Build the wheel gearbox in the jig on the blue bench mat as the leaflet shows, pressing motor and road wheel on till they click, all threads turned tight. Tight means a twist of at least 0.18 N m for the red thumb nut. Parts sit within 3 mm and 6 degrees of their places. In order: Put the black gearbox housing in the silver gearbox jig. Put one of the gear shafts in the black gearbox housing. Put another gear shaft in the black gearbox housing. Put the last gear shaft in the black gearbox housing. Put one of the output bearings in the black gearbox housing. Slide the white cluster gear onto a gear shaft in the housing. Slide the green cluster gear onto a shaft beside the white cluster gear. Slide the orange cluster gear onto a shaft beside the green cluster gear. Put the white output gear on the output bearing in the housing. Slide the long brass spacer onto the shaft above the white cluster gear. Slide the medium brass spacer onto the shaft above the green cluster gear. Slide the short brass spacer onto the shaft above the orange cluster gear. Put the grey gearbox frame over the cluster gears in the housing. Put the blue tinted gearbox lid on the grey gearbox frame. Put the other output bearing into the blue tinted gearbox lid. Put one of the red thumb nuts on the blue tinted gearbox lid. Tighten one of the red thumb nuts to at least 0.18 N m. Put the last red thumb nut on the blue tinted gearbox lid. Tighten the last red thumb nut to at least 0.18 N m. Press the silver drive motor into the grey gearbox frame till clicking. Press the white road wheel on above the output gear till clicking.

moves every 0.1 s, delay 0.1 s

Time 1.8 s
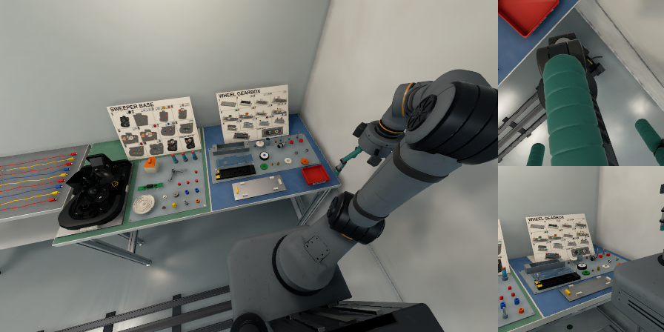C554 R599635342500600500598500520128e572539295

hold
R500502500
R500509500e500509500
R500517500e500518500
R500523500e500522500
R501525500e501521501
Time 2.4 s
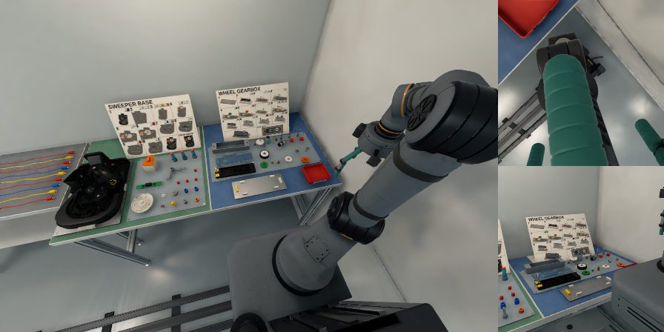C554 R599636342500600500598500520128e572539296

R500523500e501520501
R500521500e500520500
R500520500e499520500
R500519500e499520499
R500515500e499520498
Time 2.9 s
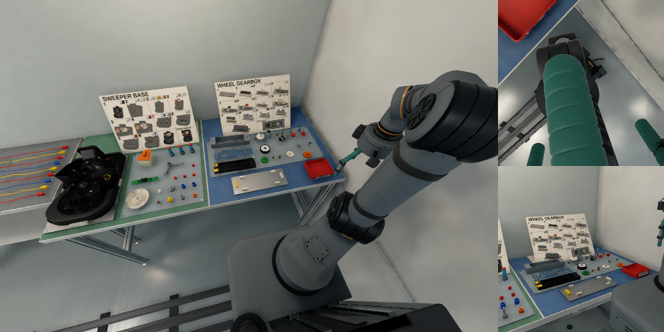C554 R599637342500600500598500520128e572539296

R500508500e499514497
hold
hold
hold
hold
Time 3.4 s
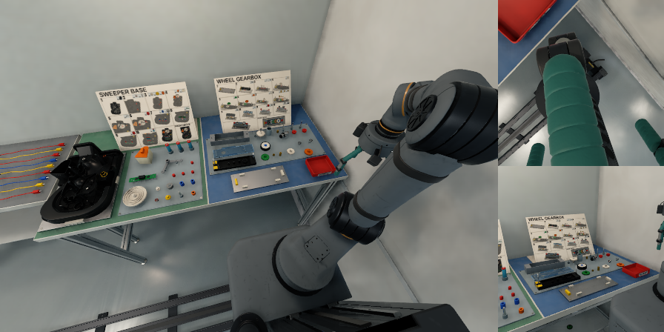C554 R599635342500600500598500520128e572539295

R487495502
R471490506
R455491510
R443495512
R439497512
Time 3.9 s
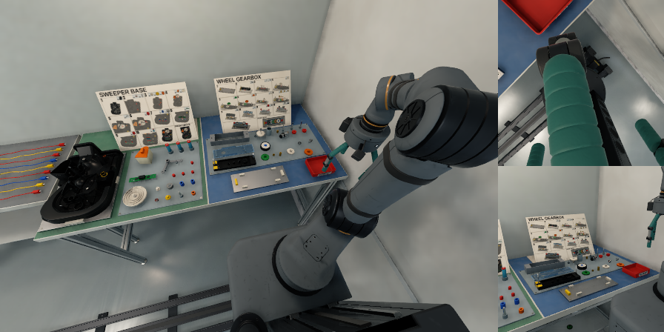C554 R582632346501600500598499520128e564538293

R438498512500499501500
R438499513
R438499513
R439499513
R438498513
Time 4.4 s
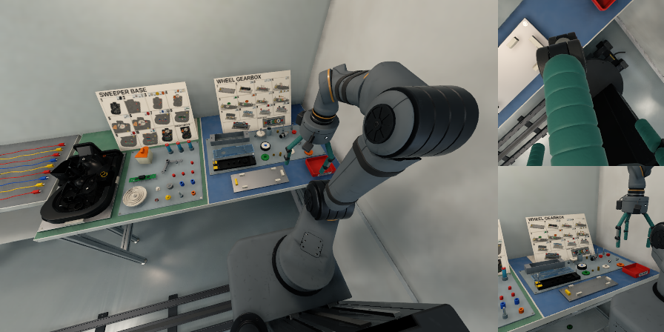C554 R548631353501600500598499520128e554539298

R439498512
R438498512500499501500
R438499513
R438499513
R438498513
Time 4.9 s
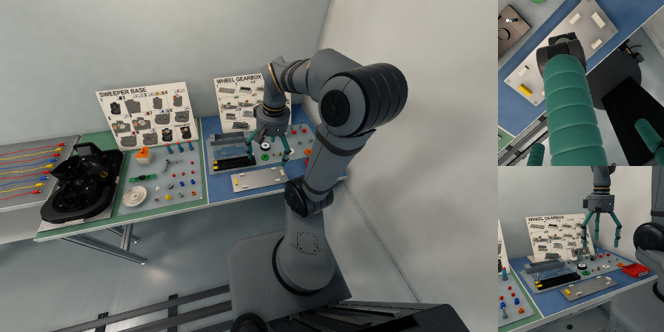C554 R515630360501600500598499521128e539539310

R438498513
R440499513
R440499514501499502500
R440498514
R439498514501499501500
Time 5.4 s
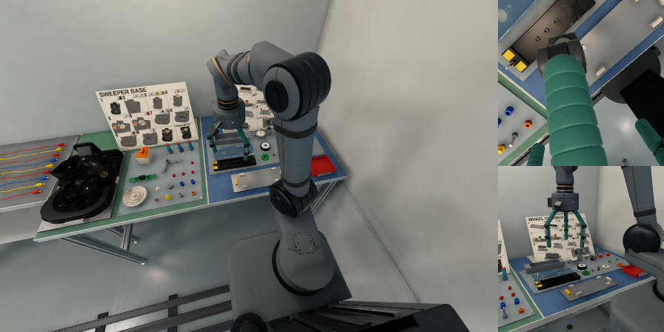C554 R481629368501600500598499521128e517542324

R439500514
R442501513
R454503511
R470505509
R485505506
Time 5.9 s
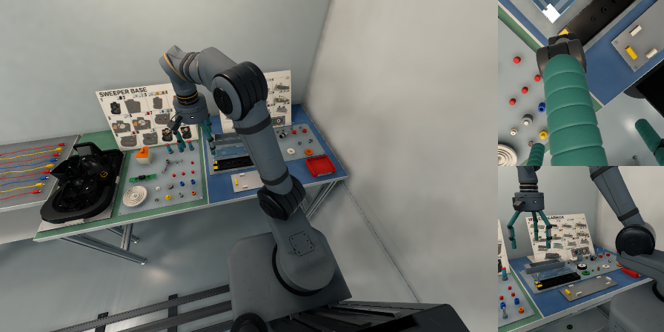C554 R453630374501600500598499522128e495550332

R495504504
R499502502
hold
hold
B500496500
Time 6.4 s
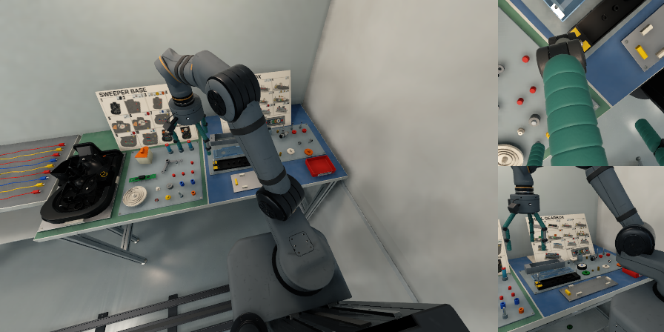C554 R452631374500600500598500522128e494551333

B500483500
B500467500
B501456500
R504499501 B501454500
B500461501
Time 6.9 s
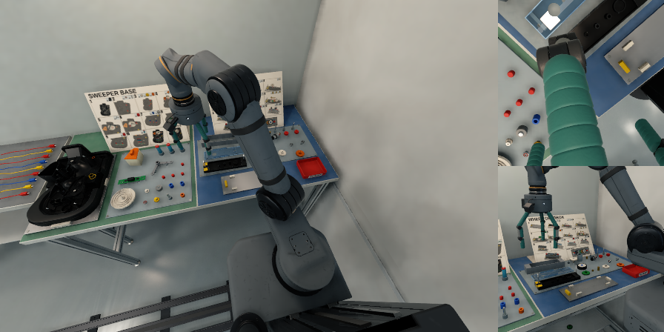C554 R452631374500600501598500522128e493551333

B500478501
hold
hold
hold
hold
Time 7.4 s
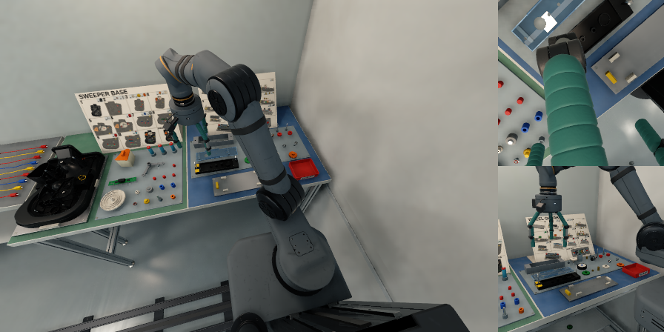C554 R452631374500600501598499522128e495551333

hold
hold
hold
R503503504500488500462
R506508508500474500500
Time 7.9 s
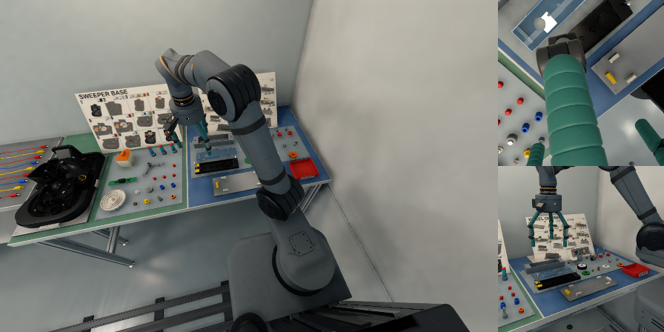C554 R453632375500600501594500534126e494551334

R509517512500462500500
R510526513500455500500
R510530514500452500500
R511533514500451500500
R511537514500451500500
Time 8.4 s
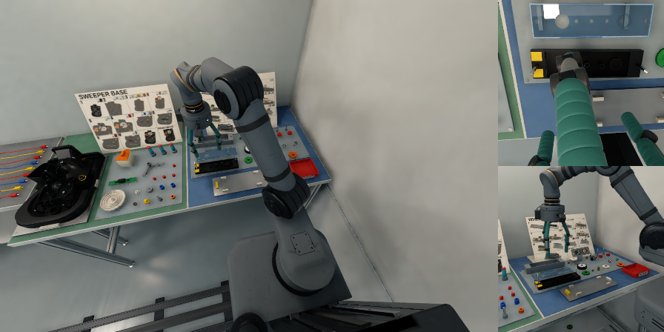C554 R458645382500600500543500590090e496555340

R510541514500453500500
R507542511500462500500
R505538507500474500500
R503524503500486501500
R501512500500495501500
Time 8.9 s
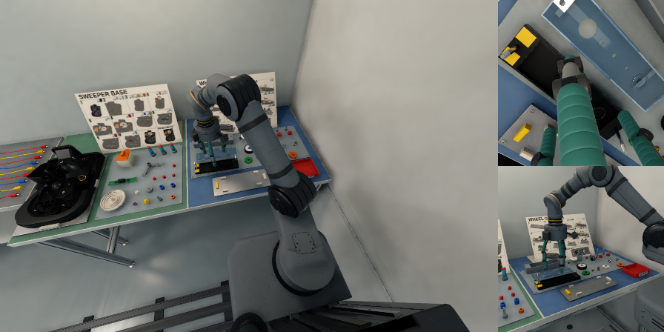C554 R462665386501600499483501599090e495563348

R501504500
hold
R499500500500500500500
hold
R500501500
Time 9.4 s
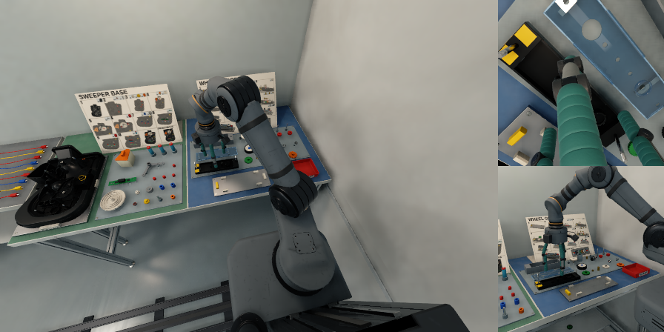C554 R462666386500600499482501598090e495564348

R500506500501500500500
R501512499
R500515499
R500517500
R500518500
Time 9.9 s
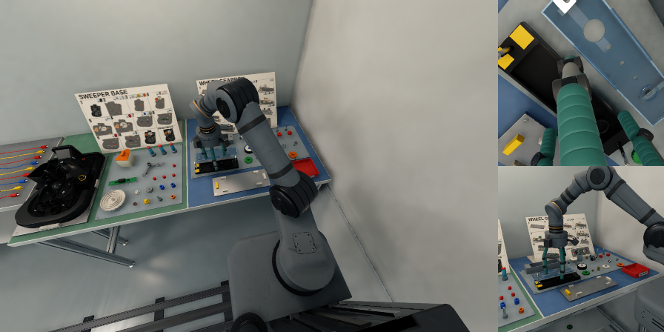C554 R462673386501600500482500598090e494566350

R500517500
R500513500
R500507500
R500503500
hold
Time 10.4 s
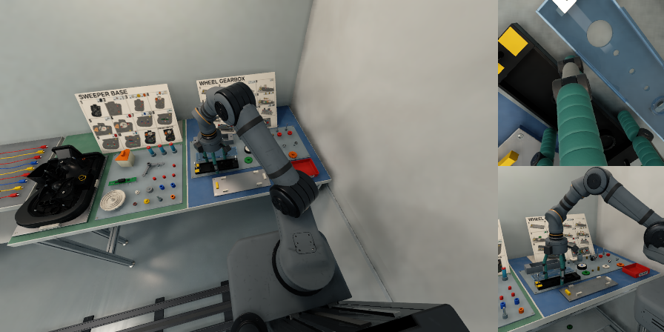C554 R462679386500600500482500598090e493569351

hold
R500500500500500500481
hold
hold
hold
hold
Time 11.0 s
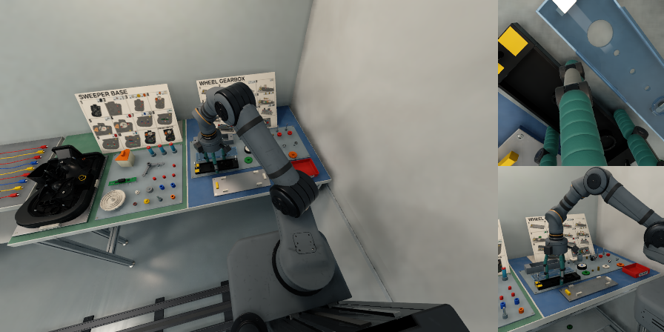C554 R462679386500600500482500598079e493569351

hold
R502499499
R510493493
R520486486500499500500
R534484477
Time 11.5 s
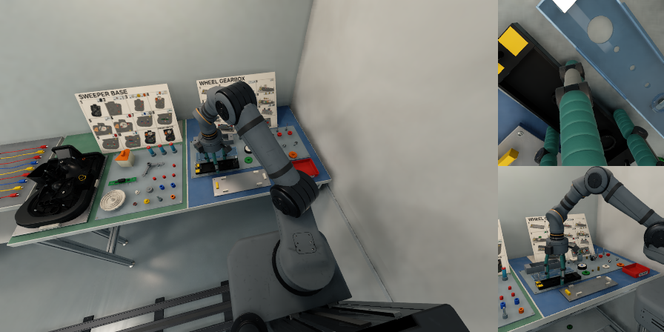C554 R465677384500600501482499598079e497565348

R545487469499499500500
R549491466
R547494467499499499500
R537498474
R524501483498499499500
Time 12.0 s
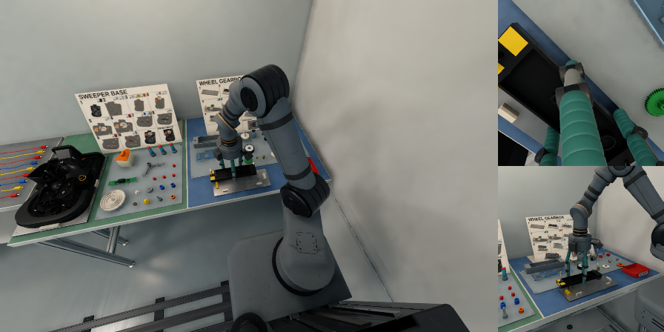C554 R488672368499600502480498598079e514552338

R513504491
R505505496
R502503499500500499500
hold
hold
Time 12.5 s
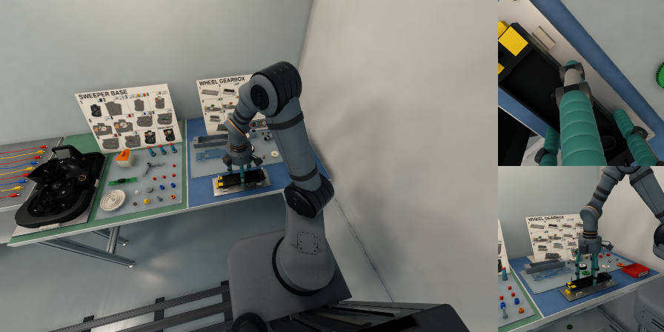C554 R493673364501600500479500598079e515551338

R499500499
R499502498
R500508498
R500512499
R500510500
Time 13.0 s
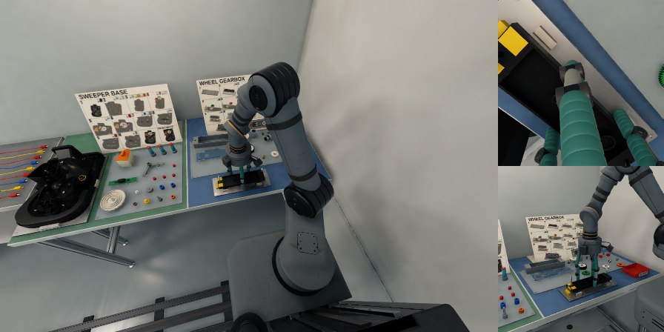C554 R493676363501600500479500598079e514553339

R501506500
R500502500500500500490
hold
R500500500
hold
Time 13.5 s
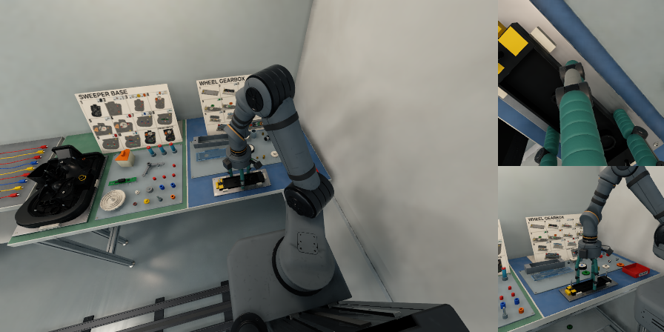C554 R493678363501600500479500598079e513554340

hold
hold
R500500500500500500510
R500500500500500500509
hold
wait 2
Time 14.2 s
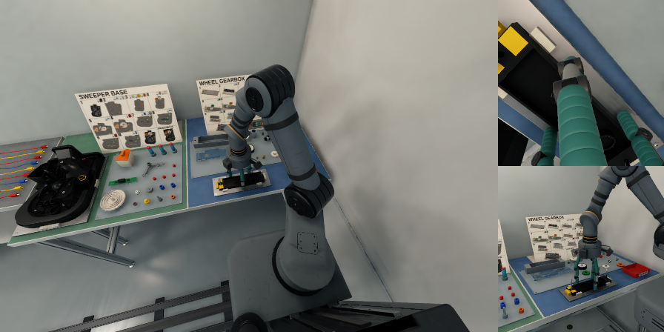C554 R493678363501600500479500598088e513554340

hold
R500495500
R500487500
R500484500
R500488500
R500493500
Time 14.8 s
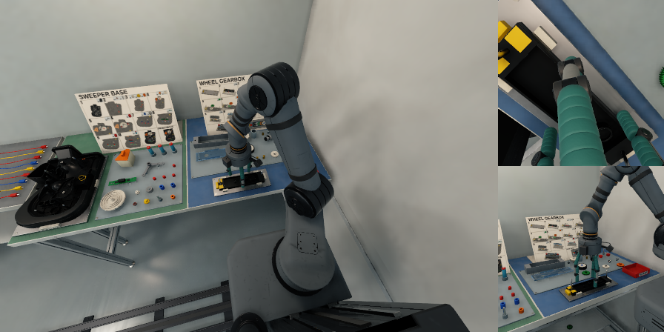C554 R493673363500600500479500598088e515551337

hold
hold
hold
R504490509500503500460
R509482520501507500460
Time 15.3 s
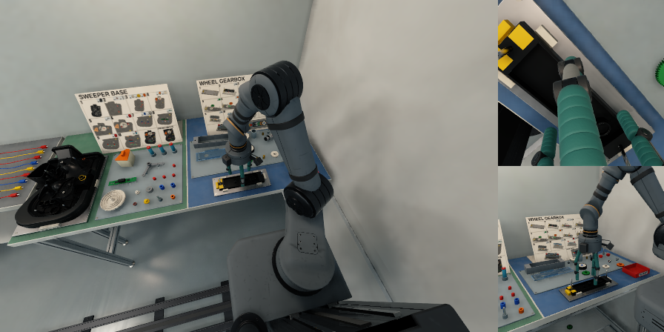C554 R494670365501600500481500598087e517550337

R516482535502513501460
R522487547503518501460
R525492554503520500460
R526495555503520500460
R526495556503521501466
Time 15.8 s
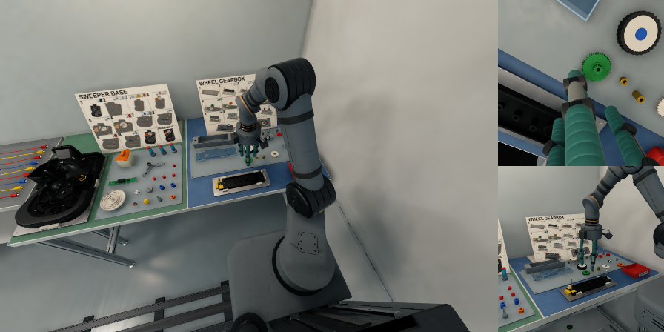C554 R505663389500600504513496599047e525553345

R526495554504521501500
R526496555504521501500
R525496556504520502500
R524496556504520502500
R525495555504520502500
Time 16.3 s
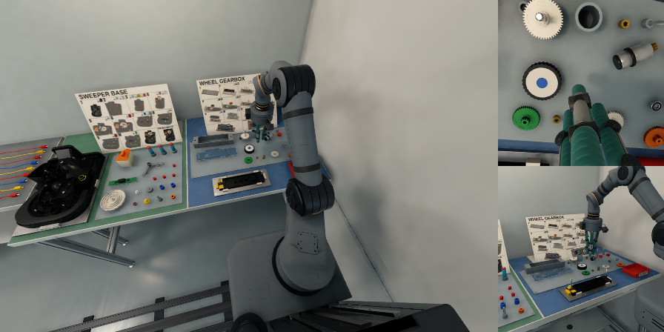C554 R520661419500600509550492586022e531563360

R524496554504520502500
R523498552504519502500
R517502541504515502500
R511504528503510501500
R505504515
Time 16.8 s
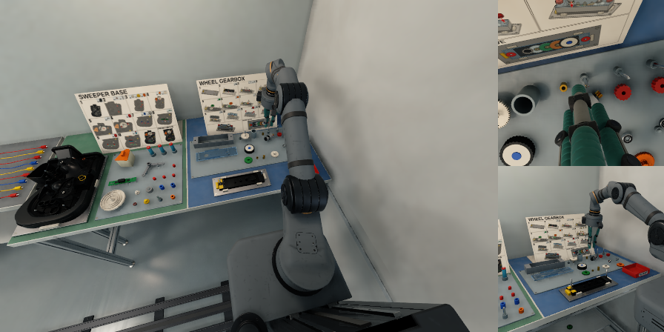C554 R531661442500599513574492566022e534583374

R501504507502502500500
hold
R500500501
hold
hold
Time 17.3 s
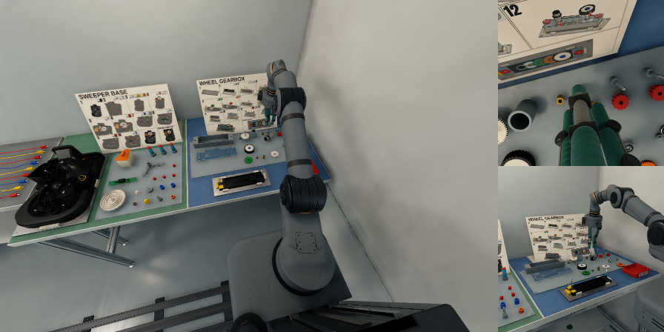C554 R531662444500599515576490565022e534584375

R501501500
R502503499500499500500
R502508499
R501512500
R500514501
R500515500
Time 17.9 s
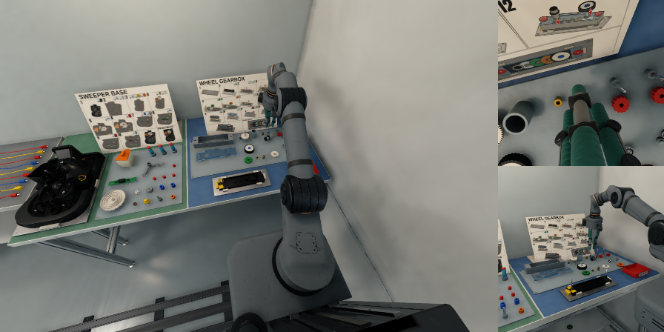C554 R532666444500599515575490565022e535585375

R500511500
R500506500
hold
hold
hold
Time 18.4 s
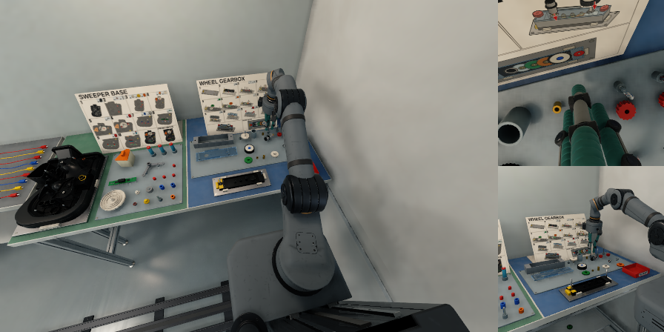C554 R532670444500599515575490565022e535586375

R500500500500500500478
hold
hold
hold
hold
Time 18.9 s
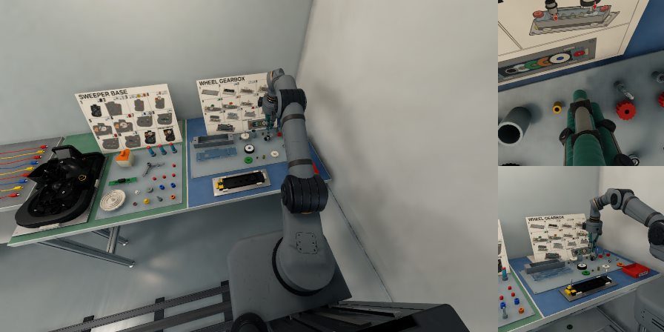C554 R532670444500599515575490565005e535586375

hold
hold
hold
R500491501
R499475501
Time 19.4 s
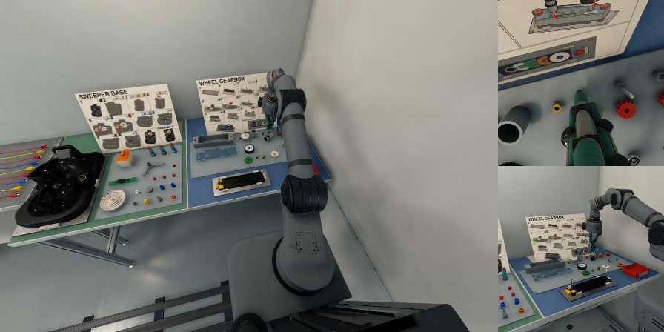C554 R532670444500599514575491565004e535586375

R493464491500500500500
R483463471
R475472453497500499500
R470485444496500499500
R467495441495500500500e489465466
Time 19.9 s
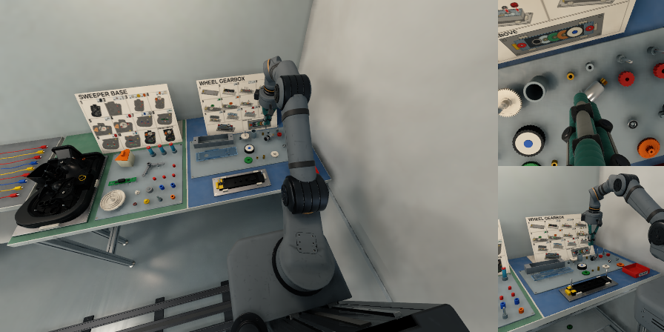C553 R523653430500599514575491566003e530564362

R467499440495501500500
R468499440495501500500
R467498441495500500500
R466499440495500500500
R467499441495500500500
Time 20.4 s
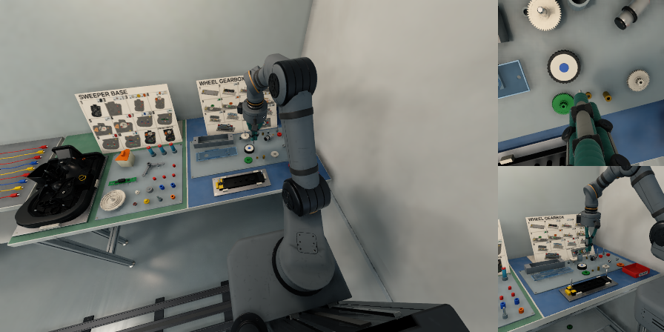C554 R505652398500600508575494566003e524550343

R467500440495500500500
R467500441495500500500
R470502448495500500500
R477504459
R485506474497500500500
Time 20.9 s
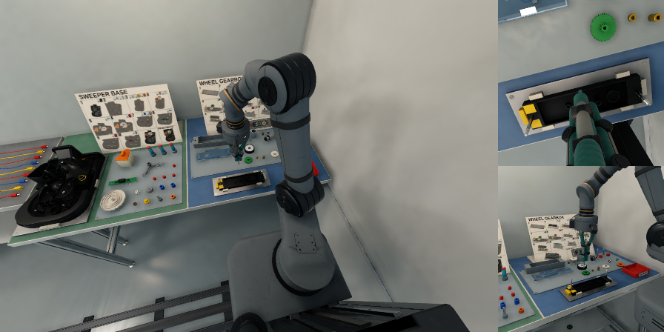C554 R488652369500600502575498566003e517544329

R492506487
R497505495
hold
hold
hold
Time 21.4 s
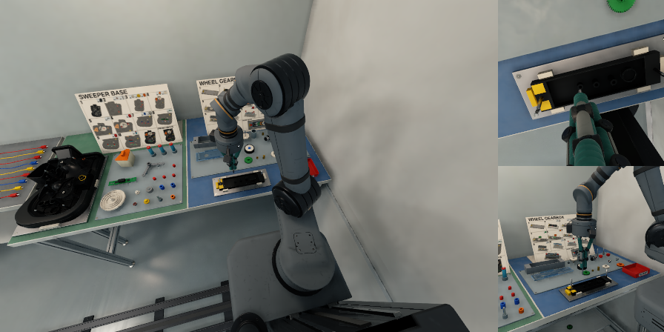C554 R485654363500600500575500566003e516544329

R502507494
R503515489
R502521489
R501524493
R501521497
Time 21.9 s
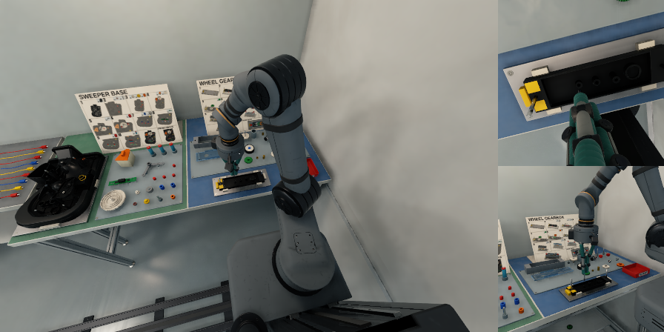C554 R486663359500600500575500566003e513546330

R501515500
R501510500
R500506499
hold
R500501500
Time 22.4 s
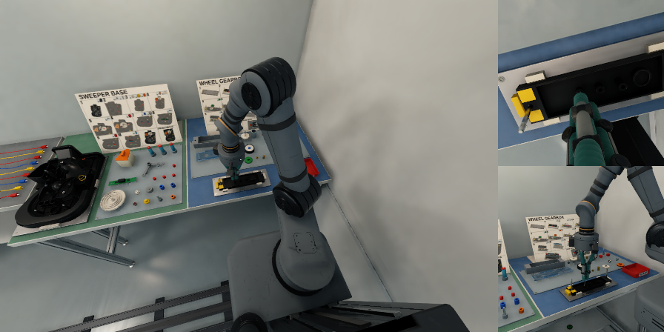C554 R486668359500600500575500566003e511547333

R500500500
hold
R500500500500500500516
hold
hold
hold
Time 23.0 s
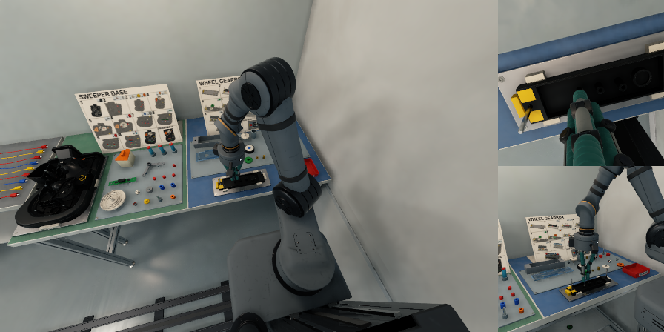C554 R486668359500600500575500566018e511547333

R500497500
R500484501
R503470505501500500500
R513467520502500500500
R525471538502500500500
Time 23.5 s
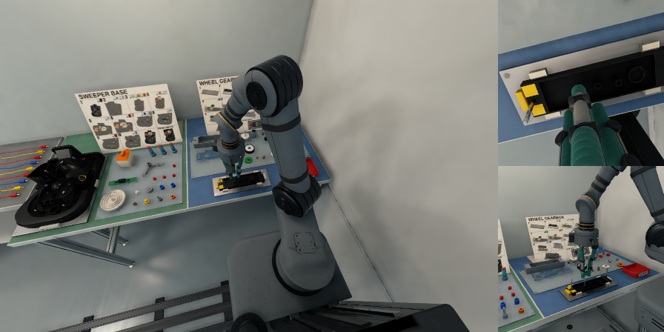C554 R488659361500600501575499566022e517544329

R533484550502500500500
R536497555503500499500
R537503556504500499500
R537504555504500500500
R537504555504500500500
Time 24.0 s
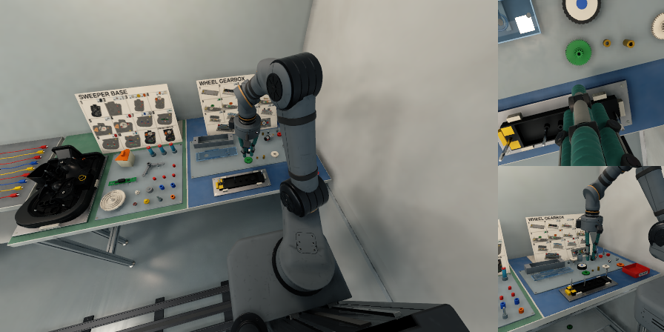C554 R506654388500600506575496566022e527548341

R537504556504500499500
R537505556505500499500
R537505556505500500500
R538504556505500500500
R538504557505500499500
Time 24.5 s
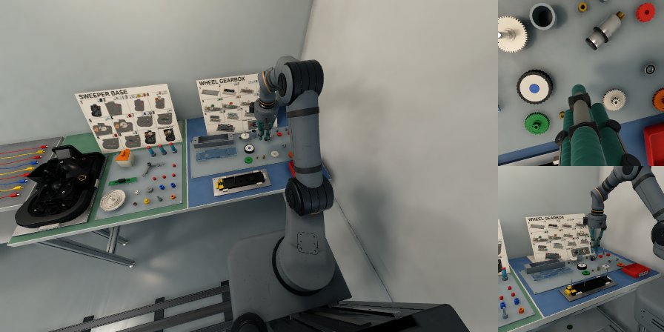C554 R525657418500599511575492566022e535560358

R537505557505500499500
R535507554505500500500
R528508543504500500500
R521508531504500500500
R511507519
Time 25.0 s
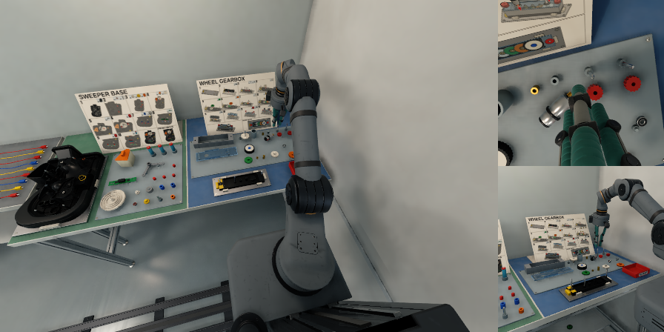C554 R543660443501599517575489565022e542581373

R504505509
R501503504
hold
hold
hold
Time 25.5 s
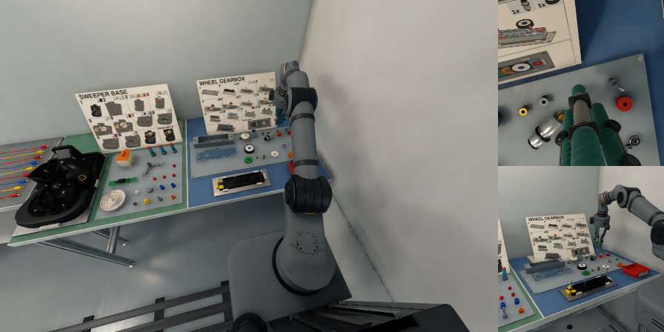C554 R545662447501598519575487565022e543584374

R500505500
R500511500
R501516500
R501516500
R500512500
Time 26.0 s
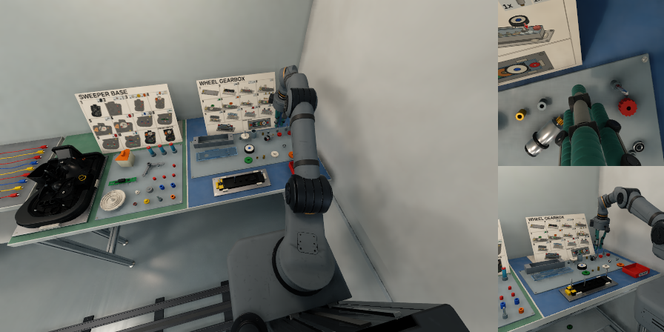C554 R545668447501598519575487565022e543585375

R500507500
R500503500
hold
R500500500
hold
R500500500500501500478
hold
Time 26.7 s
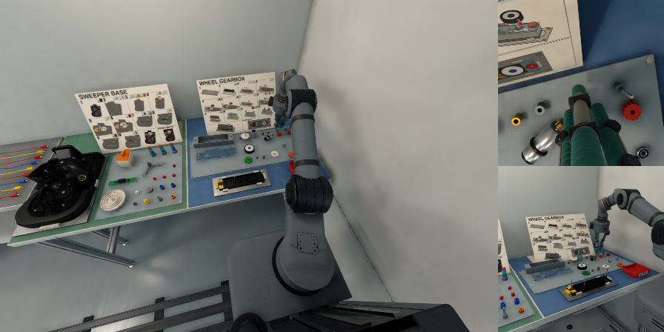C554 R545670447501598519575487565022e543586375

hold
hold
hold
hold
hold
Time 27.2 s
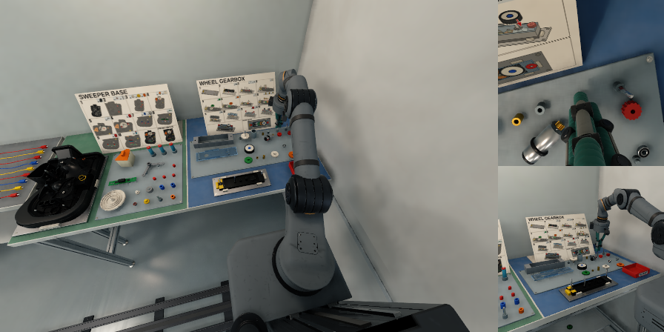C554 R545670447501598519576487564005e543586375

hold
R500498501
R500485501
R498472498
R489466485500500499500
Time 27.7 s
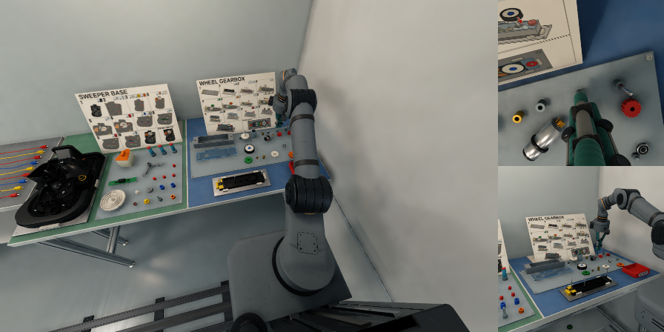C554 R545666446501598519576487564004e543583374

R478469466497500499500
R470479454496500500500
R468490448495500500500
R468496446495500500500
R466498446495500500500e488474470
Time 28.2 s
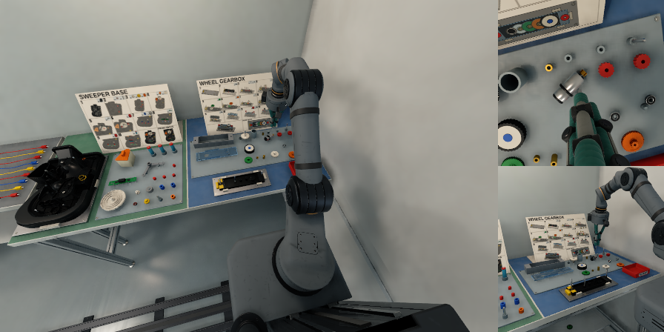C554 R531654426501599515575489565003e536560358

R466498446495500500500
R467498446494500501500
R467498447494500501500
R466498447495500500500
R466498446495500500500
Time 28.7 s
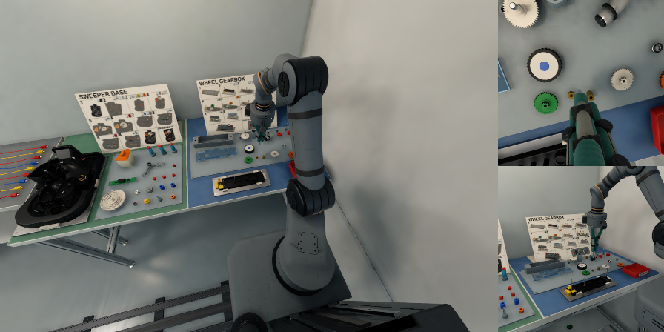C554 R513653398501600509575494566003e529549341

R466498446495500500500
R467500447495500500500
R468501450495500500500
R475503460496500500500
R484505473497500500500
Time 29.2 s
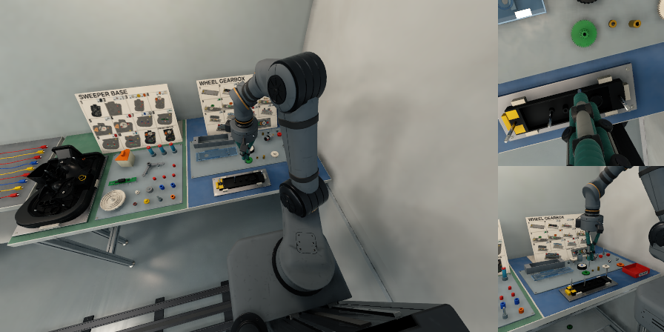C554 R496652370501600502575498566003e522544329

R491505485
R496504494
R498503498499500500500
hold
hold
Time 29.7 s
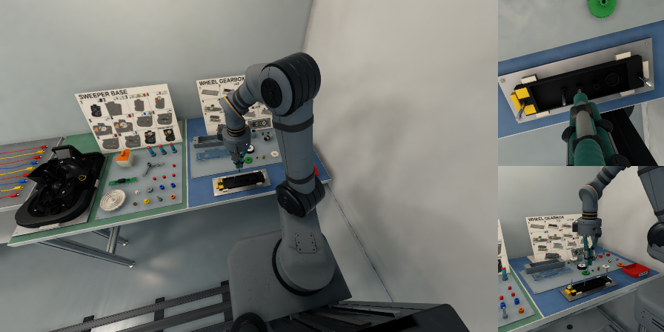C554 R492654365501600500575499566003e520544329

hold
R502506494
R503513488
R503517489
R501519493
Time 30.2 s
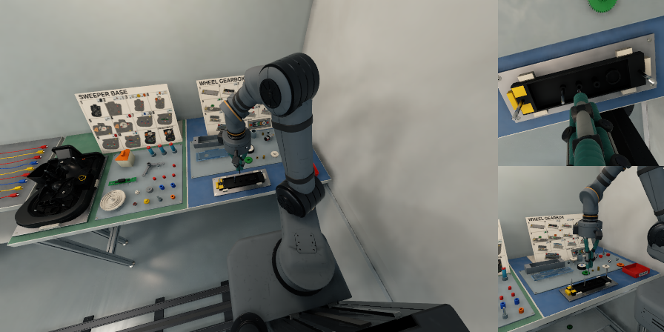C554 R493658362501600500575499566003e519544329

R501517497
R500513499
R500507500
R500504500
hold
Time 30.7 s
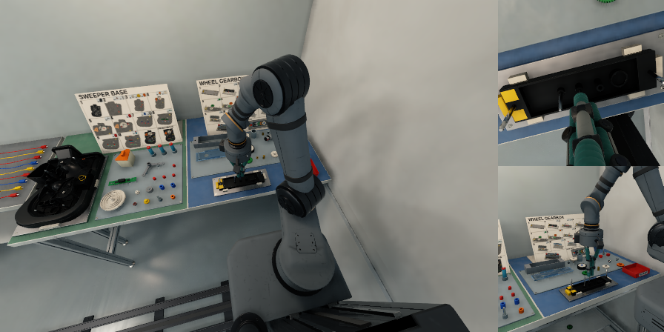C554 R493665360501600500575499566003e516546332

hold
R500500500
hold
R500501500
R500505500
R500509500
R500507500
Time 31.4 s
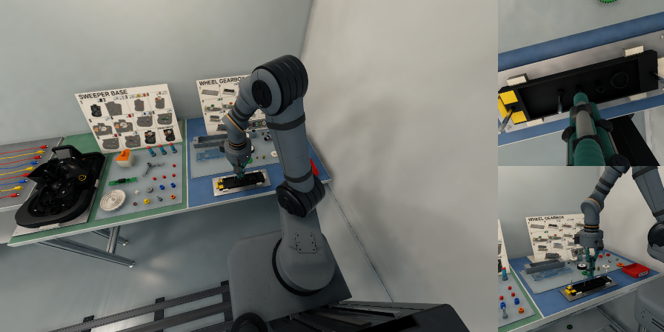C554 R493667360501600500575499566003e515547333

hold
hold
R500500500500500500516
R500500500
hold
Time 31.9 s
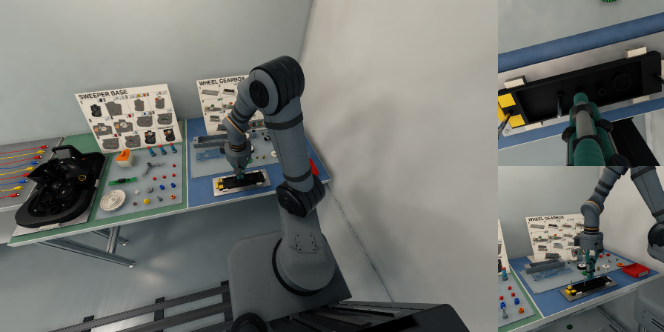C554 R493668360501600500575499566006e515547334

hold
hold
hold
R500497500
R501483501
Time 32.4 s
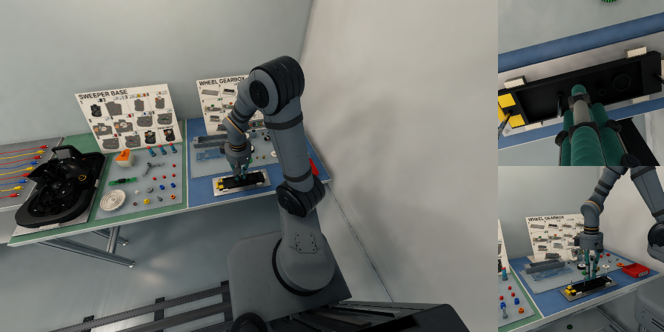C554 R493668360501600500575499566022e515547333

R504469505
R515467521501500500500
R528473540503500499500
R537486551504500499500
R540497555504501499500
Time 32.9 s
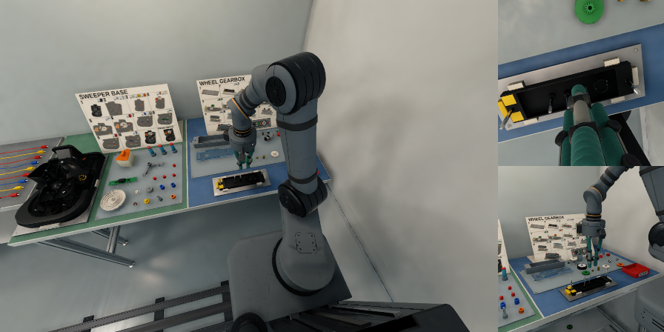C554 R501654372501600503575497566022e526544332

R541503556504501499500
R541504557505500500500
R541504557505500500500
R542504556505500499500
R541505556506500499500
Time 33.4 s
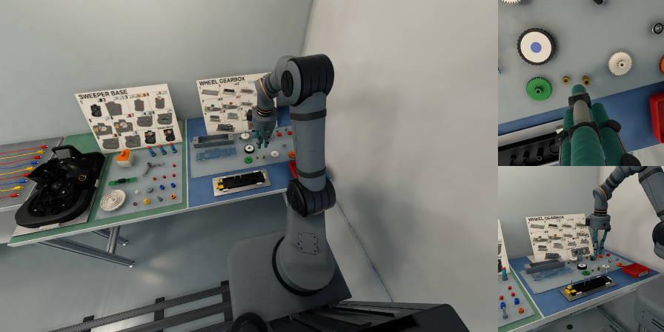C554 R523655402501600509576493565022e535552348

R541505556506500499500
R542504556506500499500
R542504557506500500500
R541505557506500500500
R540506555506500499500
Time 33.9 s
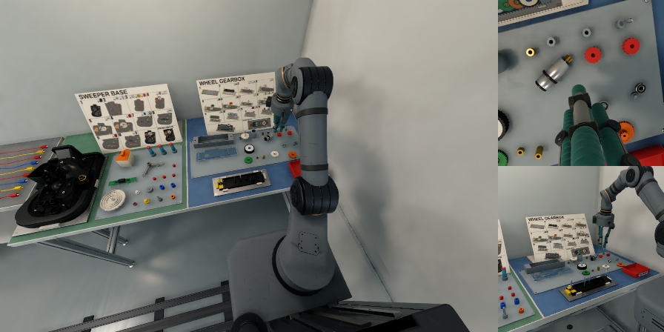C554 R545657432502599517575487565022e546568365

R533508545505500499500
R523508533504500499500
R513507520
R506506509
R502503504502500500500
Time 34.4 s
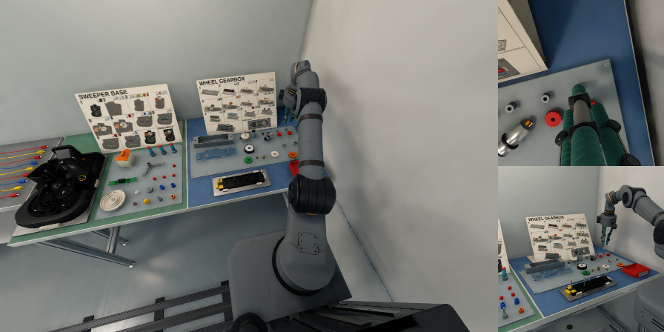C554 R558661449503598522575484564022e550586374

hold
hold
hold
hold
hold
R500506500
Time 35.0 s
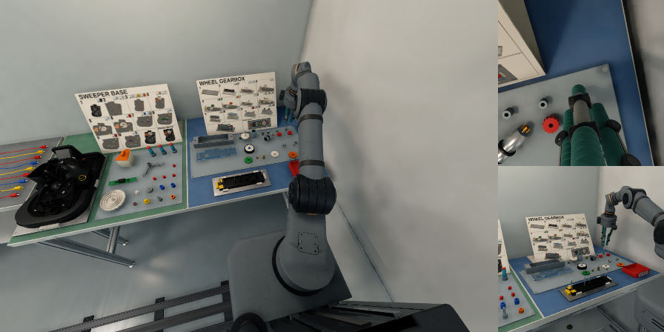C554 R559662450503597523575483564022e551585374

R500512500
R500515500
R500515500
R500512500
R501508500
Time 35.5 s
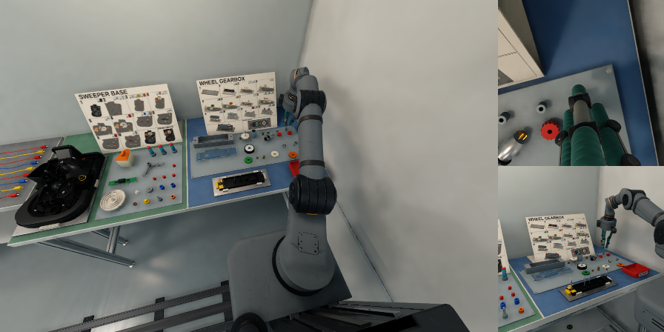C554 R558668450503597523575483564022e551587375

R501503500
hold
hold
hold
R500500500500500500478
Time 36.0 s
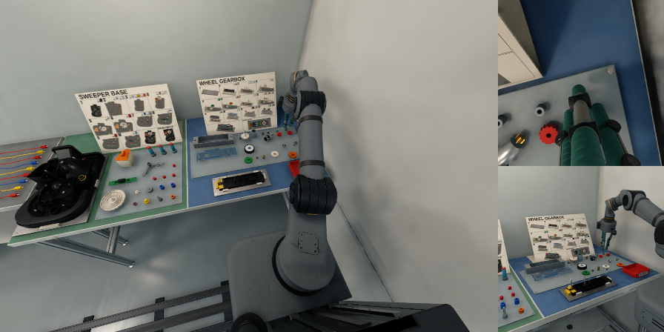C554 R559670450503597523575483564022e551587375

hold
hold
hold
hold
hold
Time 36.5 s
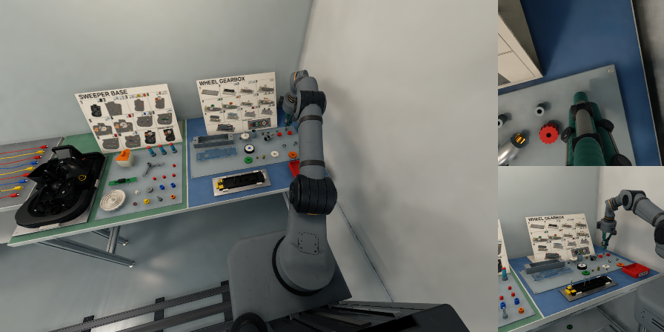C554 R559670449503597523575483564005e551587375

hold
hold
R500498501
R500485501
R497470498
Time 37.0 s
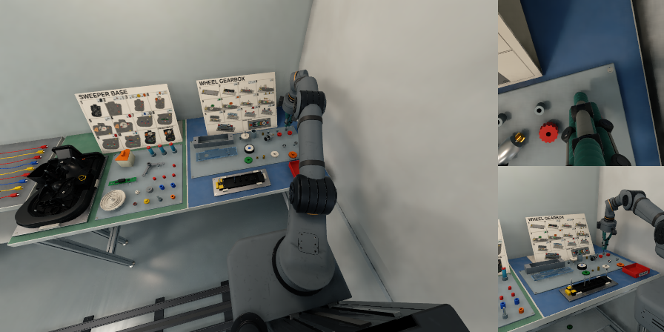C554 R559668449503598522575484564004e551587375

R487462486500500500500
R476465467497500500500
R468477455496500500500
R464490448495500500500
R462497446494500501500
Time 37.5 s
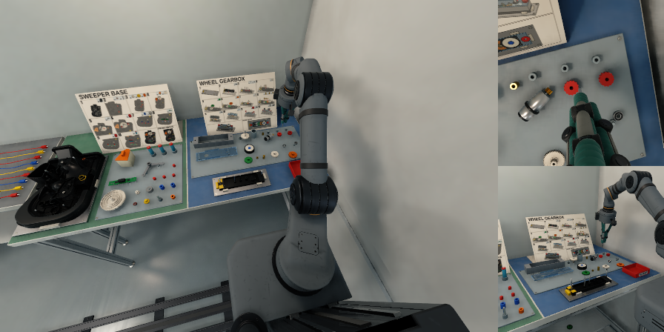C554 R546653432503598520575485564003e544563361

R462499446493500501500
R462499445493500501500
R462499445494500500500
R462499445494500500500e486483473
R462499446494500501500
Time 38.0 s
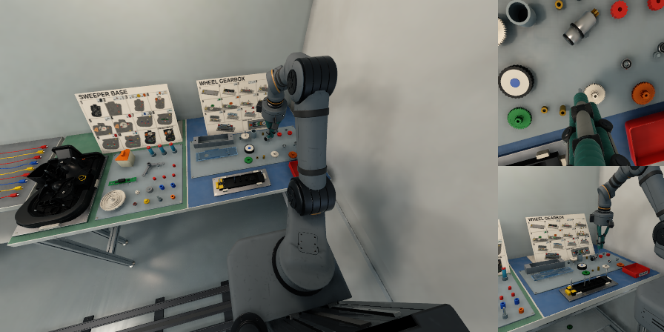C554 R525652403502599512575491565003e536550345

R463500446494501501500
R462500446494501501500
R461500446494500501500
R463501447494500501500
R471503457495500500500
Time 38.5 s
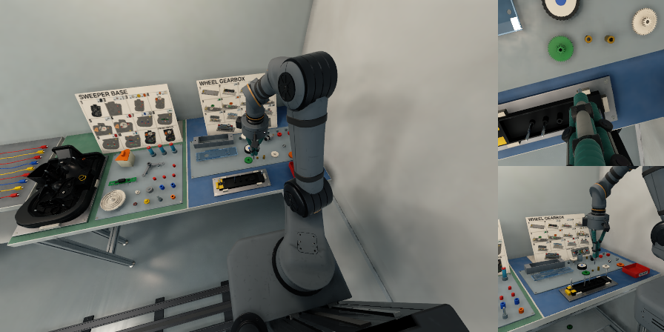C554 R505652375501600504576497565003e528544331

R481505471496500500500
R489506484
R495505494
R499503498
hold
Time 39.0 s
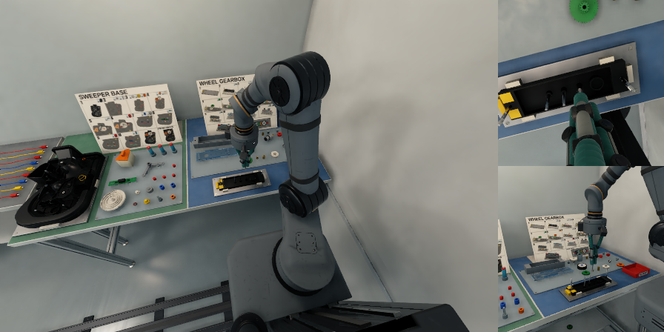C554 R499654366501600500576500565003e524543329

R500500500
hold
R500501499
R501505494
R502509489
R502513489
R502515493
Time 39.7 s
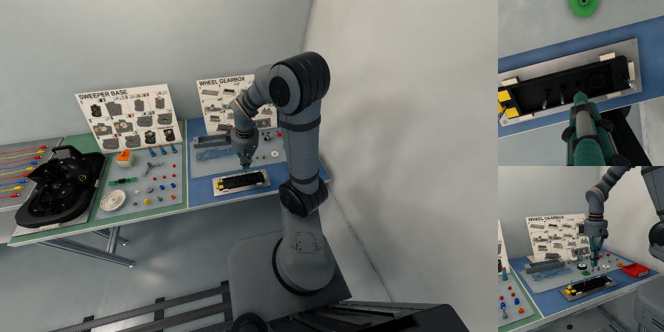C554 R499657363501600500576499565003e524543328

R501514497
R501511499
R500507499
R500504500
hold
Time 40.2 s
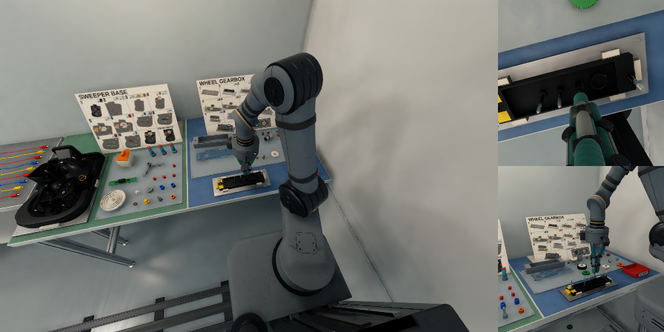C554 R500663362500600500576500566003e522545331

hold
hold
R500506500
R500512500
R500511500
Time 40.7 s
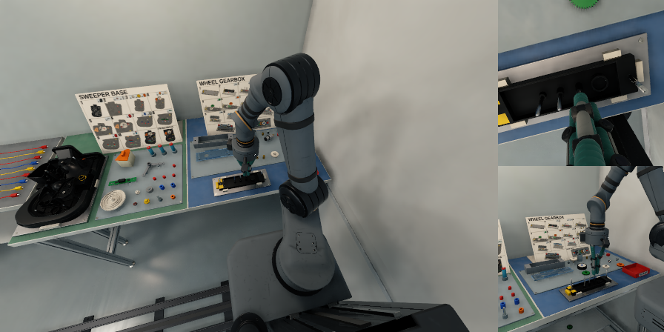C554 R500667362501600500576500566003e520546333

R500507500
hold
hold
hold
R500501500500500500521
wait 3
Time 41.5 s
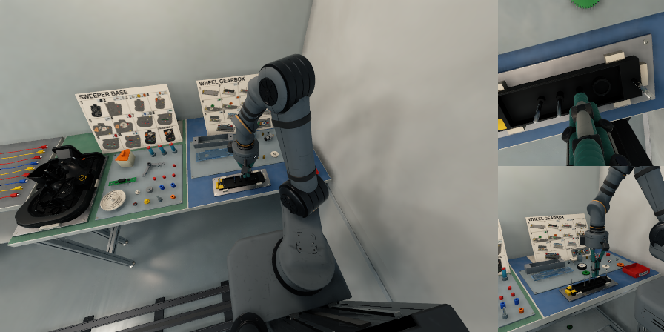C554 R500668362500600500576500565003e520546334

hold
hold
hold
hold
R500497501
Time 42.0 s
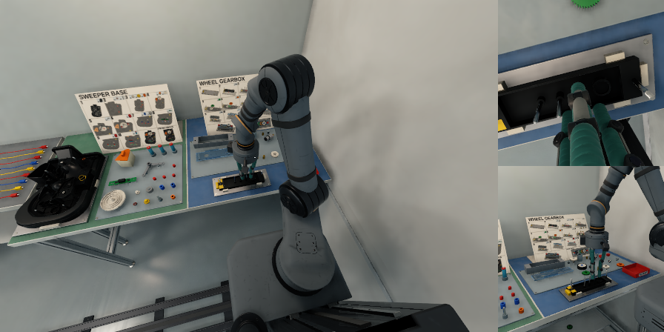C554 R500668362500600500576500565027e520546334

R501484501
R504471504500499500500
R517471518500497500500
R532481535499495500500
R541495545499494500500
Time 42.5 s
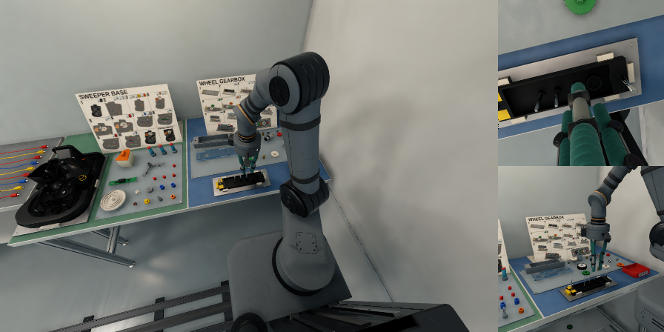C553 R507657370500600500573500569027e528544332

R544507548500494500500
R544512547500494500500
R543513546501494500500
R544514546501494499500
R544514547501493499500
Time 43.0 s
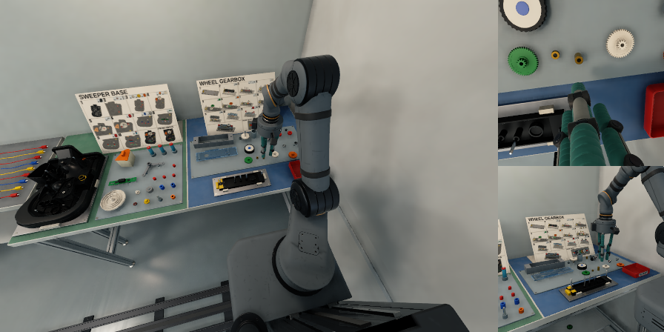C554 R528661392500600499565501576027e539553349

R544514548501493500500
R542515545502494500500
R534515535502496499500
R524513524502497499500
R512509514
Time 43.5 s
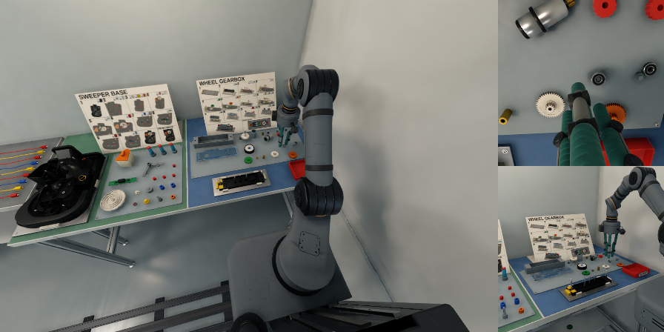C554 R549669413500600499557501582027e549568363

R505506506501499500500
R501503502
R501501501
hold
hold
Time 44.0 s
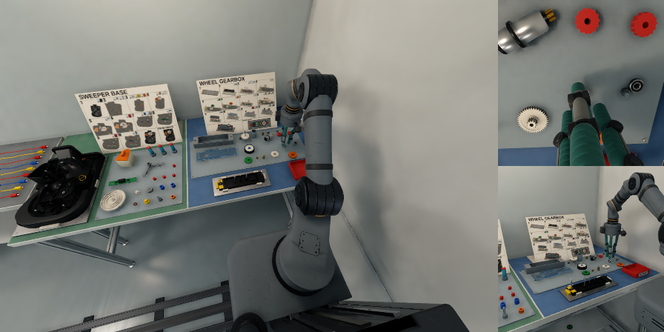C554 R551671416500600499556500583027e550569365

R500501500
R501503501
R502509501
R501514501
R500513500
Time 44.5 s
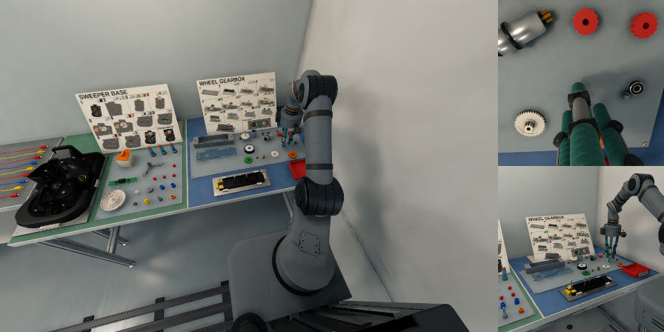C554 R552675417500600500556500583027e550571366

R500508500
R500503499
R500501499
hold
hold
R500500500500500500483
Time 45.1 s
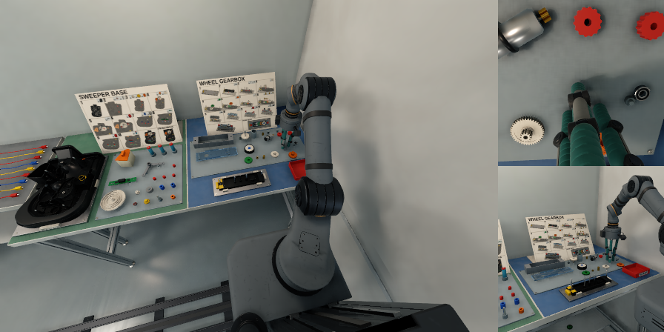C554 R552677416500600500556500583027e550572367

hold
hold
hold
hold
hold
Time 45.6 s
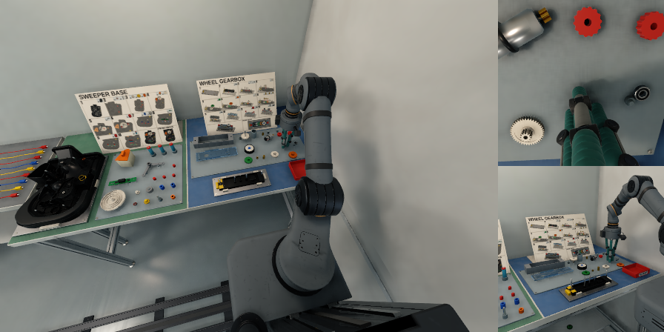C554 R552677416500600500556500583017e550572367

hold
hold
R500491500
R500476500
R492465490
R477463473
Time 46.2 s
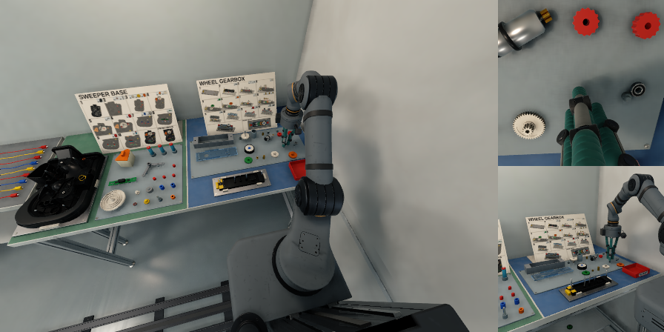C554 R552670416500600500556500583017e550567363

R465469459
R460479452
R458487450
R458490449
R457491448
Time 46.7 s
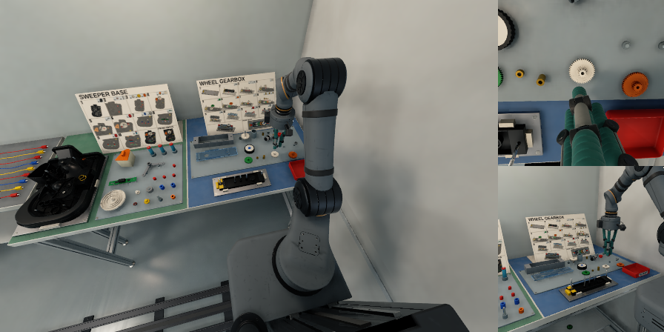C554 R532657393500600501556499583017e539549343

R457492447
R458501449
R461517453
R470531464
R483538480
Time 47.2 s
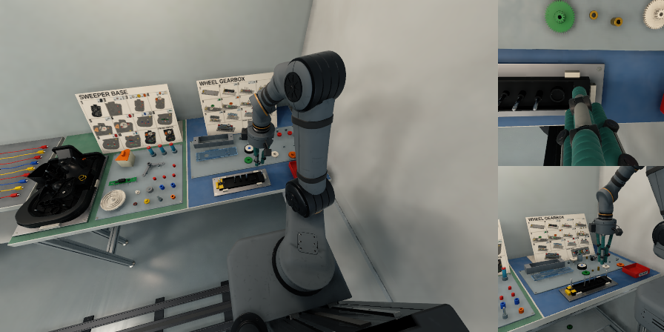C554 R509662366501600501556499583017e528544332

R493534491
R498522497
R500510499
hold
hold
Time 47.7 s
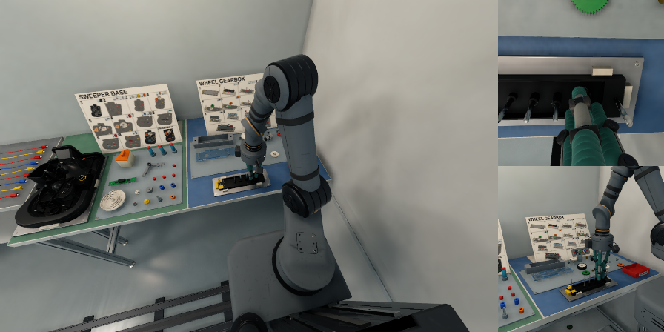C554 R507672363500600500556500583017e522548338

hold
R500504500
R500506500
R500506500
R500504500
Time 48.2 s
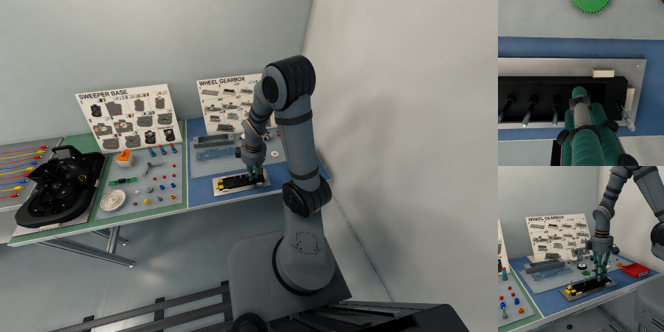C554 R507674363500600500556500583017e522549339

hold
hold
hold
R501500500500500499510
R500500500500500499506
R500500500500500500500
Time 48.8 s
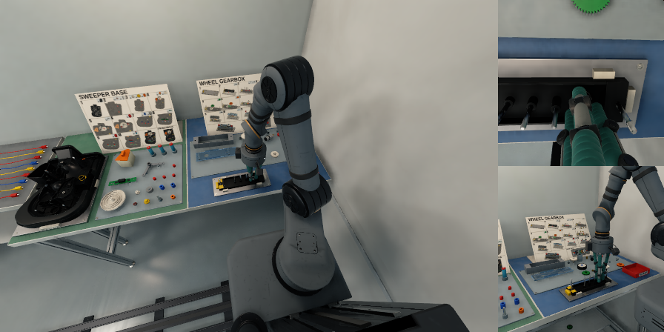C554 R507675363501600500556500583019e521549339

hold
hold
hold
R500486500
R501469501500501500500
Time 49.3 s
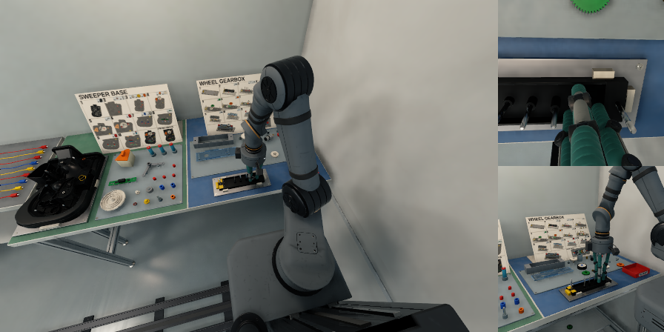C554 R507674363501600500556500583023e522548338

R506457508500505500500
R513456518500509500500
R524475533499516500500
R533498544499521500500
R537513549500523500500
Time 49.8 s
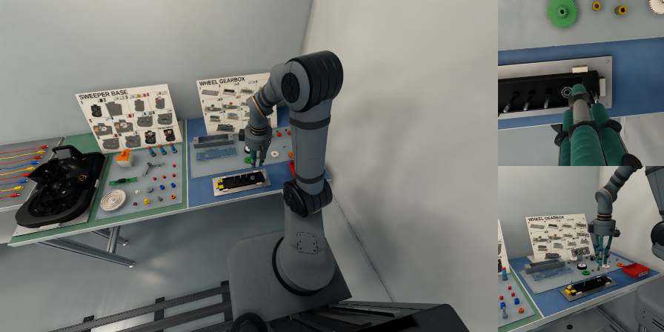C553 R515657374500600500570500571023e532545336

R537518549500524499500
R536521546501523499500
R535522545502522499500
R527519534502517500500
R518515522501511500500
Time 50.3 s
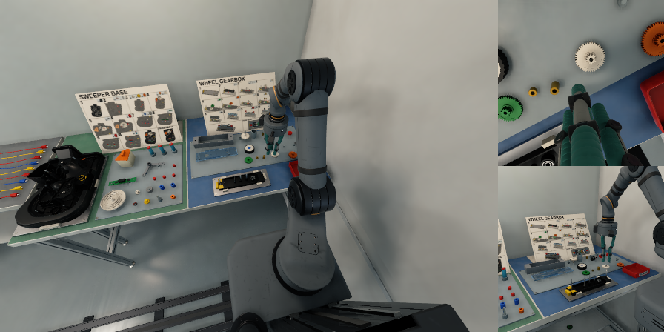C554 R535668399500600498594501535023e539557354

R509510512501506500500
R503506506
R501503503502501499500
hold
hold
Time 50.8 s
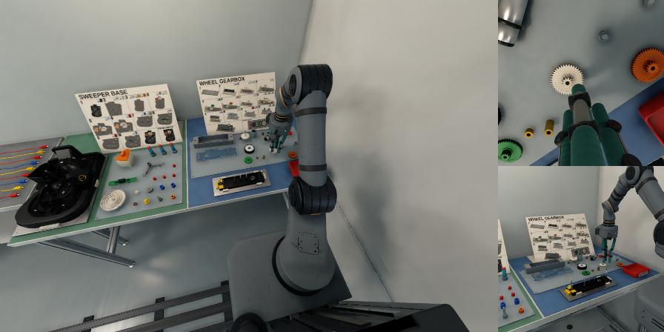C554 R538671403500600500596500529023e541560358

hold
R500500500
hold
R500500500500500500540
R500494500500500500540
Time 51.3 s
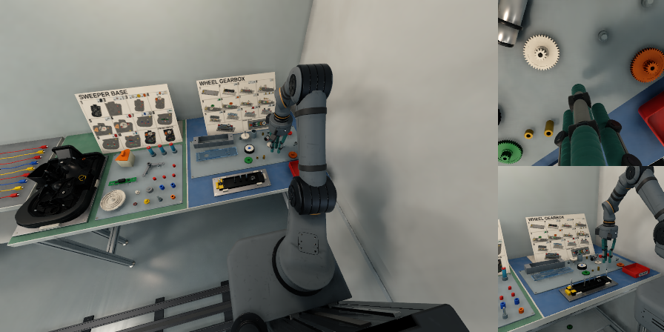C554 R538671403501600500596499529023e540560358

R500485500500500500540
R500477500500500500540
R500475500500500500538
R500480500
R500486500
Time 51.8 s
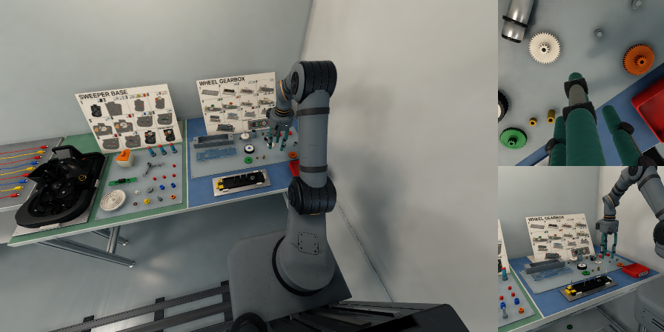C554 R538661403501600500596499529059e541555353

R500493500499500500500
hold
hold
hold
R497502511500500500460
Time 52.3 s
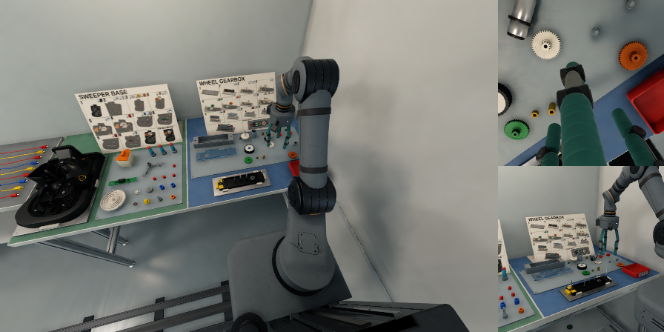C554 R538659403501600500596500529075e541555352

R494505523500500500460
R491516533500500500460
R491526537500500500460
R493526529501500500460
R496519517501500500465
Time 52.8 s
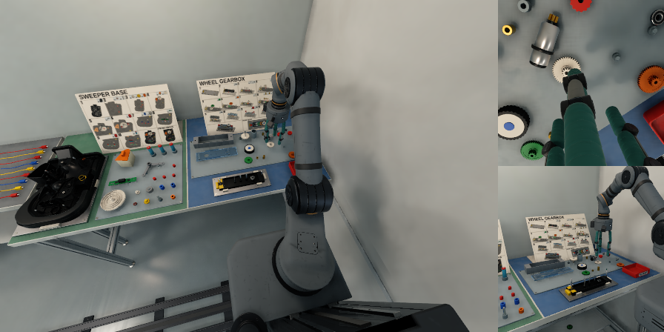C554 R534667417500600498596500529051e537569366

R499511507
R500506502
hold
hold
R499500500
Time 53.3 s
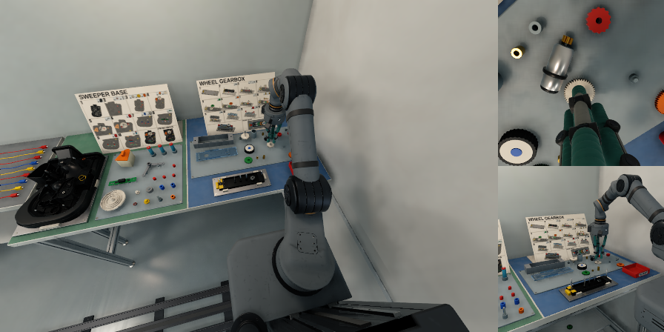C554 R534671420501600499596500529020e537571368

hold
hold
hold
R500509500
R500517500
R500517500
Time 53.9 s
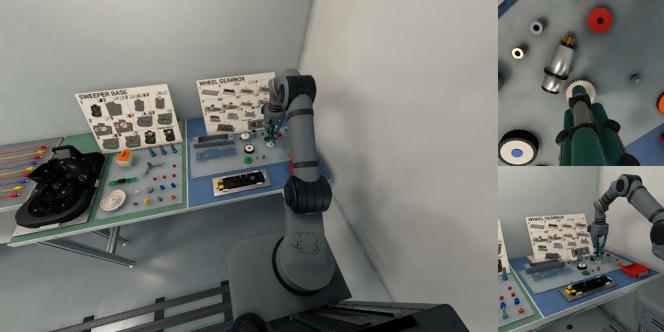C554 R533674420500600499596500529020e537573369

R501511501
R501505500
hold
hold
hold
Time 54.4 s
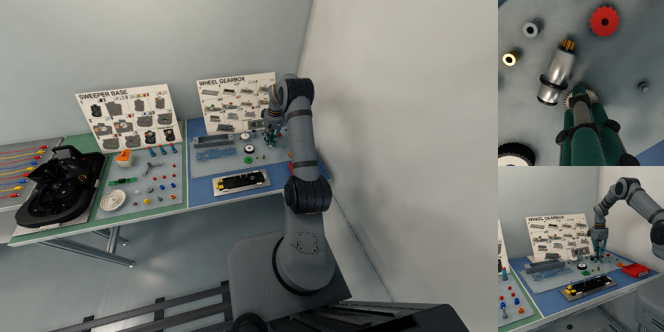C554 R533678420500600500596500529020e537575370

R500501500500500500490
R500501500500500500490
R500500500500500500481
hold
hold
hold
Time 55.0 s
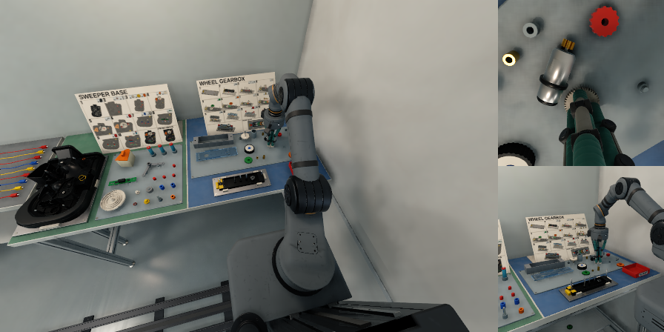C554 R533678420500600500596500529010e537574370

hold
hold
R497493497
R494481493
R486473482
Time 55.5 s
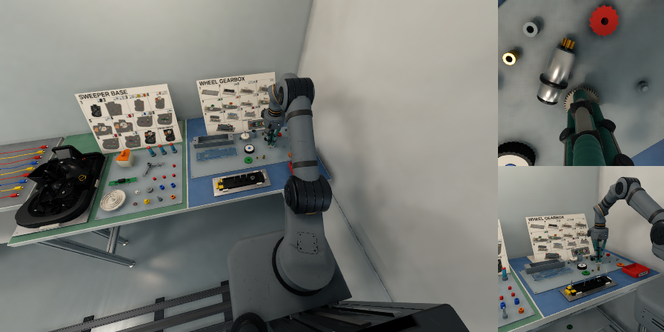C554 R533676419500600500596500529009e536571367

R475473466e491469473
R466479455
R463486451
R461491450
R462493450
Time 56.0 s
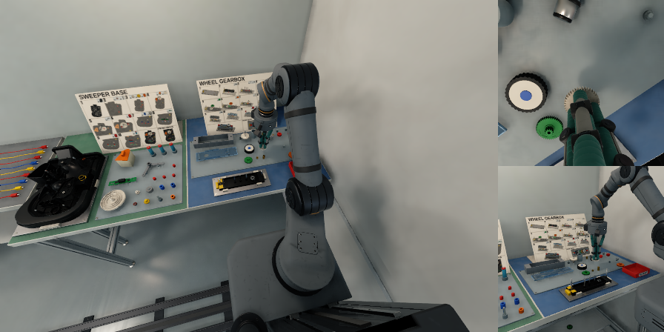C554 R517664399501600501596499529009e528555351

R463493449
R463492449
R462493449
R461494450
R467496457
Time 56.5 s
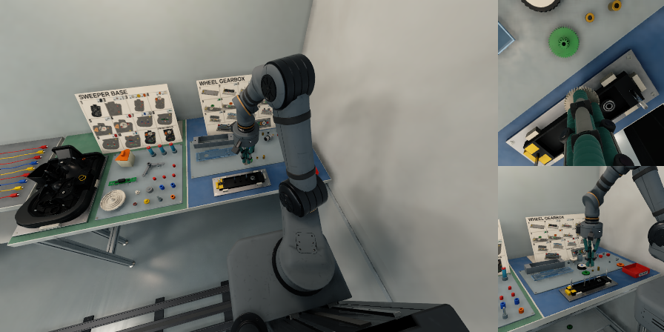C554 R496660372501600501596499529009e518546334

R476500467
R485503480
R493504491
R497504497
hold
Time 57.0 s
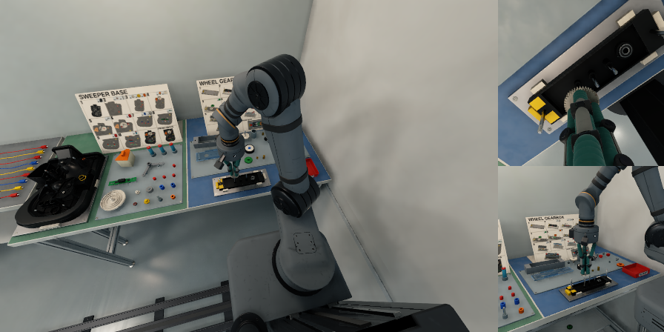C554 R487661359501600500596499529009e513545329

hold
hold
hold
R500504500
R500508500
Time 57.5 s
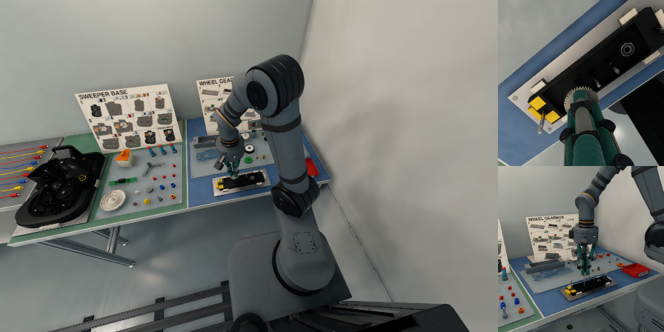C554 R486662359500600500596500529009e513545330

R500508500
R500506500
hold
hold
hold
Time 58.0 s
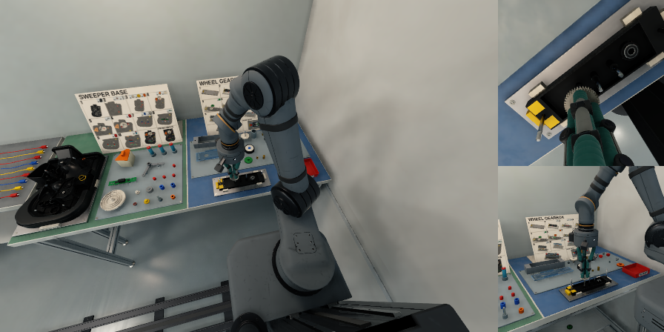C554 R486664359500600500596500529009e512546331

R500513500
R500525500
R500524500
R500515500
R501507499
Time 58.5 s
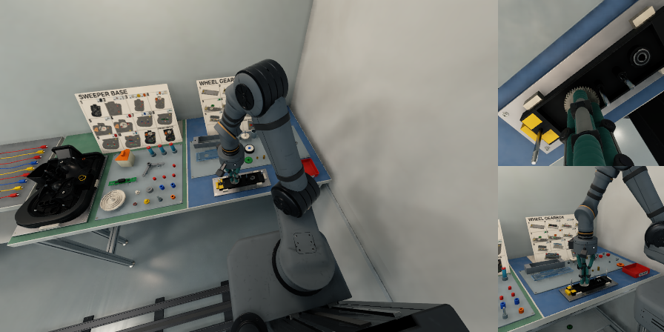C554 R486674359501600500596500529009e507550336

hold
hold
hold
R500500500500500500510
R500500500500500500509
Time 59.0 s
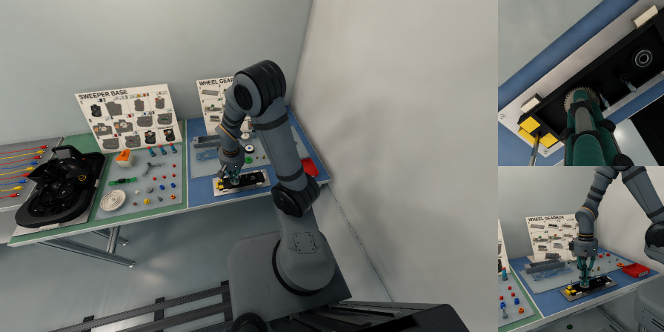C554 R486674359500600500596500529010e507550336

hold
hold
R499492500
R499477500
R502461504500495500500
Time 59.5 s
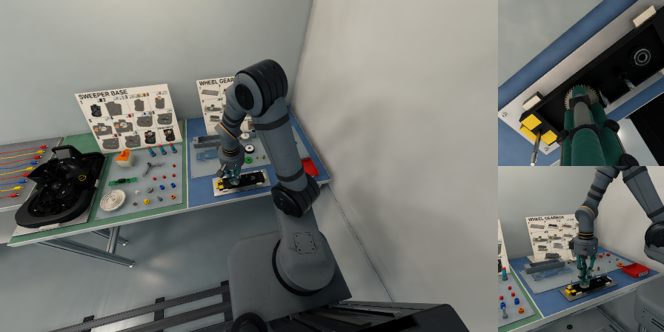C554 R486669359500600500596500529018e509548333

R505450511500487500500
R510459521500476500500
R515483532499463499500
R518506539499455499500
R519519542500452500500
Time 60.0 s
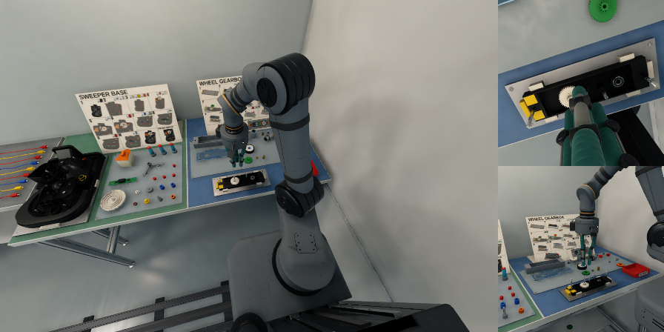C554 R492655372500600499567500574019e519546334

R519524540500453500500
R519526539501454500500
R516525535501459500500
R512522527501468500500
R508516517501480500500
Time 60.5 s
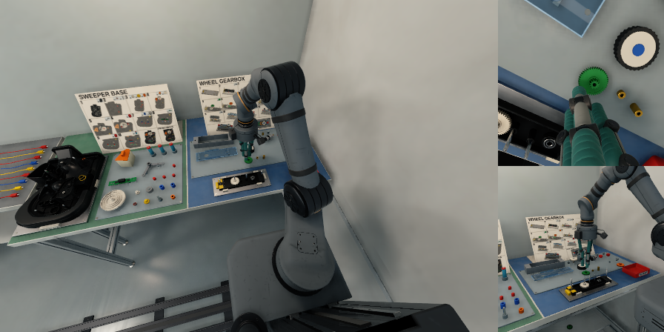C554 R501668391501600499495501600019e520557350

R504510508502491500500
R502505503501497500500
R500502501501499500500
hold
hold
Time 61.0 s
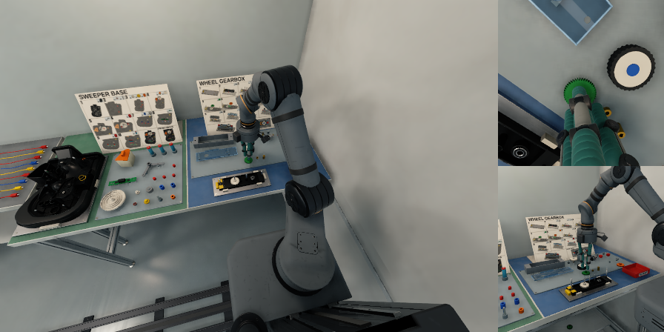C554 R502671393501600500486500599019e521559353

hold
R500509500
R500517500
R500517500
R500511500
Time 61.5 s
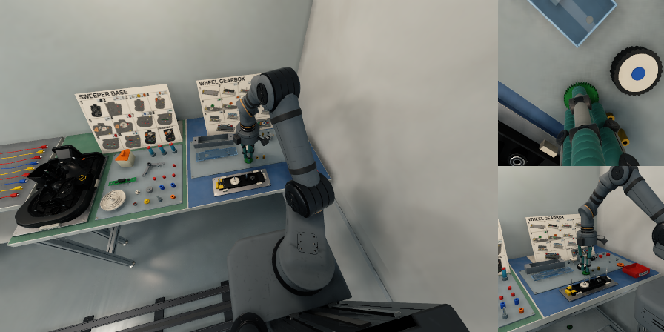C554 R502677393501600500486500599018e520562355

hold
R500501500
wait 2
R500500500500500500491
R500500500500500500491
R500500500500500500491
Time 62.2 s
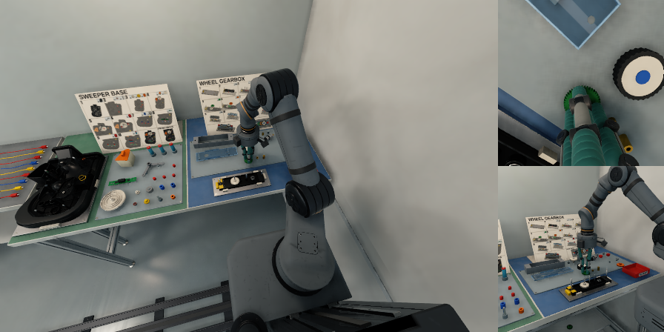C554 R502678393501600500486500599013e520562355

R500500500500500500487
hold
hold
hold
hold
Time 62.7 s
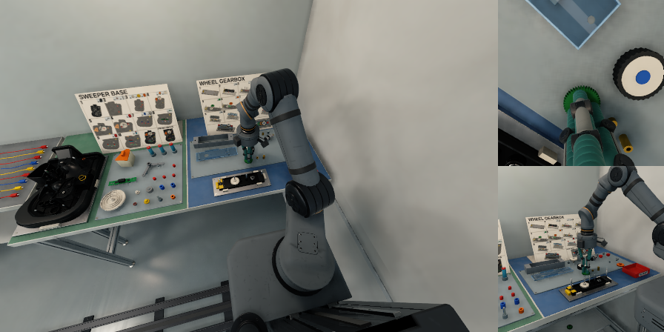C554 R502678393501600500486500599010e519562355

R499493498
R498479493
R495469480
R490467463
R486473451
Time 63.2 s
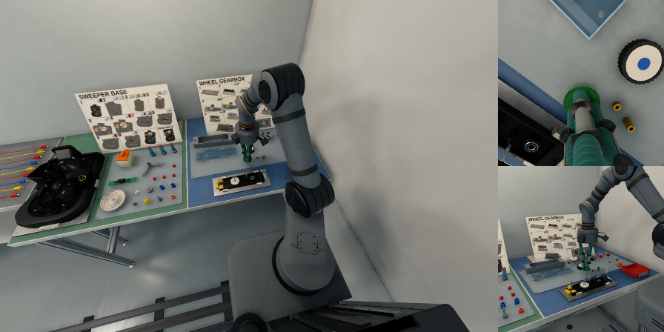C554 R500666384500600501486499599009e521553345

R484480445
R486487449
R490494461
R494500476
R496504488
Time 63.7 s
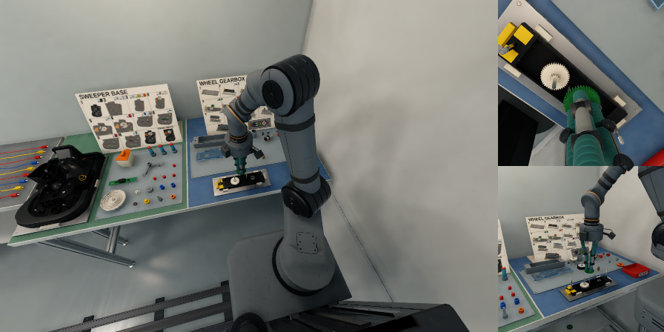C554 R493660362501600501486499599009e520545330

R498504496
hold
R500500500
hold
hold
R500504500
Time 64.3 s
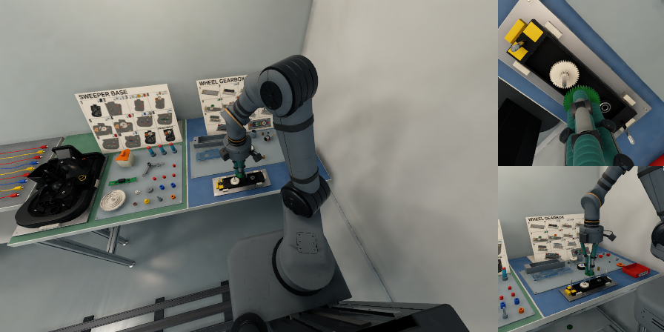C554 R493661361501600500486500599009e520545330

R500508500
R500508500
R500505499
R501502499
R501501500
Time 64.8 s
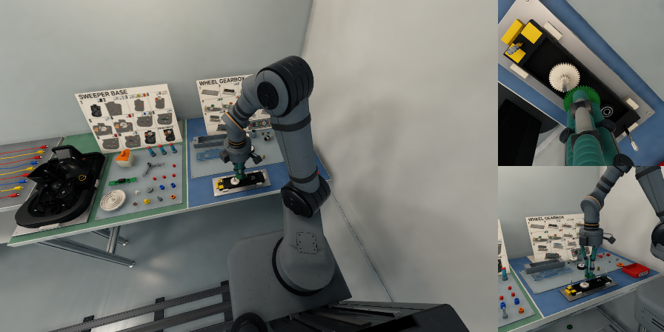C554 R493664360501600500486500599009e518546331

hold
hold
R500510500
R500520500
R500520500
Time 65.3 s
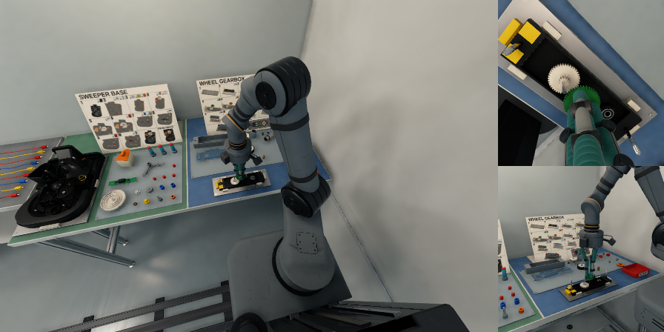C554 R493669361501600500486500599009e516548334

R500513500
R500506499
hold
hold
hold
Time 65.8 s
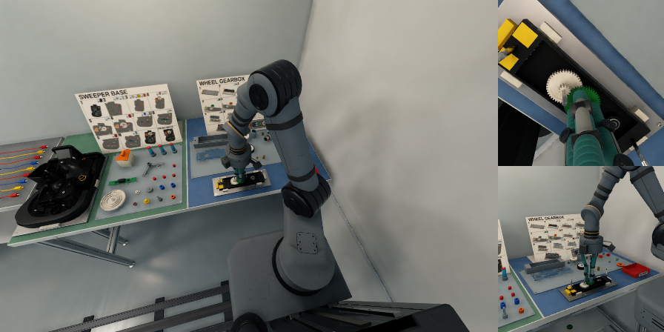C554 R493672360501600500486500599009e515550336

R500500500500500500510
R500500500500500500509
hold
hold
R500492500
R500478500
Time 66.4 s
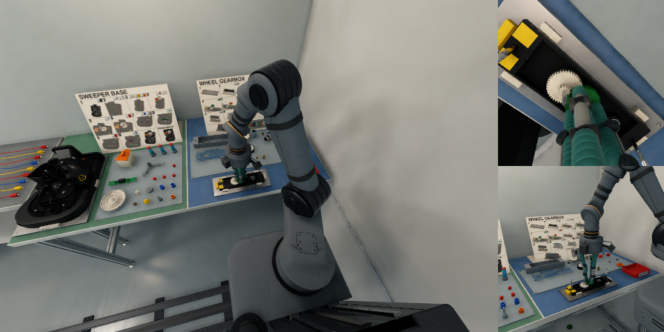C554 R493672360501600500486500599019e515549335

R507466505500502500500
R519460512499506500500
R533469521499511500500
R545488528500515500500
R551503531500517500500
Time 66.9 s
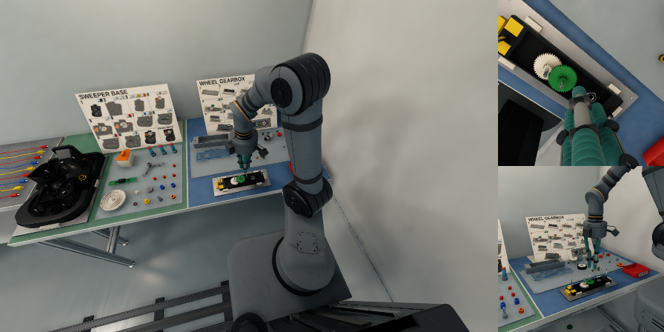C554 R503656367500600500498500600019e529544330

R553510532500518500500
R553512532500518499500
R553512532500517499500
R553513533501517499500
R553513532501517499500
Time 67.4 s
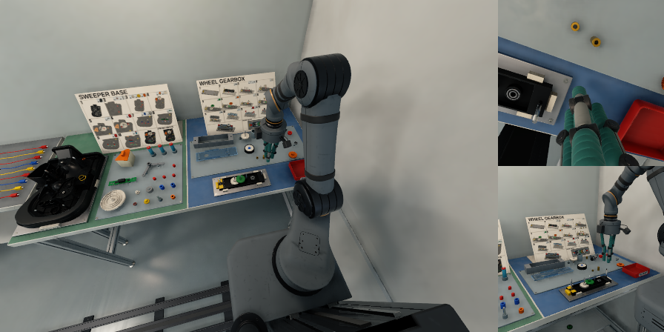C554 R532661384500600499530501595019e543549343

R552513531501517499500
R551513531501517500500
R545514528502514500500
R532513520502510499500
R518510512501506499500
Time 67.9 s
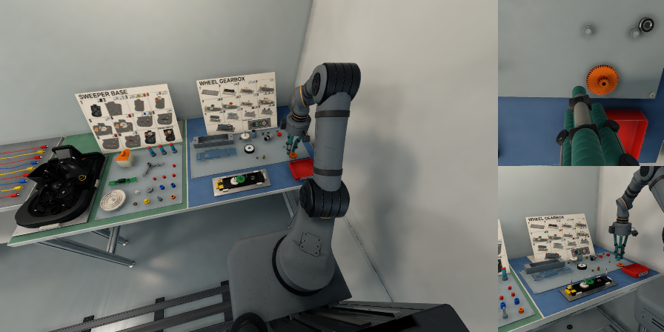C554 R558669399499600499557501582019e556559354

R508506506501503499500
R503504502
hold
hold
hold
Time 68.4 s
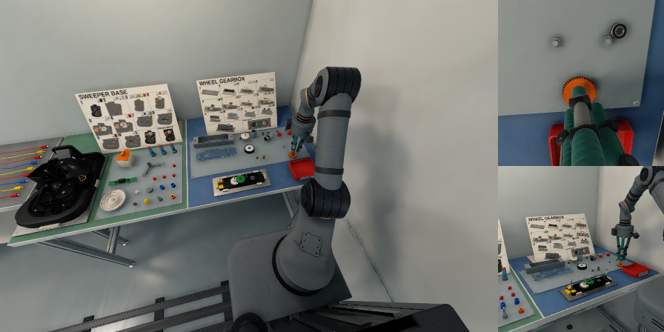C554 R562671401500600500560500580019e557560356

hold
R499509501
R499517501
R500517500
R500511500
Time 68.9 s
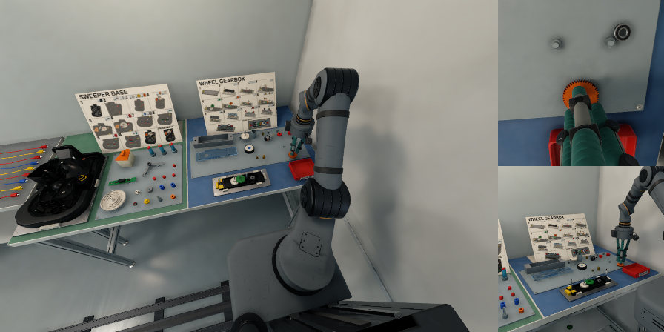C554 R561676401500600500560500580019e557563358

hold
R500501500
hold
hold
R500500500500500500488
hold
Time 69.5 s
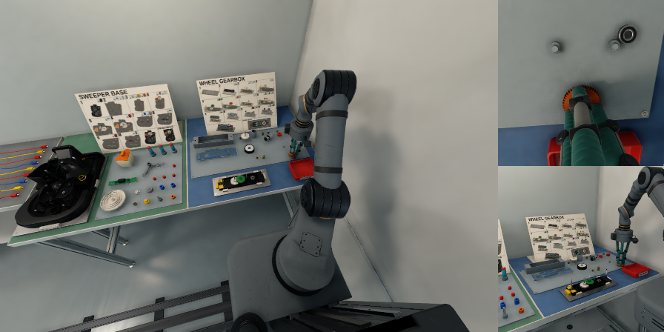C554 R561678401500600500560500580019e557564359

hold
hold
hold
hold
hold
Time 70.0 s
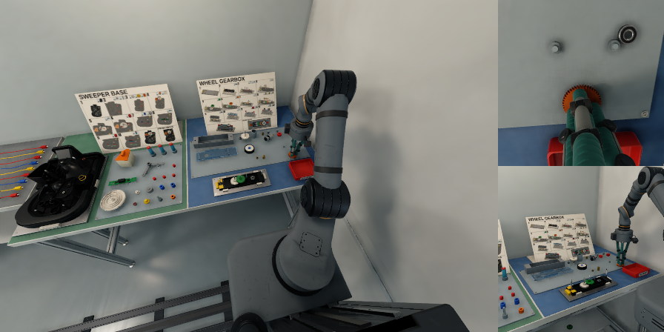C554 R561678401500600500560500580012e557564359

hold
R499498499
R496487497
R489475492
R474471483
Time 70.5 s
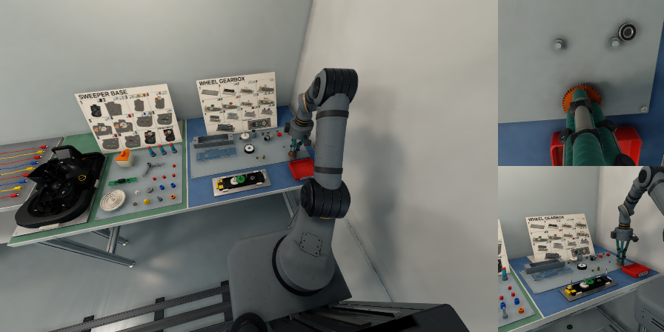C554 R558671399500600501560499580012e556560355

R459473474
R451480469
R448486467
R449489466e476487476
R449489467
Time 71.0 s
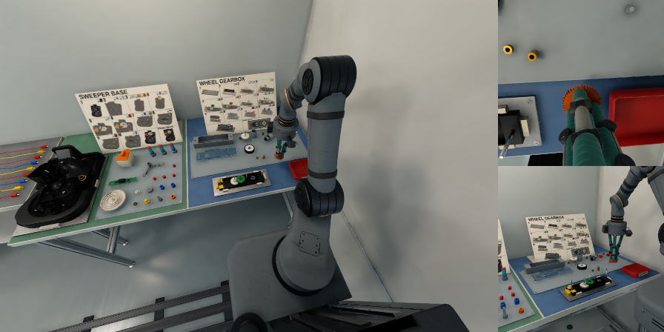C554 R531661382501600501560498580012e542548341

R449489466
R448490466
R448492467
R451496468
R463504475
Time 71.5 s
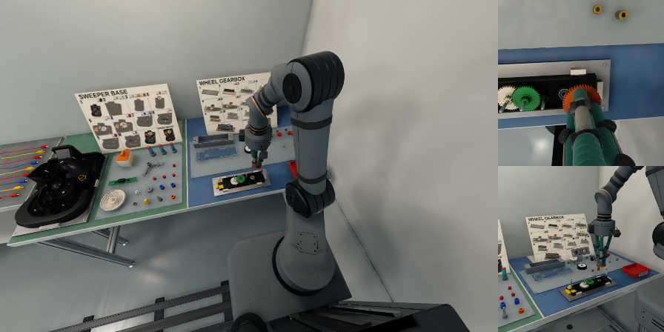C554 R506657366501600501560499580012e528543329

R476510485
R489511493
R496508498
hold
hold
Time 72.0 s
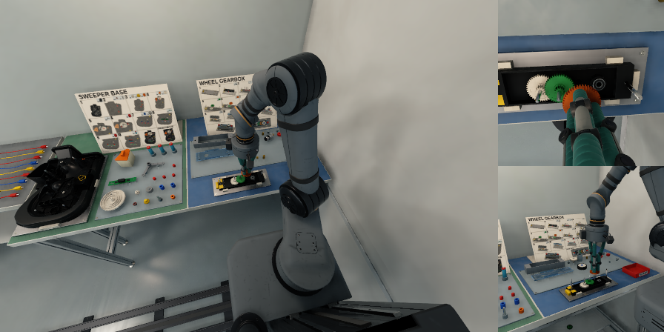C554 R500661362501600500560500580012e523544330

hold
R500505500
R500509500
R500508500
R500505500
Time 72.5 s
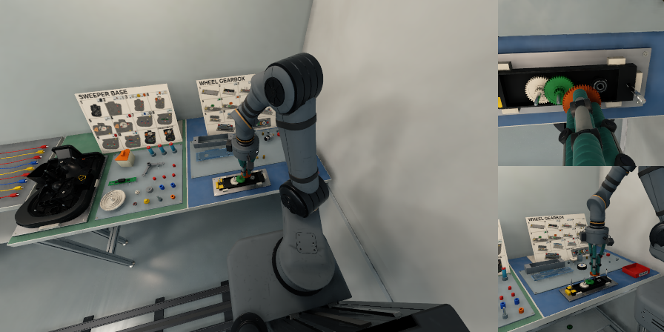C554 R500664362500600500560500580012e522545331

hold
hold
hold
R500508500
R500516500
R500516500
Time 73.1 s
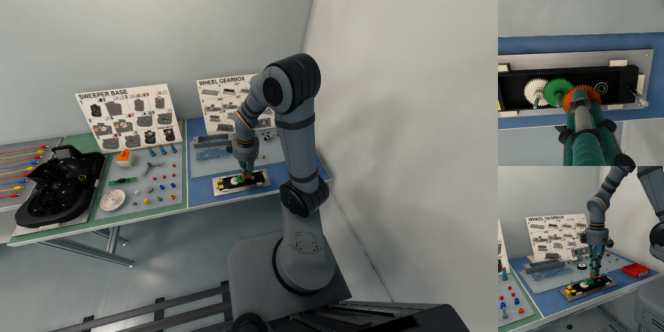C554 R500667362501600500560500580012e520546334

R500510500
R500504500
hold
R500500500
hold
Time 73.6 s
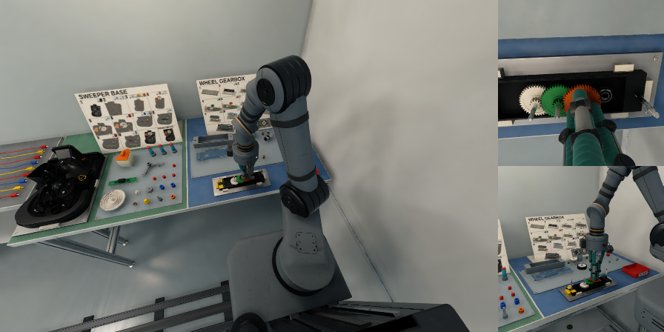C554 R500670362500600500560500580012e519547335

R500500500500500500510
R500500500500500500508
hold
hold
R500498500
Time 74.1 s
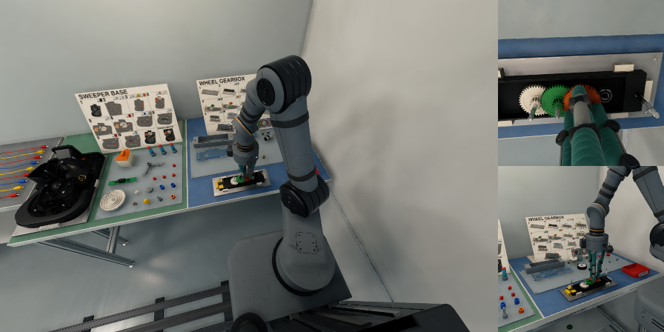C554 R500670362500600500560500580020e519547335

R500485501
R500471504500501500500
R499462517500502500500
R499462534500503500500
R498476550500504500500
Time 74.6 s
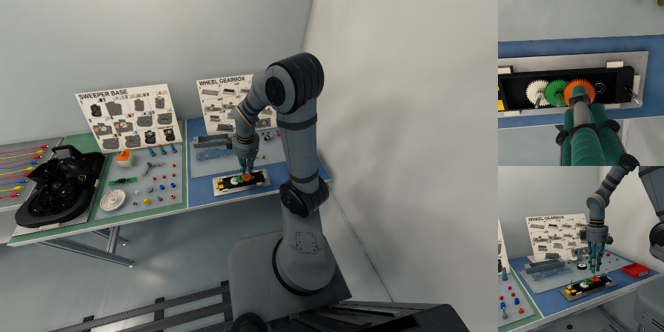C553 R499657367500600501561500579020e524544331

R498492559501505500500
R498501563501505500500
R498504564502505500500
R499505564502506500500
R498505563502506500500
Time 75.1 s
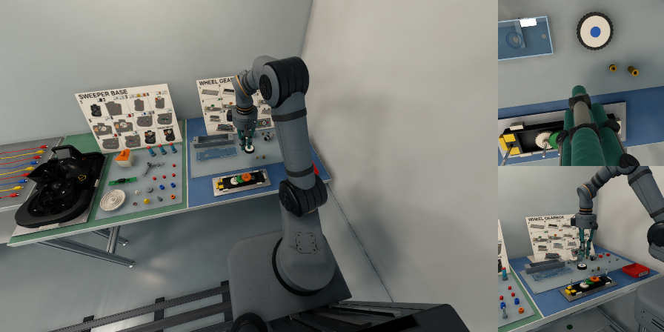C554 R499654399500600501568499573020e519557352

R498506560503505501500
R498507556503504501500
R499507547503504500500
R499508535502503500500
R499508522
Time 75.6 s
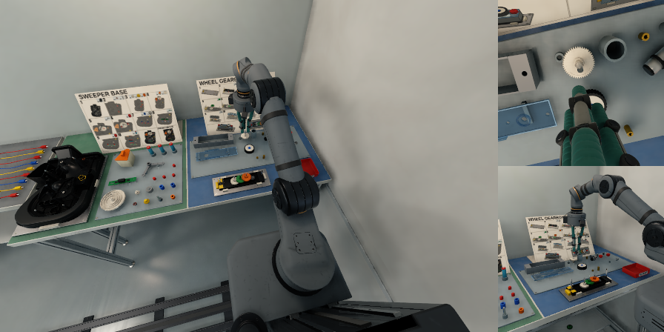C554 R498657427500600503575499567020e514580370

R500507511502501500500
R500504505
hold
hold
hold
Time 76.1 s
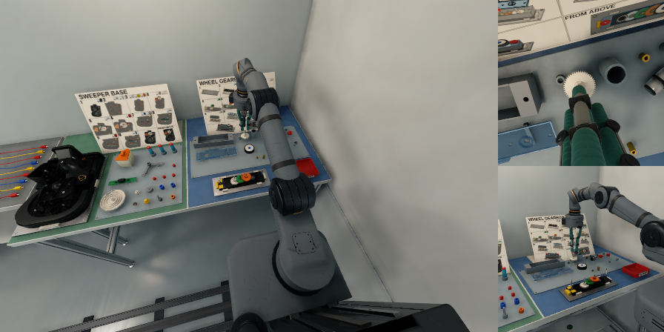C554 R498659432500600504576498565020e513583372

R500507500500500500503
R501514500
R501519500
R500519501
R500515500500500500503
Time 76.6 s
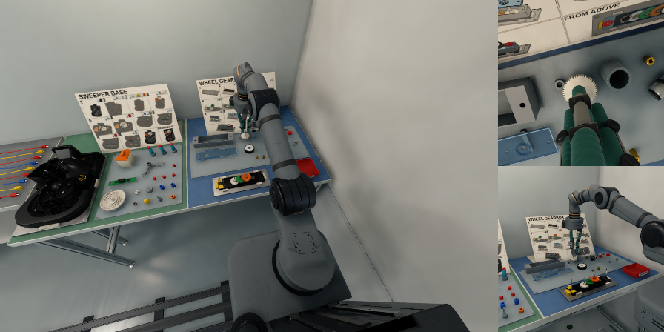C554 R498665432500600504576498566020e513585372

R500509500
hold
R500501500
hold
hold
hold
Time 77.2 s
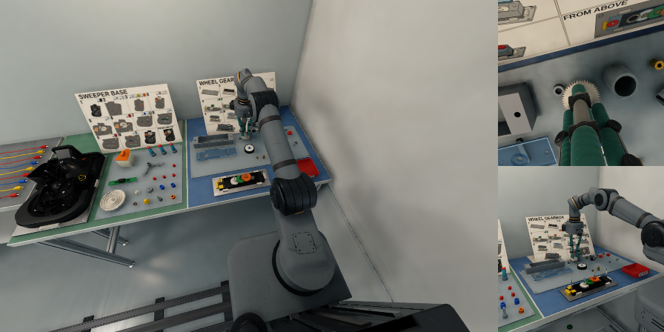C554 R498669432500600504575498566023e513586373

hold
R500500500500500500477
hold
hold
hold
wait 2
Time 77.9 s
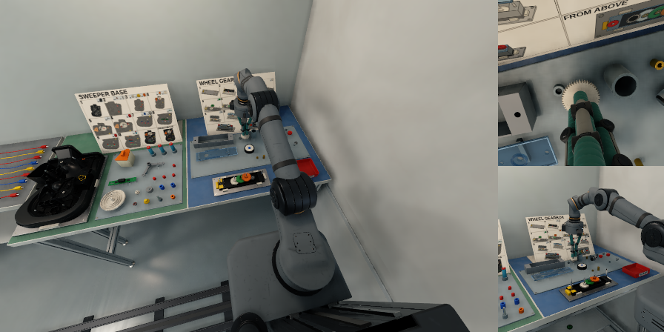C554 R498669432500600504575498566006e513586373

hold
hold
R501494493
R503485481
R505478464
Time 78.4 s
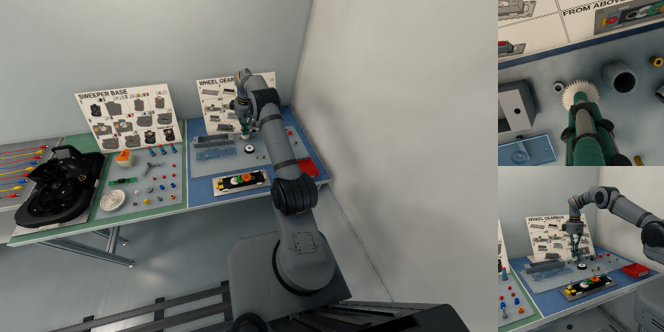C554 R499666428500600504575497566006e515579369

R508478447499500500500
R509480436497500500500
R510482432
R510483432496500499500
R509484433
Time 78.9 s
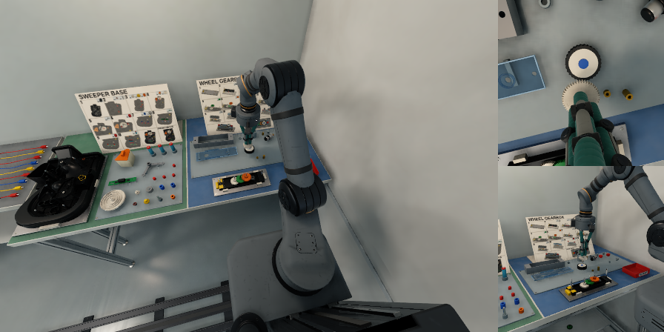C554 R503654392499600504575498566006e522552346

R509488433496500499500
R510495433496500499500e517481460
R509509444496501499500
R506524462
R502528480
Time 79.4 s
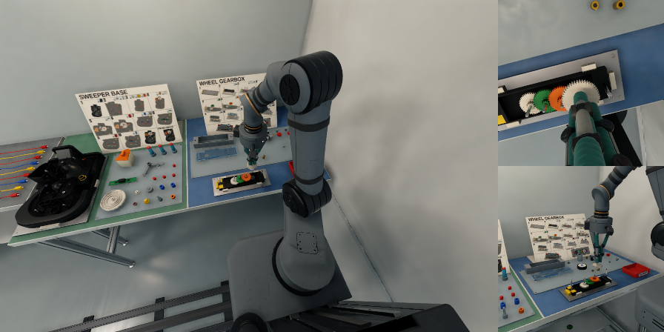C553 R507657366500600501576499565006e528543329

R500519493
R501508498
R501502499
hold
hold
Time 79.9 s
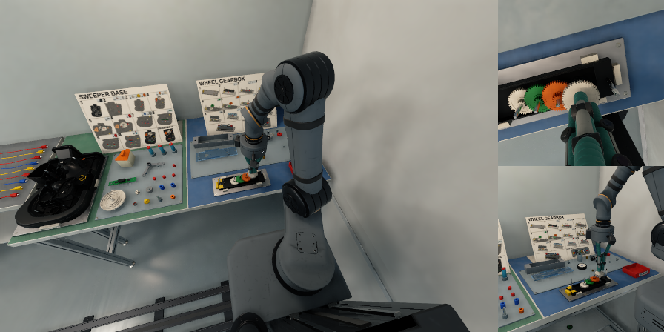C554 R507662364500600500576500565006e527544331

R500500500
R500501500
R500505500
R500508500
R500507500
R500505500
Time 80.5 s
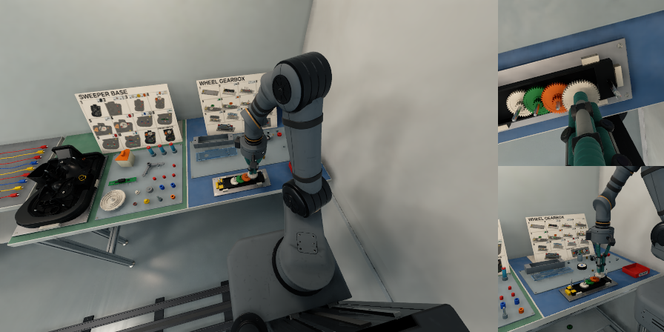C554 R507665363500600500576500565006e526545332

hold
hold
hold
R500500500499500500513
hold
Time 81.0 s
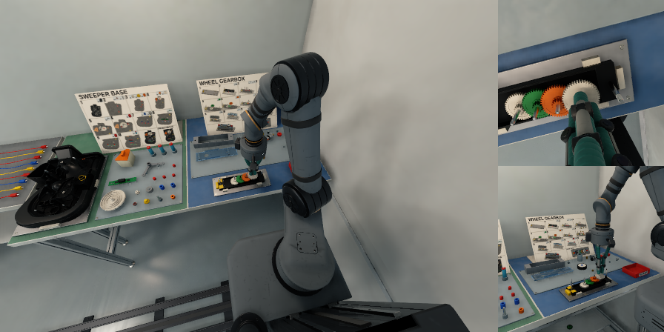C554 R507665364500600499576500565006e525545333

hold
hold
hold
hold
R500492500
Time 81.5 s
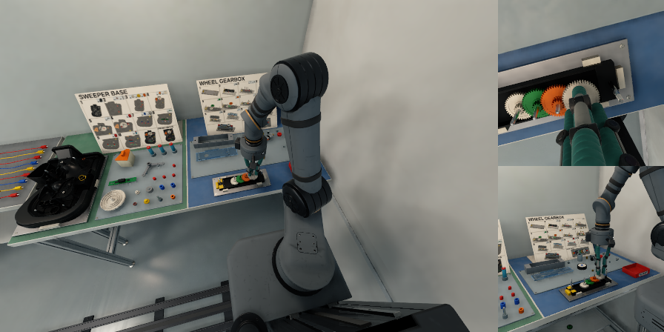C554 R507666364500600499576500565019e525545333

R500478500
R504469508
R510468522500502500500
R517483536500505500500
R521507546500507500500
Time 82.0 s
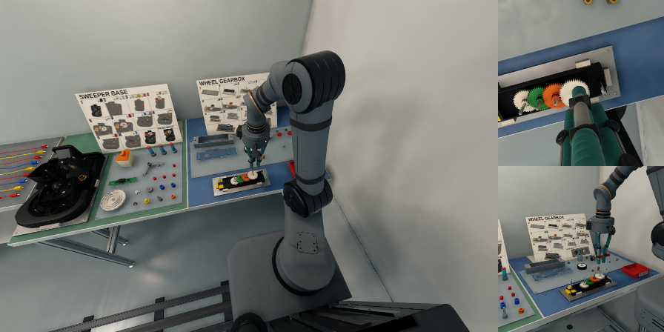C553 R511652373500600500578500563019e531543331

R522525548500507499500
R523532548500506499500
R519530540501505500500
R514524529502504500500
R509516517502503500500
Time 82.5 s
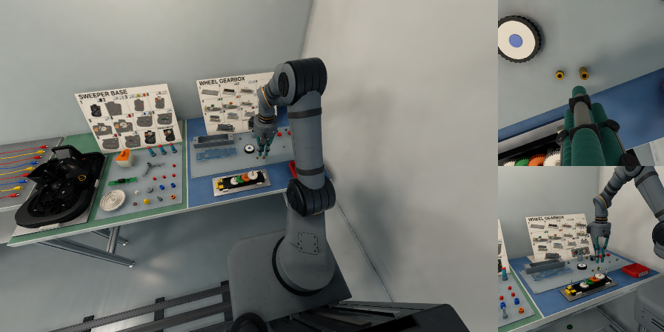C554 R521667394500600499584501554019e532555351

R504509508
R501505503
hold
hold
hold
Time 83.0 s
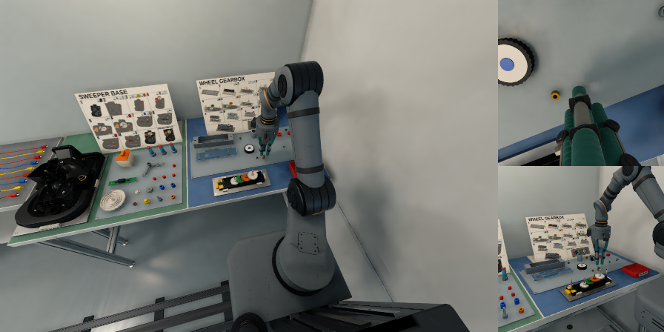C554 R523669396500600500585500553019e533557353

R500506500
R500512500
R500515500
R500515500
R500512500
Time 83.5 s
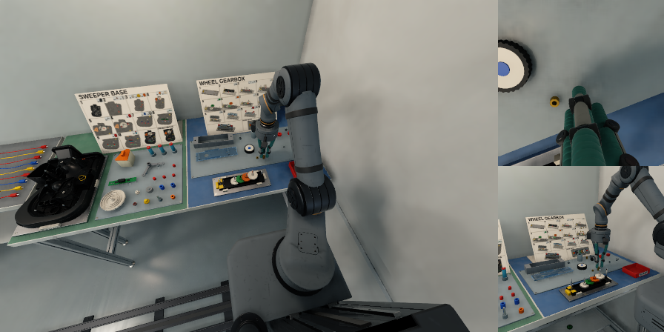C554 R523675396500600500585500553019e532560356

R500507500
R500503500
hold
hold
R500500500500500500481
hold
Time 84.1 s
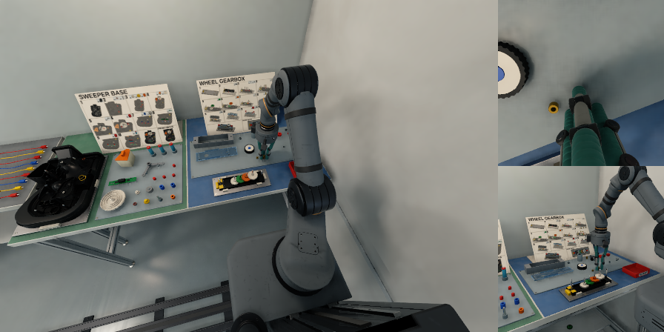C554 R522677396500600500585500553019e532561357

hold
hold
hold
hold
hold
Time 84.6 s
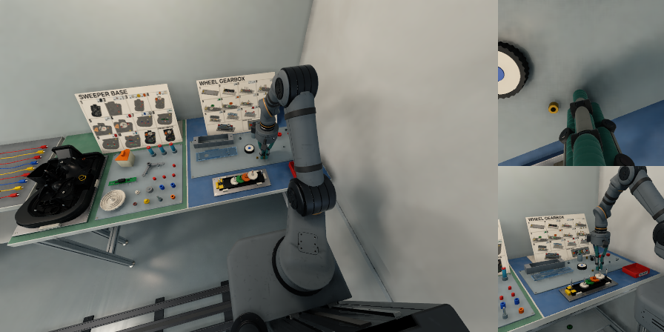C554 R522677396500600500585500553010e532561357

hold
R497492497
R493479493
R483471482
R470472468
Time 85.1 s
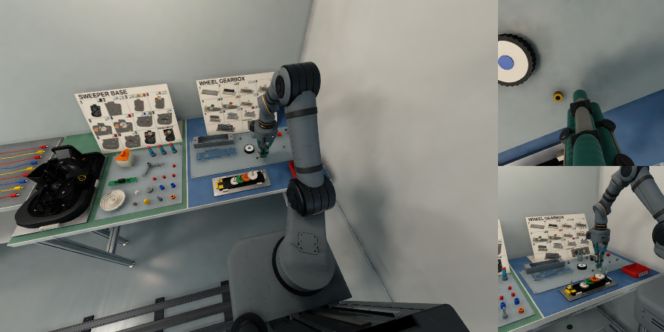C554 R519670393500600500585500553010e530555351

R460477459
R456483455
R456487454
R456490453
R461493458
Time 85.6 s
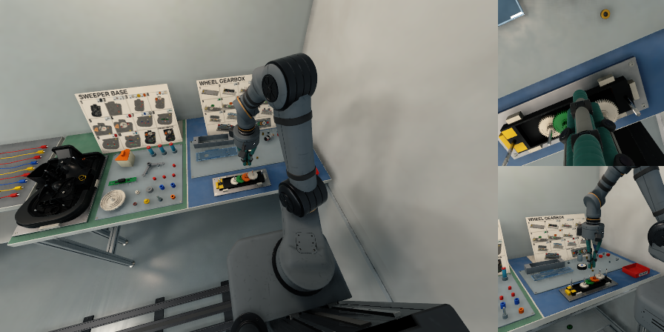C554 R493660367500600501585499553010e519546333

R470497468
R481501480
R491504491
R497504496
R499502499
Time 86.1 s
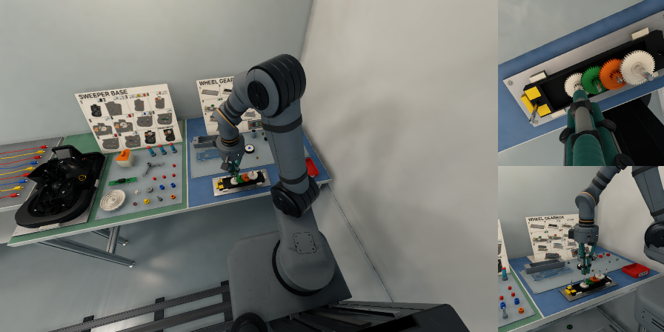C554 R486661359500600500585500553010e514544329

hold
hold
hold
R500504500
R500508500
R500508500
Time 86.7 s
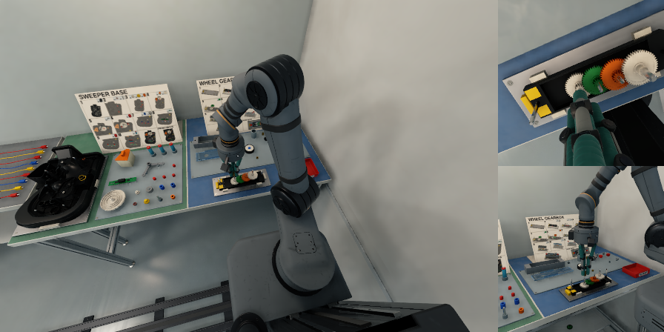C554 R486662359500600500585500553010e513545330

R500505500
hold
R500501500
hold
R500500500
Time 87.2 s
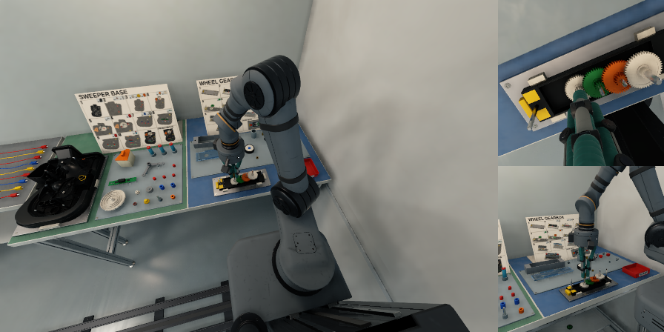C554 R486664359500600500585500553010e512546331

R500501500
R500508500
R500515500
R500514500
R500509500500500500500
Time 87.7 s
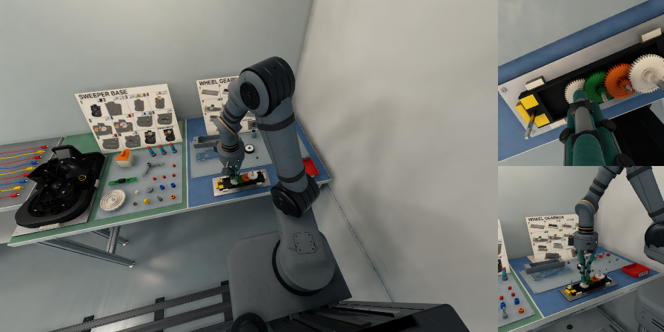C554 R486669359500600500585500553010e510548333

R501504499
hold
R500500500
hold
R500500500500500500510
R500500500500500500509
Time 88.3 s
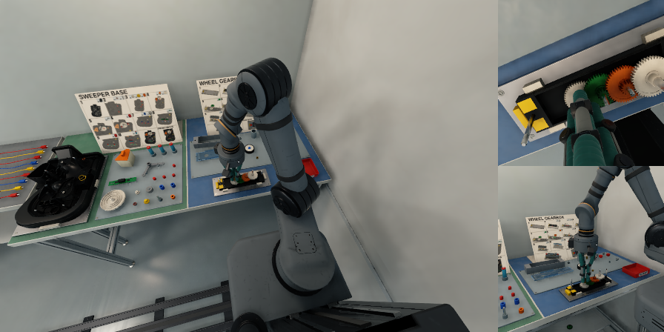C554 R486670359500600500585500553010e509548334

hold
hold
R500497500
R500483501
R501469504
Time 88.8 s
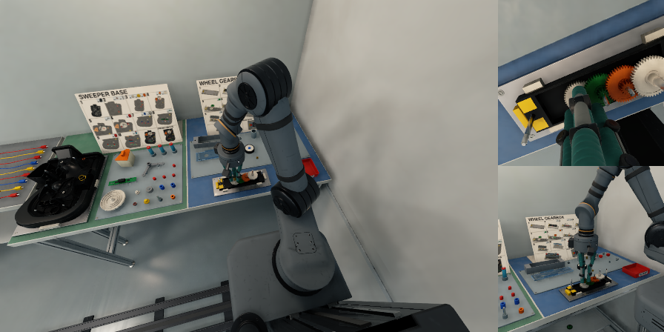C554 R486669359500600500585500553019e511547332

R508464519501499500500
R517469537501497500500
R523486552501496500500
R527502559501496500500
R528510561502496499500
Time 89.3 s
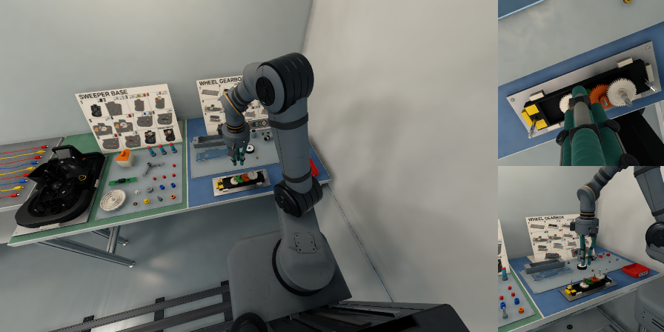C554 R494655376500600501582499557019e519547337

R528512561503496500500
R528513561503495500500
R528513561503495500500
R527513561503496500500
R528513561504496500500
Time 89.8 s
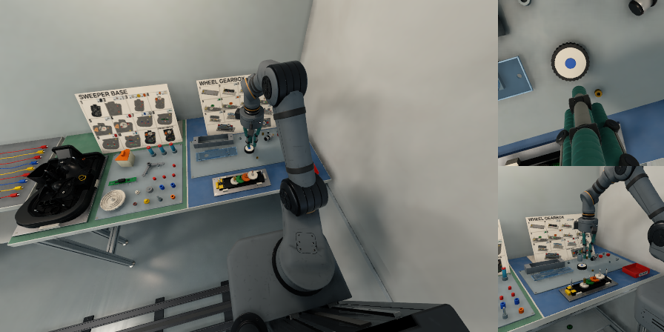C554 R510662412500600504577498564019e525562359

R528514560504495500500
R526514558504496500500
R521514548503497500500
R515514534503497500500
R508511520
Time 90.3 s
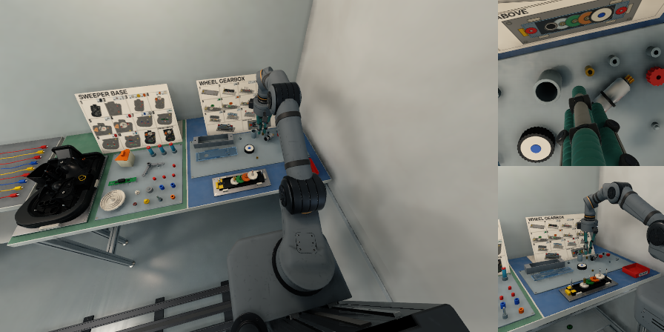C554 R522669437499600507573496569019e529586375

R504506509
R501502504
R500501502
hold
hold
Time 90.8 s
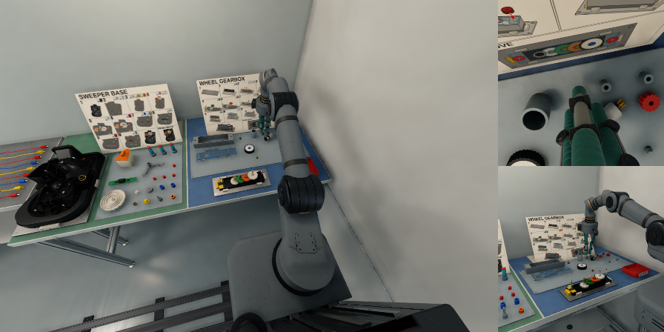C554 R524671440499600508572495569019e530589376

R500505500
R500511500
R500515500
R500515501
R500511501
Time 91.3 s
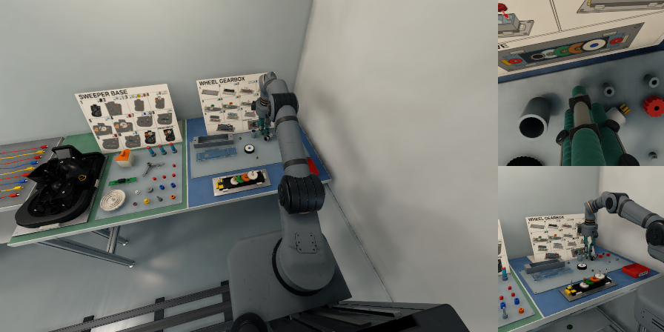C554 R524677441500600508572494569019e530591377

R500507500
hold
hold
hold
R500500500500500500481
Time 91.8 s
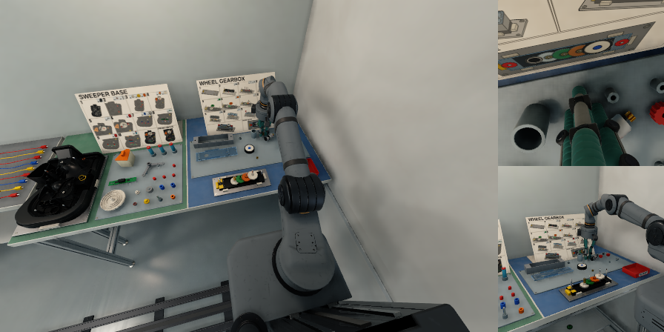C554 R524679441499600509572494569019e530592377

hold
hold
hold
hold
hold
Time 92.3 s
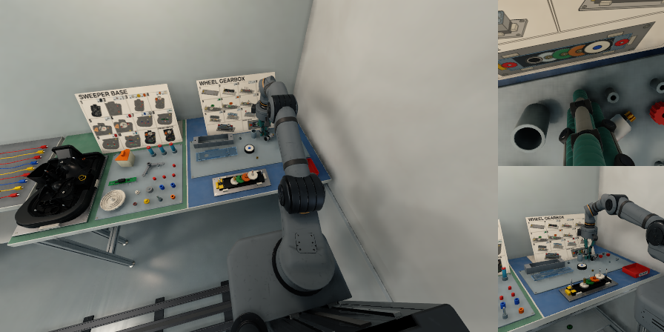C554 R524679441499600509572494569010e530592377

hold
hold
R499492496
R496479489
R491472476
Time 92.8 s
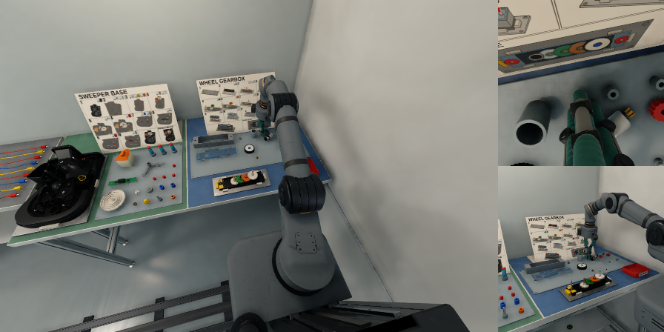C554 R523675438499600509572494569010e530586375

R484475458499500499500e499452473
R480481446
R479487439498500500500
R477491437497500501500
R475493436496500500500
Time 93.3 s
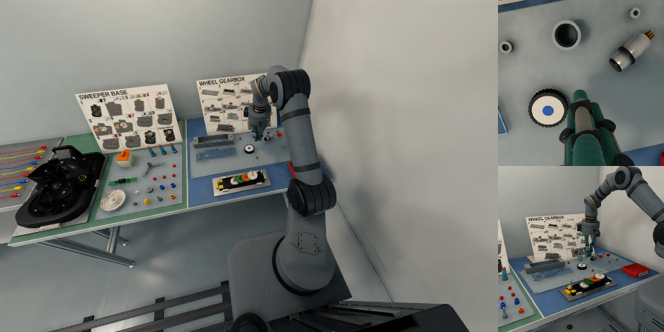C554 R512665411499600510572494569010e528561356

R476493436
R476493435
R476493436497500500500
R476494436
R477496441
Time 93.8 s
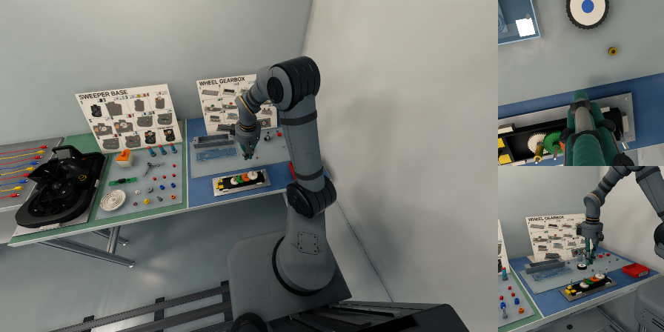C554 R499661376499600507572495570010e524547335

R482500453497500499500
R488503467
R493505483
R496504493
hold
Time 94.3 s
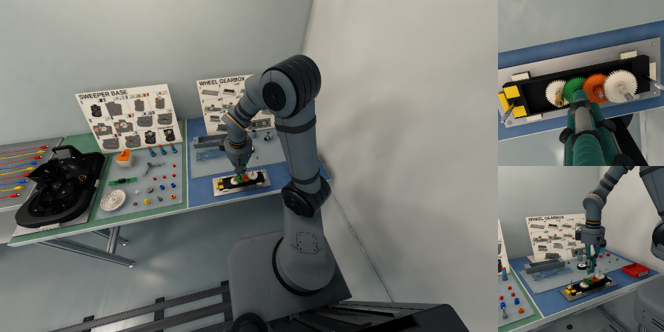C554 R493662361500600505572496570010e520545328

hold
hold
R500501500499501500500
R500503500498500500500
R500506500
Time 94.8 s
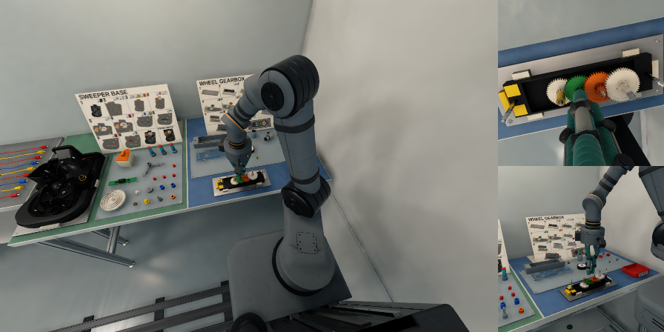C554 R493663360500600503572498570010e520545329

R500508500
R500506500
R500504500
hold
hold
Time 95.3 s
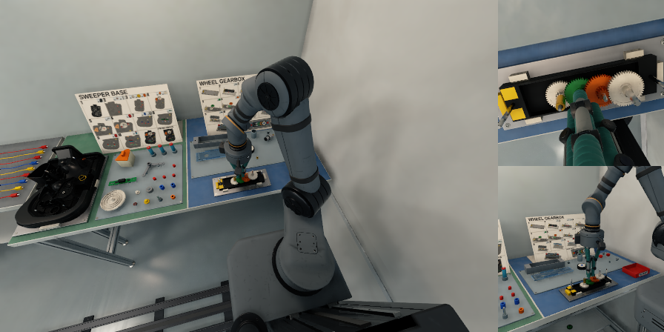C554 R493665360500600503572498570010e518546331

hold
R500506500
R500511500
R500510500
R499506501
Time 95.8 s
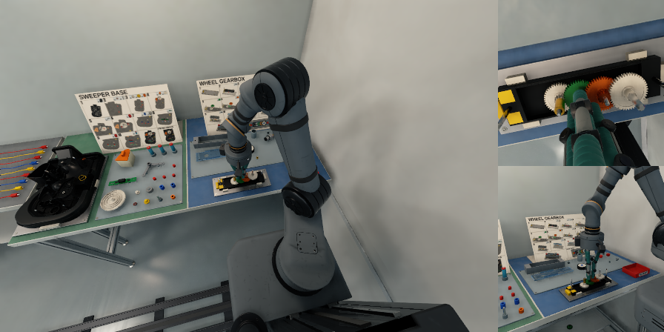C554 R493669360500600503572498570010e517548333

R500503500
hold
hold
hold
R500500500500501500510
R500500500500501500508
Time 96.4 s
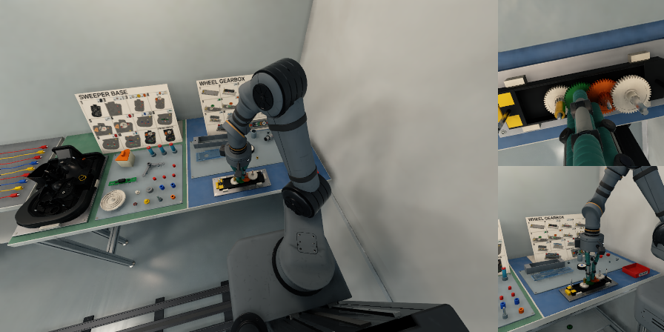C554 R493670360500600503572498570010e516548333

R500500500500500500500
hold
R500492500
R500478500
R506472511500501500500
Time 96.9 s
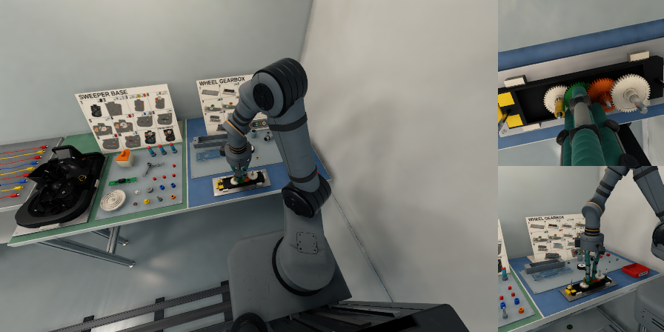C554 R493667360500600503572498569018e519546331

R516475529499502500500
R525490543498503500500
R529509550498504500500
R529521551499504500500
R529525550500504499500
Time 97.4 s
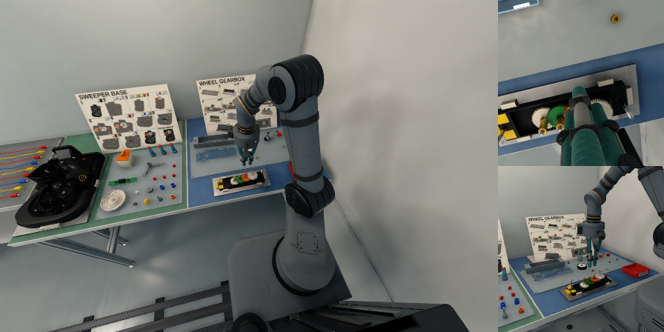C554 R505663382500600500576500565018e525551342

R526524544500504499500
R519520532
R511515518501502500500
R505509508
R502505503
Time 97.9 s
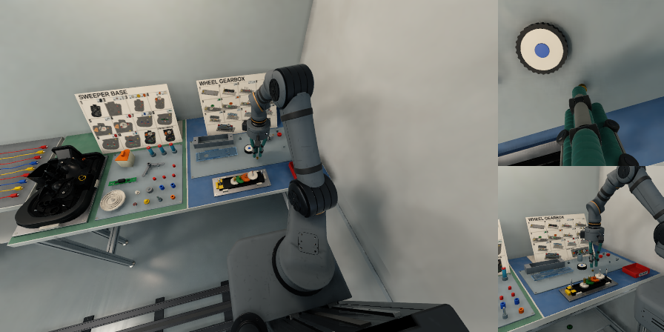C554 R514672396500600499579501562018e528560355

hold
hold
hold
R500508500
R500515500
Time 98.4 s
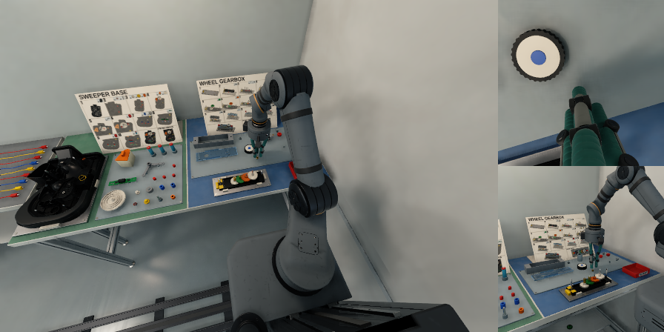C554 R514673397500600500579500561018e528561356

R500515500
R500510500
hold
R500501500
hold
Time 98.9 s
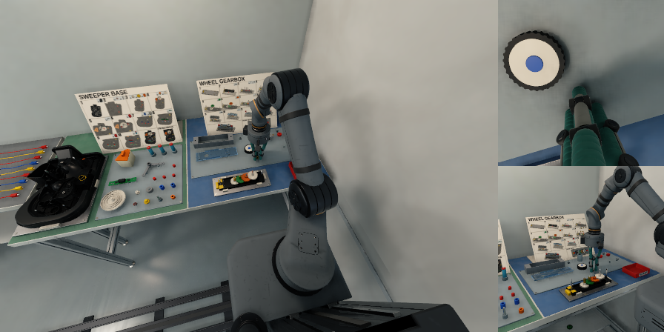C554 R514679397501600499579500562018e527563358

hold
R500500500500500500482
hold
hold
hold
hold
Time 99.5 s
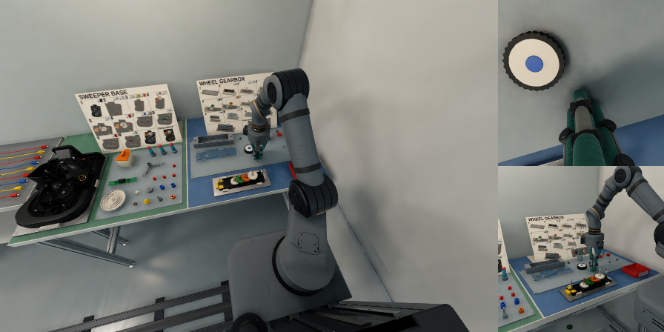C554 R514679397501600500579500562011e527563358

hold
hold
hold
R500498500
R498487497
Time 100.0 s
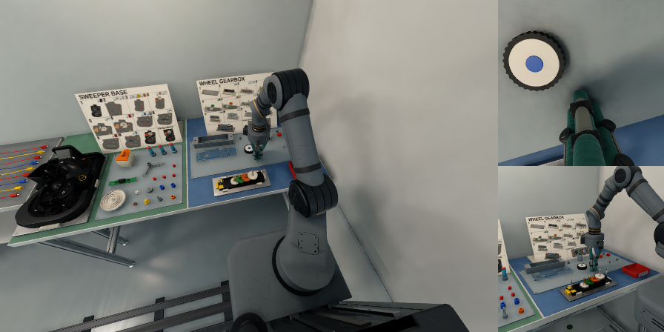C554 R514679397501600500579500561010e527563358

R496475491
R491466478
R486464465
R482467456
R481473452
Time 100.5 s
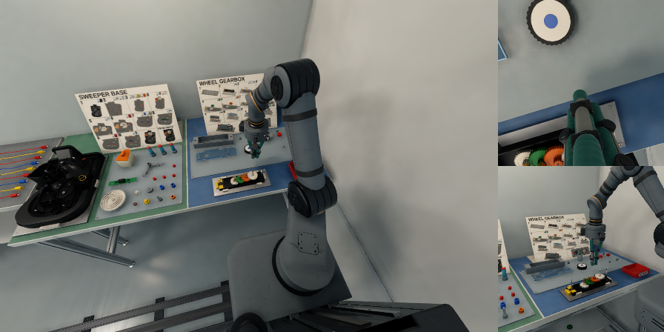C554 R508662383500600501579499561010e527550342

R480482450
R480492451
R486505465
R492514481
R497514493
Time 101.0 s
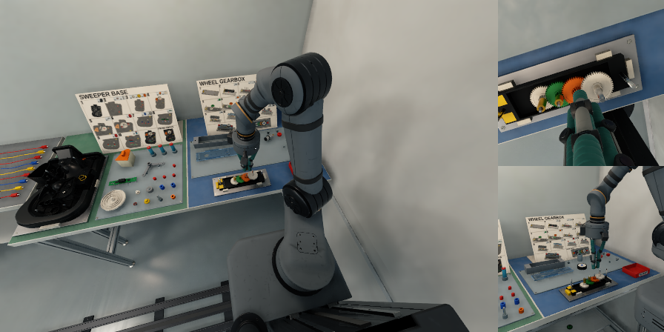C553 R500660363501600500579499561010e524544330

R499509498
hold
R500501499
hold
hold
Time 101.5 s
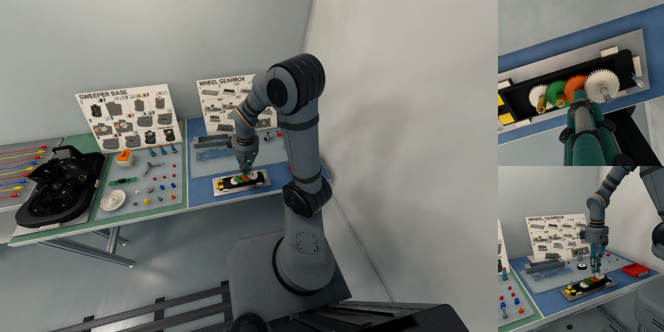C554 R500662362501600500579500561010e523545331

R500504500
R501508500
R501508500
R500505501
R500503500
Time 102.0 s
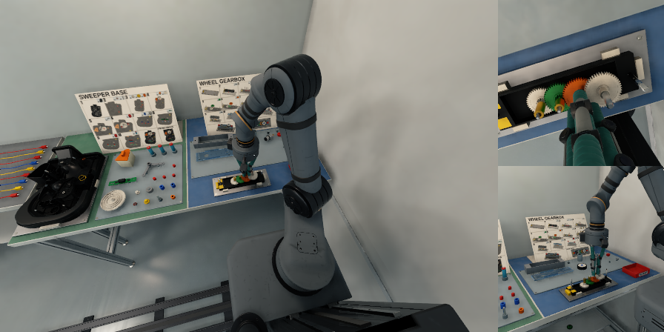C554 R500665362501600499579500562010e522546333

hold
hold
hold
R500504500
R500508500
R500507500
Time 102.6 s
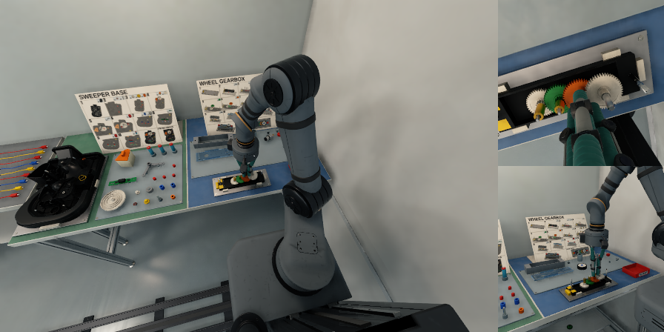C554 R500667362501600500579500561010e521547334

hold
hold
hold
R500500500500500500510
R500500500500500500508
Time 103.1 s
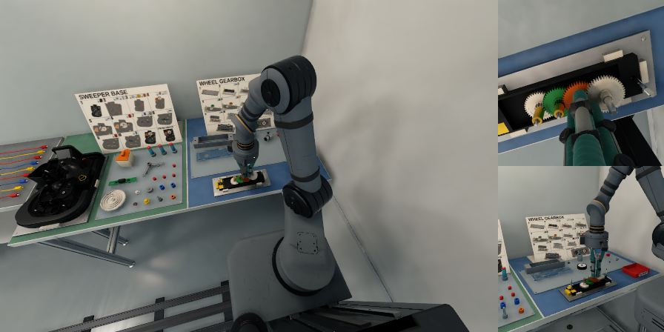C554 R500668362500600500579500561010e521547334

hold
hold
R500494500
R500482500
R500478500
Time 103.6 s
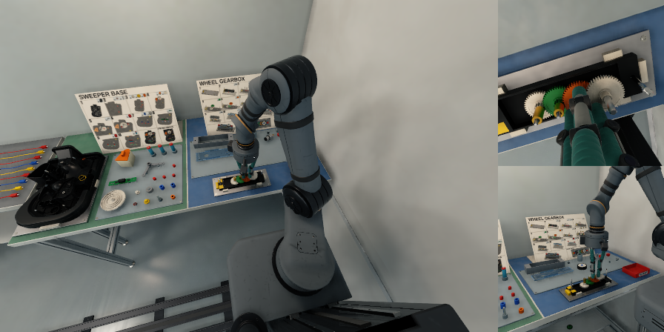C554 R500666362500600500579500562018e523546332

R500482500
R499490500
hold
R500500500
hold
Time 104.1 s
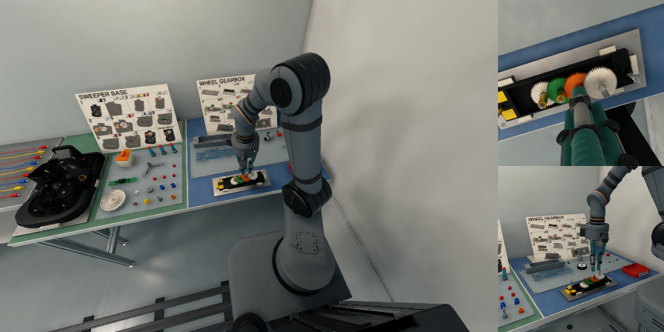C554 R500659362500600500579500562018e524544329

hold
R493496511501495500540
R485493524502489500540
R476496538503483500540
R470501547503479500540
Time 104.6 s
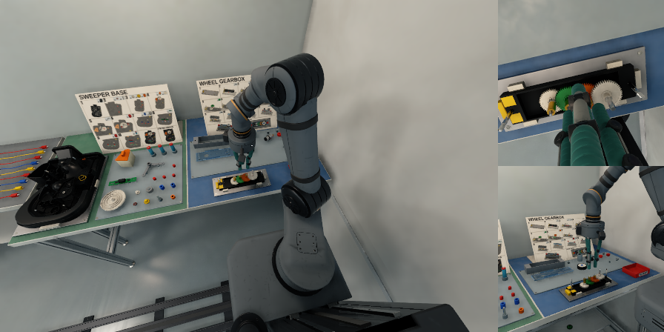C554 R494658372500600502569498573032e520546334

R468503551504477500540
R468504552505476500540
R468504552505476499540
R467505551505477499500
R467505552506477499500
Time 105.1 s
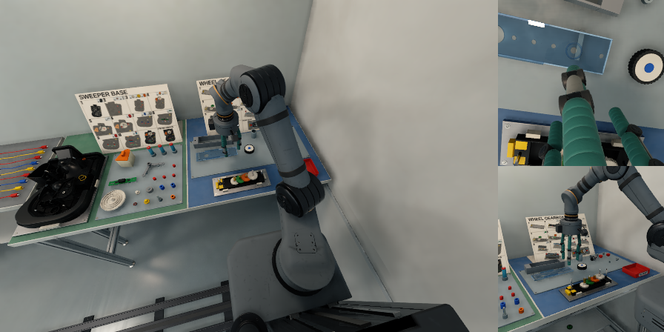C554 R476660399500600507531493595077e506560350

R468505552506477499500
R469505551506477499500
R470507548506478499500
R476508539505483499500
R483508527504489499500
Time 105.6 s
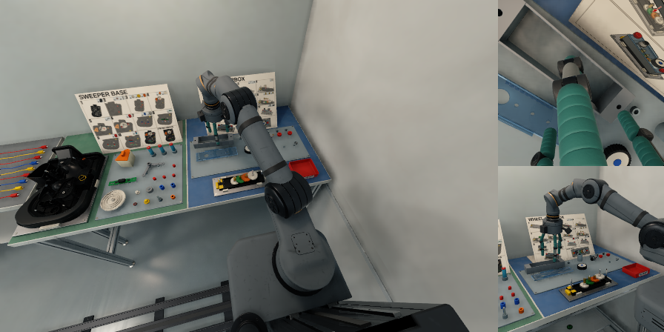C554 R461663424498599514491486599089e492583363

R491506515503494499500
R496504507
hold
hold
R499500501
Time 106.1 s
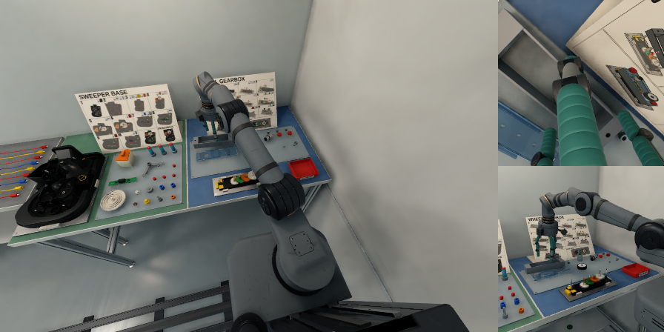C554 R459665429499599516486484598090e489590365

hold
hold
R500508500501499500500
R499516500
R499521500
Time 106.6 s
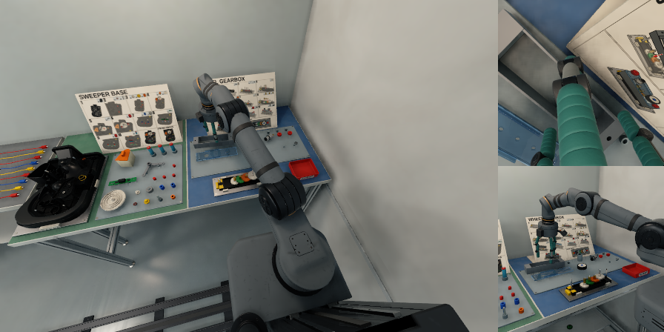C554 R459669429498598517485483597089e489590365

R499522500
R500518500
R500510500
R500504500
hold
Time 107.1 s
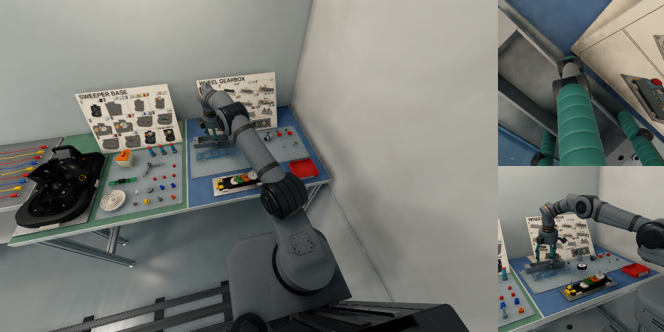C554 R458676429498598517485483597089e489593366

hold
R500500500500500500481
hold
hold
hold
hold
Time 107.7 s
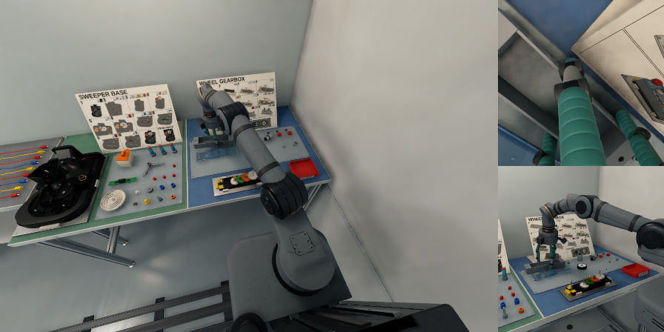C554 R458676429498598517485483597084e489593366

hold
hold
hold
R502493498
R504480494
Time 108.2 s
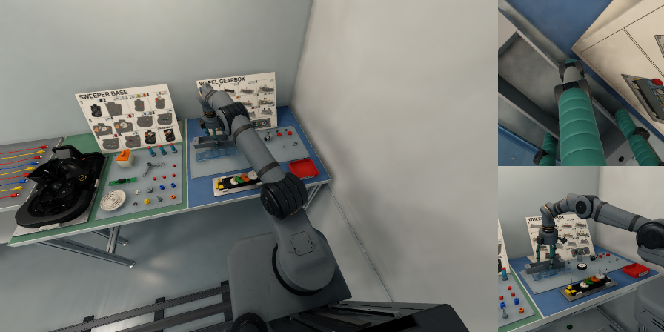C554 R459675428498599517485483597082e490591366

R509470485
R517470472500499500500
R524474462
R530480453499499500500
R533486448498499500500
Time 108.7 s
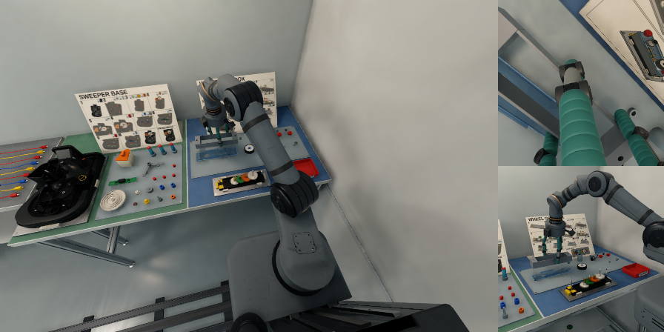C554 R469661412497598519484480597081e502566353

R533489447
R534490446497499499500
R534490446497498499500
R534490446498498499500
R534491446
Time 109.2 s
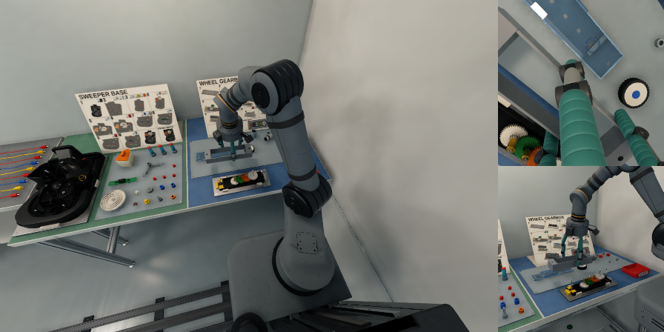C554 R487655383496598519481481596081e520547333

R531495450498499499500
R524501461
R516506474498499499500
R508507487
R502506495
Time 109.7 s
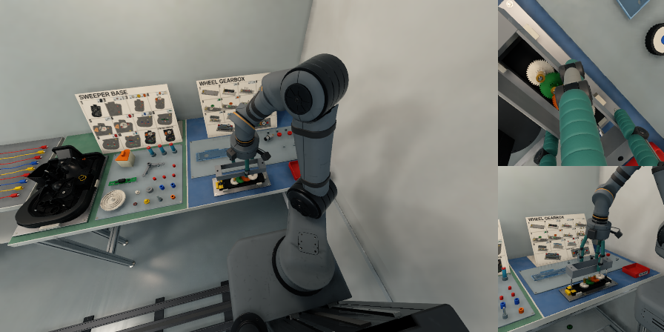C554 R498656365497598518479482596081e530542322

R500503499
hold
hold
R500500500499500500500
R499501501496500499500
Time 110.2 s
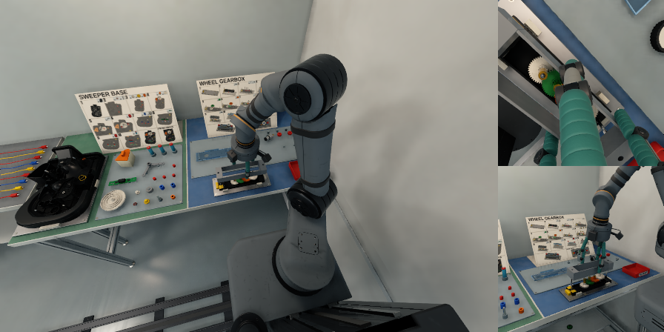C554 R498657364497599517479483596081e529542323

R498502501494501498500
R498505501
R499507500499500500500
R500505499
R501504499
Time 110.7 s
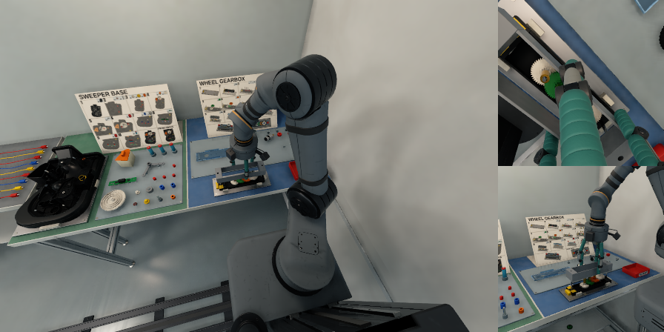C554 R497659365498599511480489597081e526544327

hold
hold
hold
hold
R500508500
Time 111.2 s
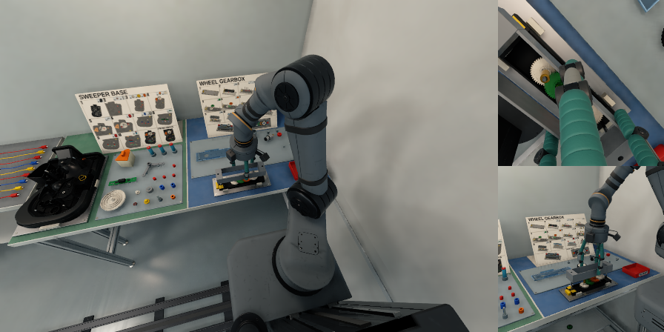C554 R497660364499599511479489597081e526544327

R500517500
R500522500
R501522500
R501516500
R500510499
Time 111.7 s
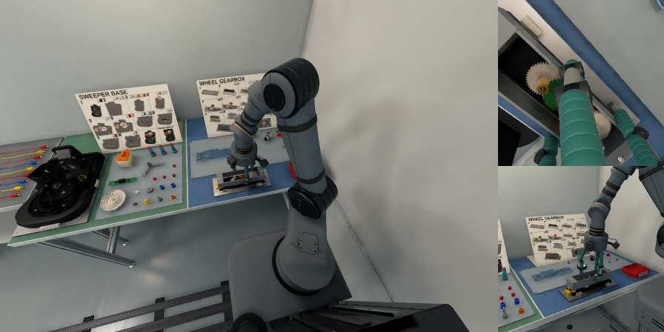C554 R497670364499599511479489597081e521548332

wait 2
R500500500
hold
R500500500500500500510
R500500500500500500509
hold
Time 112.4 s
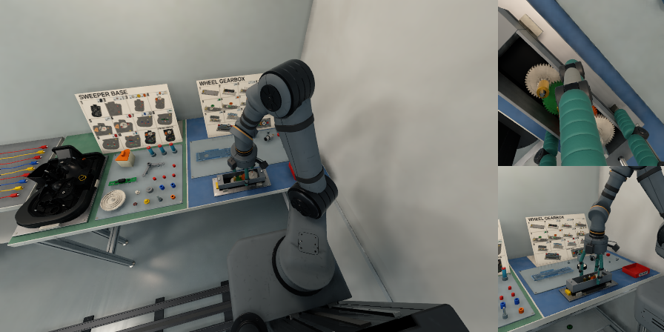C554 R497671364499599511479489597082e520548333

hold
R500497500
R500484500
R498469502
R490460512499500500500
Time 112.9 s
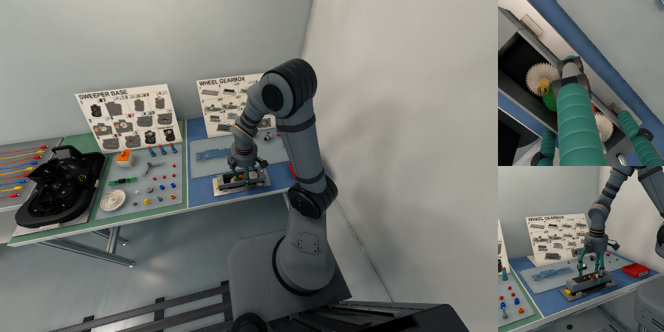C554 R497667364499599511479489597090e524545329

R479461524498500499500
R466479536497500499500
R458501543496500499500
R456514546497500499500
R456518547498500499500
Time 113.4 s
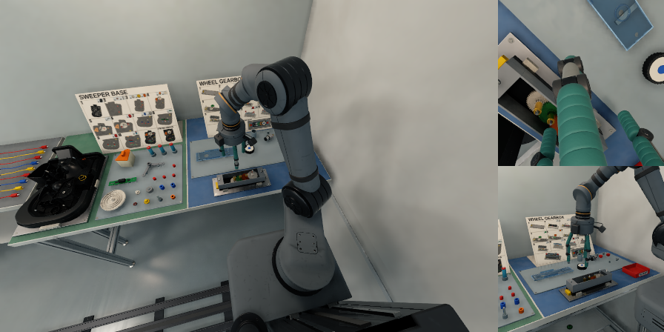C554 R482656381500600505479495598090e511553341

R458519546498500500500
R459520544498500500500
R467519536499500500500
R477516525
R488511514501500501500
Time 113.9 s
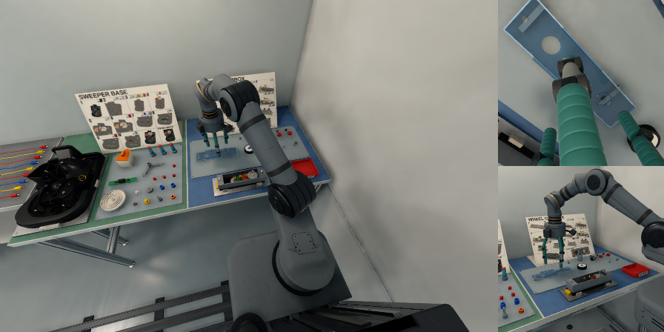C554 R461666404501600499480501598090e493575358

R495506507
R498503503
hold
hold
R500500501
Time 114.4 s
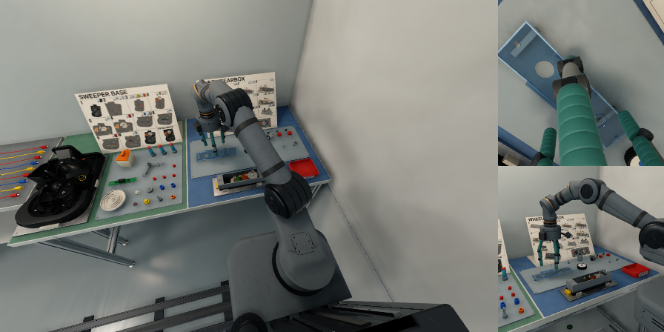C554 R460668406501600500480500598090e491578359

hold
R500501500
R500507500
R500514500
R500519500
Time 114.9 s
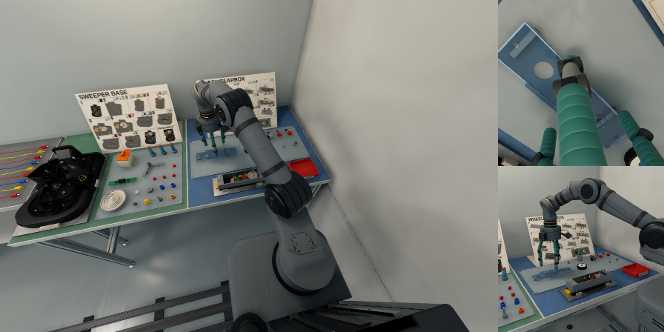C554 R460670406501600500480500598090e491579360

R500520500
R500515500
R500509500
R500504500
hold
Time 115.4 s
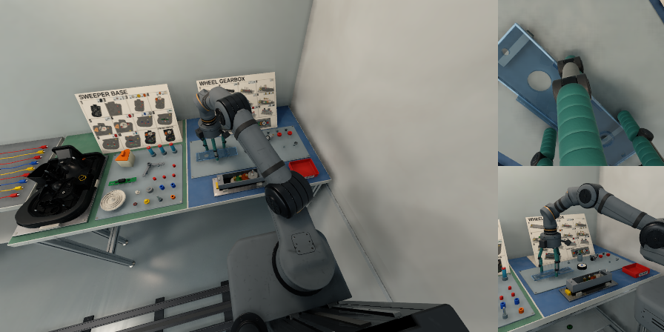C554 R460678406501600500480500598090e490582361

hold
hold
R500500500500500500481
hold
hold
hold
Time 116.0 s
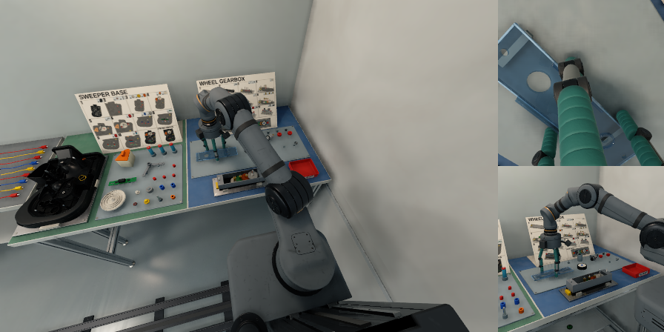C554 R460678406501600500480500598079e490582361

hold
hold
hold
hold
R502492498500500500490
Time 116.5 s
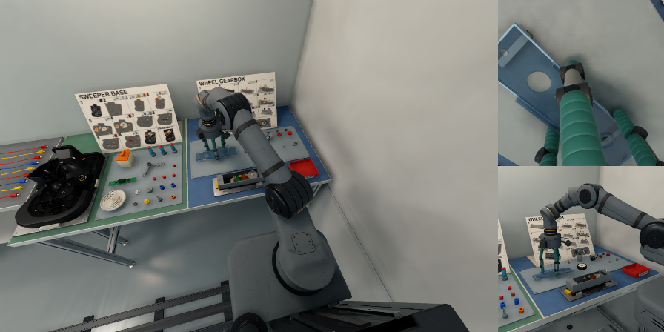C554 R460678406501600500480500598078e490582361

R506477493
R515466482
R527465466
R536472455
R541480450e539460467
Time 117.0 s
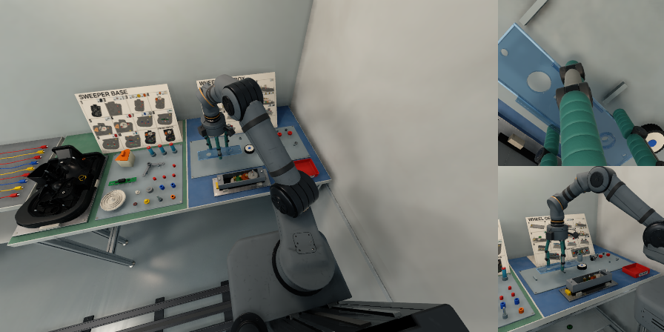C554 R472662390500600502480498598078e502562350

R542485448
R543487447
R538491452
R530496462
R520501475498499499500
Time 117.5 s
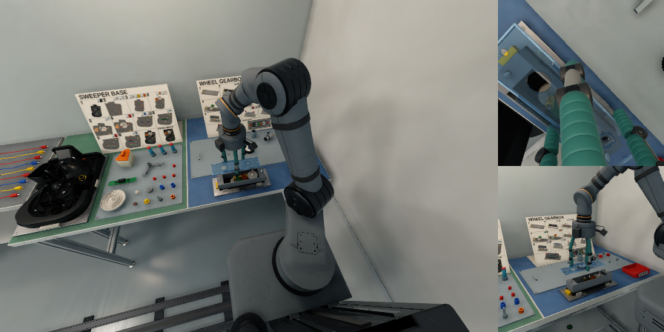C554 R491658366500600501479499598078e521547332

R510504488
R503503496
R500501499
hold
hold
R500508500
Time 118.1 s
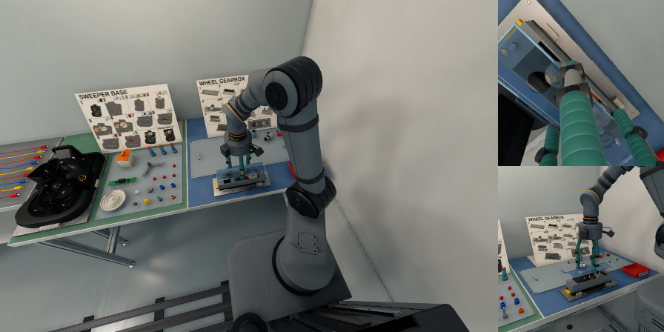C554 R493659364500600500479500598078e522546331

R500515500
R500514500
R500508500
hold
hold
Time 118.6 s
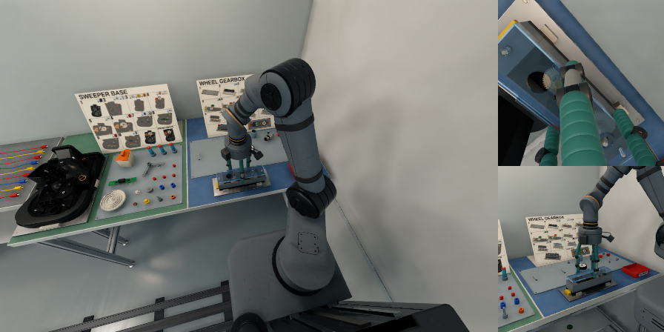C554 R493664364501600500479500598078e520548333

R500500500
hold
R500501500
R500505500
R500509500
R500507500
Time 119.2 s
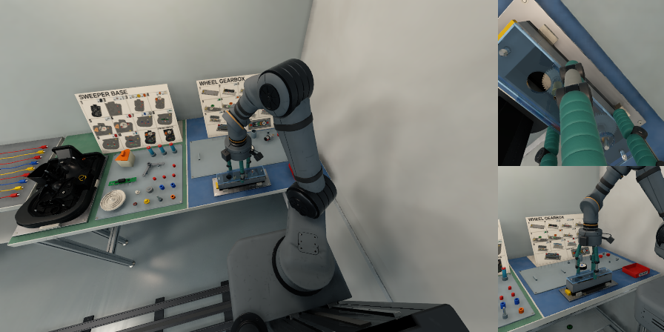C554 R493666364500600500479500598078e519549334

hold
hold
R500502500500500500510
hold
hold
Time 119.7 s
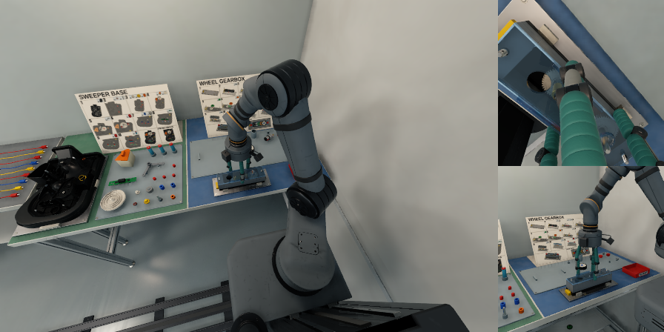C554 R493667364500600499479501598082e519549335

hold
hold
hold
R500495500
R500487500
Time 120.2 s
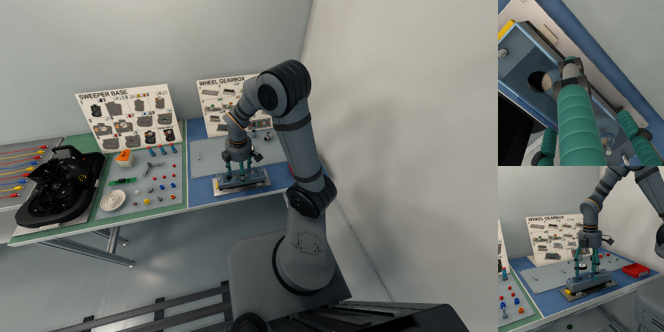C554 R493666363500600499479501598088e519549334

R500484500
R500487500
R500493500
hold
hold
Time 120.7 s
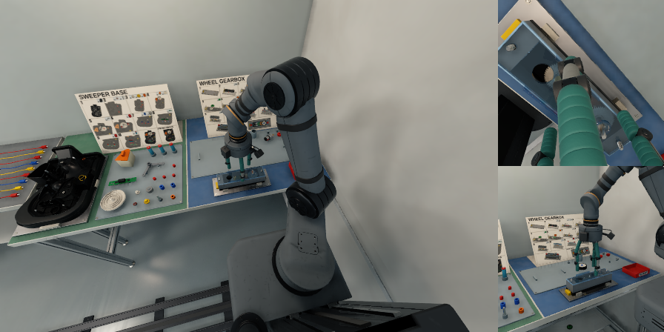C554 R493661364500600500479500598088e522547332

hold
R508491507500506500460
R518484515500513500460
R534490526500523500460
R546501536500532500460
R551508540500535500460
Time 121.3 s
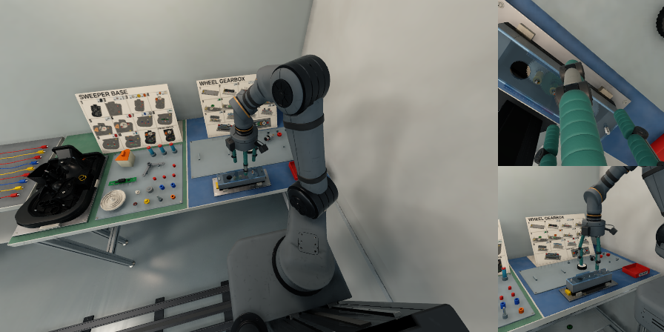C553 R504657372500600500505500600072e530547335

R551510541500535499460
R550510540501535499500
R550510540501535499500
R551510540501536500500
R551511540501535500500
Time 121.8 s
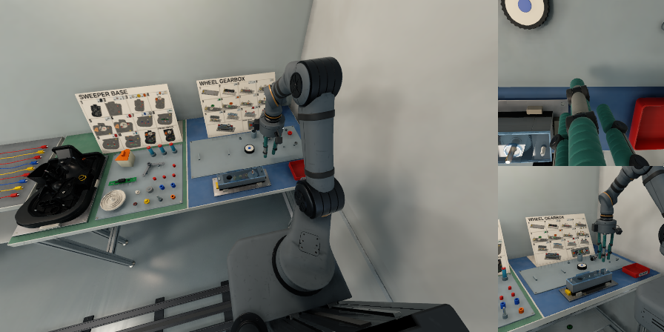C554 R531662394500600499566501575028e542554350

R551511540501535499500
R550510541501535499500
R550511541502535499500
R548513539502534499500
R538514531501527499500
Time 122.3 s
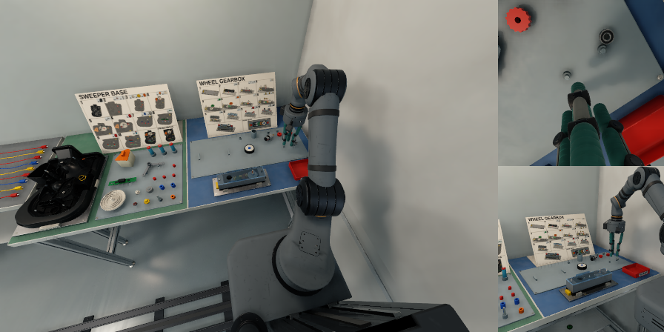C554 R559668415500600499598501518028e556570365

R526513522501518499500
R513510512502509499500
R504507505502504499500
R500503502
hold
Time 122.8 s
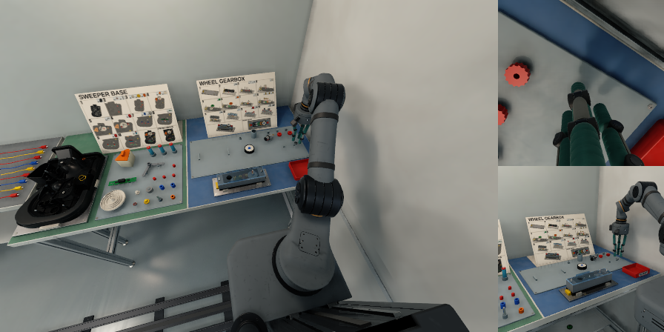C554 R570673423500600499600500492028e560578369

R499500501500499500500
hold
hold
R500507500
R499514500
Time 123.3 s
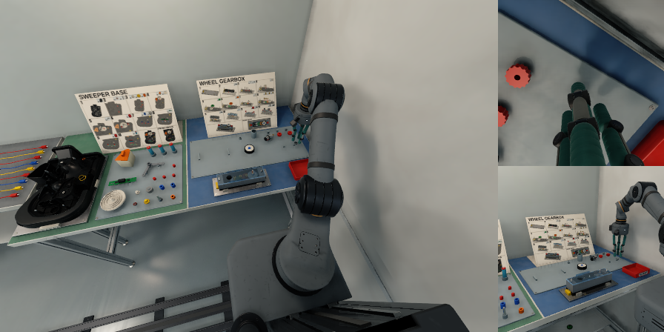C554 R569674423500600500600500493028e560578370

R499514500
R500509500
hold
R500501500
hold
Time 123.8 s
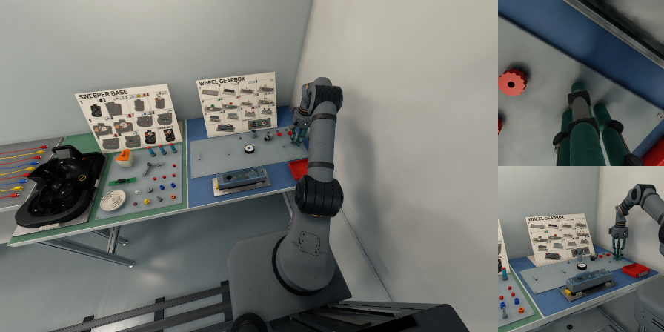C554 R569679423500600500600500493027e560580370

hold
R500500500500500500482
hold
hold
hold
hold
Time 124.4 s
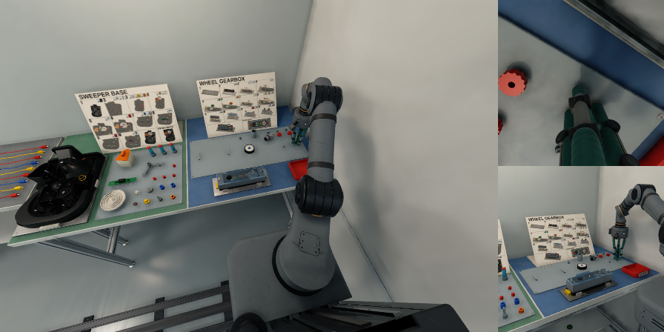C554 R569679423500600500600500493018e560580370

hold
hold
hold
R500497500
R499485499
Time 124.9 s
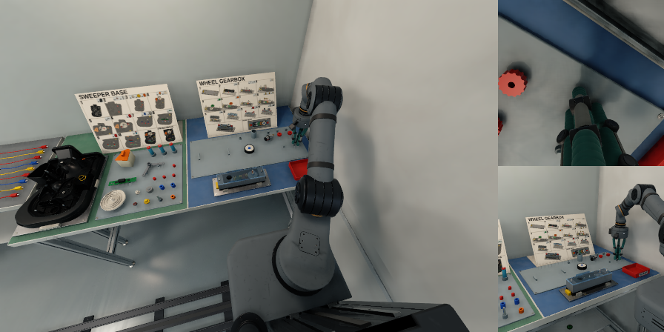C554 R569679423500600499600500493017e560580370

R496471496500498500500
R486461486500494500500
R474459475500491500500
R463470464499487500500
R457483458498485500500
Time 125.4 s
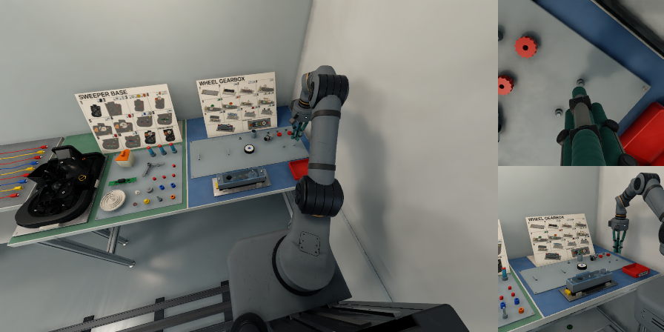C554 R561662415500600502600500503017e553562359

R454492456498484500500e480473470
R453495455498483500500
R455496455498483500500
R454496455498483501500
R453496455498484501500
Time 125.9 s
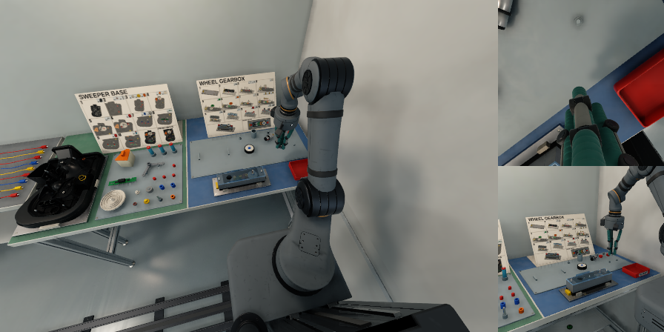C554 R536657392501600501594499534017e542549342

R453495455499484500500
R454496455499483500500
R457498457498484500500
R466501466498488501500
R476504477499491501500
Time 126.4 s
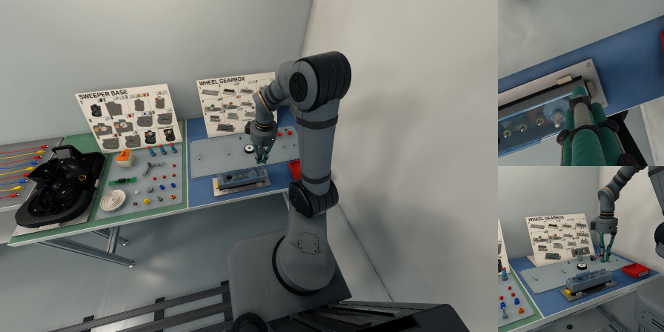C554 R512655369501600501580499560017e532543328

R487505487499495501500
R494504495499498500500
R497503499
R499501500
hold
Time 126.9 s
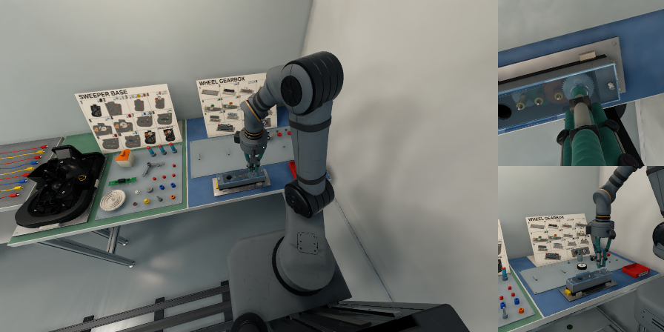C554 R507657364501600499576500566017e529543328

hold
R500505500
R500509500
R500508500
R500504500
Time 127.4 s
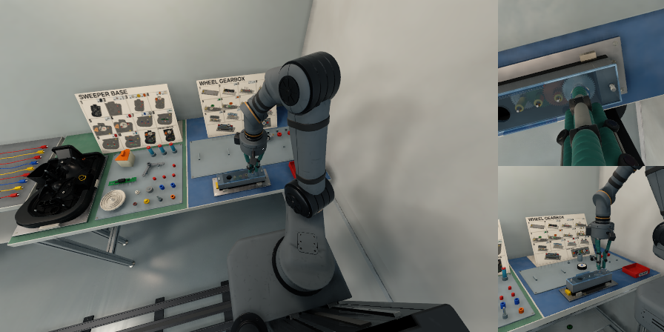C554 R507660364501600499576500566017e528544330

R500502500
hold
hold
hold
R501504500503500501500
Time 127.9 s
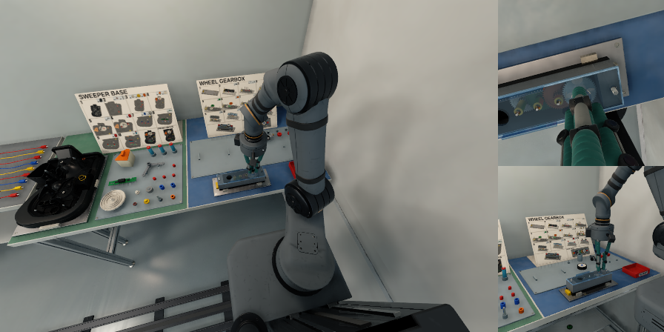C554 R507660364501600500576500566017e528544330

R500507500505500501500
R500506500504500501500
R499504500503500501500
R500503500
R500502500
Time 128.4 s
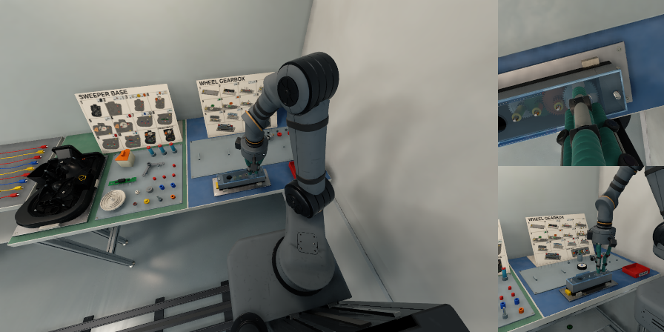C554 R507663364499600506576497565017e528543329

R501501499
R501502498
R501502498498500499500
R500502499495500498500
R499502501495500499500
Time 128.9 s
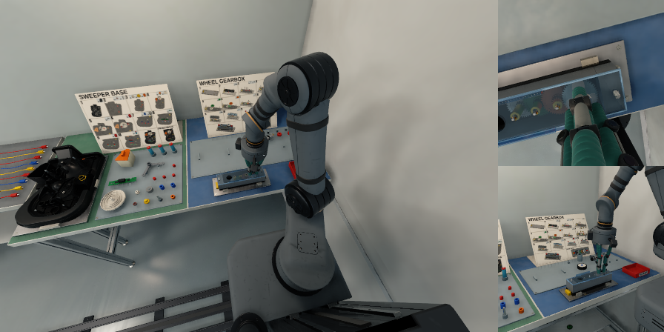C554 R507664363500600502576499565017e527544330

R499500502496500500500
hold
hold
hold
R500500500500500500510
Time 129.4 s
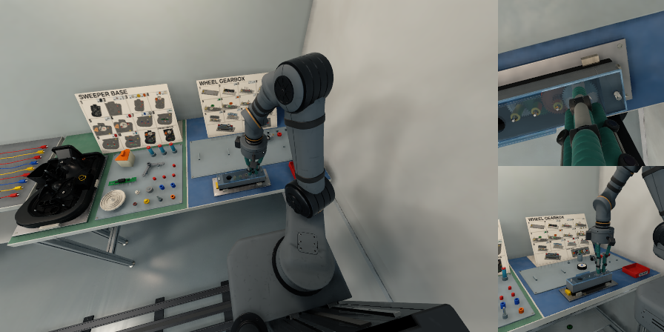C554 R507664364500600499576500565017e527545332

R500500500500500500506
hold
hold
hold
hold
R500485501500499500510
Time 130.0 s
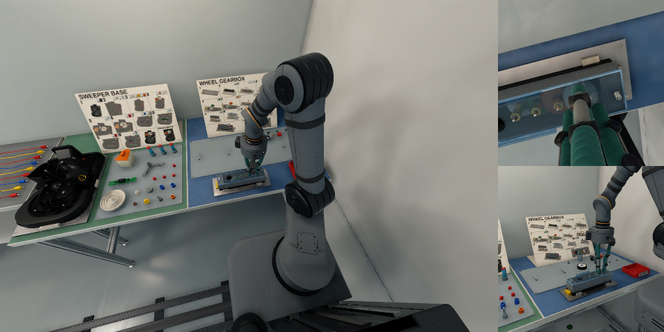C554 R507664364500600499576500565023e527545332

R502472505
R512471521501495499500
R522479540501491499500
R527494552501488500500
R529507555501487500500
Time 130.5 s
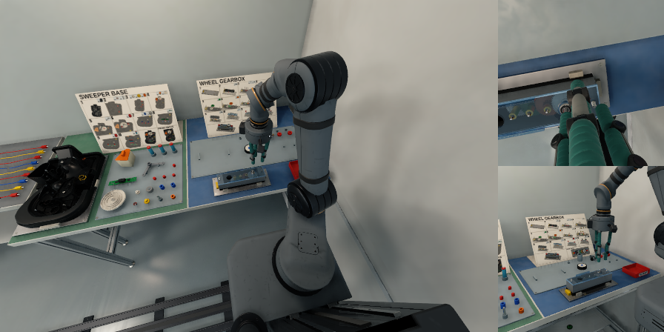C554 R515653378500600501567499574033e533545334

R530513555502487499500
R530514554502488499500
R530514555502487499500
R530514555503487500500
R530514555503488500500
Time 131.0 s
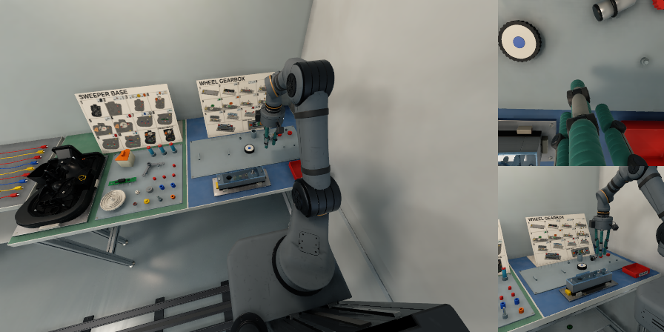C554 R530660407500600502547498588033e539558355

R531514556503488499500
R530515555503487499500
R529516553503487499500
R522515542503490499500
R515513528503494499500
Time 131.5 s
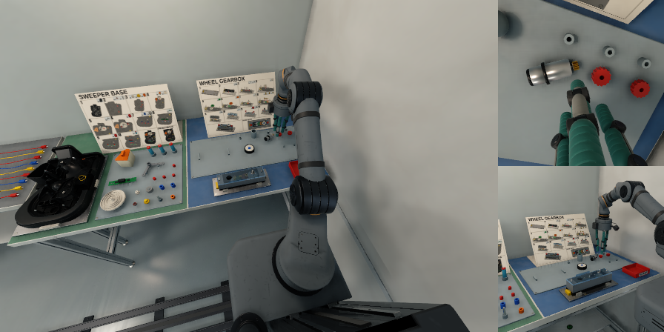C554 R545668434500600504527496596033e544582373

R508509516
R504506507502498500500
R502503503
hold
hold
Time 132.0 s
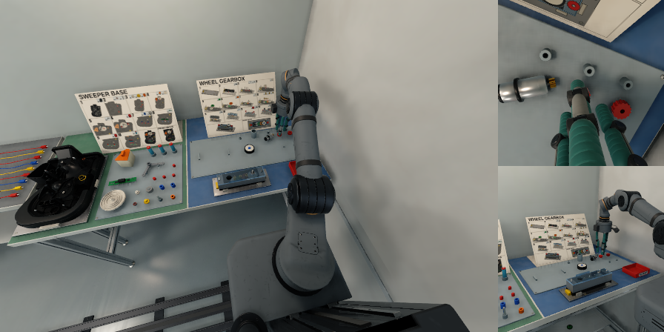C554 R548671438500600506524494597033e545588376

hold
hold
R500505501
R500511501
R500515500
R500515499
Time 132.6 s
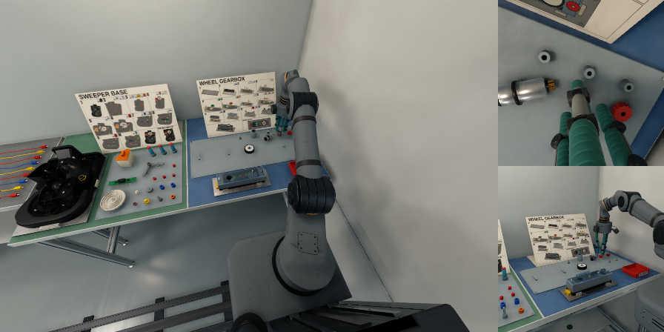C554 R548674439500600506524494597033e545589376

R500511500
R500506501
R499503500
hold
R500500500
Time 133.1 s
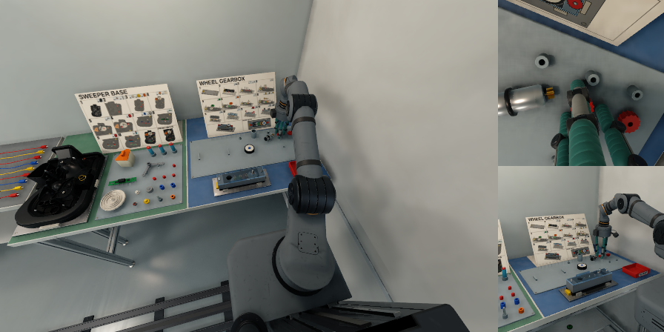C554 R547678438500600506524494597033e545591376

hold
R501500500500500500483
R500500500
hold
hold
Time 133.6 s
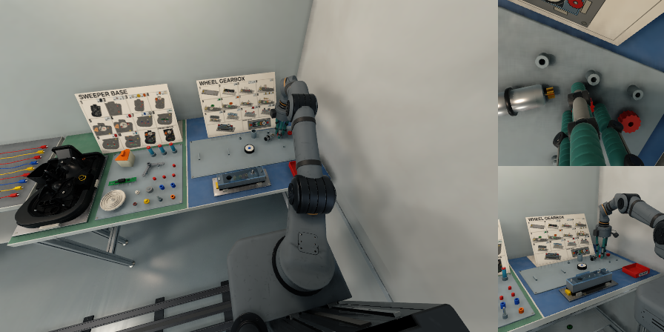C554 R548678438500600506524494597024e546591376

hold
hold
R499497499
R496485496500498500490
R490472489499493499500
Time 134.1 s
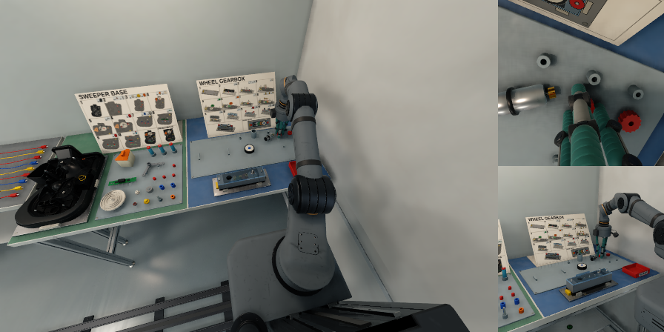C554 R547676438500600507523493597024e545588375

R477469474499485499500
R463475460499478499500
R456483452498474499500
R454490449497472499500
R455494450497472499500
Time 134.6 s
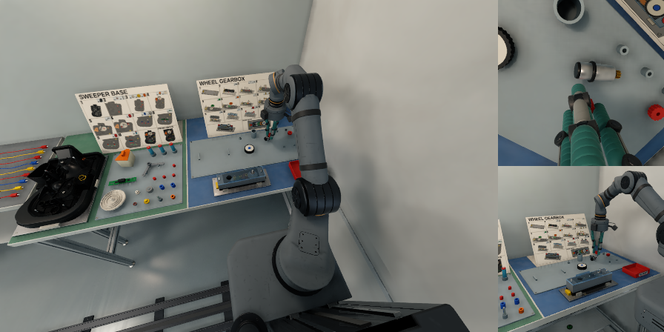C554 R527664418500600506482494598024e537565361

R455494450498472500500
R455494450498472500500
R454494450498472500500
R453494450498472500500
R454494451498473500500
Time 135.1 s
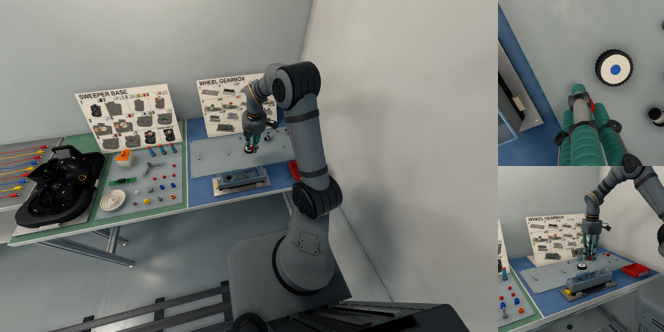C554 R502660391498600504434496575024e526553345

R454494451498472500500
R454494450498472500500
R454495450498472500500
R455496452498472500500
R463499461499478500500
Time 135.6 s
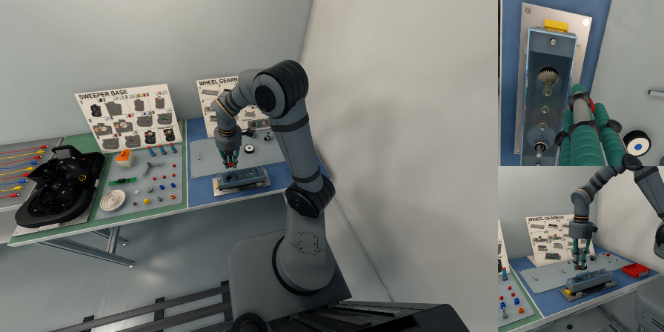C554 R478657364497600501405497532024e515549332

R474502472499484501500
R485504484499490501500
R494504493
R498503498
hold
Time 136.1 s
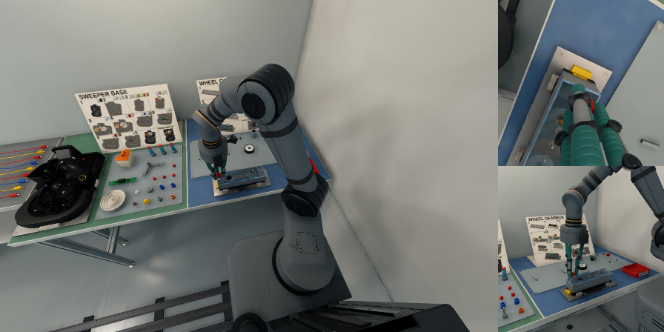C554 R470659356497600500401497516024e510549329

hold
hold
R500506500
R500511500
R500510500501499501500
R500506500501499501500
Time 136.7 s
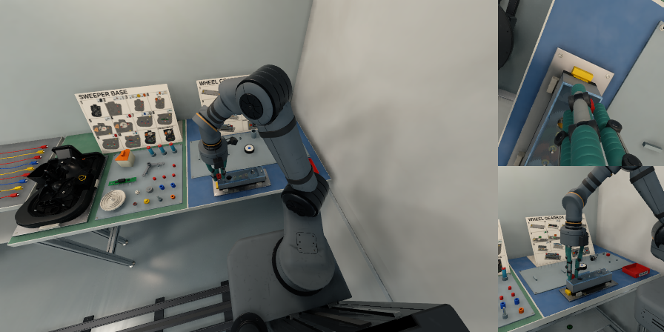C554 R470662356497600500401497516024e509550330

R500503500
R500501500
hold
hold
R500501500499524500500
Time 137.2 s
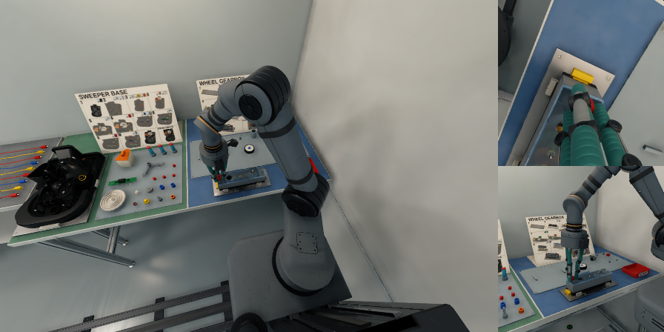C554 R470663356496600501401496515024e509550330

R500501500499548500500
R500501500499556500500
R500501500499556500500
R500501500499557500500
R500501500500557501500
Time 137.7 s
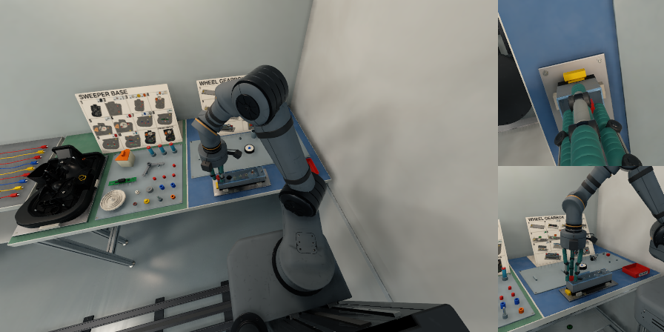C554 R470663356499600504449496586024e506549329

R500501500500557501500
R500501500499557501500e498503502
R500501500500557501500
R500501500500556500500
R500501500500557500500
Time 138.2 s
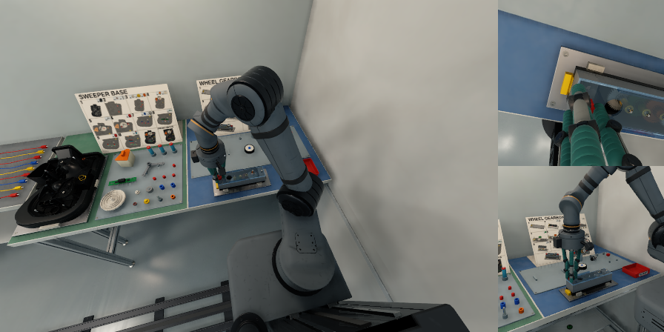C554 R469663356503600504552496586024e504550329

R500501500500556500500
R500501500500556500500
R500501500500557500500
R500501500500556500500
R500501500500556500500
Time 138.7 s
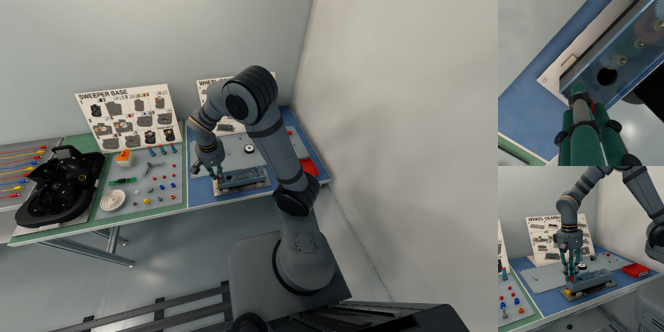C554 R470663356504600500600496496023e502550331

R500501500500556500500
R500501500500556500500
R500501500500556500500
R500501500500556500500
R500501500500557499500e503500501
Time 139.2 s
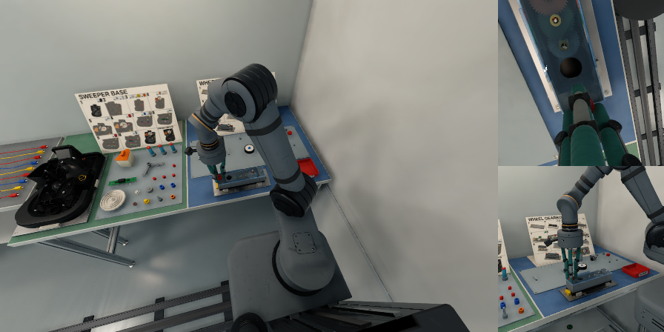C554 R470663356502600496545496411023e502549331

R500501500500557499500
R500501500500556500500
R500501500500552500500
R500501500500532500500
R500501500499511500500
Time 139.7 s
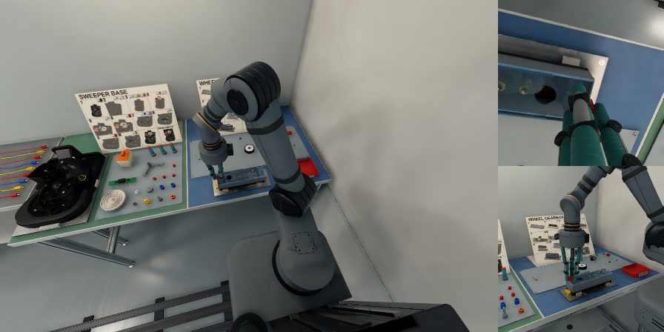C554 R470663356498600497449496414023e503548331

hold
R500501500500500500500
hold
hold
R500501500502499499510
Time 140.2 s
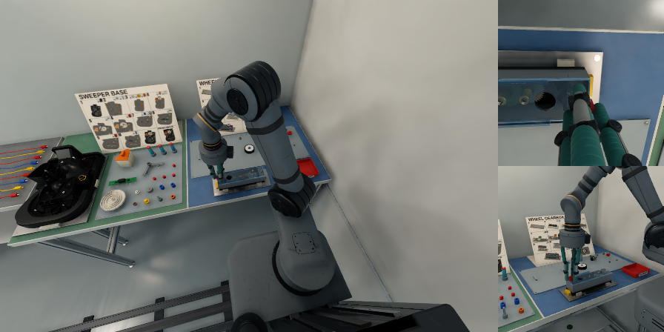C554 R470663356498600497445496417023e503548331

R500500499503494498507
R500500499503475498500
R499500500501454500500
R500500501500444500500
R500500501500442500500
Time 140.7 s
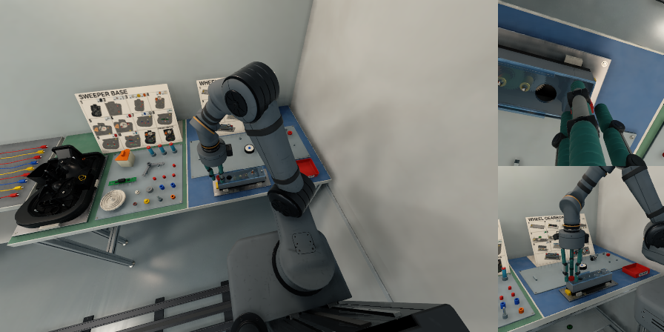C554 R470663356500600500489500401031e503548330

R500500500500441500500
R500500499500441500500
R500500500500441500500
R500500500499442500500
R500500500499442500500
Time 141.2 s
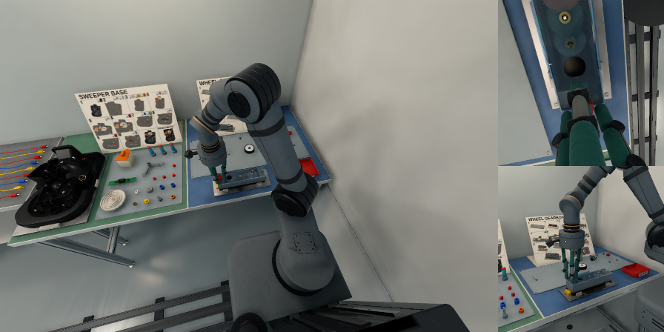C554 R470663356501600500584500446031e504549330

R500500501500442501500
R500500500500442501500
R500500500500442500500
R500500500500442500500
R500500500500442500500
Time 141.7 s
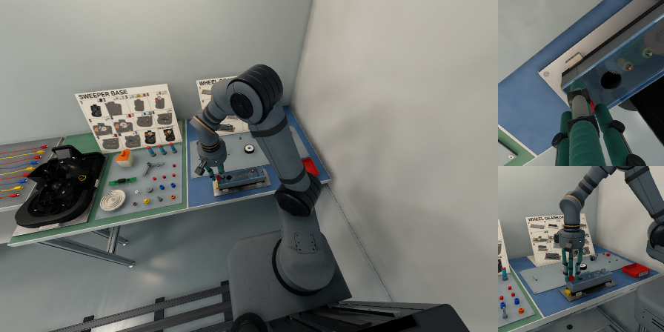C554 R470663356500600500580500560031e505550330

R500500500500441500500
R500500500500442500500
R500500500500442500500
R500500500500441499500
R500500500500442499500
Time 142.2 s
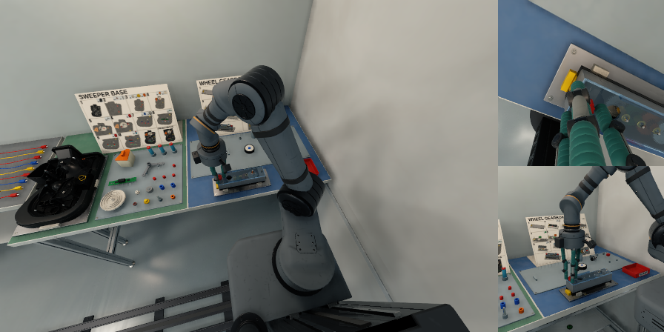C554 R470663356500600500492500600031e505550330

R500500500500442500500
R500500500500441500500
R500500500500441500500
R500500500500442500500
R500500500500441500500
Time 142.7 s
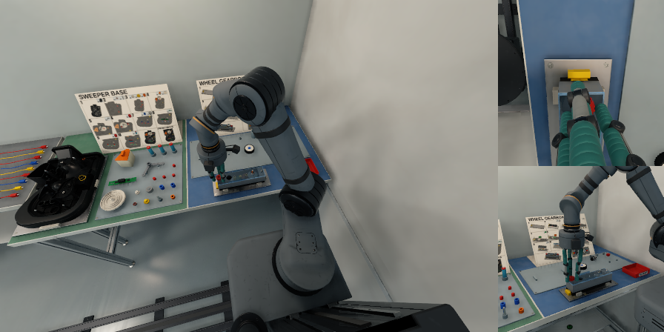C554 R470663356500600500407500537031e506551330

R500500500500442500500
R500500500500446500500
R500500500500466500500
R500500500500488500500
hold
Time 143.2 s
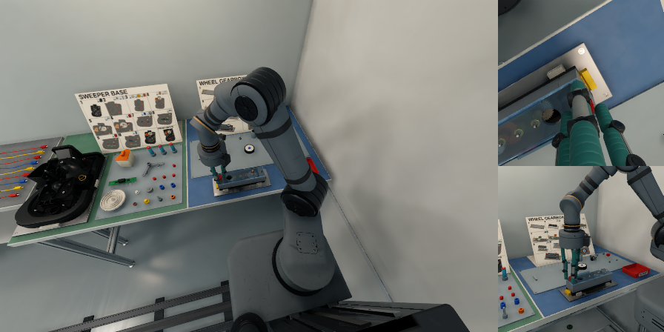C554 R470663356500600500411500454031e506551330

hold
R500500500500502500490
R500500500500507500500
R500500500500526500500
R500500500500546500500
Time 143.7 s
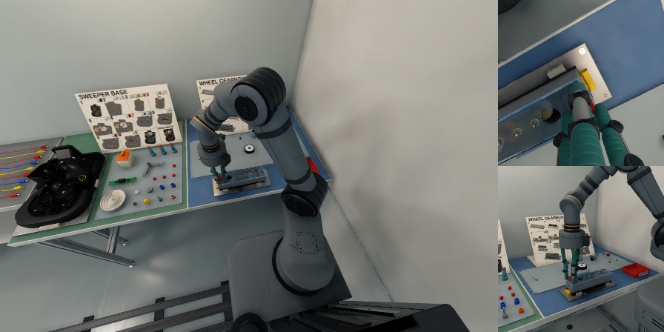C554 R470663356500600500407500462025e506551330

R500500500500555500500
R500500500500557500500e502502500
R500500500500559500500
R500500500500559500500
R500500500499558500500
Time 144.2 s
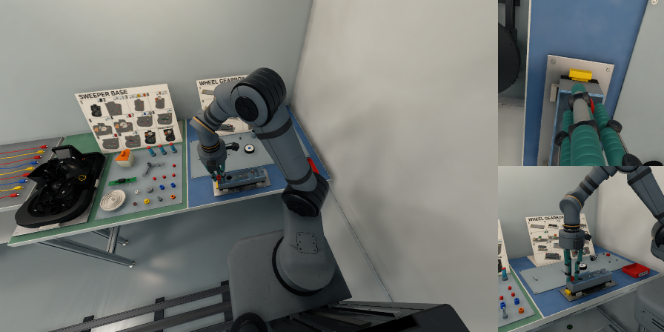C554 R469663356500600501422500562024e506551330

R500500500500559500500
R500500500500559500500
R500500499500558500500
R500500500500559500500
R500500500500559500500
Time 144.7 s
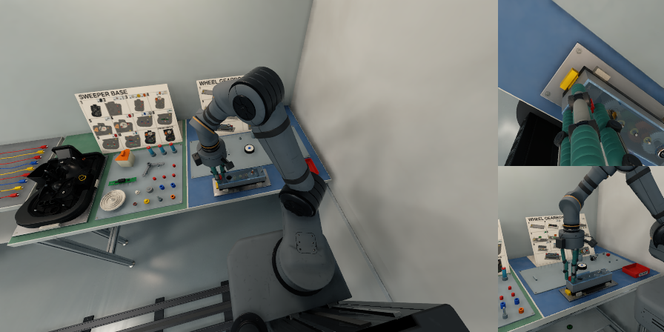C554 R470663356501600500520500598024e505551330

R500500500500559500500
R500500500500559500500
R500500500500558500500
R500500500500558500500
R500500500500559500500
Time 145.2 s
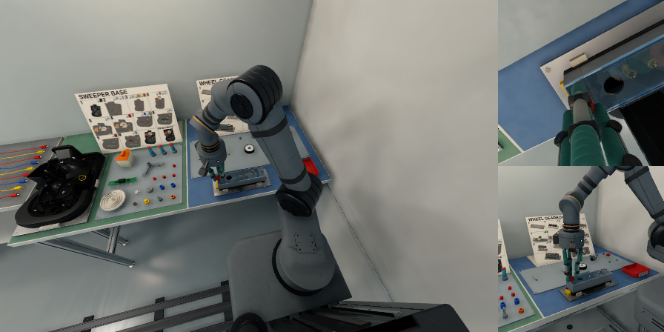C554 R470663356501600500597500525024e504550330

R500500500500559500500
R500500500500559500500
R500500500500558500500
R500500500500558500500
R500500500500559500500e500500500
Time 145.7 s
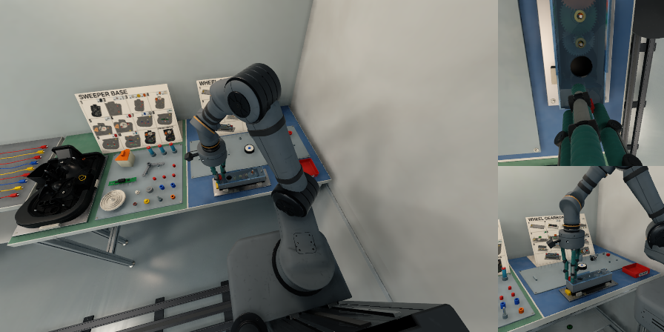C554 R470663356500600500565500424024e503549330

R500500500500558500500
R500500500500559500500
R500500500500559499500
R500500500500555499500
R500500500500534500500
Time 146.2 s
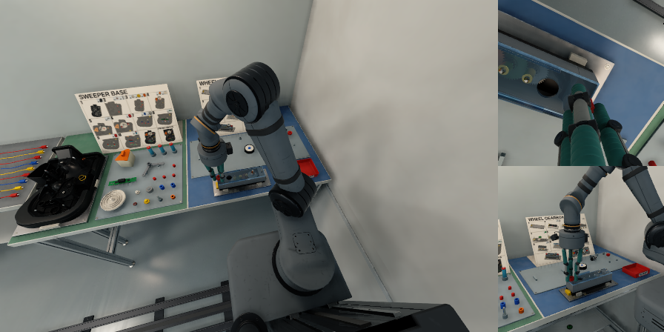C554 R470663356500600500461500408024e502548330

hold
R500500500500502500500
hold
hold
R500500500500499500510
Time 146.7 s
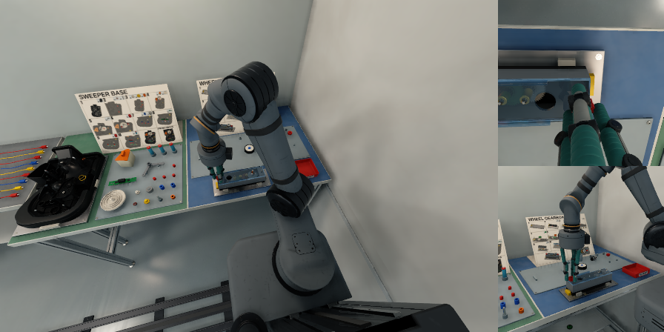C554 R470663356500600500444500417024e502548329

R500500500500495500507
R500500500500475500500
R500500500500455500500
R500500500500445500500
R500500500500442500500
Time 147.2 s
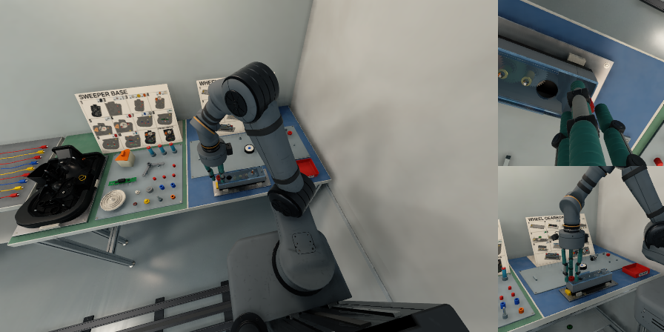C554 R470663356500600500498500400031e503548330

R500500500500441500500
R500500500500442500500
R500500500500442500500
R500500500499441500500
R500500500499442500500
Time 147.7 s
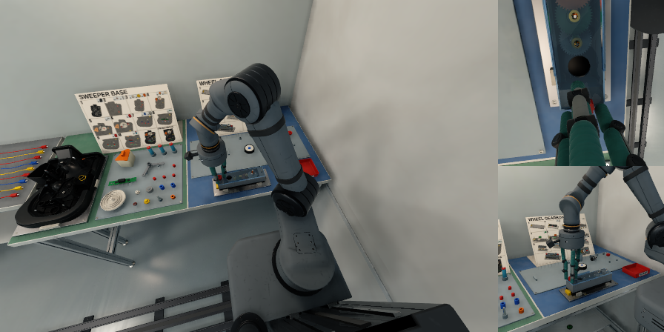C554 R470663356501600500589499454031e503549330

R500500500500441500500
R500500500500442501500
R500500500500441500500
R500500500500441500500
R500500500499441500500
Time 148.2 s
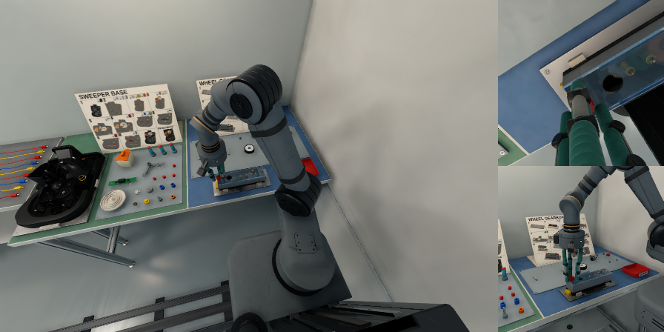C554 R470663356501600500580499560031e504550330

R500500500499442500500
R500500500500442500500
R500500500500441500500
R500500500500441500500
R500500500500441500500
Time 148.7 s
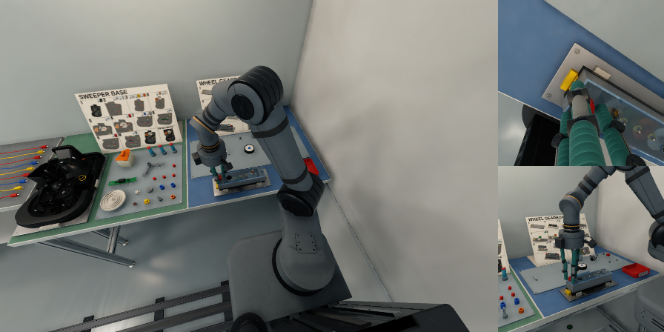C554 R470663356501600500482500598031e505550330

R500500500500441500500
R500500500500442500500
R500500500500442500500
R500500500500442500500
R500500500500441500500
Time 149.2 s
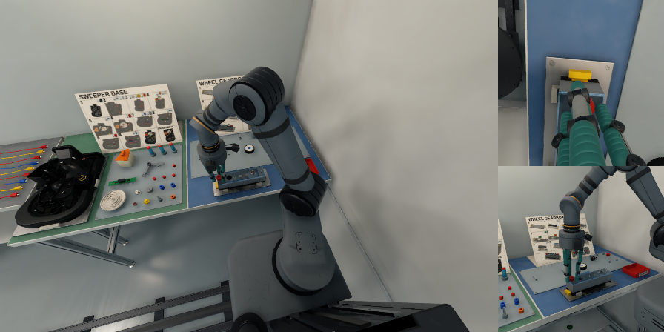C554 R470663356500600500404500528031e506551330

R500500500500441500500
R500500500500445500500
R500500500500467500500
R500500500500488500500
hold
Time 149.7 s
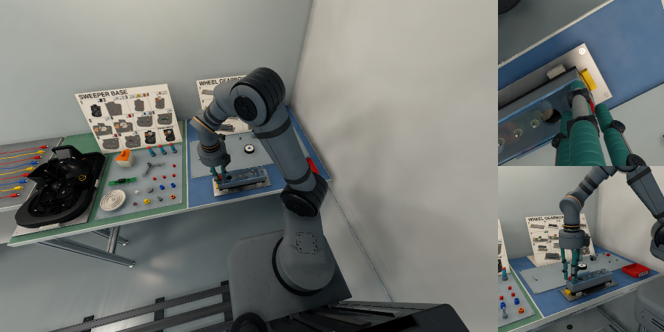C554 R470663356500600500411500455031e506551330

hold
R500500500500502500490
R500500500500507500500
R500500500500526500500
R500500500500546500500e502502500
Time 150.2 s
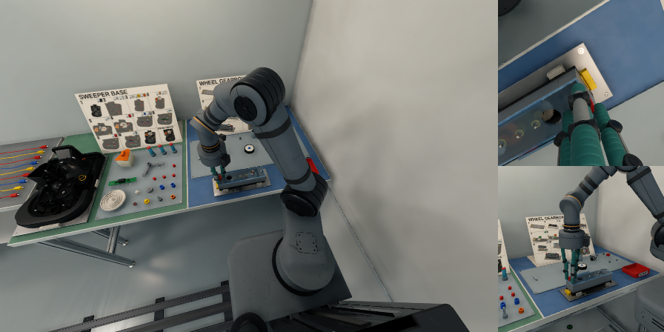C554 R470663356500600500404500472025e506551330

R500500500500555500500
R500500500500558500496
R500500500500558500500
R500500500500559500500
R500500500500559500500
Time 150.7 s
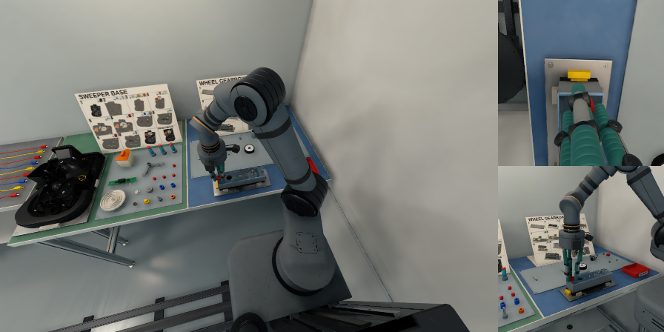C554 R470663356500600500430500572024e506551330

R500500499500558500500
R500500499500558500500
R500500500500558500500
R500500500500558500500
R500500500500558500500
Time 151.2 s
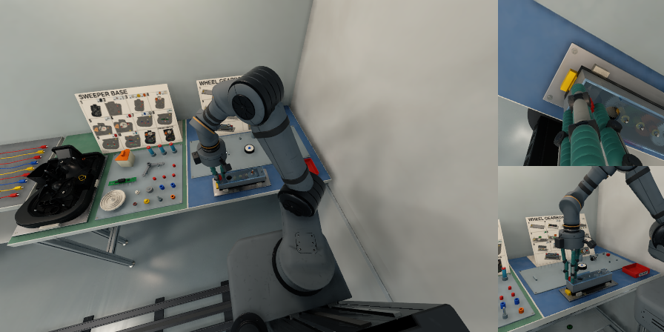C554 R470663356501600500533500594024e505550330

R500500500500558500500
R500500500500559500500
R500500500500559500500
R500500500500559500500
R500500500500558500500e501501500
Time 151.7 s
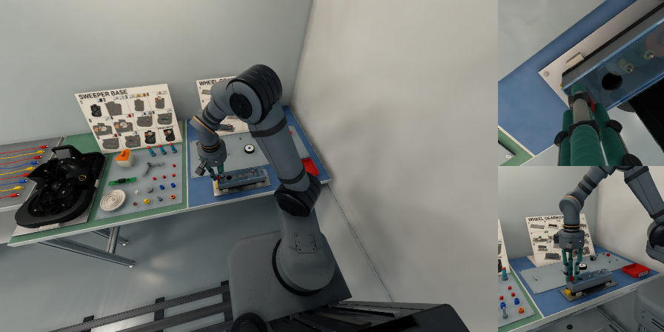C554 R470663356500600500599500512024e504550330

R500500500500558500500
R500500500500558500500
R500500500500558500500
R500500500500559500500
R500500500500559500500
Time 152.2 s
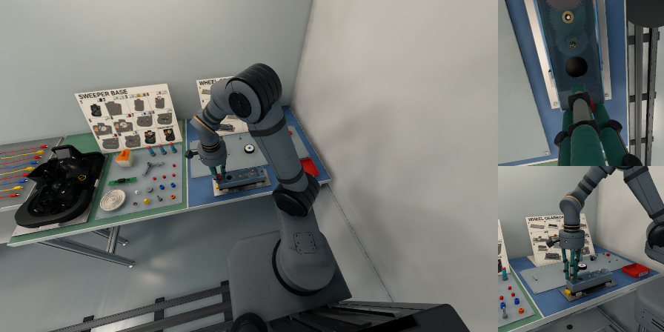C554 R470663356500600500555500417024e504549330

R500500500500558500500
R500500500500559500500
R500500500500559500500
R500500500500555500500
R500500500500534500500
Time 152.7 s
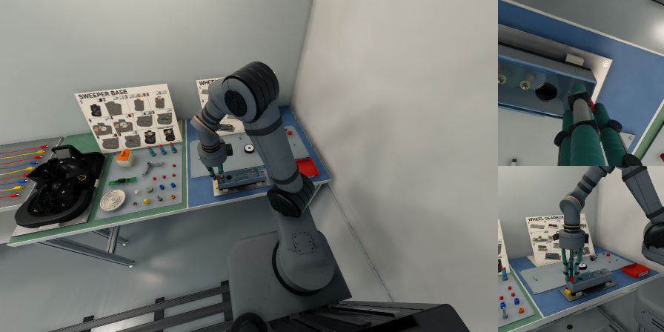C554 R470663356500600500452500412024e502548329

R500500500500512500500
hold
hold
R500500500500499500510
R500500500500495500507
R500500500500476500500
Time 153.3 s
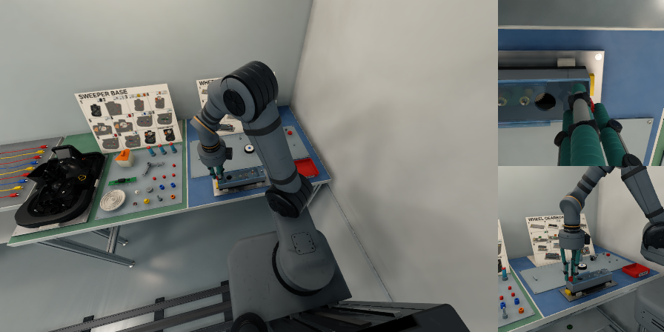C554 R470663356500600500444500417026e502548329

R500500500500455500500
R500500500500445500500
R500500500500442500500
R500500500500441500500
R500500500500441500500
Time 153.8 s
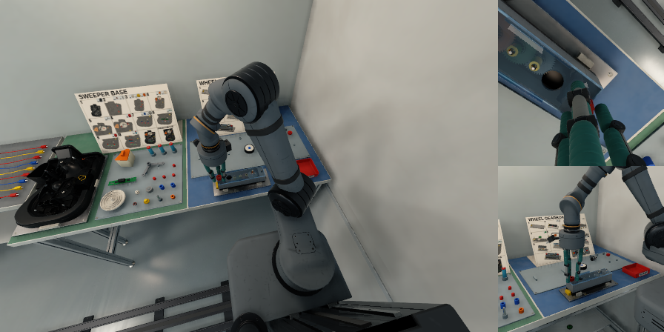C554 R470663356500600500530500405031e503549330

R500500500500441500500
R500500500500442500500
R500500500499442500500
R500500500499441500500
R500500500500441500500
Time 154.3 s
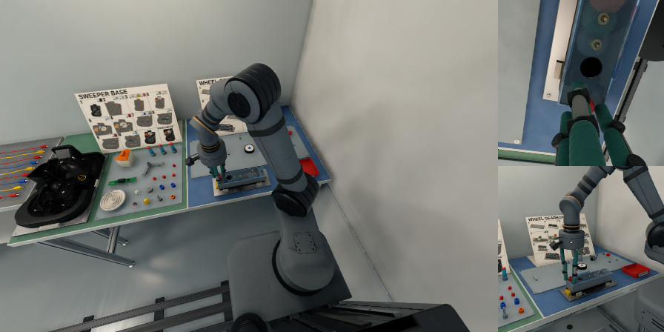C554 R470663356501600500599499485031e504549330

R500500500500442500500
R500500500500441500500
R500500500500442500500
R500500500499442500500
R500500500499442500500
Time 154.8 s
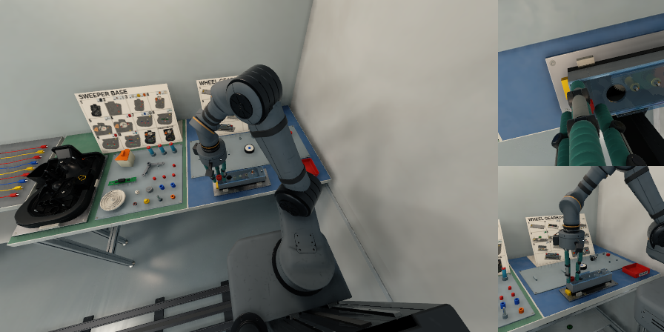C554 R470663356501600500558499582031e504550330

R500501500500441500500
R500500500500442500500
R500500500500441500500
R500500500500442500500
R500500500500442500500
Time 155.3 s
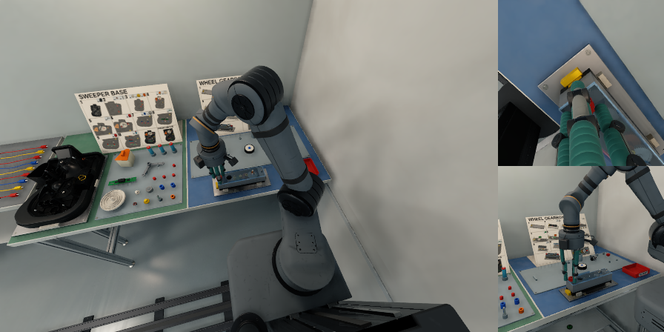C554 R470663356500600500452500588031e505550330

R500500500500441500500
R500500500500442500500
R500500500500442500500
R500500500500442500500
R500500500500445500500
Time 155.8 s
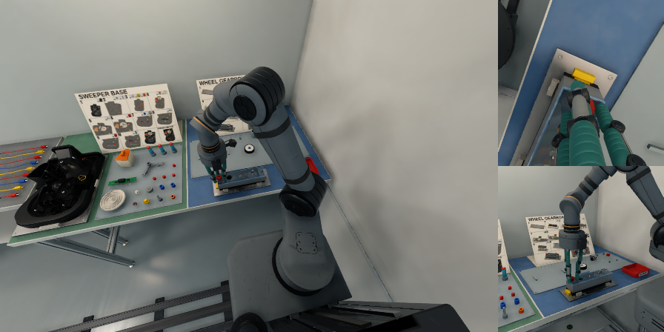C554 R470663356500600500400500497031e506551330

R500500500500466500500
R500500500500488500500
hold
hold
R500500500500502500490
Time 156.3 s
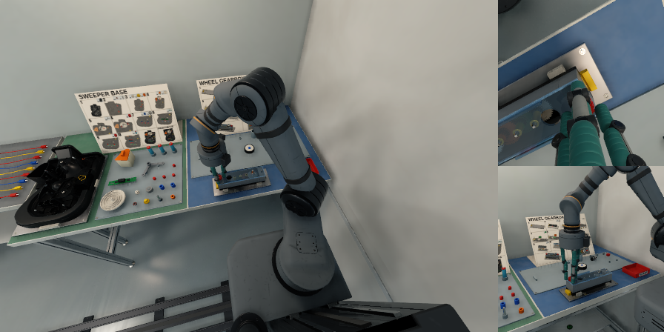C554 R470663356500600500410500456031e506551330

R500500500500507500500
R500500500500526500500
R500500500500546500500
R500500500500556500500e502501500
R500500500500558500500
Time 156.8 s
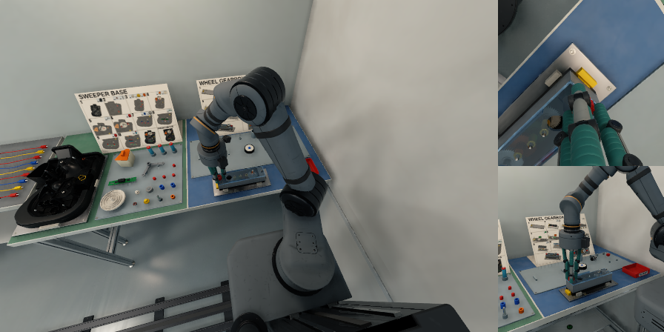C554 R470663356500600500400500503024e506551330

R500500500500558500496
R500500500499559500500
R500500500499559500500
R500500500500558500500
R500500499500559500500
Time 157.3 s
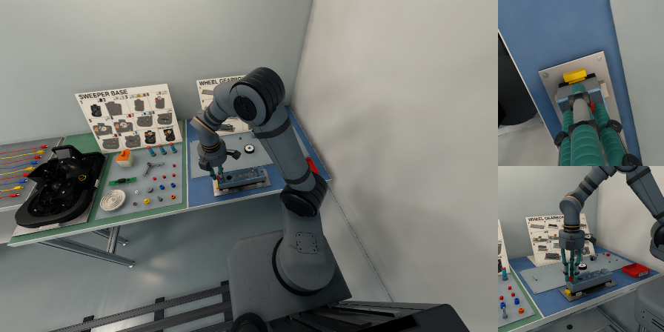C554 R470664356500600500458500591024e506551330

R500500500500559500500
R500500500500558500500
R500500500500559500500
R500500500500559500500
R500500500500559500500
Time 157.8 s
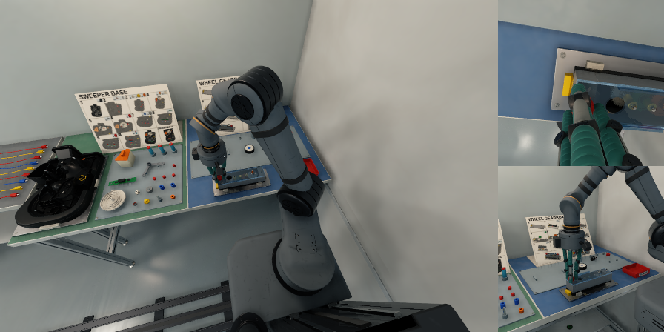C554 R470664356501600500571500570024e505550330

R500500500500558500500
R500500500500559500500
R500500500500558500500e502501500
R500500500500558500500
R500500500500559500500
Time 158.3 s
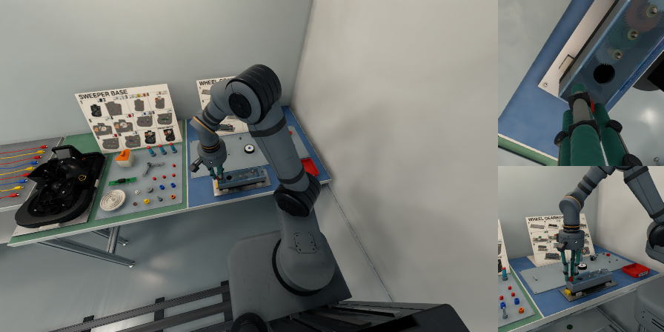C554 R470664356501600500598499478024e504550330

R500500500500559500500
R500500500500559500500
R500500500500559500500
R500500500500559500500
R500500500500559500500
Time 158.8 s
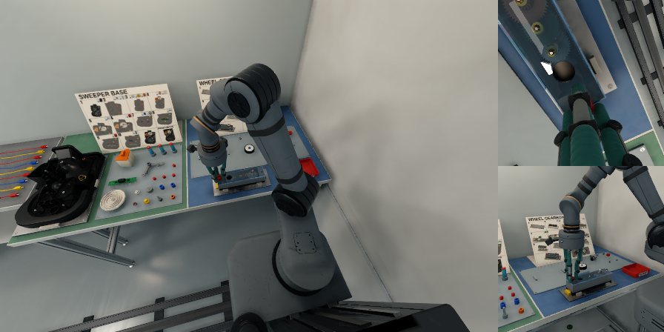C554 R470664356500600500524500403024e503549330

R500500500500558500500
R500500500500555500500
R500500500500534500500
R500500500500512500500
hold
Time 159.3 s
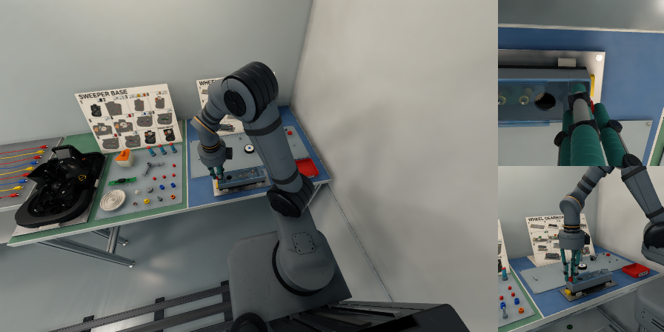C554 R470664356500600500442500418024e502548330

hold
R500500500500499500510
R500500500500495500506
R500500500500476500500
R500500500500456500500
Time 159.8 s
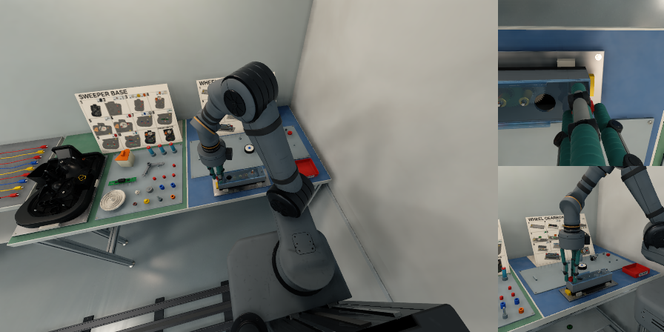C554 R470664356500600500448500414030e502548330

R500500500500446500500
R500500500500443500500
R500500500500442500500
R500500500500443500500
R500500500500443500500
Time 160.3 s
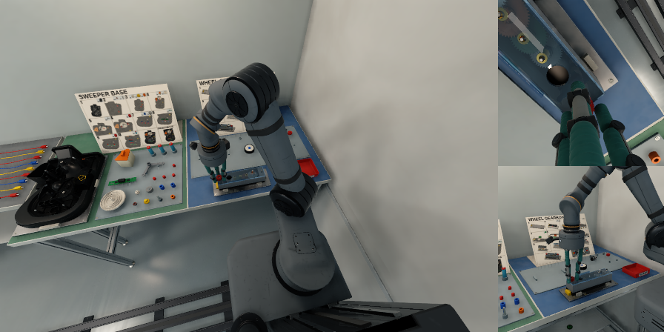C554 R470664356500600500547500412030e503549330

R500500500500442500500
R500500500499443500500
R500500500499444500500
R500500500500443501500
R500500500500443501500
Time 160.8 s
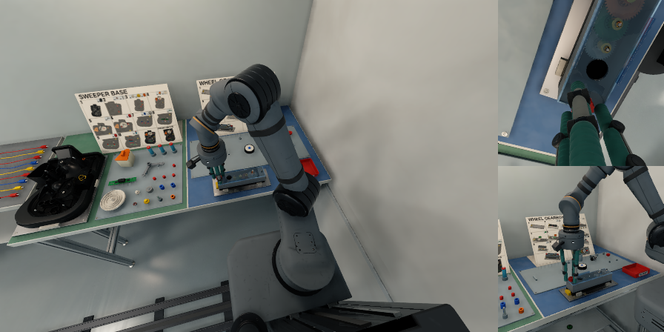C554 R470664356501600500600499500030e504550330

R501500500500443500500
R500500500500443500500
R500500500500443500500
R500500500500443500500
R500500500500443500500
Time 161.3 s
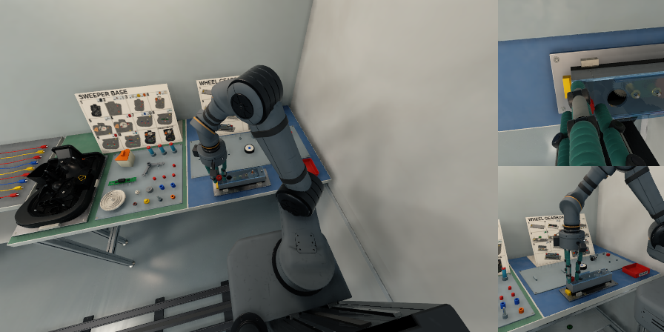C554 R470664356500600500546500589030e505550330

R500500500500443500500
R500500500500443500500
R500500500500443500500
R500500500500443500500
R500500500500443500500
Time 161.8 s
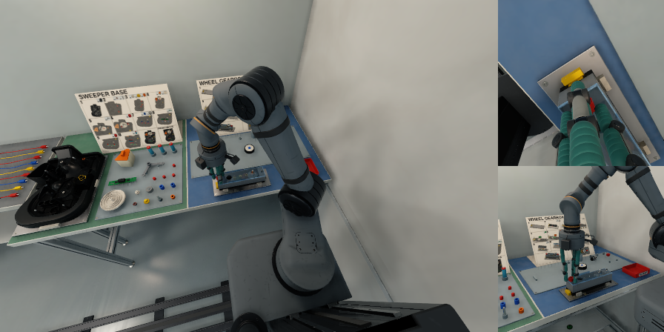C554 R470664356500600500443500582030e506551330

R500500500500443500500
R500500500500447500500
R500500500500467500500
R500500500500488500500
hold
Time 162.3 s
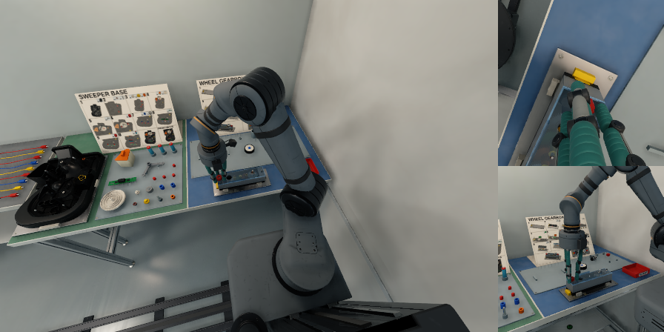C554 R470664356500600500401500513030e506551330

hold
R500500500500502500485
R500500500500506500500
R500500500500523500500
R500500500500542500500
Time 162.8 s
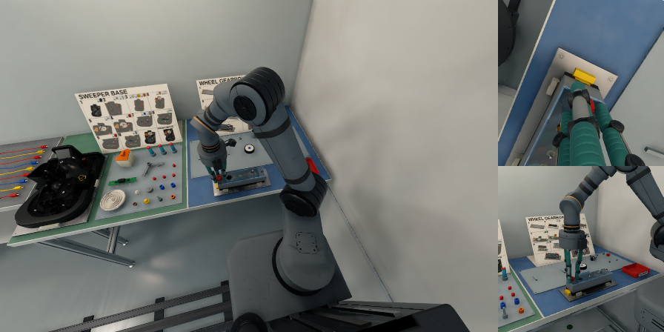C554 R470664356500600500402500521025e506551330

R500500500500551499500e501502500
R500500500500553499500
R500500500500553500500
R500500500500553500500
R500500500500553500500
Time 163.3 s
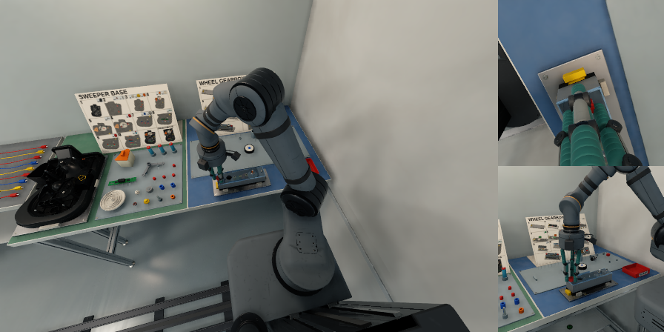C554 R470664356501600500462500592024e506551331

R500500500500553500500
R500500500500553500500
R500500500500553500500
R500500500500553500500
R500500500500553500500
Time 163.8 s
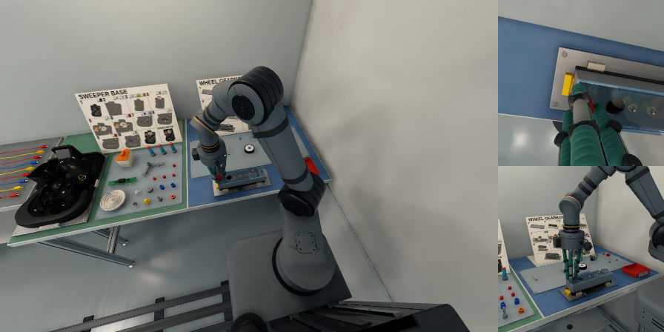C554 R470664356501600500558500582024e505551331

R500500500500553500500
R500500500500553500500
R500500500500553500500
R500500500500554500500
R500500500500554500500
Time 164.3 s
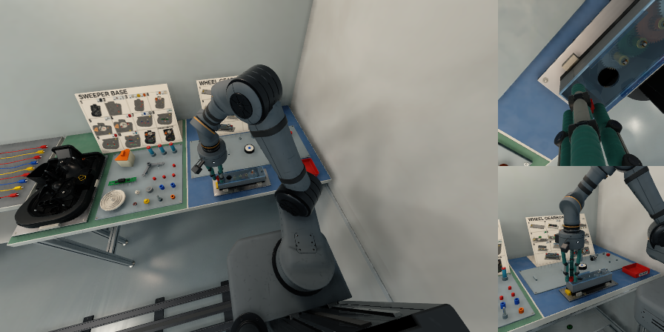C554 R470664356500600500600500495024e504550330

R500500500500550500500
R500500500500532500500
hold
hold
hold
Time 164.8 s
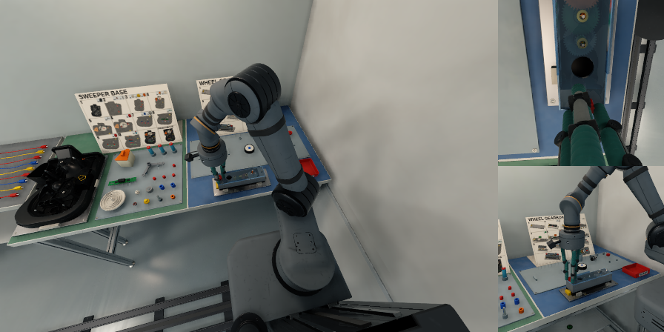C554 R470664356500600500582500442024e504549330

R500500500500502500510
R500500500500502500509
hold
hold
R501492500
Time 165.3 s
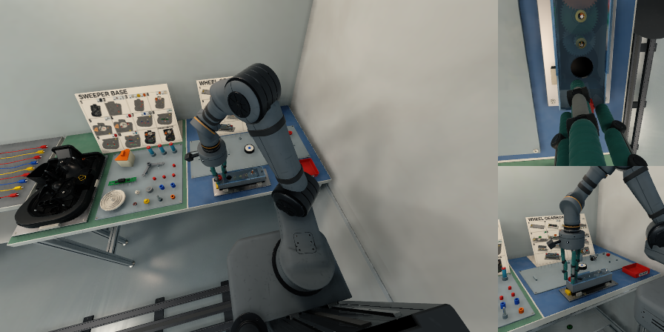C554 R470664356500600500581500441033e504549330

R502479501500499500500
R511473510500492499500
R527476526501483499500
R539487538501476500500
R545498542501472500500
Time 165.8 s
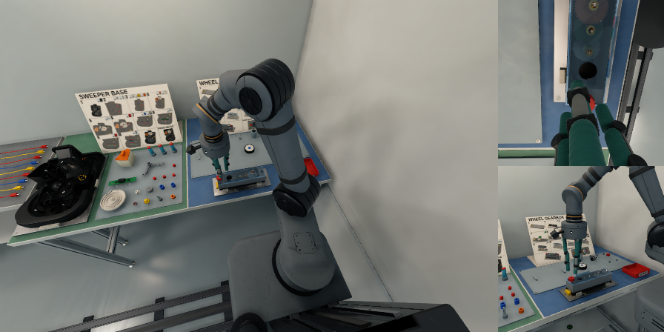C553 R478653363500600501590500456033e515546330

R545506542501471499500
R544508542502471498500
R545509542502472498500
R546508542502472499500
R545508542502471499500
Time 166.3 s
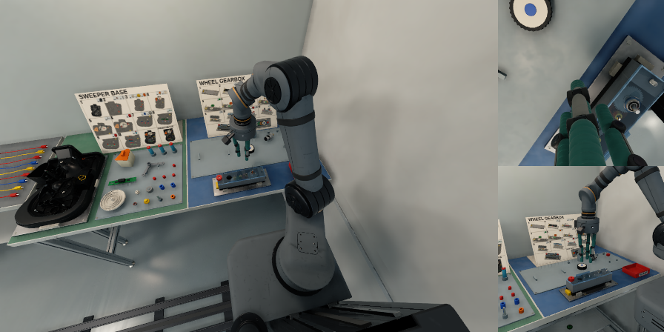C554 R503656386501600503600499508033e527550342

R545508542503471498500
R545508542503471498500
R544508542502471498500
R545508542502471498500
R545508542502472497500
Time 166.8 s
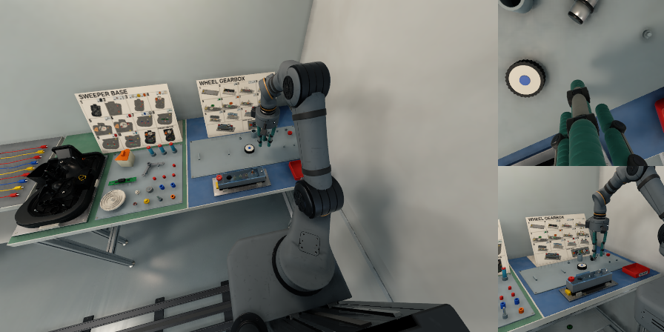C554 R530661410501600506577496563033e539560355

R546508543503471497500
R544508542503471497500
R544509542503472497500
R544510542502472497500
R537510537502476497500
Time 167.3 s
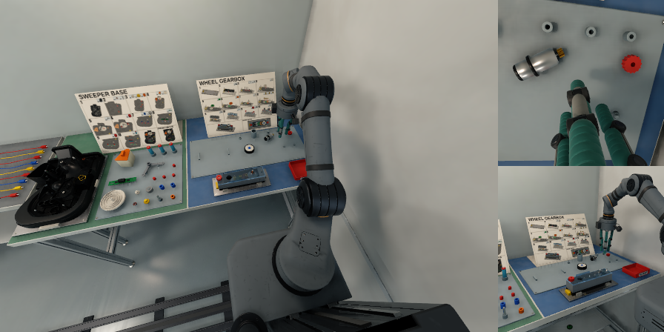C554 R553666431502600509539491592033e552578370

R526510527502482498500
R515508516502489498500
R507506508502495498500
R501503504
hold
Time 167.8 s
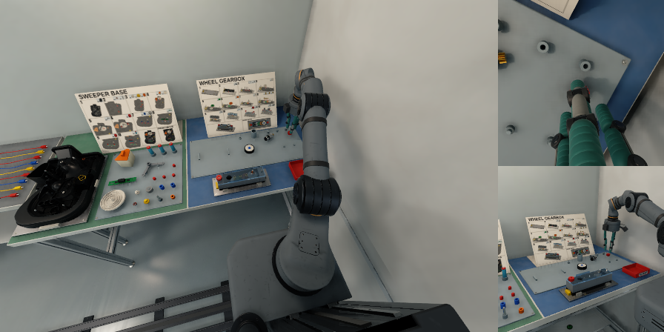C554 R563670441502599511515489598033e555589375

R499500501
hold
hold
R500505500
R500511500501500500500
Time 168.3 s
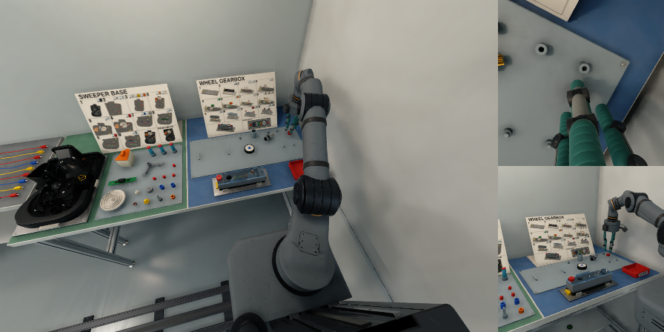C554 R563672441502599511516488598033e555589375

R500515500
R500514500
R500511500
R500507501
hold
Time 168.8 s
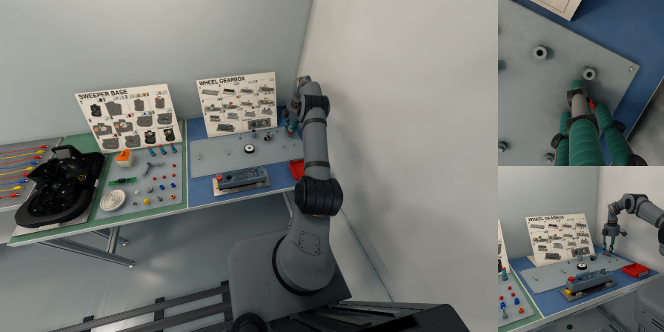C554 R563677441502599512516488598033e555591375

hold
hold
hold
R500500500500500500483
hold
hold
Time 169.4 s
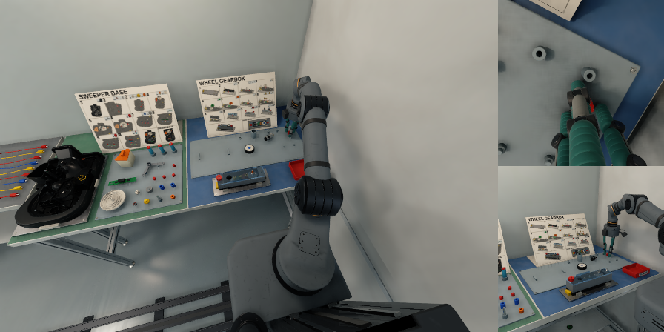C554 R563678441502599512516488598026e555591375

hold
hold
hold
hold
hold
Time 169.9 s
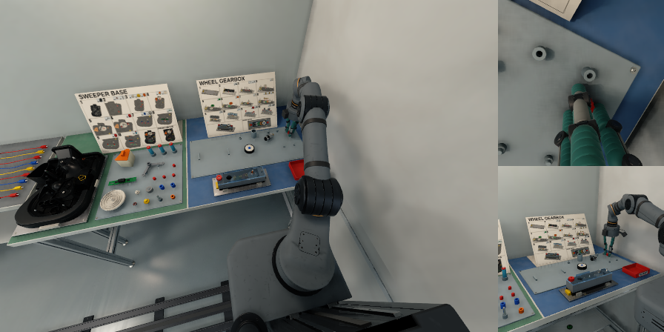C554 R563678441502599512516488598024e555591375

R499493497500498500490
R497480494500496500500
R490471483499490500500
R479470466498480499500
R472476453497473498500e496453467
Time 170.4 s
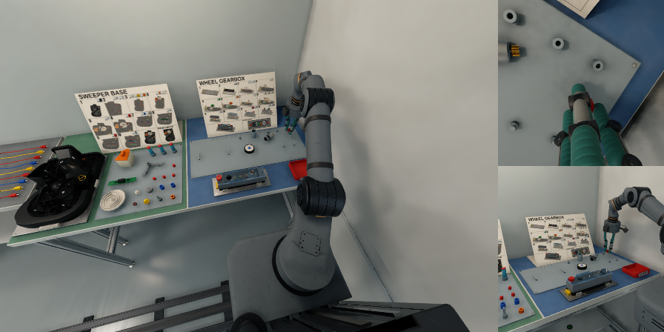C554 R558667434501599512499488599024e554577368

R470484447496470498500e495461466
R470490446496469499500
R468493447496469500500
R467493446496468500500
R468493446497468500500
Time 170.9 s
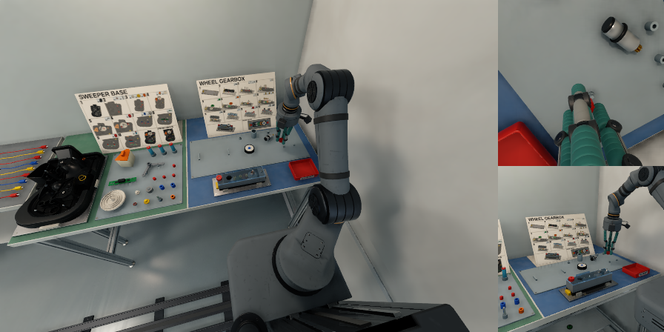C554 R541661405498600508444492582024e551558349

R468493446497468500500
R469493447497469500500
R468494447497468501500
R468495447498468501500
R473497454498473501500
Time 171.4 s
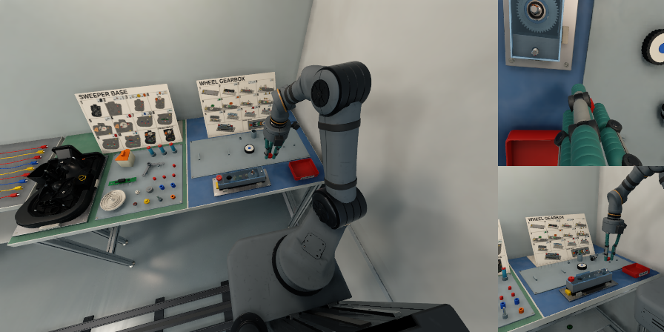C554 R524657376495600504407494536024e547547331

R480500467498480501500
R487504480498487501500
R493505491499494501500
R497503496
hold
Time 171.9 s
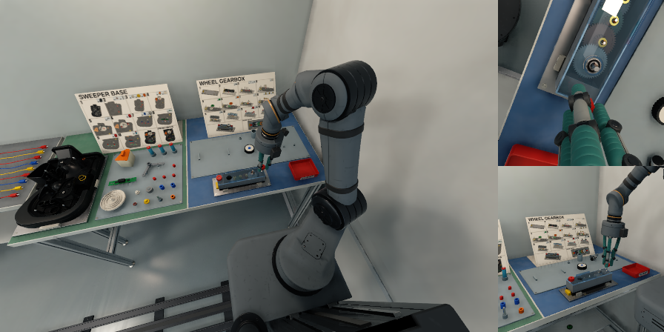C554 R518659366493600501402493516024e545546327

hold
hold
hold
R500506500
R500511500
R500510500
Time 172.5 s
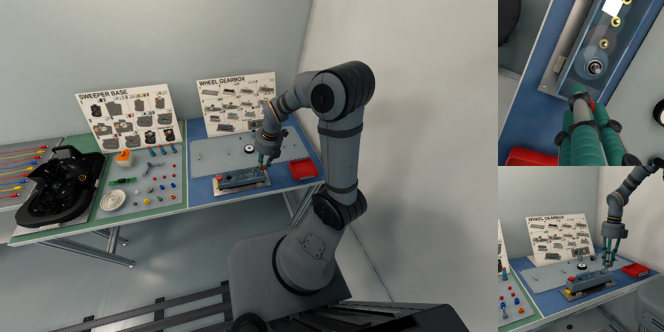C554 R518661366493600501402493516024e544547328

R500507500
hold
R500501500
hold
hold
R500501500500524501500
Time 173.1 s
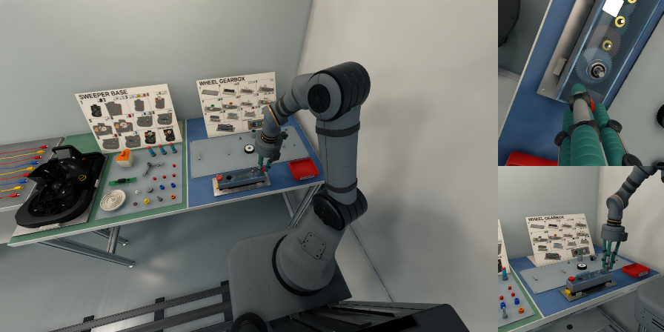C554 R518663366493600501402493516024e544547329

R500501500500548501500
R500501500500557500500
R500501500499557500500
R500501500500556501500
R500501500500556501500e496501499
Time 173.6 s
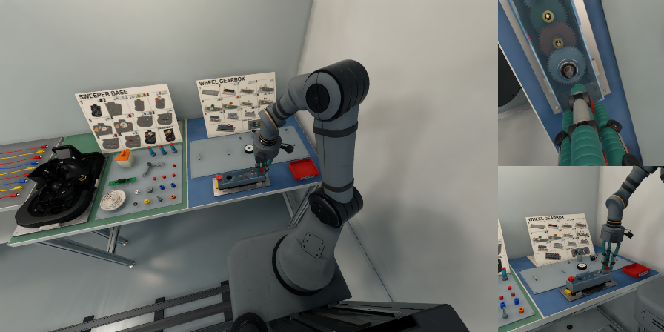C554 R518663366498600508470492595024e541546327

R500501500500557501500
R500501500500557501500
R500501500500557500500
R500501500500557500500
R500501500501557500500
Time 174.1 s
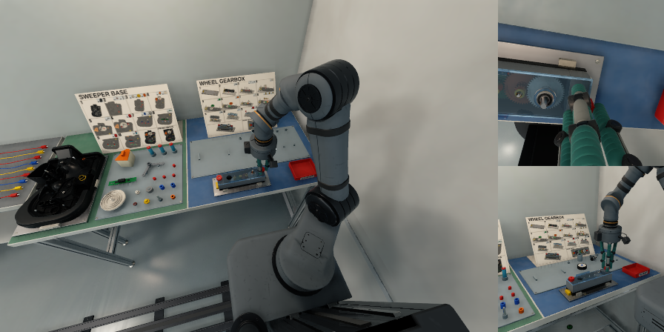C554 R517663366506600506562492578024e537546329

R500501500501556500500
R500501500500557500500
R500501500500557500500
R500501500501556500500e499505506
R500501500500556499500
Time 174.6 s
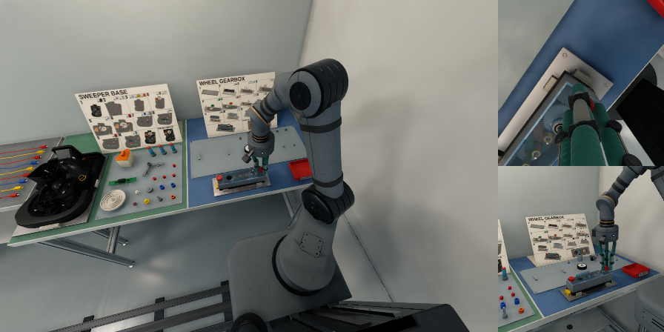C554 R517663366508600498598492483024e535548332

R500501500500557499500
R500501500500558499500
R500501500500557499500
R500501500500556499500
R500501500500557499500
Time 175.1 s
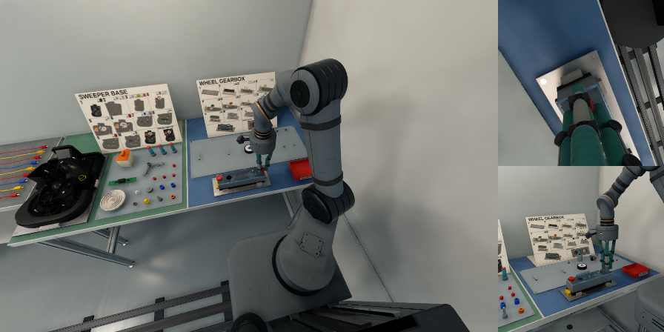C554 R517663366502600492521492403024e536548335

R500501500500557499500
R500501500500556500500e507500499
R500501500499556500500
R500501500499557500500
R500501500499552500500
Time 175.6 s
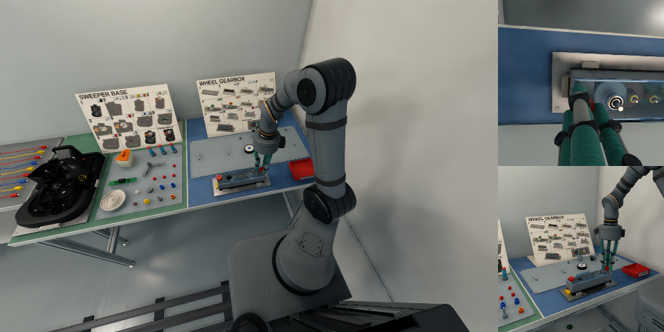C554 R518663366495600495431492428024e540547333

R500501501499532500500
R500501501499512500500
hold
hold
R500501500502499496510
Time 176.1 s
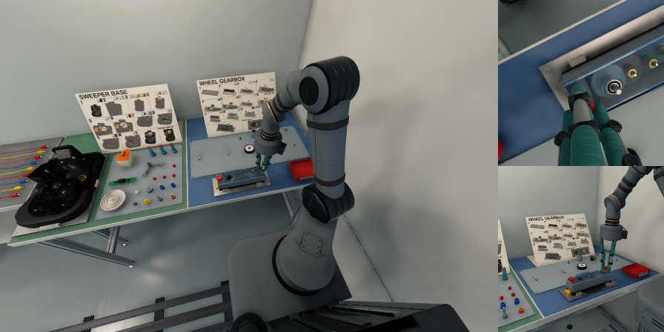C554 R518663366494600496413492451024e540546333

R500502500504494493507
R500502500504475496500
R500500500502454499500
R501499499500444500500
R500500500499442500500
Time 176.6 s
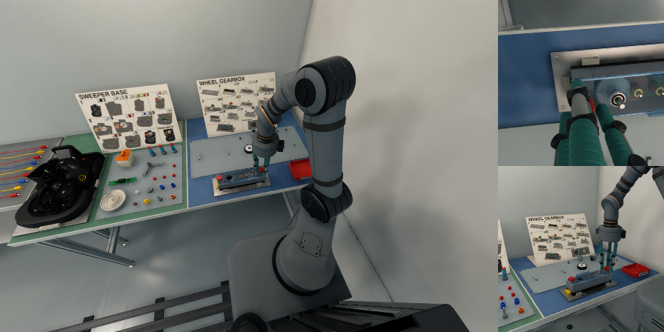C554 R518663366500600500455500411034e537546331

R499500500500442500500
R500500501500441500500
R501500500500441500500
R500500500500442500500
R499500500500442500500e503504499
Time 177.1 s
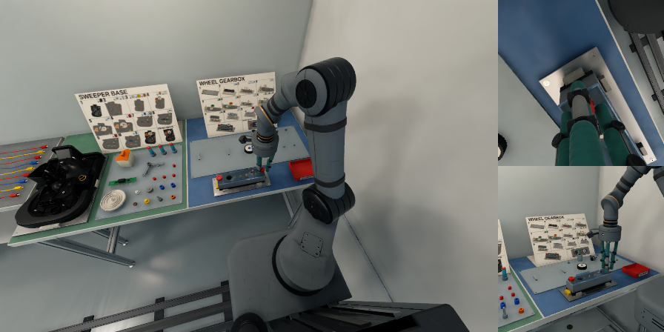C554 R518663366501600500560500420031e538547331

R500500500499442500500
R501500500499442501500
R500500500500441501500
R499500500500442500500
R500500500500442500500
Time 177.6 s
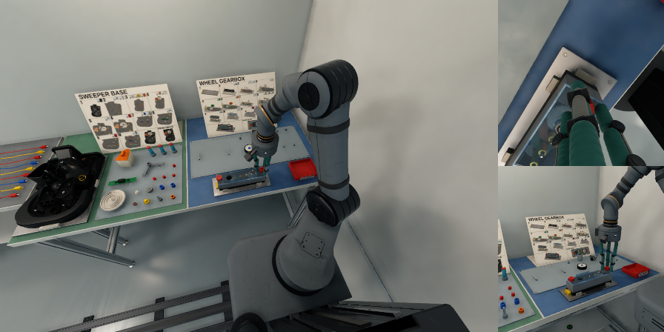C554 R518663366501600500598499518031e539547331

R500500500500441500500
R500500500500441500500
R500500500499442500500
R500500500499442500500
R500501500500442500500
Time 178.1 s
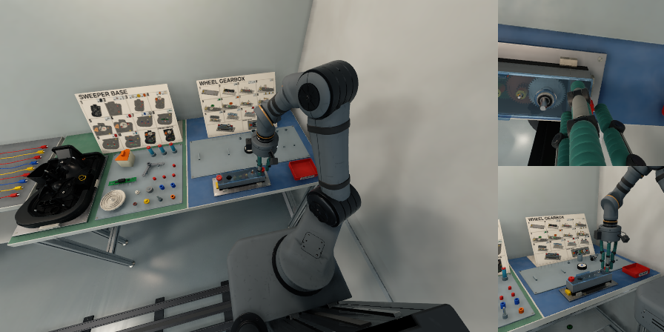C554 R518663366501600499527500596031e539548331

R500500500500442500500
R500500499500442500500
R500500500500442500500
R500500500500442500500
R500500500500441500500
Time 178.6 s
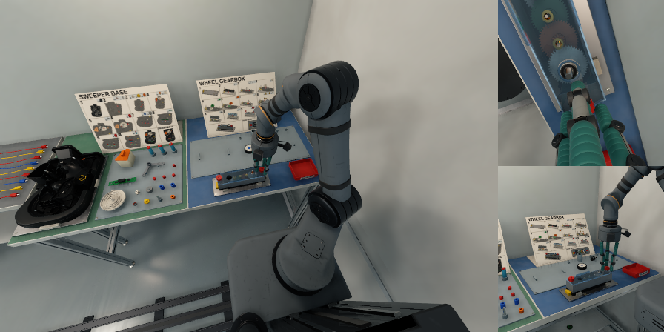C554 R517663366500600500426500567031e539548331

R500500500500441500500
R500500500500445500500
R500500500500467500500
R500500500500488500500
hold
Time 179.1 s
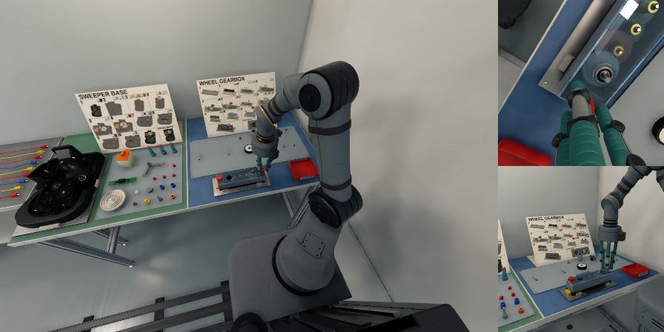C554 R518663366500600500400500498031e540548331

hold
R500500500500502500490
R500500500500507500500
R500500500500526500500
R500500500500546500500e502502499
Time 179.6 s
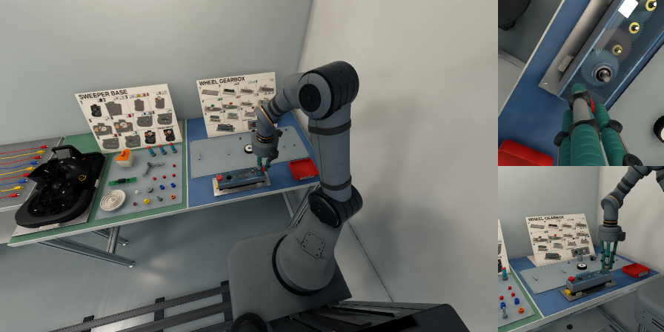C554 R518663366500600500401500516024e539548331

R500500500500555500500
R500500500500557500500
R500500500500559500500
R500500500500559500500
R500500500500559500500
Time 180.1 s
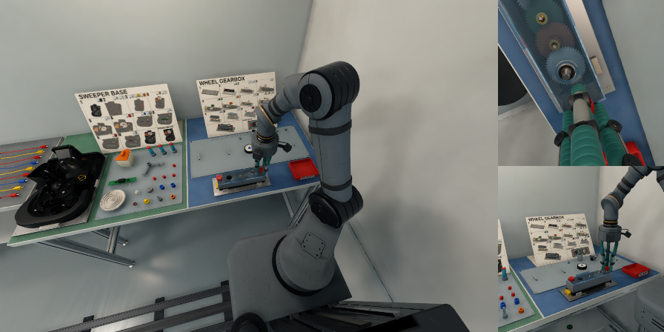C554 R518663366500600500479500598024e540548331

R500500500500558500500
R500500500500558500500
R500500500500559500500
R500500500500559500500e500502501
R500500500500559500500
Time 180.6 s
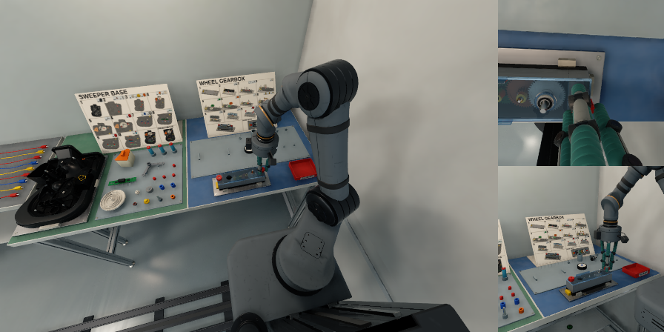C554 R518663366501600500571500571024e539548331

R500500500500559500500
R500500500500559500500
R500500500500559500500
R500500500500558500500
R500500500500558500500
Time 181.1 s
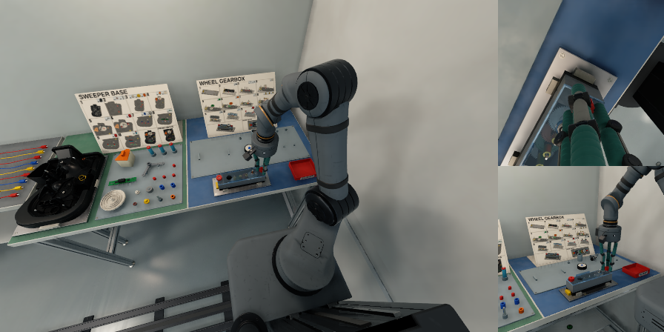C554 R518663366500600500595500468024e538547331

R500500500500559500500
R500500500500559500500e501501500
R500500500500558500500
R500500500500558500500
R500500500500559500500
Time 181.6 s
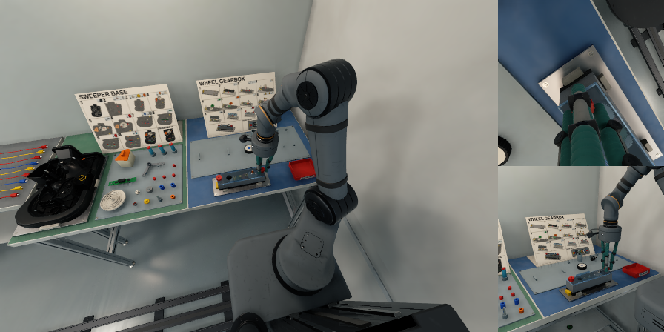C554 R517663366500600500513500401024e538547331

R500500500500558500500
R500500500500558500500
R500500500500558500500
R500500500500555500500
R500500500500534500500
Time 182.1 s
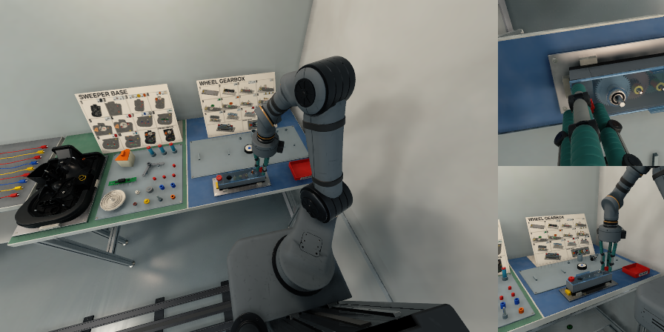C554 R518664366500600500419500442024e537546331

R500500500500512500500
hold
hold
R500500500500499500510
R500500500500495500507
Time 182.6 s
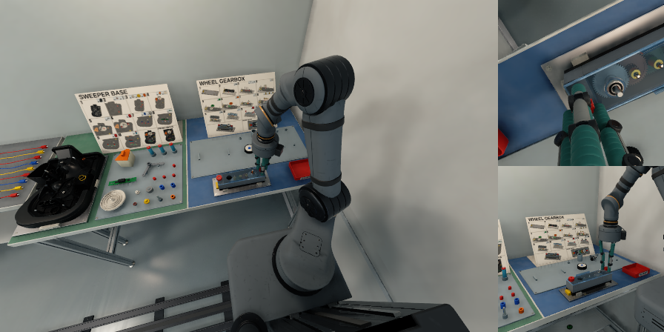C554 R518664366500600500413500451026e537546331

R500500500500476500500
R500500500500455500500
R500500500500444500500e504504500
R500500500500441500500
R501500500500441500500
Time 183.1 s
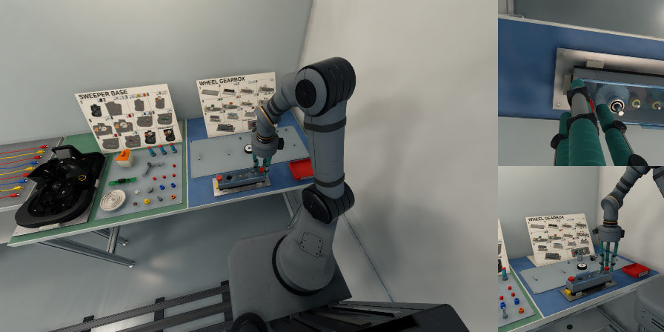C554 R517664366500600500475500403032e538547331

R500500500500442500500
R499500500500442500500
R500500500500442500500
R501500500499441500500
R500500500499442500500
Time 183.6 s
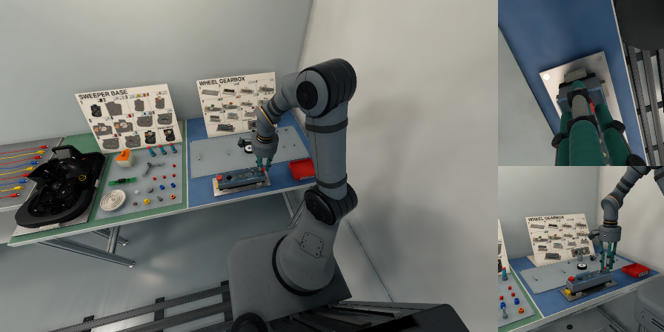C554 R518664366501600500576499435031e538547331

R500500500500442501500
R500500500500442501500
R500500500500442500500
R500500500500442500500
R500500500500441500500
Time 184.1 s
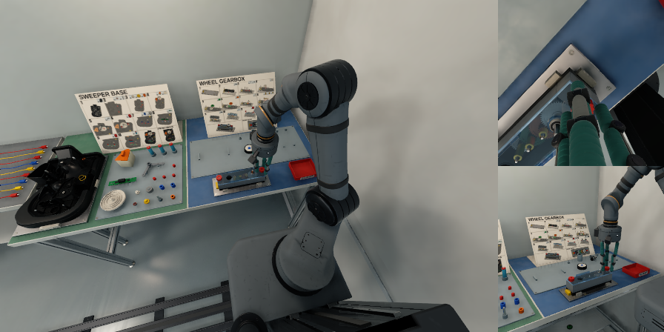C554 R518664366500600500592500538031e539547331

R500500500500441500500
R500500500500441500500
R500500500500442500500
R500500500500442500500
R500500500500442500500
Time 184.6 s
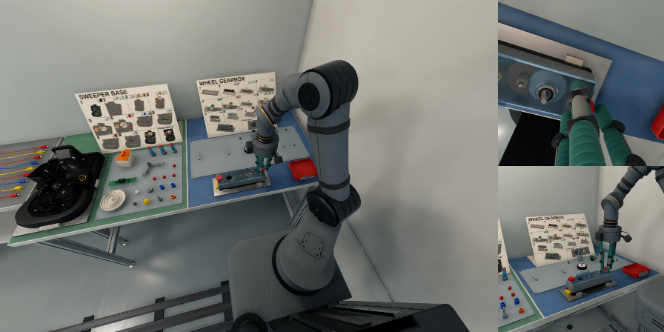C554 R518664366500600500507500600031e539548331

R500500500500441500500
R500500500500441500500e502503499
R500500500500441500500
R500500500500441500500
R500500501500442500500
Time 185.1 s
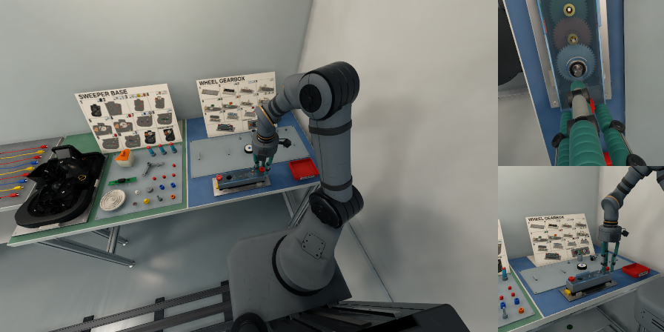C554 R517663366500600500413500550031e540548331

R500500500500446500500
R500500500500466500500
R500500500500488500500
hold
hold
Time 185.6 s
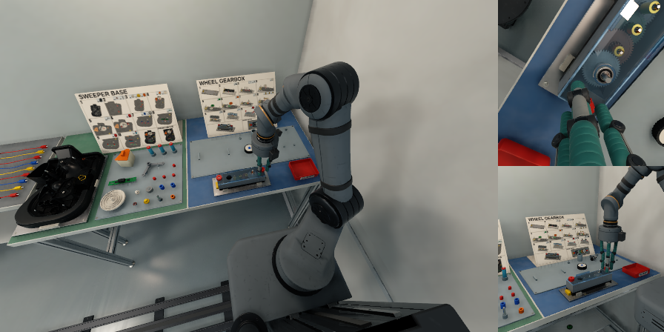C554 R518663366500600500400500499031e540548331

R500500500500502500490
R500500500500507500500
R500500500500526500500
R500500500500546500500
R500500500500555500500
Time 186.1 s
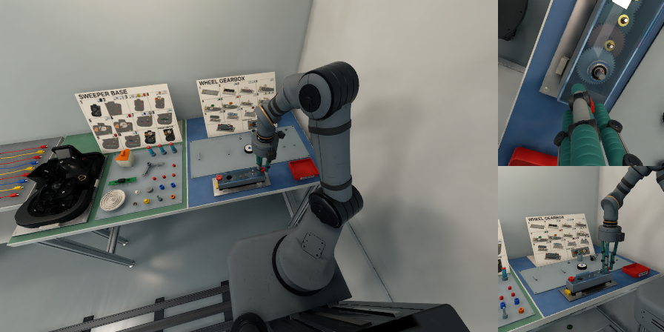C554 R518663366500600500407500537024e540548331

R500500500500558499500
R500500500500559499496e501501499
R500500500500559500500
R500500500500559500500
R500500500500559500500
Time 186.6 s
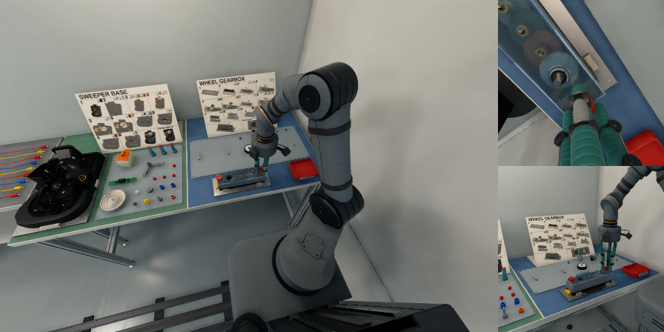C554 R517664366501600500491500600024e539548331

R500500500500559500500
R500500500500558500500
R500500500500558500500
R500500500500558500500
R500500500500559500500
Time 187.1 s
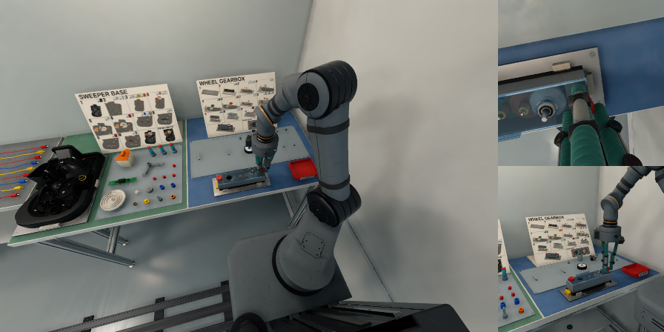C554 R518664366500600499585500552024e539548331

R500500500500559500500
R500500500500559499500
R500500500500558499500e501501499
R500500500500558500500
R500500500500559500500
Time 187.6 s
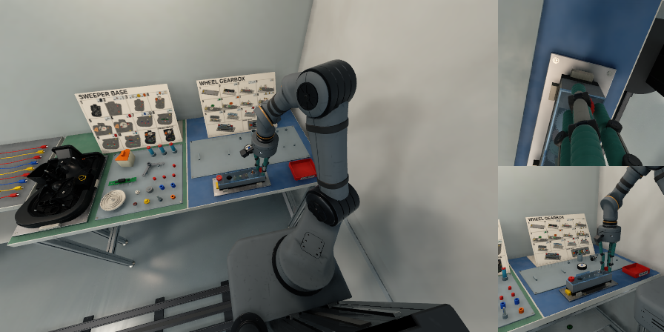C554 R517664366500600499585499447024e539548332

R500500500500559500500
R500500500500558500500
R500500500500558500500
R500500500500558499500
R500500500500559499500
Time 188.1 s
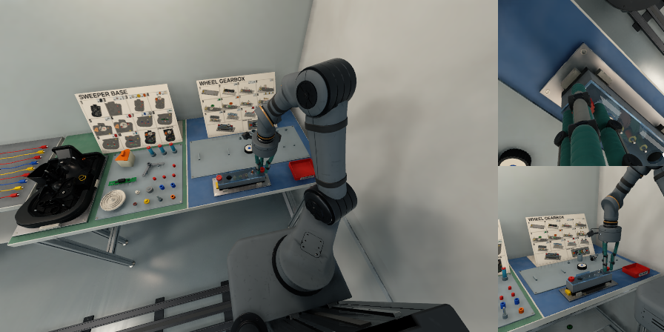C554 R518664366500600500490500401024e538547332

R500500500500558500500
R500500500500558500500
R500500500500555500500
R500500500500534500500
R500500500500512500500
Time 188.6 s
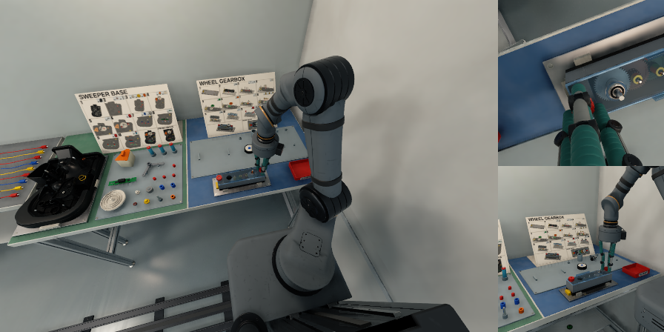C554 R518664366500600500413500451024e537546332

hold
hold
R500500500500499500510
R500500500500495500507
R500500500500476500500e503503499
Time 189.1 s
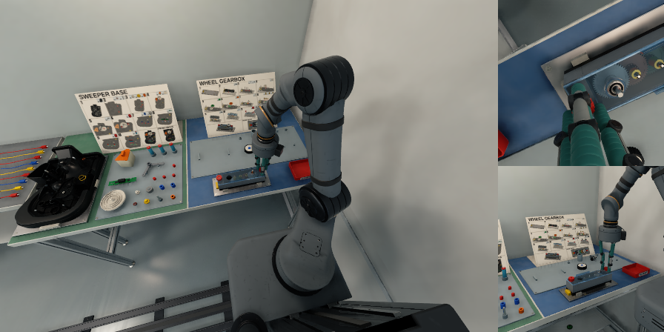C554 R518664366500600500414500449031e537546332

R500500500500455500500
R501499500500445500500
R500500500500442500500
R500500500500441500500
R500500500500442500500
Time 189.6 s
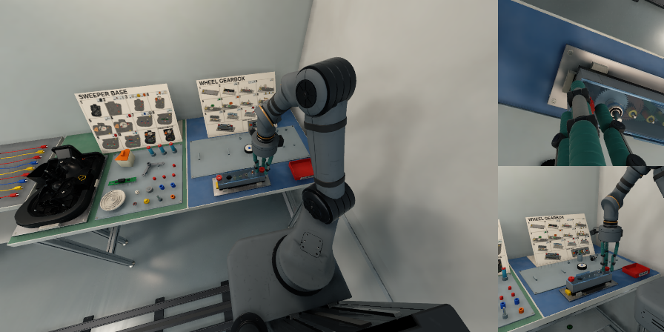C554 R518663366500600500495500400031e538547331

R500500500500442500500
R500500500500441500500
R500500500500441500500
R500500500499442500500
R500500500499441500500
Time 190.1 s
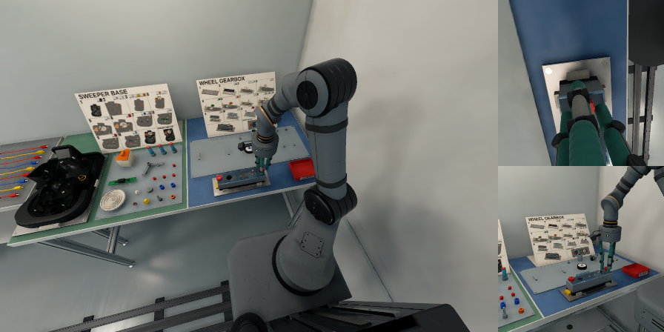C554 R518663366501600500587499451031e538547331

R500500500500441500500
R500500500500442500500
R500500500500441500500
R500500500499442500500
R500500500499441500500
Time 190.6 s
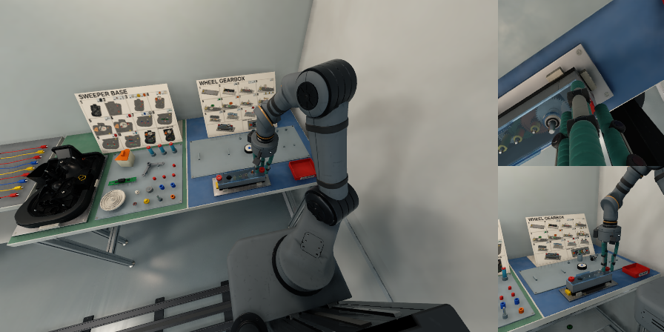C554 R518663366501600500582499557031e539547331

R500500500500441501500
R500500500500442501500
R500500500500442500500
R500500500500441500500
R500500500500442500500
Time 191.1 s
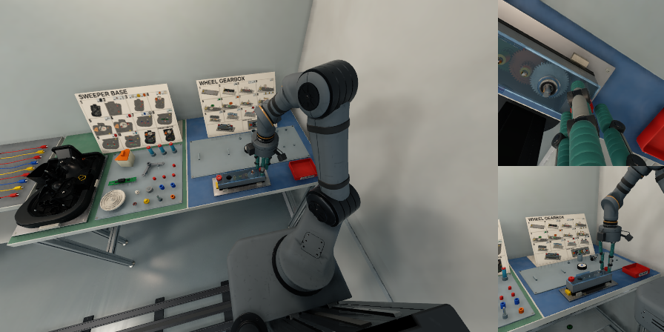C554 R518663366500600500485500599031e539548331

R500500500500442500500
R500501500500442500500
R500501500500442500500
R500500499500442500500
R500500499500446500500
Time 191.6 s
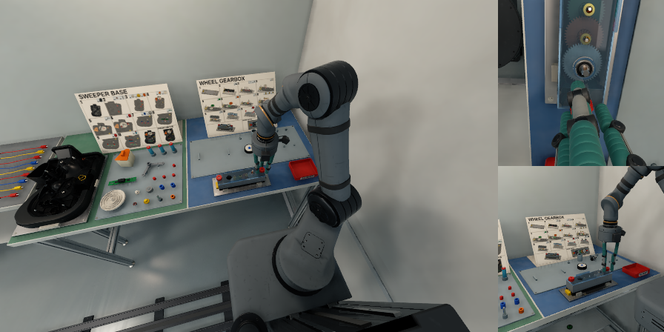C554 R518664366500600500405500531031e539548331

R500500500500466500500
R500500501500488500500
hold
hold
R500500500500502500490
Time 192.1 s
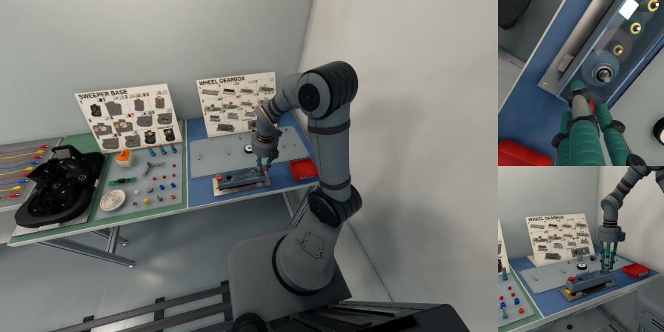C554 R518663366500600500400500501031e539548331

R500500500500506500500
R500500500500525500500e504503498
R500500500501546500500
R500500500501556500500
R500500500500558500496
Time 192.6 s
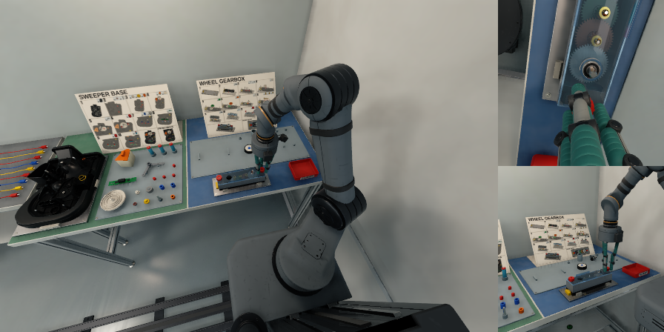C554 R517664366500600500418500557024e540549331

R500500500499558500500
R500500500500559500500
R500500500500559500500
R500500500500558500500
R500500500500558500500
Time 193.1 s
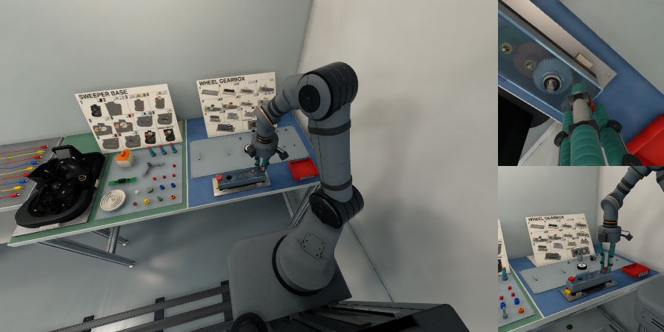C554 R518664366501600500514500599024e539548331

R500500500500559500500
R500500500500558500500
R500500500500558500500
R500500500500558500500
R500500500500559500500
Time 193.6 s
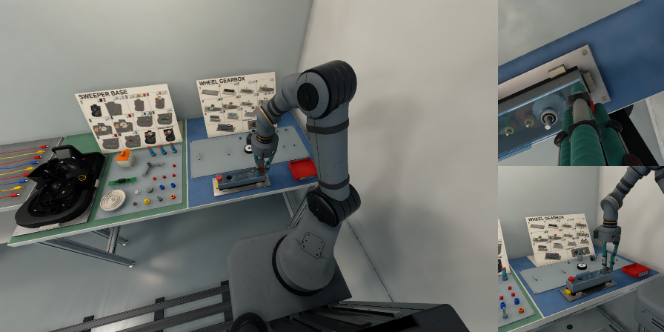C554 R518664366501600500598499521024e539548331

R500500500500559500500
R500500500500559500500e502501499
R500500500500559500500
R500500500500559500500
R500500500500558500500
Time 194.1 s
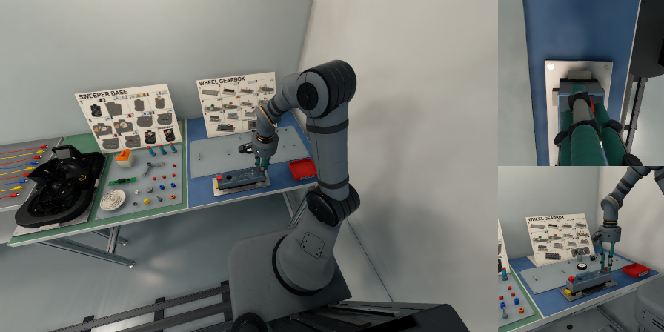C554 R518664366500600499570499429024e539548332

R500500500500559500500
R500500500500559500500
R500500500500558500500
R500500500500558500500
R500500500500559499500
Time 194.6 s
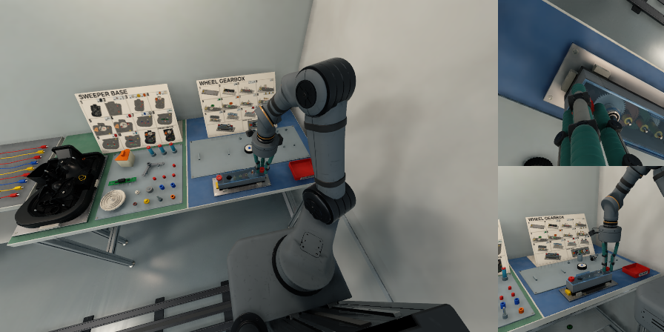C554 R518664366500600500467500406024e538547332

R500500500500558499500
R500500500500554500500
R500500500500534500500
R500500500500512500500
hold
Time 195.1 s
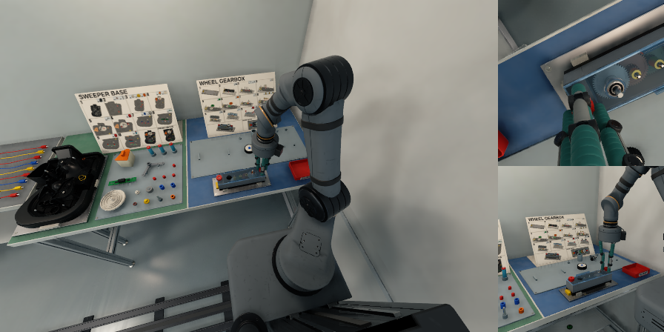C554 R518664366500600500412500453024e537546332

hold
R500500500500499500510
R500500500500495500506
R501500500500476500500
R500500500500456500500
R500500500500447500500
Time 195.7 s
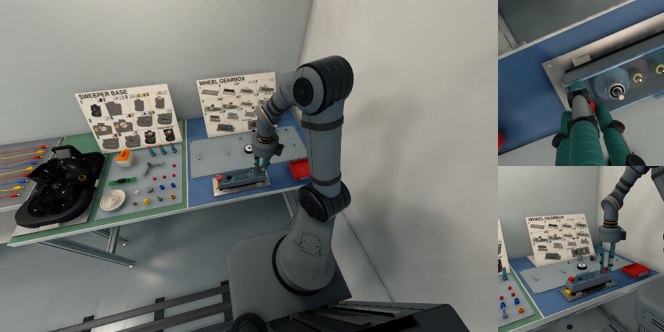C554 R518664366500600500426500433030e537546332

R500500500500444500500
R500500500500443500500
R500500499500443500500
R500500500500443500500
R500500500500443500500
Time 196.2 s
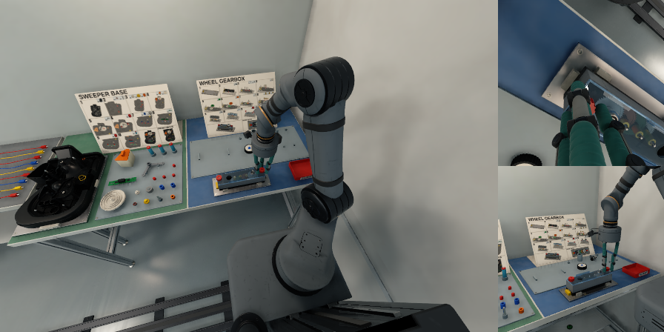C554 R518664366500600500523500403030e537547332

R500500500500443500500
R500500500500443500500
R500500500499443500500
R500500500499443500500e504504500
R500500500500444501500
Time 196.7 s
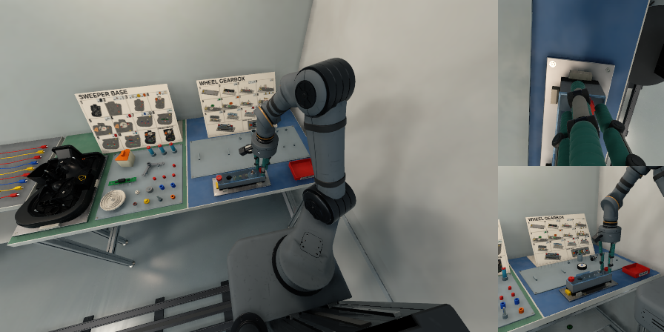C554 R518664366501600500597499474030e538548332

R501500500500443501500
R500500500500443500500
R499500500500444500500
R500500500500443500500
R500500500500443500500
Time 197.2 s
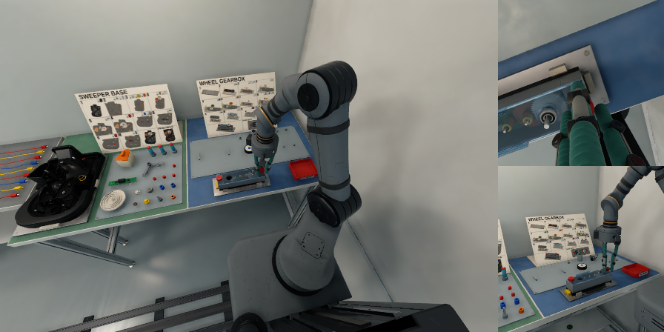C554 R518664366500600500569500573030e539548331

R500500500499444500500
R500500500499444500500
R500500500500443500500
R500500500501447500500
R500500500500467500500
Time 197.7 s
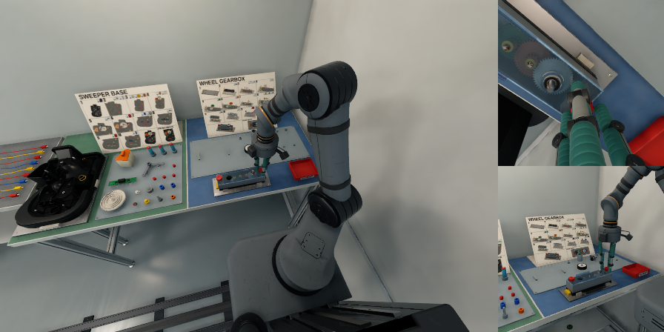C554 R517664366500600500469500595030e539548331

R500500500500489500500
hold
hold
R500500500500501500486
R500500500500505500500
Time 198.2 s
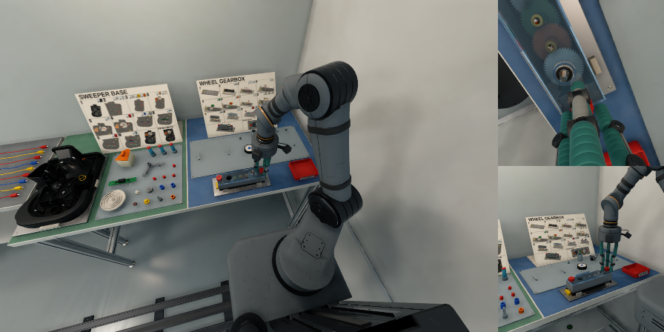C554 R518664366500600500452500588030e539548331

R500500500500523500500
R500500500500541500500
R500500500500550500500
R500500500500552500500
R500500500500552500490e501502500
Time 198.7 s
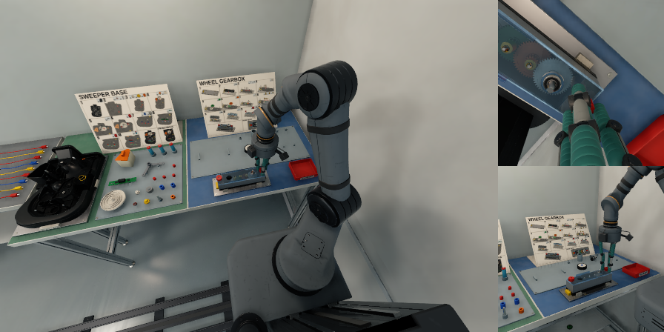C554 R518664366500600500512500599024e539548331

R500500501500552500500
R500500500500552500500
R500500500500552500500
R500500500500553500500
R500500500500552500500
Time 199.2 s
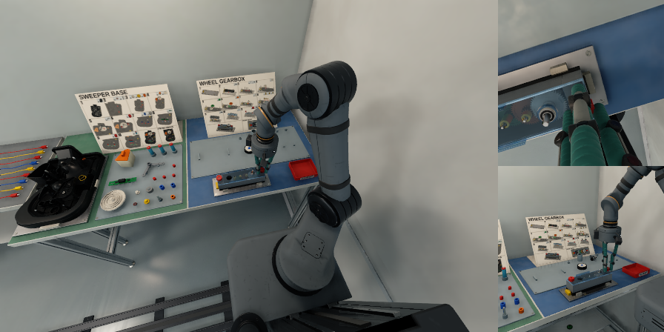C554 R518664366501600500590499544024e539548331

R500500500500552500500
R500500500500552500500
R500500500500552500500
R500500500500552500500
R500500500500553500500
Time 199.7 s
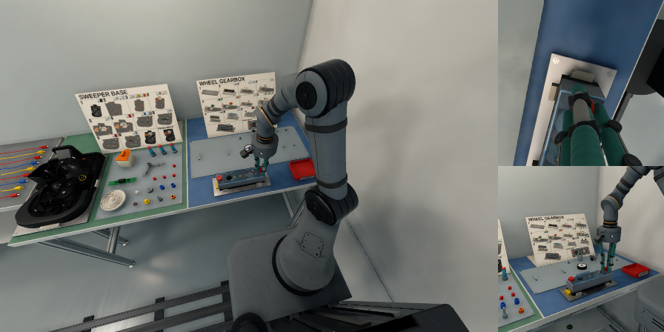C554 R518664366500600500587499450023e538547332

R500500500500550500500e502501499
R500500500500531500500
R500500501500512500500
hold
hold
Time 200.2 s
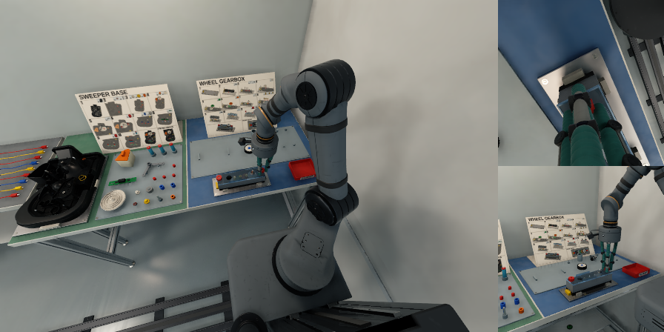C554 R518664366500600499547499412023e538548332

R500500501500502500514
hold
hold
hold
hold
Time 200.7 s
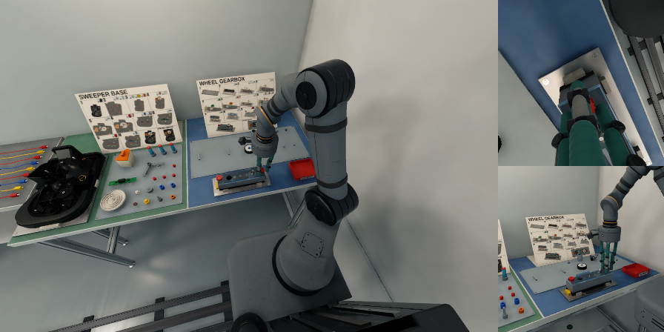C554 R518664366500600499546499411038e538548332

hold
R500493501500499500500
R501480503500497500500
R502475515500486500500
R504482534500471500500
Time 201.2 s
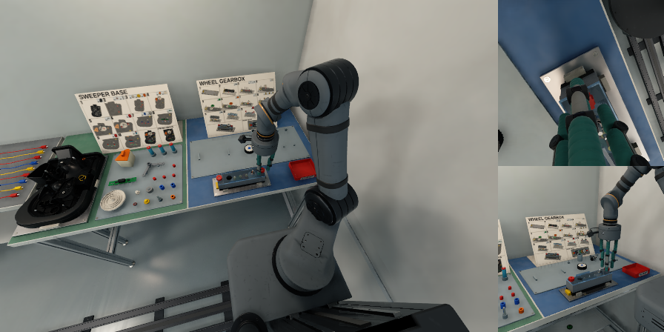C554 R518659367500600500549499413038e540546330

R506494548500460500500
R507503552500457500500
R507508552500456500500
R507509551501456500500
R506510552501456500500
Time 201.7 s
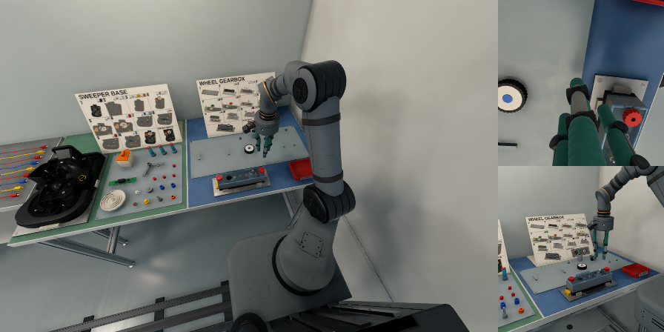C554 R521657393500600498596499471038e538556348

R507511553501456500500
R507512552502456500500
R507512550502457500500
R505511543501463500500
R504511532501474500500
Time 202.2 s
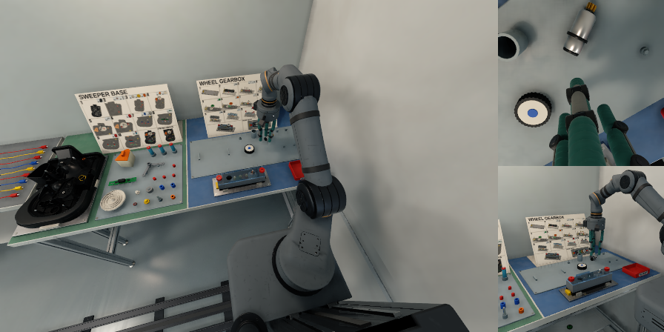C554 R525663420501600499587500549038e535574367

R502510519502484500500
R501506509502492500500
R500503504
hold
hold
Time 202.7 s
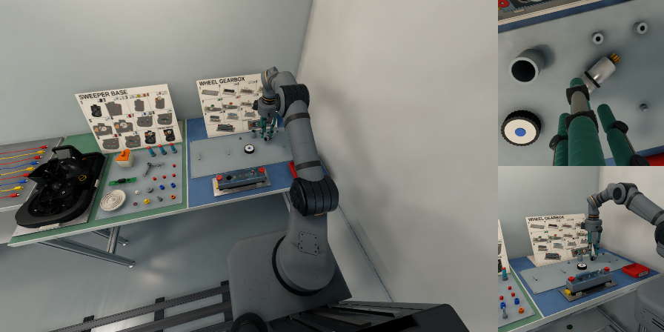C554 R526667427501600500575500567038e535580371

hold
hold
R500501499500499500500
R500503499
R500509499
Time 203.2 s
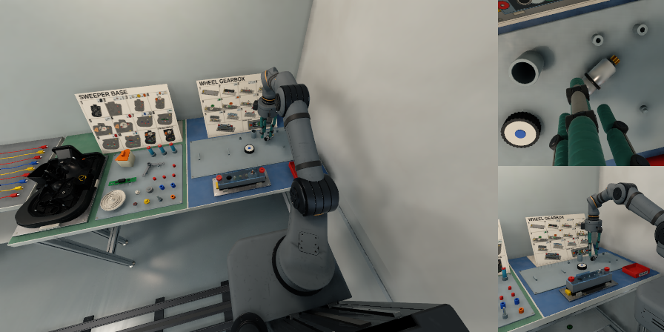C554 R526667427501600500574500567038e535580371

R500515499
R500518500
R500518500
R500513500
R500508500
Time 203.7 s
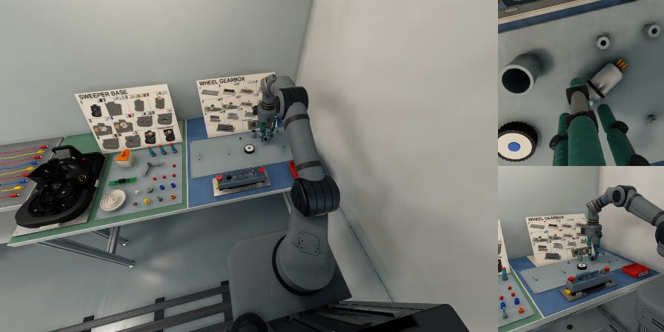C554 R526676427501600500574500567038e535584372

hold
R500501500
hold
hold
R500500500500500500488
hold
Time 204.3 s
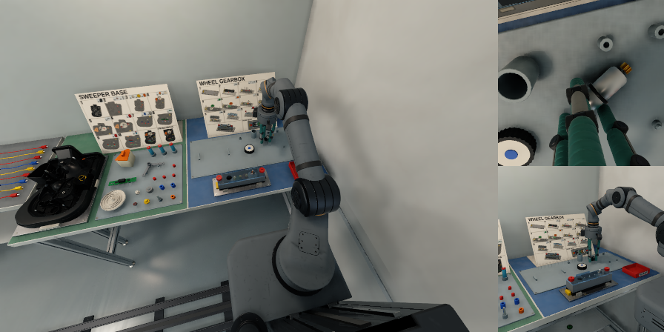C554 R526677427501600500574500567038e535584372

hold
hold
hold
hold
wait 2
R499485500
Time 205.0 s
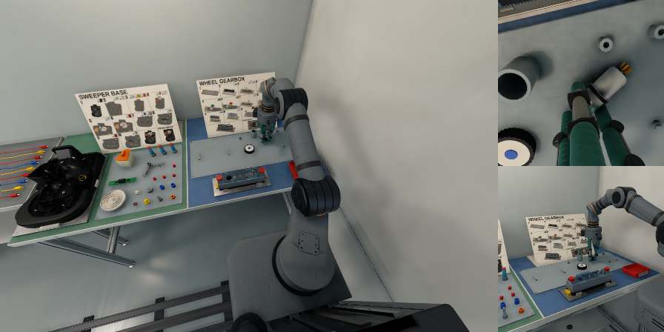C554 R526676427501600500574500567028e535584372

R496470497
R484462486500503502500
R471464473499506504500
R461472464498508505500e493471474
R456482459497509506500
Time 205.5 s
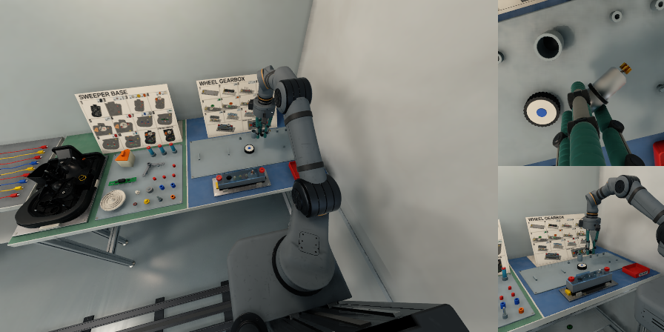C554 R515660417495600500579504561028e533570363

R455488457497509507500
R454490457497509507500
R454490458496509506500
R453490457496509506500
R453490457496509507500
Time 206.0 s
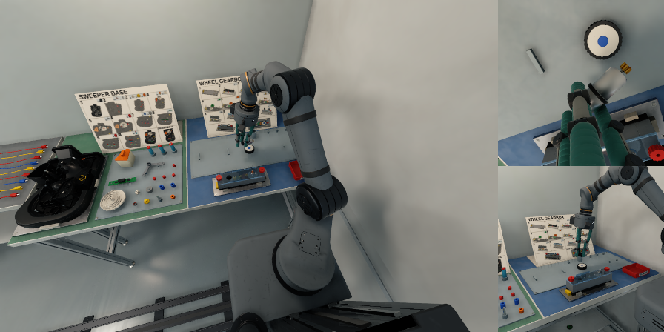C554 R490654394484599497587516547028e527558349

R454490457496509507500
R454490457496509506500
R454491458496509506500
R454493458495509506500
R455497458495508506500
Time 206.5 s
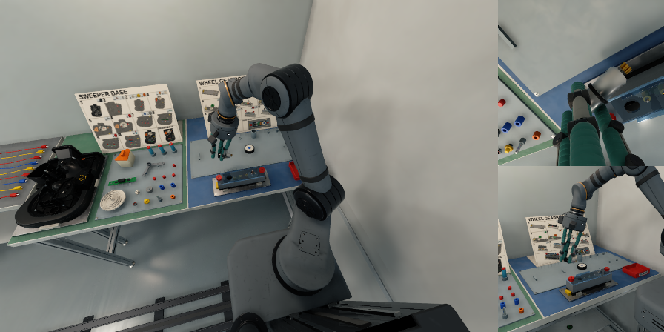C554 R461649369470595494591530527028e520552337

R459512462496507506500e486504488
R466528468496507505500
R479536480497505503500
R490535492499502502500
R498524498
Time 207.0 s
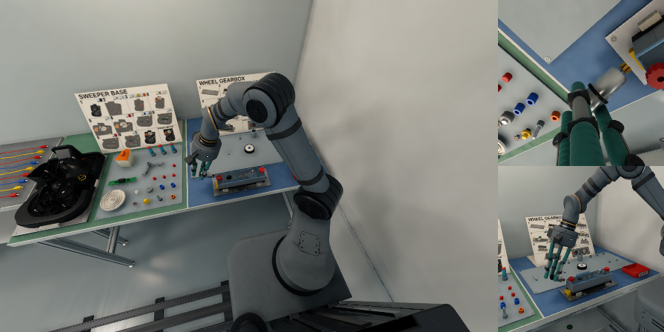C554 R448663357465593493592536518028e511557334

R501513500
hold
hold
hold
R500500500
R501501500
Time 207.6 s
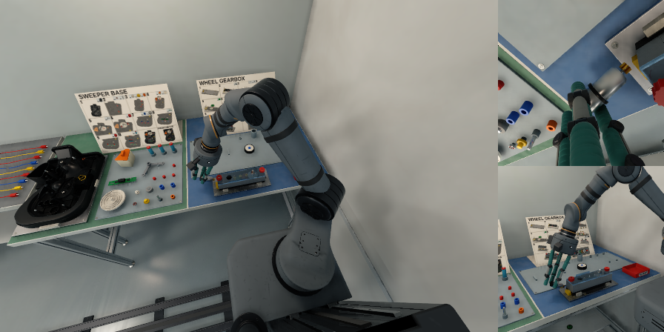C554 R448666357464593493591537518028e510559335

R506503499500499500500
R511503499
R514493500500499501500
R513481501
R514478503
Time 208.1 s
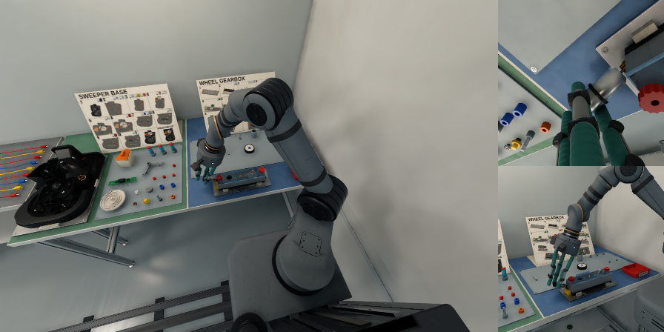C554 R453665356463593492591538519029e515556334

R515481503
R515486503
R514491504
R510495503500500499506
R506498501
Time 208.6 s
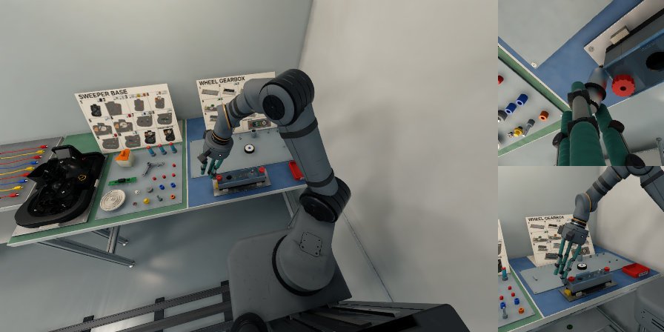C554 R461656358463593492591538519029e522552332

hold
hold
hold
hold
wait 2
R499483500500500500490
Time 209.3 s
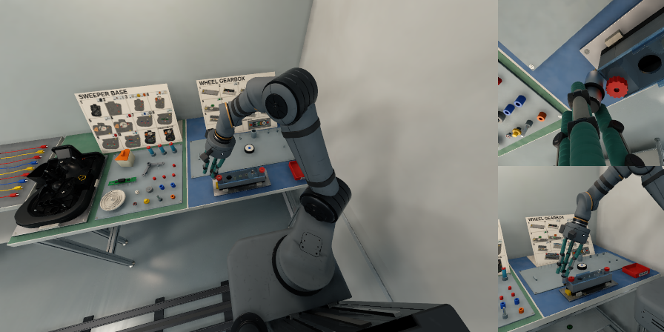C554 R461656358464593492591537519028e523552332

R500466500500497500500
R510462499500485498500
R521471497501471497500
R530491498500460498500
R533510497499457500500
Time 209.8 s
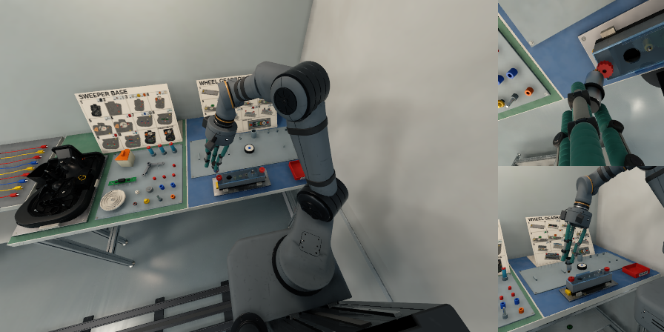C554 R469642357471594481578534553028e526549332

R528518497498463501500
R521517498498472501500
R512512499498484501500
R505508499499493500500
R502504500
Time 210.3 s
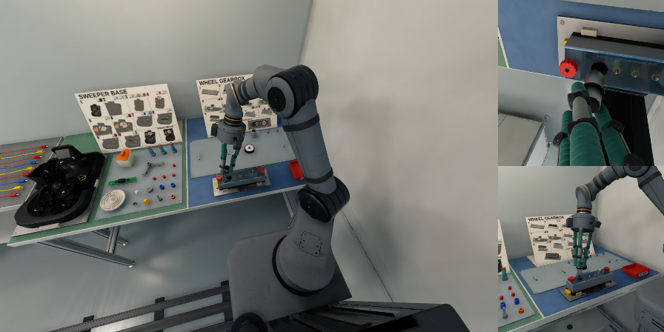C554 R479650356481592467547538580028e525554339

hold
hold
hold
hold
R500507500
R500514500499500501500
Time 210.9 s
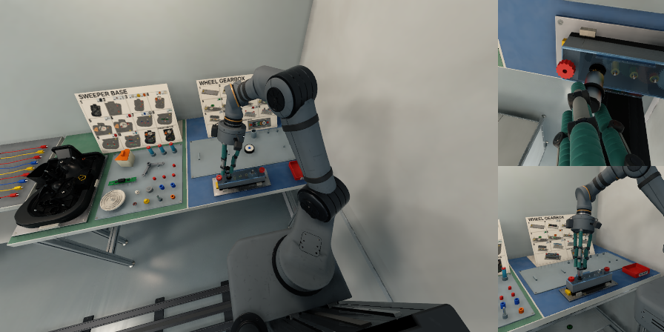C554 R479651356482593467547538580028e524554340

R500513500
R501509500
hold
hold
hold
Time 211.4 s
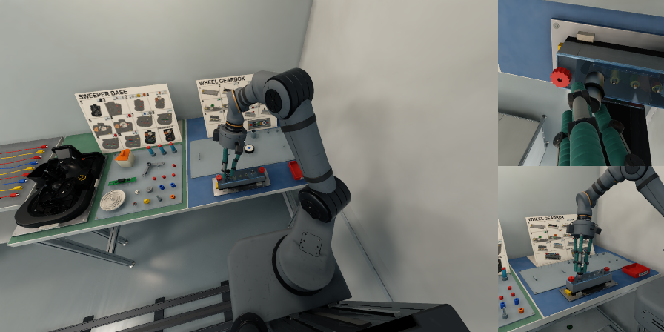C554 R479655356481592466546539580028e524556342

hold
R500500500
R500502500
R500507500500501500500
R500512500
R500513500
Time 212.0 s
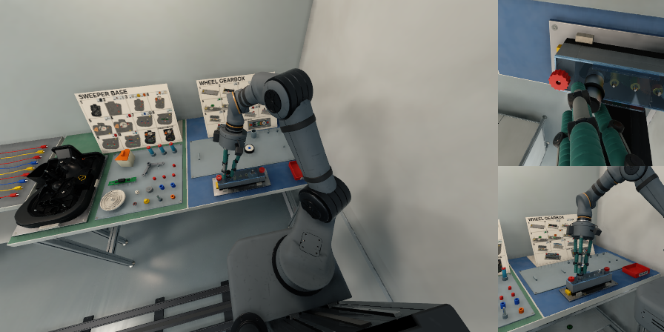C554 R479658356481592466547539579028e523557342

R500512500
R500509500
R500507500
R500508500
R500510500
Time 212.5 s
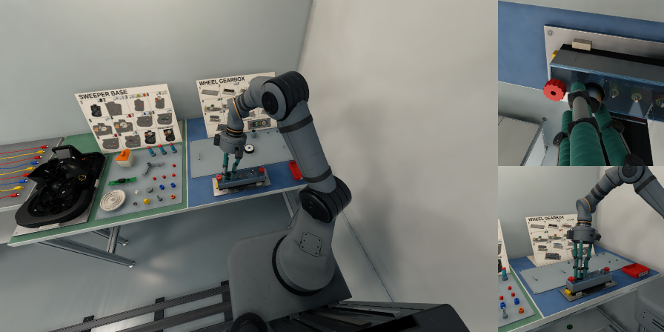C553 R479662356480592466547539579028e522559344

R500510500
R500511500
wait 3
R500506500
R500501500
R500499500
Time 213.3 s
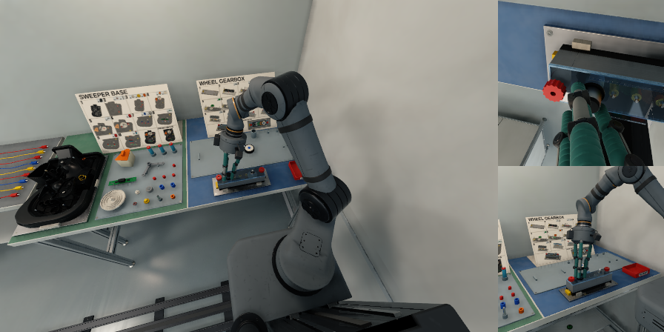C553 R479662356481592466547539579028e522559344

R500497500
hold
hold
hold
hold
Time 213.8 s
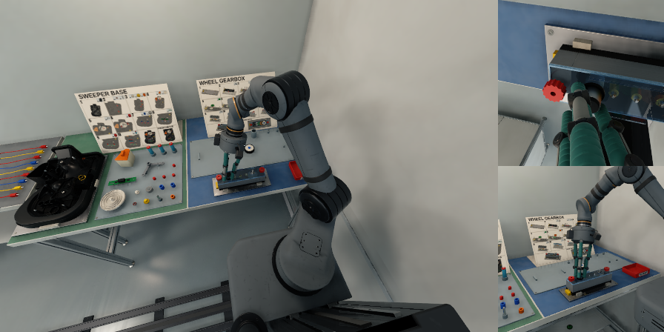C554 R479661356480592466547539579028e523559343

R500500500
R500501500
hold
hold
R501500500500500500500
R500500500500500500510
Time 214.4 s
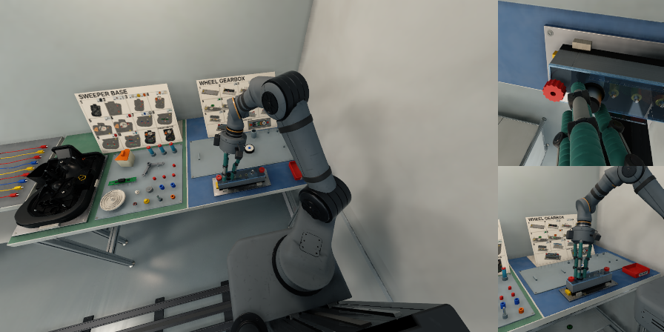C554 R479662356481592466547539579028e522559343

R500500500500500500508
hold
hold
R500498500
R500491500
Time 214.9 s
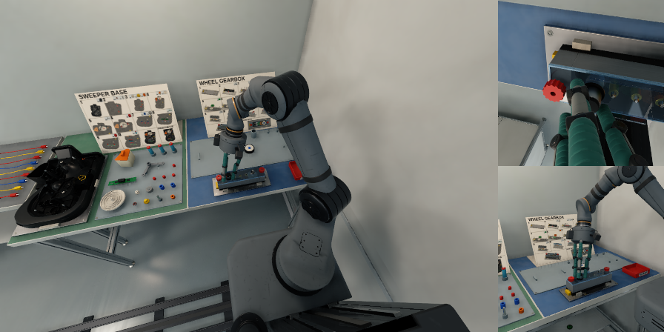C554 R479661356481592466547539579036e522558343

R500485500
R500486500
R500490500
hold
hold
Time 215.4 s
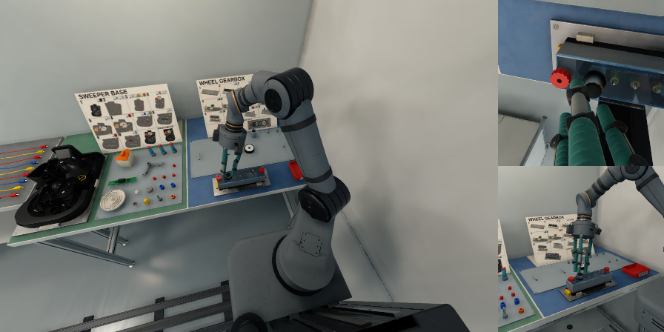C554 R479655356481592467547539579036e524556341

R502500503500500499528
R507498515502503497500
R513498531504506495500
R520504546507508493500
R525511557509510491500e503513518
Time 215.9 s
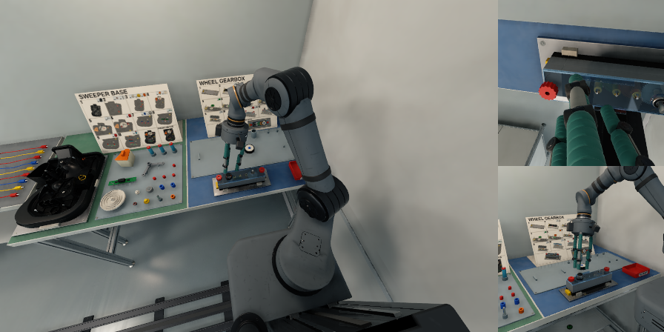C554 R485656369485595474556530577055e524557345

R526515561510512491500
R527516563511512491500
R527516563511511492500
R525517560511511493500
R521518549510510494500
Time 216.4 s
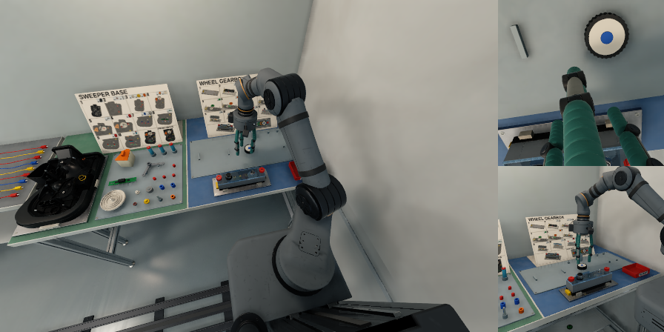C554 R499664401497600492574508567064e525568358

R515517534508507496500
R507512518505503498500
R503508508503501499500
hold
hold
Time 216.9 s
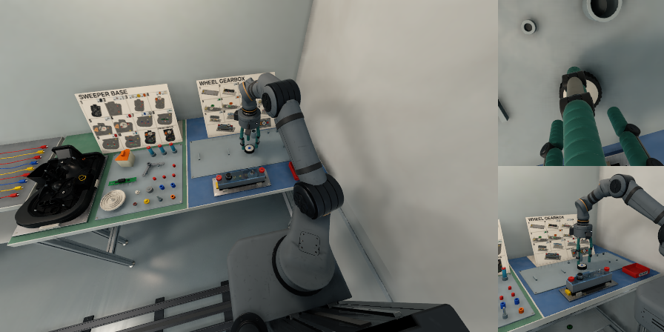C554 R504670411500600500579500562064e524572362

R500500500
hold
R500502500
R500506500
R500511500
R500515500
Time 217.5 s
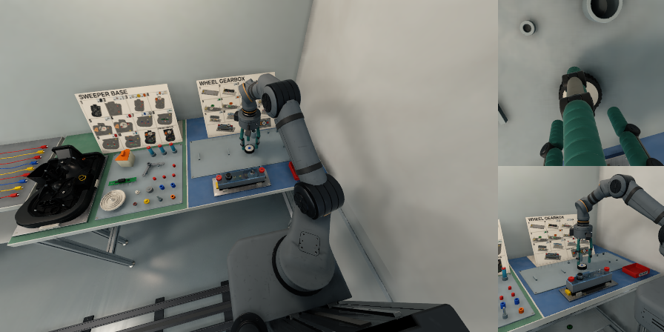C554 R504672411501600500579500562064e524573362

R500516500
R500513500
R500508500
R500503500
hold
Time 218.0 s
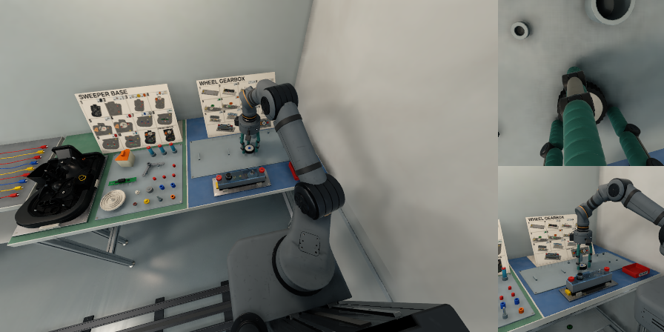C554 R504678411501600500579500562064e524576364

hold
hold
R500500500500500500482
hold
hold
hold
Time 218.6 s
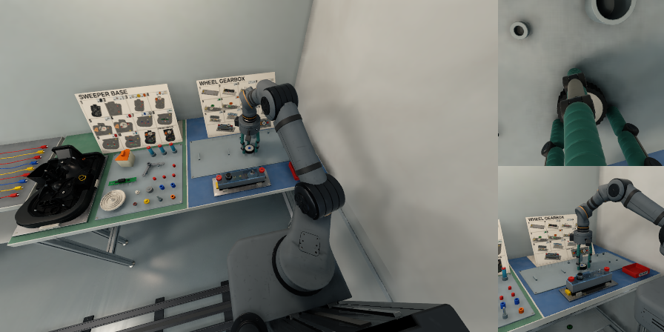C554 R504678411500600500579500562055e524576364

hold
hold
hold
hold
R500492498
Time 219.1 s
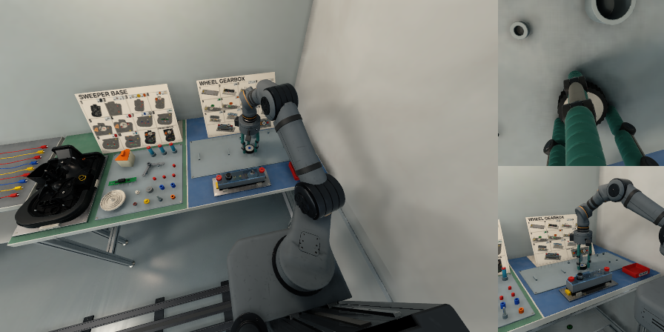C554 R504678411500600500579500562054e524576364

R500478494
R501467482
R503463464
R504468450e515464460
R505476442e516468458
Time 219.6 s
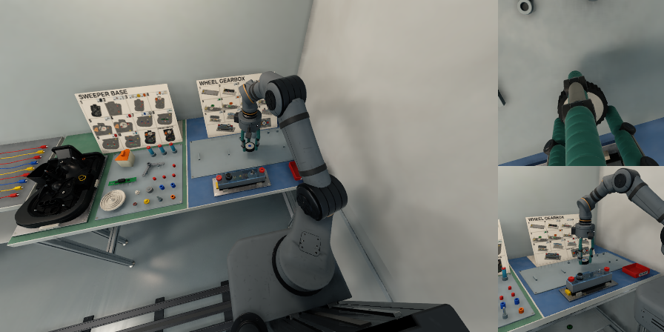C554 R504664400500600502579499562054e529561350

R506483439e515470458
R505486437e515474458
R504490444
R504495458
R502500474
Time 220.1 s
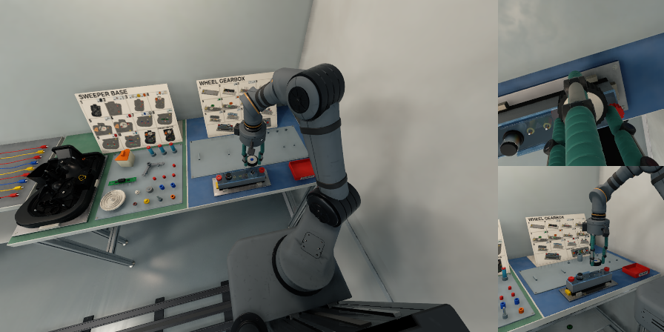C553 R507656369500600502579499562054e536548329

R501503487
R500504495
hold
hold
hold
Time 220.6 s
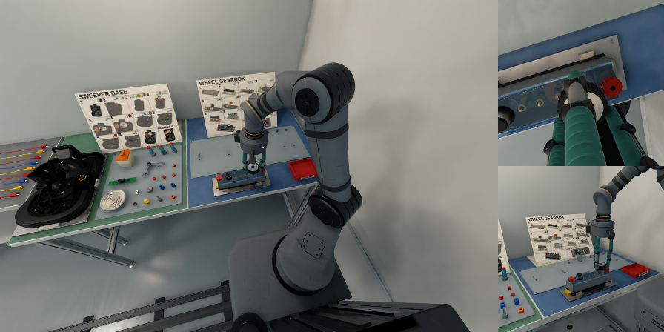C554 R507657364500600500579500562054e537547327

R500506500
R500512499
R500512499
R500508500
R500504500
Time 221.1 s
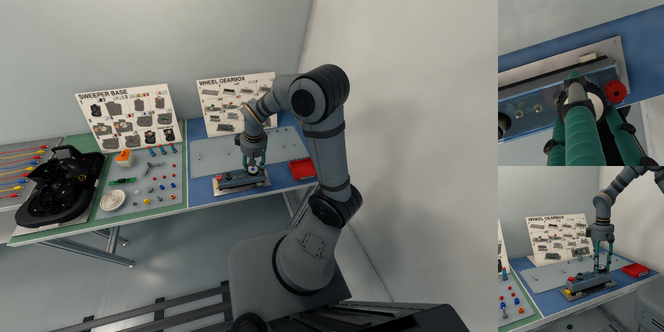C554 R507662364501600500579500562054e535549329

hold
hold
R500503500500501500500
R500506500
R500507500
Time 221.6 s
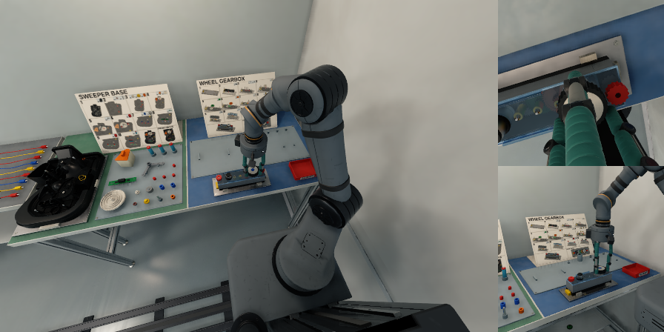C553 R507662364500600500579500561054e535549330

R500509500
R500510500
R500510500
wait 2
R500505501
R500501501
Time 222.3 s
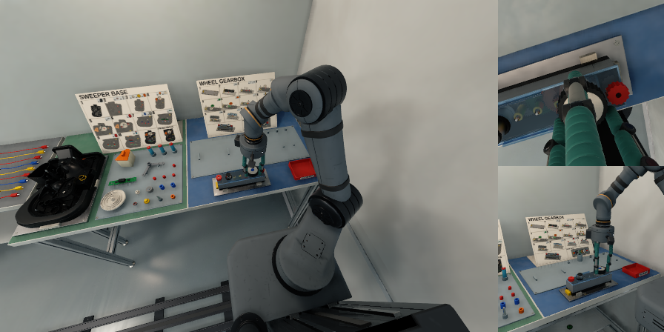C553 R507662364500600501579499561054e534549330

R500498500
R500496500
hold
hold
hold
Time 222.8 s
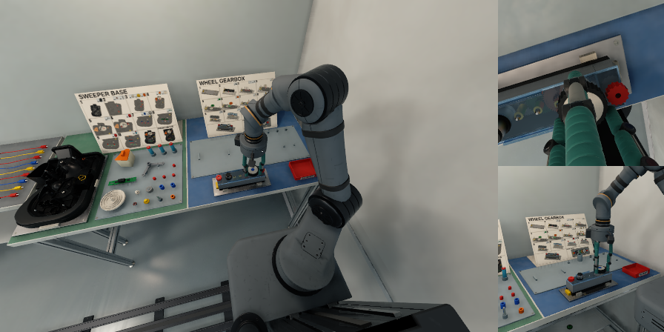C554 R507661363501600500579500561054e535549329

R500500500
R500502500
R500502500
hold
hold
R500500500500500500510
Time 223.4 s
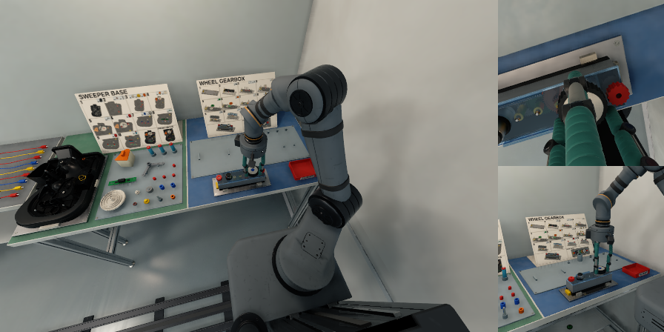C554 R507662364500600500579500561054e535549330

R500500500500500500509
hold
hold
R500494500
R500483500
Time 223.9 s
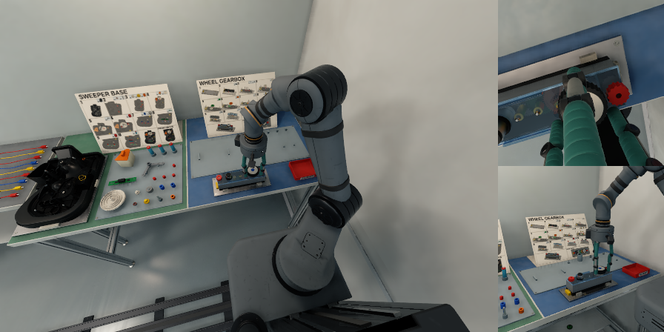C554 R507661364500600500579500561063e535549329

R500473500
R500468500
R500467500
R500467500
R500472500
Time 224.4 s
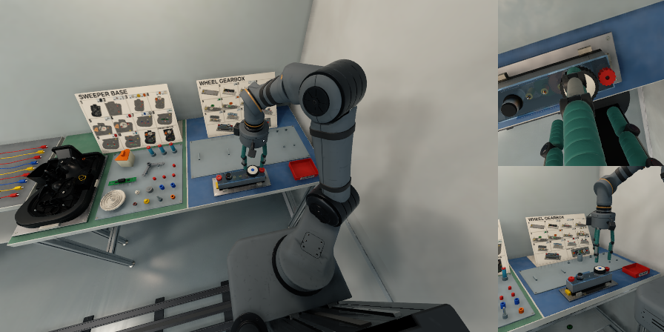C554 R507644364500600500579500561063e540544323

R500481500
R500490501
hold
R500499500
hold
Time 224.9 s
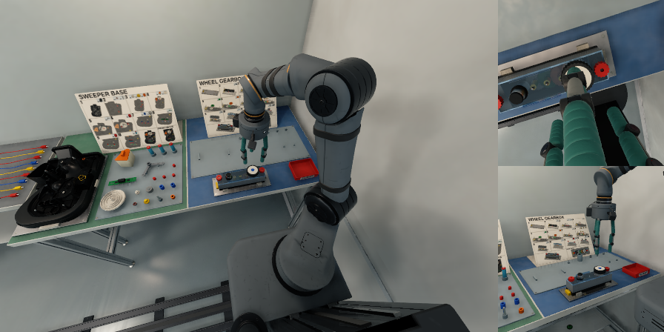C554 R507638364500600500579500561063e541543321

hold
hold
hold
hold
hold
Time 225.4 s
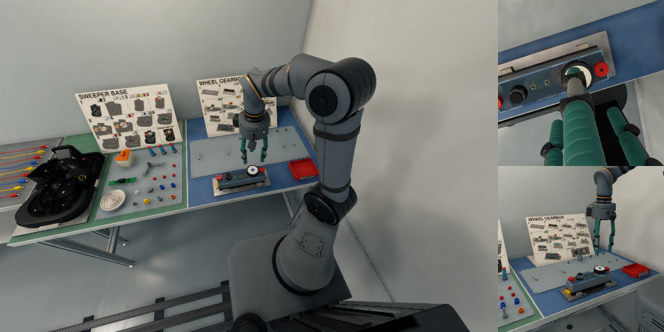C554 R507638364501600500579500561063e541543321

hold
hold
hold
hold
hold
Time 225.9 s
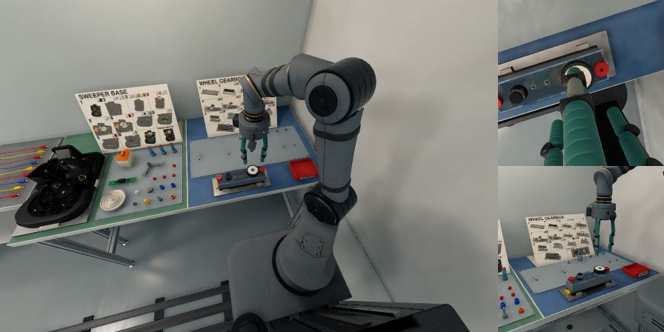C554 R507638364501600500579500561063e541543321

done
